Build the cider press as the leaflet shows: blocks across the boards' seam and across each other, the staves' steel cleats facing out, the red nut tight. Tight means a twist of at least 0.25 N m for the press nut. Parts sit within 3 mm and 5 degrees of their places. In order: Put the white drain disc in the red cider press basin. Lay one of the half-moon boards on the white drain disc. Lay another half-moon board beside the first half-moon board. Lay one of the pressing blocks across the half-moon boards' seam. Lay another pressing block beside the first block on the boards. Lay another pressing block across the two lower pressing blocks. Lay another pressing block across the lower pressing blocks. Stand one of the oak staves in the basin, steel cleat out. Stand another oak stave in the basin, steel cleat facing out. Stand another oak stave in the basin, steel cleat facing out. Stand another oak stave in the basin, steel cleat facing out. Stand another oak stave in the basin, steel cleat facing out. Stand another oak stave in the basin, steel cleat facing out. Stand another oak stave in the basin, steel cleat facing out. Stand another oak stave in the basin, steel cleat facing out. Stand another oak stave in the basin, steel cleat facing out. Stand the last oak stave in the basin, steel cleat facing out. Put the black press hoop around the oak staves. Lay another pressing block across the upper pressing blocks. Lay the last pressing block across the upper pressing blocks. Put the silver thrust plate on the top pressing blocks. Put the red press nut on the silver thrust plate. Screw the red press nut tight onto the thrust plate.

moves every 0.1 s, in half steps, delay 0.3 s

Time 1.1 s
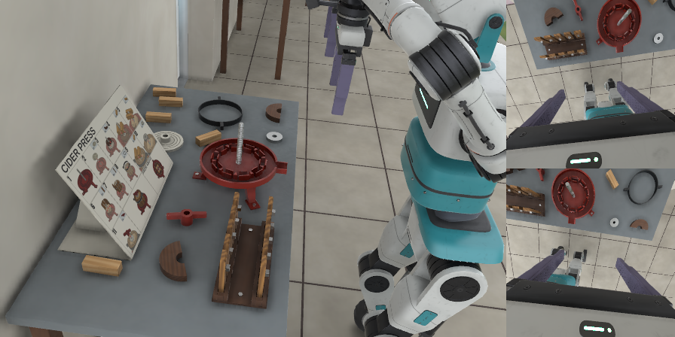C537 R564628568500600500509500600128e620575616 L558627490500600500509500600128e580573419

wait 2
R501498504
R501496508500500502500
R500494512
R501494518500498502500e517498505
R502492524501498504500e525496506
R505488528501498506500e528498510
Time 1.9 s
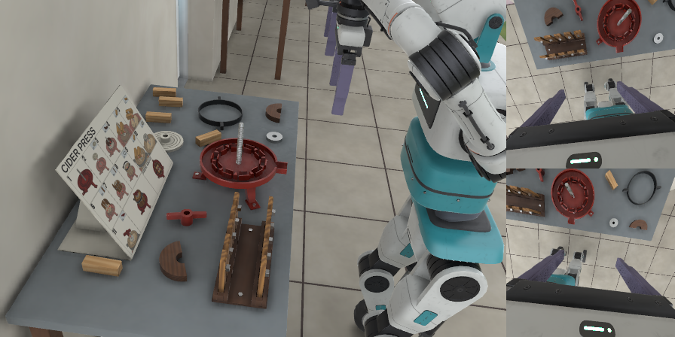C537 R564627569499600500509500600128e620576616 L558627490500600500509500600128e580573419

R507486531501498506500e530500511
R508488537499498504500e534502513
R509488541499496506500e536504512
R509486543499496506500e539506514
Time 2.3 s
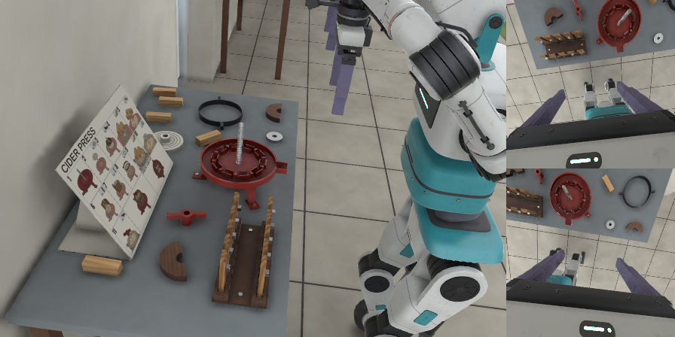C537 R564625574496600500508500600128e625575618 L558627490500600500509500600128e580573419

R513486544499496506500e541508516
R516486548499494508500e545512517
R518488550497492509500e547516517
R520490547497492509500e547520517
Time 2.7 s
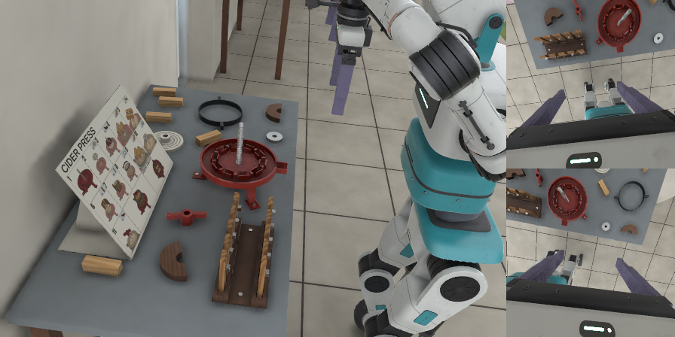C537 R567622583491600499505502600128e633576621 L558627490500600500509500600128e580573419

R520494547497490509500e545524517
R522496545495488509500e546530519
R524500545493486509500e544534519
R523504541493484509500e541538518
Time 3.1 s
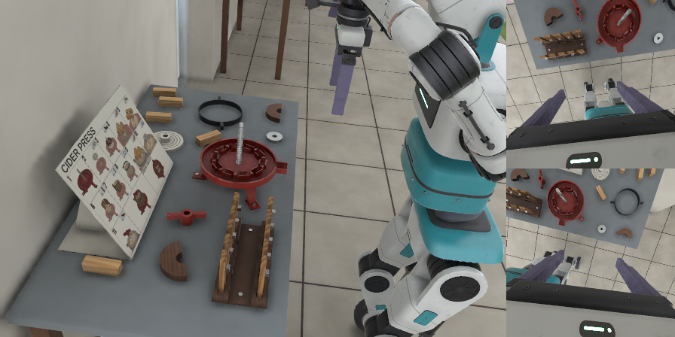C537 R571620594484599495499504600128e643580625 L558627490500600500509500600128e580573419

R520508535494482511500e535542519
R517512530494480511500e531544517
R514516526494476511500e525548518
R511518520494472511500e519552517
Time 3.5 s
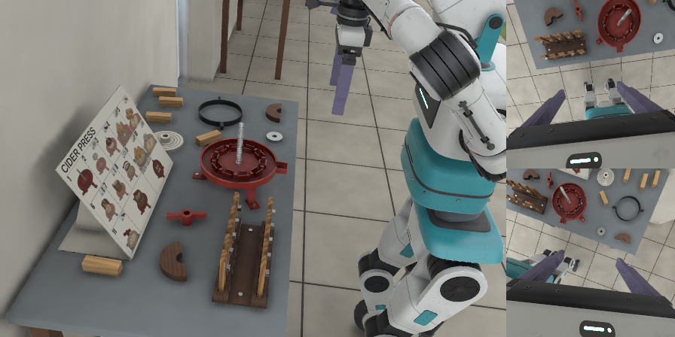C537 R576620603478597488487509599128e653589629 L558627490500600500509500600128e580573419

R508520511496470513500e511552516
R503522504496468513500e505552515
R499522496496464515500e496554515
R494520491496460515500e490552514
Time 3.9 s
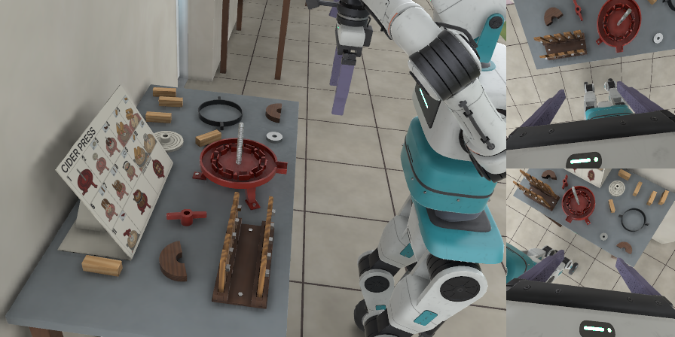C537 R578623608472593477467513593128e659600634 L558627490500600500509500600128e580573419

R489518484499458516500e482544511
R484518478501456518500e471542511
R483514470503454518500e461540510
R480510465505454517500e457534509
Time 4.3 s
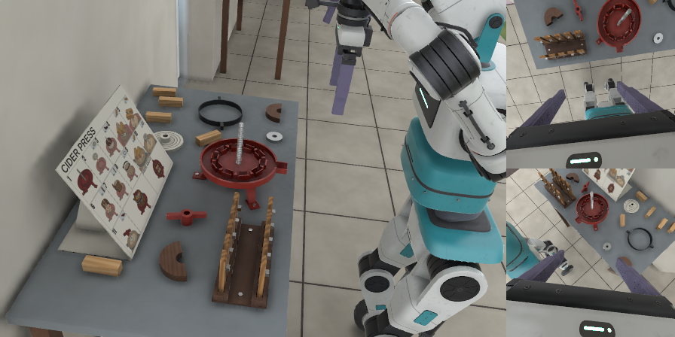C537 R578628607469589466440510579128e658612637 L558627490500600500509500600128e580573419

R479508461507452519500e454528505
R479506459507452519500e452522504
R479506457509452517500e451510500 Le500498500
R479506457510452515500e451502496
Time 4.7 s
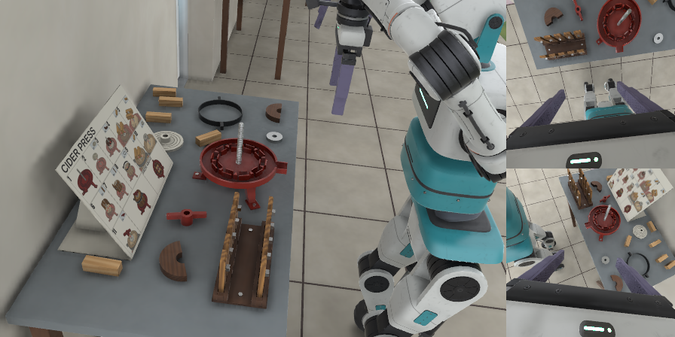C537 R573631600471586458416498554128e651621639 L558627490500600500509500600128e580573419

R478506453514448514500e445492497 Le500502500
R478508455514454510500e448484492
R484508462513458508500e458480493
R487510468513460506500e462476492
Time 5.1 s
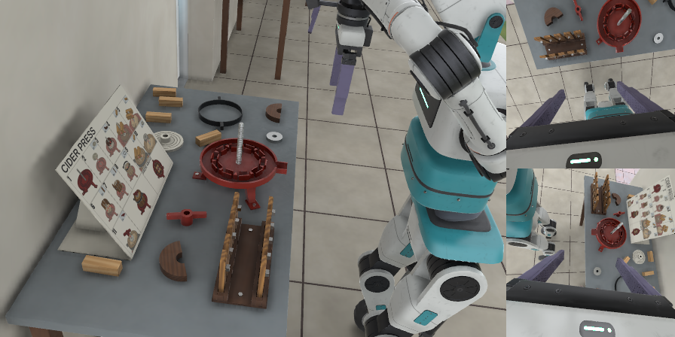C537 R569632591477586454403484519128e640624639 L558627490500600500509500600128e580573419

R489510471515464506500e468470491
R490508475515468506500e472470490
R491506481517468503500e472466488
R492508487516470501500e476464488
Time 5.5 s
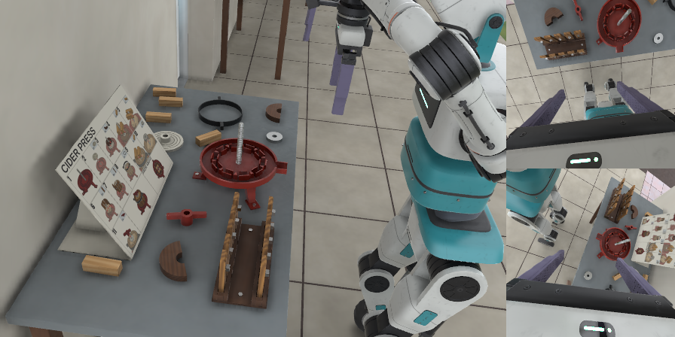C537 R566634583487590458403479486128e630619638 L558627490500600500509500600128e580573419

R494506491517474503500e482462487
R497504496519476503500e488462488
R498502500518478501500e490462487
R497500505516480501500e494460487
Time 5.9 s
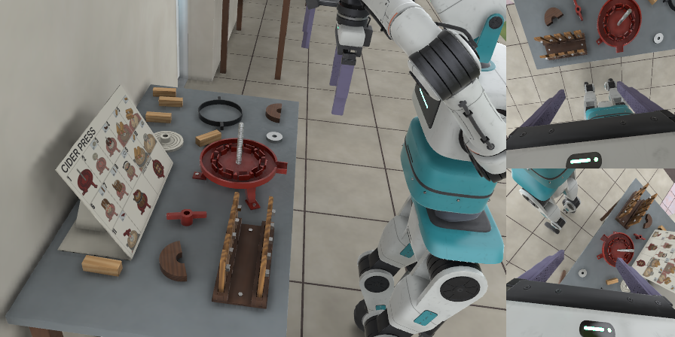C537 R564636579494594467410480461128e623612635 L558627490500600500509500600128e580573419

R497500509516482501500e498462486
R498500511516484499500e498464486
R500498512514486500500e502466488
R500496514514490500500e504468489
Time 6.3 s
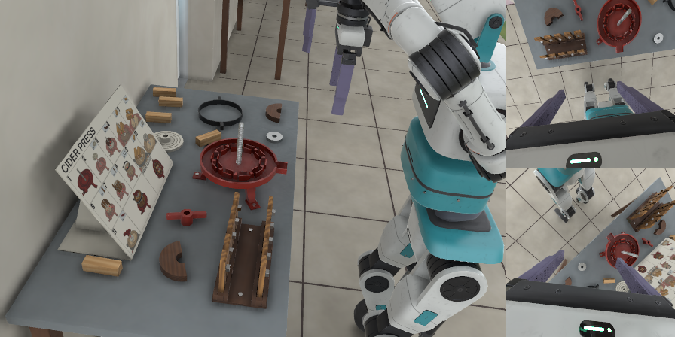C537 R563636580497598479418486444128e621603633 L558627490500600500509500600128e580573419

R500496514512492500500e504472489
R500496514512492500500e507476491
R502496514510492500500e507478491
R502496512508494499500e507480491
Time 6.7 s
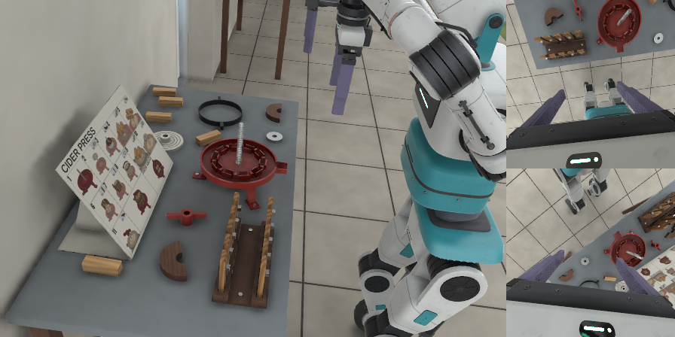C537 R563636582499600490424493435128e621596630 L558627490500600500509500600128e580573419

R502496512506496499500e505484493
R502496510506496499500e503488495
R501498506e503490495
R501500504504498499500
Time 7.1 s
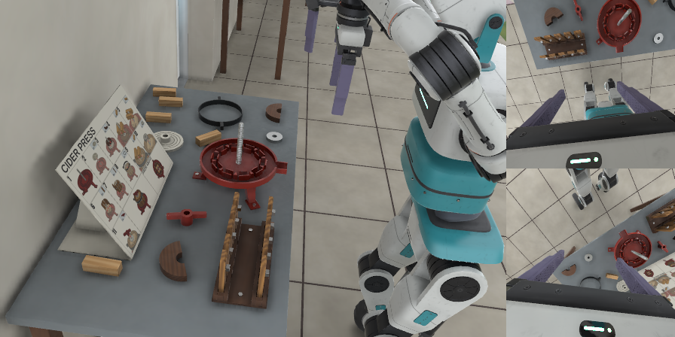C537 R563635585500600497428498431128e623591628 L558627490500600500509500600128e580573419

hold
hold
hold
B500500497
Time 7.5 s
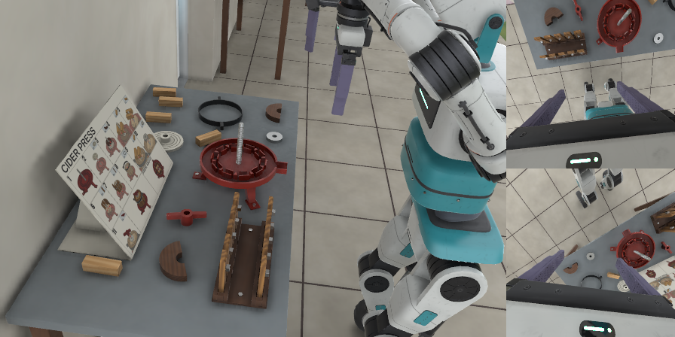C537 R564634587500600500429500429128e623589627 L558627490500600500509500600128e580573419

B500500486
B500500469
R501500504 B500500453
L501500504 B500500441
B500500435
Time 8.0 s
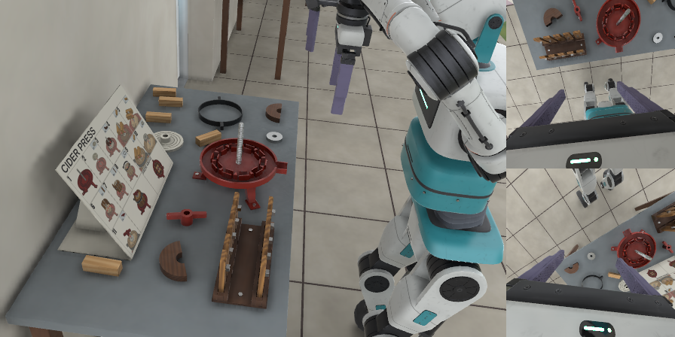C537 R565634588500600500428501431128e625589627 L558627491500600500511500599128e579573420

R502500499 B500500433
R502500499500502500500 B500500437
B500500445
R500498500500500500500 B500500458
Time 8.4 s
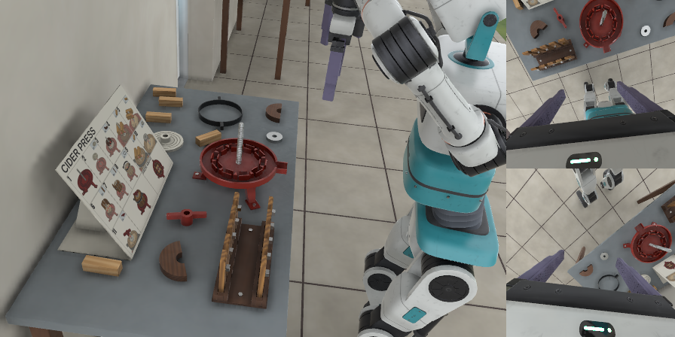C537 R581634601500600500417500444128e647589630 L558627507500600500527500596128e567573434

B500500473
R496500498 L499500498
L498500497 B508500498
B521500499
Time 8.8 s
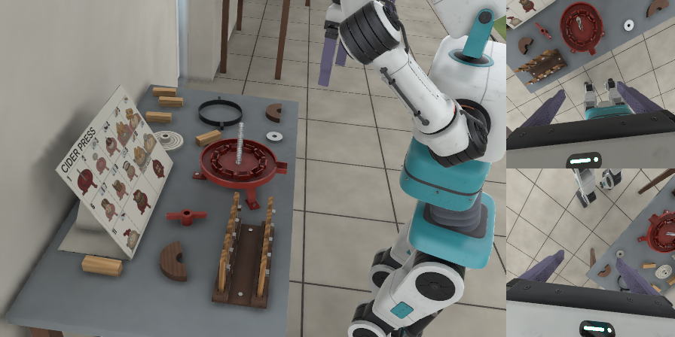C537 R599634612500600500409500459128e669589629 L560627523500600500543500590128e557573449

B535500496
B546500494
B555499493
B559499493
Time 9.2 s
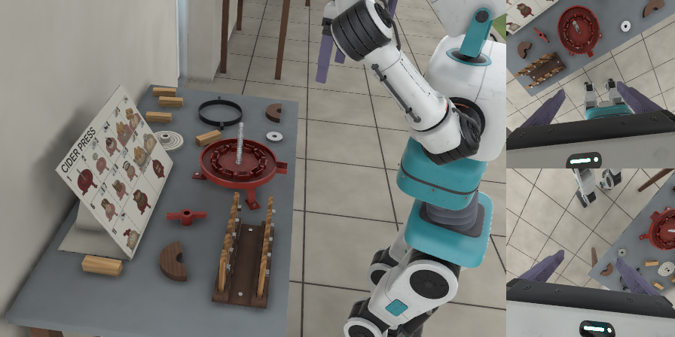C537 R598634614500600500408500461128e668589630 L558627525500600500545500589128e552573452

B561500493
B559500493
B553500493
B544500494
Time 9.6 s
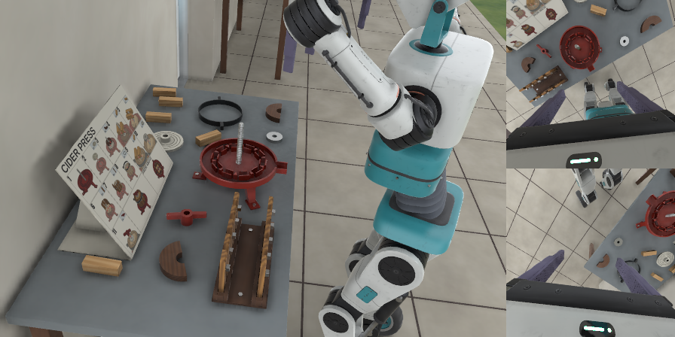C537 R580634626500600500407500463128e650589640 L538627538500600500547500588128e531573465

B534500496
B521500498
hold
hold
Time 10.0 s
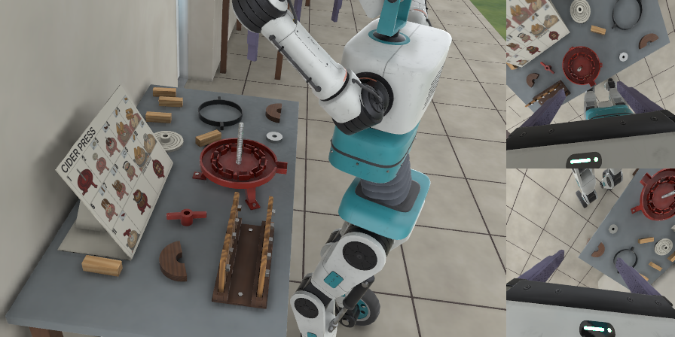C537 R561635638500600500406500465128e632589651 L517627551500600500548500588128e509573478

hold
hold
hold
hold
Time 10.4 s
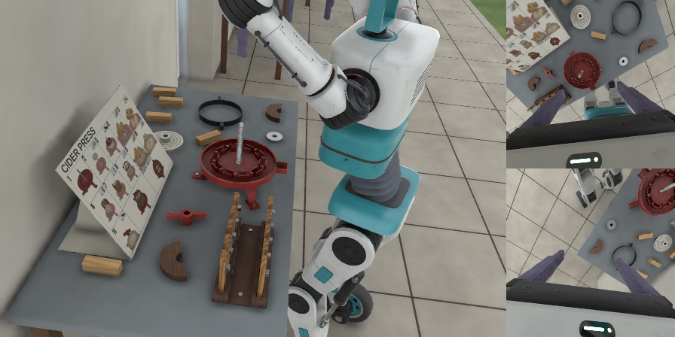C537 R557634641500600500406500465128e627589653 L513627554500600500549500587128e504574481

hold
R500502500 L500502500
R500512500e500512500 L500512500e500512500
R500528500e500528500 L500528500e500528500
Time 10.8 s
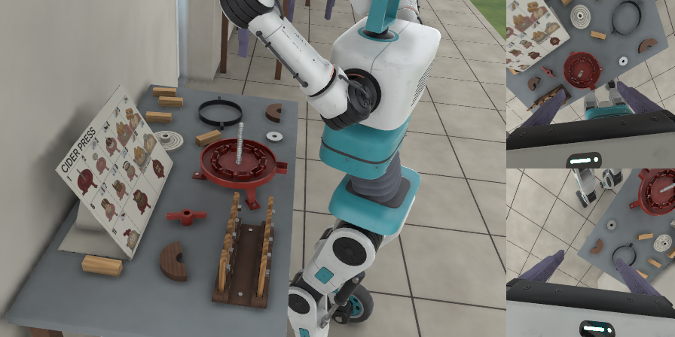C537 R557634641500600500406500465128e628589653 L513627554500600500549500587128e505573480

R500542500e500540500 L500542500e500540500
R500550500e501546502 L500550500e497544499
R500550500e501546502 L500550500e497544499
R500542500e500542500 L500544500e500542500
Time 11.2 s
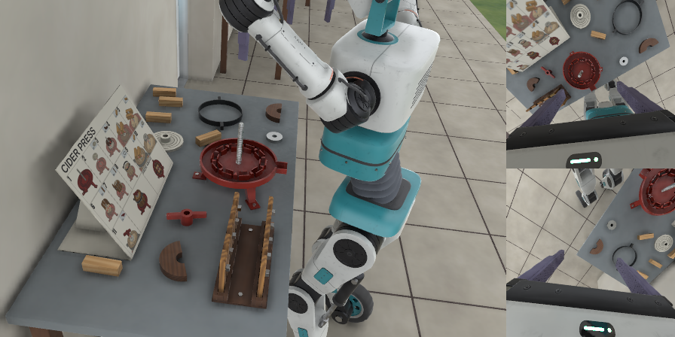C537 R557638640500600500406500465128e628592653 L513630554500600500549500587128e504576480

R500534500e499538498 L500534500e503540501
R500522500e498530497 L500520500e504532502
L500508500
hold
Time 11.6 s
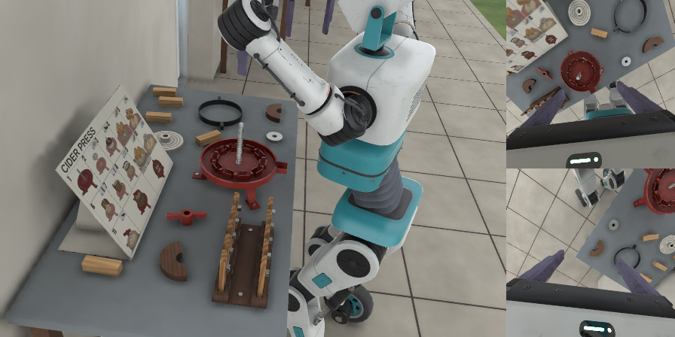C537 R557648641500600500406500465128e628601653 L513641554500600500549500587128e504586480

hold
hold
hold
E507503
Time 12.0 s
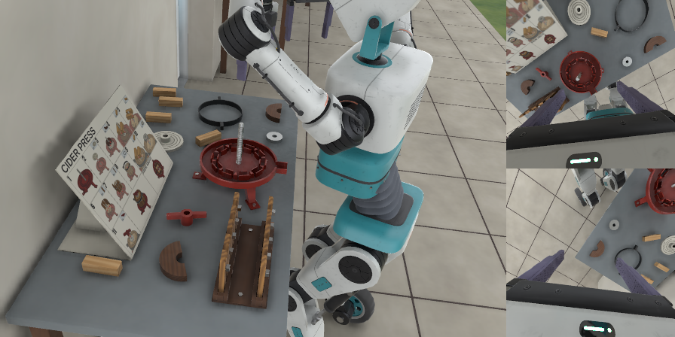C537 R557651641500600500406500465128e628605653 L513644554500600500549500587128e504590481

E526514
E550527
E563534
E554529
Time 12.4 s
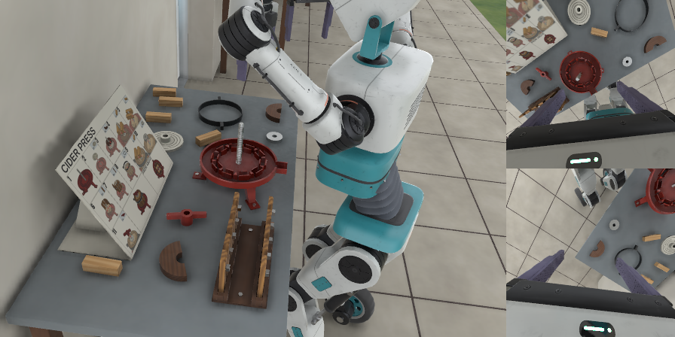C537 R557651641500600500406500465128e628605653 L513644554500600500549500587128e504590481

hold
hold
hold
hold
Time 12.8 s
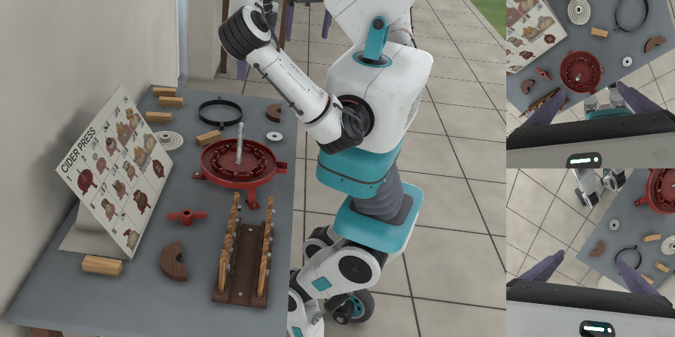C537 R557651641500600500406500465128e628605653 L513644554500600500549500587128e504590481

hold
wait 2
R498510501499508498500 L489510505500500500460
R495522504499518496500 L474522512501502502460
R491542505500534494500 L453540523503504503460
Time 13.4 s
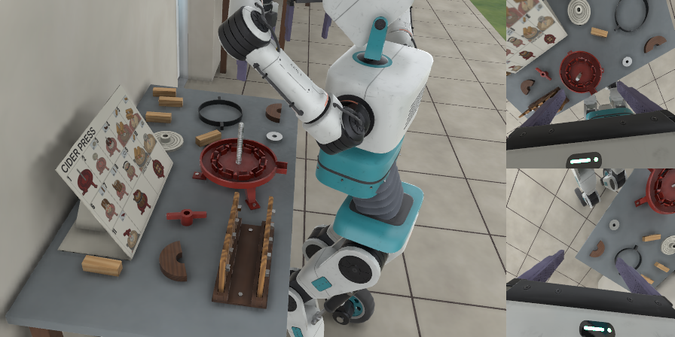C537 R557651641500600500406500465128e628605653 L513644554500600500549500587128e504590481

R488562508501550491500 L434558531504504505500
R482586510503568489500e471502503 L423568536504504505460e477532520
R479602513505582484500e457504503 L418572540504506507468e478532524
R479610513509590482500e444520509 L418576540504506507500e476538524
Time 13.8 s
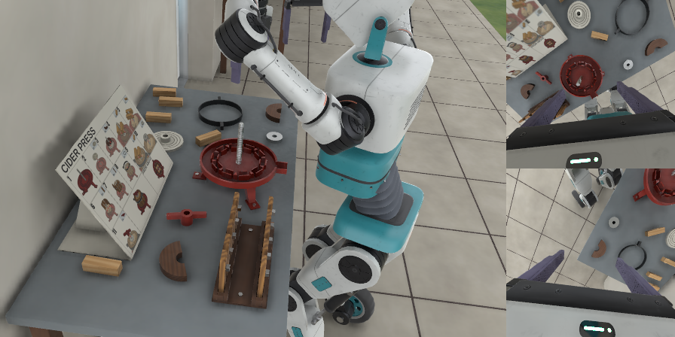C537 R556656641503600499402503479128e626606653 L507648557499600501550500587118e502593482

R477616513512594484500e438540515 L420580539506506506500e477542526
R477616513516594483500e438554517 L422582539506504506500
R478614515517594482500e432554511 L424580538504504507500
R477614513520592483500e432554504 L426582538504506507500
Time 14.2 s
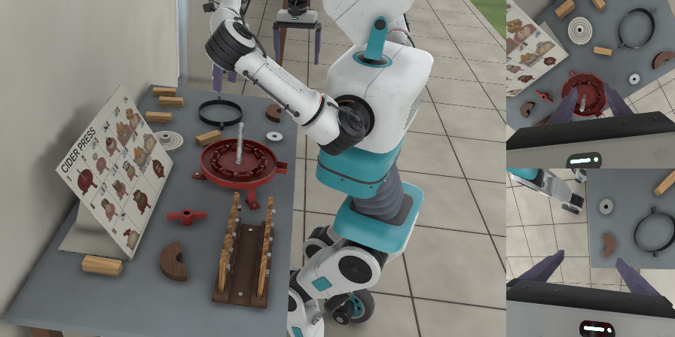C537 R552677644514599499408514537128e617608655 L490664565495600504553499585064e497601488

R477610513524588484500e428554497 L426584538504506507500
R479596513522576485500e440556496 L425584536505504509500
R484578509519562488500e450548493 L427586535505504509500
R489554505515542493500 L429586535504504507500
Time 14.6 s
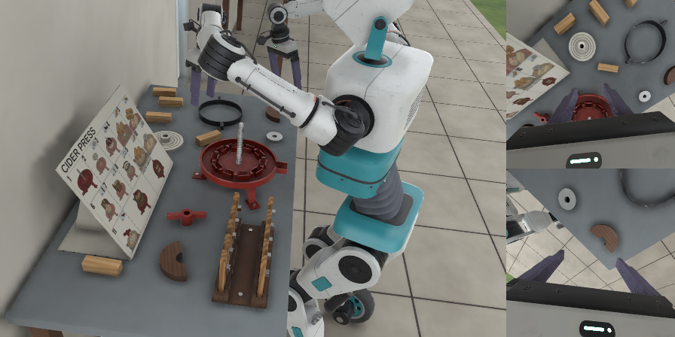C537 R547702647527596497457515589128e601620657 L474682573492599507557499582064e492611495

R493534504510526497500 L432586536504504507500
R497518503506514498500 L433586533504506507500
R498508501504506499500 L439580532504504507500
L453560525504502505500
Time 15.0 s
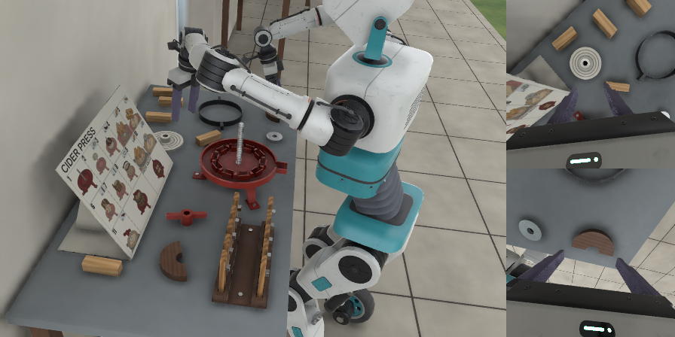C537 R543720649535594496504503600128e590630655 L458701581488599509559500581064e490624504

L470538518503502503500
L483520512503502503500
L491510505
hold
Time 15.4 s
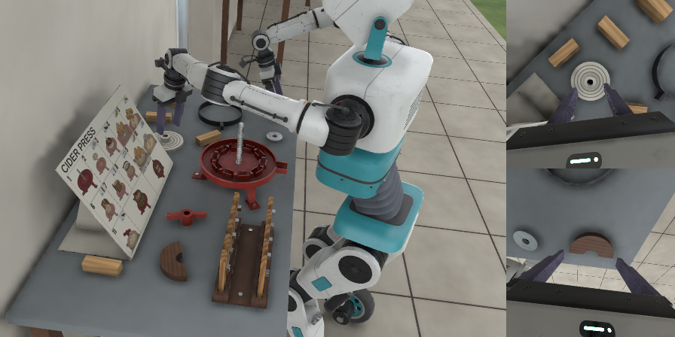C537 R543722649536593496511500599128e588631655 L445718587485598511562500579064e493638515

hold
hold
hold
L499516503
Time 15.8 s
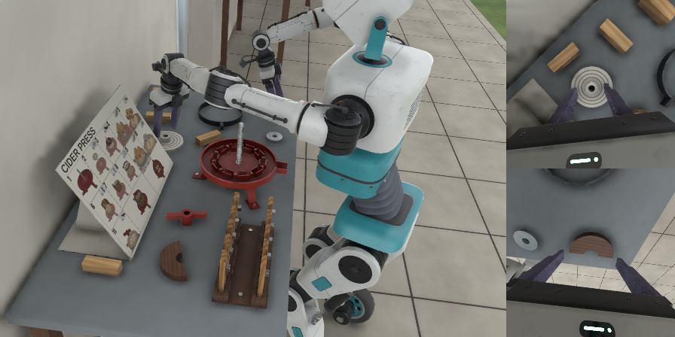C537 R543722649536593496511500599128e588631655 L443721588484598513562500578064e494641517

L499530504
L501534504
L500526500500500500460
L499518498500500500460
L500508500501500502460
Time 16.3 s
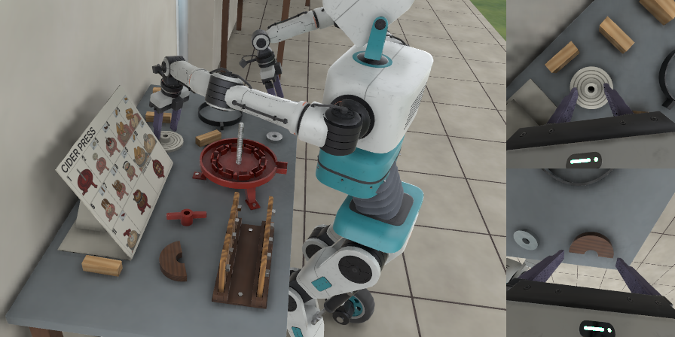C537 R543722649536593496511500599128e588631655 L443724589484598513562500578064e494643519

hold
L500500500500500500460
L500500500500500500466
L500498500
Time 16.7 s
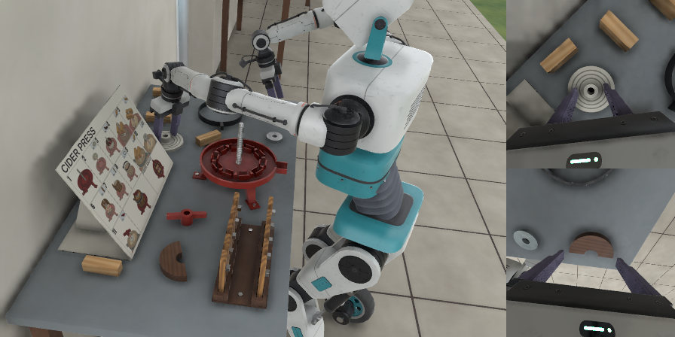C537 R543722649536593496511500599128e588631655 L443728589484598513562500578054e494646519

hold
hold
hold
L500500500
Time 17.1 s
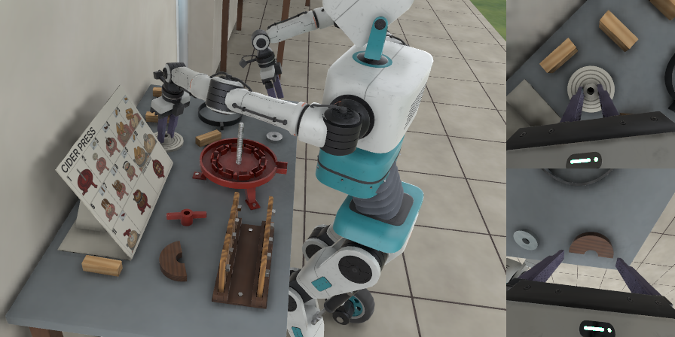C537 R543722649536593496511500599128e588631655 L443728589483598513562500578033e494646519

L500496500
L500482500
L503462497
L519434486499496498500
L538412474499494498500
L556406458500492500500
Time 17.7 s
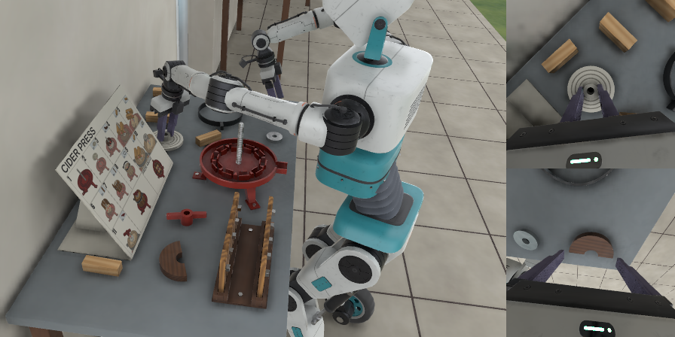C537 R543722649536593496511500599128e588631655 L443726589483598513562500578033e494645518

L571414446499490498500e487412418
L576418443499490496500e497420423
L578420442499490496500e505428429
L578420442499488498500
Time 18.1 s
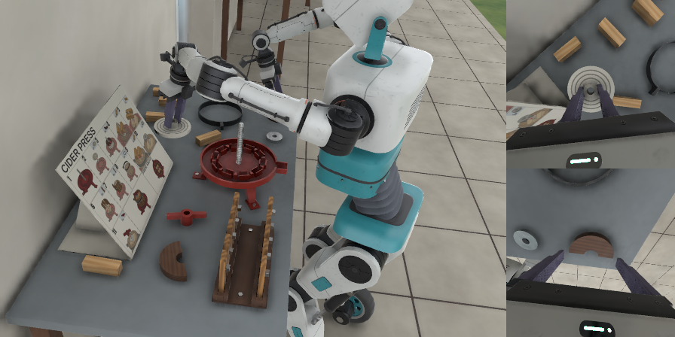C537 R543722649536593496511500599128e588631655 L452707582482598513558500581033e490630506

L580420442499488498500
L578420442499488498500
L578424440497488497500
L584430439497488497500e527452446
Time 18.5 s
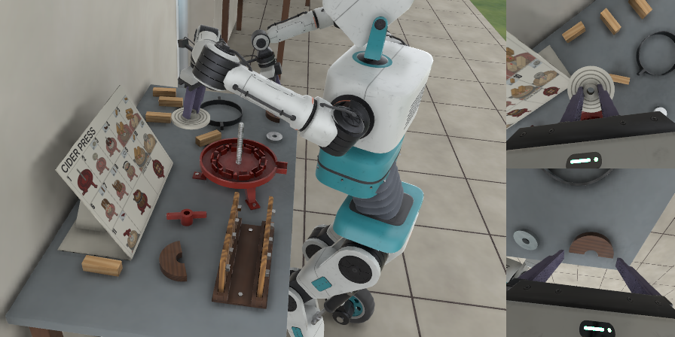C537 R543722649536593496511500599128e588631655 L469690569481598512551500586033e490614490

L587438437497488499500e529454445
L592456434499488498500e529464445
L592474432499488498500
L571490446499490498500
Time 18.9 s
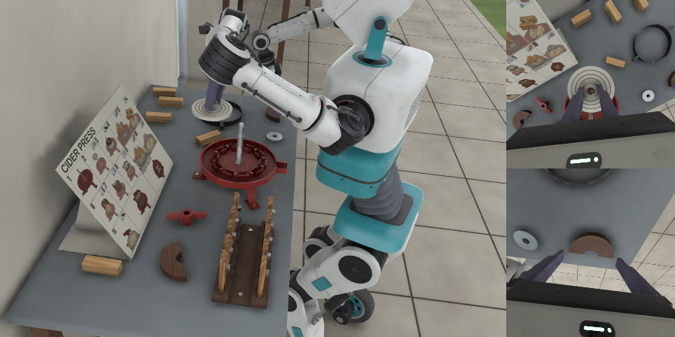C537 R543722649536593496511500599128e588631655 L486674556481598510544500590033e495603477

L548500464497492499500
L530504480
L514502491499498498500
L505500496
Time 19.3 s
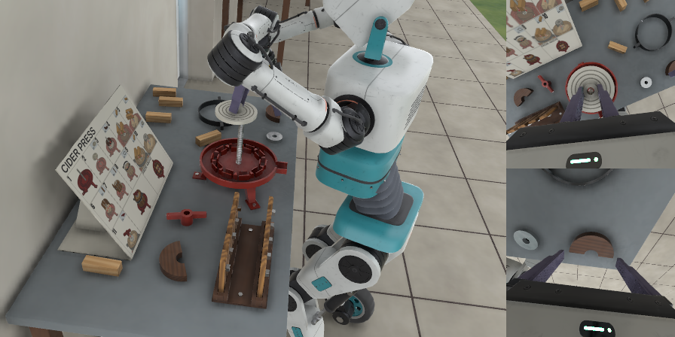C537 R543722649536593496511500599128e588631655 L503669544480598509537499593033e500597465

hold
hold
R500504500 L503512501
R500508500 L503524501
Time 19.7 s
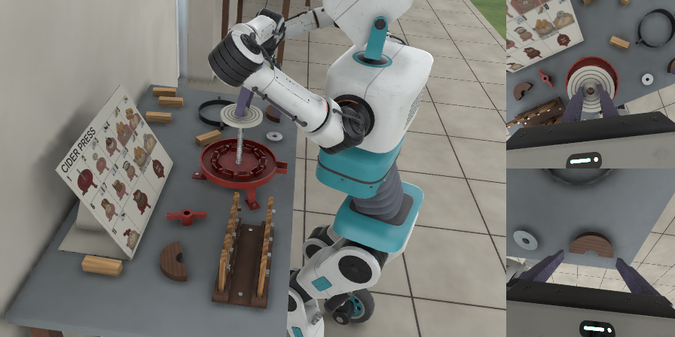C537 R543722649536593496511500599128e588631655 L506670542481598508535500594033e501597464

R500510500 L503530501501500502500e498500507
R500510500 L502530499
R500510500 L500536500
R500508500500502500500 L500548500
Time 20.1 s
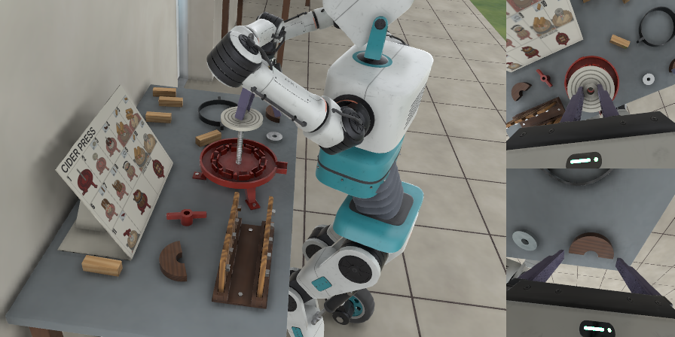C537 R543723649536593496511500599128e588631655 L506673542481598508535500594033e500597465

R501508502 L500566500
R501508502 L500582500e482524524
R500508500 L500588500e482526529
R500508500 L500586500500500500500e478530530
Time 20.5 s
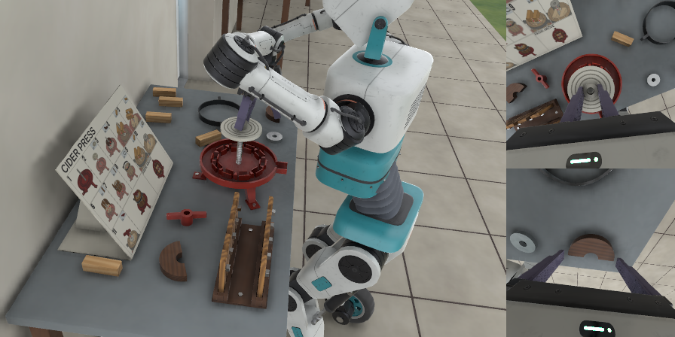C537 R543725649536593496511500599128e588632655 L506683542480598508535500594033e499599466

R502506499 L500578500e480530529
R502506499 L502566499
R500508500 L502544499
R500508500500500500460 L500524500500500500515
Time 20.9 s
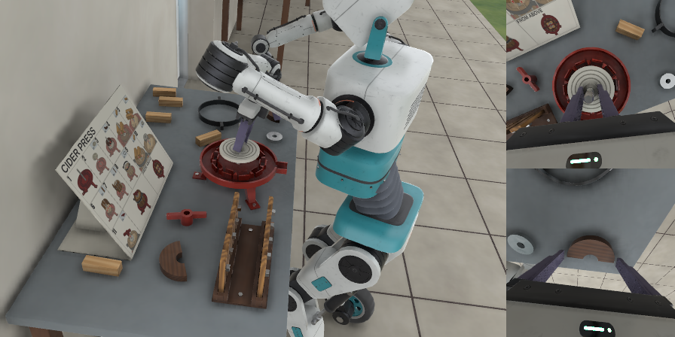C537 R543727649536593496512500599128e587633655 L506702542480598507535500594033e494605473

R500506500500500500460 L500510500
R500504500500500500460
L500500500
hold
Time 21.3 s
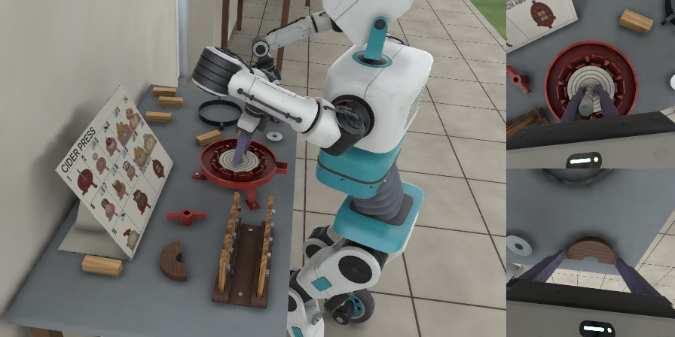C537 R543729649536593496511500599128e587634655 L506711542480598507535500594033e491610477

R500500500500500500490
R500500500500500500490
R500500500500500500490
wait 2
R499484498500498500500 L500484500
R499466496498496501500 L500464500
R495450483495486504500 L500432500
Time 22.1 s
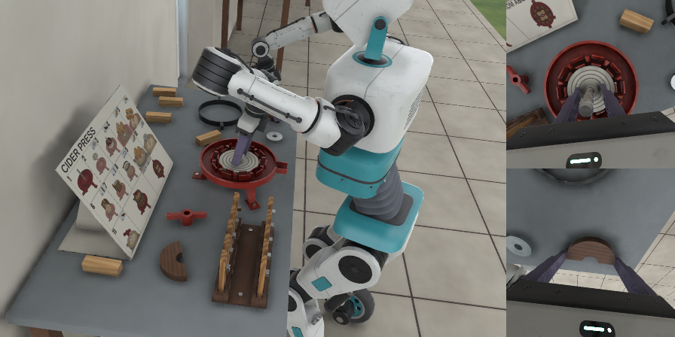C537 R543729649536593496511500599119e587634655 L506711542480598507535500594048e491610477

R489442466490474507500 L500406500e527458465
R480444443487456512500e510466499 L500390500e531456463
R476450424482440516500e505470496 L499388498e529462466
R472452410481428519500e500476494 L497402490499498498500e526472463
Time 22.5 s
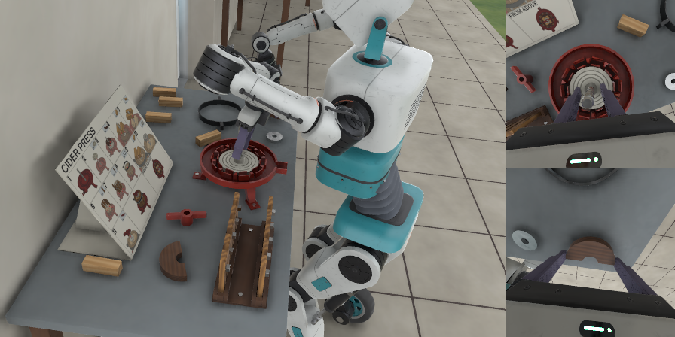C537 R542723648535594496506502600119e589632655 L506703542480598507535500594048e493607474

R471452406481424520500e496480493 L490426476499494498540
R470450404485422519500e488478489 L480460448501488496540
R470448403487422519500e481478485 L469492422500484494540
R468448403489422518500e475478480 L463518402500480492540
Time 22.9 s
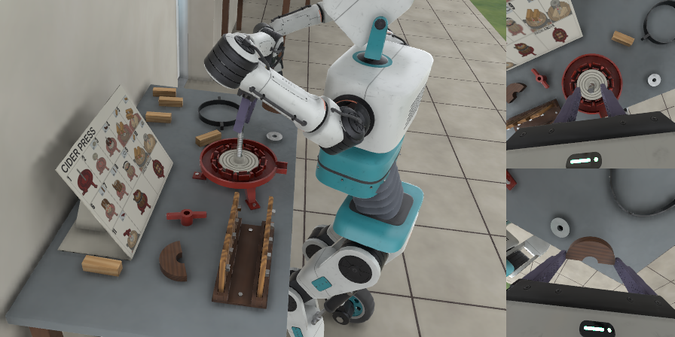C537 R537711632525597498463512592119e590625655 L506679541480598508534500594048e499598465

R468450405491422519500e472478477 L462532397500480492540
R470450404495420518500e469478474 L462546399500480494540
R470450404498420520500e463478468 L463556402498480494500
R470450404502420518500e461476462 L464562404498480494500
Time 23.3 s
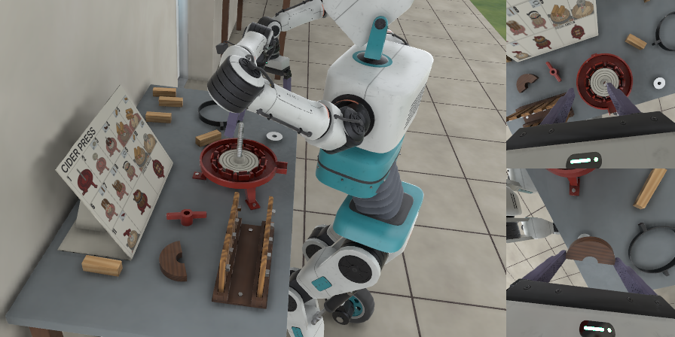C537 R531700611511599499416510554119e586620651 L500676526484599506524497597089e502605447

R468448405503420518500e459474456 L465566406498480494500
R470448404507420517500e455476451 L465566406498480494500
R470450404510422518500e457476448 L463566407496480495500
R468452405512422517500e459474442 L463566407496480495500
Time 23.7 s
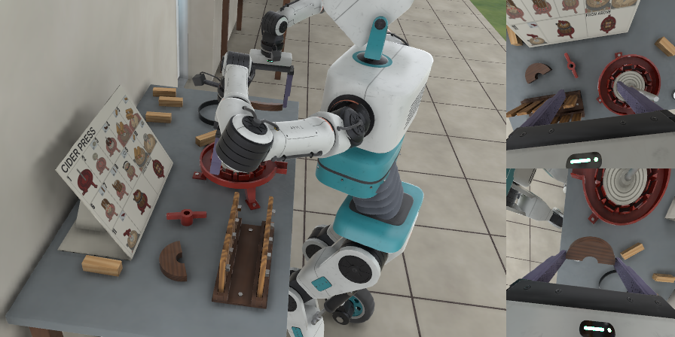C537 R524689590497600501400497495119e578615644 L492687504489599505509496600128e509624426

R468454405514422517500e461476437 L465566406496480495500e554560466
R470460404518422517500e462478432 L465566406496480495500
R471470406520424517500e464482432 L464566404496480495500
R474480416519432515500e470488436 L463564409496482495500
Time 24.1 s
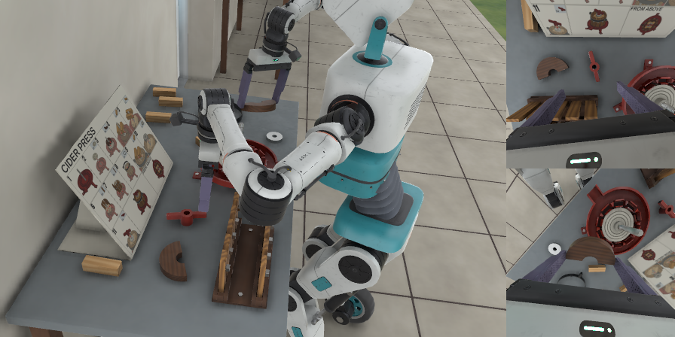C537 R517678569483599502422488439119e568609632 L485701484493600503494496600128e520643414

R477488432517444514500e477492446 L466562416497484497500
R483494453511462509500 L475546439497488499500
R491496471508476506500 L483528459497492499500
R495498485505488503500 L491516478497494499500
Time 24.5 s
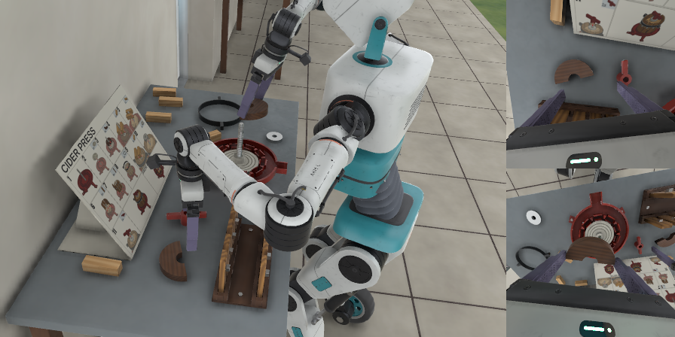C537 R511671549470595504468494405119e560605616 L477715464498600502480498598128e530650409

R498500492501494502500 L495508489
hold
hold
hold
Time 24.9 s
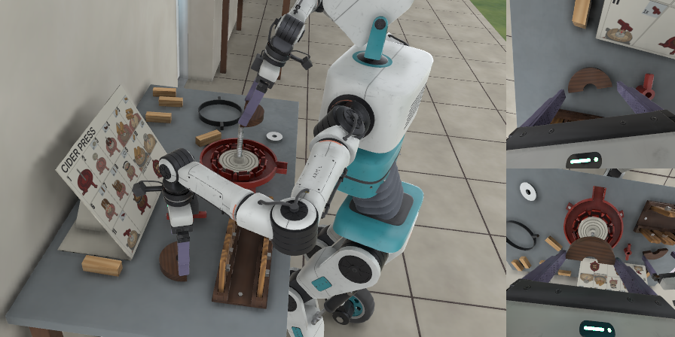C537 R508670542465593504489500401119e557604610 L473723454501600501473500596128e533651408

hold
R500518500 L498504501
R498538501 L497510499
R498566501501500502500 L499514498
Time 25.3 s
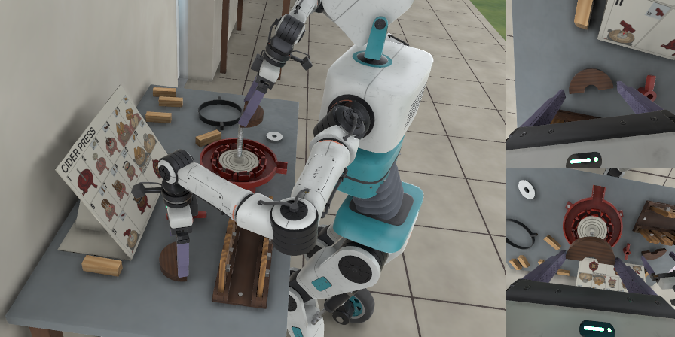C537 R508670541464593503490499400119e557605610 L473723454500600500472500596128e533651408

R500588500e484528495 L499514498
R502600499 L500512500
R502600499 L500512500
R500594500 L500512500e496494501
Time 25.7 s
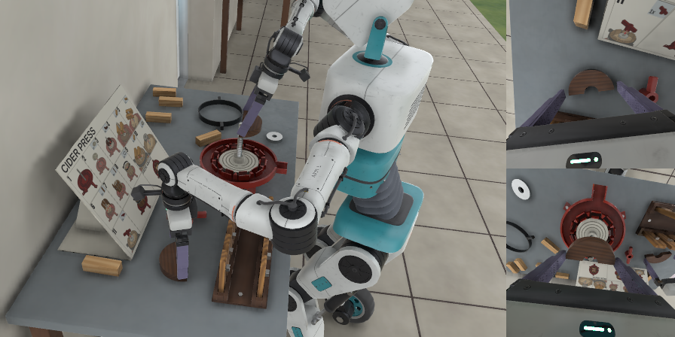C537 R508681542464593503490500400119e556608611 L473725454500600500472500596128e532651409

R500584500 L498510501e497486499
R502558499 L500508500
R502532499500500500510 L500508500501500502460
R500516500 L500508500499500503460
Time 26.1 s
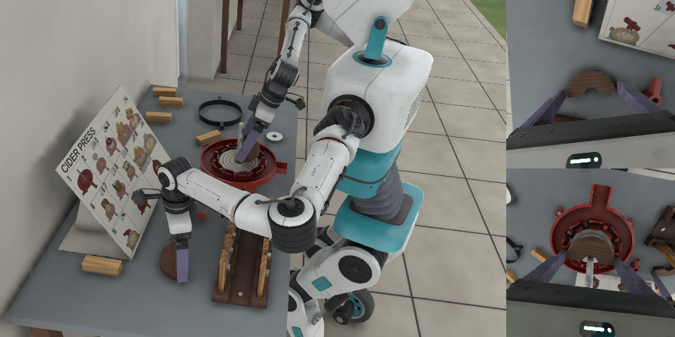C537 R508703542463593503490500400119e551617609 L472728454500600500472500596128e532650409

L500506500500500500460
R500500500
hold
L500500500500500500490
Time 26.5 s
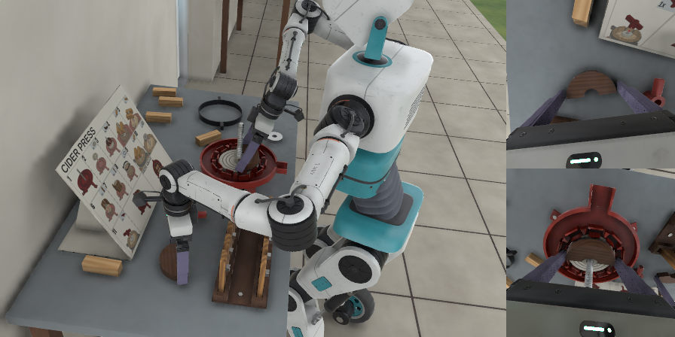C537 R508709542463593503490500400127e549621608 L473730454499600500472500596128e532649409

L500500500500500500490
L500500500500500500490
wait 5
R500484500
R500464500 L500496500
R500434500 L500482500
R500408500 L501462502
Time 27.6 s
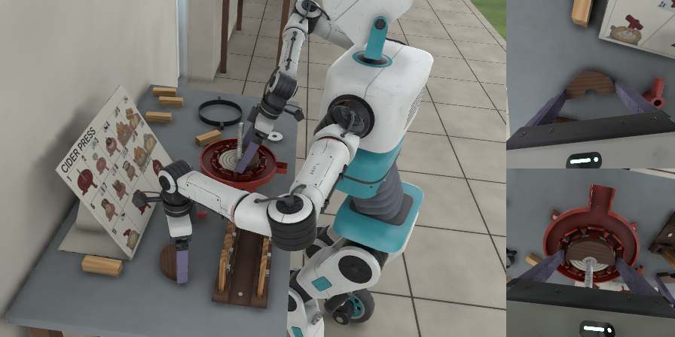C537 R508709542463593503490500400128e549621608 L472730454500600500472500596119e531649409

R498392501e525446505 L505432511498502501500
R498392501 L510410526500504500500
R498410507497508499500 L520414557499508498500
R495438516493516498460 L528428583499510498500
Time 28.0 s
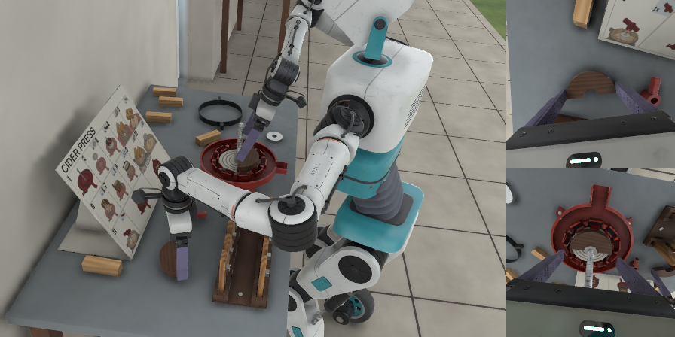C537 R508696542463593503490500400128e552615610 L472726454499600500472499596119e532649408

R487474531486532496460 L533436599499512498500
R480504544478548496460 L536440602502512499500
R474528558472566496500e512520546 L536440604502512499500
R469544570467578494460e514528552 L536440604502512499500
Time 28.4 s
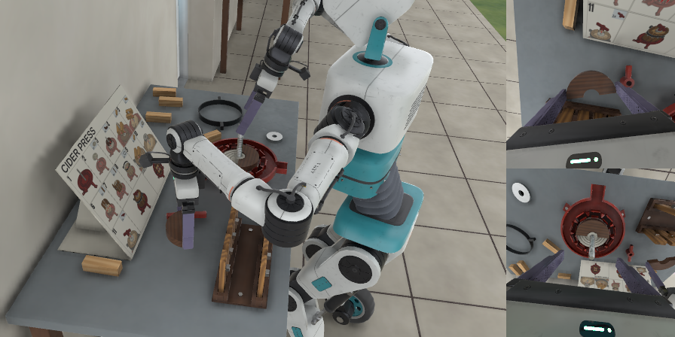C537 R508676543464593503485497401128e557607612 L477708465499600500477500597119e528647410

R467558577466586492460e513540555 L536440604499514498500
R467568582465590490462e512548553 L534440604499514498500e432430571
R467572582467590489500e513550550 L534440604502512499500
R466574580469590489500e511552541 L534440604504512499500
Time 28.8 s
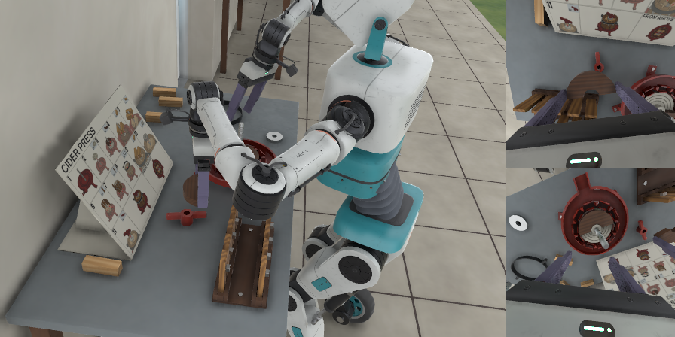C537 R502681555469595499441480422088e559611622 L484695487499600500486500599119e514638419

R465574578471592486500e508552533 L537444606502512499500
R466574580472592486500e509550529 L536446608502512499500
R468572579474588485500e507548521 L536456610502514499500
R470570572477584486500e505548515 L537470606502514499500
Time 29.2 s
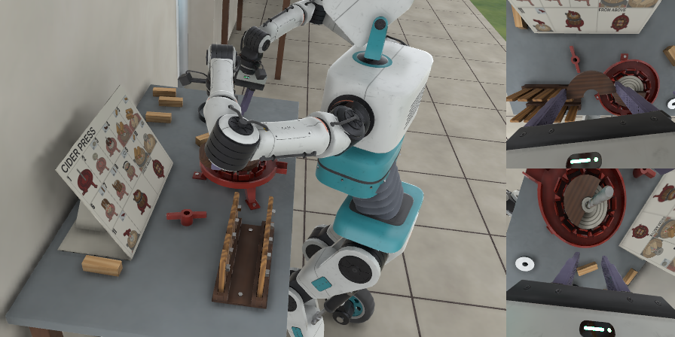C537 R495696573475597495405474483050e562622632 L492682510499600499496501600119e501623436

R473560563481572487500e500542508 L530484583502510499500
R478548551486558490500e499532503 L520494557502506499500
R485530532491540492500e497520499 L510500532
R491518519494524495500e497512499 L503500516502502499500
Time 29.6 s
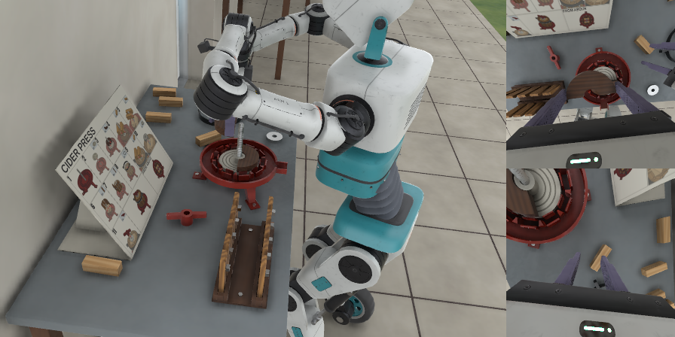C537 R488712590481598490415489551050e563634637 L501672533499600499506501600119e494610459

R495510510497512499500 L500498506
R497506505500506500500
hold
R500500500
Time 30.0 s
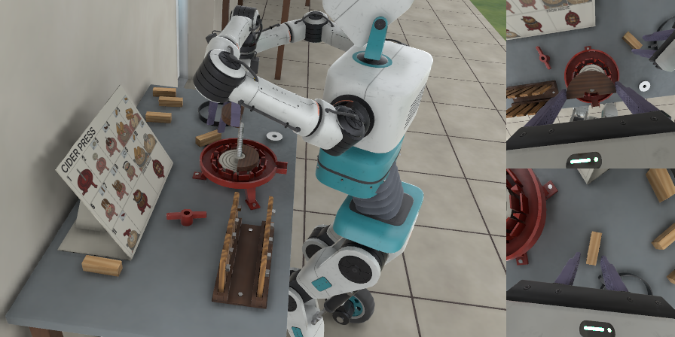C537 R485720598484598487435500576050e563639637 L503672542500600500509500600119e493608468

hold
hold
R500506500 L497518499
R500514500 L497540499
R500518500 L498568501
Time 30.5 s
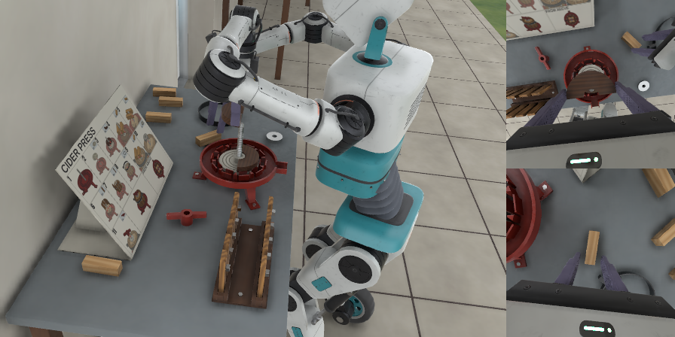C537 R484721598484598487437500578050e562639637 L504671542500600500509500600119e493608468

R498518501 L498588501
R498516501 L500598500
R500516500 L500598500e486536509
R500514500 L500592500e488532508
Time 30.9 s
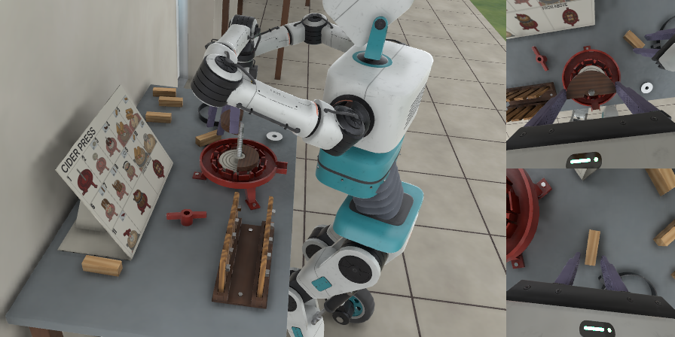C537 R484723599484598487437500578050e562641637 L503680542500600500509500600119e491612468

R501514502 L500582500e488536508
R501514502 L499558498e492528507
R500514500498500501460 L500532500500500500510e496510501
R500508500498500501460 L502512499e499504503
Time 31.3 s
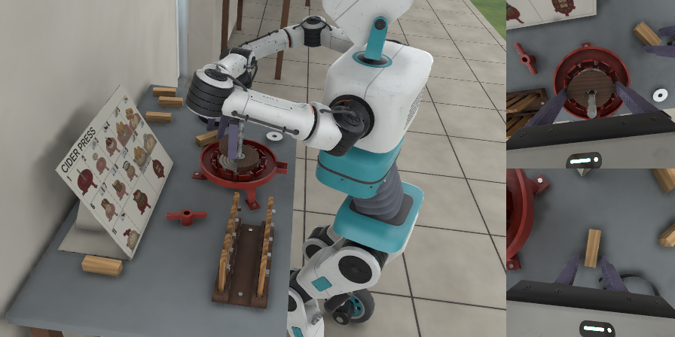C537 R484727599484598487437500578050e562643636 L503701542500600500509500600119e488620470

R500504500500500500460 L500502500e499500498
R500502500500500500460 L500502500
R500502500500500500473
hold
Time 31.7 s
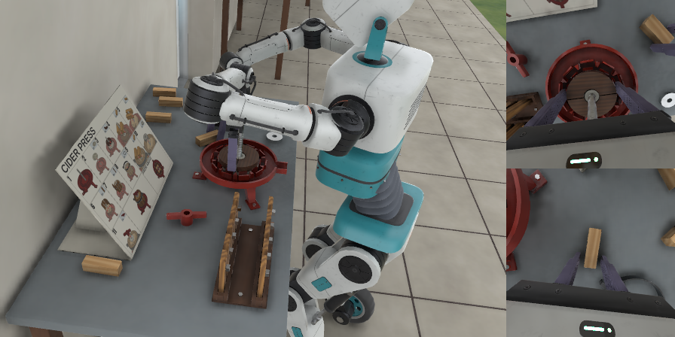C537 R484729599484598487437500578047e562644636 L503710542500600500509500600119e487624471

hold
hold
hold
L499484498
R502498499 L496464495502498499484
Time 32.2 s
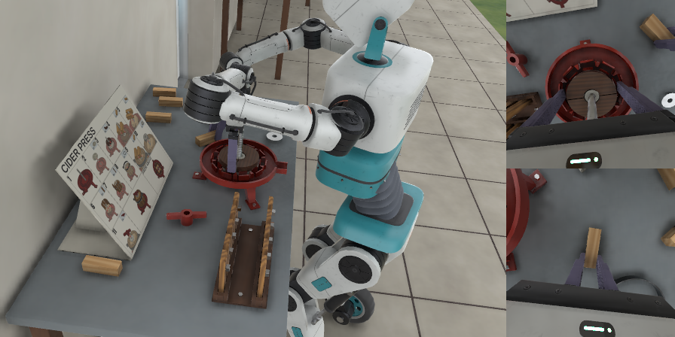C537 R484730599484598487437500578027e562644636 L503710542500600500509500600128e487624471

R501486497 L483450480503490501500
R501468496 L466444458502482499500
R509442482500508500500 L451446436504472499500
R520424464501516497500e504444501 L437456419506462498500
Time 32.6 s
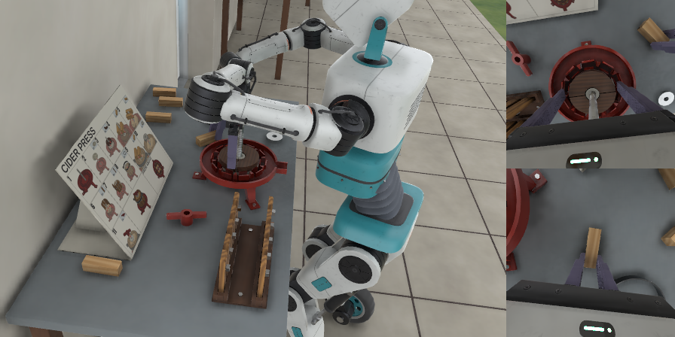C537 R484729599484598487437500578027e562644636 L502705541500600501508499600128e487622469

R533418446501524497500 L432460410504460499500
R542422433501530497500 L430462411503460497500e542514412
R545426428499534498500 L431462413503460497500e541516424
R546426425499534498500 L430462411503460497500e539522436
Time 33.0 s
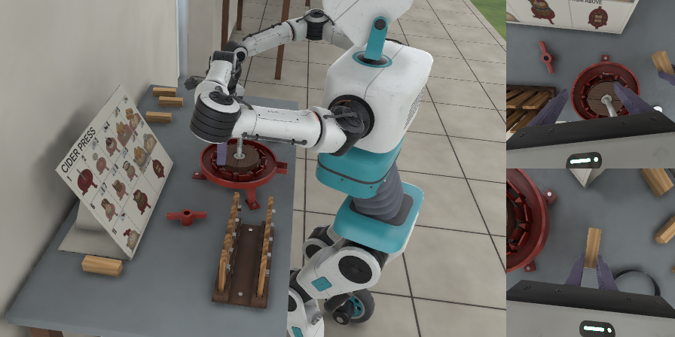C537 R487716593483598489444500583027e563637637 L491694526500600504484496599112e493622451

R545428423499534498500 L430462411503460497500e536520447
R545430423499534498500 L428462411503458497500e531516459
R547432423499534498500 L428460411503458497500e526512469
R547434421498536501500 L428462411503460495500
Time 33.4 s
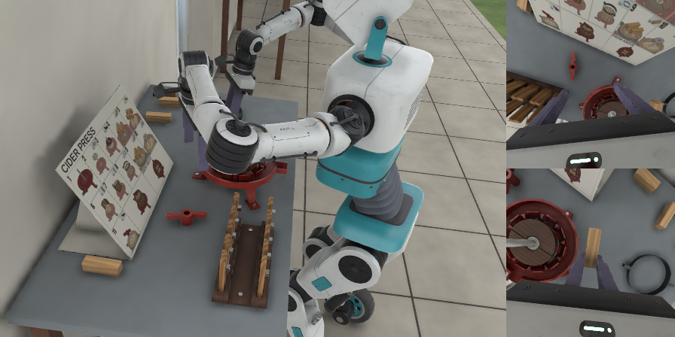C537 R497699577481598494467499594027e563623634 L475686507501600508455493589112e502626433

R545440423498536501500 L430462411503460495500
R541448431498532501500e498448446 L428462411503460495500
R533462450498522501500 L428460411503460495500
R520476469498514501500 L428462411503460495500
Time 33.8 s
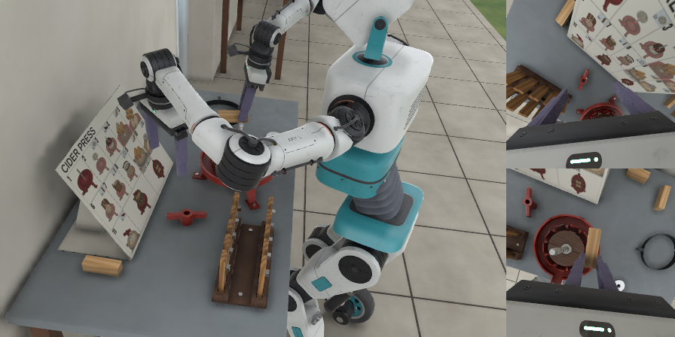C537 R507685560479598499493499600027e562611625 L460677487502599513430492571112e508630426

R510488484499508498500 L427464412503460495500
R504494492500504500500 L427466414500460494500
L433476420500462494500e473466542
L440484429501466496500
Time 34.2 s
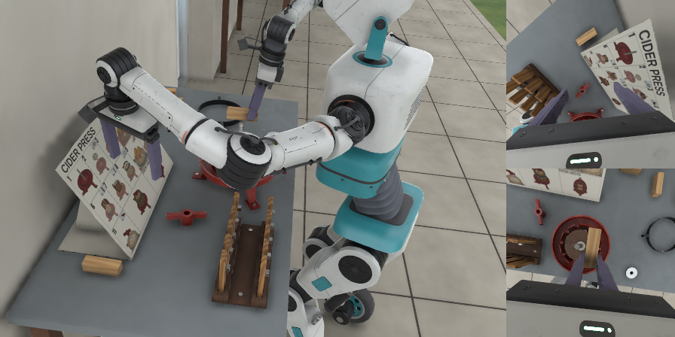C537 R513677550479598502508500600027e562602616 L445669468503598517412494547112e508629426

R500500500 L451490442499474498500
L462498459499482498500
L475500474497488499500
L485500486
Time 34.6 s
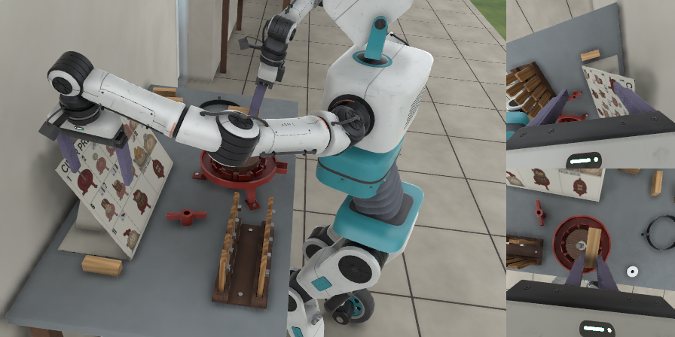C537 R514677550479598502509500600027e562601615 L432664451503598521402499521112e502623435

L492498494496498501500
L496500499498498501500
hold
L498500501
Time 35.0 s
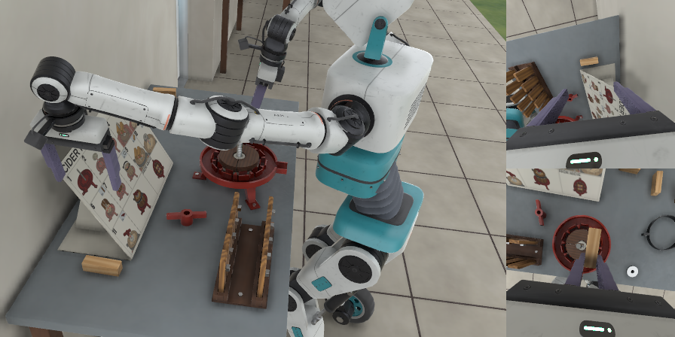C537 R514677550479598502509500600027e562601615 L428664446503598521401500514112e496620444

hold
hold
R499500498
R498508494
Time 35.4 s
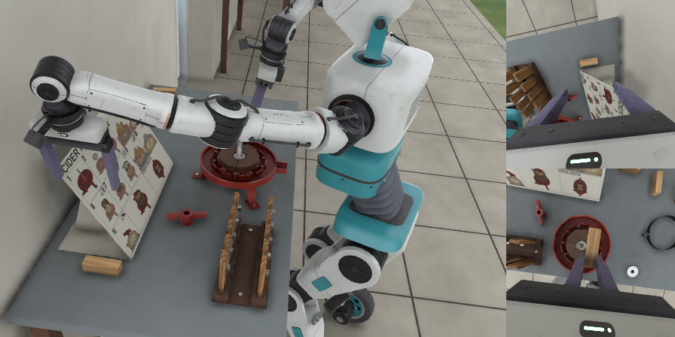C537 R514677550479598502509500600027e562601615 L427664446503598521401500513112e496620445

R498520488
R498536488
R498552492
R499570498
R500580500e482528495
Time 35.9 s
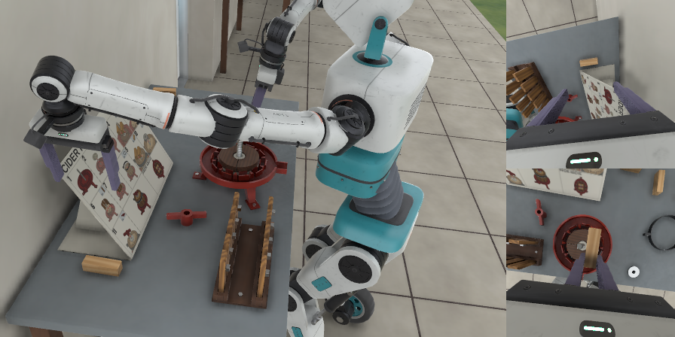C537 R513679548479598502509500600027e560602614 L427664446503598520401500513112e496620445

R502578499e483526493
R502568499
R500546500
R500526500500502500510
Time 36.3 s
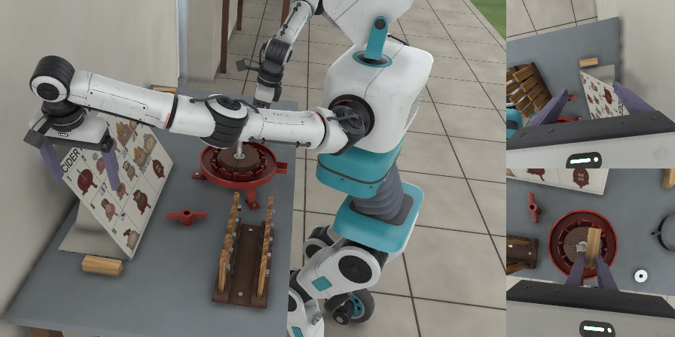C537 R513694548479598502509500600027e556608613 L427664446503598520401500514112e496620445

R500510500500500500508
R500502500500500500500
hold
hold
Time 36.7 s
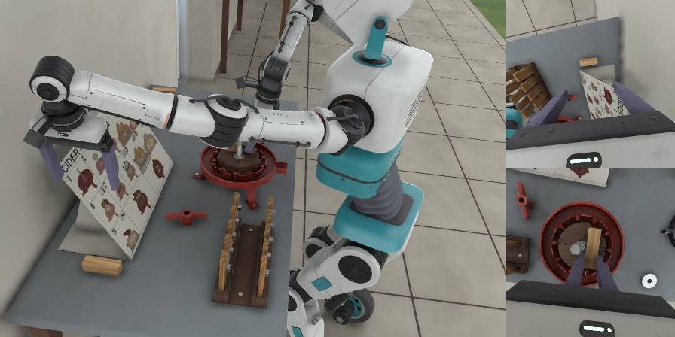C537 R513704548479598502510500600027e554612611 L427664446503598520401500513112e496620445

hold
hold
hold
R500484500 L500514500
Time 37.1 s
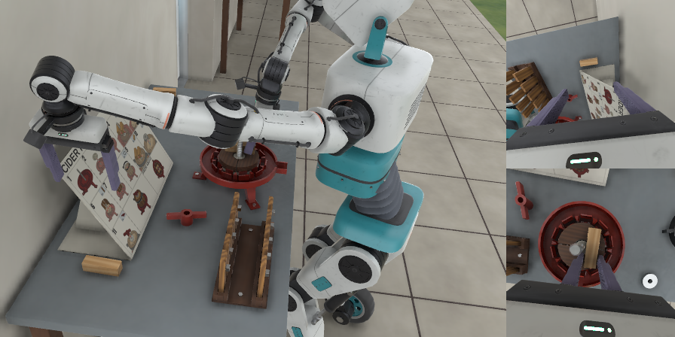C537 R513705548479598502510500600035e554613611 L427664446503598521401500513112e496620445

R500464500 L500534500
R500432500 L499566498
R498408501e525458505 L499590498
R499396503e528454504 L502606499
R504398507e530460508 L503612501
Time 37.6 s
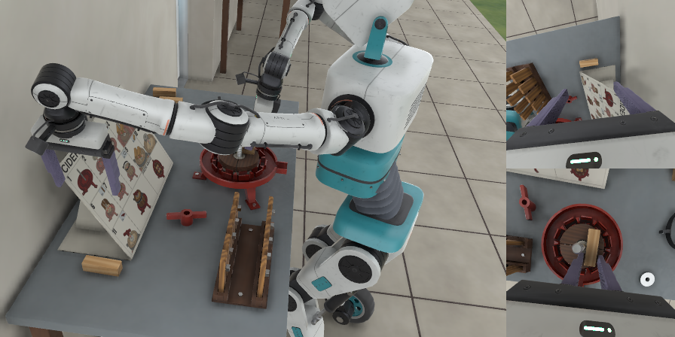C537 R513699548479598502510500600035e555611612 L427669446503598520401500514112e497622442

R513422529501498497500 L500614500
R525452555501498496500 L500612500
R538476580500496494500 L500608500
R545486599500496494500e558504585 L500600500
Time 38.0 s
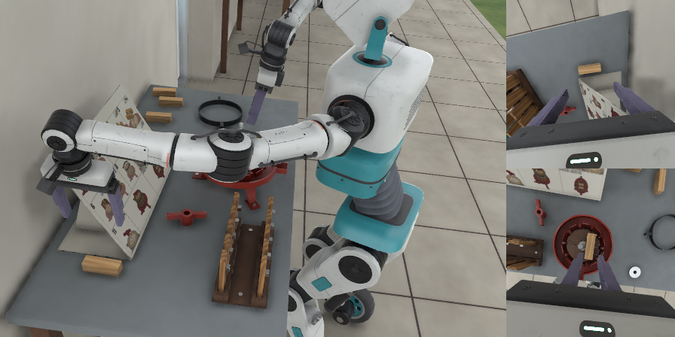C537 R514677549479598502510500600035e561602614 L427693446503598520401500514112e500632434

R548490607500496492500e567510586 L500576500
R550492608501496491500e571516581 L500548500
R550494608501496491500e576522575 L500526500
R550496608501496491500e578526568 L498512501
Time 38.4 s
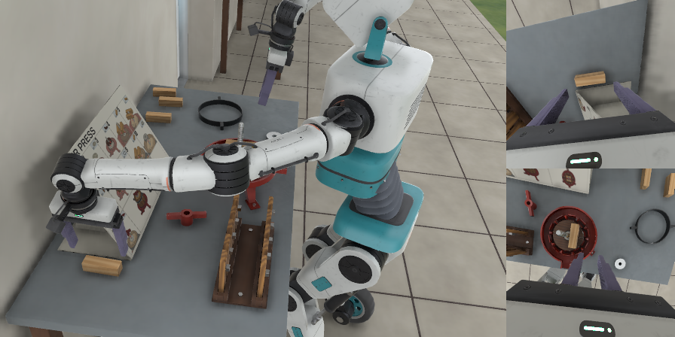C537 R522672567483598501507500600035e571601628 L428716446503598520401500514112e500640433

R550498608501496491500e580530561
R550502608501496491500e582534554
R550504608501496491500e583536545
R550508608501494491500e583538539
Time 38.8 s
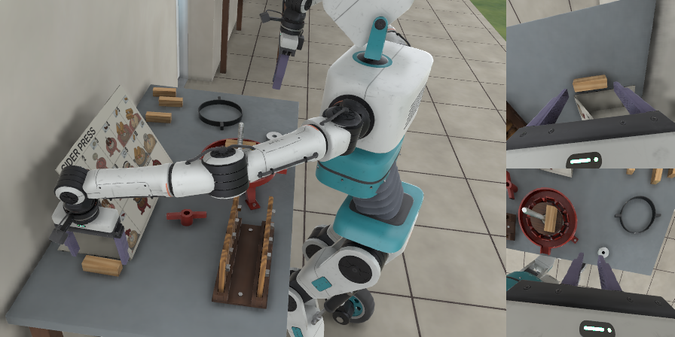C537 R533670590488599500503500600035e588606645 L427721446503598521401500514112e500642433

R550512608501494491500
R550514608501496491500
R548518607501496491500
R545520599501496491500
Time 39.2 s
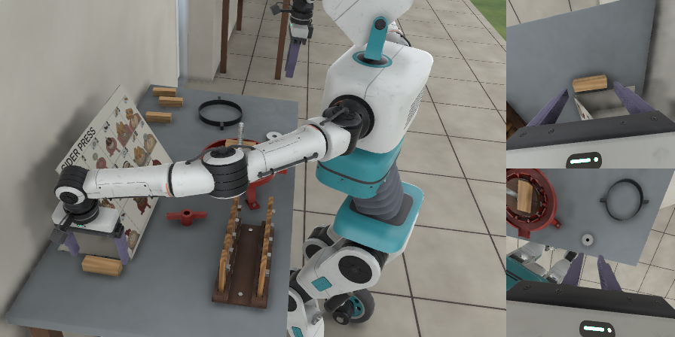C537 R544671614493600500499500600035e607614656 L427721446503598521401500513112e500642433

R534516575
R521510548503498497500
R510506526
R505504515501500497500
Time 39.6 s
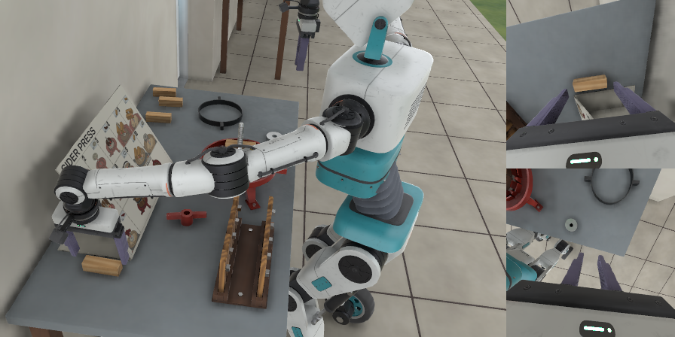C537 R555674635499600499496501600035e623624661 L427721446503598521401500513112e500642433

hold
R501500502
hold
hold
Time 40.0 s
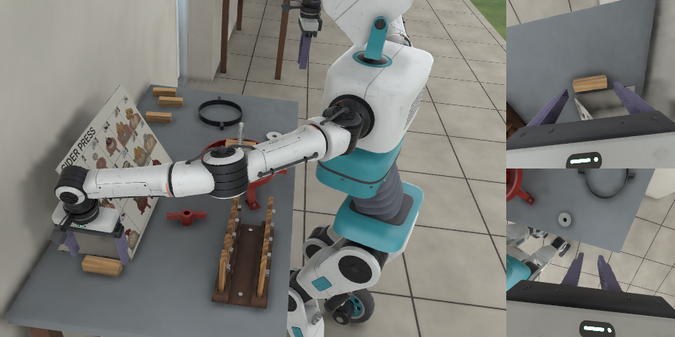C537 R557676640500600500495500600035e627626661 L427721446503598520401500513112e500642433

hold
L502520499
L502536499
L500540500
L500534500500500500460
L500522500500500500460
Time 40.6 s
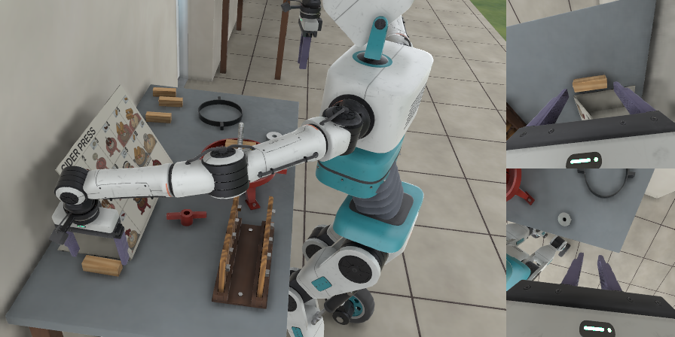C537 R557676641500600500495500600035e627626661 L428722446503598520401500513112e500643433

L501510502500500500460
hold
L500500500500500500460
L499498498500500500460
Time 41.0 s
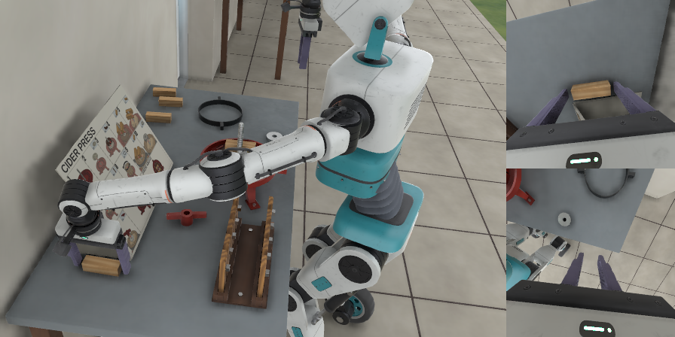C537 R557676640500600500495500600035e627626661 L428730446503598521401500513112e499645435

L498498501500500500490
L498500501500500500490
L500500500500500500490
hold
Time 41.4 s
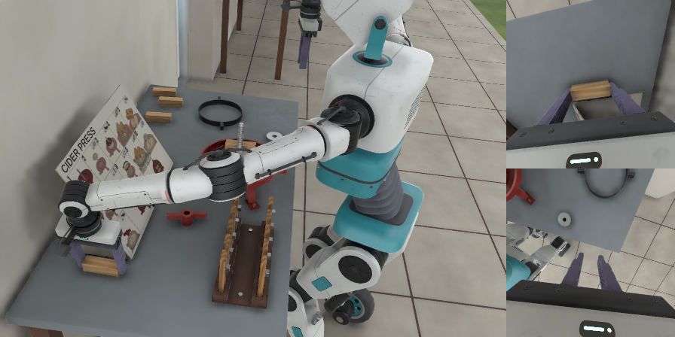C537 R557676640500600500495500600035e627626661 L428730446503598520401500514089e499645435

hold
hold
L500482500
L503460501
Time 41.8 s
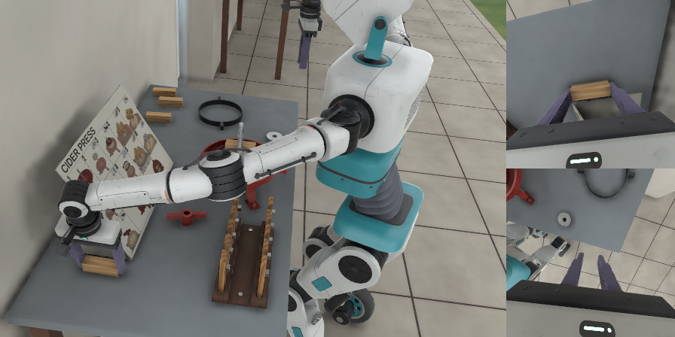C537 R557676640500600500495500600035e627626661 L428730446503598520401500513089e498645435

L514430504
L525406505
L542394508
L558394511
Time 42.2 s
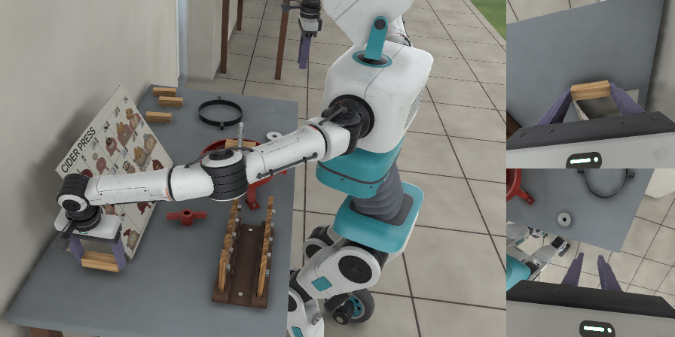C537 R557676640500600500495500600035e627626661 L428724446503598520401500513089e499644434

L570402516
L580412521501500497500
L595432529
L606454538
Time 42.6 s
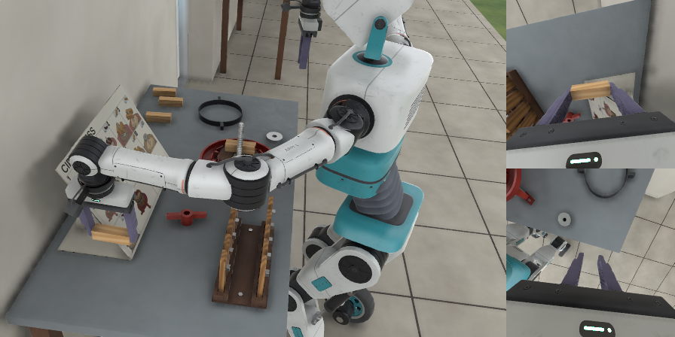C537 R557676640500600500495500600035e627626661 L438701448502598520401499513089e509639423

L609474548e556532470
Re501492497 L610486556501498496500e547534477
L606492565e535530485
L600494574
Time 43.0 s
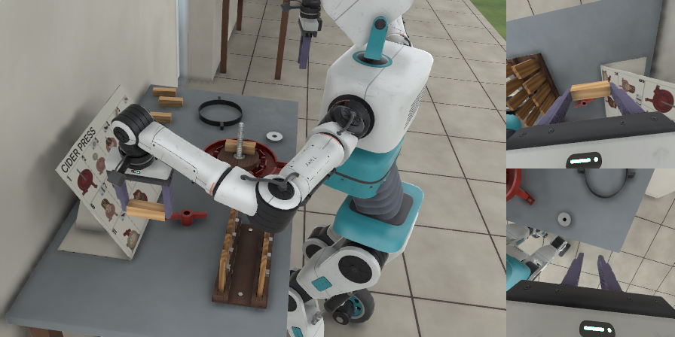C537 R557676640500600500495500600035e627626661 L459688455501598520401498513089e522642413

L593498584
L585498593503500497500
L575500600
L566506605
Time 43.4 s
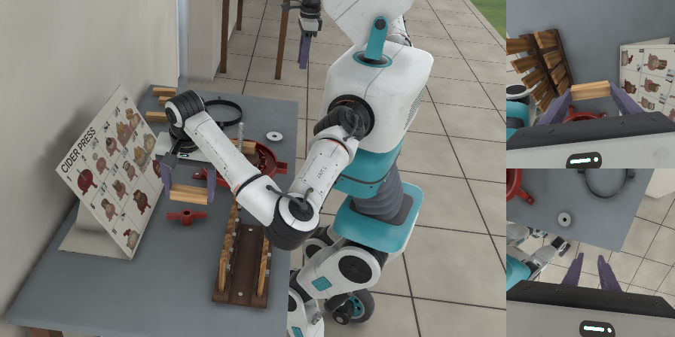C537 R557675640500600500495500600035e627625661 L481686469501598519401499511089e531649409

L558514612501500496500
L548522615501498497500
L539528618
L530534618e414444575
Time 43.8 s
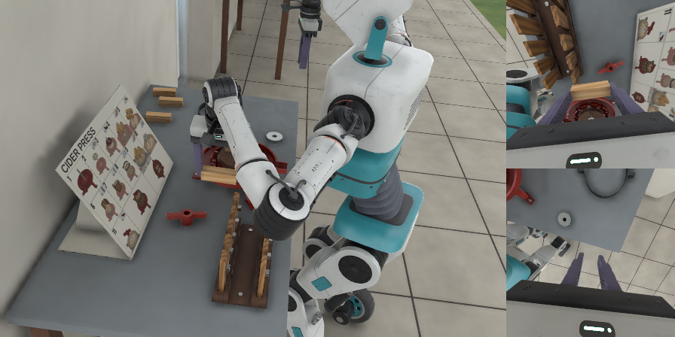C537 R557676640500600500495500600035e627625661 L496687490501598520401499511089e526645411

L523538616503500497500
L515536610
L512530586
L508522558
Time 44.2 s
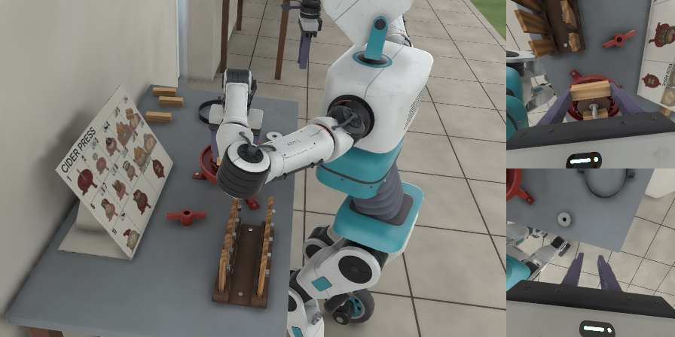C537 R557676640500600500495500600035e627625661 L503693515501598519401499510089e508633425

L504514534
L502506518
L502502508
hold
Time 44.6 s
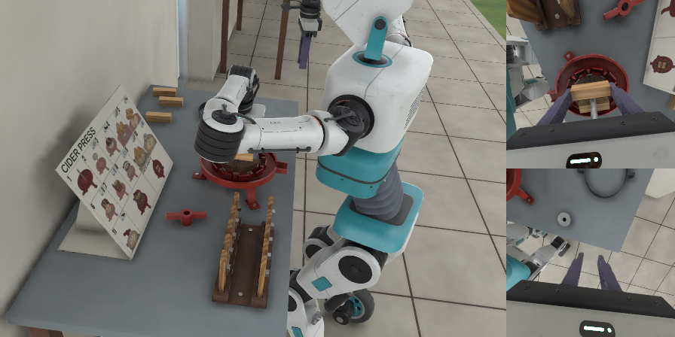C537 R557676640500600500495500600035e627625661 L506699531502598520400500510089e495627443

hold
hold
L500512508
L501522516
L500526513e492498521
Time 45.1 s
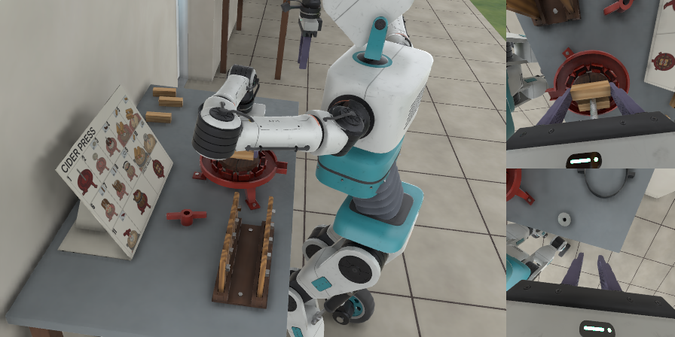C537 R557676640500600500495500600035e627625661 L506699533502598521400500510089e494627445

L502524506500498500510
L501512502500500500509
L500504500500500500500
L500500500
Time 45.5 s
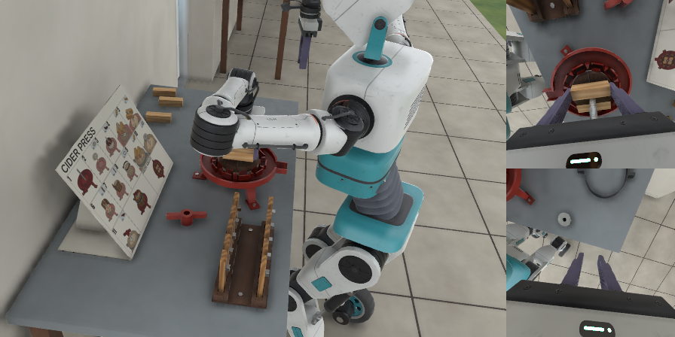C537 R557676641500600500495500600035e627625661 L506703535502598520400500510089e493627448

hold
hold
hold
hold
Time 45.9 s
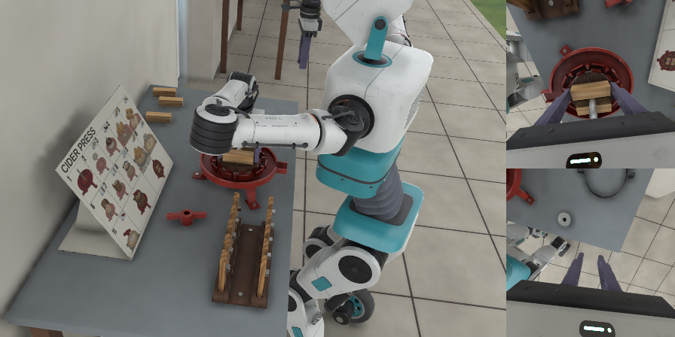C537 R557676640500600500495500600035e627625661 L506705535502598520400500509098e492628448

L500490500
L500476500
L500460500
L500450500
L500456500
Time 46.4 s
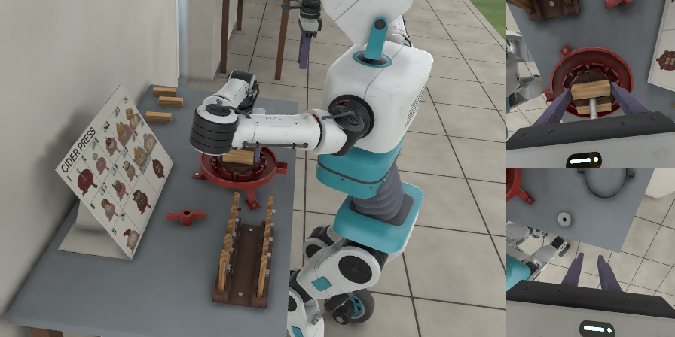C537 R557676640500600500495500600035e627625661 L506703535502598520400500509098e492627448

L500470500
hold
L500496500
hold
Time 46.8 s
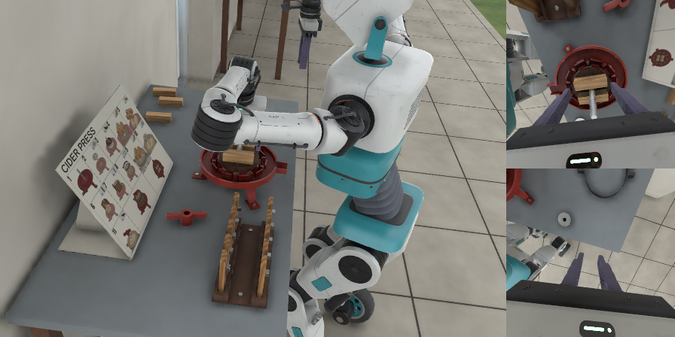C537 R557676640500600500495500600035e627625661 L506694535502598520400500509098e494624447

hold
B499500501
B499500507
B499500518
B499500531
R498500499 B499500544
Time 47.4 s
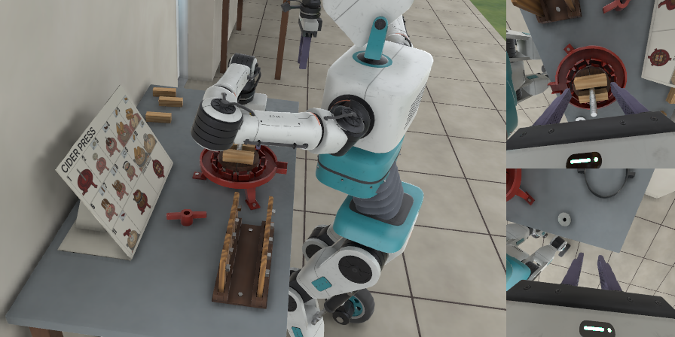C537 R557676640500600500495500600035e627625661 L506693535502598520400500509098e494624447

L500500498 B498500555
R498500498 B497500563
L500500498 B497500569
B497500573
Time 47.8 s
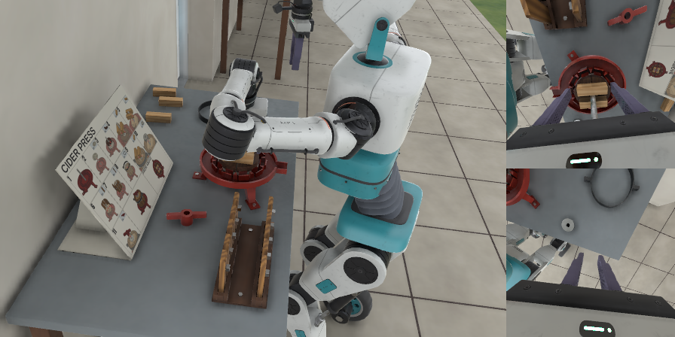C537 R547676636500600500487500599035e616625662 L506693527500598520400500500098e502624438

B497500575
B497499574
B497499570
B498500564
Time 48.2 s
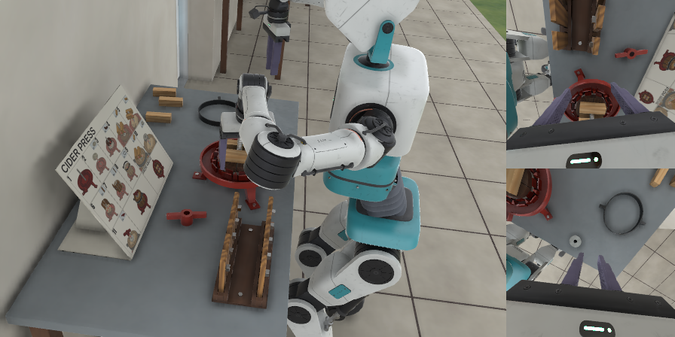C537 R527676621500600500467500594035e588625661 L509693506496598520402500480098e523624418

B498500557
B498500547
B498500535
R501500502 B499500523
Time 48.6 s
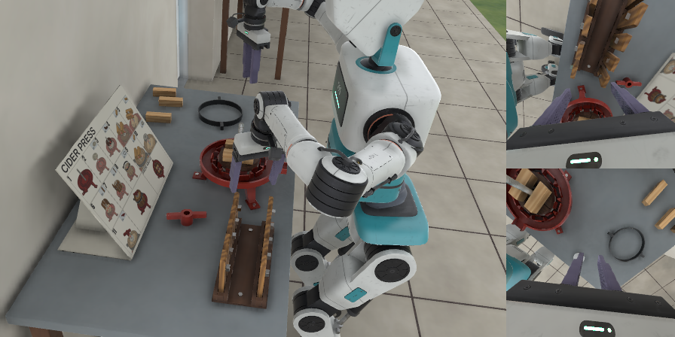C537 R510676603500600500447500585035e561625655 L517693486492598519409500459098e549624404

L499500502
R501500503
L499500502
hold
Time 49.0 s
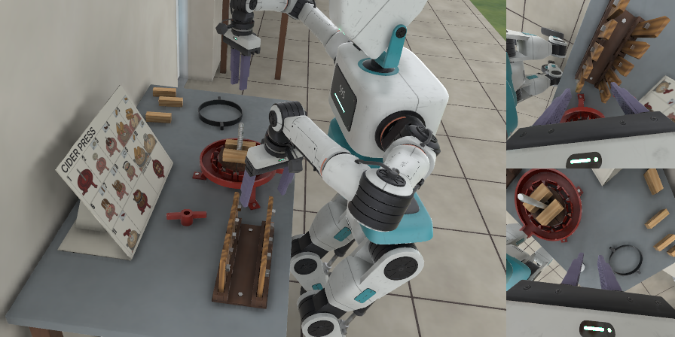C537 R502676591500600500438500578035e547625649 L523693477490598518414500449098e565624398

hold
R490504511499502502515
R478508528501506504500
R459516552499512508500
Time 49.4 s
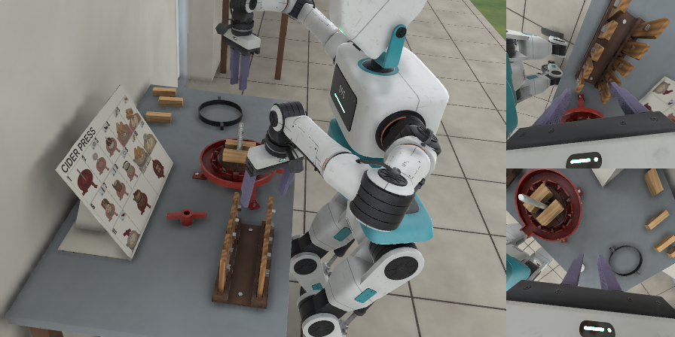C537 R502676592500600500438500578035e547625649 L523693477490598518414500449098e564624398

R442522571497516514500
R431530584499518516500
R426534589498520518500
R426536589498520518500
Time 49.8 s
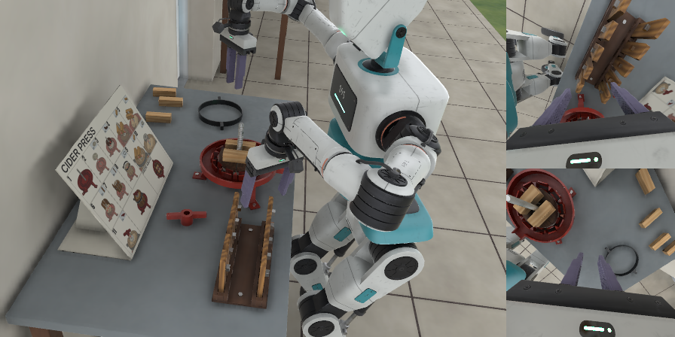C537 R497677598497600500442498581047e550627651 L523693477490598518414500449098e564624398

R426538589496520518500
R426542589496520518500
R426544589496520518500e511512506
R428546588495520520500e508506503
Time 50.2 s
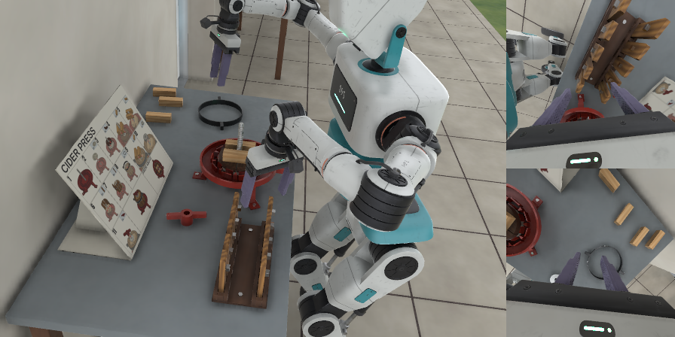C537 R482684617485599499454494589050e555633655 L523693477490598518414500449098e564624398

R429550586495518520500
R427552585494518517500
R429554584494518517500
R430556582494518519500
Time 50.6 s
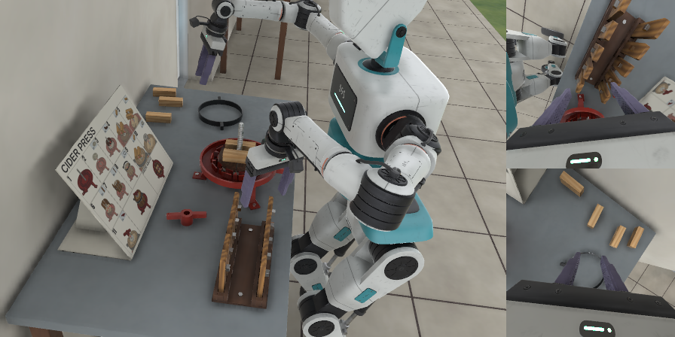C537 R466694636473596498469493595050e557636656 L523693477490598518414500449098e564624398

R431558580494518519500
R433558579492516516500
R437554574493514515500
R452542555496512513500
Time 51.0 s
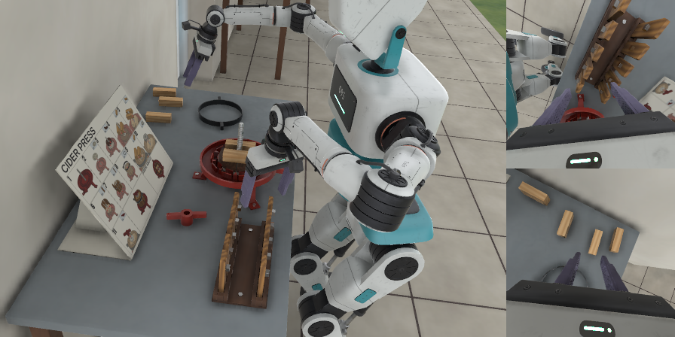C537 R452706654461592498483495598050e552639654 L523693477490598518414500449098e564624398

R468528533497508509500
R481514519498504506500
R489508509
R495502503501502503500
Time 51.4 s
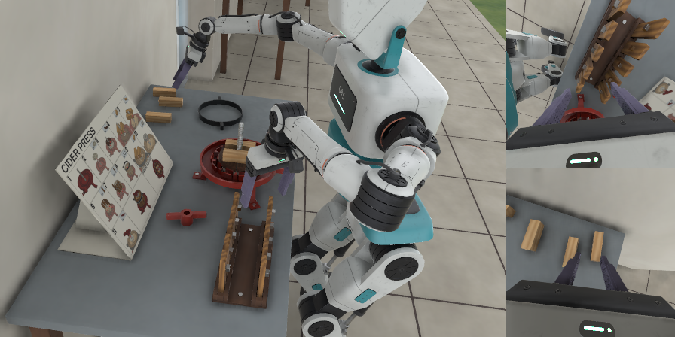C537 R439718670453588497493499600050e542645648 L523693477490598518414500449098e564624398

R497500501
hold
hold
hold
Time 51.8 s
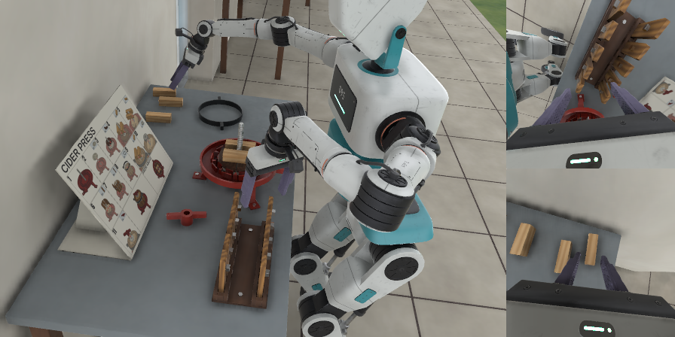C537 R437720672450587498495500600050e538647645 L523693477490598518414500449098e564624398

hold
R500518500
R498536499
R498540499500498500500
R500534500500498500460
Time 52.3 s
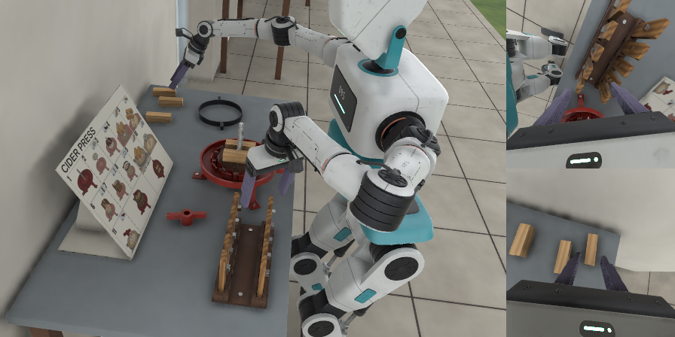C537 R437720673450587498496500600050e539647645 L523693477490598518414500449098e564624398

R500522500500500500460
R500510500500500500460
hold
R500500500500500500467
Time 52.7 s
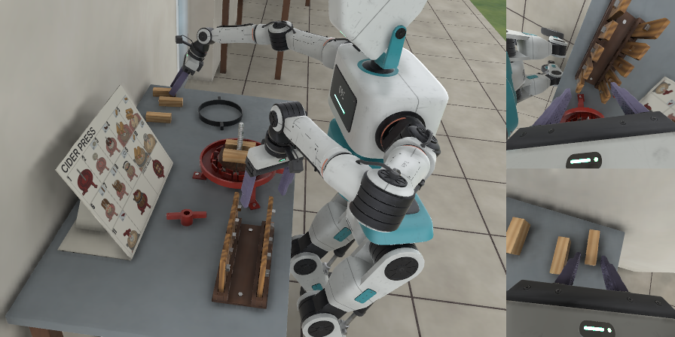C537 R436727672450587497495500600050e537652643 L523693477490598518414500449098e564624398

hold
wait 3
R501482498
R503462492500498500500e512470515
R516446472501490496500
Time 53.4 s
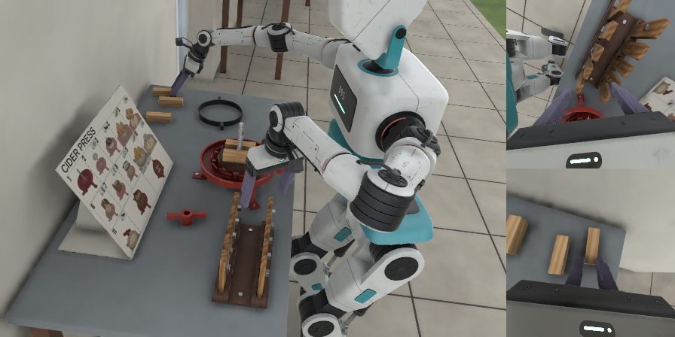C537 R437729673450587498495500600027e536652643 L523693477490598518414500449098e564624398

R529438444502482494500
R543444417503474492500
R553456400503466491500
R556464390503462491500
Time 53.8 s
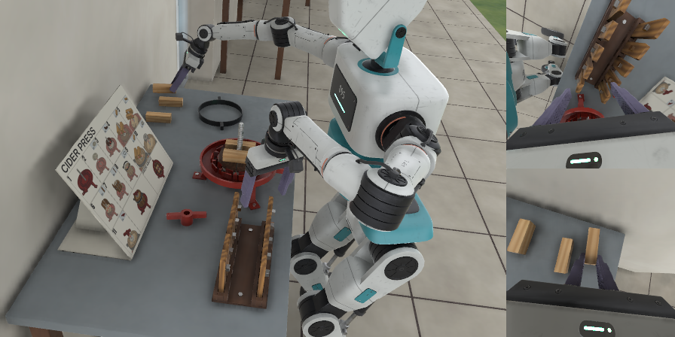C537 R438722670451587496492499600027e540647646 L523693477490598518414500449098e564624398

R557468386501462492500
R557470386501462492500
R557470386501462492500e519488506
R557470386498462493500
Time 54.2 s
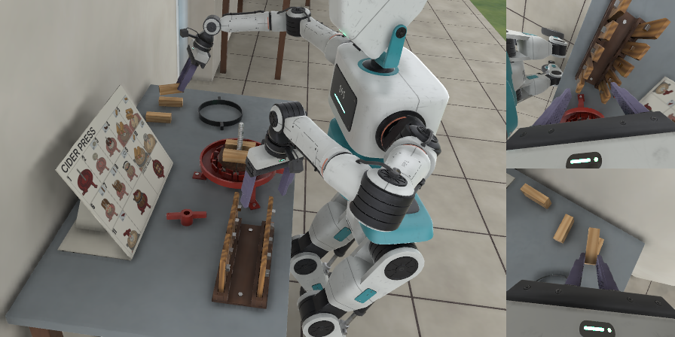C537 R448711649458590489469497595027e551641654 L523693477490598518414500449098e564624398

R557470386497460495500
R558470384497460495500
R560472385497460497500
R560474385494460498500
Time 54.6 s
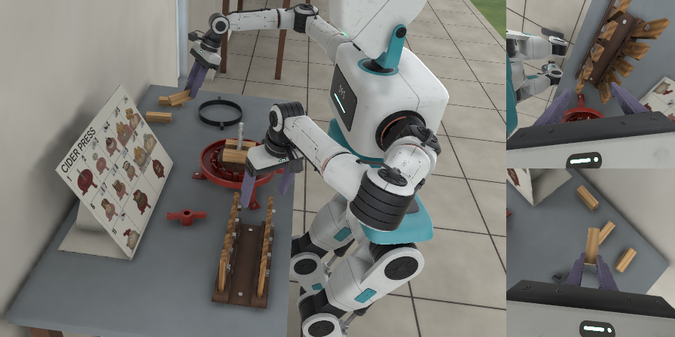C537 R460705625466592480444498583027e556639656 L523693477490598518414500449098e564624398

R558474384494460498500e487488494
R558476384494460498500e477482488
R558476384494460500500
R558478384491462501500
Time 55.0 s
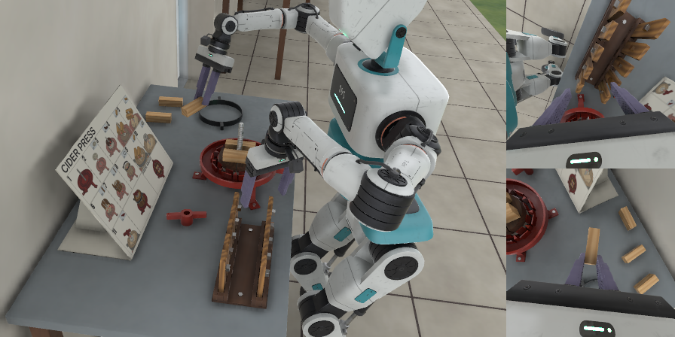C537 R473699600475592469422500563027e556639656 L523693477490598518414500449098e564624398

R557480386491462503500
R557484388491462503500
R554490396491466503500
R541496423491476503500
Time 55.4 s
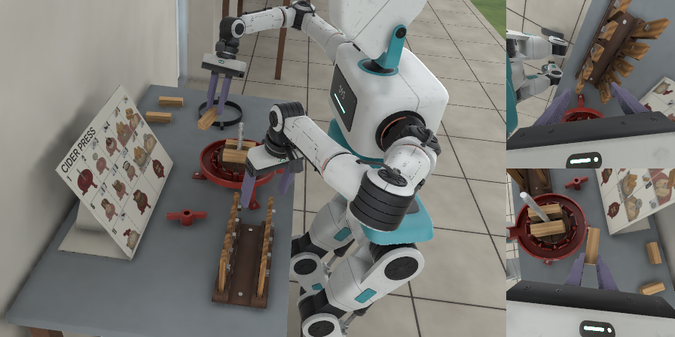C537 R486694575485590460407502538027e551636653 L523693477490598518414500449098e564624398

R525500450493484502500e484494490
R513500473496490501500
R506498487497496501500
R502500494
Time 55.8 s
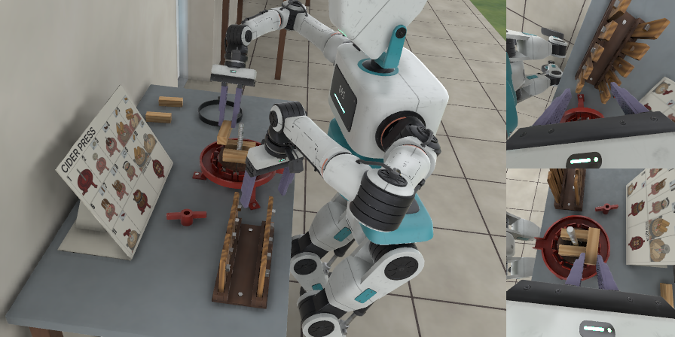C537 R497691554494588452401501514027e543635648 L523693477490598518414500449098e564624398

hold
hold
hold
R508512501
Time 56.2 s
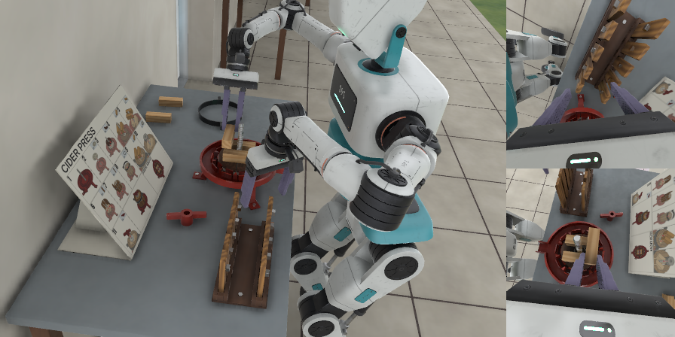C537 R499691550495586450400500510027e542634647 L523693477490598518414500449098e564624398

R515524501
R510526501
R504522501502500501510
R500514500503500499508
R501504498
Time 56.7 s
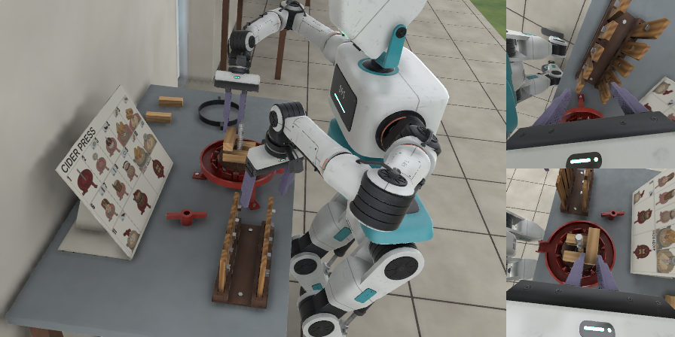C537 R500694550495587450401500510027e542635648 L523693477490598518414500449098e564624398

R500502500500500500500
hold
hold
hold
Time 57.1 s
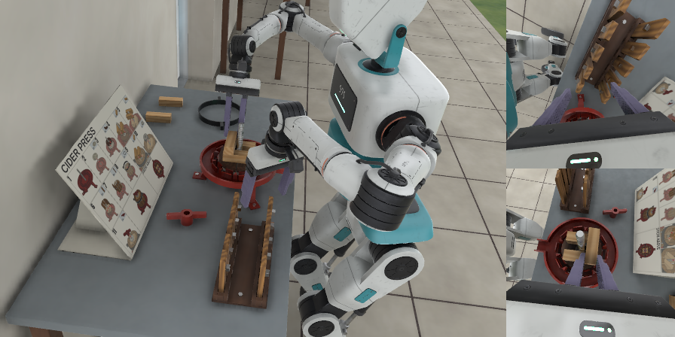C537 R501697550495587451401500510027e542636648 L523693477490598518414500449098e564624398

hold
hold
hold
R500488500
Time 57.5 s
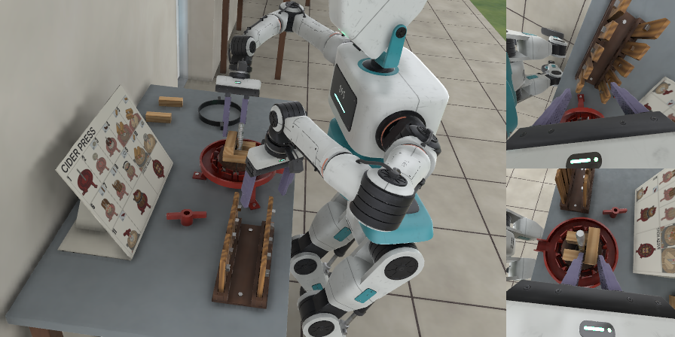C537 R501697550495587451401500510035e542636648 L523693477490598518414500449098e564624398

R500474500
R500452500
R500434500
R500424500
R500428500e498472493
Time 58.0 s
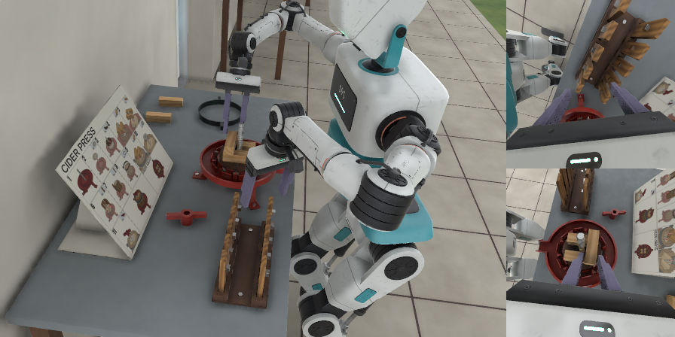C537 R501693550495587451401500510035e542635648 L523693477490598518414500449098e564624398

R501446498e498474493
R501466498
R500484500
hold
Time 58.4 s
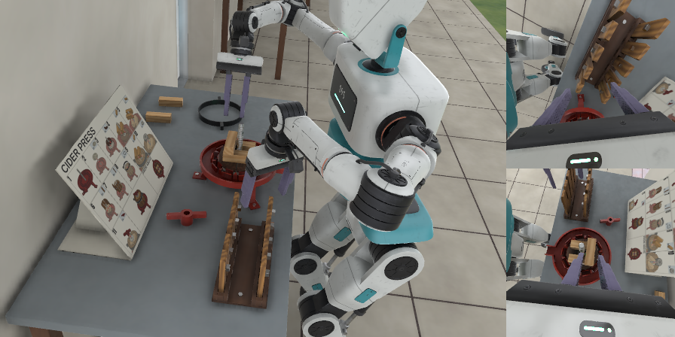C537 R500677550495587451401500510035e542630647 L523693477490598518414500449098e564624398

hold
hold
B500500495
B498500481
B496500463
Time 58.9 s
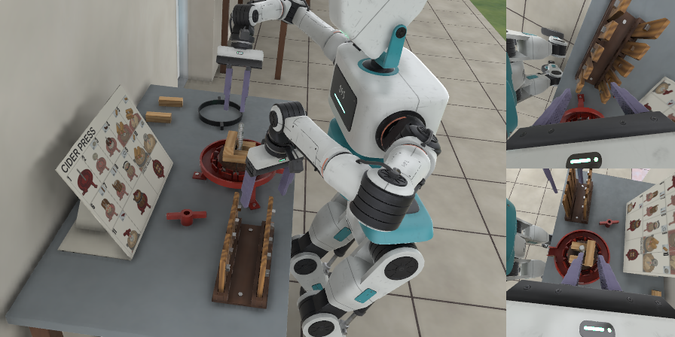C537 R501674550495587451401500510035e542628646 L523693477490598518414500449098e564624398

R501500503 B495500449
R501500504 L499500502 B495500444
L500500502 B495500450
B496500463
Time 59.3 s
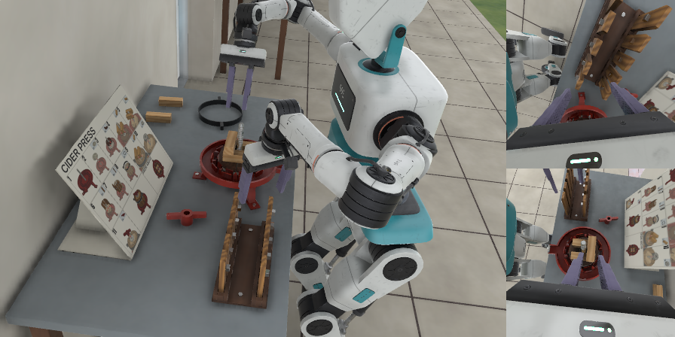C537 R503675555492587451401500516035e550628650 L521693481491598518411500454098e558624401

R500500498 B498500482
R498500496
L498500498
hold
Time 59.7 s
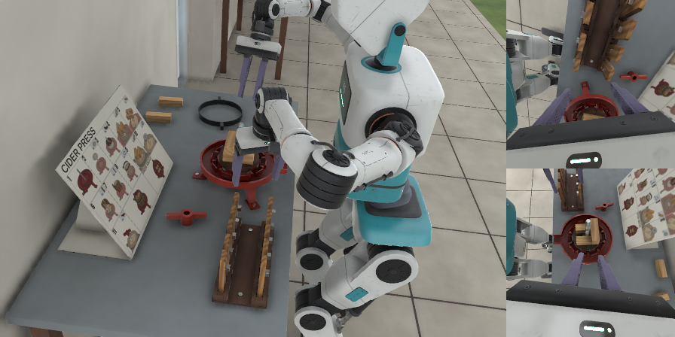C537 R511674571485587453405500530035e571628657 L518693495494598519405500468098e542624410

hold
L500500500
hold
hold
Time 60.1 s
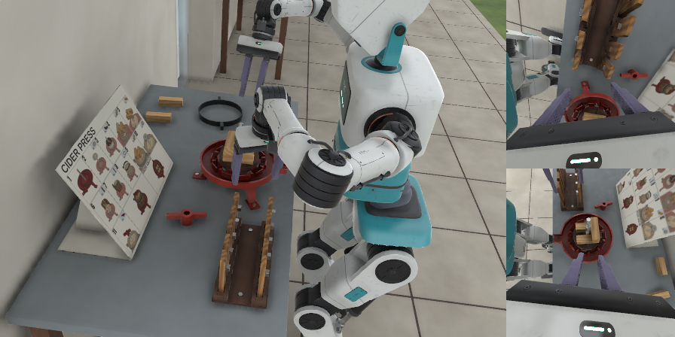C537 R511674571485587453405500531035e572628657 L517693495494598519405500468098e541624410

R489504509502506498515 L494502495498506500460
R474510519502512496500 L487504488494512499460
R452520535505522493500 L478506479486524500460
R432528549507532491500 L469508470482534500500
R414534561509540491500 L464510466480540498460
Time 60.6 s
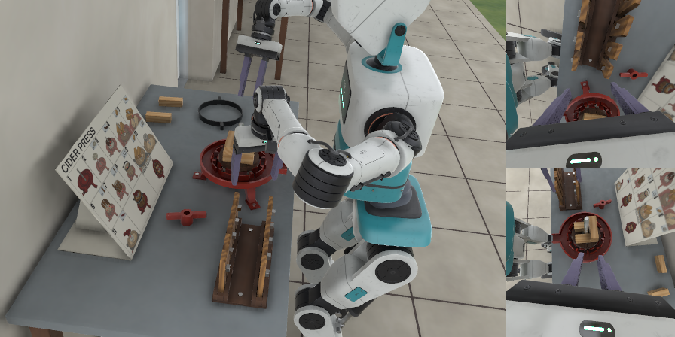C537 R509675573484587454406501534035e571628657 L516693495494598519404500471098e541624410

R406542566509546491500e468496482 L464510466480538498470
R406548568509548493500e466496480 L473506473484528498500
R406550568509548495500e462502478 L484504484490518499500
R406552568509546495500e457506473 L493502491496510500500
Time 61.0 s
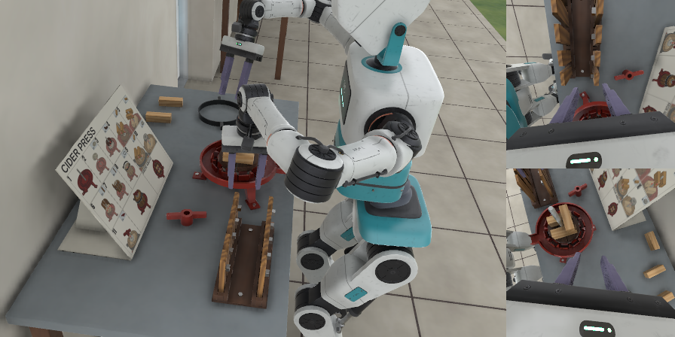C537 R493682584480591463417505556050e567629655 L510695488499600507400499497058e538624413

R408556568506546497500e457506471 L494502495498504500500
R410560566506546501500
R410562564506546503500 L500500500
R410566562506544503500
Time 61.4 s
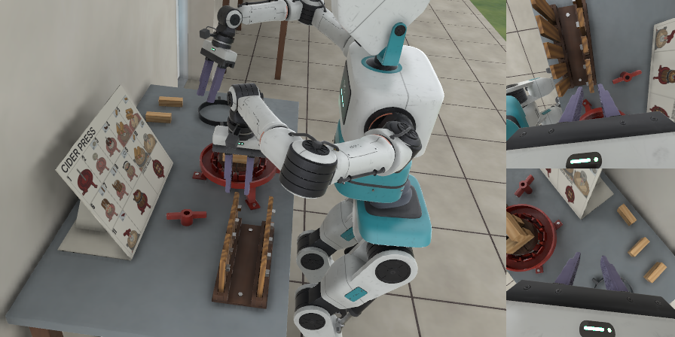C537 R473693598475594476442505581050e558629650 L506696485500600500400500509036e536623416

R413568560504544504500
R419566559503542506500
R425562554503538506500
R443546540503528506500
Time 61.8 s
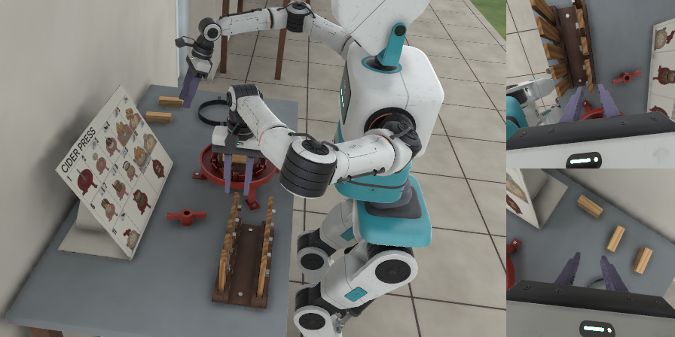C537 R454707612469595489472502596050e548633642 L506696485500600500400500509036e535624416

R463530524502518504500
R480514514502510504500
R489506507
hold
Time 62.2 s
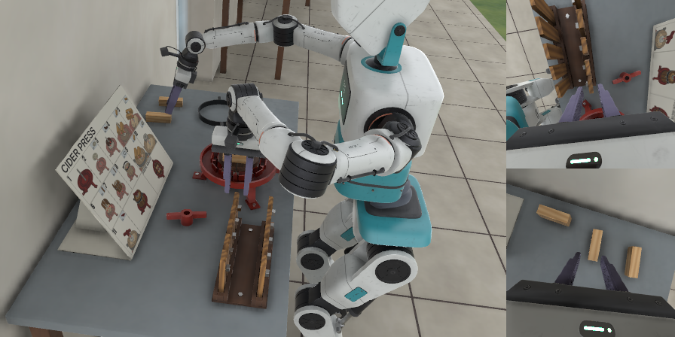C537 R440719623465594498496500600050e538642632 L506696485500600500400500509036e535623416

R498502500
hold
hold
hold
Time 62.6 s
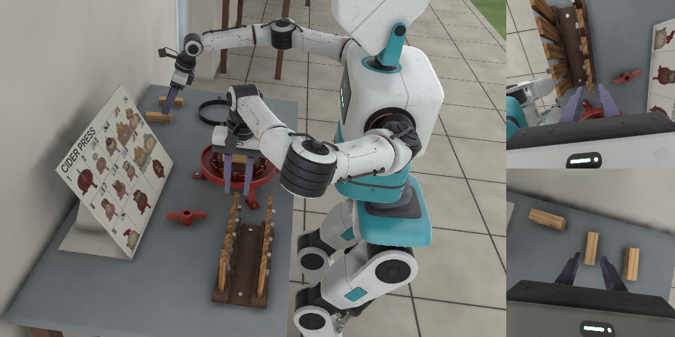C537 R438720624464593500499500600050e536644629 L506696485500600500400500509036e535624416

R500518498e496500496
R500534498
R500540498
R500534500498500500460
R500522500500500500460
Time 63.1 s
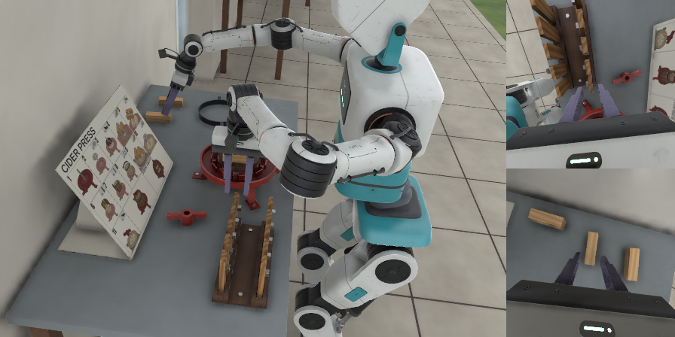C537 R438722624464593500499500600050e536644629 L506696485500600500400500509036e535623416

R500510500500500500460
R500502500500500500460
R500500500500500500490
R500500500500500500490
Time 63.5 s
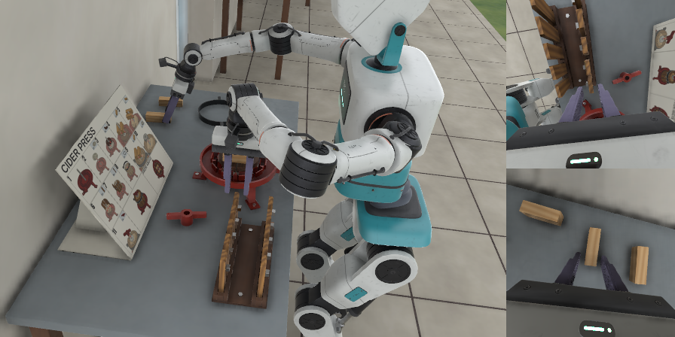C537 R438729624464593500499500600042e535648627 L506696485500600500400500509036e535623416

R500500500500500500490
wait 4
R500484500
R502464496500498500500
R516438484500490498500
R534424468502482496500
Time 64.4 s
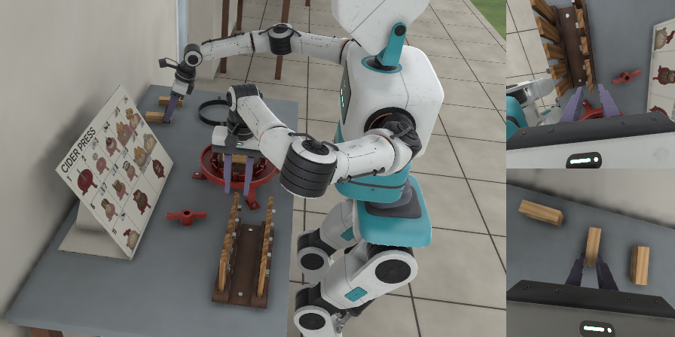C537 R438729624464593499499500600027e535648627 L506696485500600500400500509036e535623416

R552424448503472494500e528444537
R568434431503462492500e532448536
R577438424503458490500e533460532
R577440424501458492500e527466525
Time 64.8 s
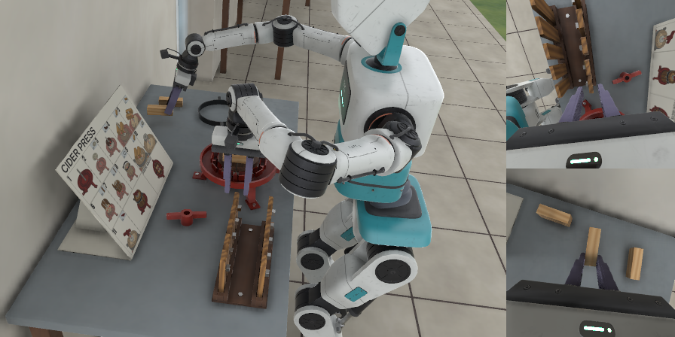C537 R442717620465594498492499600027e539641632 L506696485500600500400500509036e535623416

R577440422501456492500e526466519
R577440422501456492500e521468512
R578440420499456494500e517474510
R580440421496456496500e515476508
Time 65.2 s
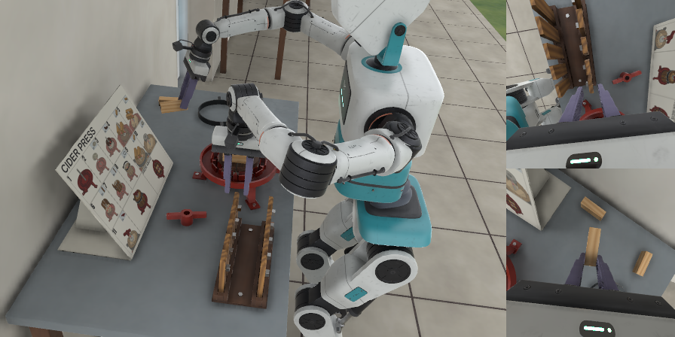C537 R457703604471595491463498593027e546631640 L506696485500600500400500509036e535624416

R580442421496454496500e513478506
R580444419496454498500e508476499
R580444419496456498500e504480496
R580444419496456500500e501482494
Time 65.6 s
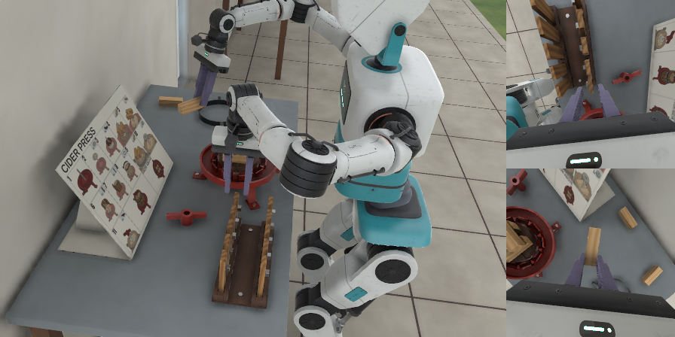C537 R474690588478596483435499576027e550624642 L506696485500600500400500509036e535624416

R580448417494454499500e499482492
R582454417492454501500e495486489
R580468419492454501500e493490489
R575482426492458503500
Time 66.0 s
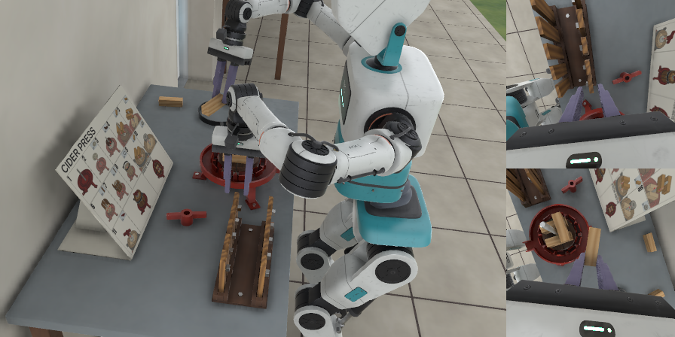C537 R491678570486596475414500551027e552620642 L506696485500600500400500509036e535623416

R555494444494468501500
R534500464496480502500
R518500480496490500500
R509500491498496500500
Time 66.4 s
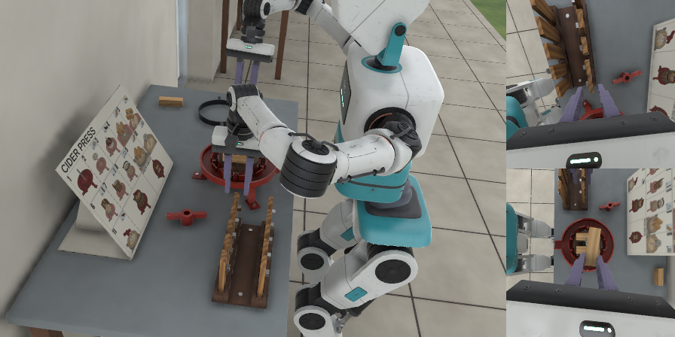C537 R508671553493594467402500520027e550617640 L506696485500600500400500509036e535623416

R504500496498498500500
hold
hold
R500518500502500500500 L500508500
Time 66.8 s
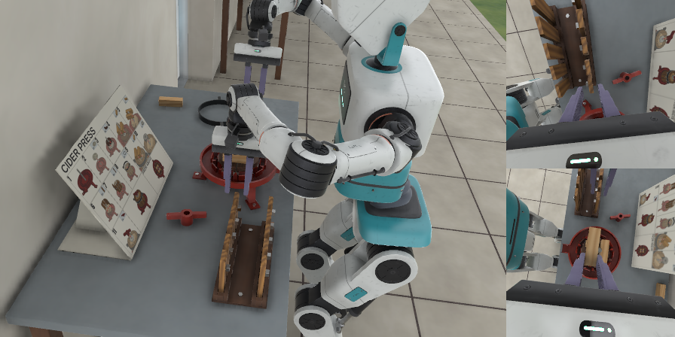C537 R513671548496593464401500510027e549618638 L506696485500600500400500509036e535623416

R498538500 L500518500
R498566500 L500526500
R500586502e495530507 L502528502
R500590502e495534507 L500528502
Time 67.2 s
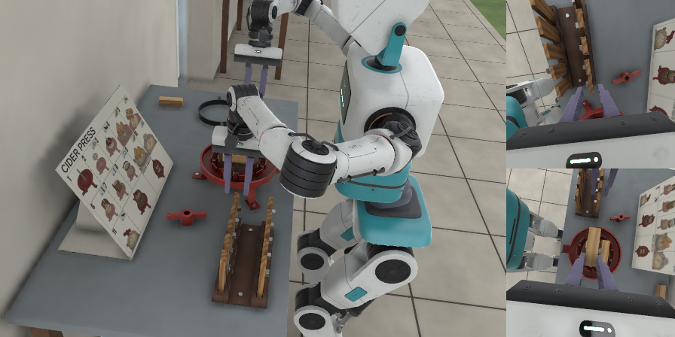C537 R514672548497593464400500510027e549618639 L506696485500600500400500509036e535624416

R500580502e494532503 L500528500
R500556500 L500524498
R500532500500500500510 L500516500500500500464
R502514500500500500508 L500510500
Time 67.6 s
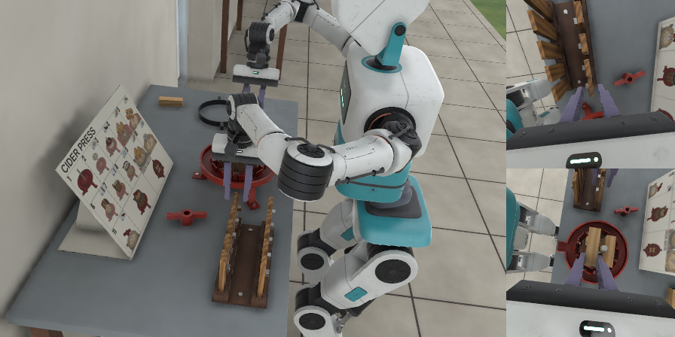C537 R513689548497594465400500510027e547625640 L506702485500600500400500509036e534626416

L500506500
hold
hold
hold
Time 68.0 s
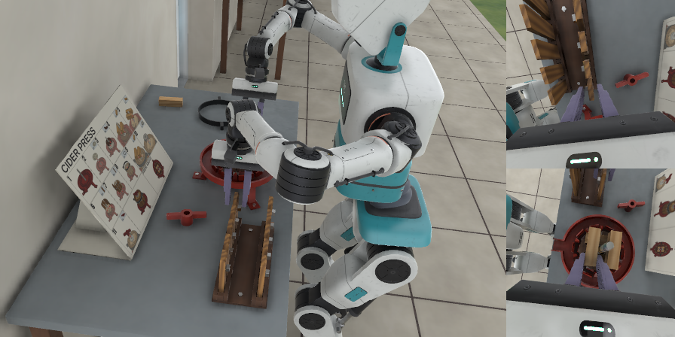C537 R513697548497593464400500510035e547628640 L506706485500600500400500509022e534628416

hold
R500484500 L500484500
R500462500 L500460500
R498432500 L500426502e510462503
R500412502 L499402506500496500500
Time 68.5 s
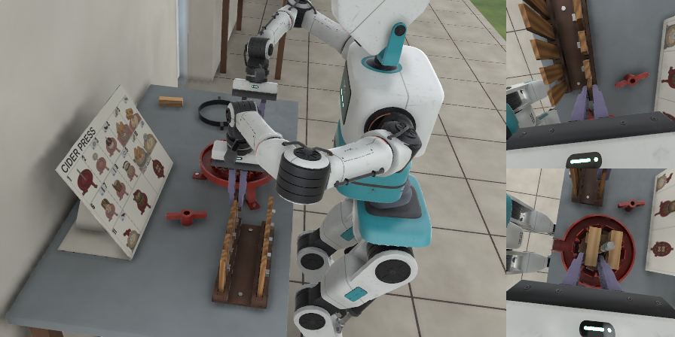C537 R514697548497593465400500510035e547629640 L506706485500600500400500509011e534628416

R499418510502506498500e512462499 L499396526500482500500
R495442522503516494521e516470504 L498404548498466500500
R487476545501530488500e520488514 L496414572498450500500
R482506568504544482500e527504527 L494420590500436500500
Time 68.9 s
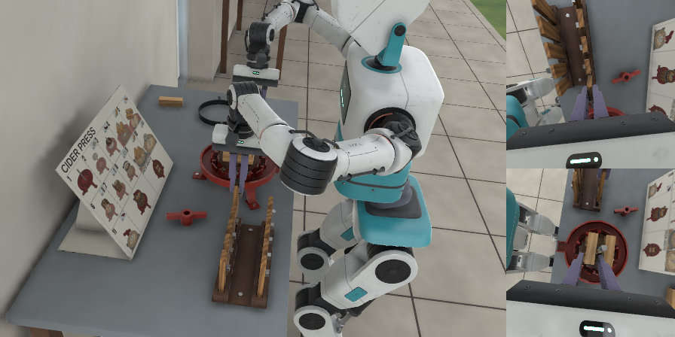C537 R513684548496593465400500510035e548623640 L506692485500600500400500508011e536621416

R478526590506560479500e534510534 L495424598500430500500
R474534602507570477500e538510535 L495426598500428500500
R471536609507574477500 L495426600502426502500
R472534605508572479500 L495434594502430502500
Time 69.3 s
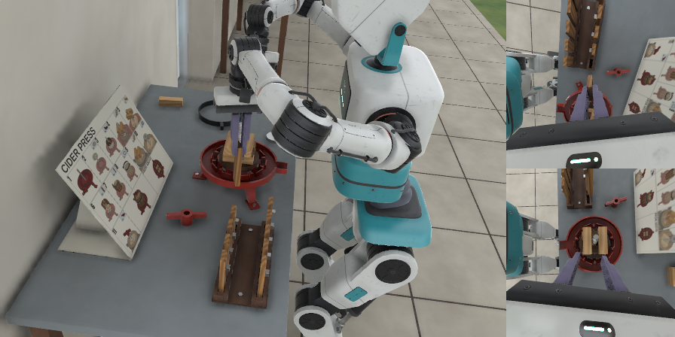C537 R511677557497595468405507531056e553620643 L505672500500600499404500472011e531609430

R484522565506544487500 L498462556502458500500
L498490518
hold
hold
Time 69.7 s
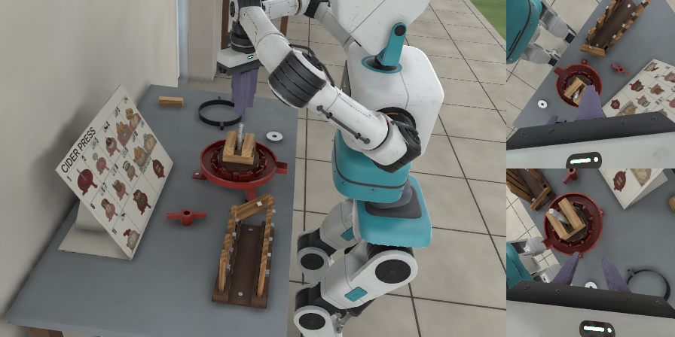C537 R505685580498596474437519576056e561623650 L505656521500600499432500427000e530597451

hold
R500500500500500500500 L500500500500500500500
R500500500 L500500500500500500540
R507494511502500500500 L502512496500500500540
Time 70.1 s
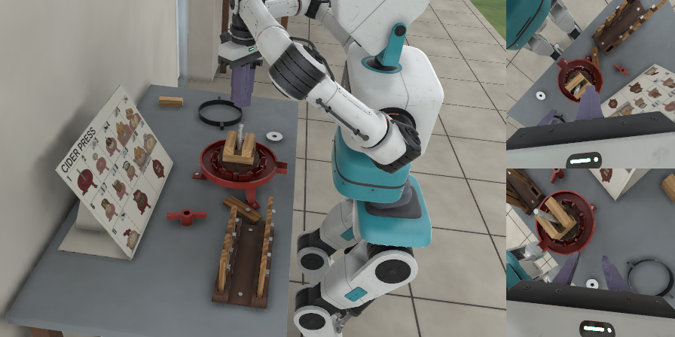C537 R505686582498597475442519579056e561624651 L504655524500600500437500423000e530596453

R513488526506500499500 L507528491500500500540
R528478552512500499500 L515556478500500500540
R542470575518500498500 L520584468500500500526
R552466591525500497500 L524600463
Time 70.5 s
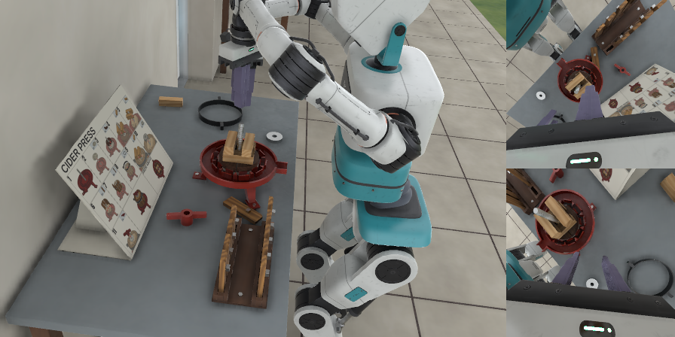C537 R505685583498597475442519580056e562624651 L505656524500600500436500423004e530596453

R553470597527500497500e552494522 L526606463
R545478580520500498500 L527610461
R532486554514500498500 L526610463e494534467
R516494532 L526610463
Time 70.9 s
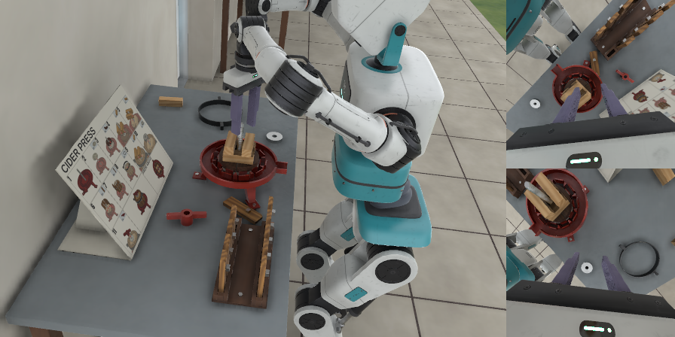C537 R514679598499599488443509581056e570623655 L509672517500600500437500423051e528602445

R508498517506500499500 L524608463
R503498506 L524608465
R502498502 L524604467
L519582474
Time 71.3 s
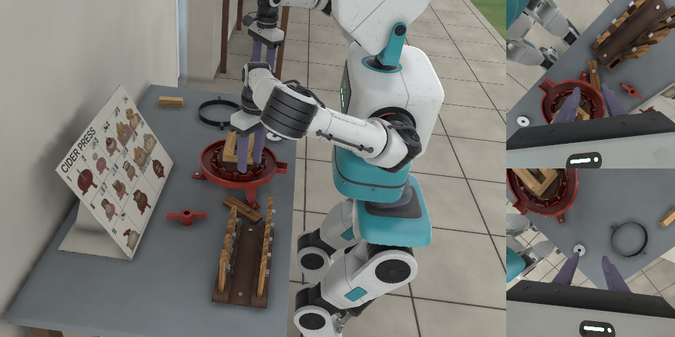C537 R521676611499600498443501582056e578623659 L514697509500600500437500423051e526610437

L512554481e496520496
L507530489
L505514494
L500506498500498500500
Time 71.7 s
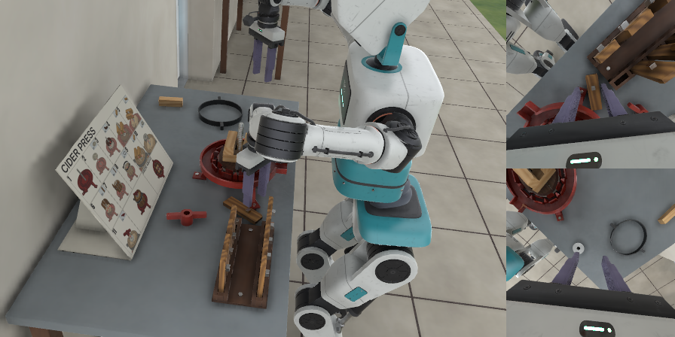C537 R521676612499600500443500582056e579623659 L519718502501600500436500423051e524620434

hold
hold
L500500500
hold
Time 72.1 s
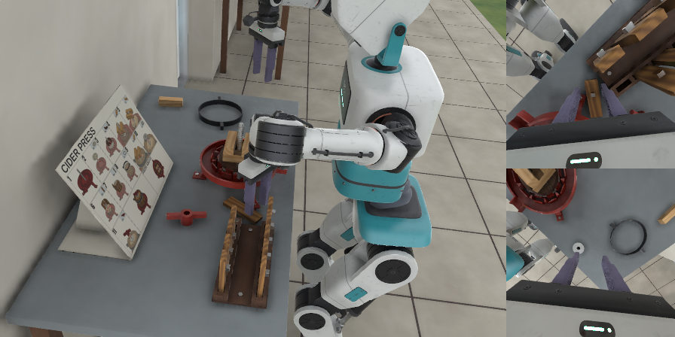C537 R521676612500600500443500582056e578624659 L520723500500600500437500422051e524622433

hold
L500514500
L500528502
L500530502
L500524502500500500460
L502516500500500500460
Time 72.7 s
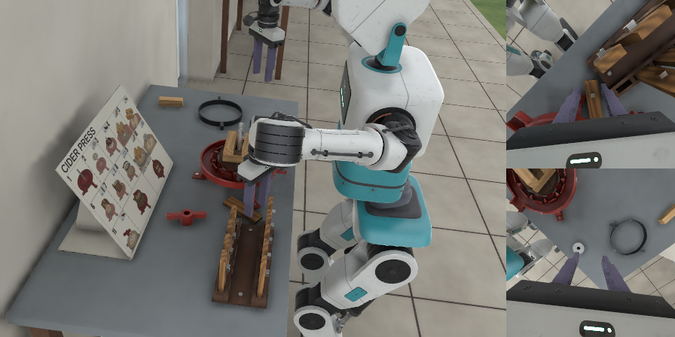C537 R521676612500600500443500582056e578624659 L520725500500600500437500422051e523622434

L500508500500500500460
hold
L500500500500500500460
L502500502500500500490
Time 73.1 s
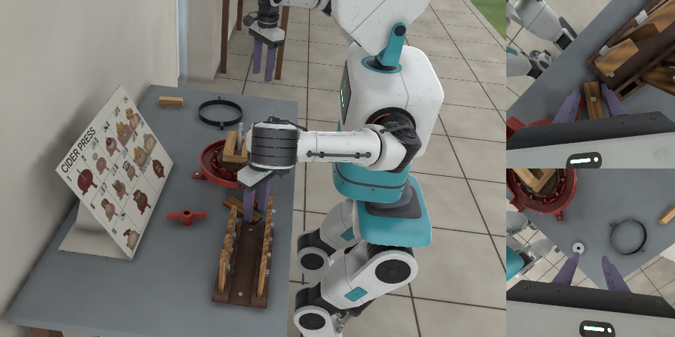C537 R521676612500600500443500582056e578624659 L520730501501600500437500422051e522626435

L502500502500500500490
L502500502500502500490
hold
hold
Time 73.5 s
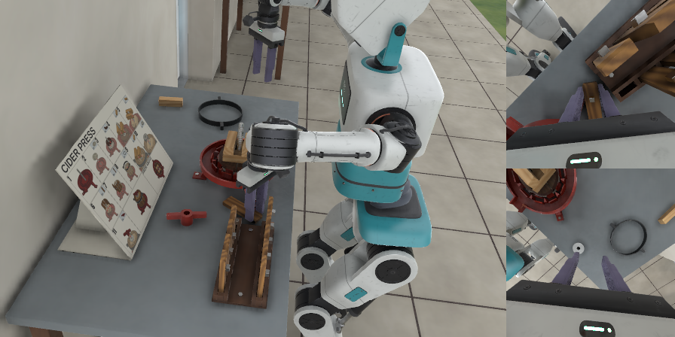C537 R521676612500600500443500582056e578624659 L520730501500600499438500422036e522626435

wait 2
L505498494
L506496485
L505496474
L506498468
L503500470
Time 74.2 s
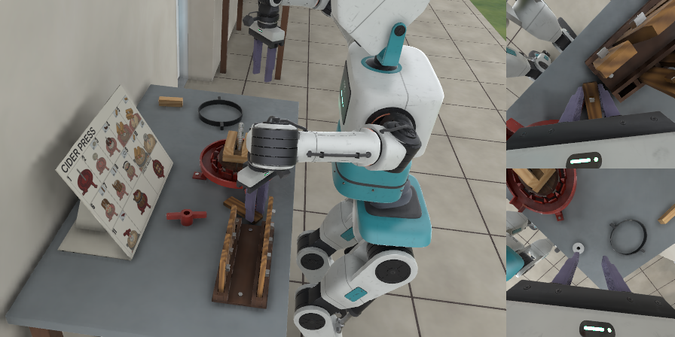C537 R521676612500600500443500582056e578624659 L520730500500600499437500422036e522626435

L504502464e513508473
L504504462e508512481
R498500496 L498506464e506512487
R496500496 L494510463488498501469
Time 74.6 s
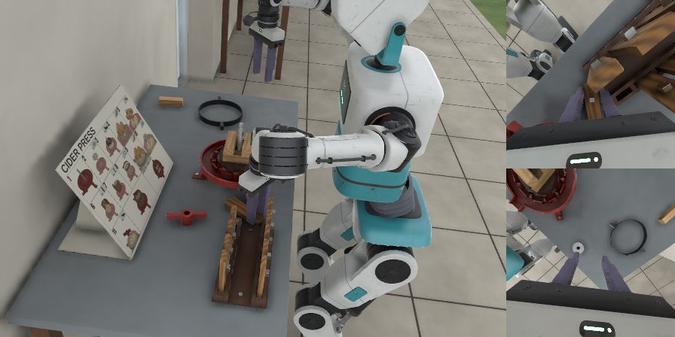C537 R521676613500600500443500582056e579624659 L521729497500600504437503423037e525626428

hold
hold
R498500498 L491514471
hold
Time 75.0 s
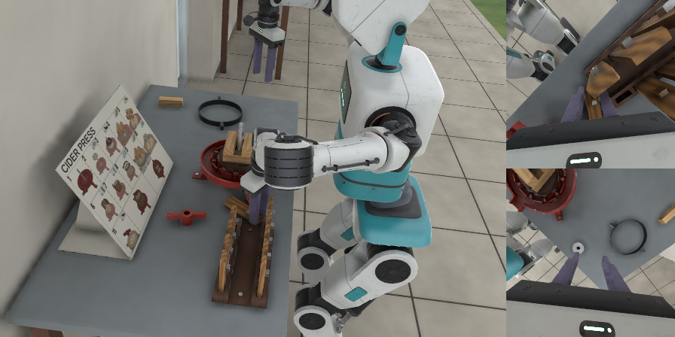C537 R521676612499600500443500582056e578624659 L523727495501600505437505423031e528628424

hold
R497498494
hold
hold
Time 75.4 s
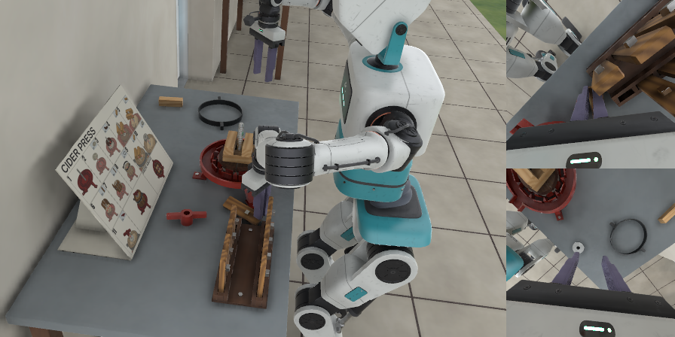C537 R522676613499600500443500582056e578624659 L524726497502600507436506423009e528628424

hold
hold
hold
L485528456
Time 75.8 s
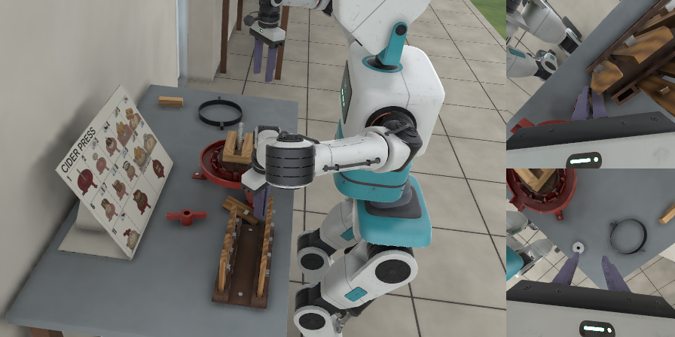C537 R522676613499600500443500582056e578624659 L523726497502600507436506423007e528628424

hold
hold
hold
hold
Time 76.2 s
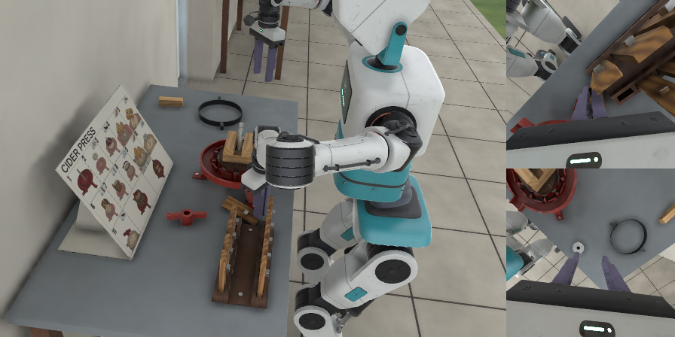C537 R522676613499600500443500582056e578624659 L523726497501600507436506423007e528628423

L487528456
hold
hold
hold
hold
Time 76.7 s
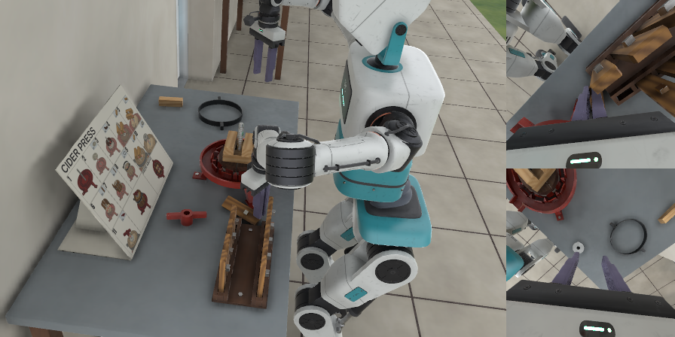C537 R522676613499600500443500582056e578624659 L523726497501600507436506423007e528628423

hold
hold
hold
hold
hold
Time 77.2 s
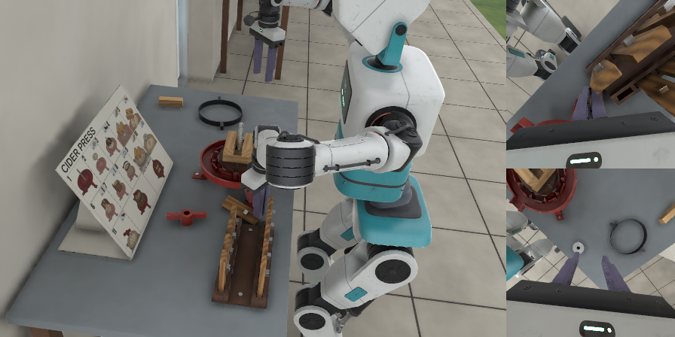C537 R522676613499600500443500582056e578624659 L523726497501600507436506423006e528628423

hold
hold
hold
hold
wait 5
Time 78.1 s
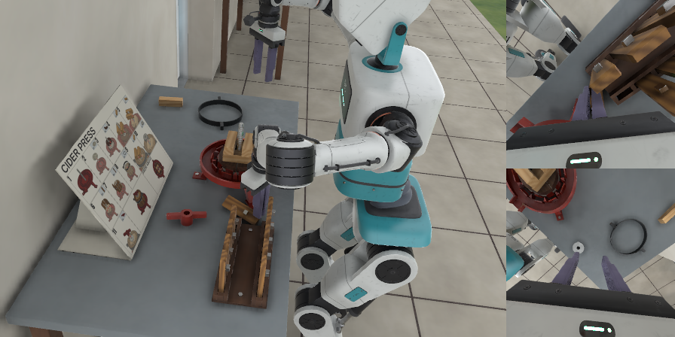C537 R522676613499600500443500582056e578624659 L523725497501600507436506423006e528628423

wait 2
L492526463
L495522469
L497516477
L496512485
L503494512
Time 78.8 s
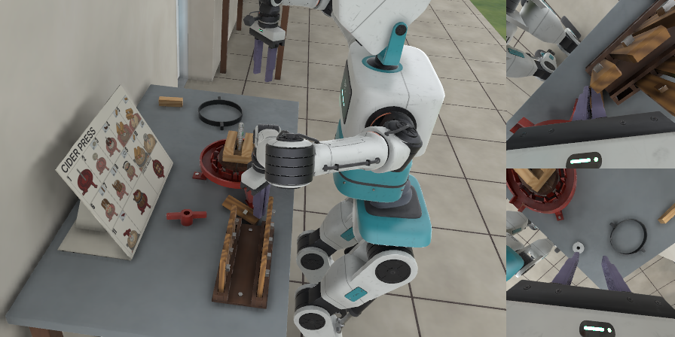C537 R522676613499600500443500582056e578624659 L523725497501600506436505423005e528627424

hold
hold
hold
R500500500 L500488500
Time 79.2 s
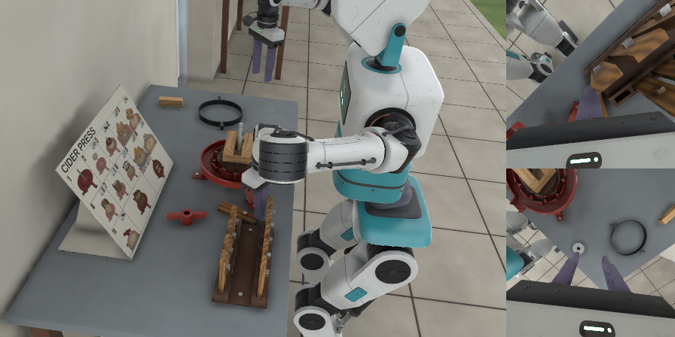C537 R521676612500600500443500582056e578624658 L523726496500600500437500422000e525627427

L496472504502498502540
L481454508504492504540
L466442514505488507540
L453442521507482511540
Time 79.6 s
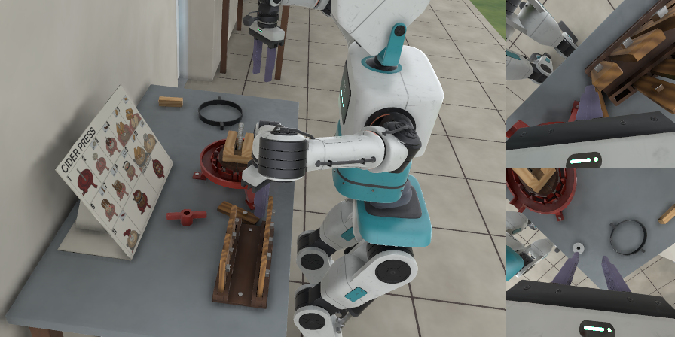C537 R521676612500600500443500582056e578624659 L523724496500600500437500422000e525626428

L449452522507480513540
L460468518507484509526
L475480511505490507500
L485490504
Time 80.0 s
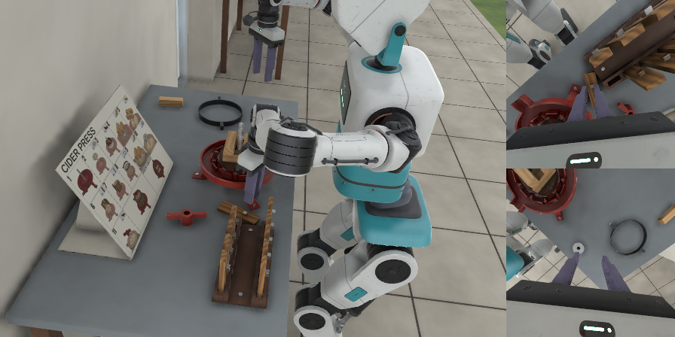C537 R521675612500600500443500582056e578624659 L515712500493600504446500416028e528621426

L494496503500498502500
L498500502
hold
L500500500
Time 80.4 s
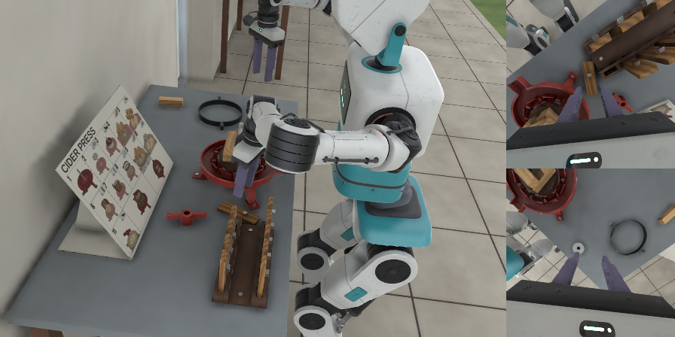C537 R521675612500600500443500582056e578624659 L510708502489599506452500412043e528619426

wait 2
L500518500e498500502
L500536500
L500554502
L500566502502502500500
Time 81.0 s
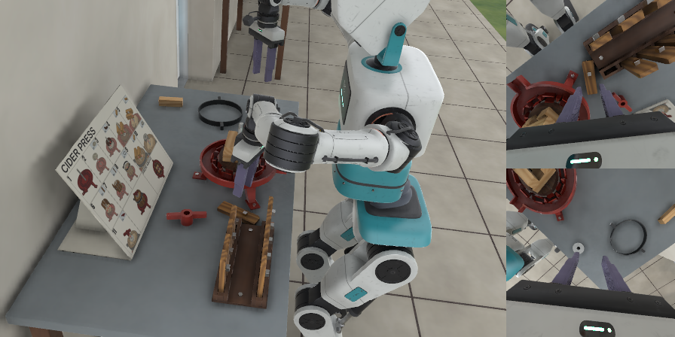C537 R521676612500600500443500582056e578624659 L510708502489599506452500412043e528619427

L502570500
L502566500
L500550502
L500534500500500500460e493514509
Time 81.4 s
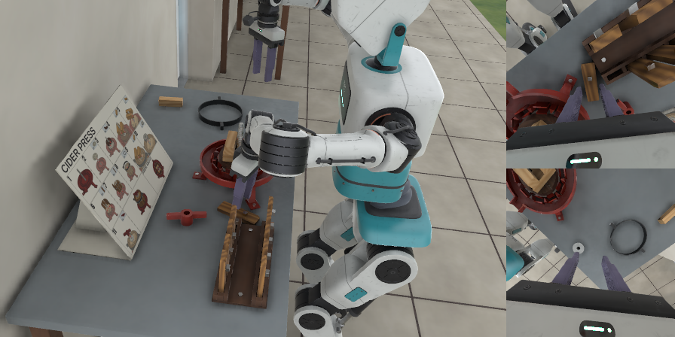C537 R521676612500600500443500582056e578624659 L510721502489599507451500413043e526624429

L500518500500500500460e495504507
L500508500500500500460
hold
hold
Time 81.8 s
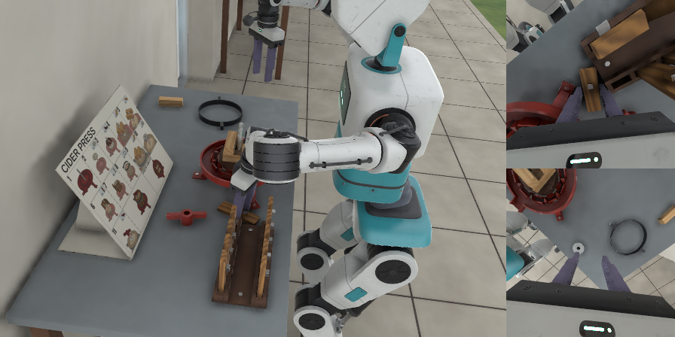C537 R521676612500600500443500582056e578624659 L510731502489599507451500413043e523630431

L500500500500500500490
L500500500500500500490
L500500500500500500490
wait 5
L500486500
L498472500
L498460498
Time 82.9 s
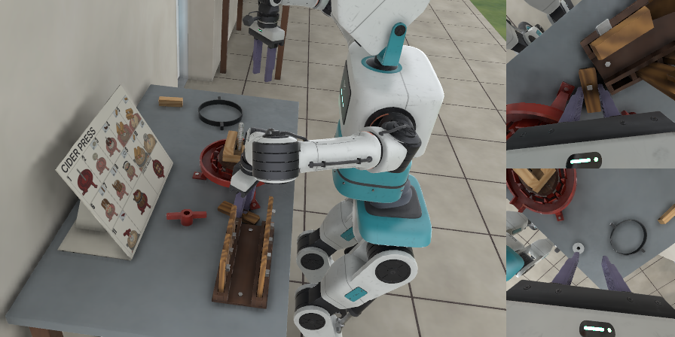C537 R521676612500600500443500582056e578623659 L510731502489599507451500413036e523630431

L498456496
L493464487
L490478483
L491476487
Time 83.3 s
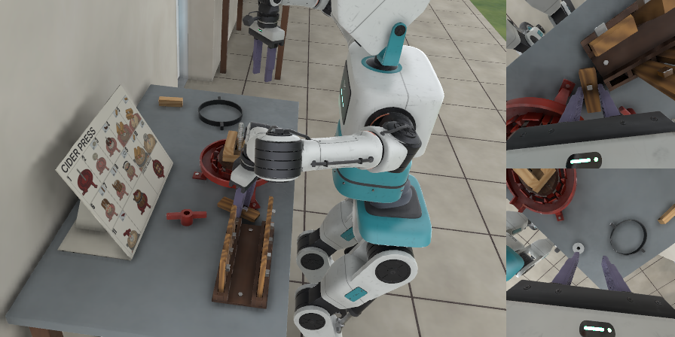C537 R521676612500600500443500582056e578623659 L510726502489599507451500413036e524628430

L496464496
L498438500502498500500e517470492
L500422502504494498500e524464485
L499432512515482490500e525482477
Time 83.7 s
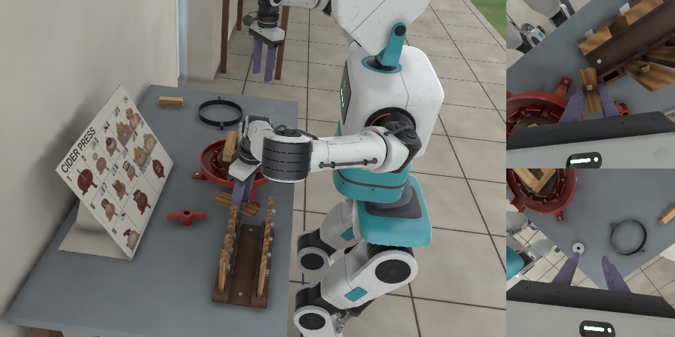C537 R521676612500600500443500582056e578624659 L508720499489599507451501413036e527625426

L495454522527468479500
L490472531538456470500
L492484535545448461500
L490486537546444453500
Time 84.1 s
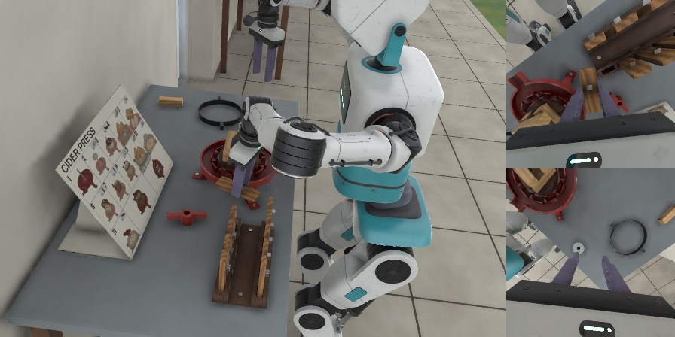C537 R521676612500600500443500582056e578624659 L508705500491599511457507410036e532619422

L489482539542446448500
L489480539539450444500
L490480537537452438500
L488480535534456433500
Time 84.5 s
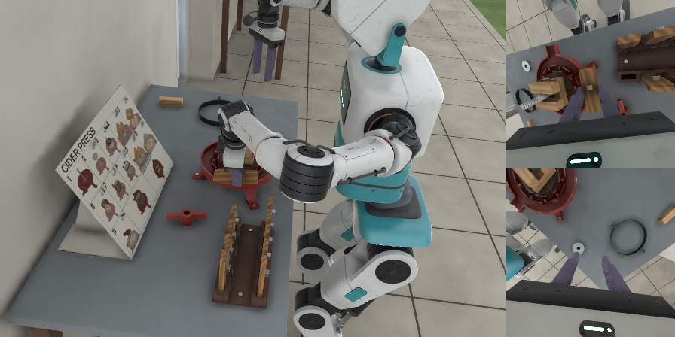C537 R521675612499600500443500582056e578624659 L506700508509591541500541409036e535627415

L488478535532462431500
L490476535531468427500
L488474533529472425500e484544518
L488474531525478426500
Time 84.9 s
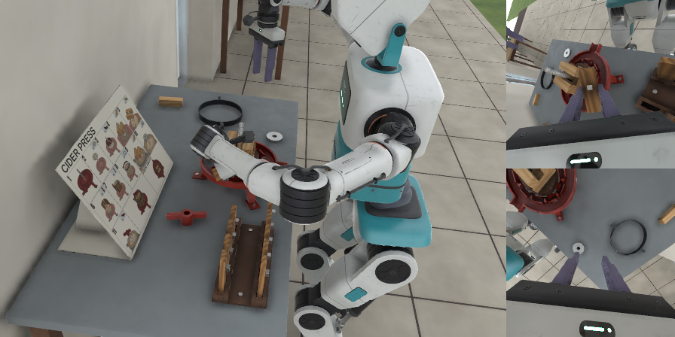C537 R521676612499600500443500582056e578624659 L504696516526567570553551432036e535638413

L489478527522484432500
L492484519516490451500
L495490509510496469500
L497492506506498483500
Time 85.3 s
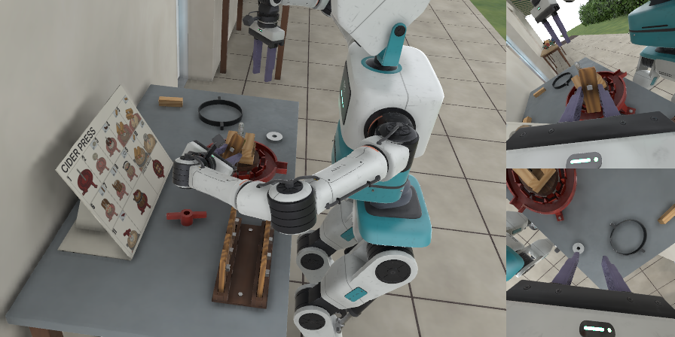C537 R521676612499600500443500582056e578624659 L501691523537532587587522455036e531648417

L498496504503500492500
hold
L500500500500500500500
hold
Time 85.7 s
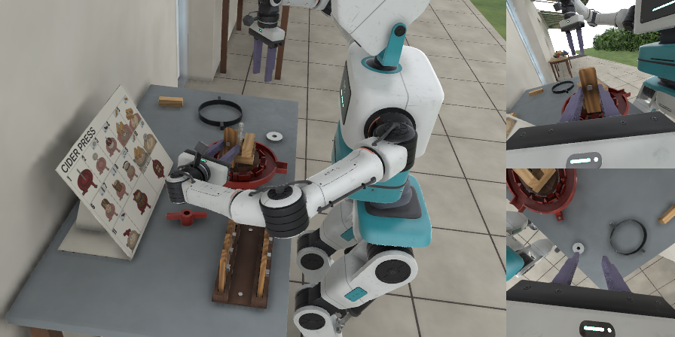C537 R521676612500600500443500582056e578624659 L500688526539514591592501460036e529654421

hold
L502512500
L502526498
L502530498
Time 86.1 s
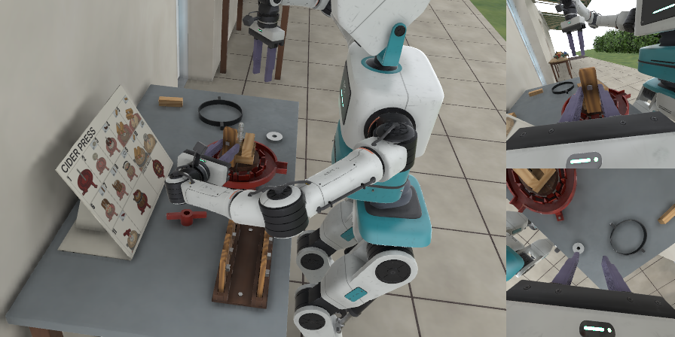C537 R521676612500600500443500582056e578624659 L499688526539513591592500460036e529654421

L500526500
L500520500
L500516500
L500510500
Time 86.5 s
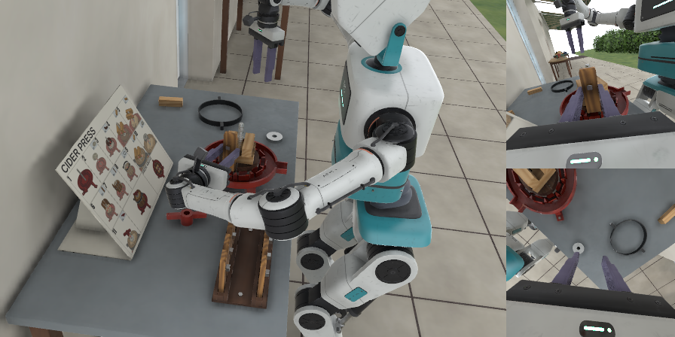C537 R521676612500600500443500582056e578624659 L500692525540513591592500460036e529656422

L500504500500500500500
hold
hold
L500500500
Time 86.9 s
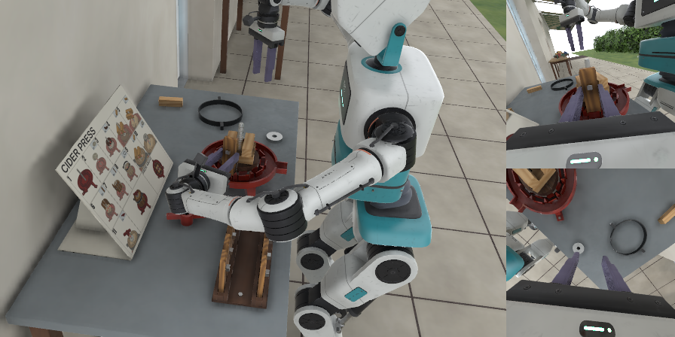C537 R521676612500600500443500582056e578624659 L500696526539513591592501460036e529658423

L500502500
L500504500
L500506500
L500508500
L502512500500500500512
hold
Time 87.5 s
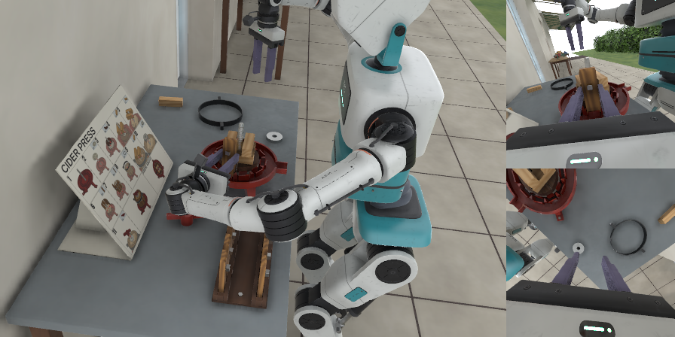C537 R521676612500600500443500582056e578624659 L500696526539513591592501460036e528658423

hold
hold
L500500500
hold
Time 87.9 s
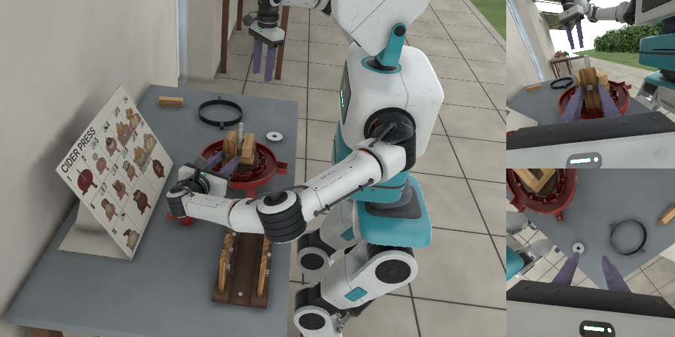C537 R521676612500600500443500582056e578624659 L500698526539513591592501461036e528659423

hold
hold
hold
hold
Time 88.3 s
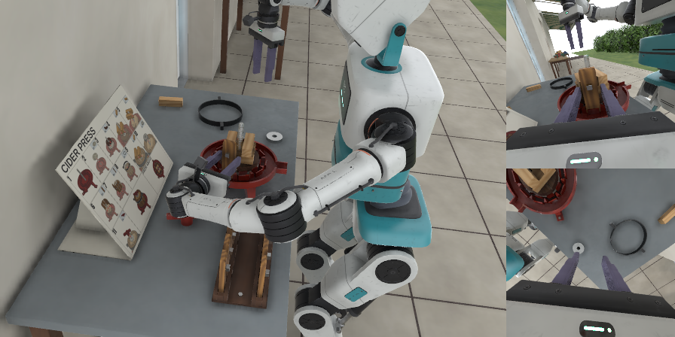C537 R521676612500600500443500582056e578624659 L500698526539513591592500460048e528659423

R495504506500508500500 L500482500
R490510515500516500500 L500460500
R481518528500530500500 L500430500
R471526541500546500500 L500410496498500500500e506450479
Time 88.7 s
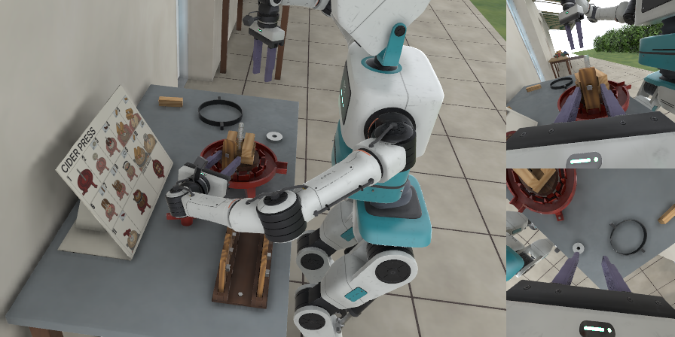C537 R521676612500600500443500582056e578624659 L500698526539513591592500460048e528659423

R461536556500562500500 L502420486490500503500e513440473
R452546569500574500500 L505448472477498505488e520438470
R447554574500582502500 L508488451459498507500
R447560576500586502500 L510520427440496511500
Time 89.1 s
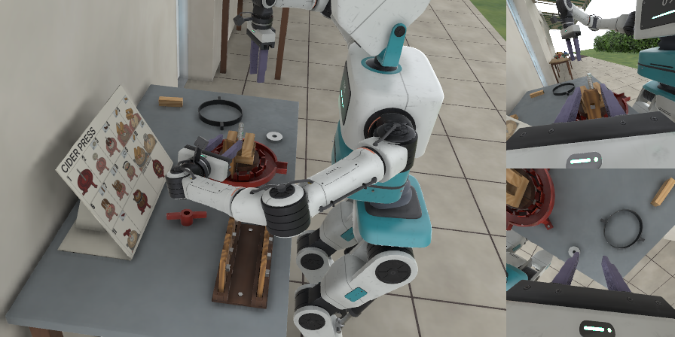C537 R516680619500600500468500595056e578625659 L500682525539514591592500461048e529652420

R447564578502586500500 L513538403422492515500
R447566576502584500500e473508491 L513546385407490519500
R447570574502582502500e467506488 L512550375402486525500
R447572572502580502500 L511548372404484527500
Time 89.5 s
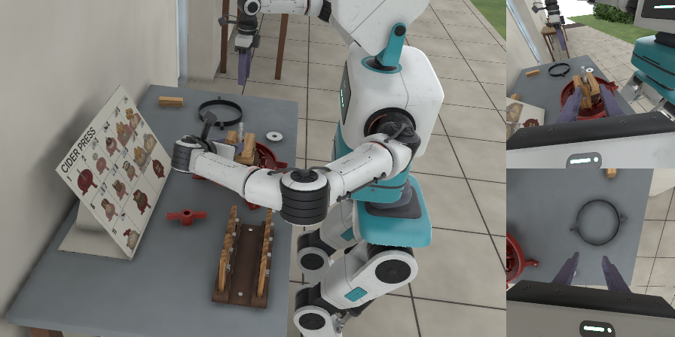C537 R505692636500600499530501595056e577629659 L502681512534548581593493465036e535637413

R450572569502578502500 L507542384417484525500
R452572567502574502500 L505534404433486522500e507468509
R457566557502564502500 L504524432452492517500e499484508
R464554546502552502500 L503514456469496510500
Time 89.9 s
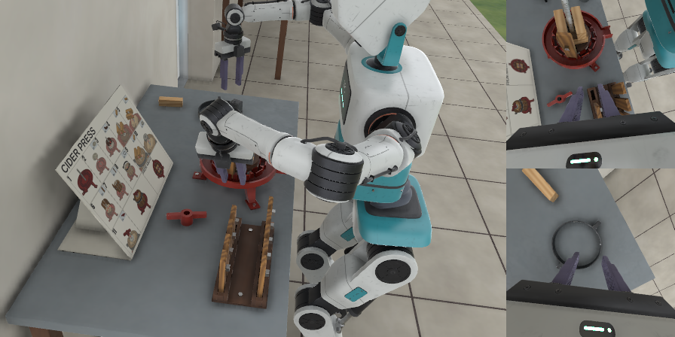C537 R494708652501600500580499560056e569631657 L504691486513594533598493482036e545619409

R474536531502536502500 L503508476481498504500
R484522518502522502500 L501504490492498501500
R491512509502512502500 L500502496
R494504503 L500502498
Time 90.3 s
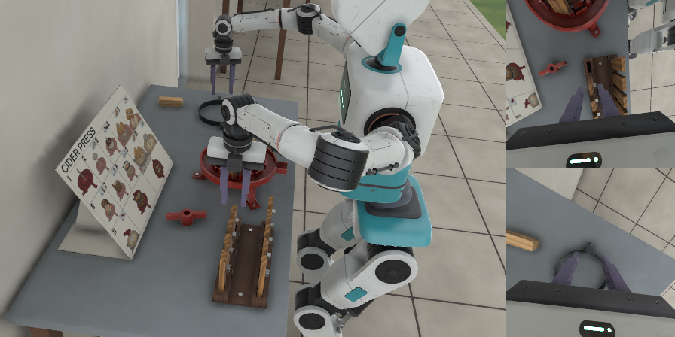C537 R486721664501600500598499519056e559637652 L505695473500600503599500490036e546614410

R498502502500502502500
hold
R500500500500500500500
hold
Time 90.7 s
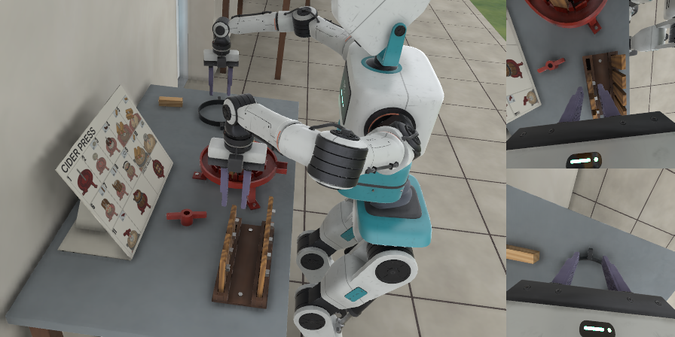C537 R484723666500600500599500511056e556640650 L505696472500600500600500491036e546614410

hold
hold
L500510500
L500522500498500502500e492514499
L500536500e488526497
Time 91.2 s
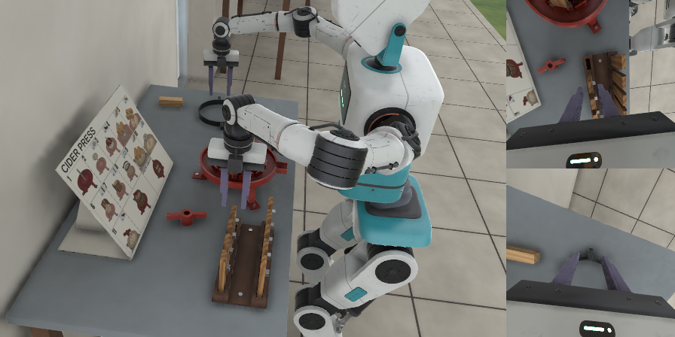C537 R484723666500600500599500511056e556640650 L505696472500600500600500491036e546614410

L500542500500500500500
L500536500
L500524500500500500464
L500512500
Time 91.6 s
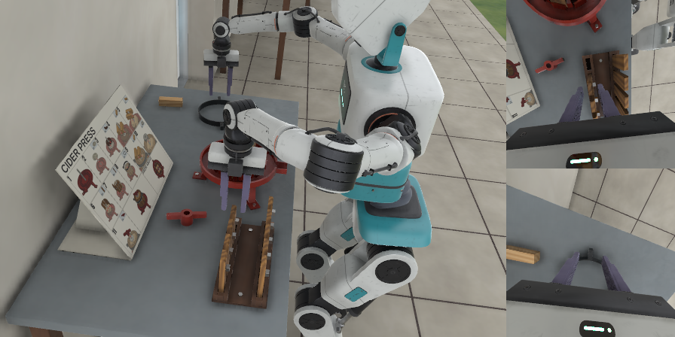C537 R484723666500600500599500511056e556640650 L505700472500600499600500491036e544617410

L500506500
hold
hold
hold
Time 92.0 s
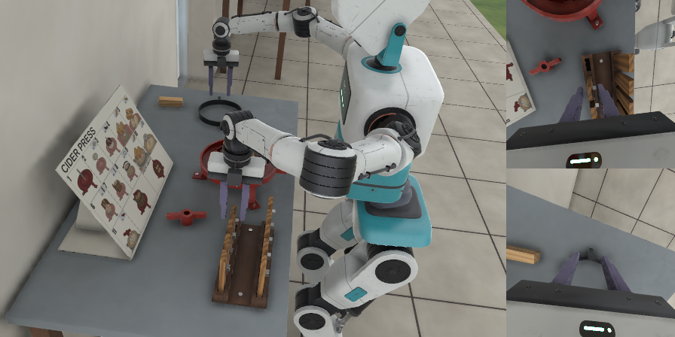C537 R484723666500600500599500511056e556640650 L505706472500600499600500491036e543619410

hold
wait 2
L500482500
L500462502500502500500
L499438506500508500500
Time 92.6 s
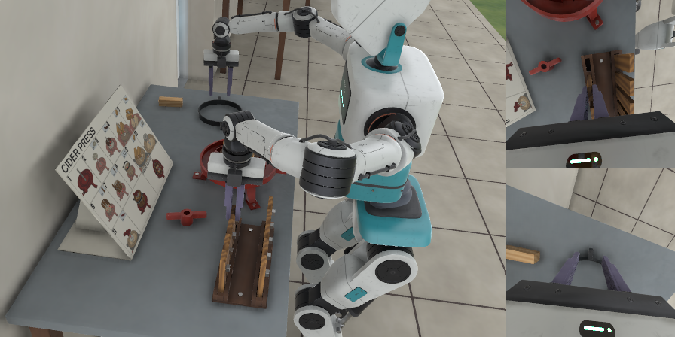C537 R484723666500600500599500511056e556640650 L505706472500600500600500491011e543619410

L499422512500518500500
L499428528500540500500
L499440544500562500500
L500446556500578500500e475470539
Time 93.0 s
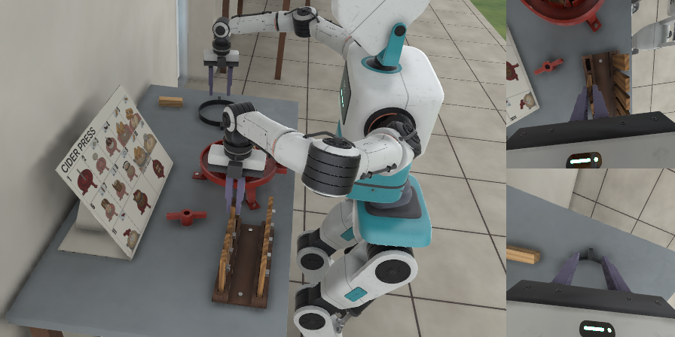C537 R484723666500600500599500511056e556640650 L505699472500600500599500488011e544617410

L497448560500584500500e473470545
L497448560500588500500e473476545
L499448560500588500500
L499448560500588500500
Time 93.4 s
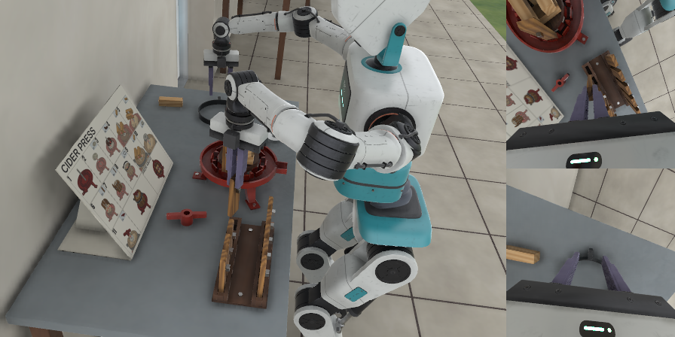C537 R484723666500600500599500511056e556640650 L505684481500600500585500448011e541611416

L499450560500588500500
L497450560500588500500
L497450560500586498500
L499452562500586498500e477486556
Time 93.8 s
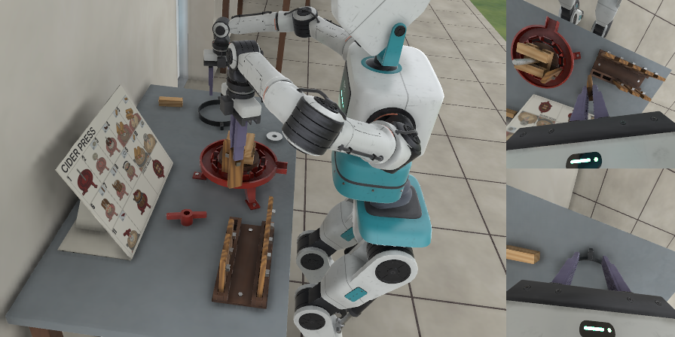C537 R484723666500600500599500511056e556640650 L504673494500600499535500406011e535607426

L499454562502588500500e481486556
L499458560502588500500
L497466560500588500500
L497472560500588500500
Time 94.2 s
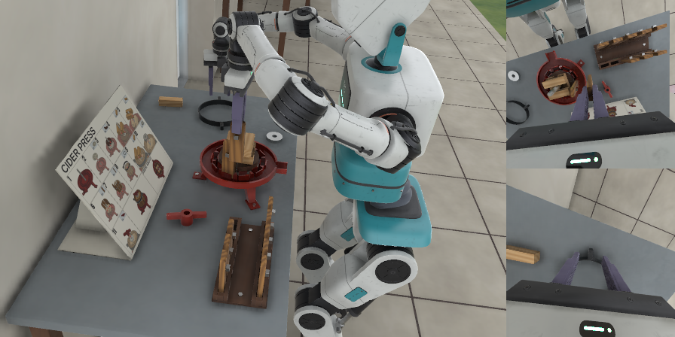C537 R484723666500600500599500511056e556640650 L504662508500600499470499405011e530604438

L497476560500588500500
L497480560502588500500
L499486560500588500500e499488558
L499492560500588502500e503484559
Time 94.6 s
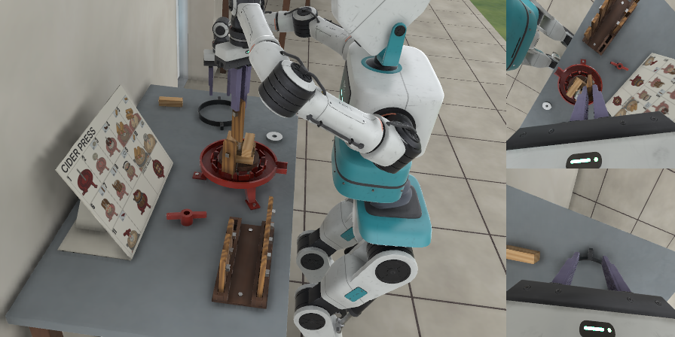C537 R484723666500600500599500511056e556640650 L504654521500600499417500444011e525603451

L499496560502588502500e497500558
L497506560502588500500e494514556
L497514560500588500500
L499526560500588500500
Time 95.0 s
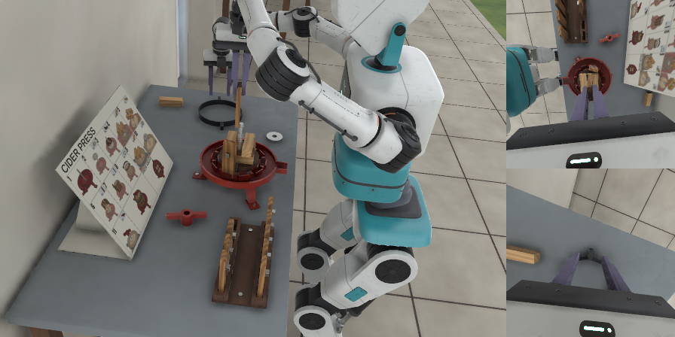C537 R484723666500600500599500511056e556640650 L503650534500600499400500507011e524602465

L497540560500586500500
L496546554500580500500
L498544548500572500500
L500534536502552500500
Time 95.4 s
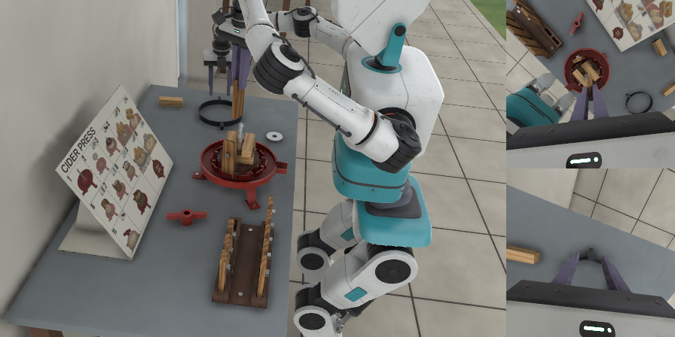C537 R484723666500600500599500511056e556640650 L503654547500600499426500567011e523606478

L499522524502532500500
L499510512502518502500
L501506506500510502500
L500502502500504500500
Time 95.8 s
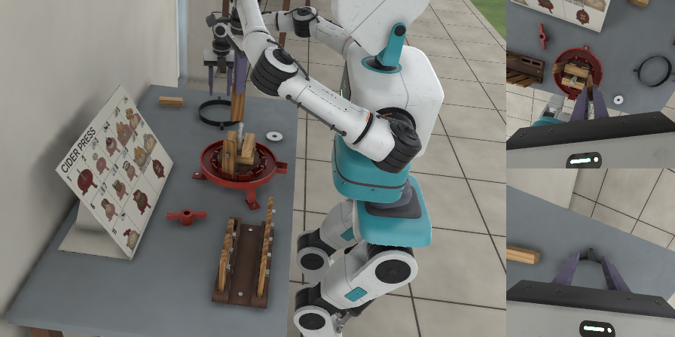C537 R484723666500600500599500511056e556640650 L503663558500600499469501595011e522613488

L500500500
hold
hold
hold
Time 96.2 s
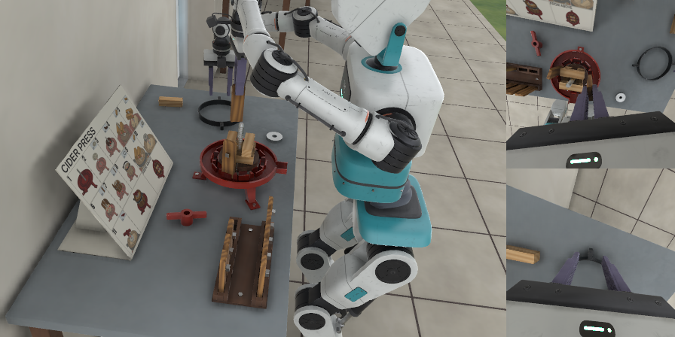C537 R484723666500600500599500511056e556640650 L503664560500600500479500598011e522614489

L500516500
L500536500
L498564498
L498582498500500498500
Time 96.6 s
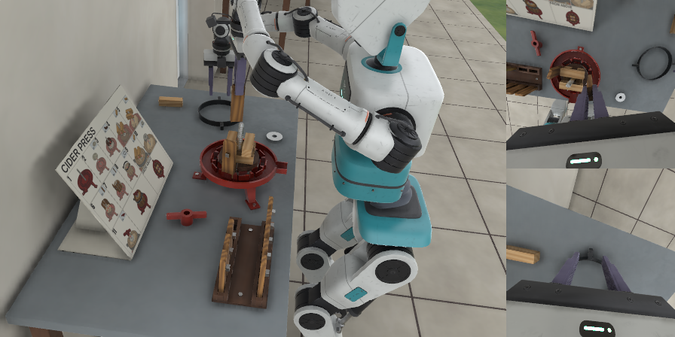C537 R484723666500600500599500511056e556640650 L503665560500600500478500598011e521614489

L500578500
L500564500
L502546500
L500534500
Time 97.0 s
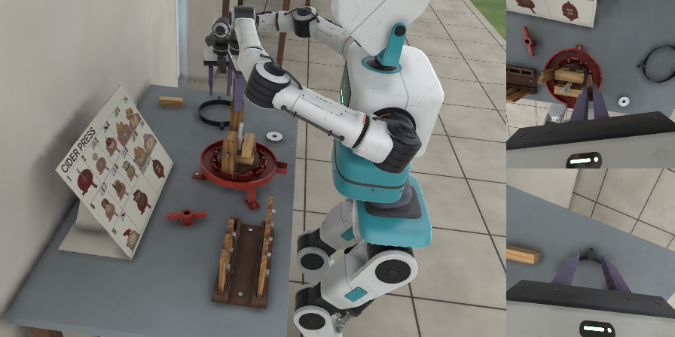C537 R484723666500600500599500511056e556640650 L503679559501600500478500598011e519620487

L500526500
L500522500500500500517
L500512500
hold
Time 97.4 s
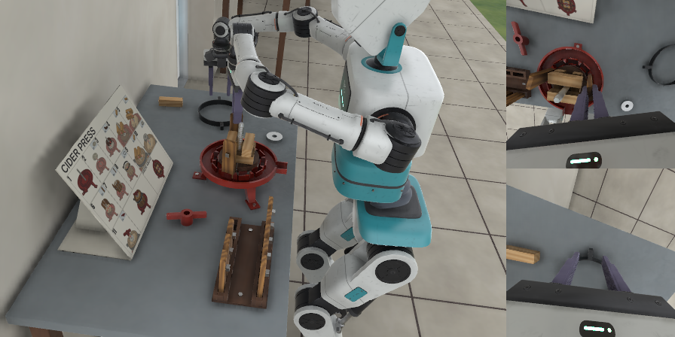C537 R484723666500600500599500511056e556640650 L503689559501600500478500598011e517626486

hold
L500502500500500500500
L500500500
hold
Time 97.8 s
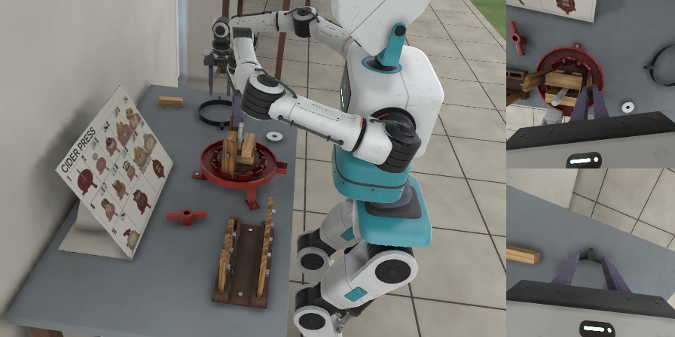C537 R484723666500600500599500511056e556640650 L503691559500600500478500598017e516627486

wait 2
L500484500
L500468498
L501448490500496500500
L501436478500490500508
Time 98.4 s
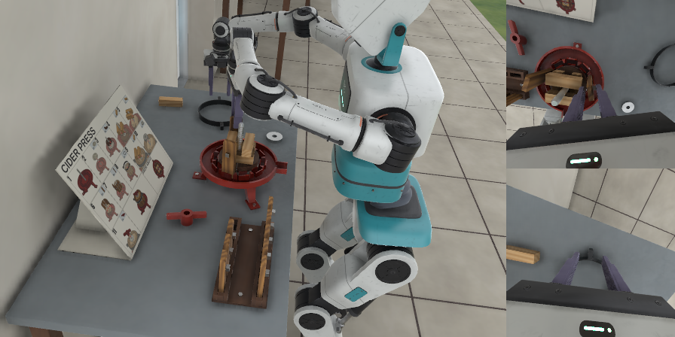C537 R484723666500600500599500511056e556640650 L503691559500600500478500598028e516627485

L500446450500482500500
L501468420500472500500
L502486400500464500500e496486399
L501498389498460498500e502490392
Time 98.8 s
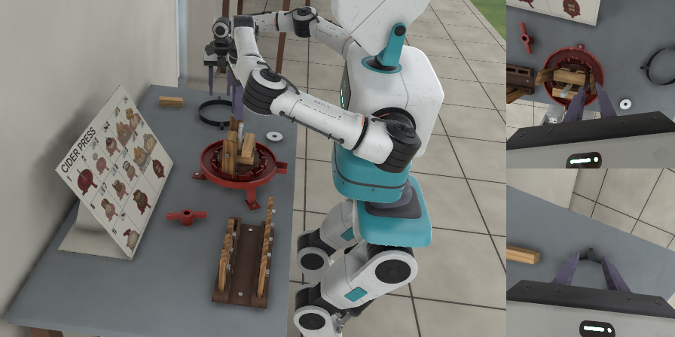C537 R484723666500600500599500511056e556640650 L503681557500600500475500597028e517622483

L501508385498460498500
L501516385498460498500
L503522386498458500500
L503524386498458500500
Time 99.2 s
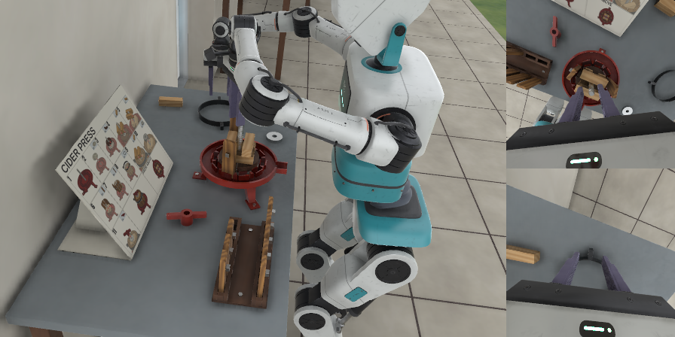C537 R484723666500600500599500511056e556640650 L503676537500600501452499588036e517619463

L501526387498460498500
L501526387498460498500e545516405
L501528387498460498500e553516407
L503528390498460500500
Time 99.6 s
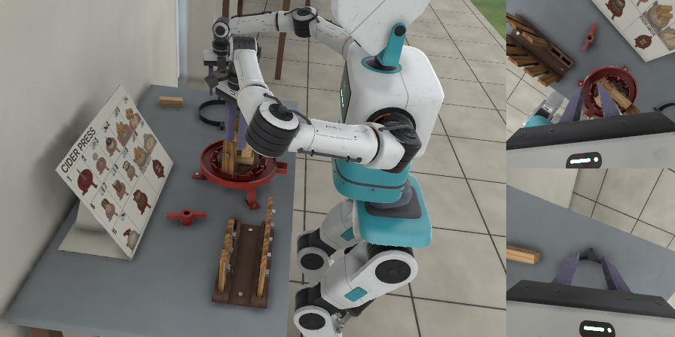C537 R484723666500600500599500511056e556640650 L503680512499600501427499568036e521622439

L503530390498460500500
L502532392498462500500
L502532398498464500500
L502532410500468498500
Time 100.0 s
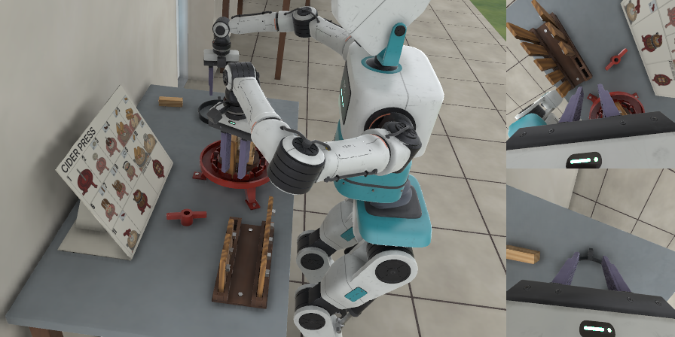C537 R484723666500600500599500511056e556640650 L503686487500600500410499543036e532626418

L500524434500476500500
L499514460498484500500
L500506480498492500500
L499504488
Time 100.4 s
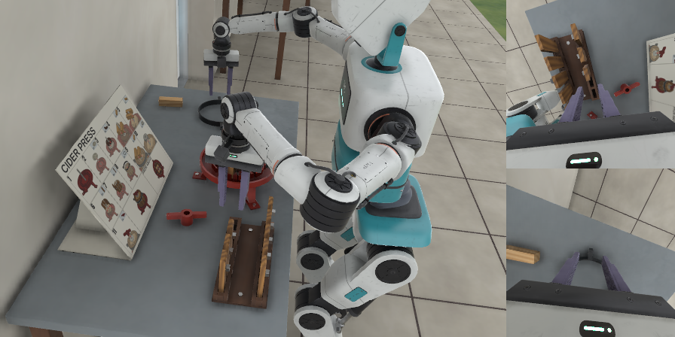C537 R484723666500600500599500511056e556640650 L504693465500600501402500517036e547633404

hold
hold
hold
L500510502
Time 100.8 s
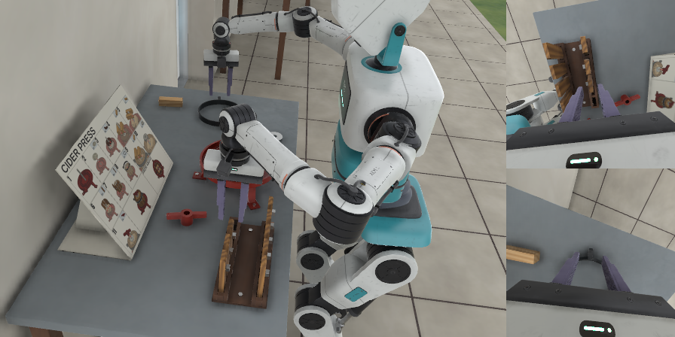C537 R484723666500600500599500511056e556640650 L504695459500600500400500510036e551635401

L502524504500498500500
L502538502
L500542500e500504500
L500536500
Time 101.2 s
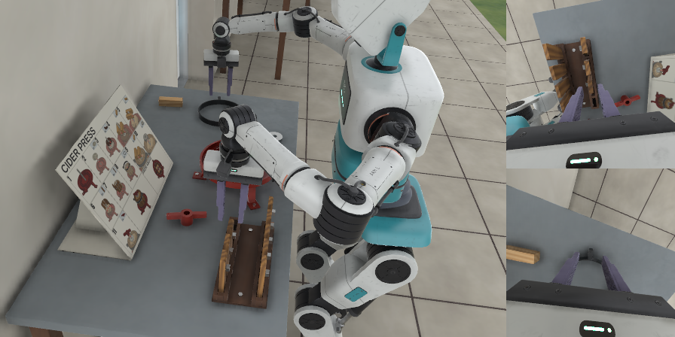C537 R484723666500600500599500511056e556640650 L504696459500600500400500510036e551635401

L500524502500500500464
L500514500
hold
L500502500
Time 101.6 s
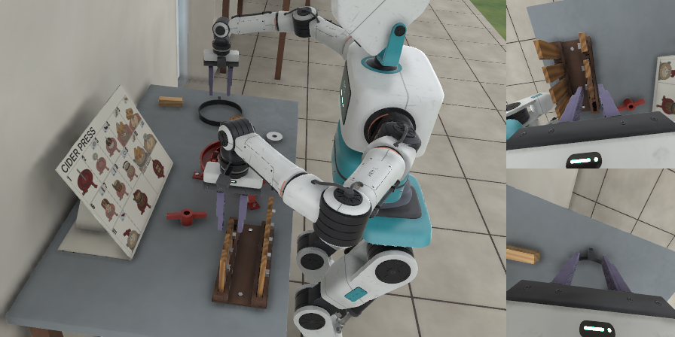C537 R484723666500600500599500511056e556640650 L504705459500600500400500509036e551636401

hold
hold
hold
hold
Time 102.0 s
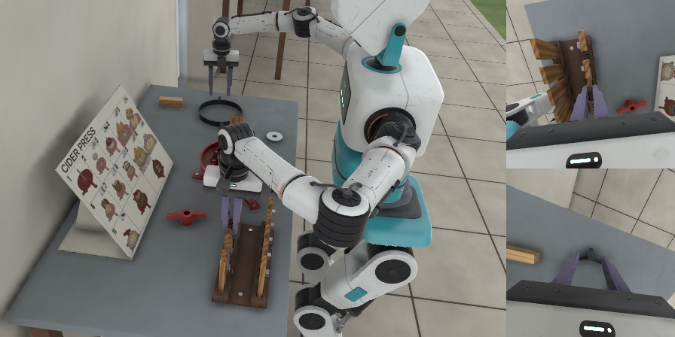C537 R484723666500600500599500511056e556640650 L504706459500600500400500509011e550637401

L500484500
L500464500
L495438506500496500500
L490424515500488500500
L478434536500472500500
L465456558500454500500
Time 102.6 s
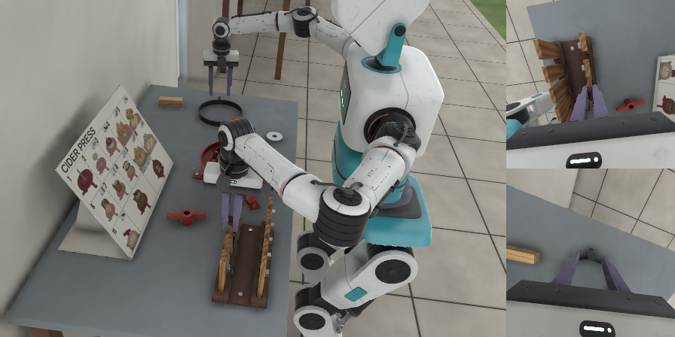C537 R484723666500600500599500511056e556640650 L504703459500600500400500509011e551636401

L454470581500438500500e430464564
L449474597500424500500
L450472605500416502500
L455474612500414502500
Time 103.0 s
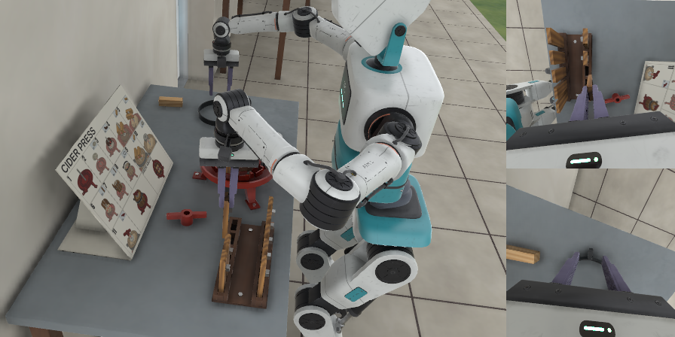C537 R484723666500600500599500511056e556640650 L499689467500600500401500488011e543631407

L465476615502414502500
L473478614502414502500
L479480614500414502500e466468603
L485482615500414502500
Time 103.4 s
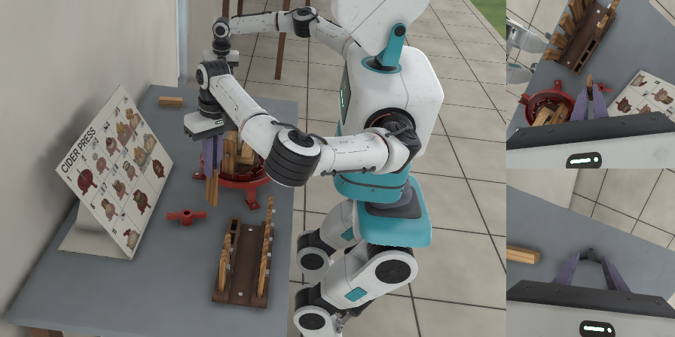C537 R484723666500600500599500511056e556640650 L489683489501600499425500433011e527623426

L494486618502412502500
L503490617502412502500
L511494618500414502500
L517500617500416502500
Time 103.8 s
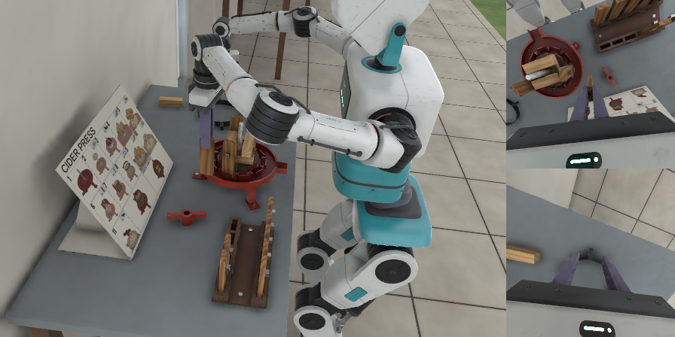C537 R484723666500600500599500511056e556640650 L484679515501600499481499402011e519617449

L520510605502426502500
L520518587502438502500
L515516560502456500500
L510510537502472500500
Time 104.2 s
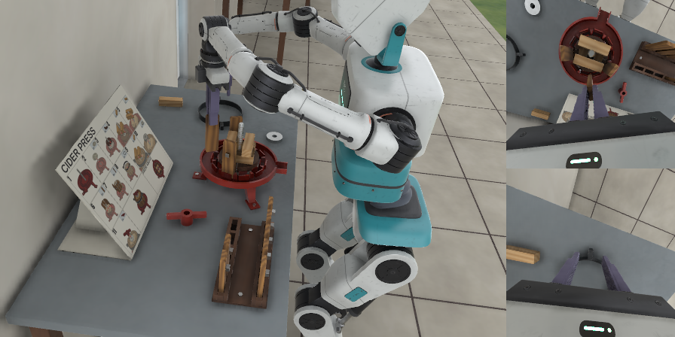C537 R484723666500600500599500511056e556640650 L486678541500600499544499410011e518614473

L506506519500484500500
L503504508500492500500
hold
L500500500
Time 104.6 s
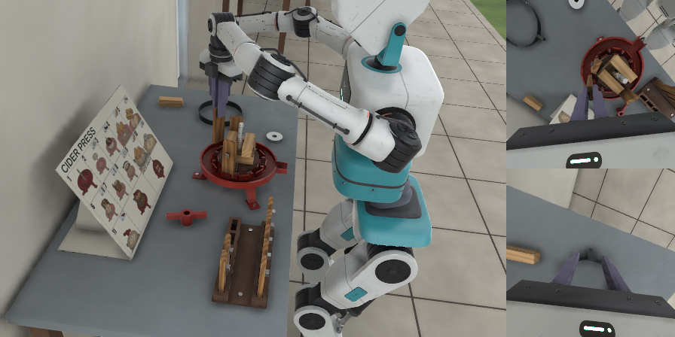C537 R484723666500600500599500511056e556640650 L490681555500600500573500431011e520615486

hold
hold
L507508495
L511516489
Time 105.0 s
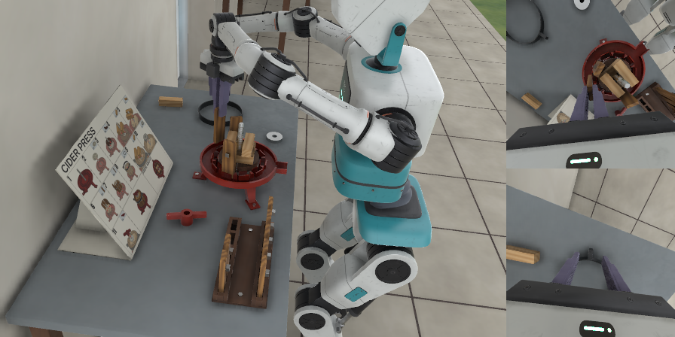C537 R484723666500600500599500511056e556640650 L490681556500600500575500434011e521615487

L512520487
L511524489
L507526495
L502526498
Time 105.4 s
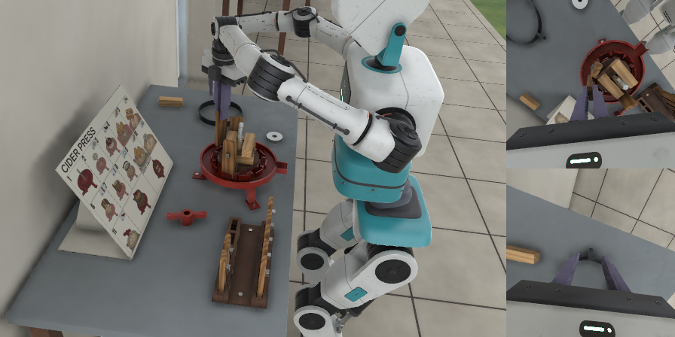C537 R484723666500600500599500511056e556640650 L492684555500600500575500434011e520615485

L500524500
L500520500500500500517
L500512500
hold
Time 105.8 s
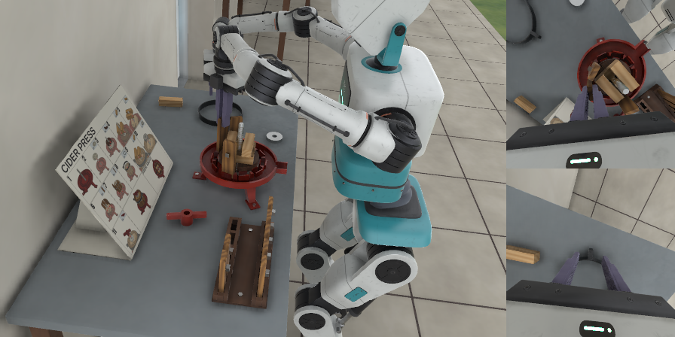C537 R484723666500600500599500511056e556640650 L493689554500600500575500434011e519617483

hold
hold
hold
L500498500
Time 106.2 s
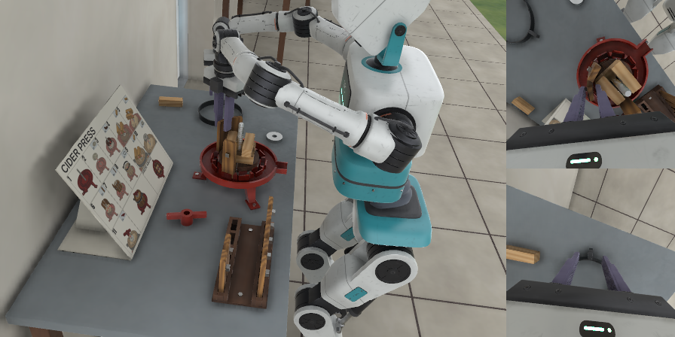C537 R484723666500600500599500511056e556640650 L493691553500600500575500434028e518618483

hold
hold
hold
L500484500
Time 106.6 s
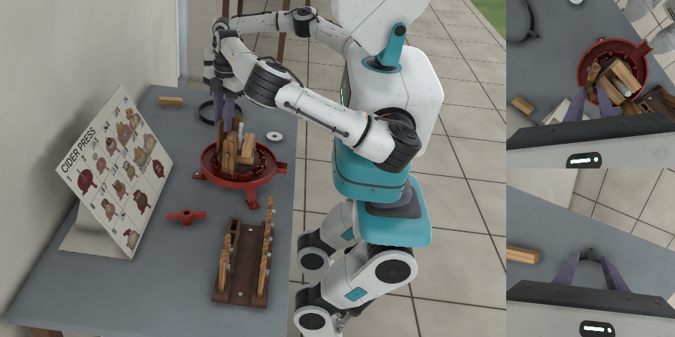C537 R484723666500600500599500511056e556640650 L493691553500600500575500434028e518618483

L500466500
L501450492500504500500
L502444482500512500508
L503458460500526500500
L505482438500542498500
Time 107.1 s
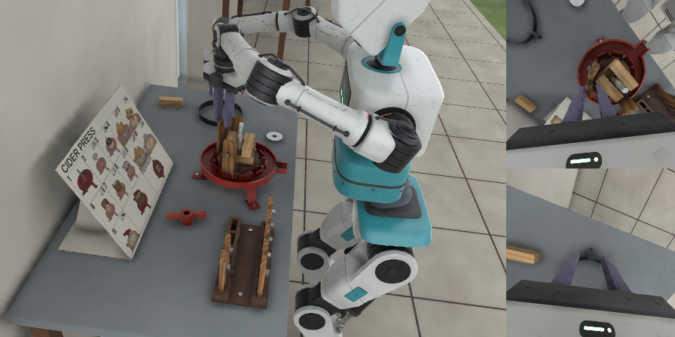C537 R484723666500600500599500511056e556640650 L493686553500600500575500434028e519617483

L508498414500558498500
L510504396500568500500
L511508389498574500500e507506390
L511508387498578500500e514510393
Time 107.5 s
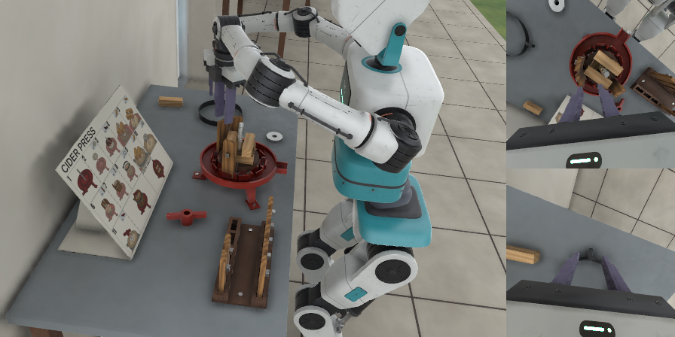C537 R484723666500600500599500511056e556640650 L494679543500600501556501417036e519613474

L511508387498578498500
L511510385498578498500
L509512384498578500500
L511516387498576500500
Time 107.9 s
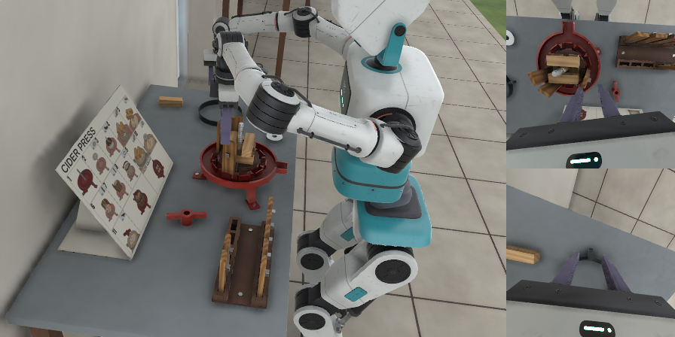C537 R484723666500600500599500511056e556640650 L496681519499600501503501400036e520614450

L511518387498576498500
L509520386498576498500
L511524387498576500500e562530421
L511526389498576500500e567528427
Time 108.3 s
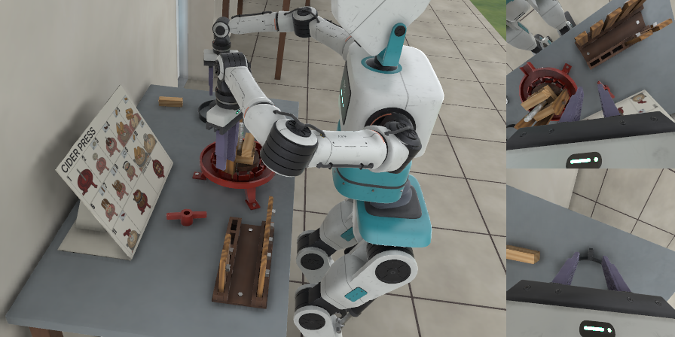C537 R484723666500600500599500511056e556640650 L498683493499600500447500415036e527621427

L511528390498576500500e570534434
L510530394498574498500e569534444
R500500500 L509528404498566498500e564526455
L507524420498554500500
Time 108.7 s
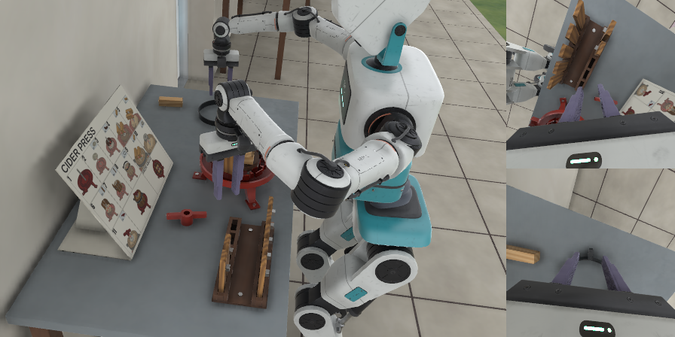C537 R484723666500600500599500511056e556640650 L500689469499600500410500457036e541628409

L504518446498538500500
L504512468498522500500
L502506484498512500500
L501502492500506500500
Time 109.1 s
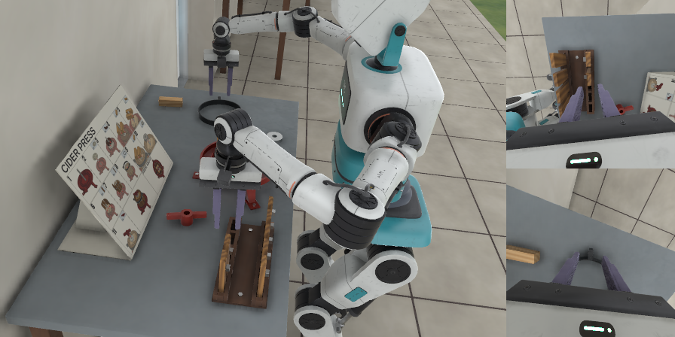C537 R484723666500600500599500511056e556640650 L502695449500600500400500501036e555635398

hold
hold
L500500500
hold
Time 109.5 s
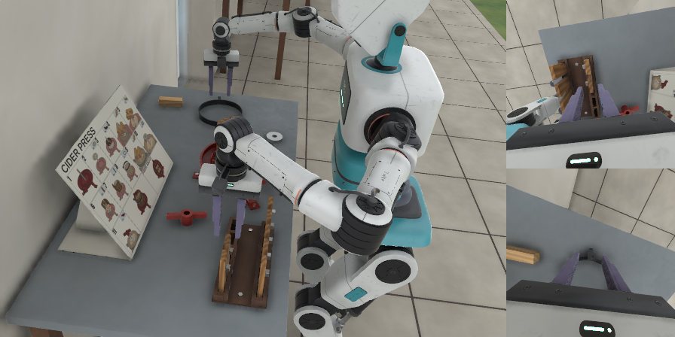C537 R484723666500600500599500511056e556640650 L502696446500600500400500510036e558636397

hold
L500512500
L500524502
L502536500
L500542500
L500536500
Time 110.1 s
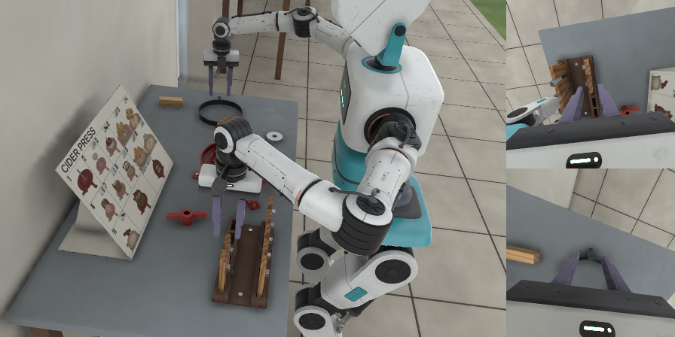C537 R484723666500600500599500511056e556640650 L502697446500600500400500509036e558636397

L500524500500500500464
L500514500
hold
hold
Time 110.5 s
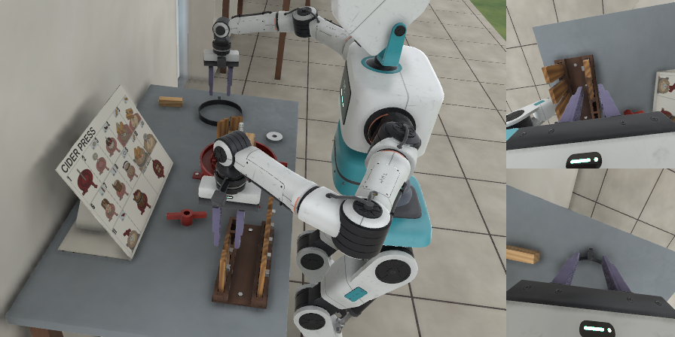C537 R484723666500600500599500511056e556640650 L502705446500600500400500509036e559638396

L500500500
hold
hold
hold
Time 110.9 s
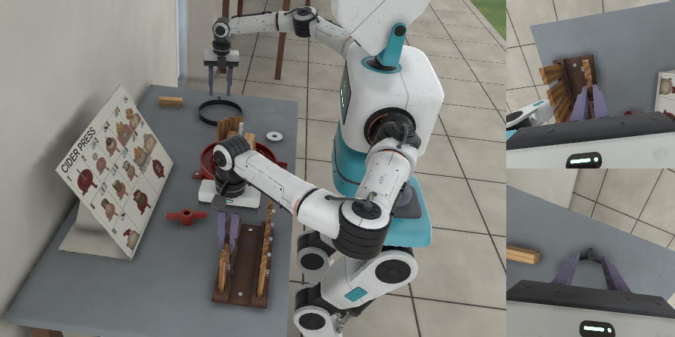C537 R484723666500600500599500511056e556640650 L502707446500600500400500509011e559639396

hold
L500482500
L500462500
L499434506500496500500
L496414514500488500500
L494418534500470500500
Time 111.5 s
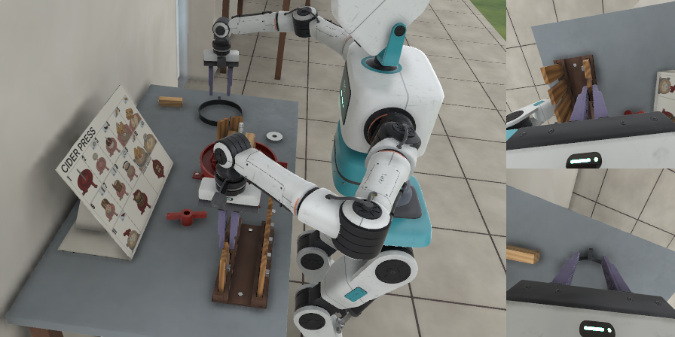C537 R484723666500600500599500511056e556640650 L502704446500600500400500509011e559639396

L490436555500450500500e454464529
L485446575498432498500e443454540
L484448589500420500500
L483448593500414500500
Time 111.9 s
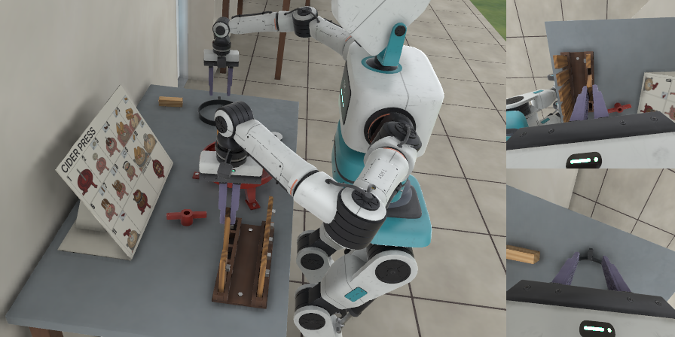C537 R484723666500600500599500511056e556640650 L502687451500600500400500493011e555635398

L483450593502412500500
L483452595502412502500
L483454595500412502500
L483452593500412500500e461448576
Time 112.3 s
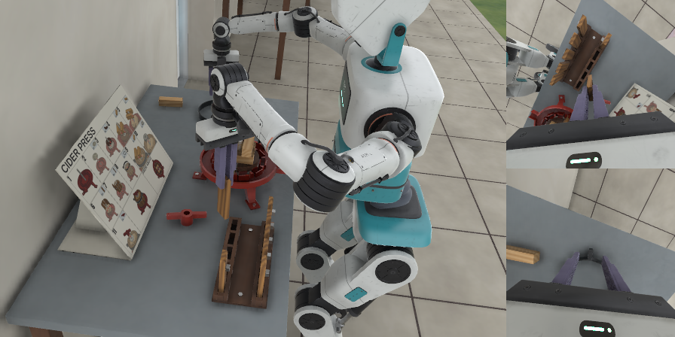C537 R484723666500600500599500511056e556640650 L498676470501600499422500437011e542625409

L483454593502412500500e469446579
L483454593502412502500
L483456593500414502500
L483460595500414502500
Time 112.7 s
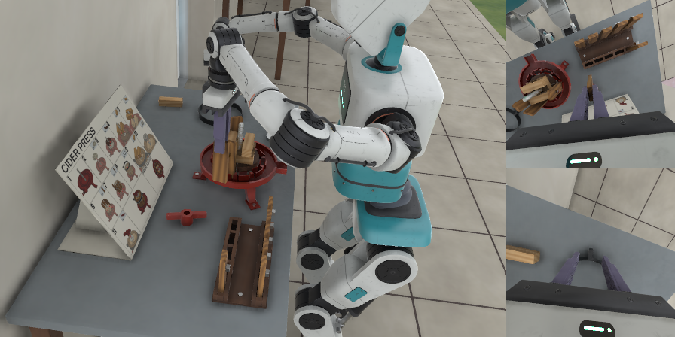C537 R484723666500600500599500511056e556640650 L494665491501600499477500403011e531614425

L483468595502412502500
L481494592502412502500
L482524590502414500500
L484558587500418500500
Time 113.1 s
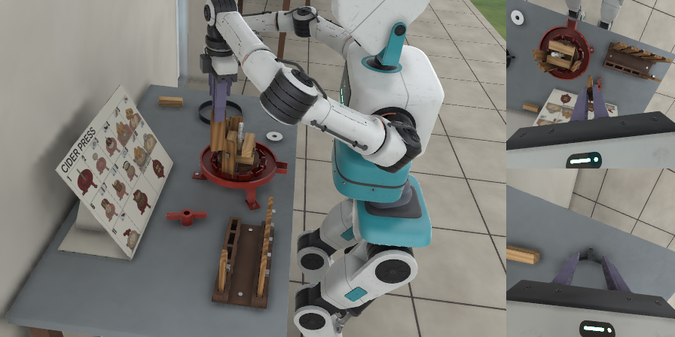C537 R484723666500600500599500511056e556640650 L491656512500600499542499409011e526604445

L485580581500424502500
L486586571502434502500
L489582557502446502500
L493562540502462500500
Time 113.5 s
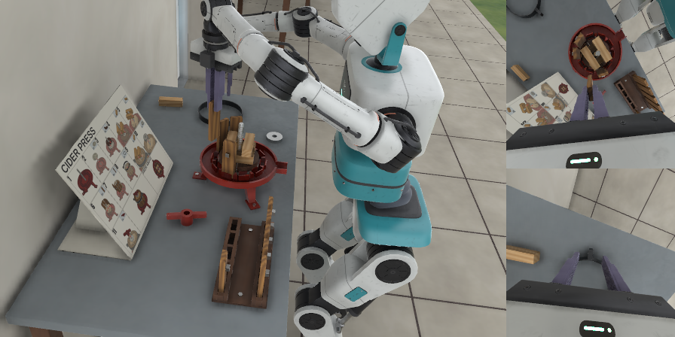C537 R484723666500600500599500511056e556640650 L487664531501600499587499452011e524603464

L495540526502476500500
L496520514502486500500
L499510506500494500500
hold
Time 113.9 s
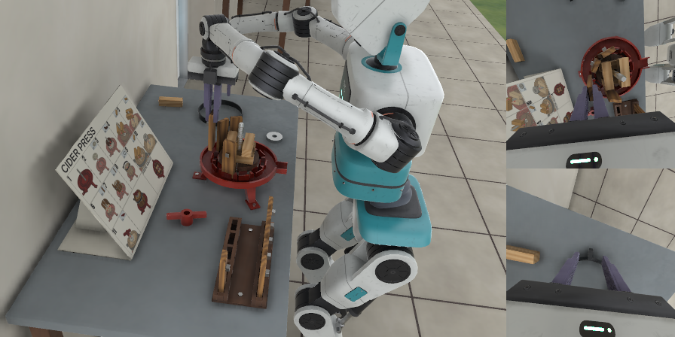C537 R484723666500600500599500511056e556640650 L485679542500600500599500486011e521609476

hold
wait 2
L508508499e504492496
L516516498500498502500e503492492
L516520498e499498490
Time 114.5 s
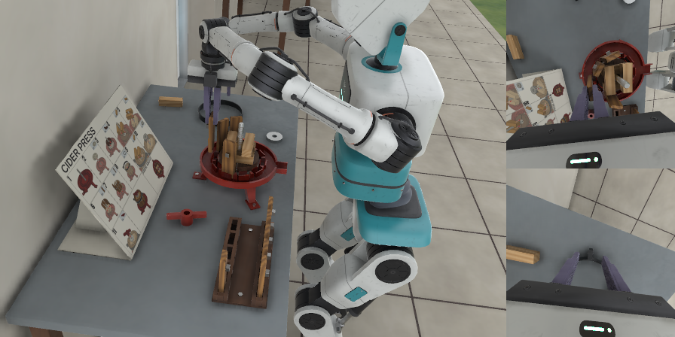C537 R484723666500600500599500511056e556640650 L485681544500600500600500490011e520611477

L510522497
L506528499
L502528500
L502524500
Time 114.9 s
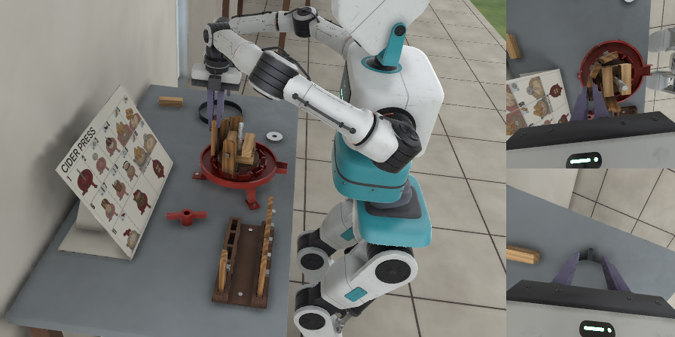C537 R484723666500600500599500511056e556640650 L488684543499600500600501491011e521609476

L500518500500500500517
L500510500
hold
hold
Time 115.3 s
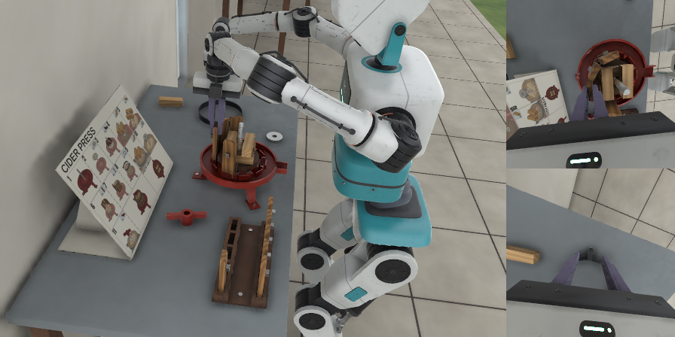C537 R484723666500600500599500511056e556640650 L488690543500600500600500491011e520612476

hold
hold
hold
hold
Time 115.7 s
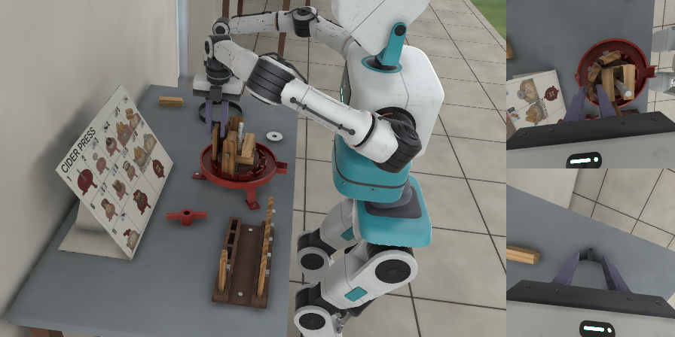C537 R484723666500600500599500511056e556640650 L488691543500600500600500491028e519612476

hold
L500498500
L500484500
L500464498
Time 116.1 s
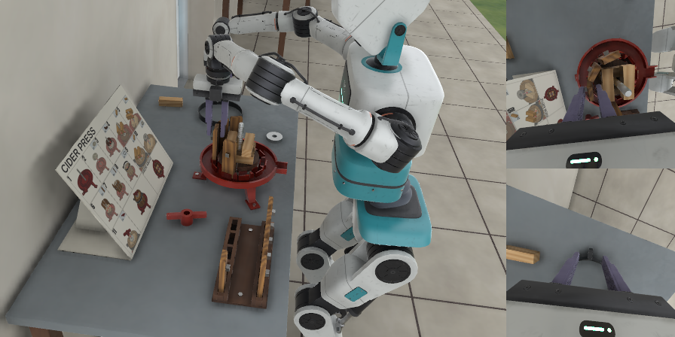C537 R484723666500600500599500511056e556640650 L489691543500600500600500491028e519612476

L501446488
L503440472500500500508
L507462440
L510488411
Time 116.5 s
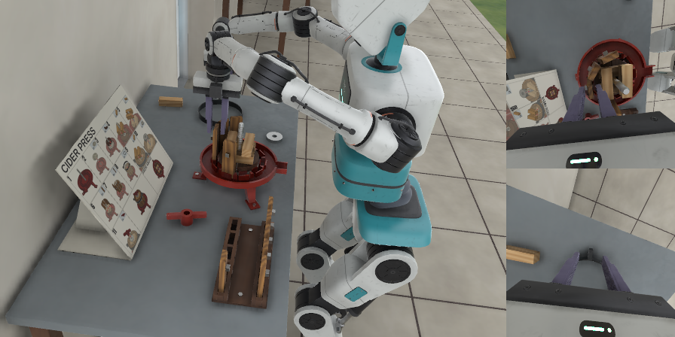C537 R484723666500600500599500511056e556640650 L489687543500600500600500491028e520611475

L513502391
L514506383
L514508379
L516508379
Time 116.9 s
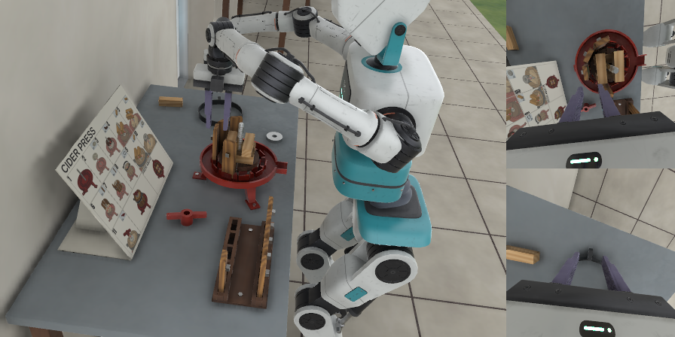C537 R484723666500600500599500511056e556640650 L490679531499600500600501491036e522605463

L516510379
L514514381
L514516381e552520411
L514518381
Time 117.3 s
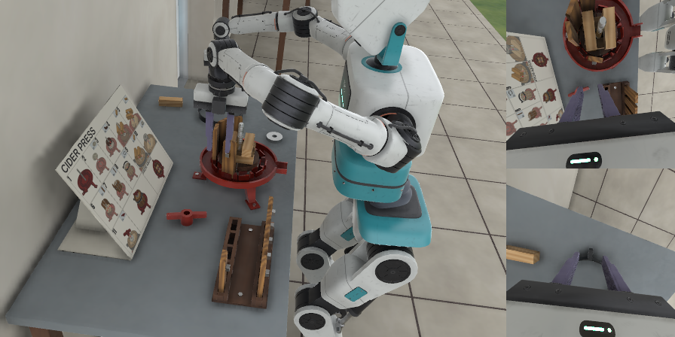C537 R484723666500600500599500511056e556640650 L493681505499600501600501491036e528606438

L514520381
L514524381
L514526383
L513528385
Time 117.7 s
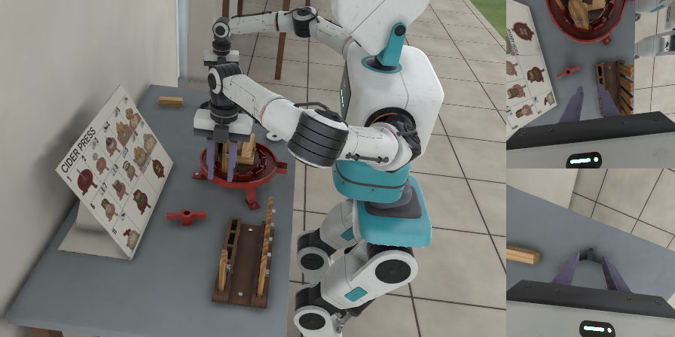C537 R484723666500600500599500511056e556640650 L496684479499600501600501491036e540611417

L515530387
L515532391e561544461
L510526417
L504516446
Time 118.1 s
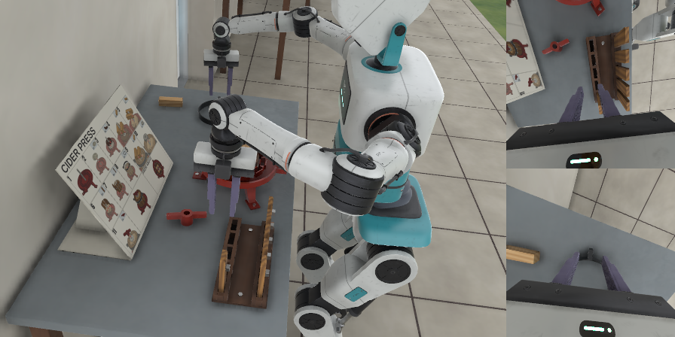C537 R484723666500600500599500511056e556640650 L499690453499600501600501491036e554622401

L501510470
L500504484e504514496
L501502494498500500500
L500500498
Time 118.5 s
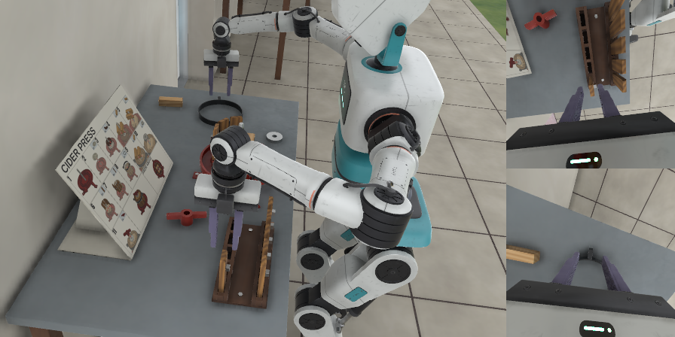C537 R484723666500600500599500511056e556640650 L501695435500600501600500491036e565630395

hold
hold
hold
L498512502
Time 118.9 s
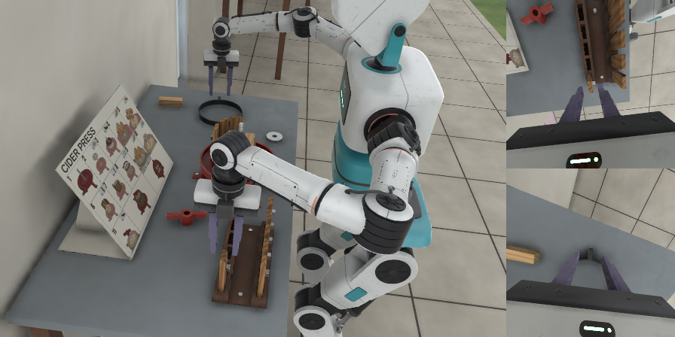C537 R484723666500600500599500511056e556640650 L501696433500600500600500491036e566632394

L498524502500502500500
L500536500
L500542500
L500538500
L500526500500500500464
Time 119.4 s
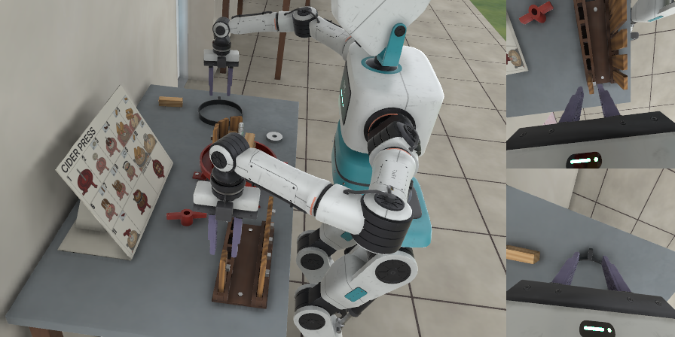C537 R484723666500600500599500511056e556640650 L501698433500600500600500490036e565633394

L500512502
L500506500
L500502500
hold
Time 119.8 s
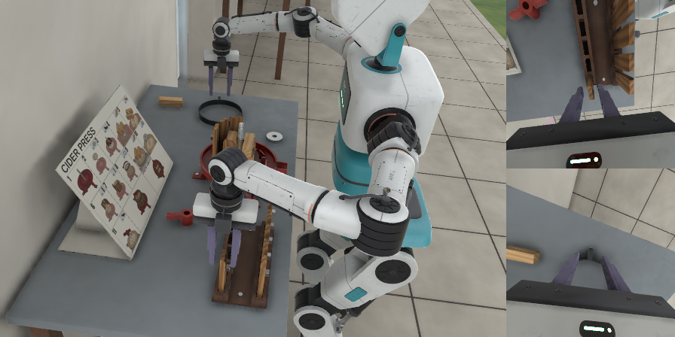C537 R484723666500600500599500511056e556640650 L501706433500600500599500490036e565634394

hold
hold
hold
L500484500
L500464502
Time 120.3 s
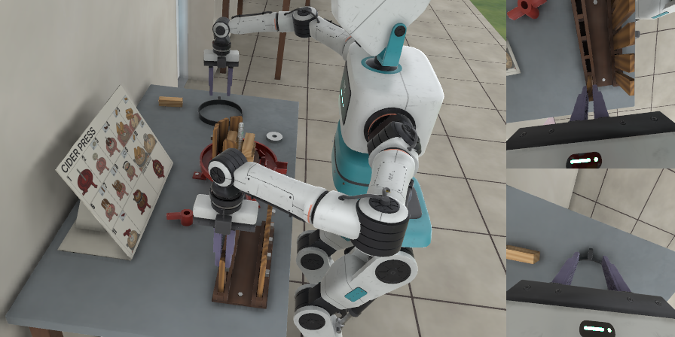C537 R484723666500600500599500511056e556640650 L501706433500600500599500490011e565634394

L497438506500504500500
L490424513500512500500
L478436536500528500500
L465458560500546500500e446452532
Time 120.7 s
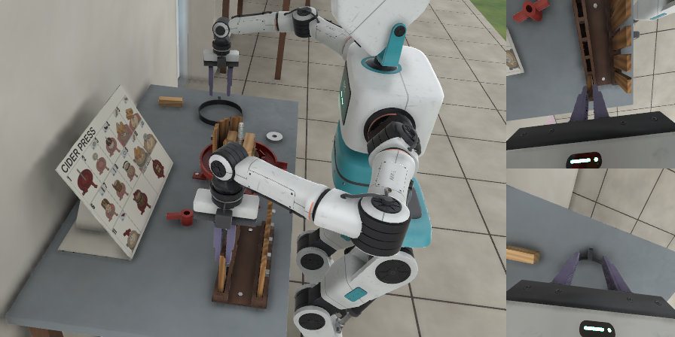C537 R484723666500600500599500511056e556640650 L501701434500600500599500490011e565634394

L454470581500562500500
L449474597500574500500
L451476607500582500500
L457476612502586502500
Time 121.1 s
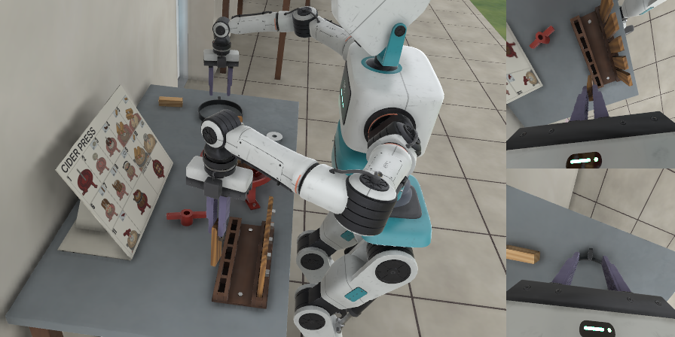C537 R484723666500600500599500511056e556640650 L495689443500600500593500464011e558627398

L465476613502586502500e435470573
L473478614502586500500
L481480617500586500500
L486486617500586502500
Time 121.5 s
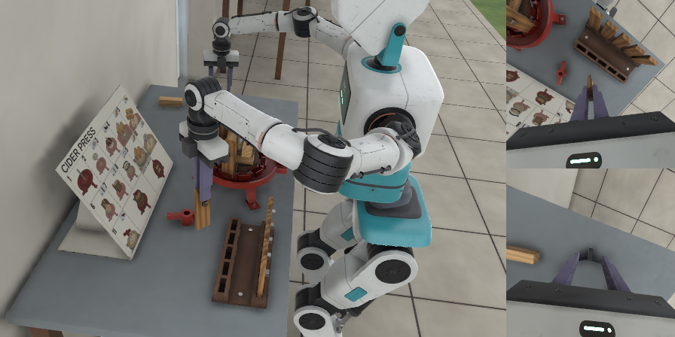C537 R484723666500600500599500511056e556640650 L485683467500600500554500416011e541618413

L494490618502586502500
L503494617502586500500
L511500618502586500500
L517506617502584500500e472500585
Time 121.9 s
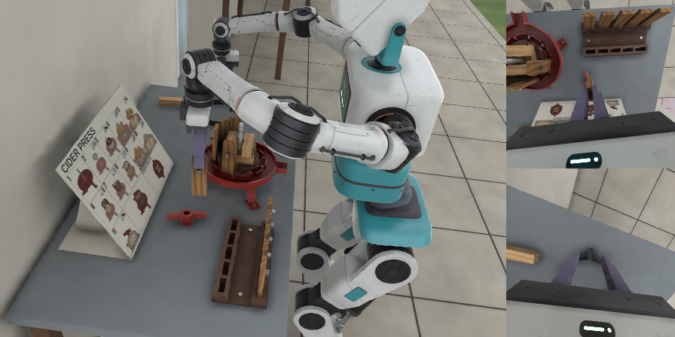C537 R484723666500600500599500511056e556640650 L482680492500600499492499400011e528614431

L520508605502574500500
L522508589502562500500
L517506562502544500500
L510504537502528500500
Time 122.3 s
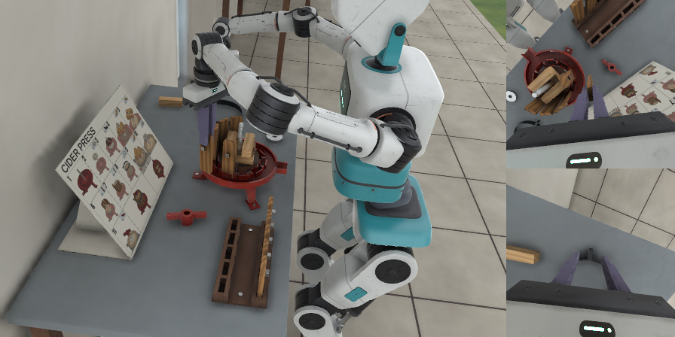C537 R484723666500600500599500511056e556640650 L484680518500600499434500425011e520614450

L504502519500514500500
L501502510500506502500
hold
L502500500
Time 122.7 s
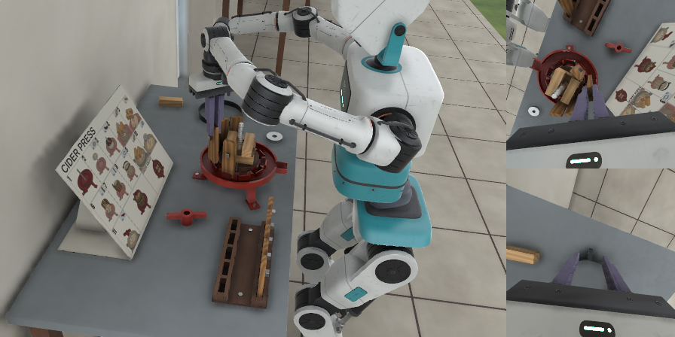C537 R484723666500600500599500511056e556640650 L488681530500600500415500448011e518616461

hold
hold
hold
L508506503500500498500
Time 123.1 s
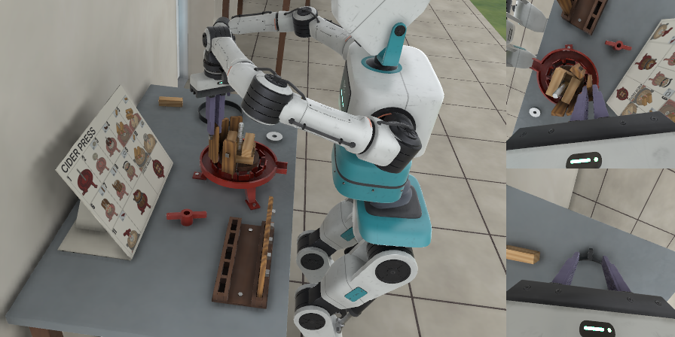C537 R484723666500600500599500511056e556640650 L488681531499600500414499449011e518616462

L515514508
L515522508
L511526505
L506528503
L502526500
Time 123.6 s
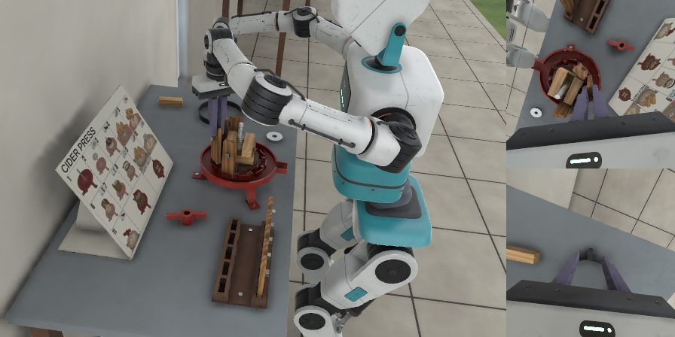C537 R484723666500600500599500511056e556640650 L490683532500600500414500449011e517616462

L500522500
L500520500500500500517
hold
hold
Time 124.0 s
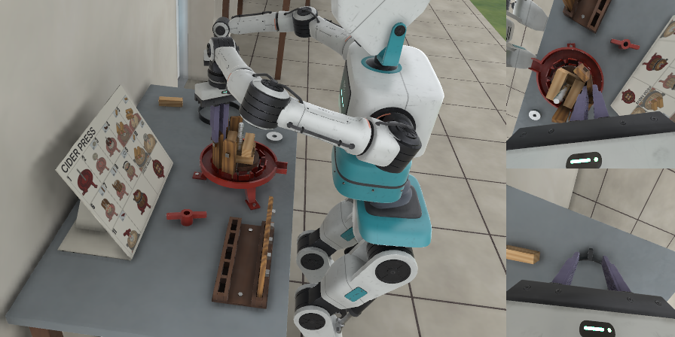C537 R484723666500600500599500511056e556640650 L491689532500600500414500449011e517619462

hold
hold
hold
hold
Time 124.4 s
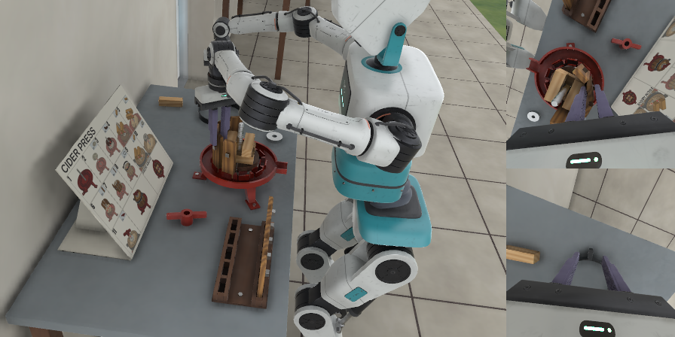C537 R484723666500600500599500511056e556640650 L491691532500600500414500449028e516620462

hold
hold
hold
L500498500
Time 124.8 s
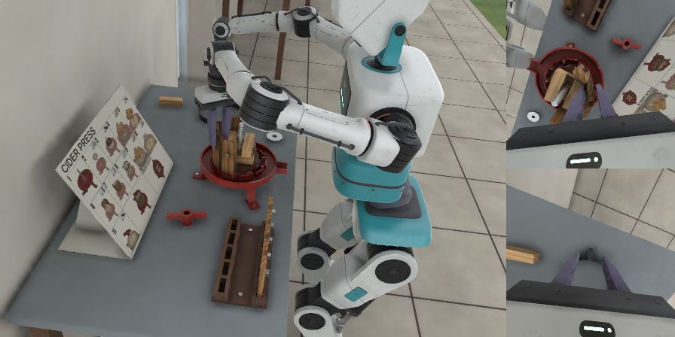C537 R484723666500600500599500511056e556640650 L491691532500600500414500449028e516620462

L500486500
L500470498
L505452493500502500500
L512444483500506500508
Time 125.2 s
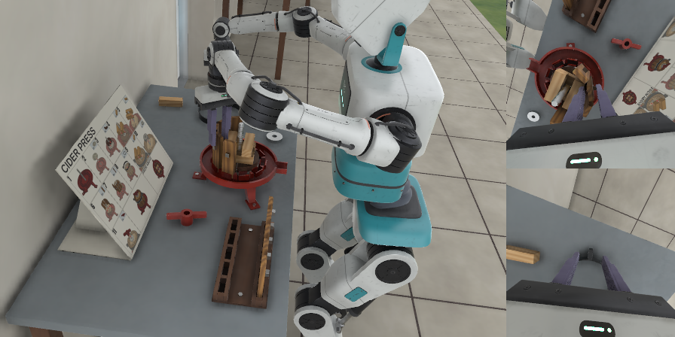C537 R484723666500600500599500511056e556640650 L491691532500600500414500449028e516620462

L529464461500514500500
L545492441500522500500
L557510422500528498500
L564518413498532498500e527506406
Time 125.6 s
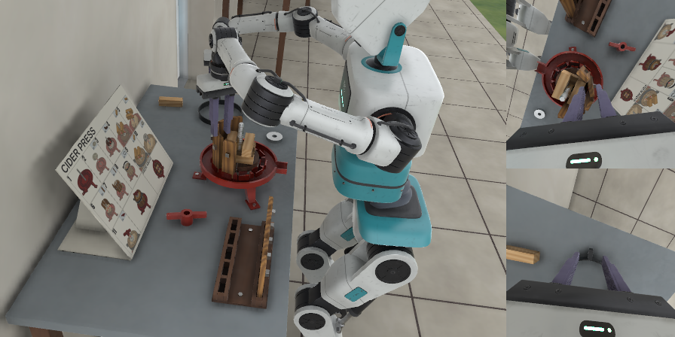C537 R484723666500600500599500511056e556640650 L493680530500600501412500452028e518616460

L569524411498532498500e533510405
L569528411500532498500
L569532411500532498500
L566536413498532498500
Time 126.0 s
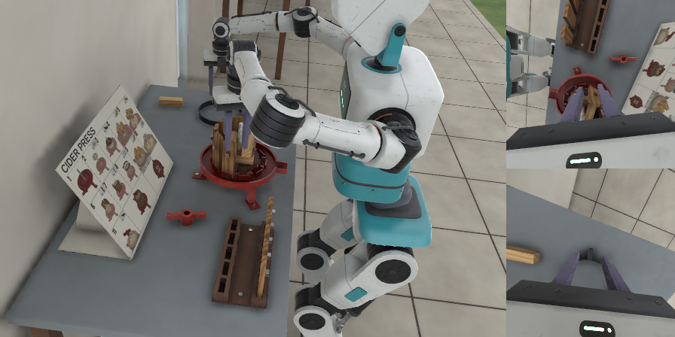C537 R484723666500600500599500511056e556640650 L506683513500600500404500472036e522616442

L562538419498530498500
L557538428498528498500
L542530447498520498500
L526518467498512500500
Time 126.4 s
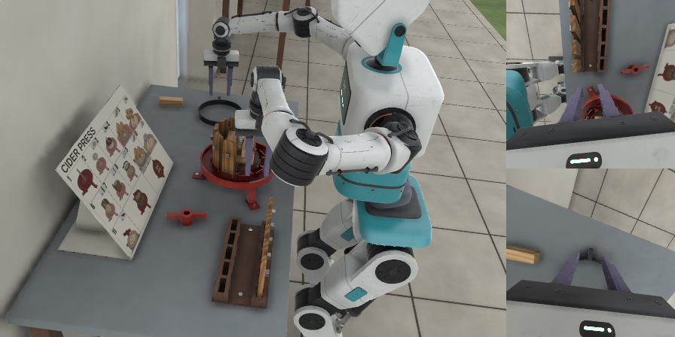C537 R484723666500600500599500511056e556640650 L520690494500600501400500496036e532621421

L514510482498506500500
L507506491498502498500
L502502496
hold
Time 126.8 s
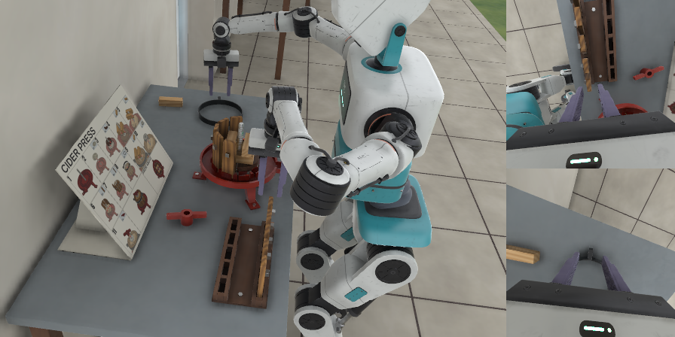C537 R484723666500600500599500511056e556640650 L528695483500600501400499509036e541627409

hold
L500512502
L502524502e498500500
L502536500
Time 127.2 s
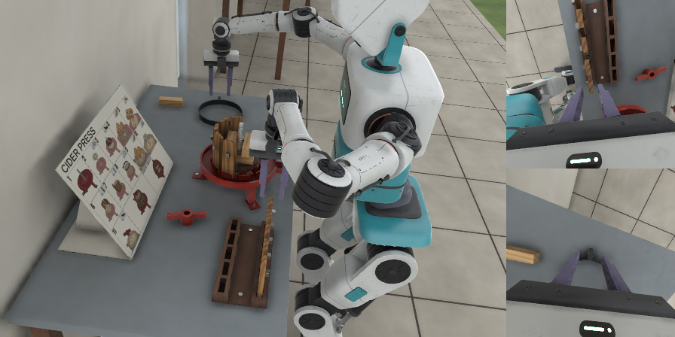C537 R484723666500600500599500511056e556640650 L528696483501600500400501509036e542628409

L500542500
L500536500
L500524500500500502464
L500514500
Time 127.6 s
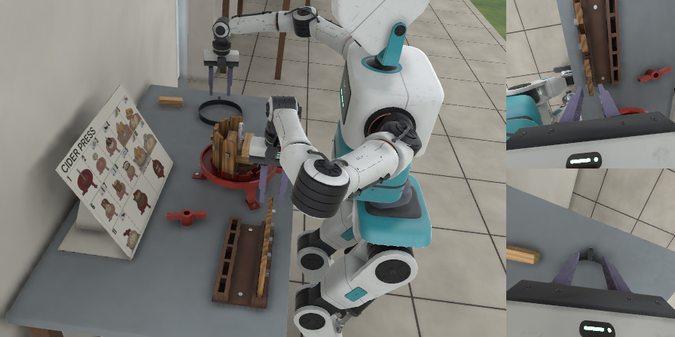C537 R484723666500600500599500511056e556640650 L529702483501600500400501509036e541628409

L500506500
hold
L500500500
hold
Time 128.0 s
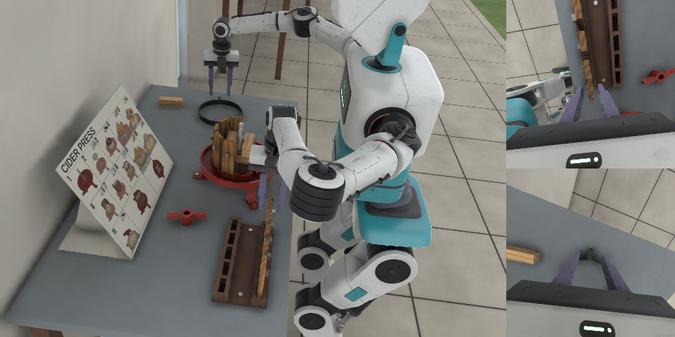C537 R484723666500600500599500511056e556640650 L529706483500600500400500509036e540631409

hold
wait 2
L500482500
L500460502
L497430508500496500500
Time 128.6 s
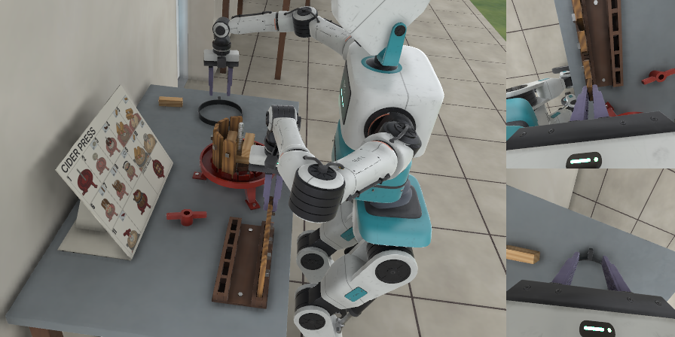C537 R484723666500600500599500511056e556640650 L529707483500600500400500509011e540631409

L496406520500490500500
L491406547500478498500e475440543
L485418575500466498500
L481426592500456500500
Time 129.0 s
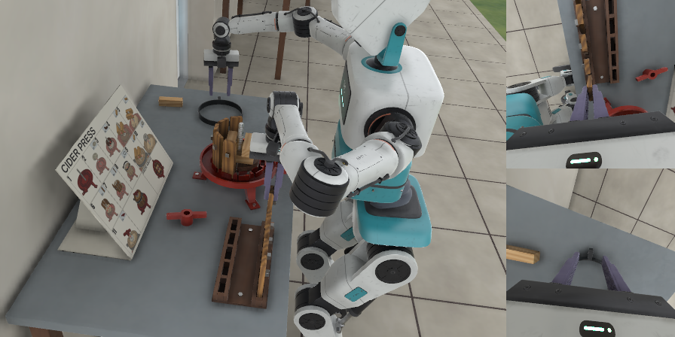C537 R484723666500600500599500511056e556640650 L528695484500600500400500507011e540628409

L480430600500452500500
L480432602500452500500
L480434604502452502500e482440601
L478438606502450502500e492442602
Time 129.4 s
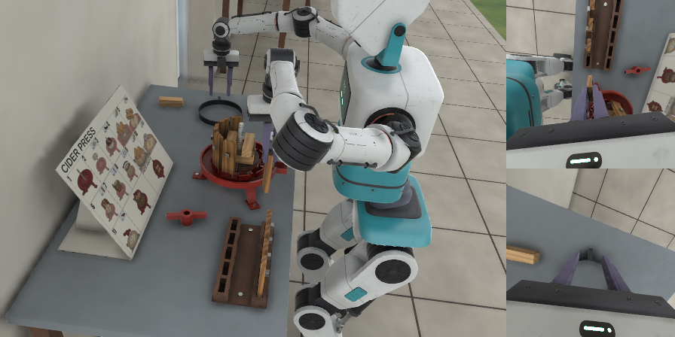C537 R484723666500600500599500511056e556640650 L525677501500600499402500480011e533615423

L477446608502448502500e496452606
L477456612502446502500e501462611
L477466614502444500500e507472614
L477476612502446500500
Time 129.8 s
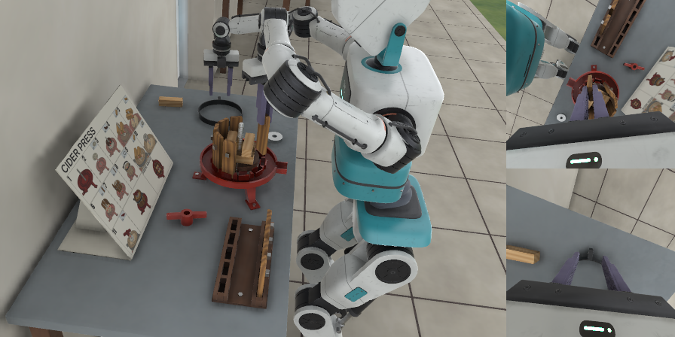C537 R484723666500600500599500511056e556640650 L521663524501600499417500445011e528602447

L478484604502452502500
L483492577502464502500
L487496547502476502500
L491498523502488502500
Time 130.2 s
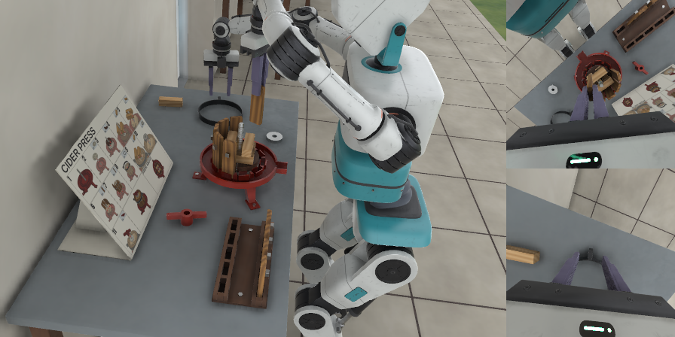C537 R484723666500600500599500511056e556640650 L516656548501600499445500416011e529595472

L497500512502494502500
L497500506
hold
hold
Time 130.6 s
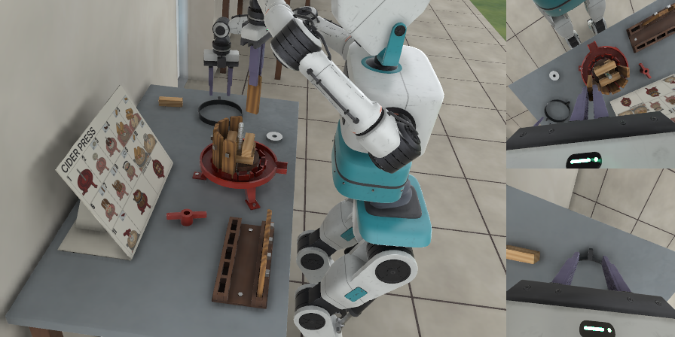C537 R484723666500600500599500511056e556640650 L514655558500600500459500409011e531596485

hold
hold
L500516498
L500536498498498498500
L500562500
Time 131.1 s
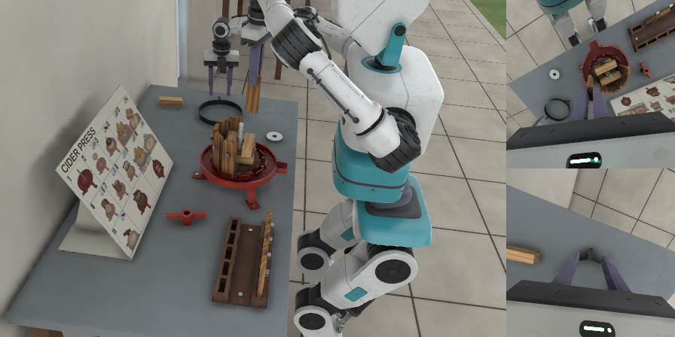C537 R484723666500600500599500511056e556640650 L514655558500600500460500408011e531596485

L500582500
L500592500
L500592500
L500578500
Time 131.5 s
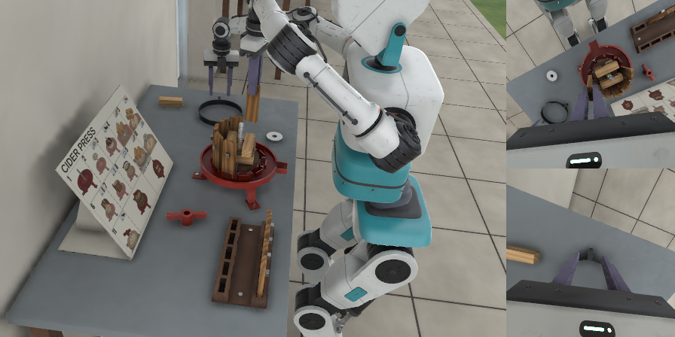C537 R484723666500600500599500511056e556640650 L514665558501600499461500408011e529598485

L500558500
L500542500
L502532500
L500524500
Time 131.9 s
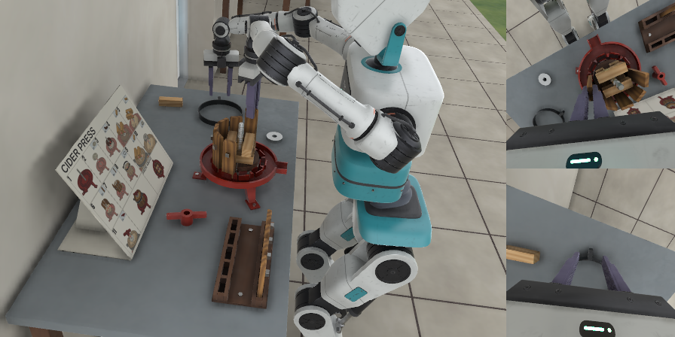C537 R484723666500600500599500511056e556640650 L514683558501600499461500408011e525605485

L500520498500500500517
L500512498
hold
hold
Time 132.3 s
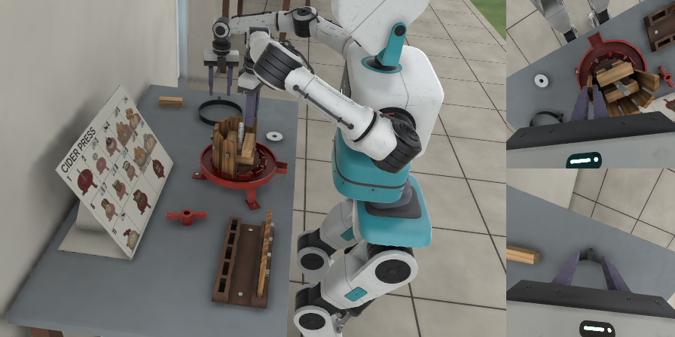C537 R484723666500600500599500511056e556640650 L514690558500600500461500408011e523608485

hold
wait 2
L500502500
hold
hold
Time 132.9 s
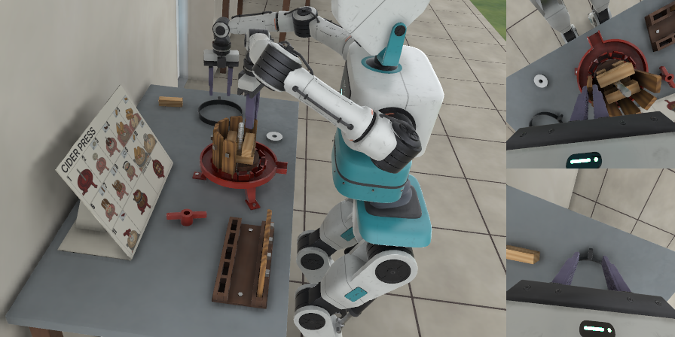C537 R484723666500600500599500511056e556640650 L514691558500600500461500408012e523609485

hold
hold
L500484500
L500466498500502500500
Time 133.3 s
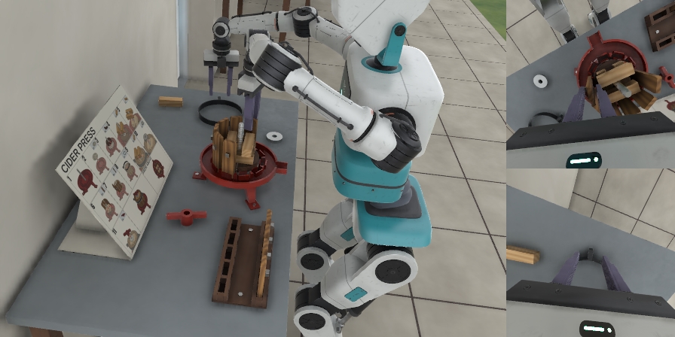C537 R484723666500600500599500511056e556640650 L514691558501600500461500408028e523609485

L501446490500504500500e514470487
L505434476500510500508
L508448447500522500500
L513472419500532500500
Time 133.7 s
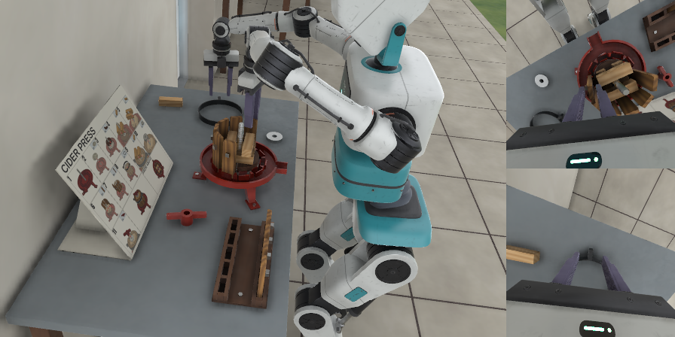C537 R484723666500600500599500511056e556640650 L514688558500600500460500408028e523607485

L514494399500540500500
L517508389498546498500
L519516387498546498500
L519522387498546498500
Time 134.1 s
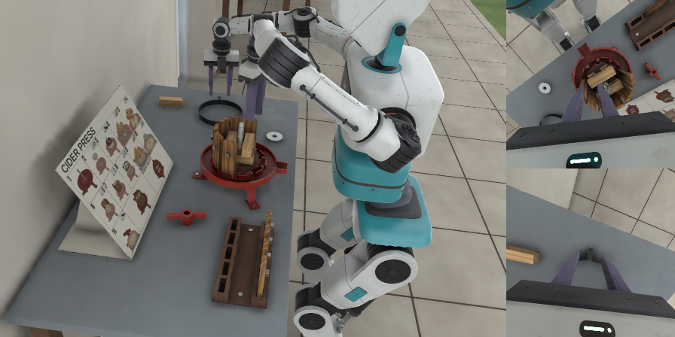C537 R484723666500600500599500511056e556640650 L516677547500600500447500415036e525601473

L517524385498548500500
L517524385498548500500e529530389
L519526385498546498500e539534392
L519530387498546498500e547542393
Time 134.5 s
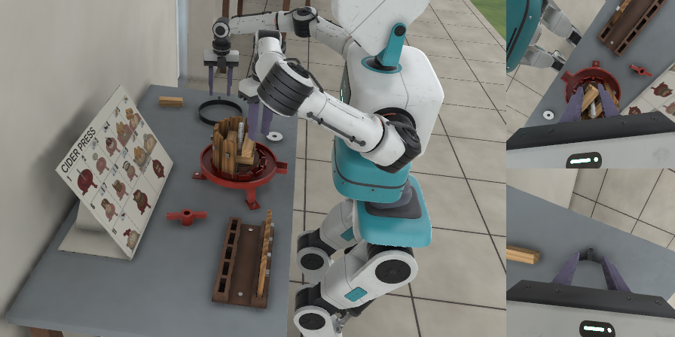C537 R484723666500600500599500511056e556640650 L519680523500600500421500438036e525605448

L519534387498546498500
L519536389498544500500
L516536397498542500500
L515536409498538500500
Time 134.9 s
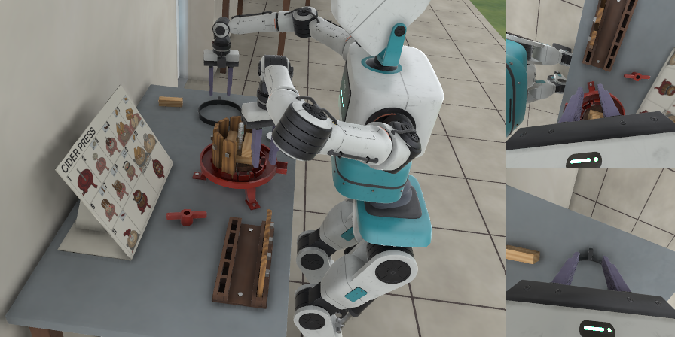C537 R484723666500600500599500511056e556640650 L523685498500600501405500470036e534613424

L512528433498526498500
L507518457498516498500
L503510478498510500500
L501504490
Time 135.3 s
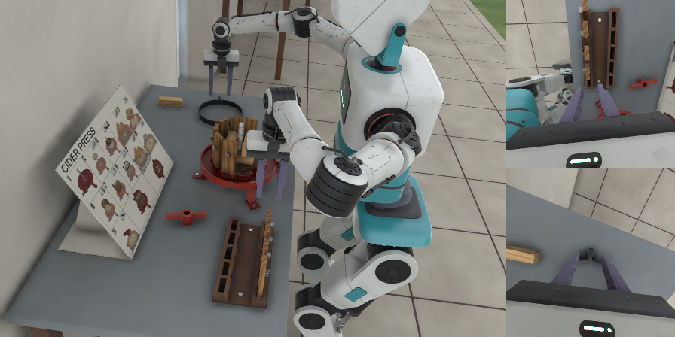C537 R484723666500600500599500511056e556640650 L526693476500600501400500501036e549626404

L501502494
hold
L500500500
hold
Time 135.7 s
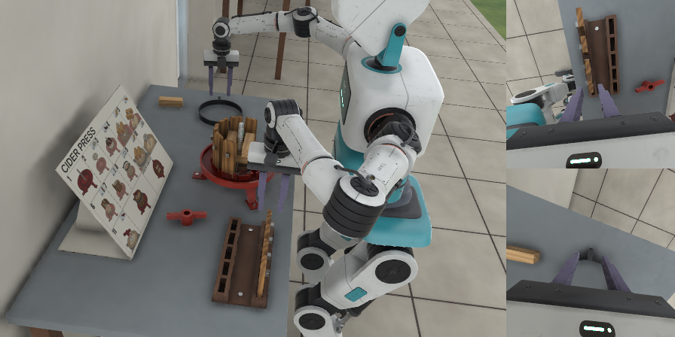C537 R484723666500600500599500511056e556640650 L527696470500600501400500510036e554630400

hold
L500500500
L500502500
L500512500
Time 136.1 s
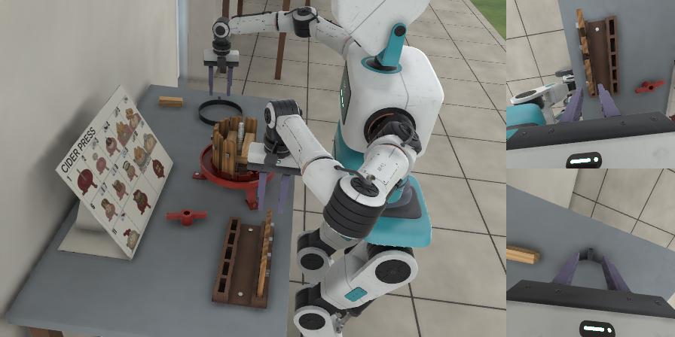C537 R484723666500600500599500511056e556640650 L527696470500600500400500509036e554630400

L500522502
L500534502e496504502
L500542502e496504502
L500536500
L500524500500500500464
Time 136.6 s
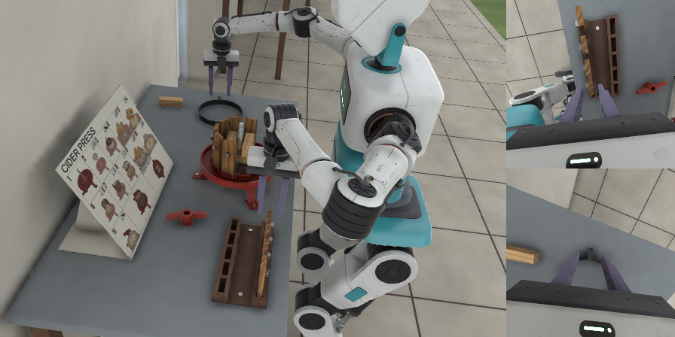C537 R484723666500600500599500511056e556640650 L527699470500600500400500509036e554630400

L500514500
hold
L500502500
hold
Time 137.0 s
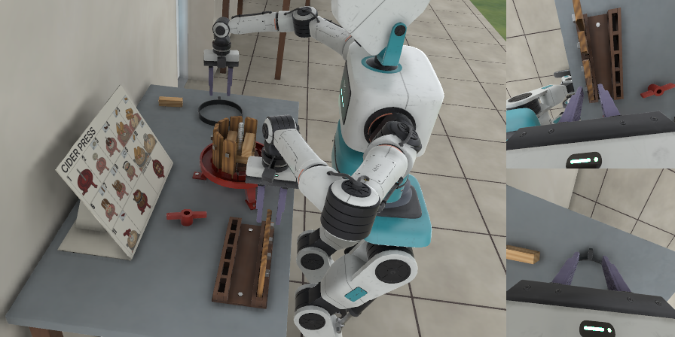C537 R484723666500600500599500511056e556640650 L527706470500600500400500509036e553632400

hold
hold
hold
hold
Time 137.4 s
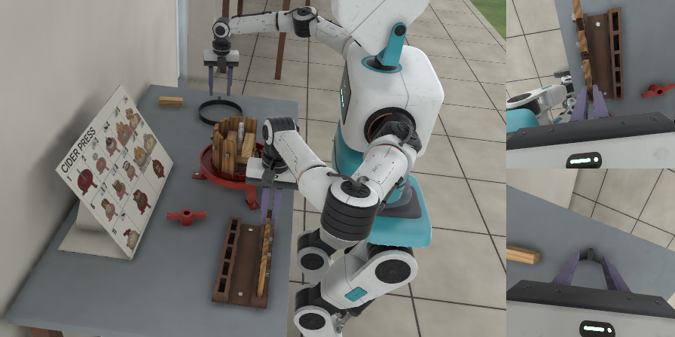C537 R484723666500600500599500511056e556640650 L527707470500600500400500509011e553632400

L500482500
L500462500
L499434508
L500414520500496500500
L498424550500488500500
L499446580498482500500e434436563
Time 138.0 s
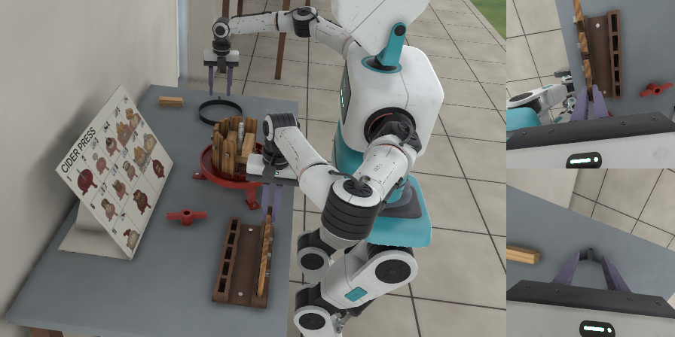C537 R484723666500600500599500511056e556640650 L527703470500600500400500509011e554631400

L496460604500478500500e423430588
L497466616500476500500e426436598
L496470618502474500500e435444607
L496472620502474500500e449448609
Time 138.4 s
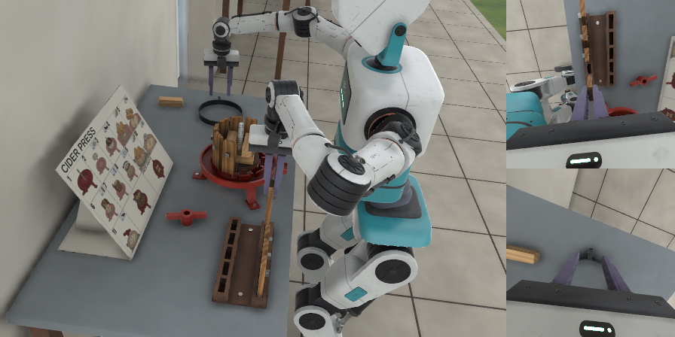C537 R484723666500600500599500511056e556640650 L527687480500600499400500501011e545621408

L496474620504474500500
L496478622502474500500
L496484622502474500500
L494492622502474502500
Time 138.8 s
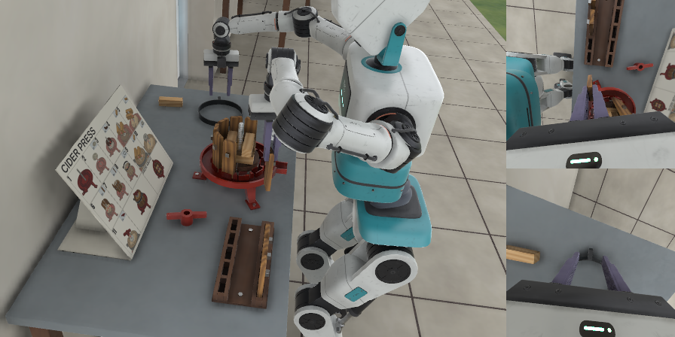C537 R484723666500600500599500511056e556640650 L526680506500600499402500482011e531607432

L494508618504474502500e491490614
L495522610504476500500e498498608
L496524584502482500500e499506580
L496518554502488502500
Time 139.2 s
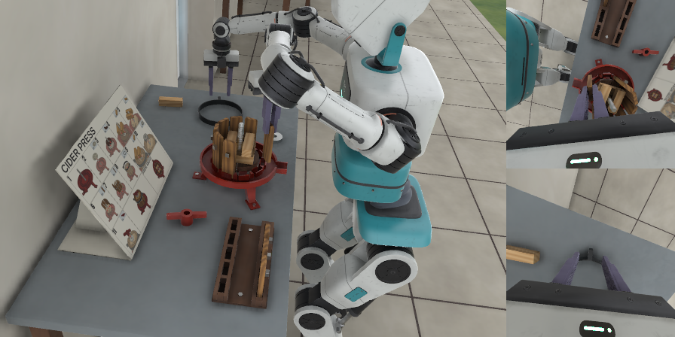C537 R484723666500600500599500511056e556640650 L526676532500600498407500463011e525601458

L497510530
L496506514502498500500
hold
hold
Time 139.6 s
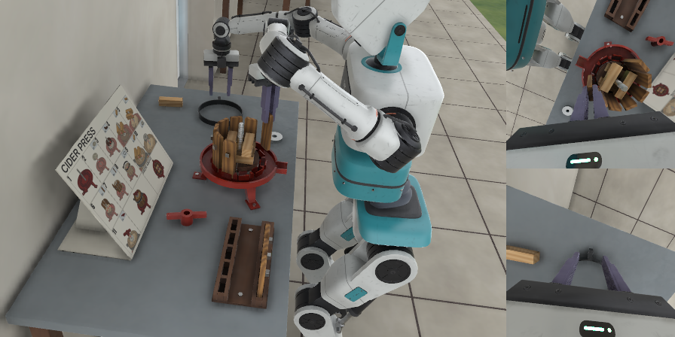C537 R484723666500600500599500511056e556640650 L526681551500600499413500451011e525602477

L500500500
hold
hold
L493506495500498500500
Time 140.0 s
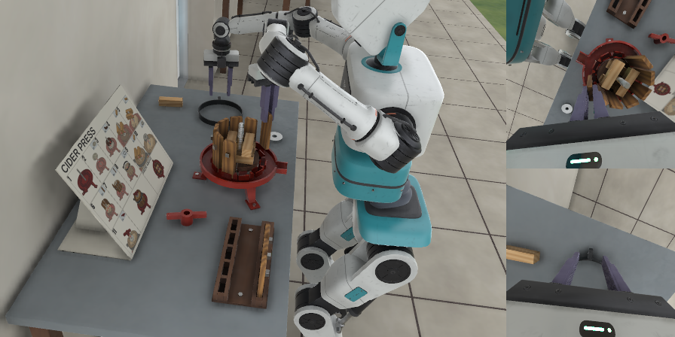C537 R484723666500600500599500511056e556640650 L525681553500600500414500450011e525602479

L485514492
L485520492
L489524493
L494526495
L498526500
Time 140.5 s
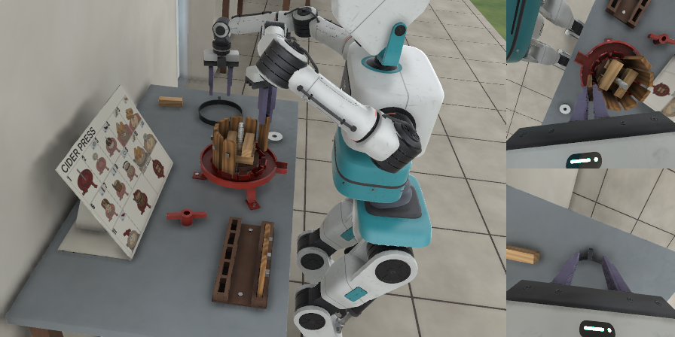C537 R484723666500600500599500511056e556640650 L523683552500600500414500449011e524603478

L500524500
L500518500502500500517
L500510500
hold
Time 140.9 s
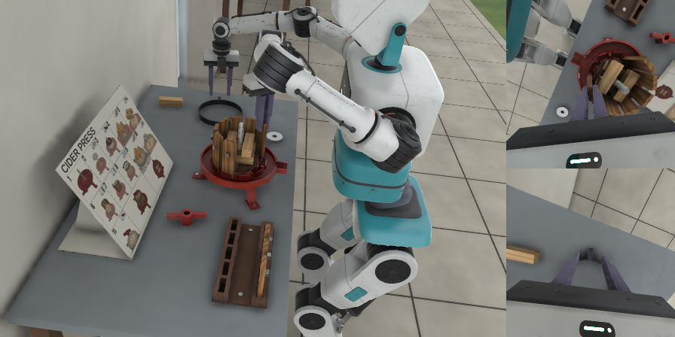C537 R484723666500600500599500511056e556640650 L522689551500600500414500449011e523606478

L500500500
hold
hold
hold
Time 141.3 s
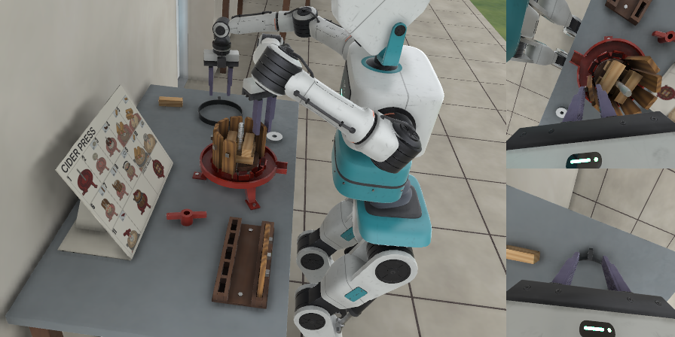C537 R484723666500600500599500511056e556640650 L522691551500600501414500449028e522607477

hold
L500484500
L500466498
L499448488500502500500
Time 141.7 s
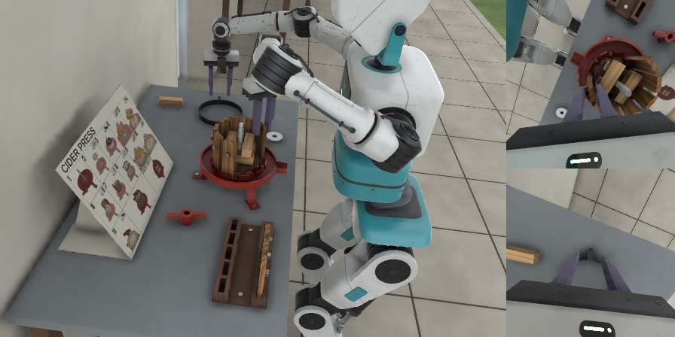C537 R484723666500600500599500511056e556640650 L522691551500600501414500449028e522607477

L501442472498506500508
L503460442498512500500
L504486412500516500500
L506502394500520500500
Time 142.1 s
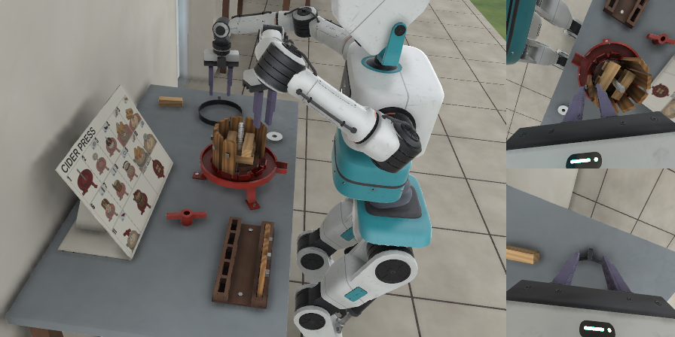C537 R484723666500600500599500511056e556640650 L522683549500600501413500450028e523604475

L505508386500522500500e515506389
L506510382498522500500
L506512380498522500500
L506516380498522498500
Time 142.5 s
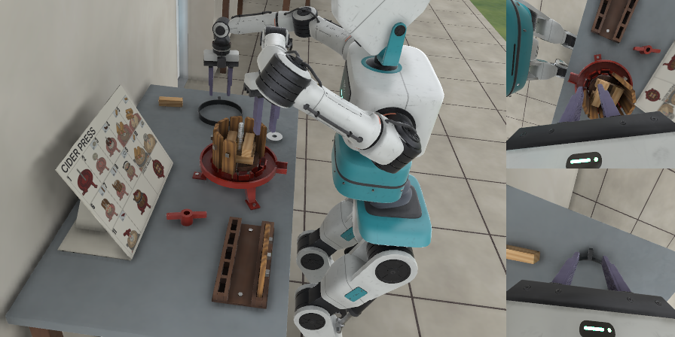C537 R484723666500600500599500511056e556640650 L523680530499600501408500462036e524603458

L506518382498524498500
L505522384496524500500e554542396
L507526384496522500500e566546401
L505530384498522500500e575556404
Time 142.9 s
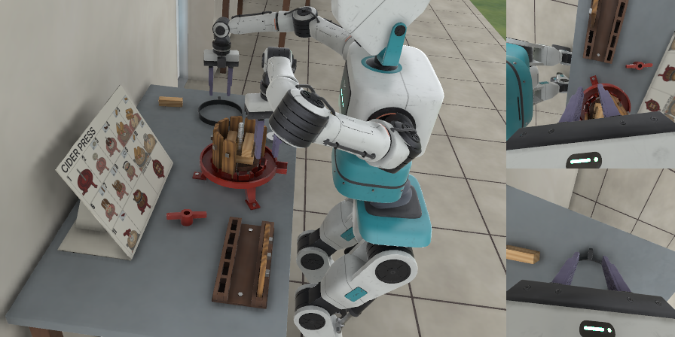C537 R484723666500600500599500511056e556640650 L524682504500600502402500478036e531608432

L505534384498522500500e585562411
L505536388498520500500
L504536398496520500500
L503528422496516500500
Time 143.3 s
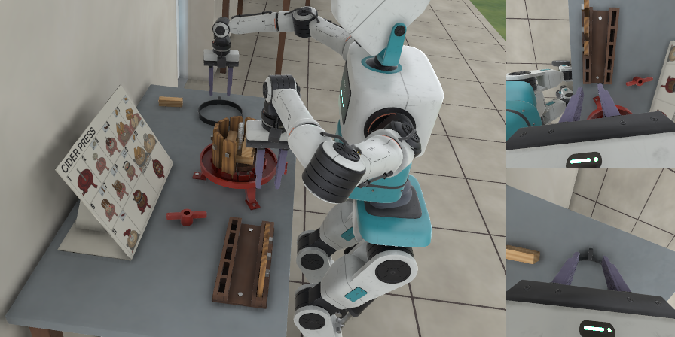C537 R484723666500600500599500511056e556640650 L525688479499600501400499495036e545619409

L502518450498510500500
L501510472
L500506484498502500500
hold
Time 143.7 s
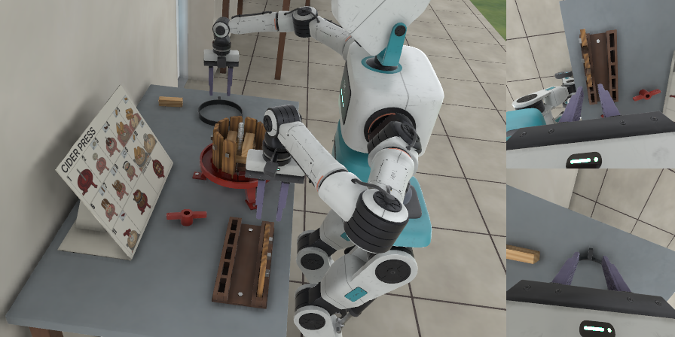C537 R484723666500600500599500511056e556640650 L526695460499600501400499508036e563632395

hold
hold
L500512502
L500524502498500498500
L502536500
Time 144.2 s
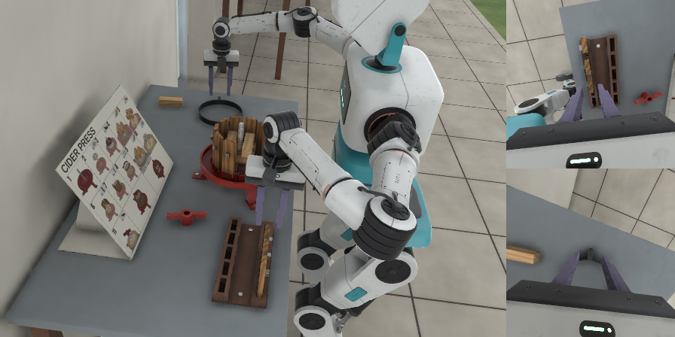C537 R484723666500600500599500511056e556640650 L526696457499600501400499510036e567635393

L500542500
L500536500
L500524500502500500464
L500512500
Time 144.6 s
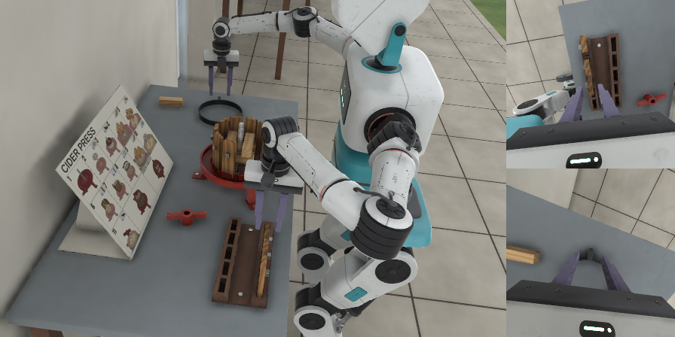C537 R484723666500600500599500511056e556640650 L526701457501600500400501510036e566636394

L500506500
hold
hold
hold
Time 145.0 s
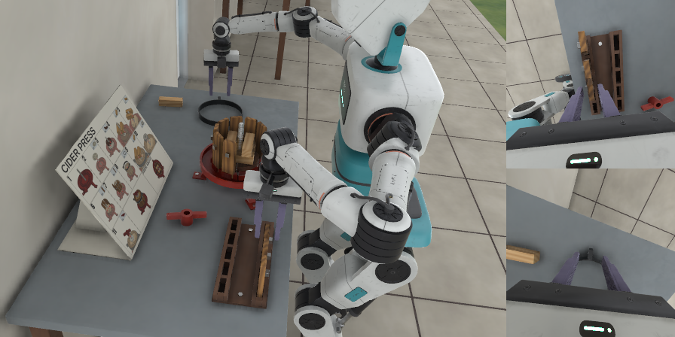C537 R484723666500600500599500511056e556640650 L526706457501600500400501510036e566637393

hold
hold
L500484500
L500462502
L499436510
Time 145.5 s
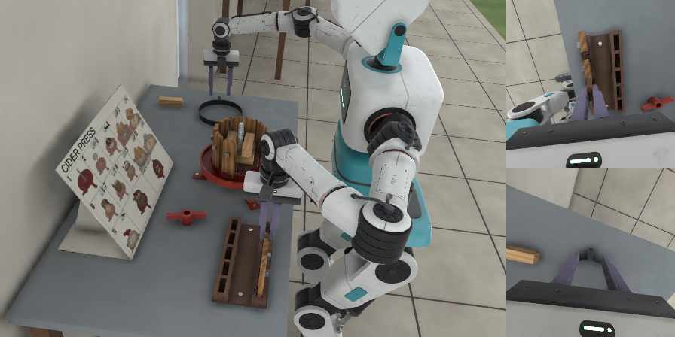C537 R484723666500600500599500511056e556640650 L526707457500600500400500510011e566637393

L499422522e477466511
L500432550e451448527
L501452581e426438544
L502466603e412432564
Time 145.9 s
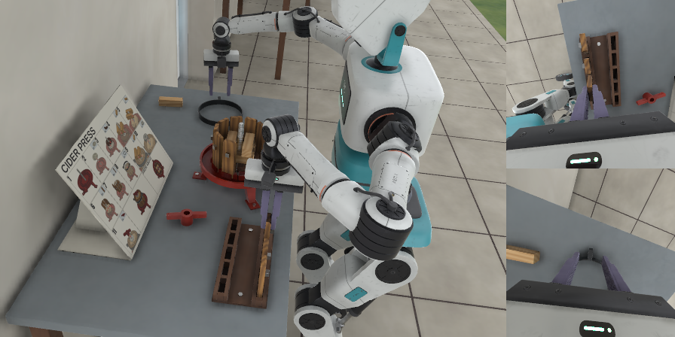C537 R484723666500600500599500511056e556640650 L526696458500600501400500509011e566635394

L503470613
L503472617
L502476619502500500500
L500480621e433448607
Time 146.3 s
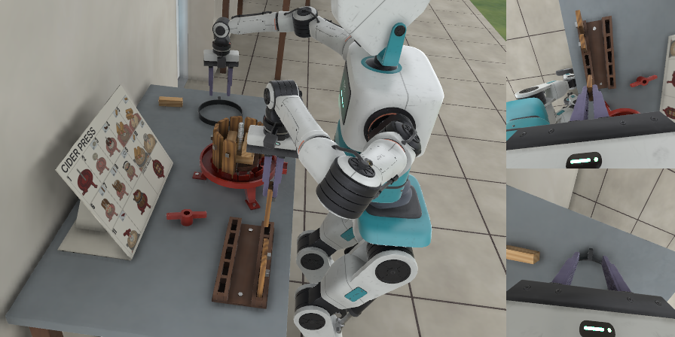C537 R484723666500600500599500511056e556640650 L527686477500600499400501510011e551622403

L502482621e445454610
L502488621e453466613
L502496621e460476616
L500502621e469486615
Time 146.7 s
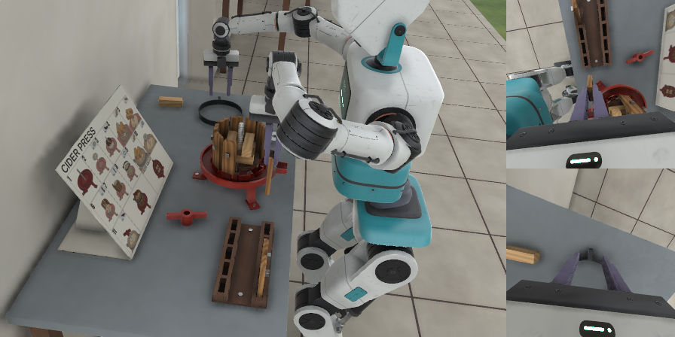C537 R484723666500600500599500511056e556640650 L527681502500600499400501509011e534610425

L501506613e477494610
L500508587
L499508558
L498506532
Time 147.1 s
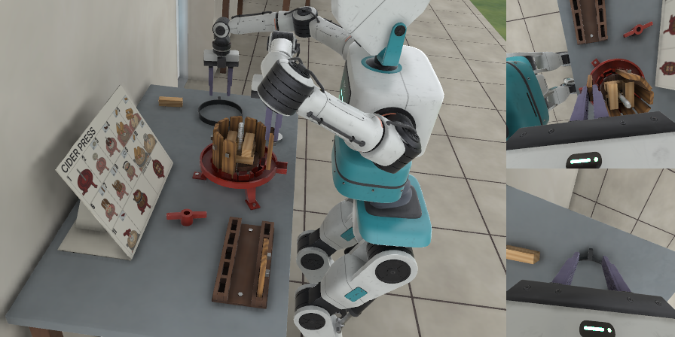C537 R484723666500600500599500511056e556640650 L528680528501600499400501510011e525603451

L498502516
hold
L500500502
hold
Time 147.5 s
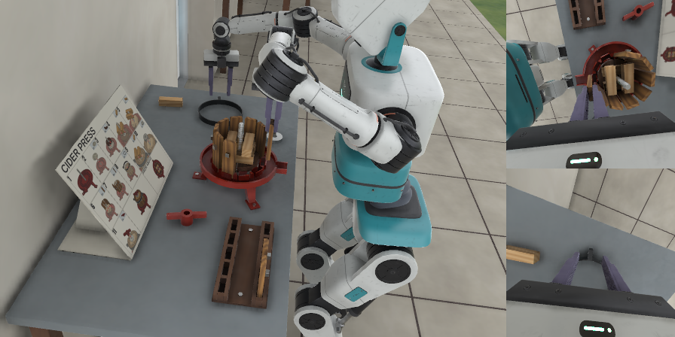C537 R484723666500600500599500511056e556640650 L528681539500600500400500510011e523604465

hold
L490508501
L482514500
L482520502
L486524502
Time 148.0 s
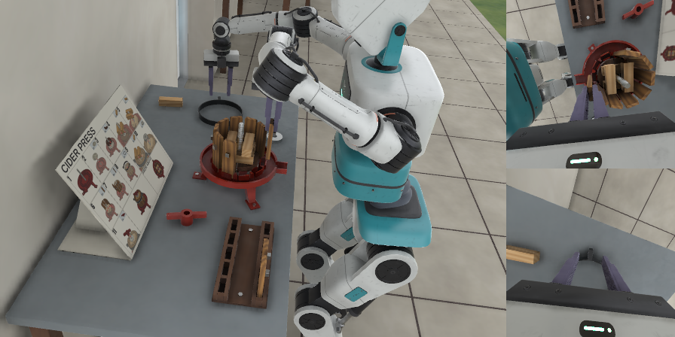C537 R484723666500600500599500511056e556640650 L528681540500600500400500510011e523604465

L494528501
L498526500
L500522500
L500520500500500500517
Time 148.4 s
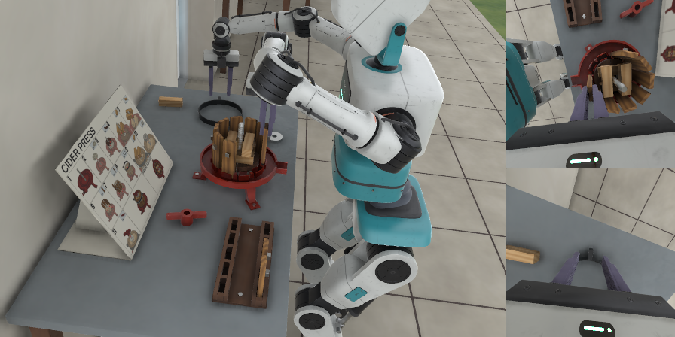C537 R484723666500600500599500511056e556640650 L524686540501600500400501509011e522606466

hold
hold
L500500500
hold
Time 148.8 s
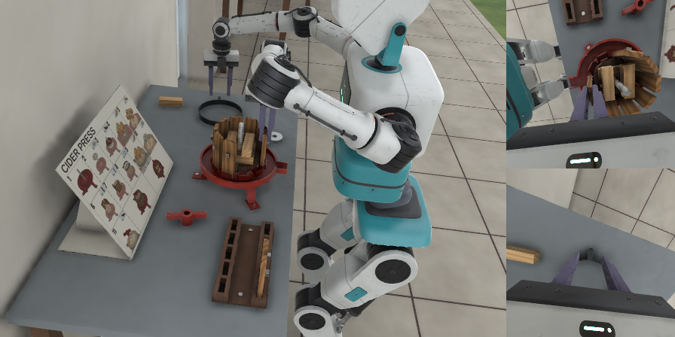C537 R484723666500600500599500511056e556640650 L524691540501600500400501510011e520609466

hold
L500484500
L500464498
L499446488
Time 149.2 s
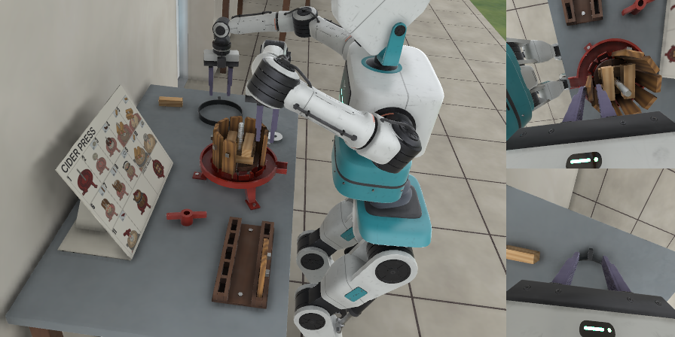C537 R484723666500600500599500511056e556640650 L524691540501600500400501510028e520609467

L501442472500500500508
L501462442e517480440
L502488414e518492413
L500502393e522506394
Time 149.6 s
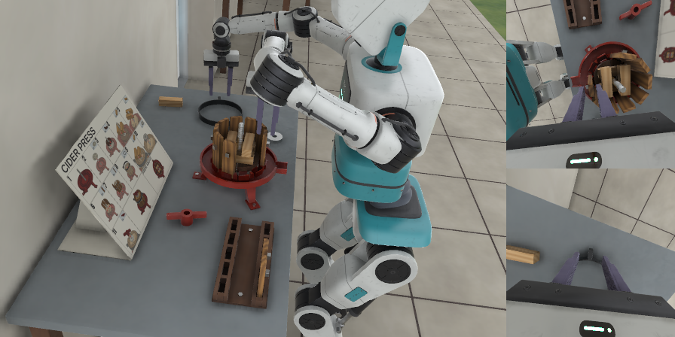C537 R484723666500600500599500511056e556640650 L524682538500600500400500510028e522606465

L499508383
L502510379
L502512379
L502514379
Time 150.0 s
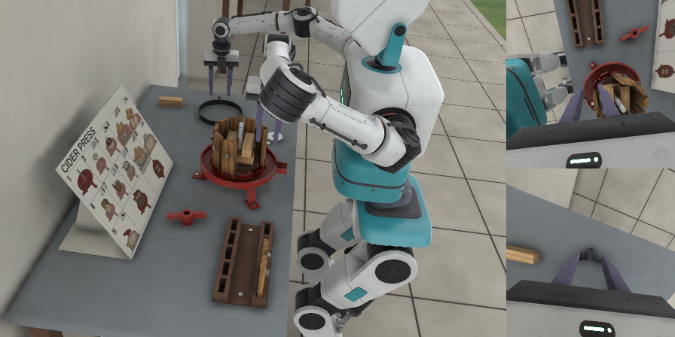C537 R484723666500600500599500511056e556640650 L524680519500600501400500510036e526604447

L500518379e568540395
L500522379
L502524381
L502528381
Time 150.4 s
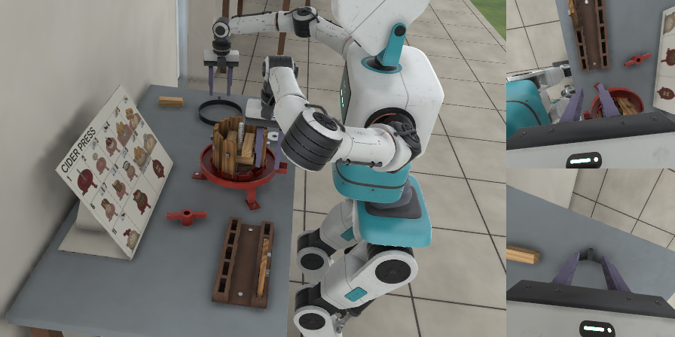C537 R484723666500600500599500511056e556640650 L525682493500600501400500510036e536612421

L499532383
L501536385
L500536391
L501530418
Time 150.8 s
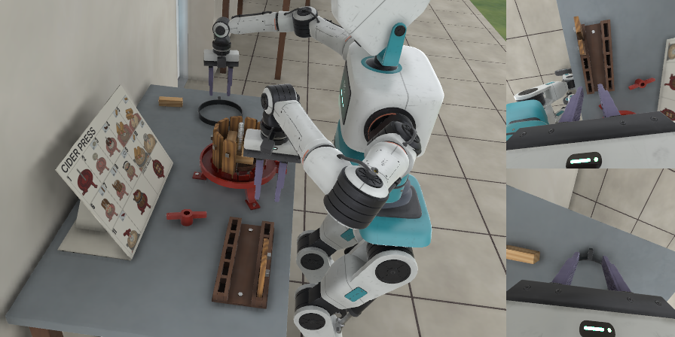C537 R484723666500600500599500511056e556640650 L525688467500600501400500510036e554625401

L500520446
L498512468
L498506484
L499502492
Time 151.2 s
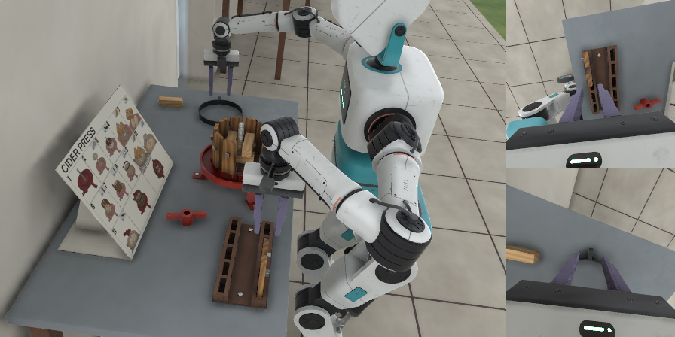C537 R484723666500600500599500511056e556640650 L525695447500600501400500510036e573639391

L500500498
hold
hold
hold
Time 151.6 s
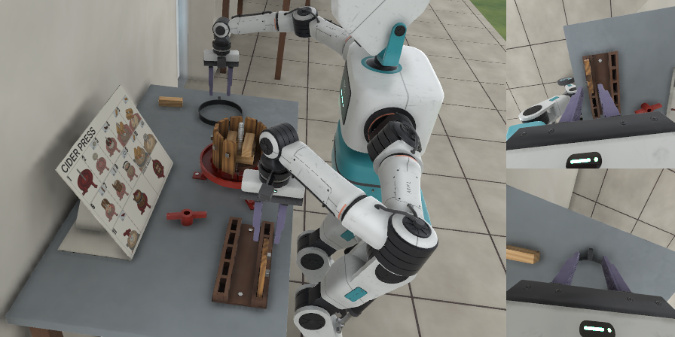C537 R484723666500600500599500511056e556640650 L525696444500600500400500509036e576640391

L500512500500500502500
L500524500
L500536500
L500542500
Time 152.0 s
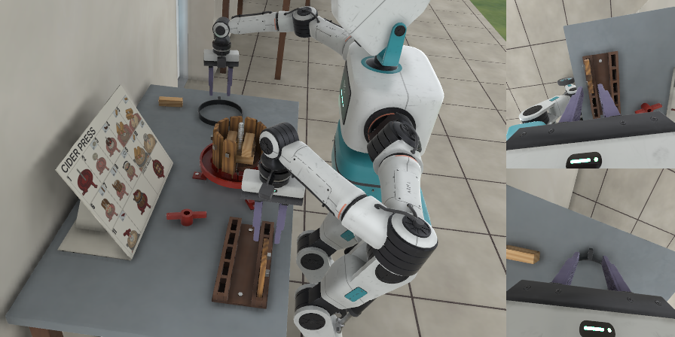C537 R484723666500600500599500511056e556640650 L525696444500600500400500509036e576640391

L500534500
L500524500500500500464
L500514500
hold
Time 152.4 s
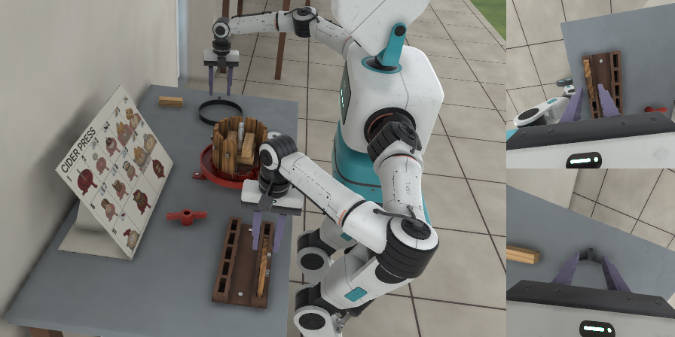C537 R484723666500600500599500511056e556640650 L525704444500600500400500509036e577642391

hold
L500500500
hold
hold
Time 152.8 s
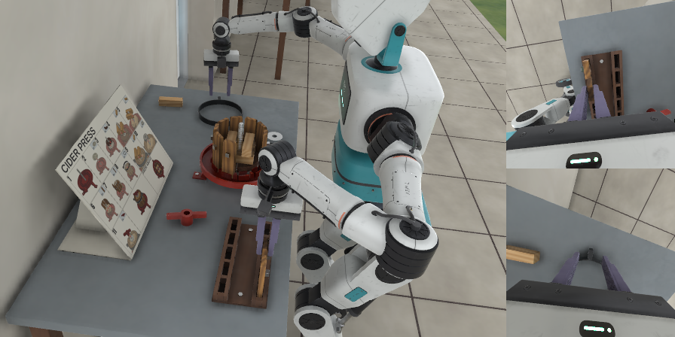C537 R484723666500600500599500511056e556640650 L525707444500600500400500509011e578642391

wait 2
L500484500
L500462502
L499432508500502500500
L500416520500504500500
L498426550500510500500e450458514
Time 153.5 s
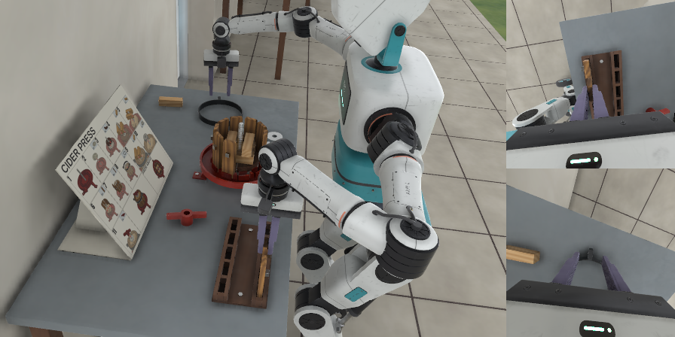C537 R484723666500600500599500511056e556640650 L525704444500600500400500509011e578642391

L497446580500518500500e426436528
L496460602500522500500e411428542
L497470614500524498500e403428555
L498474621502526498500e403432569
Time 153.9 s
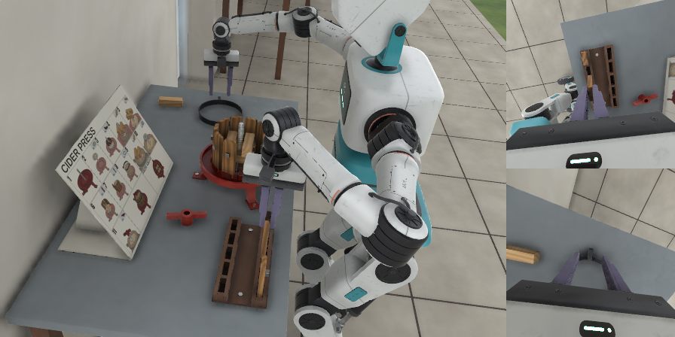C537 R484723666500600500599500511056e556640650 L525688452499600500401499515011e571637392

L496474622502526500500e410436580
L496478622502526500500e417442587
L496482624502526500500e422452598
L496490624504528500500e430464605
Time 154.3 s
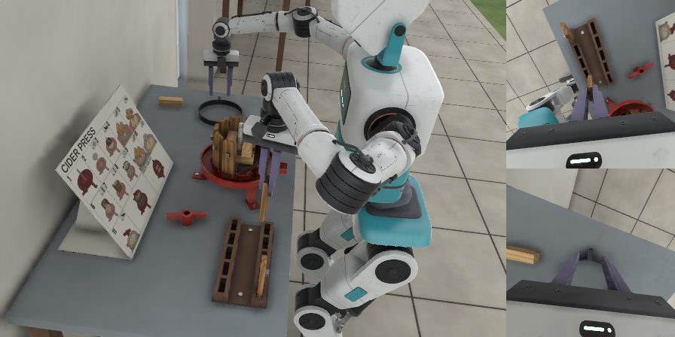C537 R484723666500600500599500511056e556640650 L524681476500600499406500533011e551621404

L496500624504528498500e437476608
L496508622502526498500e445484610
L497514614502524500500e455494608
L496514586504518502500e471500579
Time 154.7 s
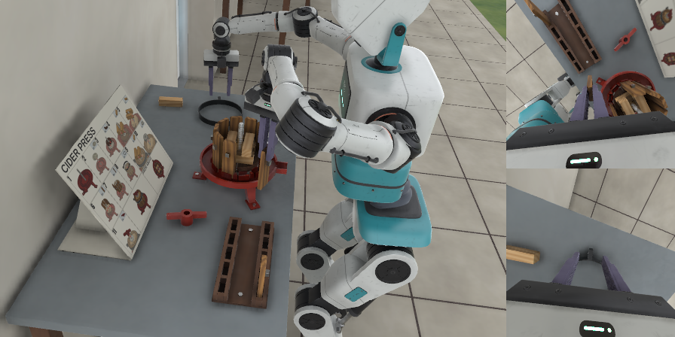C537 R484723666500600500599500511056e556640650 L523678503499600499414500552011e534609426

L498512556504512500500e482504548
L498506532502508500500
L498504518
L497502508502502500500
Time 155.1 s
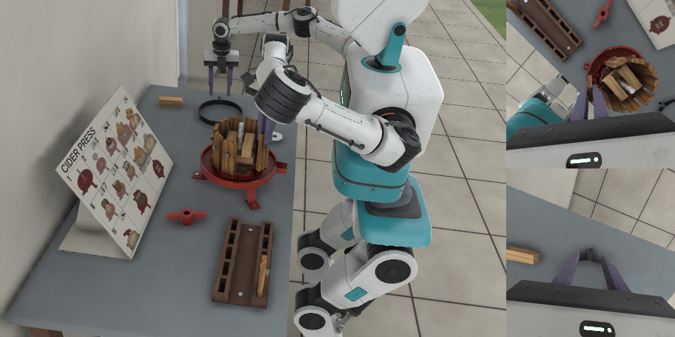C537 R484723666500600500599500511056e556640650 L523681524500600499423500564011e524607449

hold
hold
hold
hold
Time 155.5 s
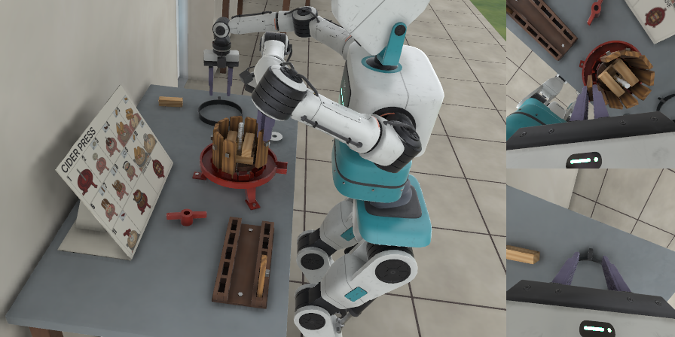C537 R484723666500600500599500511056e556640650 L523681527500600500425500566011e523607453

L493506505
L489514511
L489522511
L489524509
L493526505
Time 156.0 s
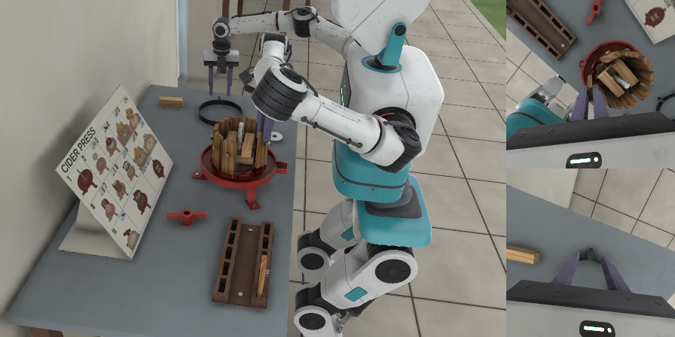C537 R484723666500600500599500511056e556640650 L522682528500600500425500566011e522608453

L500526502
L500524500
L500518500500500500517
L500510500
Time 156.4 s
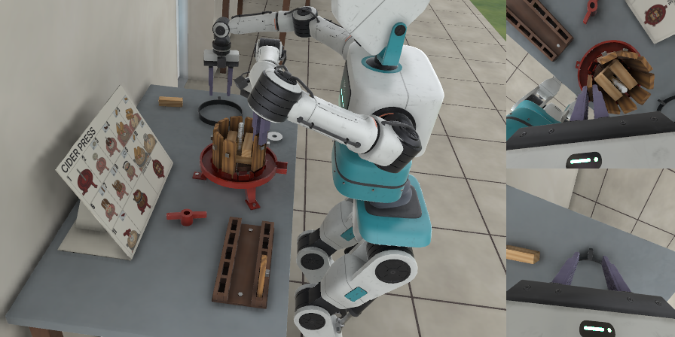C537 R484723666500600500599500511056e556640650 L520687530500600500425500566011e521610455

hold
hold
hold
hold
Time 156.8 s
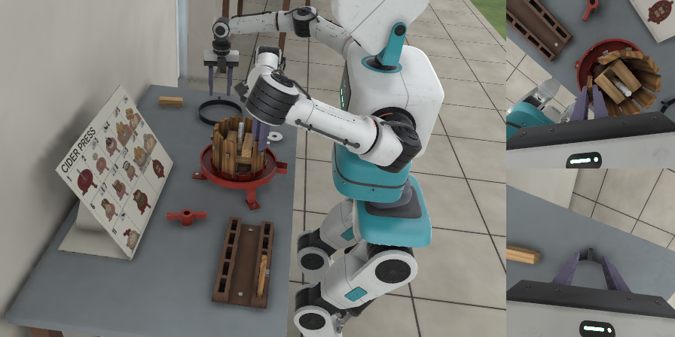C537 R484723666500600500599500511056e556640650 L520691530500600500425500566011e520612456

hold
hold
L500482500
L500462498
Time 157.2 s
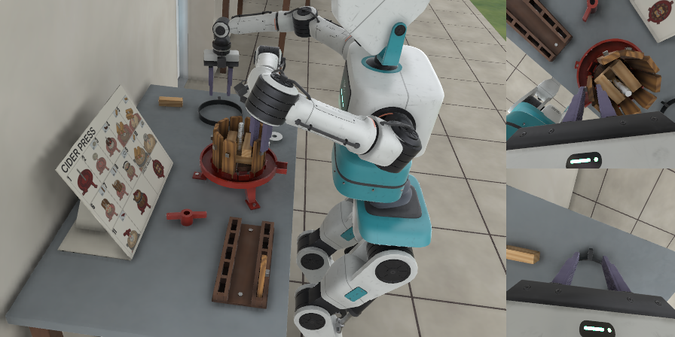C537 R484723666500600500599500511056e556640650 L520691530500600500425500566028e520612455

L501442488500498500500
L501436472500494500508
L503456440500488500500e527478443
L504484410500484500500e532494413
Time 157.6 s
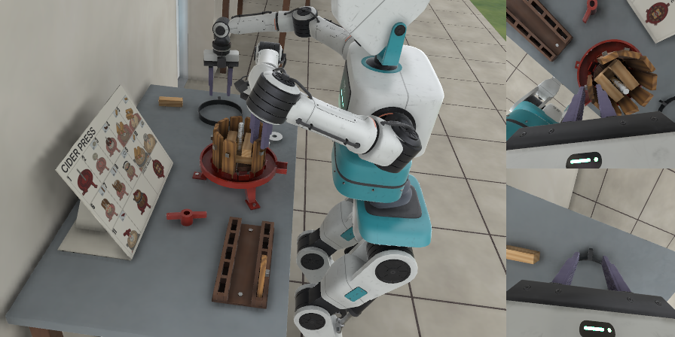C537 R484723666500600500599500511056e556640650 L520687530500600500425500566028e521611455

L505500390500480500500e538512396
L504506380498478498500e547520389
L504510376498478498500e559528388
L506512376498478500500e567536393
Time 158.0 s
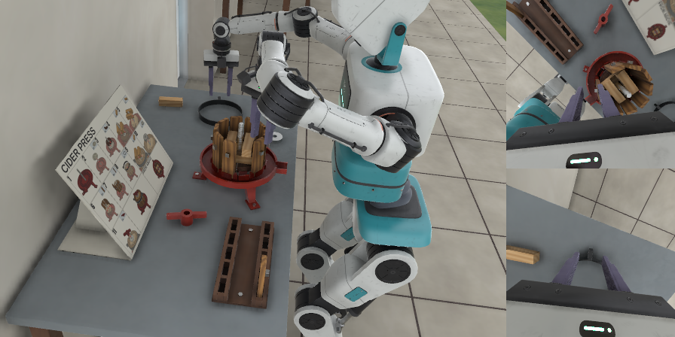C537 R484723666500600500599500511056e556640650 L520678517499600501420499560036e526607442

L506514376498478500500e574546402
L504516376498478500500e583552409
L504522376498478500500e590560418
L504526378498478498500e591566430
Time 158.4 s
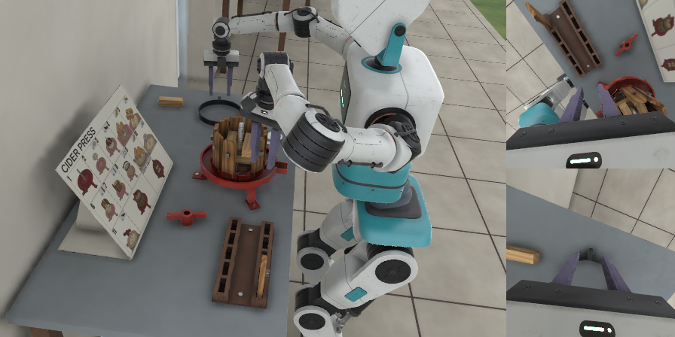C537 R484723666500600500599500511056e556640650 L521680491499600501411499546036e539613417

L504530380496478498500e589566444
L504536380496478500500
L506540382496478500500
L505542390496480500500
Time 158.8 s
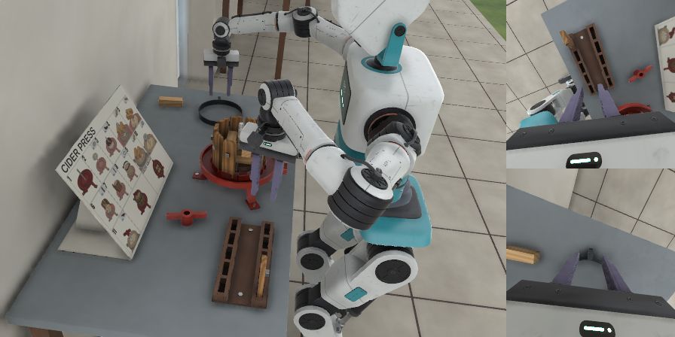C537 R484723666500600500599500511056e556640650 L522684464499600502405499531036e558627398

L504534416498484500500
L502522444498490500500
L500512468496494500500
L498506482
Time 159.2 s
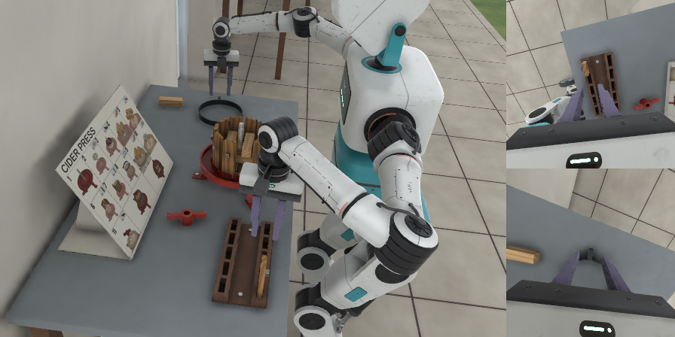C537 R484723666500600500599500511056e556640650 L523692440500600501401500515036e578641390

L499504492
hold
L500500500
hold
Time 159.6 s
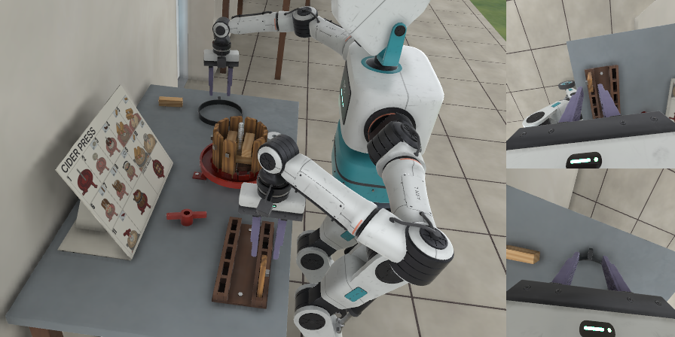C537 R484723666500600500599500511056e556640650 L524695431500600500400500510036e584645390

hold
L500510500
L500524502
L500538502
L500542500
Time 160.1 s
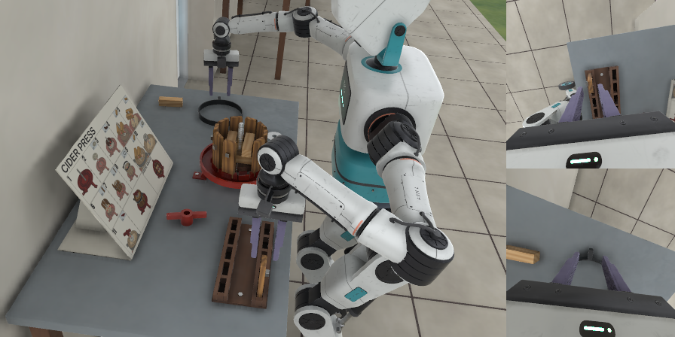C537 R484723666500600500599500511056e556640650 L524696431500600500400500510036e584645390

L500536500
L500524500502500500464
L500512500
L500506500
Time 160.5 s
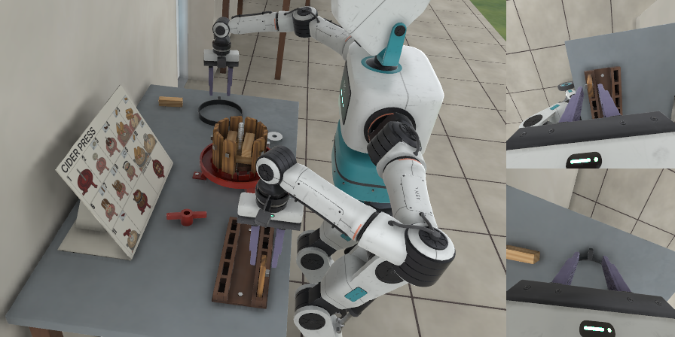C537 R484723666500600500599500511056e556640650 L524703431500600500400500510036e585645390

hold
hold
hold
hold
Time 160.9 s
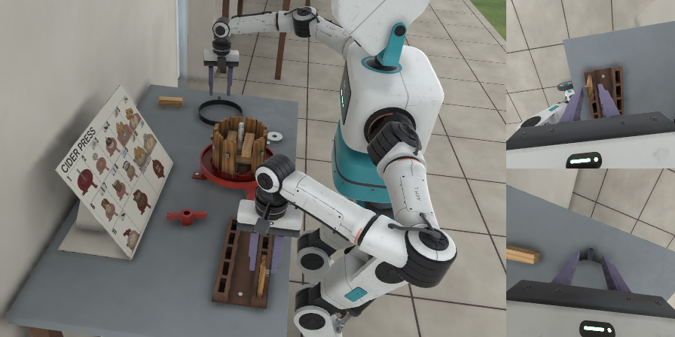C537 R484723666500600500599500511056e556640650 L524706431500600500400500510036e586646390

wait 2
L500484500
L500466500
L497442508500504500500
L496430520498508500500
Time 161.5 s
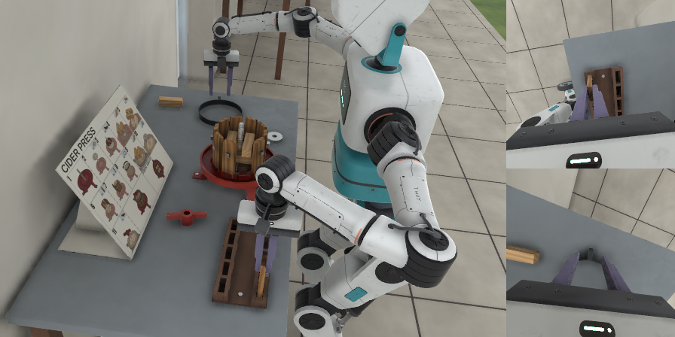C537 R484723666500600500599500511056e556640650 L524707431500600500400500510011e586646390

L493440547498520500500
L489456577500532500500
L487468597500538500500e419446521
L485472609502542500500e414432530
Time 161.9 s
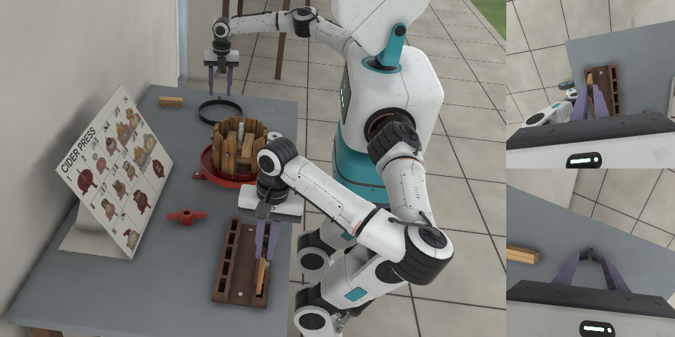C537 R484723666500600500599500511056e556640650 L523695433500600500401500512012e583644390

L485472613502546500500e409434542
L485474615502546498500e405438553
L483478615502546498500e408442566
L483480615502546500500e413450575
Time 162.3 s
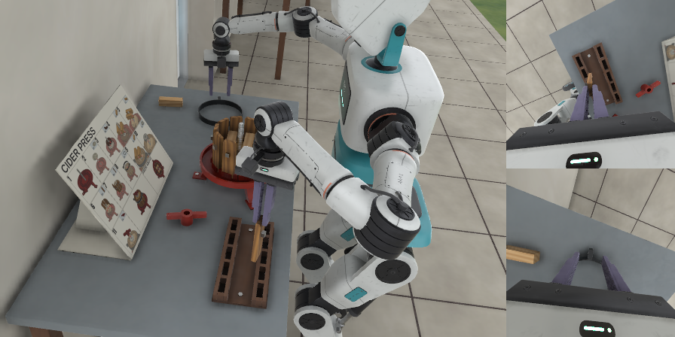C537 R484723666500600500599500511056e556640650 L520687453500600499408500539011e565632394

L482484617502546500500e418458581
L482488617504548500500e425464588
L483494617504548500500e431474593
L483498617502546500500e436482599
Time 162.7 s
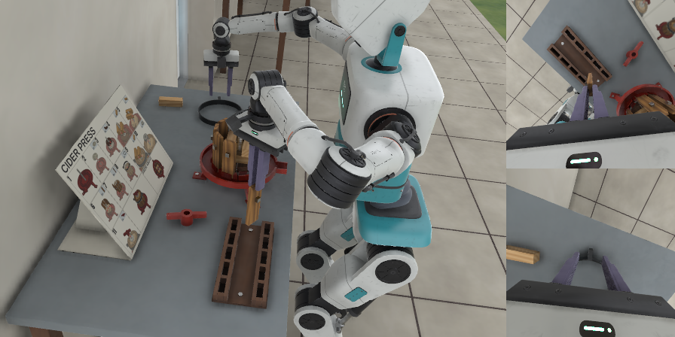C537 R484723666500600500599500511056e556640650 L517682478500600499427501568011e545619409

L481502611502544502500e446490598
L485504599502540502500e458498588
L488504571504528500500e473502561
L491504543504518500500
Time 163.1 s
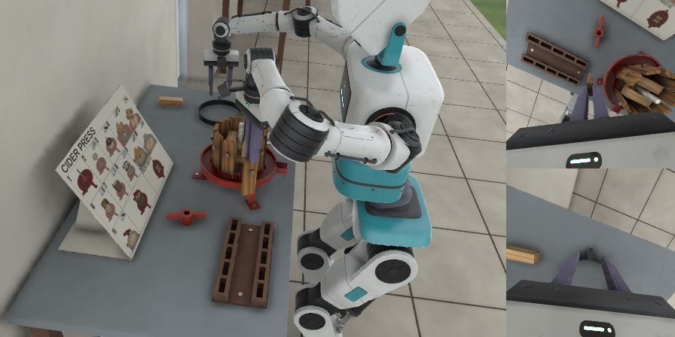C537 R484723666500600500599500511056e556640650 L514680503501600499455501589011e529612430

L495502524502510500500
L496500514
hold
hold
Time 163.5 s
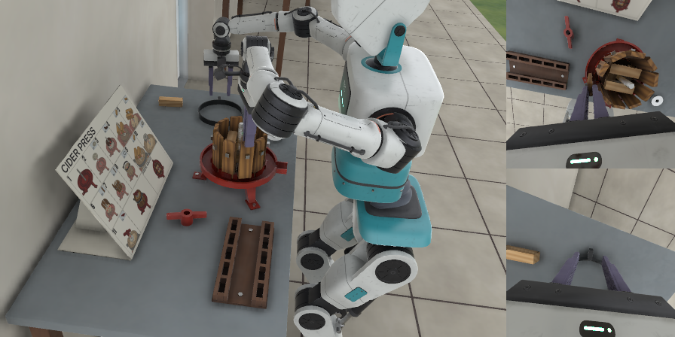C537 R484723666500600500599500511056e556640650 L512681519500600500476500597011e523612445

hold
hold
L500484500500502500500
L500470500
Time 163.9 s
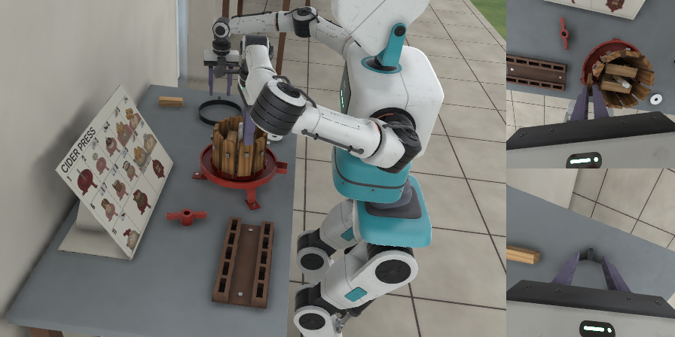C537 R484723666500600500599500511056e556640650 L511681521500600500478500598011e522612446

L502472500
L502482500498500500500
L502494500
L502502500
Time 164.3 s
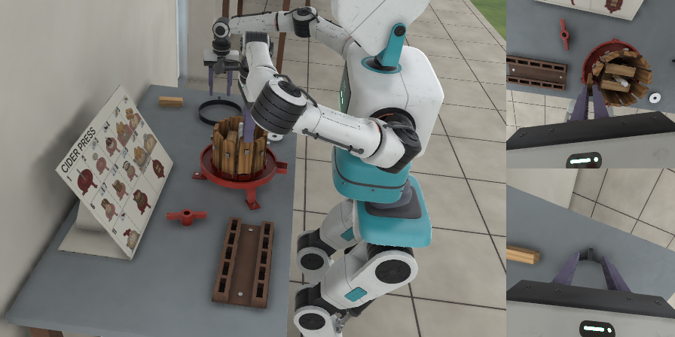C537 R484723666500600500599500511056e556640650 L511678521500600500479500598011e523611446

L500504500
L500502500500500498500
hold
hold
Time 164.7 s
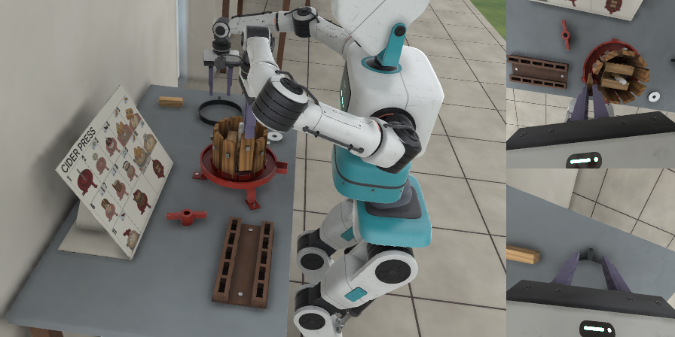C537 R484723666500600500599500511056e556640650 L512676521500600499479501598011e523610447

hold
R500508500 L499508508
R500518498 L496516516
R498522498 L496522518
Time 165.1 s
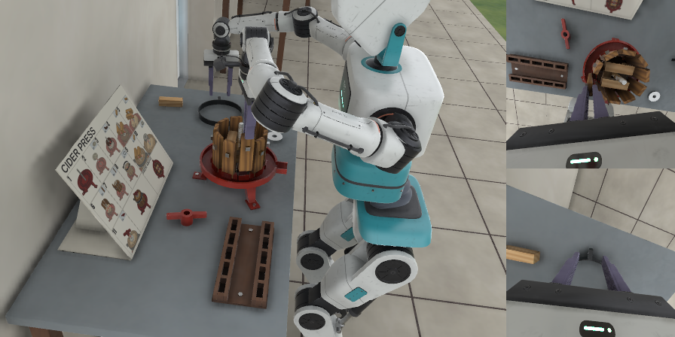C537 R484723666500600500599500511056e556640650 L512676521501600499479501598011e523610447

R498520498500498500500 L496524514
R500518498 L499526506
R500518500 L500526502
R500516500 L500522500
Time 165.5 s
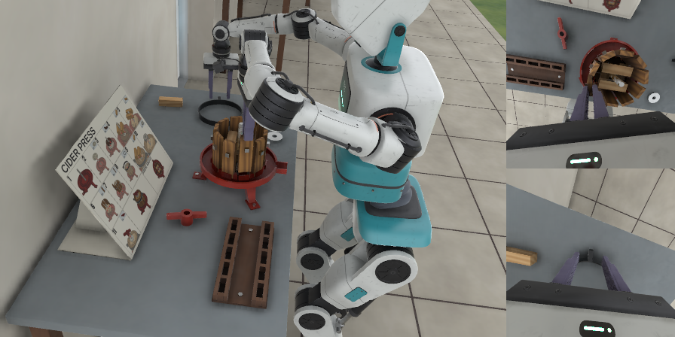C537 R484727665500600500599500511056e555641649 L511680524501600499479501598011e521612449

R500516500500500500460 L500518500500500500517
R500512500500500500460 L500510500
R500506500500500500460
R502502498500500500460
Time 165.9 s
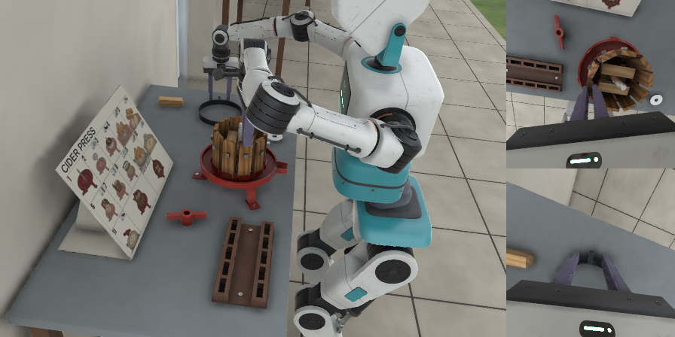C537 R484731665500600500599500512056e555643649 L511685524501600499479501598011e520614450

R500502498500500500480
hold
hold
hold
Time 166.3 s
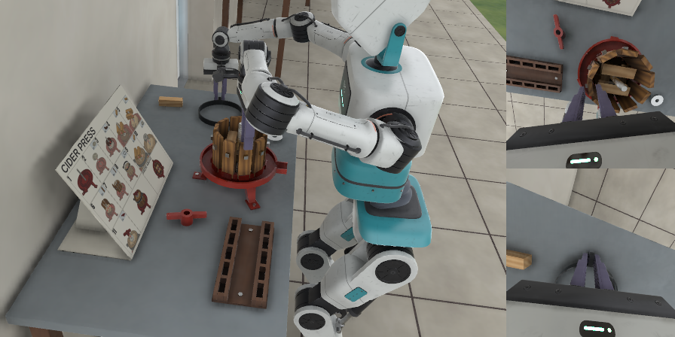C537 R484732665500600500599500512016e555644649 L511686524501600499479501598028e520615450

hold
R500482500 L500484496
R500460496e506474505 L499468490e504492496
R504428482e515458510 L498458466e518478470
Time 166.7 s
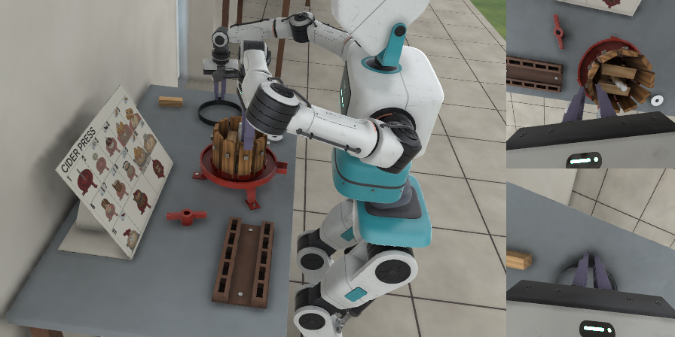C537 R484732665500600500599500512012e554644649 L511686524501600499479501598028e520615450

R510404463496504500500e528450515 L497460437
R517402438496506500500 L496468409
R520412418 L494478391
R522418410498504498500 L492486380500500500500
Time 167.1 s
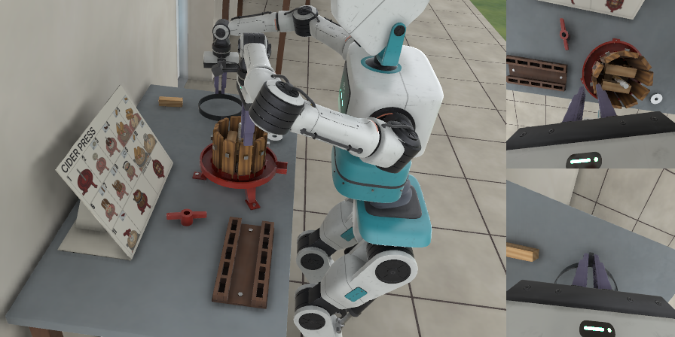C537 R485722663500600501599500512012e556639650 L510679519501600499479501598028e522612447

R523416406496506498500 L492490378
R525418406496506500500 L494492378e563524411
R525418406496506500500e505462493 L494496378498500502500e568524419
R525418406496506498500e497460488 L494504380e567532427
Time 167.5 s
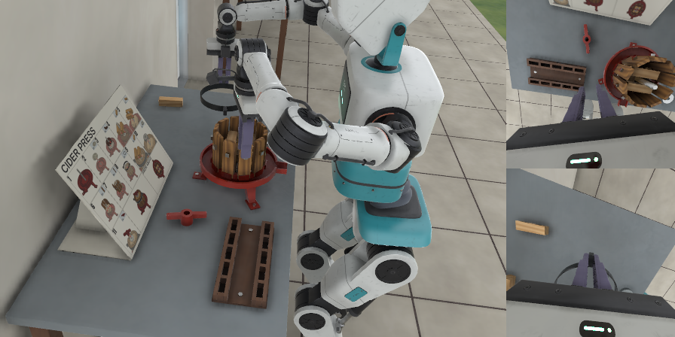C537 R489702645500600502600500508012e563630653 L509675495501600500479500598028e530614427

R523420404496506498500e492462483 L493510386
R524428400496506500500e486462478 L494510413
R524436396496506500500 L496508443
R527450392496506500500 L497504470
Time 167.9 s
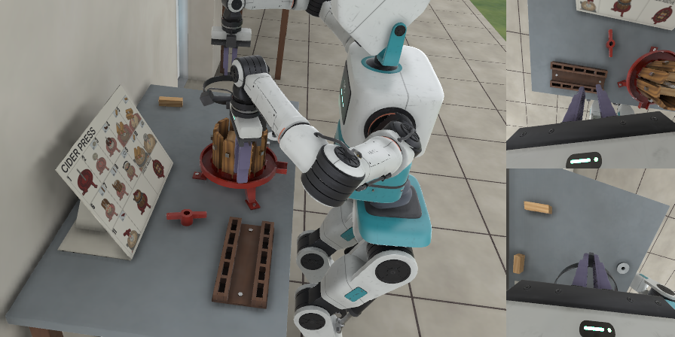C537 R494685625500600501600500503012e565622652 L507674469500600501479499598028e545621408

R529464387496506500500 L498502484
R530478383498506498500e470466460
R530490381496506500500e467468454
R528508382496506500500e465476452
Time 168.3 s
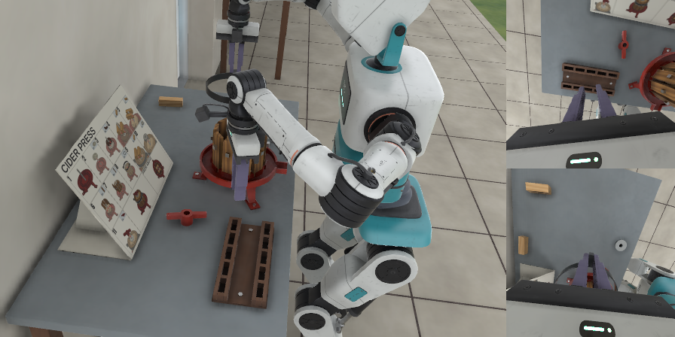C537 R500673603500600501600500498012e561614647 L507676458500600500479500598028e553626401

R527520390496506500500
R522520416496504500500
R515514443496502500500
R506508466
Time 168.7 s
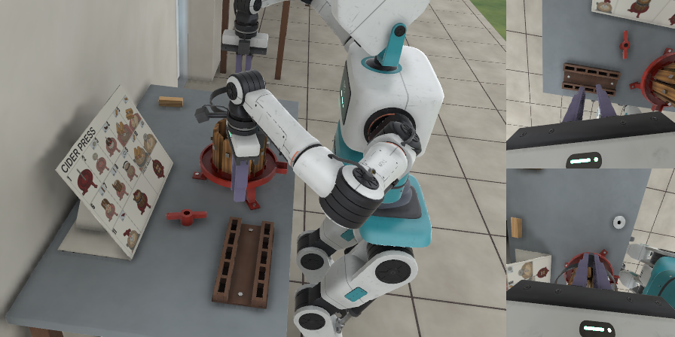C537 R506673577500600502600500493012e554607637 L507676458500600500479500598028e553626401

R502504484496502500500
R501500494
R500498498
hold
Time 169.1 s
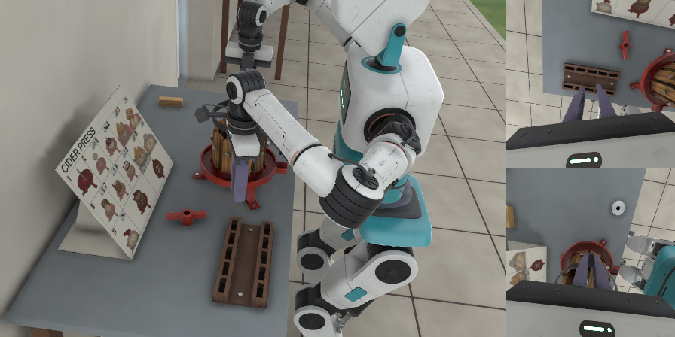C537 R509676566501600501600500491012e548606629 L507676458500600499479500598028e553626401

R498498498496500502500
hold
R500498500
R500500500
R500514500500500500500
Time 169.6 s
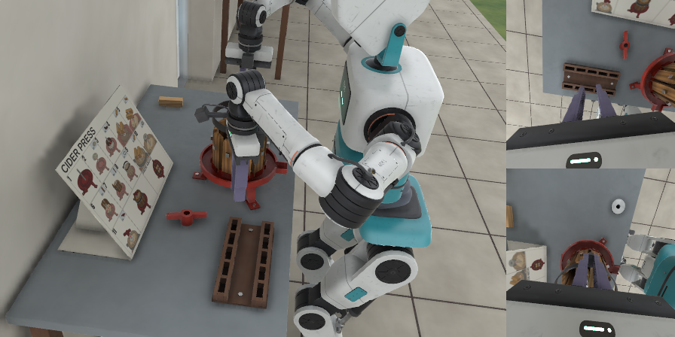C537 R509676566500600500600500490012e548606629 L507676458500600500479500598028e553626401

R502530500
R502538500500500500500
R500540500
R500540500e492512499
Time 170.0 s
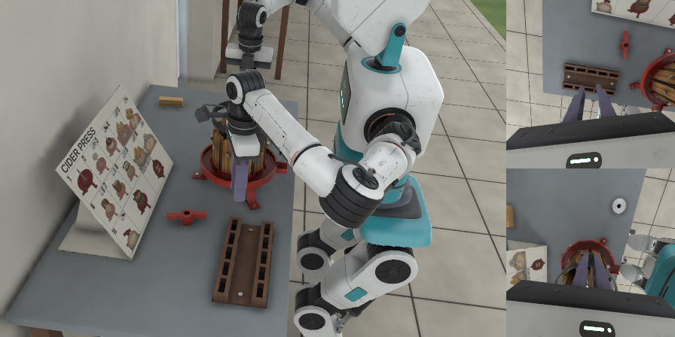C537 R509677566500600500599500490012e548606630 L507676458500600500479500598028e553626401

R500540498
R500534498
R500526500500500500532
R500512500
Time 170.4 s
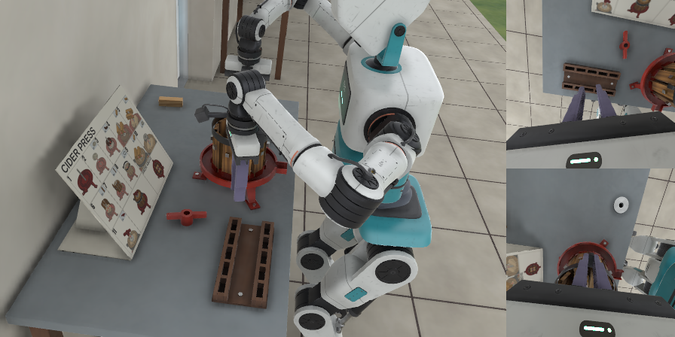C537 R509686566500600502599500490012e546609629 L507676458500600500479500598028e553626401

R502504500
hold
hold
hold
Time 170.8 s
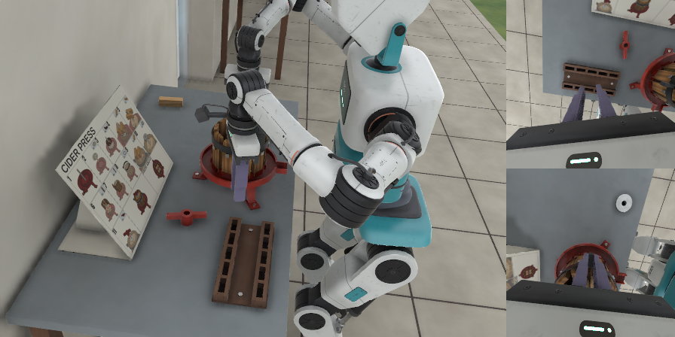C537 R509692566500600502599500490012e544611629 L507676458500600500479500598028e553626401

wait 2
R500482500
R500462500
R500436500
R500418500
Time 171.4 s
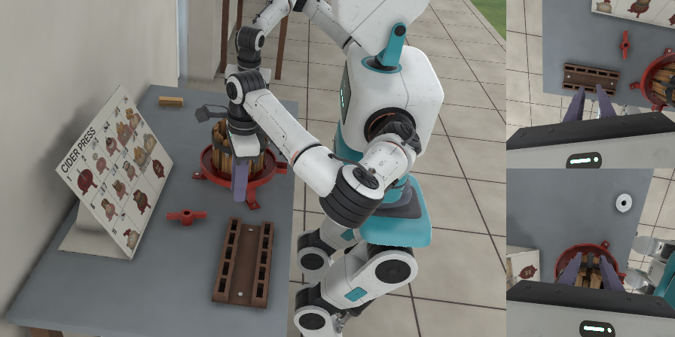C537 R509692566500600502599500490044e545611630 L507676458500600500479500598028e553626401

R500428500e515470494
R500452500e511478493
R500478500e504490496
hold
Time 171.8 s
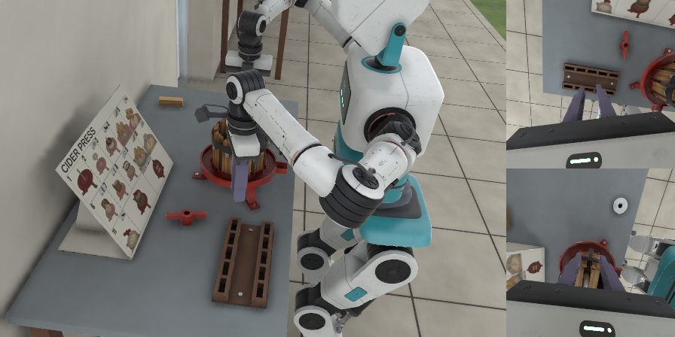C537 R509679566500600501599500490044e547607629 L507676458500600500479500598028e553626401

R500500500
hold
B500500501
B500500507
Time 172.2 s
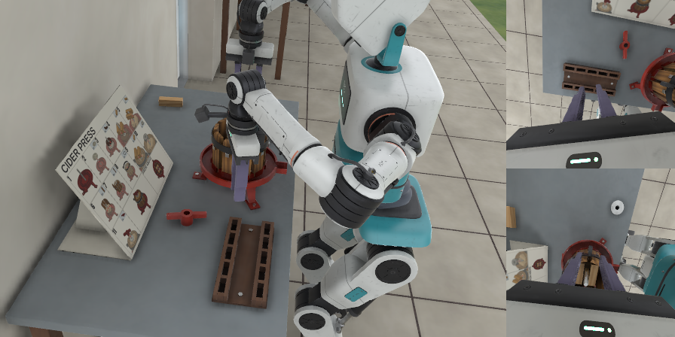C537 R509673566500600502599500490044e549604629 L507676458500600500479500598028e553626401

B501500518
B502500532
R498500498 L500500498 B503500545
L501500496 B504500555
B504501563
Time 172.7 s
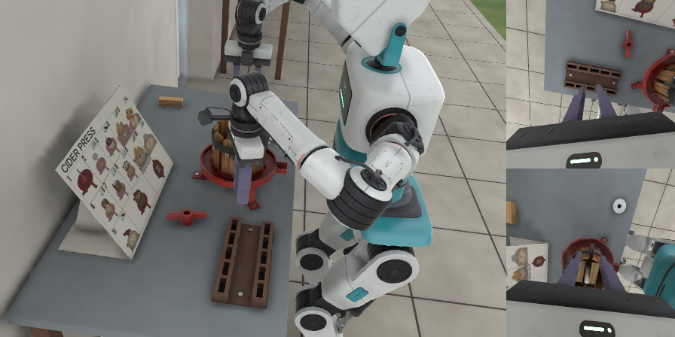C537 R507673562500600502600500494044e546604627 L509676454500600499475501597028e556626400

R500500498 B504501569
B504500573
L502500501500498500500 B504500575
B504500574
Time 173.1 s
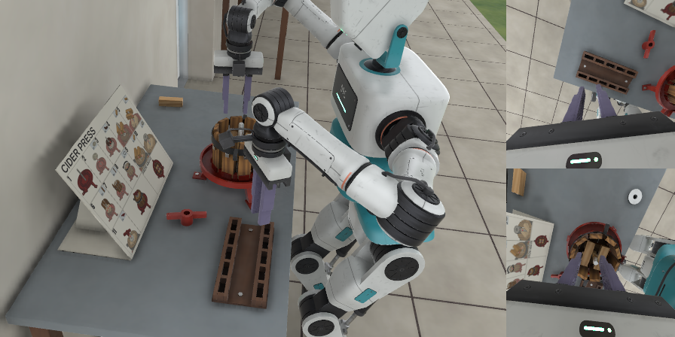C537 R501673544500600502599500511044e529604615 L521676437500600499459500591028e575626393

B504500570
B504500563
B504500555
B503500545
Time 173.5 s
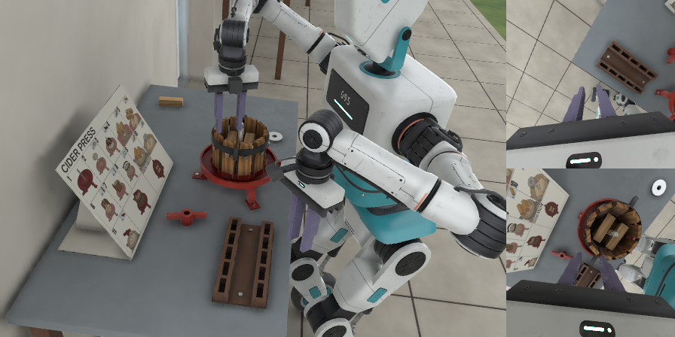C537 R498673519500600502594500533044e509604595 L542676420500600500439500579028e604626389

B502500533
R499500502 L499500502 B501501520
B500500508
R499500501 L497500500500502500500
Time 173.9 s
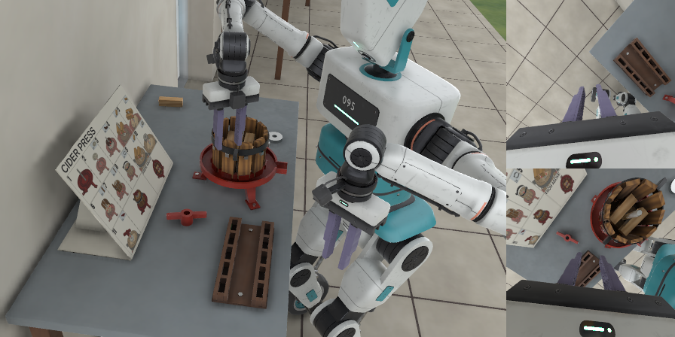C537 R499673502499600502588500548044e497604577 L558676411500600500427500568028e626626390

hold
hold
hold
R492502515500502500506
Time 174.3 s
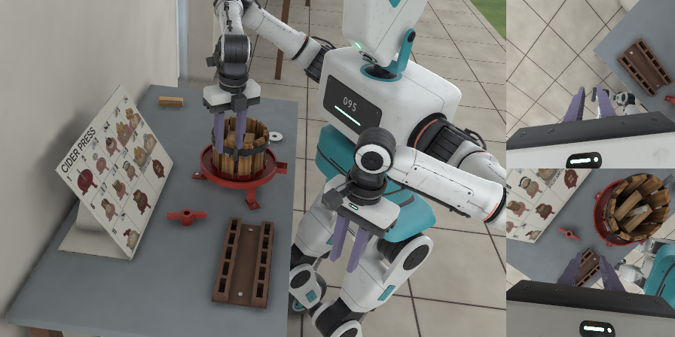C537 R499673499499600502587500550044e495604573 L560676410500600500426500567028e631626391

R483506533500506500500
R472510561500510500500
R459514584500514500500
R448518599500516500500
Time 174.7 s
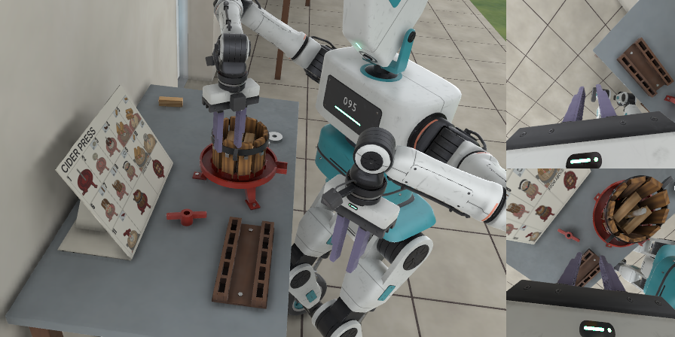C537 R498673502499600502587500549044e495604575 L560676410500600500426500567028e631626391

R444520603500516500500e515534597
R440522602500516500500e520534591
R438524598500516500500
R434528597501518501500
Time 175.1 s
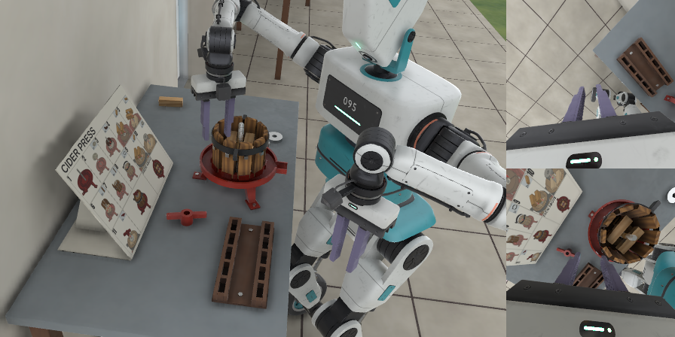C537 R489677520499600501592500539050e495610592 L560676410500600500426500567028e631626391

R433534595503518500500
R432540590503516500500
R431544586501516501500
R426548584501516501500e517528532
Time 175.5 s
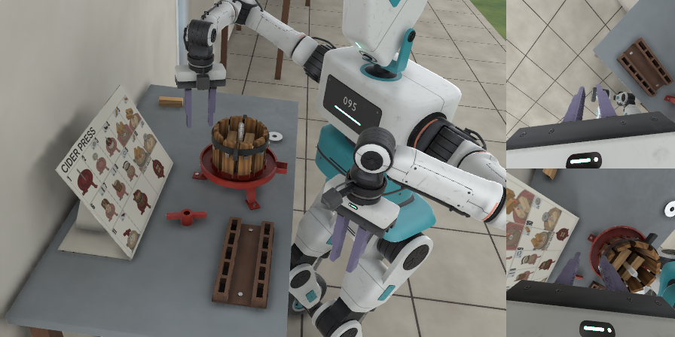C537 R475682542499600500596500527050e500619611 L560676410500600500426500567028e631626391

R423548582500516500500e512524522
R422548578501516501500e505516510
R420548576501516501500
R416548572500516503500
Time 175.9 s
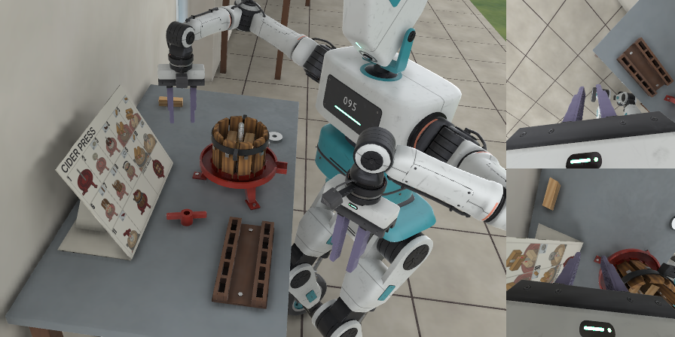C537 R460692561500600500599499515050e504628620 L560676410500600500426500567028e631626391

R416550569500516503500
R414550565500516503500
R414552562500516503500
R417554557500514503500
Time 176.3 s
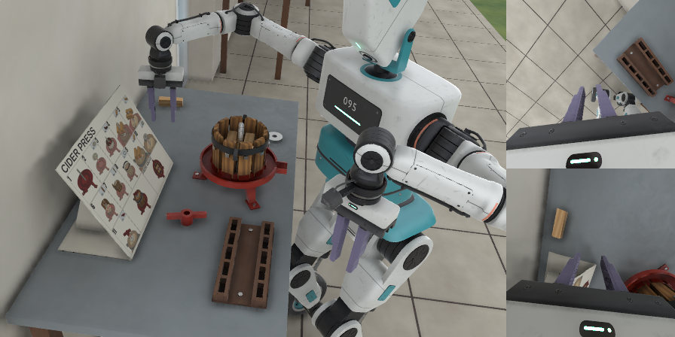C537 R442703578501600500600499503050e504631621 L560676410500600500426500567028e631626391

R422556551501512501500
R438544536500510503500
R457530521500506503500
R474518511502504504500
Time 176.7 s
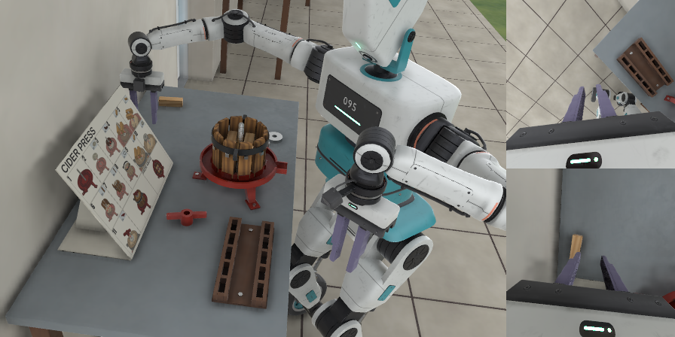C537 R425715592501600500600499491050e497635612 L560676410500600499426500567028e631626391

R485510502
R492504500
R497500500500500500500
R499500499
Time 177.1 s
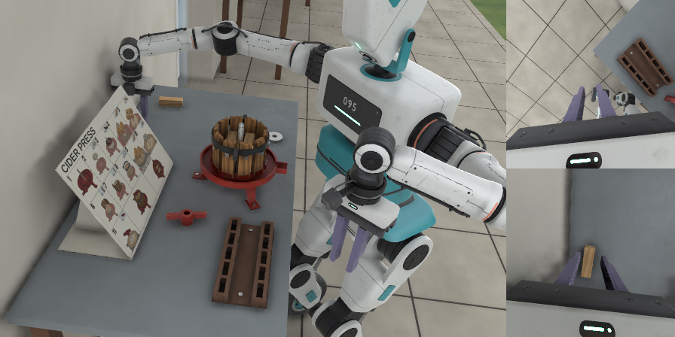C537 R417721596500600500599500487050e491641601 L560676410500600500426500567028e631626391

hold
hold
hold
R501518499
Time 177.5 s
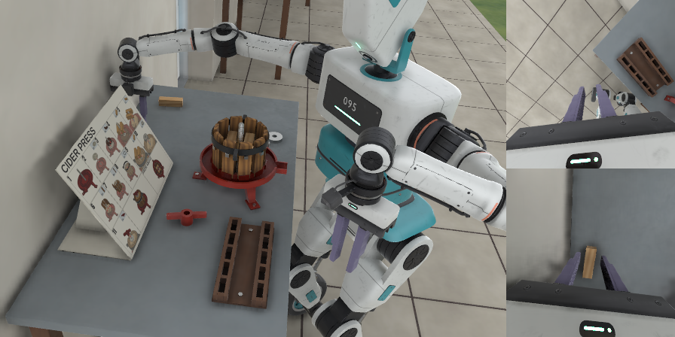C537 R416721596500600500599500487050e490641600 L560676410500600500426500567028e631626391

R500536497
R500540497
R499534499500500500460
R500522500500500500460e500502492
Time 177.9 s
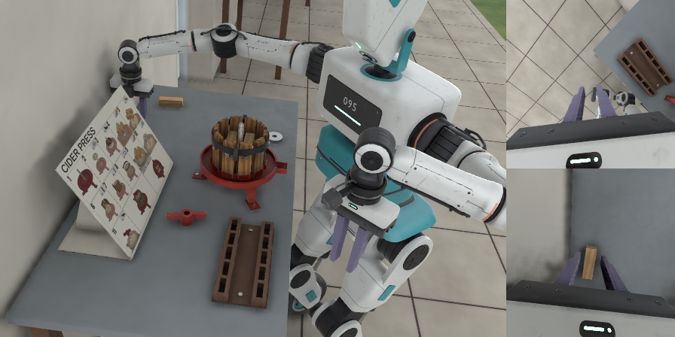C537 R417724596500600500599500487050e490642600 L560676410500600500426500567028e631626391

R500510500500500500460e498496496
R499500499499500501460e500498503 Le500500500
R500500500500500500490
R501500501500500500490
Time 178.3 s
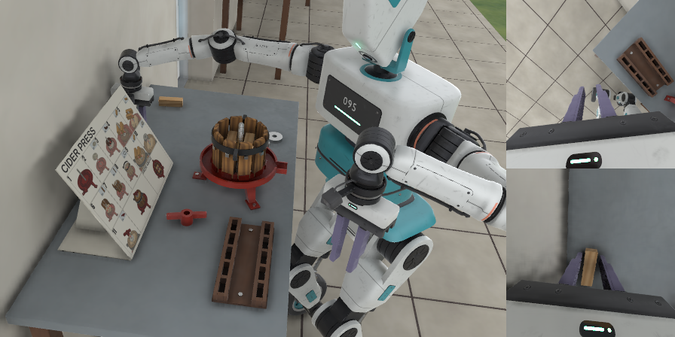C537 R416730596500600500599500487031e489645597 L560676410500600500426500567028e631626391

R500502500500500500490
hold
R500500500
hold
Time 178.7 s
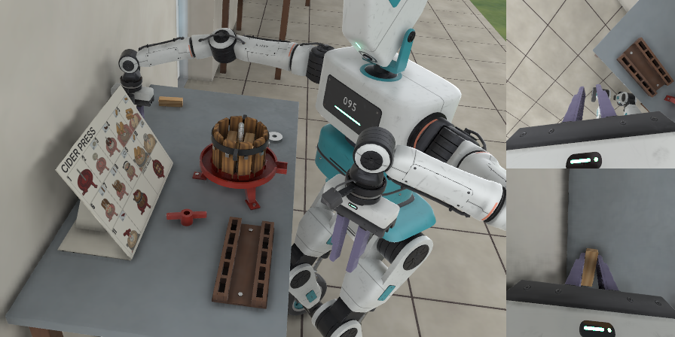C537 R417730596500600500599500487027e489645598 L560676410500600500426500567028e631626391

hold
hold
R500484500
R504466498500498500500
R521442489500488500500
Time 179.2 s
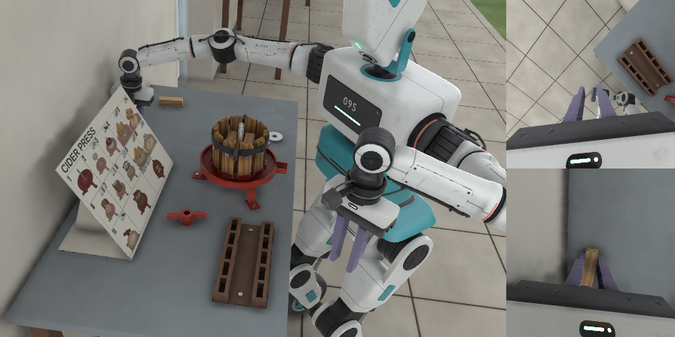C537 R416730596500600500599500486027e489645597 L560676410500600500426500567028e631626391

R537424480500480500500
R558420469499470499500
R574426459500460497500
R584430455500456497500
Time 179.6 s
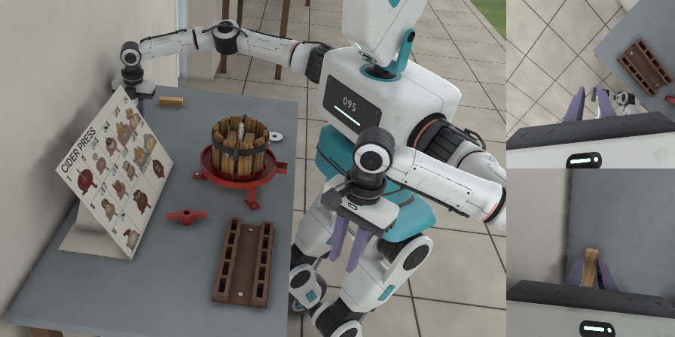C537 R419721594499600500600501492027e491640602 L560676410500600500426500567028e631626391

R585432453500454497500
R587436452500452497500e535490539
R587436452500452497500
R590436452498454496500
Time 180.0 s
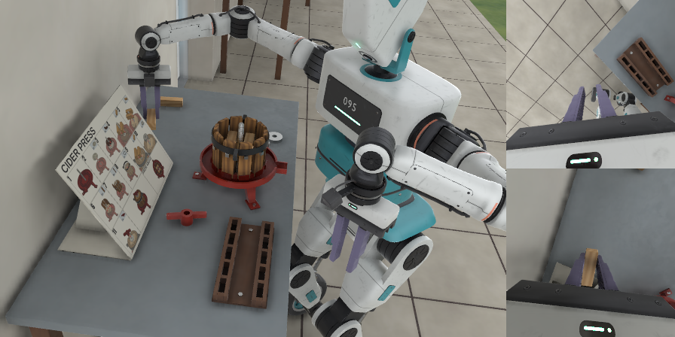C537 R435705585499600500598501522027e501633618 L560676410500600500426500567028e631626391

R590438452498454496500
R590440452500452497500
R590440452501450496500
R591444450501450496500
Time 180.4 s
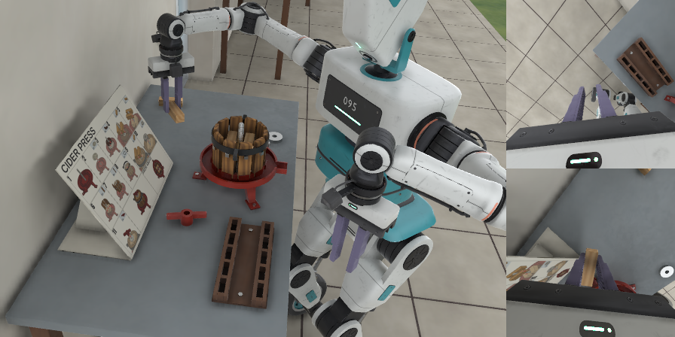C537 R454691575499600500584501554027e509632626 L560676410500600500426500567028e631626391

R592450449500450497500
R596458447500448497500e497476492
R599468444500446497500e495468488
R594480447500448497500
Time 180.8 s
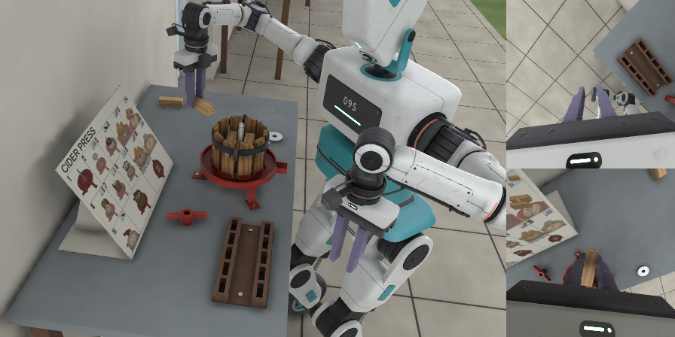C537 R473678564499600500559501581027e510631627 L560676410500600500426500567028e631626391

R583488453500454494500
R561494466500468494500
R539496478500480497500
R522498488500488497500
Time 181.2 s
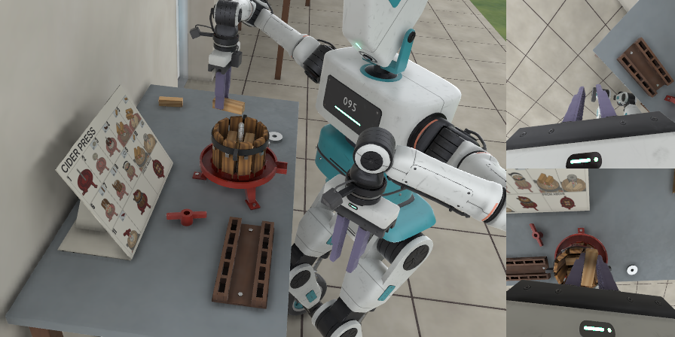C537 R493672553498600500524500597027e509625625 L560676410500600500426500567028e631626391

R512500492
R504500496499498499500
hold
hold
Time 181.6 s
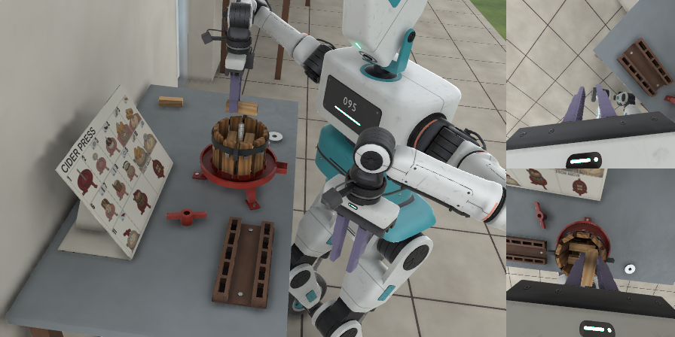C537 R501672549500600500510500599027e507622622 L560676410500600500426500567028e631626391

R501512499
R501528499
R500550500
R501566501
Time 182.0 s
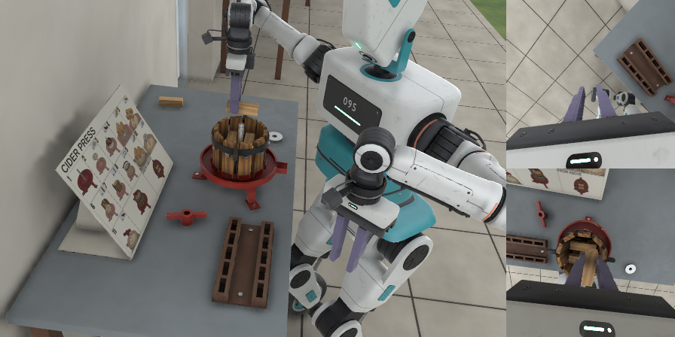C537 R501672549500600500510500600027e507622622 L560676410500600500426500567028e631626391

R501568501
R500558500
R500540500e501506501
R500522500500498503510
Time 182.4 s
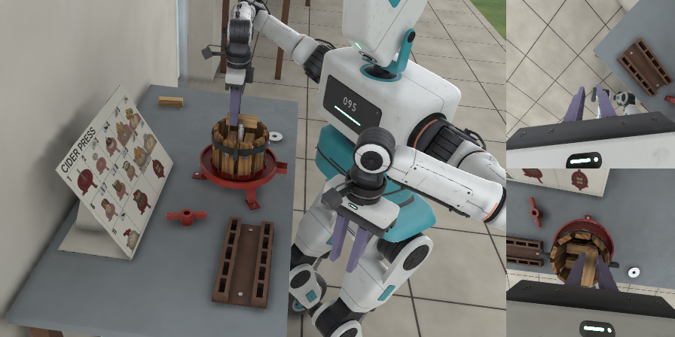C537 R501684549500600500510500600027e507626623 L560676410500600500426500567028e631626391

R500508500500498503508
R500502500500500500500
hold
hold
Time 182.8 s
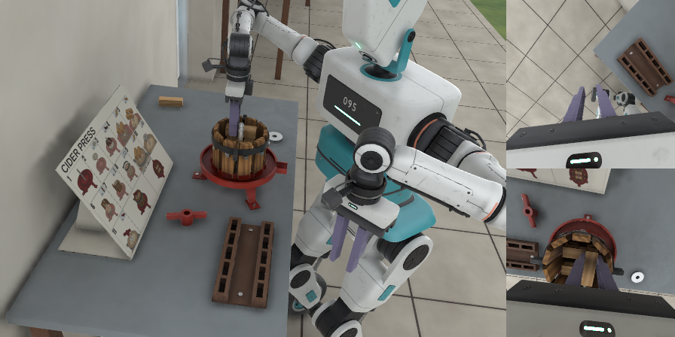C537 R501691549499600500509500600027e507628623 L560676410500600500426500567028e631626391

hold
hold
hold
R500484500
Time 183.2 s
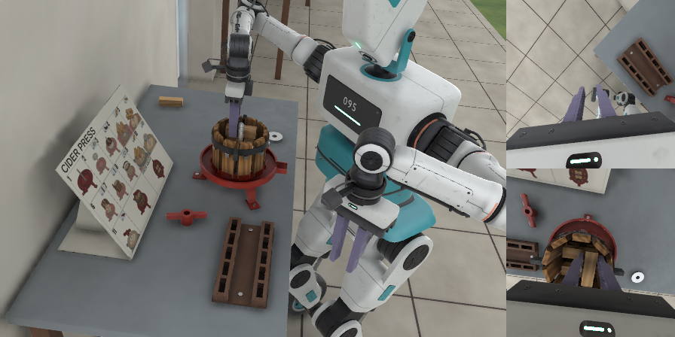C537 R501692549499600500509500600035e507628623 L560676410500600500426500567028e631626391

R500464500
R499438501
R497422506500500500515
R487442523
R475474545501498499500
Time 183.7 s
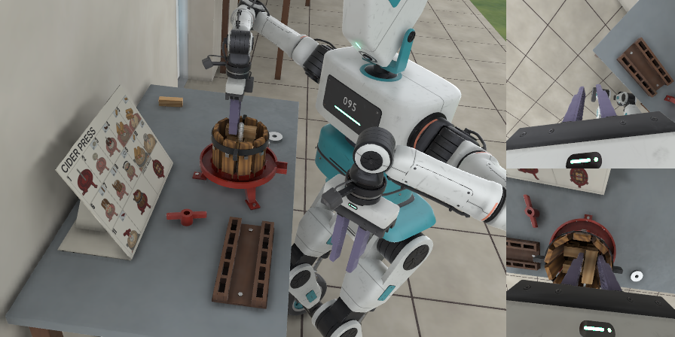C537 R501688549499600500509500600035e507627623 L560676410500600500426500567028e631626391

R460506571501498499500
R451526590500496500500
R447534600
R446536602501498501500
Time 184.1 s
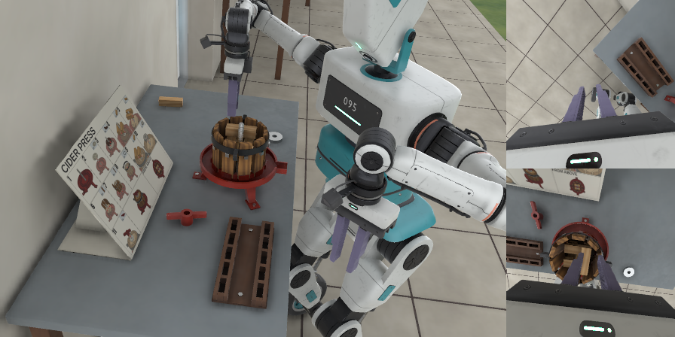C537 R499676554499600500509500600041e510627626 L560676410500600500426500567028e631626391

R444536601503496500500
R444538601503496500500e544546523
R444538601e536544517
R444540601503496503500
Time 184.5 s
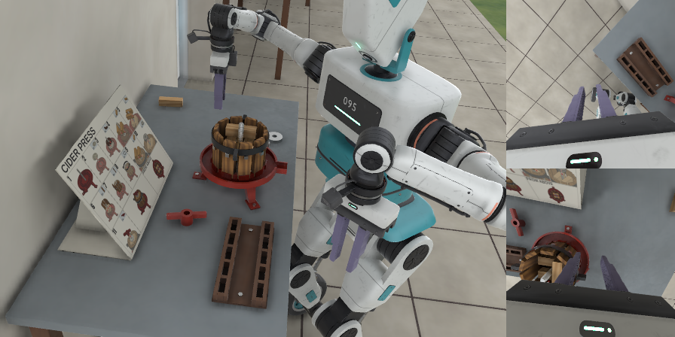C537 R487682574500600499507501600050e521642637 L560676410500600500426500567028e631626391

R446542599
R446542599503496503500
R444544601
R443546599501496501500
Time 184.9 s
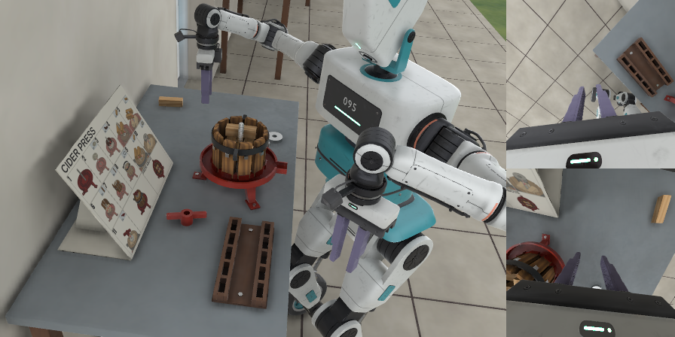C537 R476691596501600499504501600050e529651641 L560676410500600500426500567028e631626391

R444550598
R445550596503496503500
R447552595
R447554595503498503500
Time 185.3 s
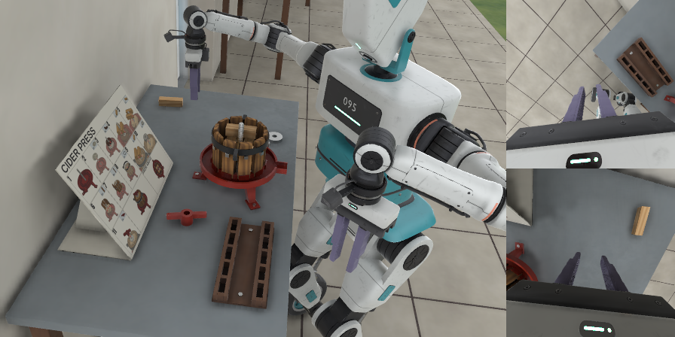C537 R464700618501600499501501600050e532652642 L560676410500600500426500567028e631626391

R447556592501496501500
R451554587
R461540567503498503500
R473524545504498504500
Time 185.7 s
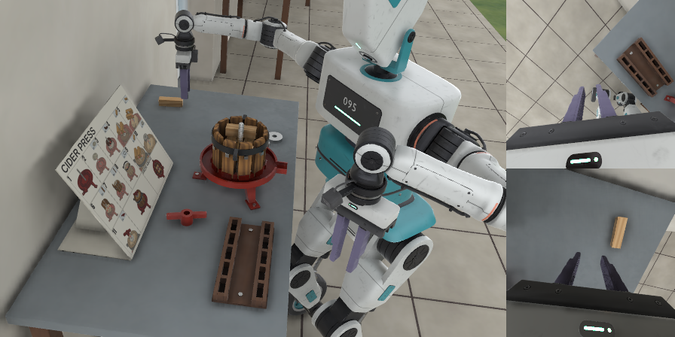C537 R453711638501600499499501600050e528648640 L560676410500600500426500567028e631626391

R482514526
R488508513
hold
hold
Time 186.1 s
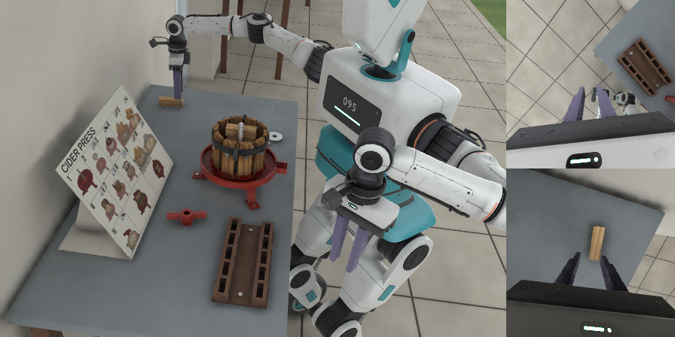C537 R445720653501600499497501600050e517643634 L560676410500600500426500567028e631626391

hold
R499518499
R499536499
R497540500
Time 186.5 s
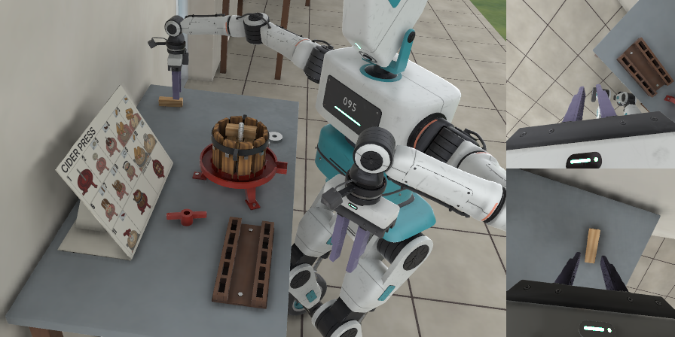C537 R444721654500600500497500600050e515642632 L560676410500600500426500567028e631626391

R497534500500500500460
R499522499500500500460
R500510500500500500460
R500502500500498500460
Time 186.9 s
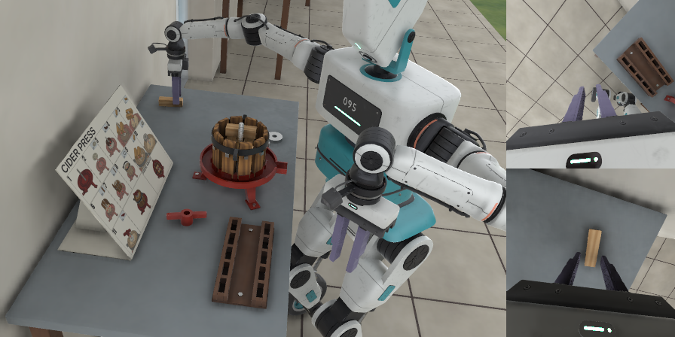C537 R444727654500600500497500600050e513643631 L560676410500600500426500567028e631626391

hold
hold
hold
hold
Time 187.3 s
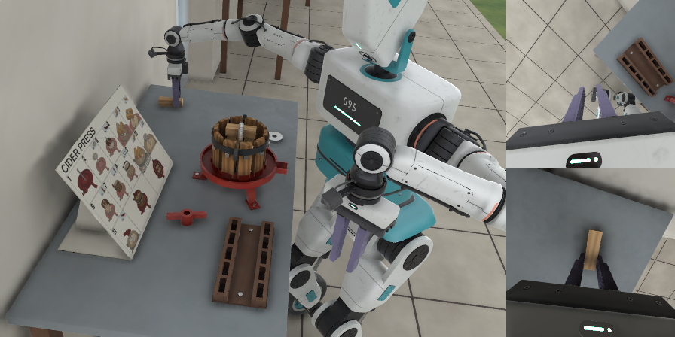C537 R444730654500600500496500600027e512643630 L560676410500600500426500567028e631626391

hold
R500484500
R501464493
R507446466500502500500
R514436440
R520438415500502500500
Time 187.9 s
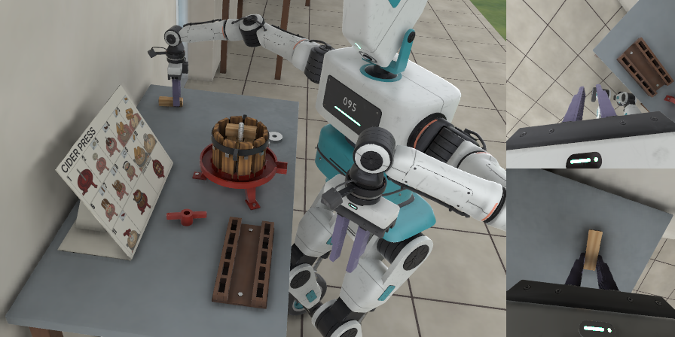C537 R444729654500600500496500600027e512643630 L560676410500600500426500567028e631626391

R526448397499504499500
R531452391499504499500
R535452389
R540452390497502497500
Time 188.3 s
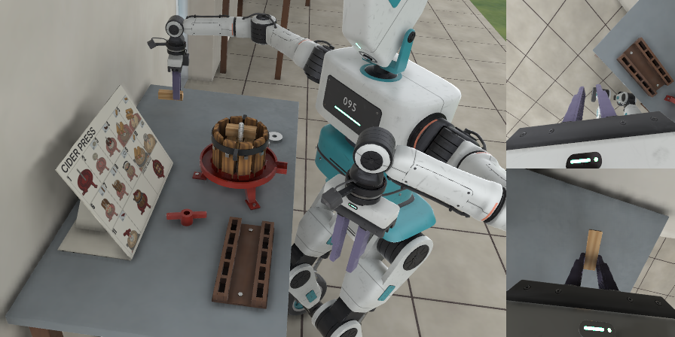C537 R446716642499600501497499600027e521644637 L560676410500600500426500567028e631626391

R541452392497504497500
R544452392
R548452393497502497500
R553454394498502496500
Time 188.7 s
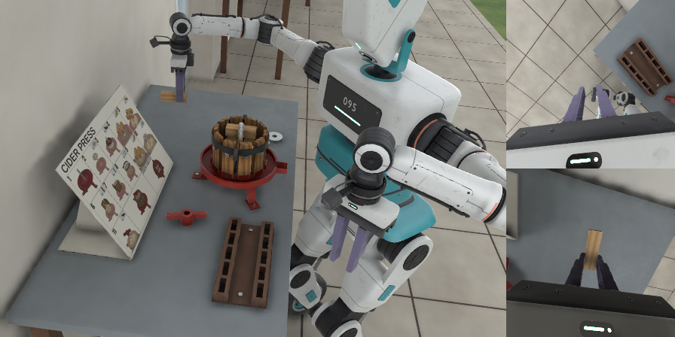C537 R453705619499600501500499600027e526646639 L560676410500600500426500567028e631626391

R556454397498502496500
R560454398497502497500
R561454399497504497500
R566454400
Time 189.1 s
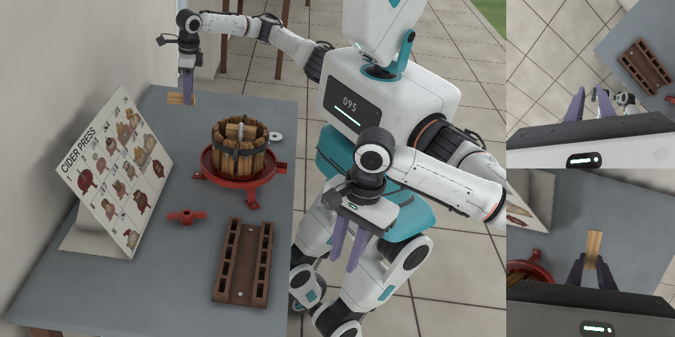C537 R463695596499600501502499600027e523644638 L560676410500600499426500567028e631626391

R569454403498502496500
R572454406498502496500e460458464
R576458407498502496500
R580464408498502496500
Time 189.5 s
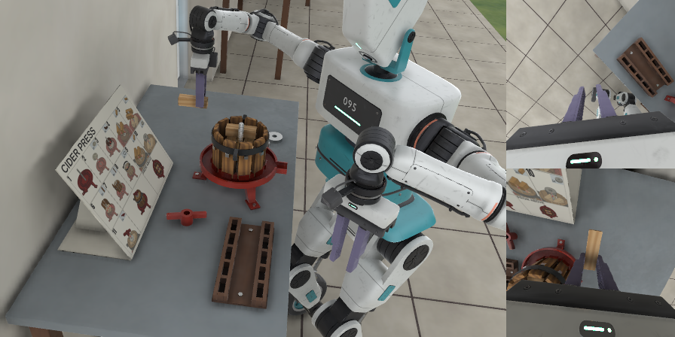C537 R476684575498600501505499600027e517639634 L560676410500600499426500567028e631626391

R585470409498502496500
R589480411498504496500
R586490416e465446434
R569496436498502496500
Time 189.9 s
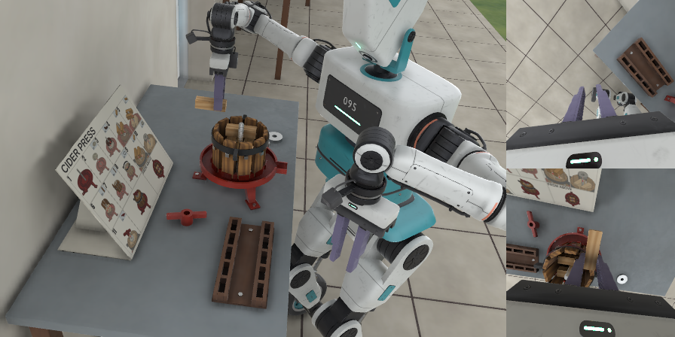C537 R491675555498600501507499600027e508630625 L560676410500600499426500567028e631626391

R549500458
R530502476
R516502485
hold
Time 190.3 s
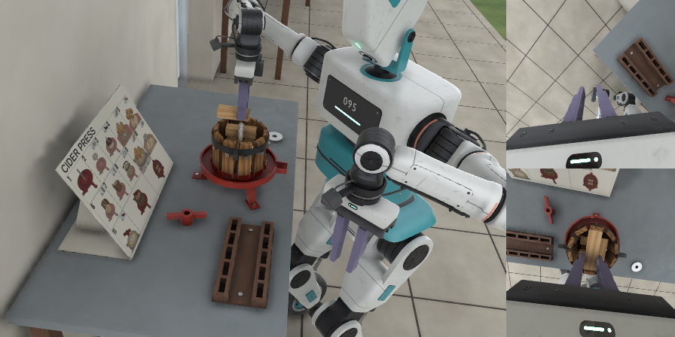C537 R508672538498600501509499600027e500619611 L560676410500600500426500567028e631626391

hold
hold
R500510500
R499526501
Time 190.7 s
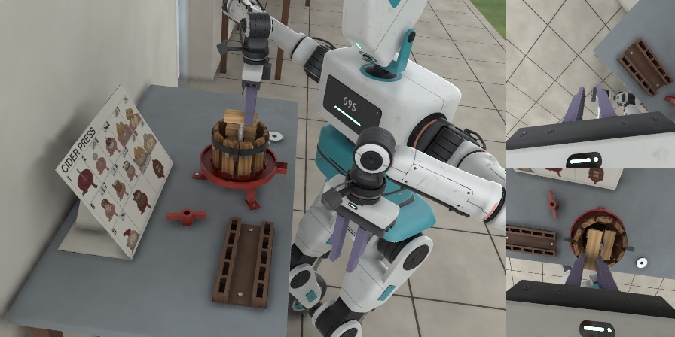C537 R512672535500600500509500600027e499617608 L560676410500600500426500567028e631626391

R499548501
R500566500
R500568500
R500556500
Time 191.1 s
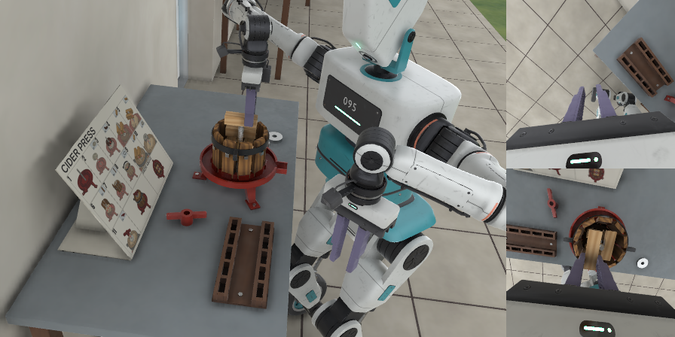C537 R512675535500600500509500600027e499618608 L560676410500600500426500567028e631626391

R500538500
R500522500500498500510
R500510500500498500508
hold
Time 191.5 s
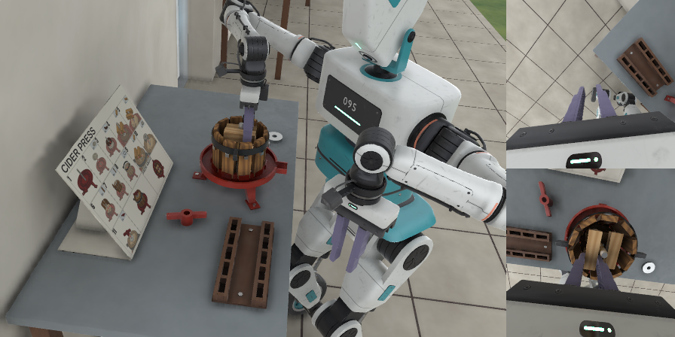C537 R512688535500600500509500600027e497624608 L560676410500600500426500567028e631626391

hold
hold
hold
hold
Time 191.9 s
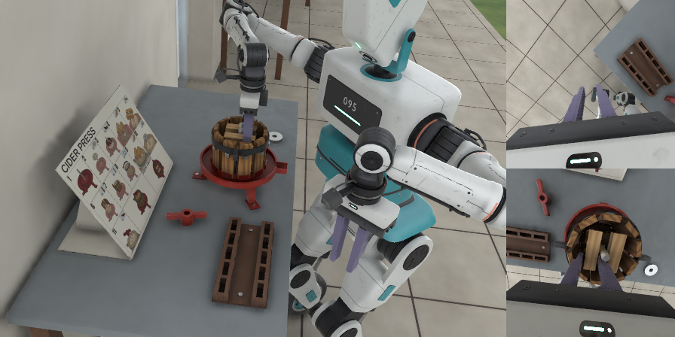C537 R512691535500600500509500600037e497625608 L560676410500600500426500567028e631626391

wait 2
E492500
E469500
E436500
E403500
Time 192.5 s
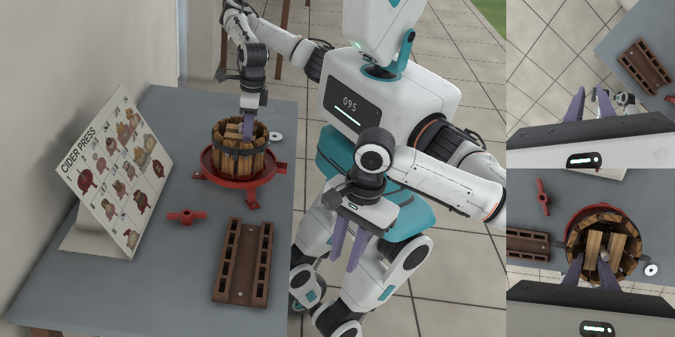C537 R512691535500600500509500600035e497625608 L560676410500600500426500567028e631626391

E381500
E374500
E384500
E411500
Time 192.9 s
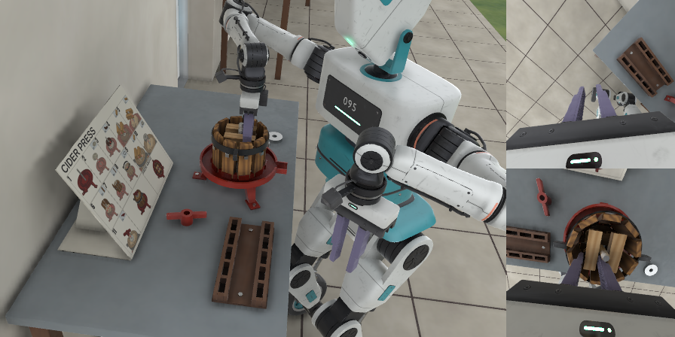C537 R512691535500600500509500600035e497625608 L560676410500600500426500567028e631626391

E447500
hold
hold
hold
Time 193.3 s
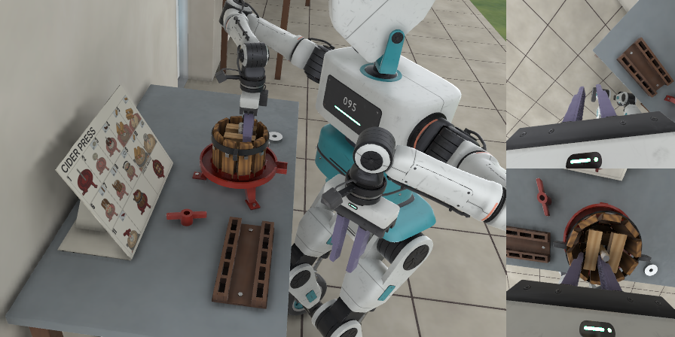C537 R512691535500600500509500600035e497625608 L560676410500600500426500567028e631626391

hold
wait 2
R500484500e504486502
R500464500
R500438500
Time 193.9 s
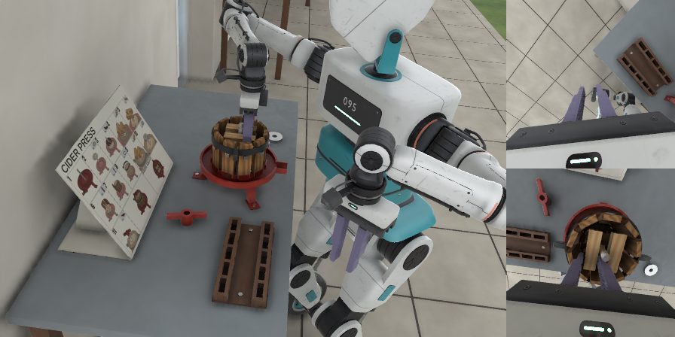C537 R512691535500600500509500600035e497625608 L560676410500600500426500567028e631626391

R500422500
R500432500
R500454500
R500478500
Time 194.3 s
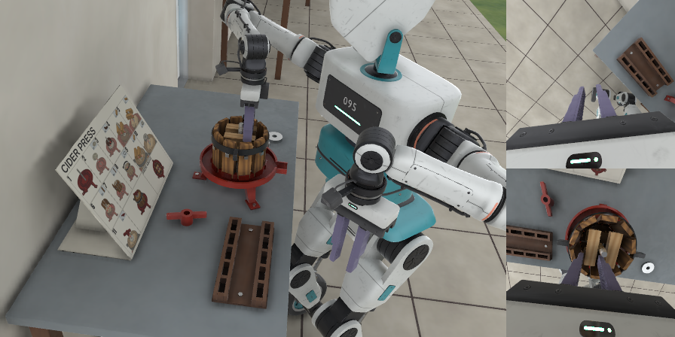C537 R512684535500600500509500600035e498622609 L560676410500600500426500567028e631626391

hold
hold
B500500499
B500500493
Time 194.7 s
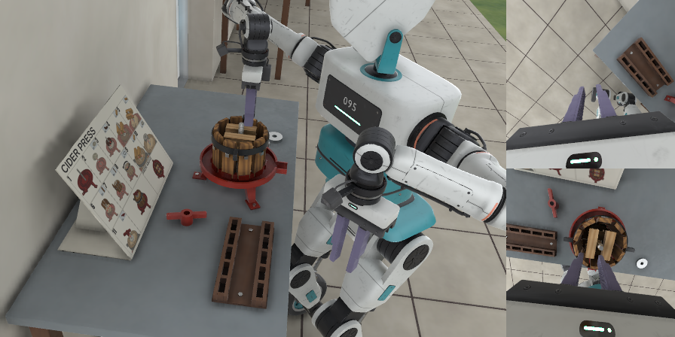C537 R512673535500600500509500600035e499618608 L560676410500600500426500567028e631626391

B499500482
B498500468
L498500502 B497500455
R498500502500502500500 B496500445
B496500437
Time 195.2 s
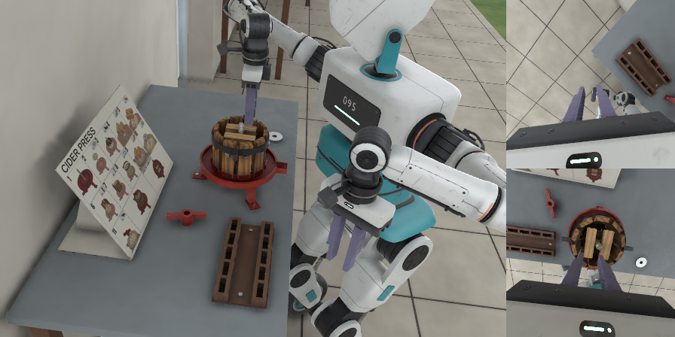C537 R512673537500600500511500599035e501618610 L557676411500600500428500569028e627626390

L498498500 B496500431
B496501427
B496501426
B496500427
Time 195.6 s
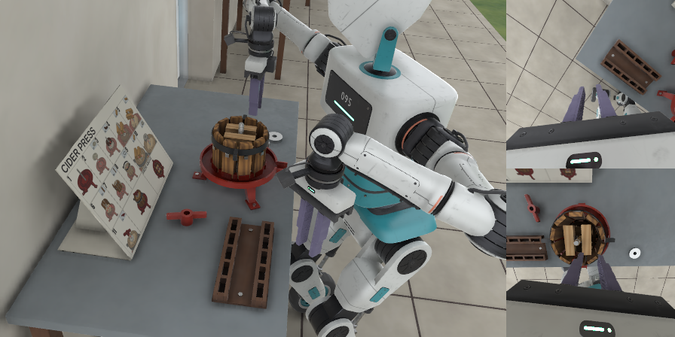C537 R516673553500600500528500596035e517618627 L541676421500600500440500580028e607626389

B496500430
B496500436
B496500445
L502502499 B497500455
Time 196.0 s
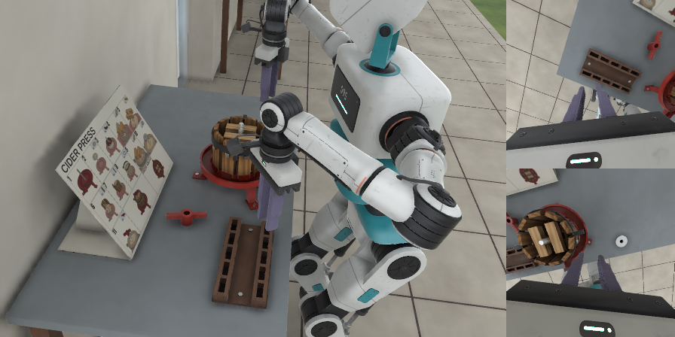C537 R526673572500600500548500588035e544618644 L521676438500600500459500591028e578626393

B498500467
L500500497 B499500480
R500500497
hold
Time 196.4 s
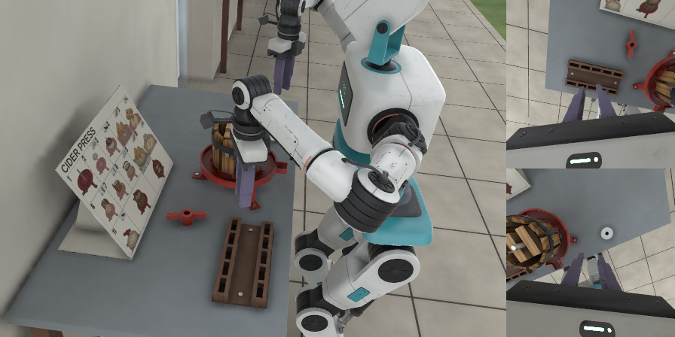C537 R537673585500600500563500578035e567618653 L509676455500600500475500597028e557626400

R499500498 L502500499
hold
hold
hold
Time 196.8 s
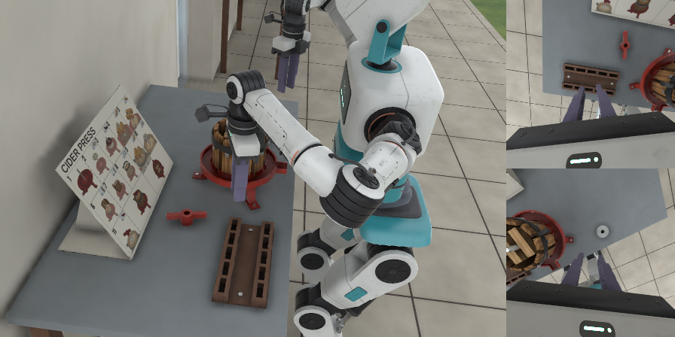C537 R540673587500600500565500576035e571618654 L507676458500600500479500598028e553626401

R499514506500500500540 L491508508500498500534
R499532511500502500540 L481518518500494500500
R497558521500502500540 L467536535500490500500
R496582529500504500537 L453550547500488500500
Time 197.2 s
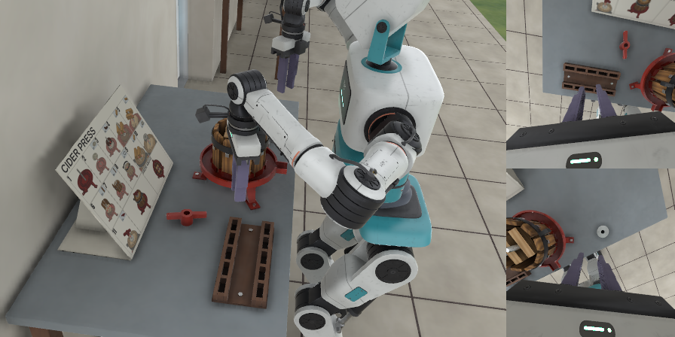C537 R539673587500600500565500576035e571618654 L507676458499600500478500598028e553626401

R497598537 L445562556500484500500
R496602539498504501500 L441568560501484502500
R496604539500504503500 L441572560501484502500
R495604538501504502500e530538514 L441574560501484502500e442512556
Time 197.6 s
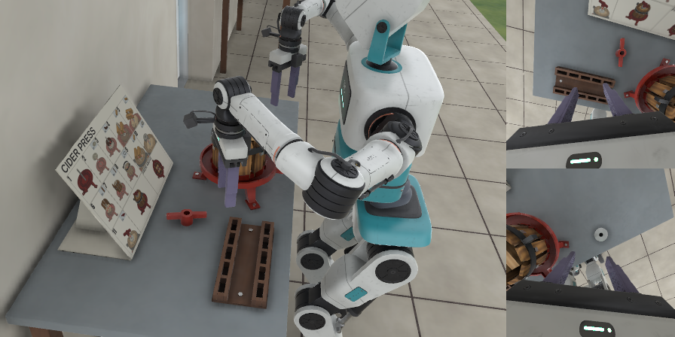C537 R539688593501600500567499574075e574625657 L499685466500600500471501596062e546626406

R494600536500504500500e523530509 L442578559501484502500
R495592535500504500500e519528507 L444578555501484502500
R498570525501504502500 L447576552501484502500
R498542517 L453570547500486503500
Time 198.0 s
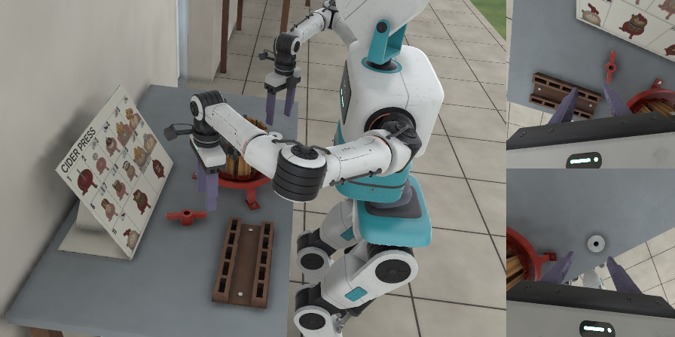C537 R538711601501600500569500572082e581635662 L486700479501600500459501591062e532628418

R498522510 L464552535500490503500
R498512504 L477532522
R500504500 L488516510501498502500
L493508504501498502500
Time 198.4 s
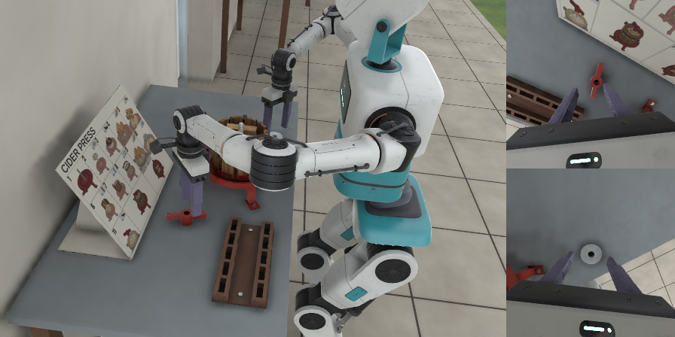C537 R537724606500600500571500571082e583640663 L476716490501600499449501586062e522634432

L497504503
hold
hold
hold
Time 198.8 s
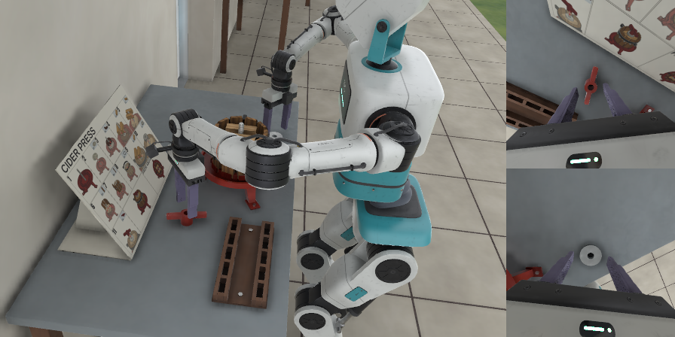C537 R537725606500600500571500571082e584641663 L473720492500600500448500585062e520637436

R502514499
R502526499
R500528500500502500500
R500524500500502500460
R500516500500500500460
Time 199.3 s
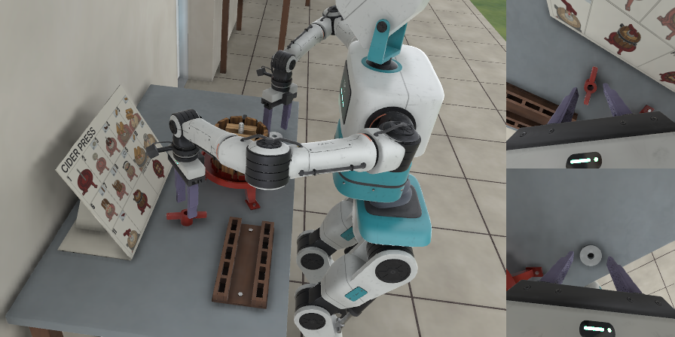C537 R537726606500600500571500571082e583641663 L473720492500600500448500585062e520637436

R500508500500500500460
R500502500498500501460
R500500500498500501460
R500500500500500500490
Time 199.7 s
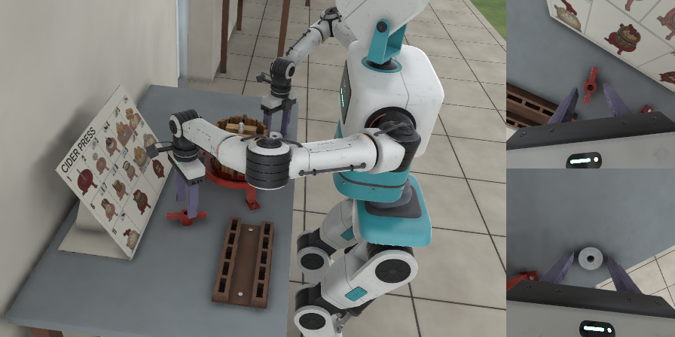C537 R538731606500600500571500570077e582642662 L473720492500600500448500585062e520637436

R500500500500500500490
R500500500500500500490
hold
hold
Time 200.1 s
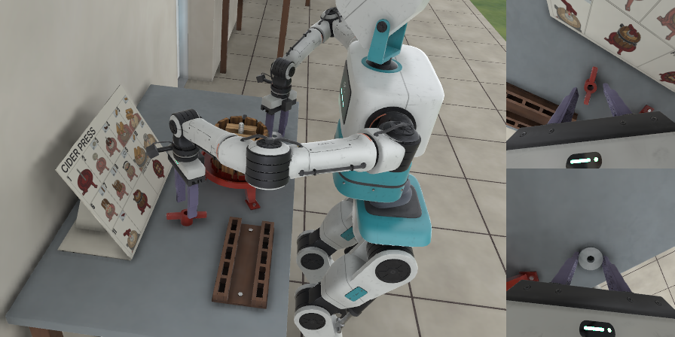C537 R537732606500600500571500570057e582642663 L473720492500600500448500585062e520637436

hold
R500484500
R499464496
R490436479
R482414463e468468490
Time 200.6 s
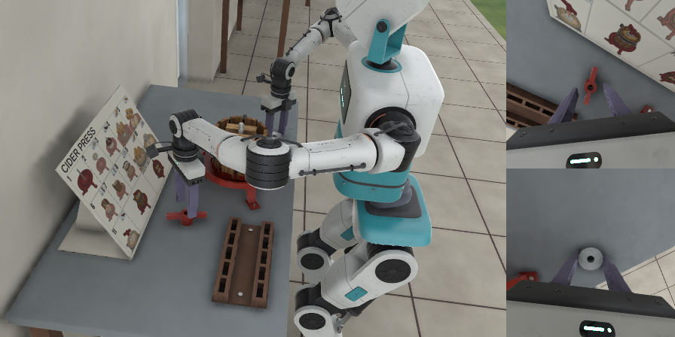C537 R538731606500600500571500570057e582642662 L473720492500600500448500585062e520637436

R474406447500502500500e442458478
R470408436e428454467
R465410430500504500500e424446459
R464412429
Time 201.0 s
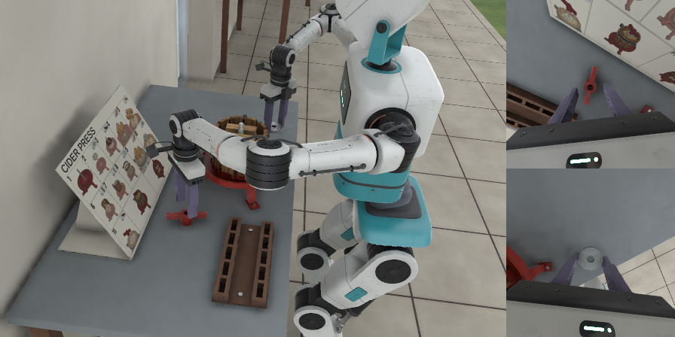C537 R535716601499600500571500570057e580638662 L473720492500600500448500585062e520637436

R465414427500502500500
R466416425500504500500
R462420420
R459426417498502501500
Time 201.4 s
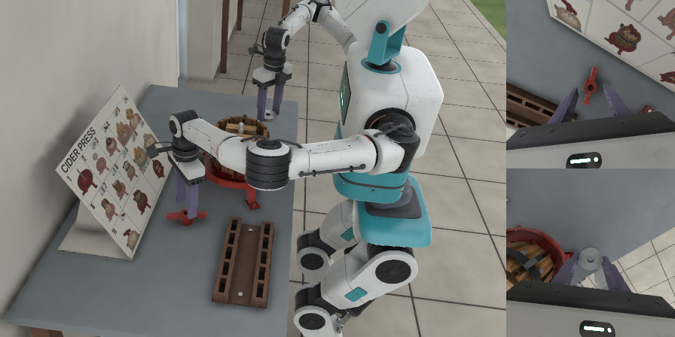C537 R527697586500600501573500568057e564627653 L473720492500600500448500585062e520637436

R457438411498504501500e446452420
R455452405
R453468401498504501500
R453480404498504501500
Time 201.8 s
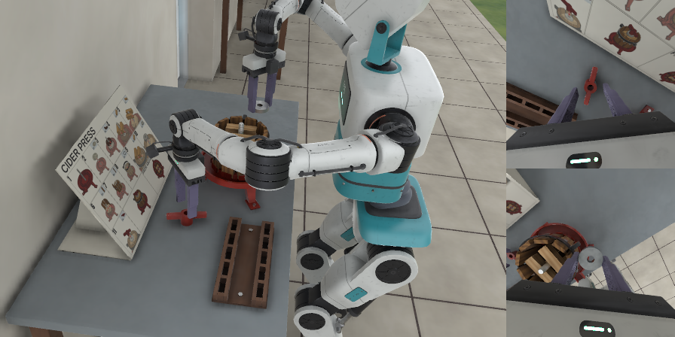C537 R519680568500600501575499566057e550617639 L473720492500600500448500585062e520637436

R464490426498504501500
R477494454
R486496477
R493498488
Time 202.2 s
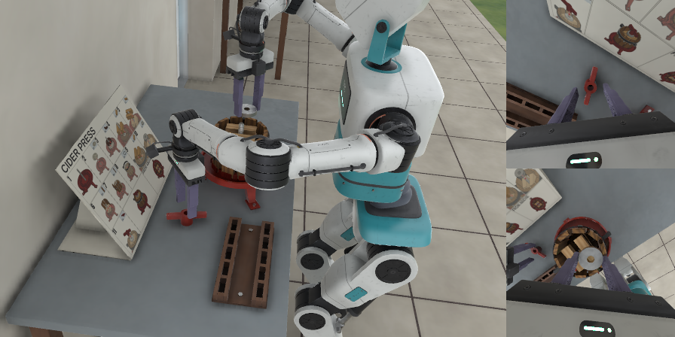C537 R509674547501600501577499564057e538610618 L473720492500600500448500585062e520637436

hold
R499500498
hold
hold
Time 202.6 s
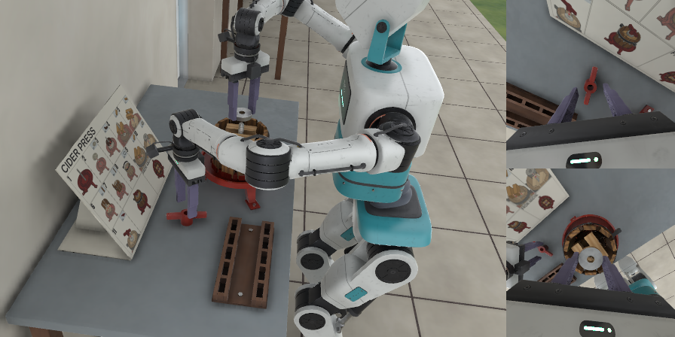C537 R506673542500600500577500564057e535610611 L473720492500600500448500585062e520637436

R500512500 L500508500
R502524499 L500514500
R502528499e498506501 L500522500
R500528500 L500524500
R501532502 L502526499
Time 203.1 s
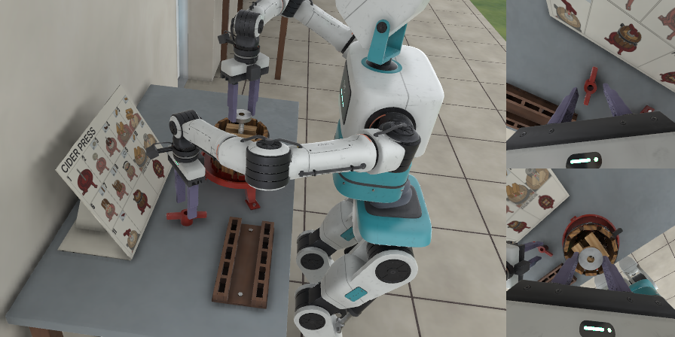C537 R506675542500600500577500564057e535611611 L473721492500600500448500585062e520637436

R500534500 L500526500
R500528500 L500522500
R500520500500500500513 L500514500500500500460
R500510500 L500508500500500500460
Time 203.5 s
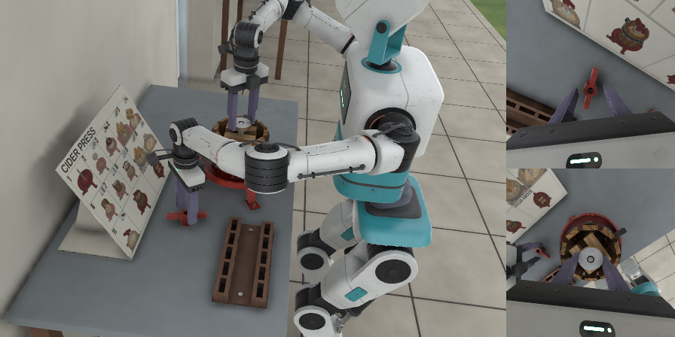C537 R507682542500600500577500564057e534613612 L473726492500600500448500585062e519640436

L500504500501500502460
hold
L500500500500500500460
L500500500500500500466
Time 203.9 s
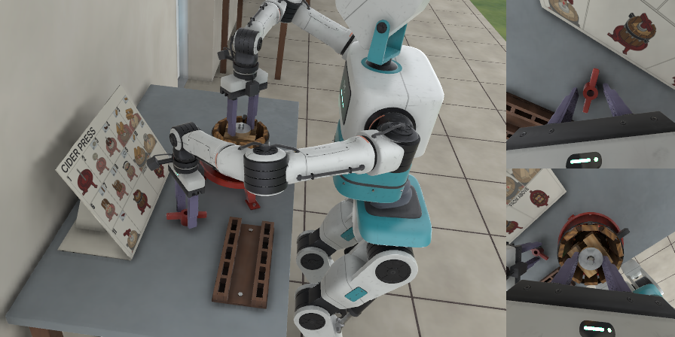C537 R506686542500600500577500563057e533615612 L473729492500600500448500585062e519642437

hold
hold
hold
R501484502 L500482500
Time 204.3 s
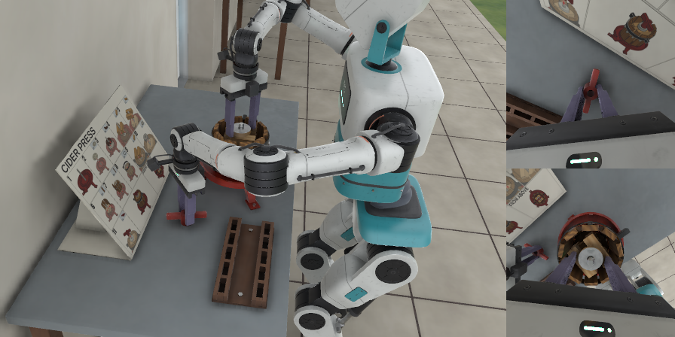C537 R506686542500600500577500564070e533615612 L473729492500600500448500585031e519642436

R502468506 L503462503500498500500
R506456523 L507430515500486500500
R510454546 L516404526499474498500e501448507
R516466575 L526392541500460500500e500442513
R520480598 L533392548500450500500e501444517
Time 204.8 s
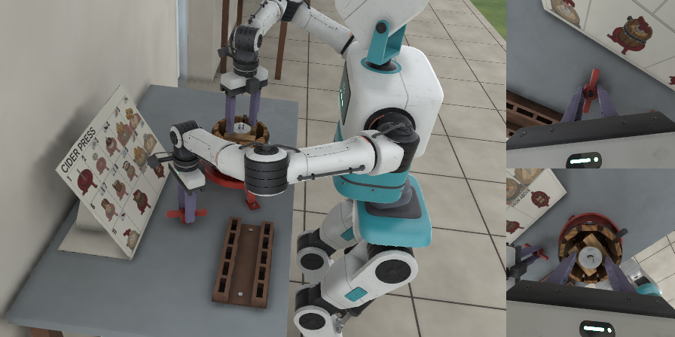C537 R507683542500600500577500563070e534614612 L473726492500600500447499585031e520640436

R523486609 L536394553500444500500e501444526
R523488611 L537394557500438500500e501440533
R523490611 L541400562500434500500e502442540
R524494613 L544408565500430500500e504442546
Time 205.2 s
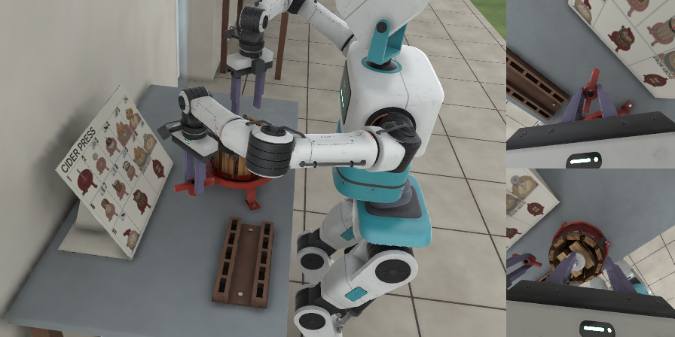C537 R510675557500600499577501564070e542612626 L478704500500600500425500567031e520629438

R524500613 L549420571502422499500e507444552
R523504611 L551432577502416499500e508448556
R522508607 L553452579500414500500e509454560
R520510598 L553470579500414500500e510460562
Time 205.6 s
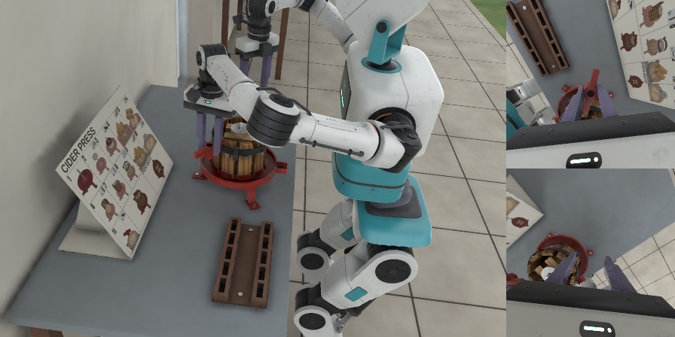C537 R515673582500600499577501564070e556616644 L487683513499600500403499523031e521616446

R515510574 L549486574500420500500e512468558
R509506548 L541492562501432502500e511474551
R503504526 L529496544503450500500e510480536
R502502512 L517496527502468499500
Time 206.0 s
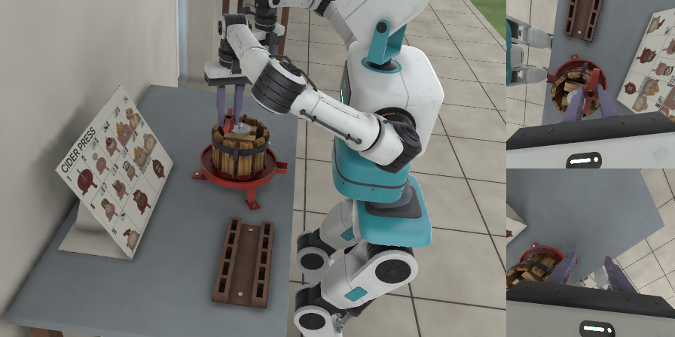C537 R520675605500600499577501564070e572624657 L499672530500600499408500460031e523606459

R501502504 L510496515502482499500
L505498506500492500500
hold
L500498500
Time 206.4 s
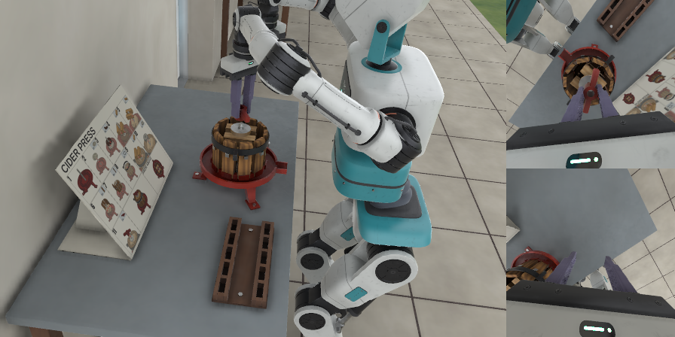C537 R521676612500600499577500564070e577626659 L506671541500600500430500428031e525601468

hold
hold
L502506499
L500514497
L499520498
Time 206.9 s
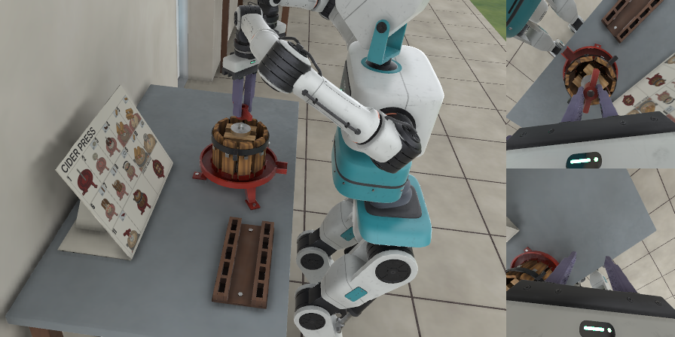C537 R521676612500600500577500564070e577626659 L506671542500600500433500426031e525601469

L500520500
L503516500500504500500
L500512500500510500500
L499506498500526500500
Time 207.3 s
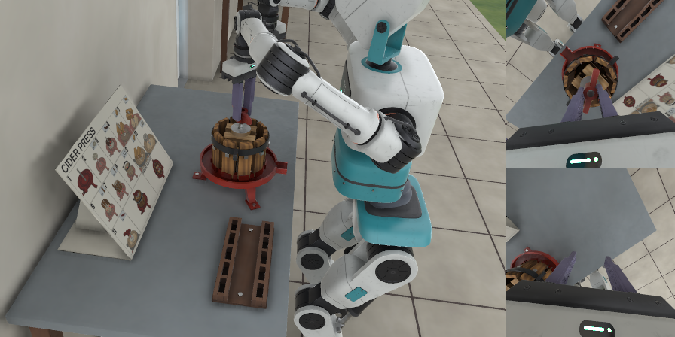C537 R521676612500600500577500564070e577626659 L506674541500600500433500426031e524602469

L499502498500546500500
L499502498500568500500
L499502498500584500500
L499502498500594500500
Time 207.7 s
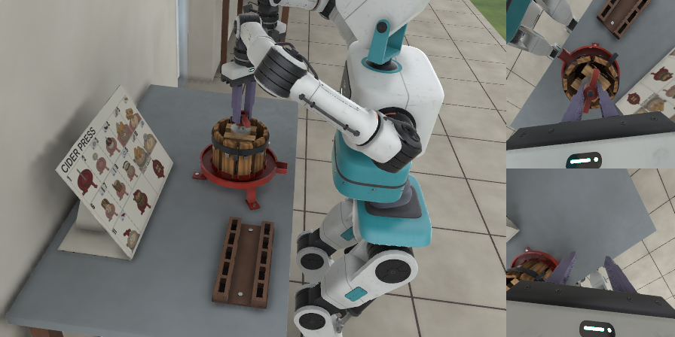C537 R521676612500600500577500564070e577626659 L507676542500600500423500436031e523604469

L497502500500598500500
L497502500500600500500e492518499
L498502501500602500500
L498502501500602500500
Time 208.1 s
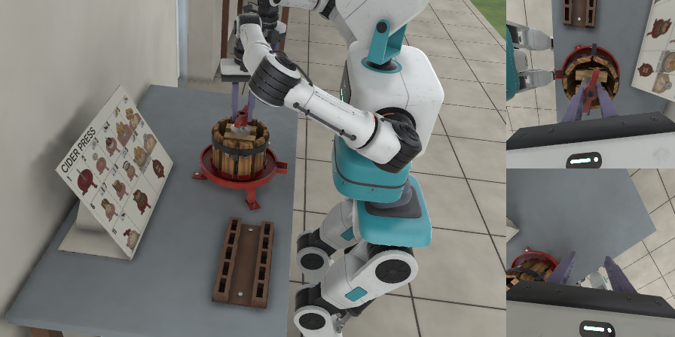C537 R521676612500600500577500564070e577626659 L506676542500600500400500496031e521608468

L498502501500600500500
L498502501500600500500
L500502503500602500500
L500502503500602500500e494516502
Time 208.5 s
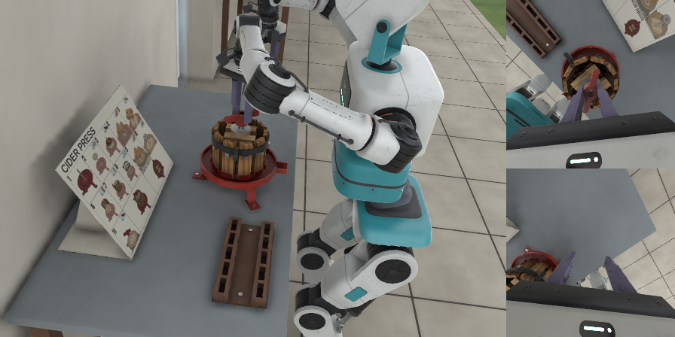C537 R521676612500600500577500564070e577626659 L506677542500600500425500566031e519613468

L500502503500602500500
L501502502500600500500
L501502502500594500500
L501502502500580500500
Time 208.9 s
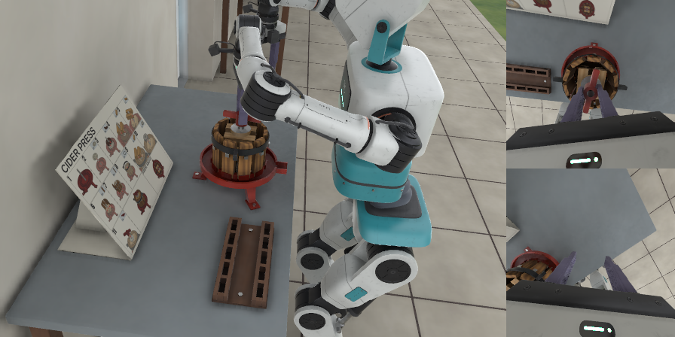C537 R521676612500600500577500564070e577626659 L506677542500600500492500600031e517617468

L503502503500564500500e498506501
L501500502500542500500
L501500502500524500540
L501500502500510500540
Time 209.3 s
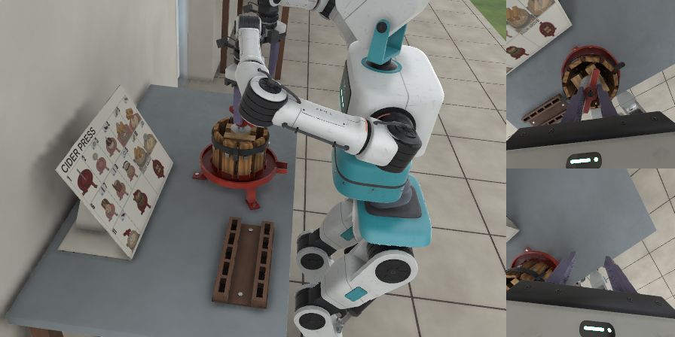C537 R521676612500600500577500564070e577626659 L506677542500600500554500584031e516621468

L501500502500502500540
L501500502500500500540
L501500502498500501540
L500500500500500500540
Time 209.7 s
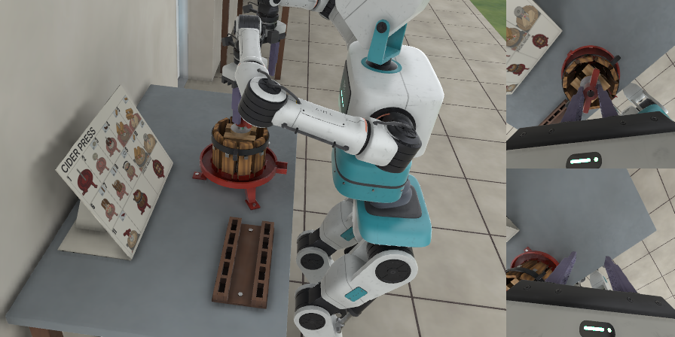C537 R521676612500600500577500564070e577626659 L506677542500600500567500574031e516621468

L500500500500500500540
L500500500500500500536
hold
hold
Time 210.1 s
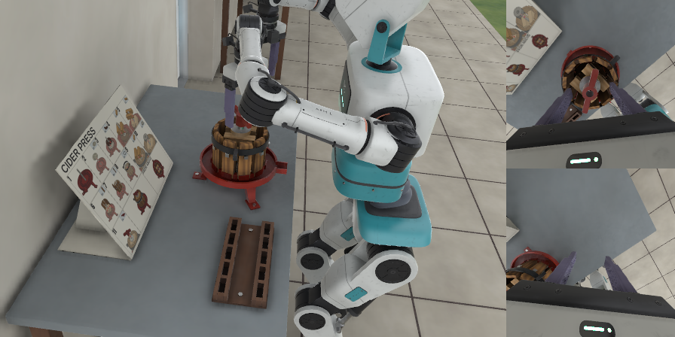C537 R521676612500600500577500564070e577626659 L507677542500600500567500574103e516621469

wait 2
L509500477500498500500
L517500449500496500500
L509500427500494500500
L493500417500492500500
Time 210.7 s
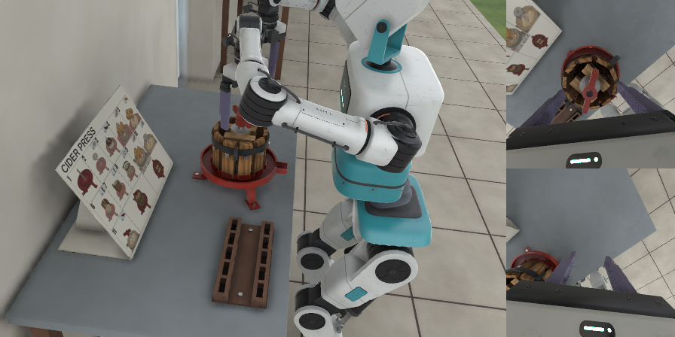C537 R521676612500600500577500564070e577626659 L507677542500600500567500574128e516621469

L469500419500492500500
L449500430499492498500
L433500454499490498500e507502474
L424502480499488498500
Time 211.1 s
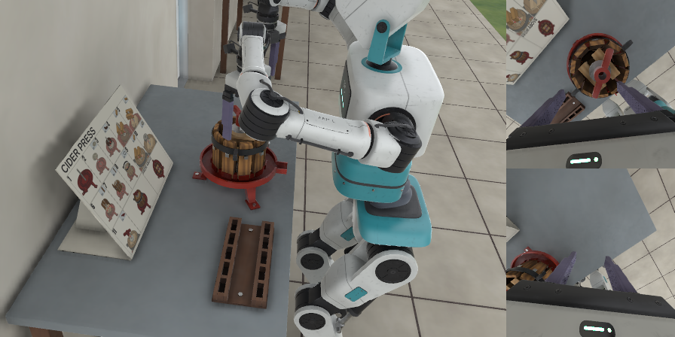C537 R521676612500600500577500564070e577626659 L508677528499600500564500577128e517622454

L430502517500490500500
L445502546498490501500
L471500568500490503500
L504502577500490503500
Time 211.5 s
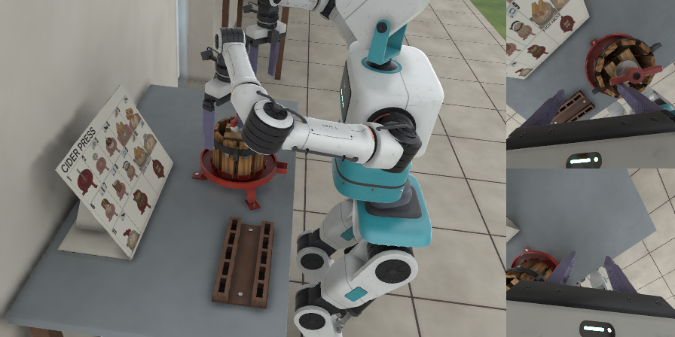C537 R521676612500600500577500564070e577626659 L494677518500600500558499581128e518623448

L540502566500490503500
L565502550501488502500
L581502516500490500500
L582500483500490500500
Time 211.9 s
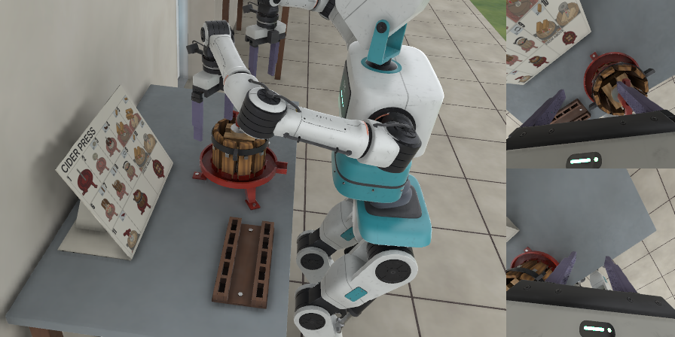C537 R521676612500600500577500564070e577626659 L488677530500600500552500585127e516623462

L568500451502490499500
L545500429502490499500e513496422
L510502419499490498500e515500422
L477502423499492498500e516506432
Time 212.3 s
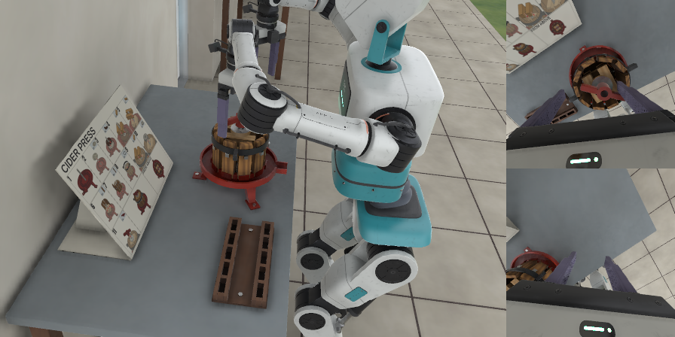C537 R521676612500600500577500564070e577626659 L504678535499600500545501589128e516622462

L448502444499492498500
L432502471499490498500
L428502508499488498500
L437502540500490500500
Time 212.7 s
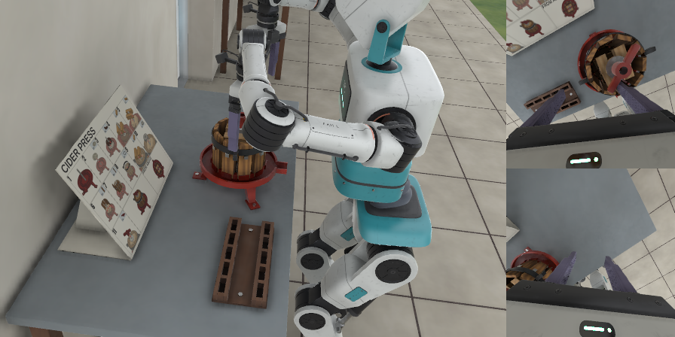C537 R521676612500600500577500564070e577626659 L507678519499600500538500592128e519622445

L463502565498490501500
L493502576500490503500
L531500571500490503500
L559500558501488502500
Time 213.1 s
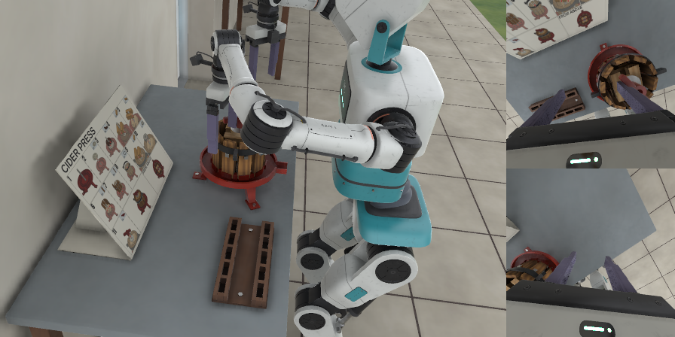C537 R521676612500600500577500564070e577626659 L493678519501600500531499595128e517623449

L580502530501490502500
L586502496501490502500e506486476
L574500461502490499500
L553500435500490497500
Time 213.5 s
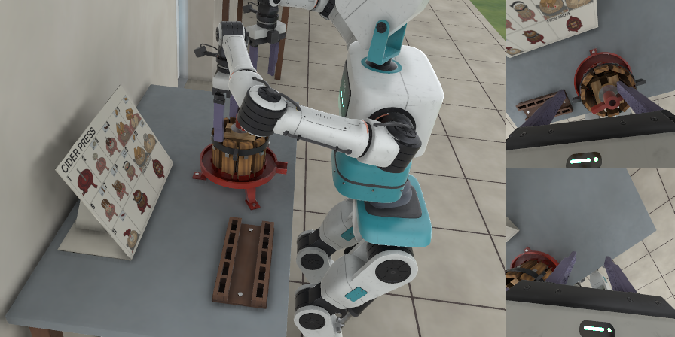C537 R521676612500600500577500564070e577626659 L498678534500600500523500597128e516622462

L521502422500492497500
L489502421499492498500
L457502437499490498500
L435502463499490498500
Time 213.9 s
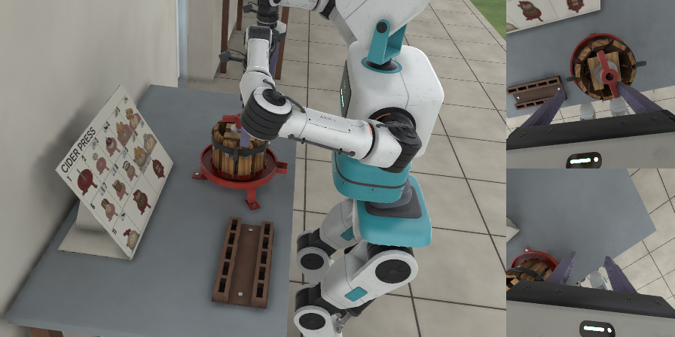C537 R521676612500600500577500564070e577626659 L513679527499600500516500599128e518620452

L428502501499490498500
L433500532500490500500
L456500560500490503500
L485502575500488503500e486486574
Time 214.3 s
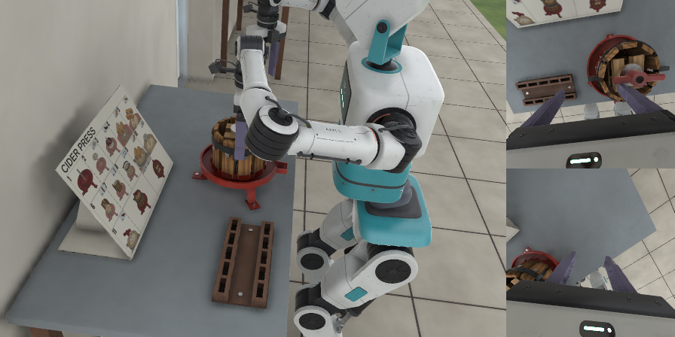C537 R521676612500600500577500564070e577626659 L506679514500600500509500600128e520623441

L520502577500488503500
L550502565501490502500
L575502539501490502500
L586500509500490500500
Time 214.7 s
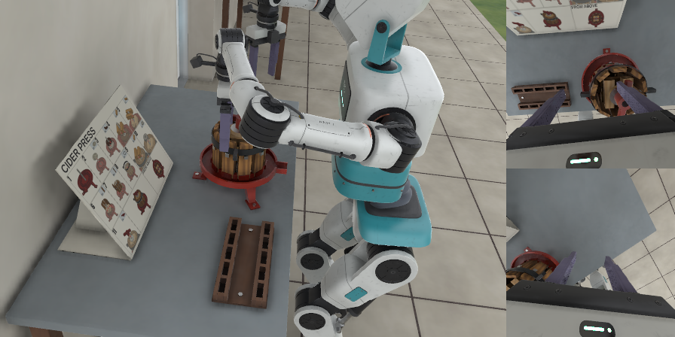C537 R521676612500600500577500564070e577626659 L497679525500600500501500600128e517622454

L579500473502492499500
L562500443502492499500
L531502425500490497500
L500502422500490497500
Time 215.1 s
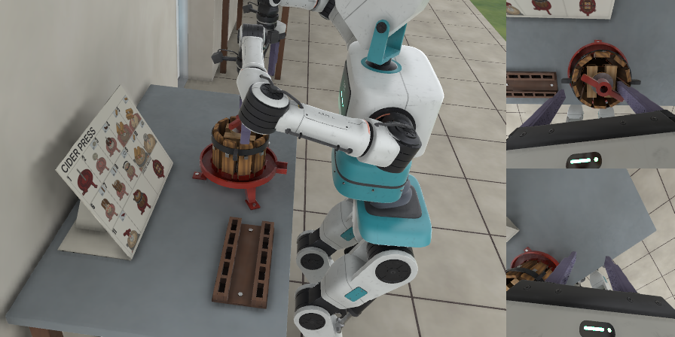C537 R521676612500600500577500564070e577626659 L511680534499600499493500600128e517620460

L466502435500492497500e517508439
L437500453499492498500
L414500478497490500500
L404502504497488500500
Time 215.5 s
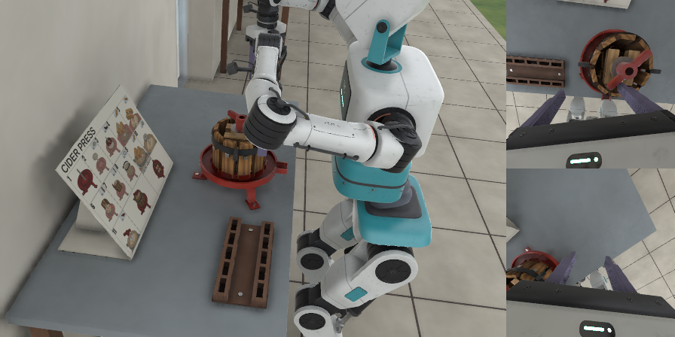C537 R521676612500600500577500564070e577626659 L518680520499600501485499599128e520621445

L414502553498488501500
L439502598498490501500
L488500614500492503500
L533500605500492503500
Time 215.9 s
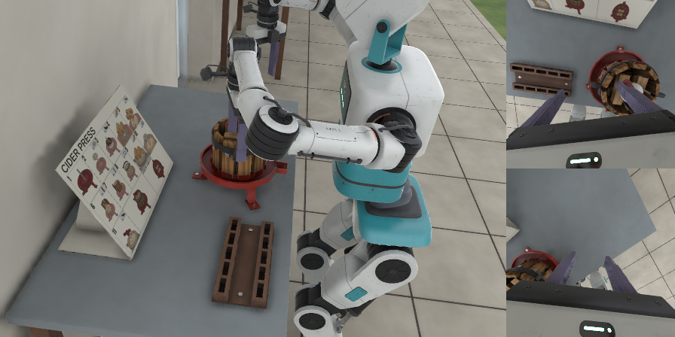C537 R521676612500600500577500564070e577626659 L501680515500600500478500598128e520623442

L555500572503494503500e501484554
L555500540503496503500
L540500516501496502500
L525500508
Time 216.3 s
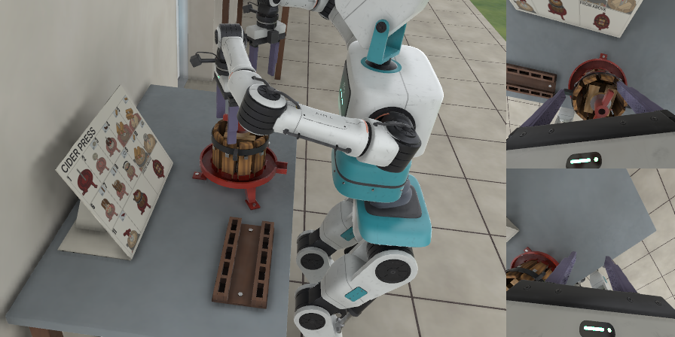C537 R521676612500600500577500563070e577626659 L497680536501600499472501596128e516622464

L511500504
hold
hold
L500500500502492499500
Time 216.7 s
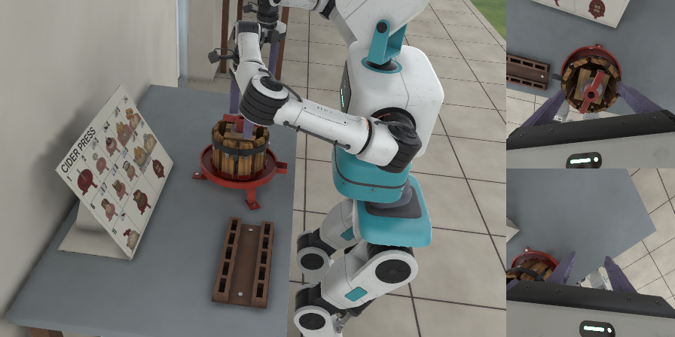C537 R521676612500600500577500564070e577626659 L506680541499600500469500595128e516620468

L500500500500478500500
L500500500500458500500
L500500500500440500500
L500498500500422500500
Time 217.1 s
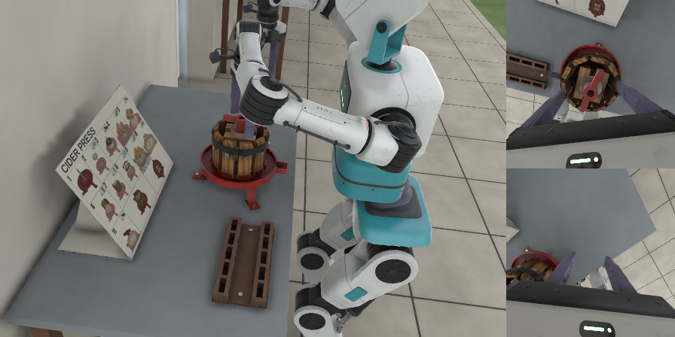C537 R521676612500600500577500564070e577626659 L507680542500600500467500594128e516620467

L500498500500410500500
L500500500502404499500
L500500500502402499500e507480496
L500500500500402500500
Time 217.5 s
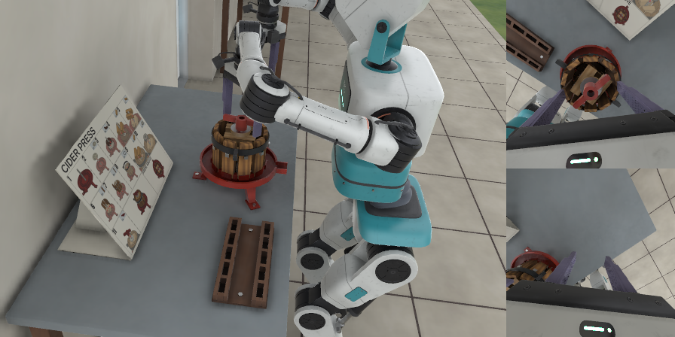C537 R521676612500600500577500564070e577626659 L507680542500600500430500571128e517618468

L500500500500404500500
L500500500500404500500
L500500500500404500500
L500500500500416500500
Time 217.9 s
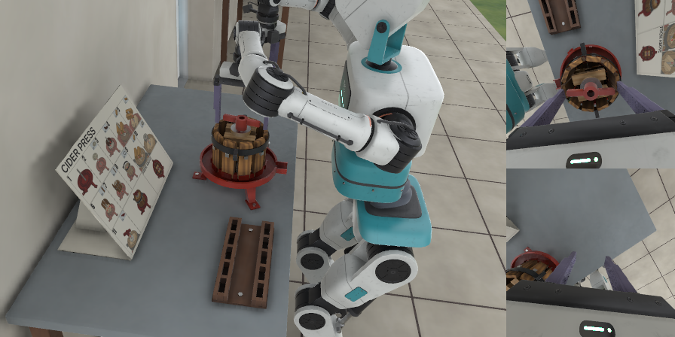C537 R521676612500600500577500564070e577626659 L507680542500600500400500506128e518614467

L500500500500430500500
L500498500500452500500e508484501
L500500500500472500460
L500500500500486500460
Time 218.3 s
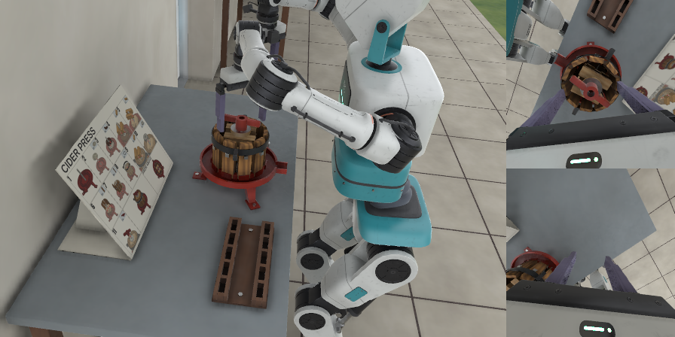C537 R521676612500600500577500564070e577626659 L507680542500600500420500441128e520610468

L500500500500496500460
hold
L500500500500502500460
L502500499500500500460
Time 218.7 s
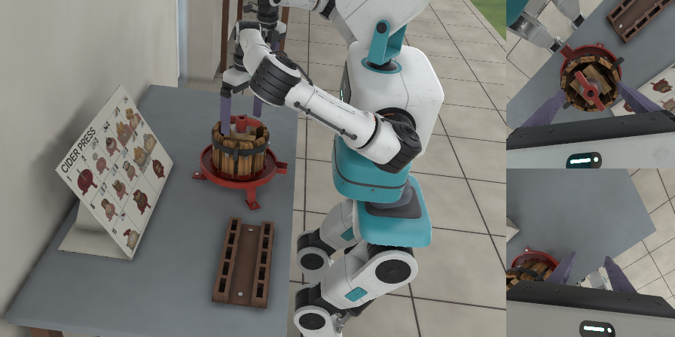C537 R521676612500600500577500564070e577626659 L507680542500600500438500422128e521608468

L500500500500500500460
L500500500500500500460
L500500500500500500462
hold
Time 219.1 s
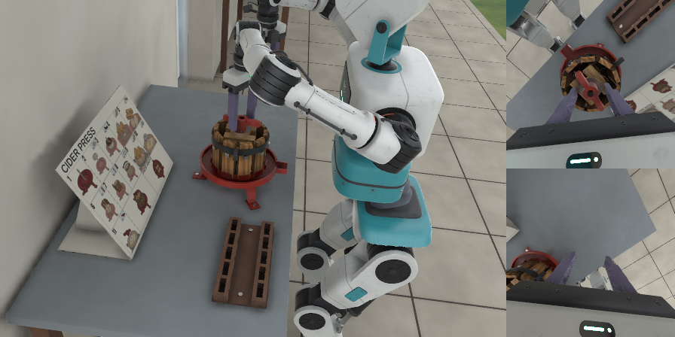C537 R521676612500600500577500564070e577626659 L507680542500600500438500422057e521608468

L500500500500502500500
L500500500500510500500
L500500500500522500500
L500500500500542500500
L500500500500562500500
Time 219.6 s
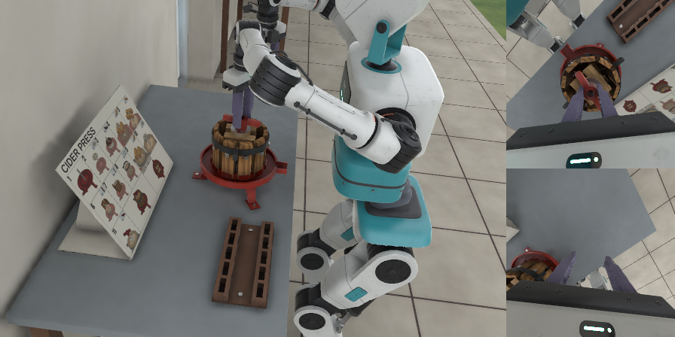C537 R521676612500600500577500564070e577626659 L507680542500600500437500422031e521608468

L500502500500576500500
L500502500500584500500
L500502500500586500500
L500502500500582500500
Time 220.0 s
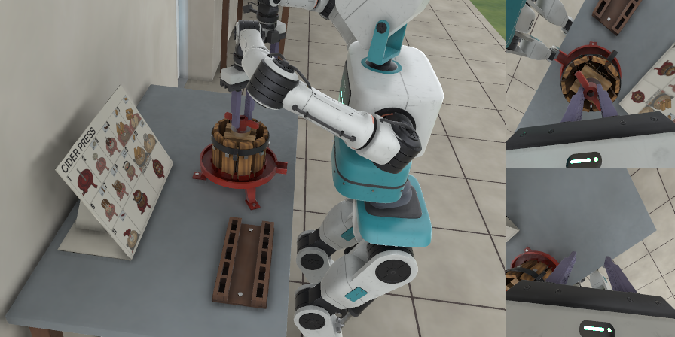C537 R521676612500600500577500564070e577626659 L507680542500600500417500445031e520610468

L500500500500570500500e496508498
L500500500500558500500
L500500500500550500500
L500500500500544500500
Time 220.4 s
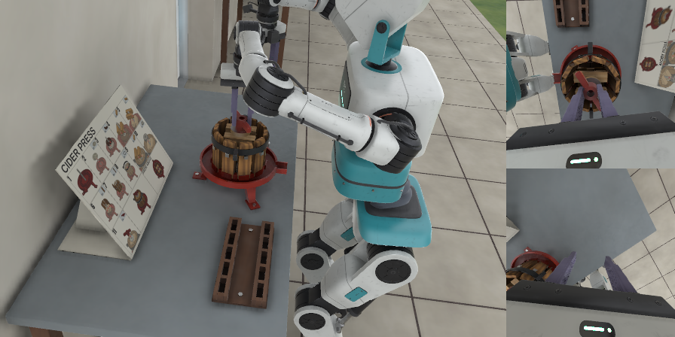C537 R521676612500600500577500564070e577626659 L506680542500600500400500504031e518615467

L502500499500536500500
L502500499500528500500
L502500499500518500500
L501500502500510500500
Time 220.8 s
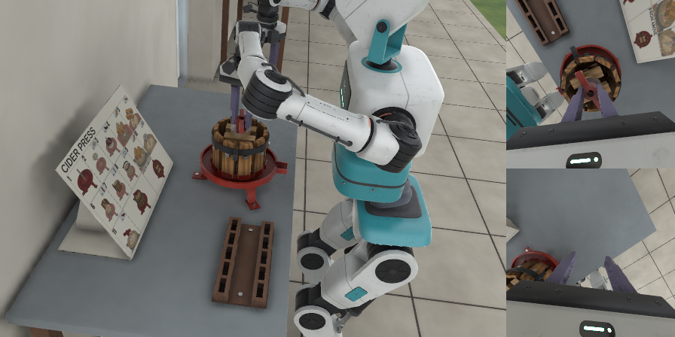C537 R521676612500600500577500564070e577626659 L506680542500600500409500541031e517616467

hold
hold
L501500502500504500540
L503500500500504500540
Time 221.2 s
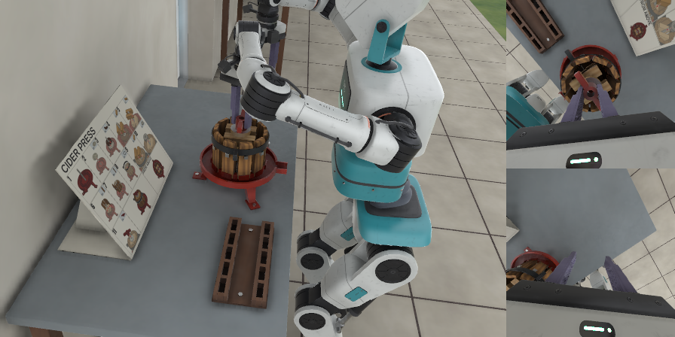C537 R521676612500600500577500564070e577626659 L506680542500600500414500551032e517617467

L503500500500504500540
L501500502500504500540
L501500502500504500540
L500500500500502500527
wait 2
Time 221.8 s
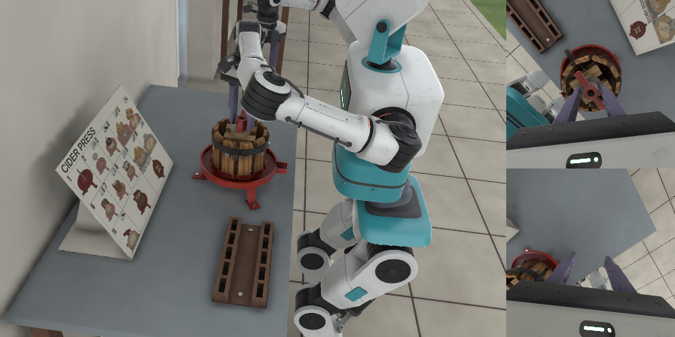C537 R521676612500600500577500564070e577626659 L507680542500600500415500553059e517617467

L499492498
L499476498
L499450498
L501426494
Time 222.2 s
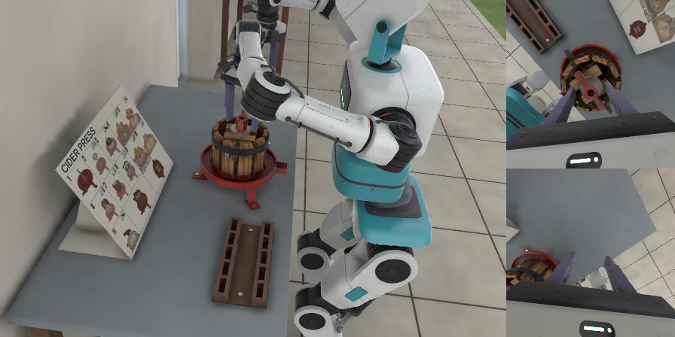C537 R521676612500600500577500564070e577626659 L507680542500600500415500553075e517617467

L498426473
L494448440
L491468411
L490478391e519496404
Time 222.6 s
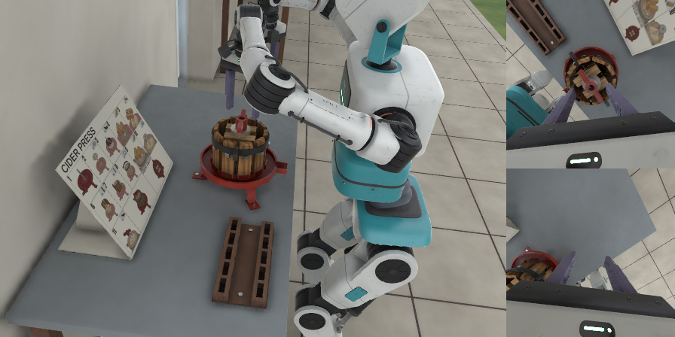C537 R521676612500600500577500564070e577626659 L507668540500600500415500553075e519613467

L491482383
L491484383
L490486401e528506422
L493490430e529490447
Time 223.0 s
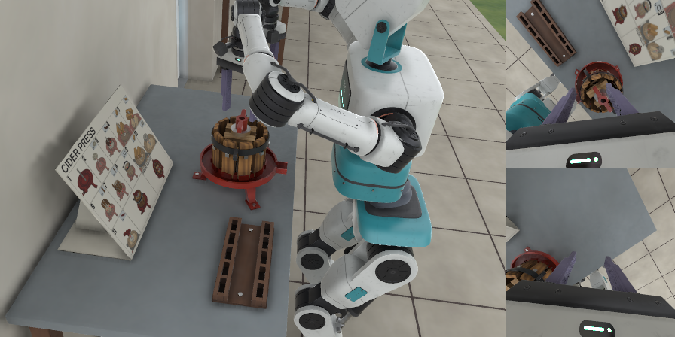C537 R521676612500600500577500564070e577626659 L504661520500600501415499553075e522610452

L497494459e524486469
L498498478
L499500490
hold
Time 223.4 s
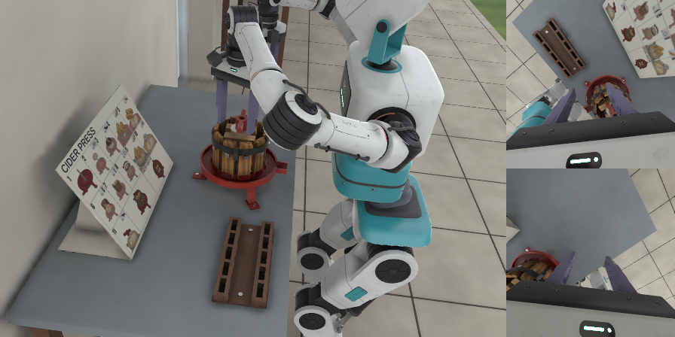C537 R521676612500600500577500564070e577626659 L503658501500600501415500553075e528611434

hold
hold
hold
hold
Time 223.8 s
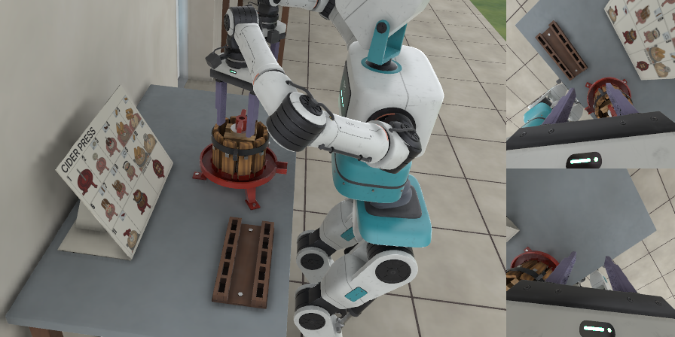C537 R521676612500600500577500564070e577626659 L503658499500600500415500553075e530610432

hold
hold
hold
hold
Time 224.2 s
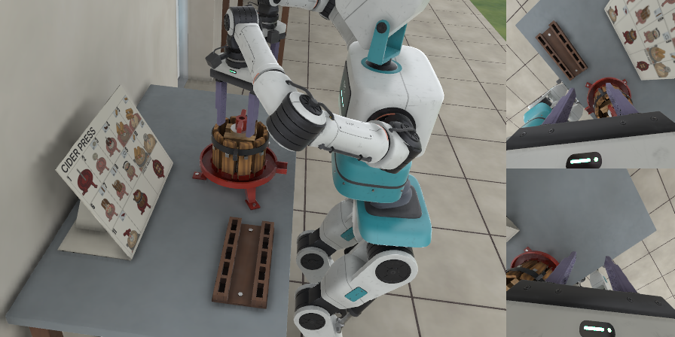C537 R521676612500600500577500564070e577626659 L503658499500600500415500553075e530610432

hold
hold
hold
hold
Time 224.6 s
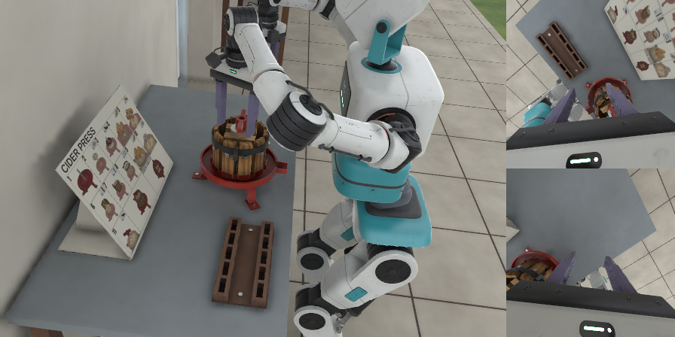C537 R521676612500600500577500564070e577626659 L503658499500600500415500553075e530610432

done
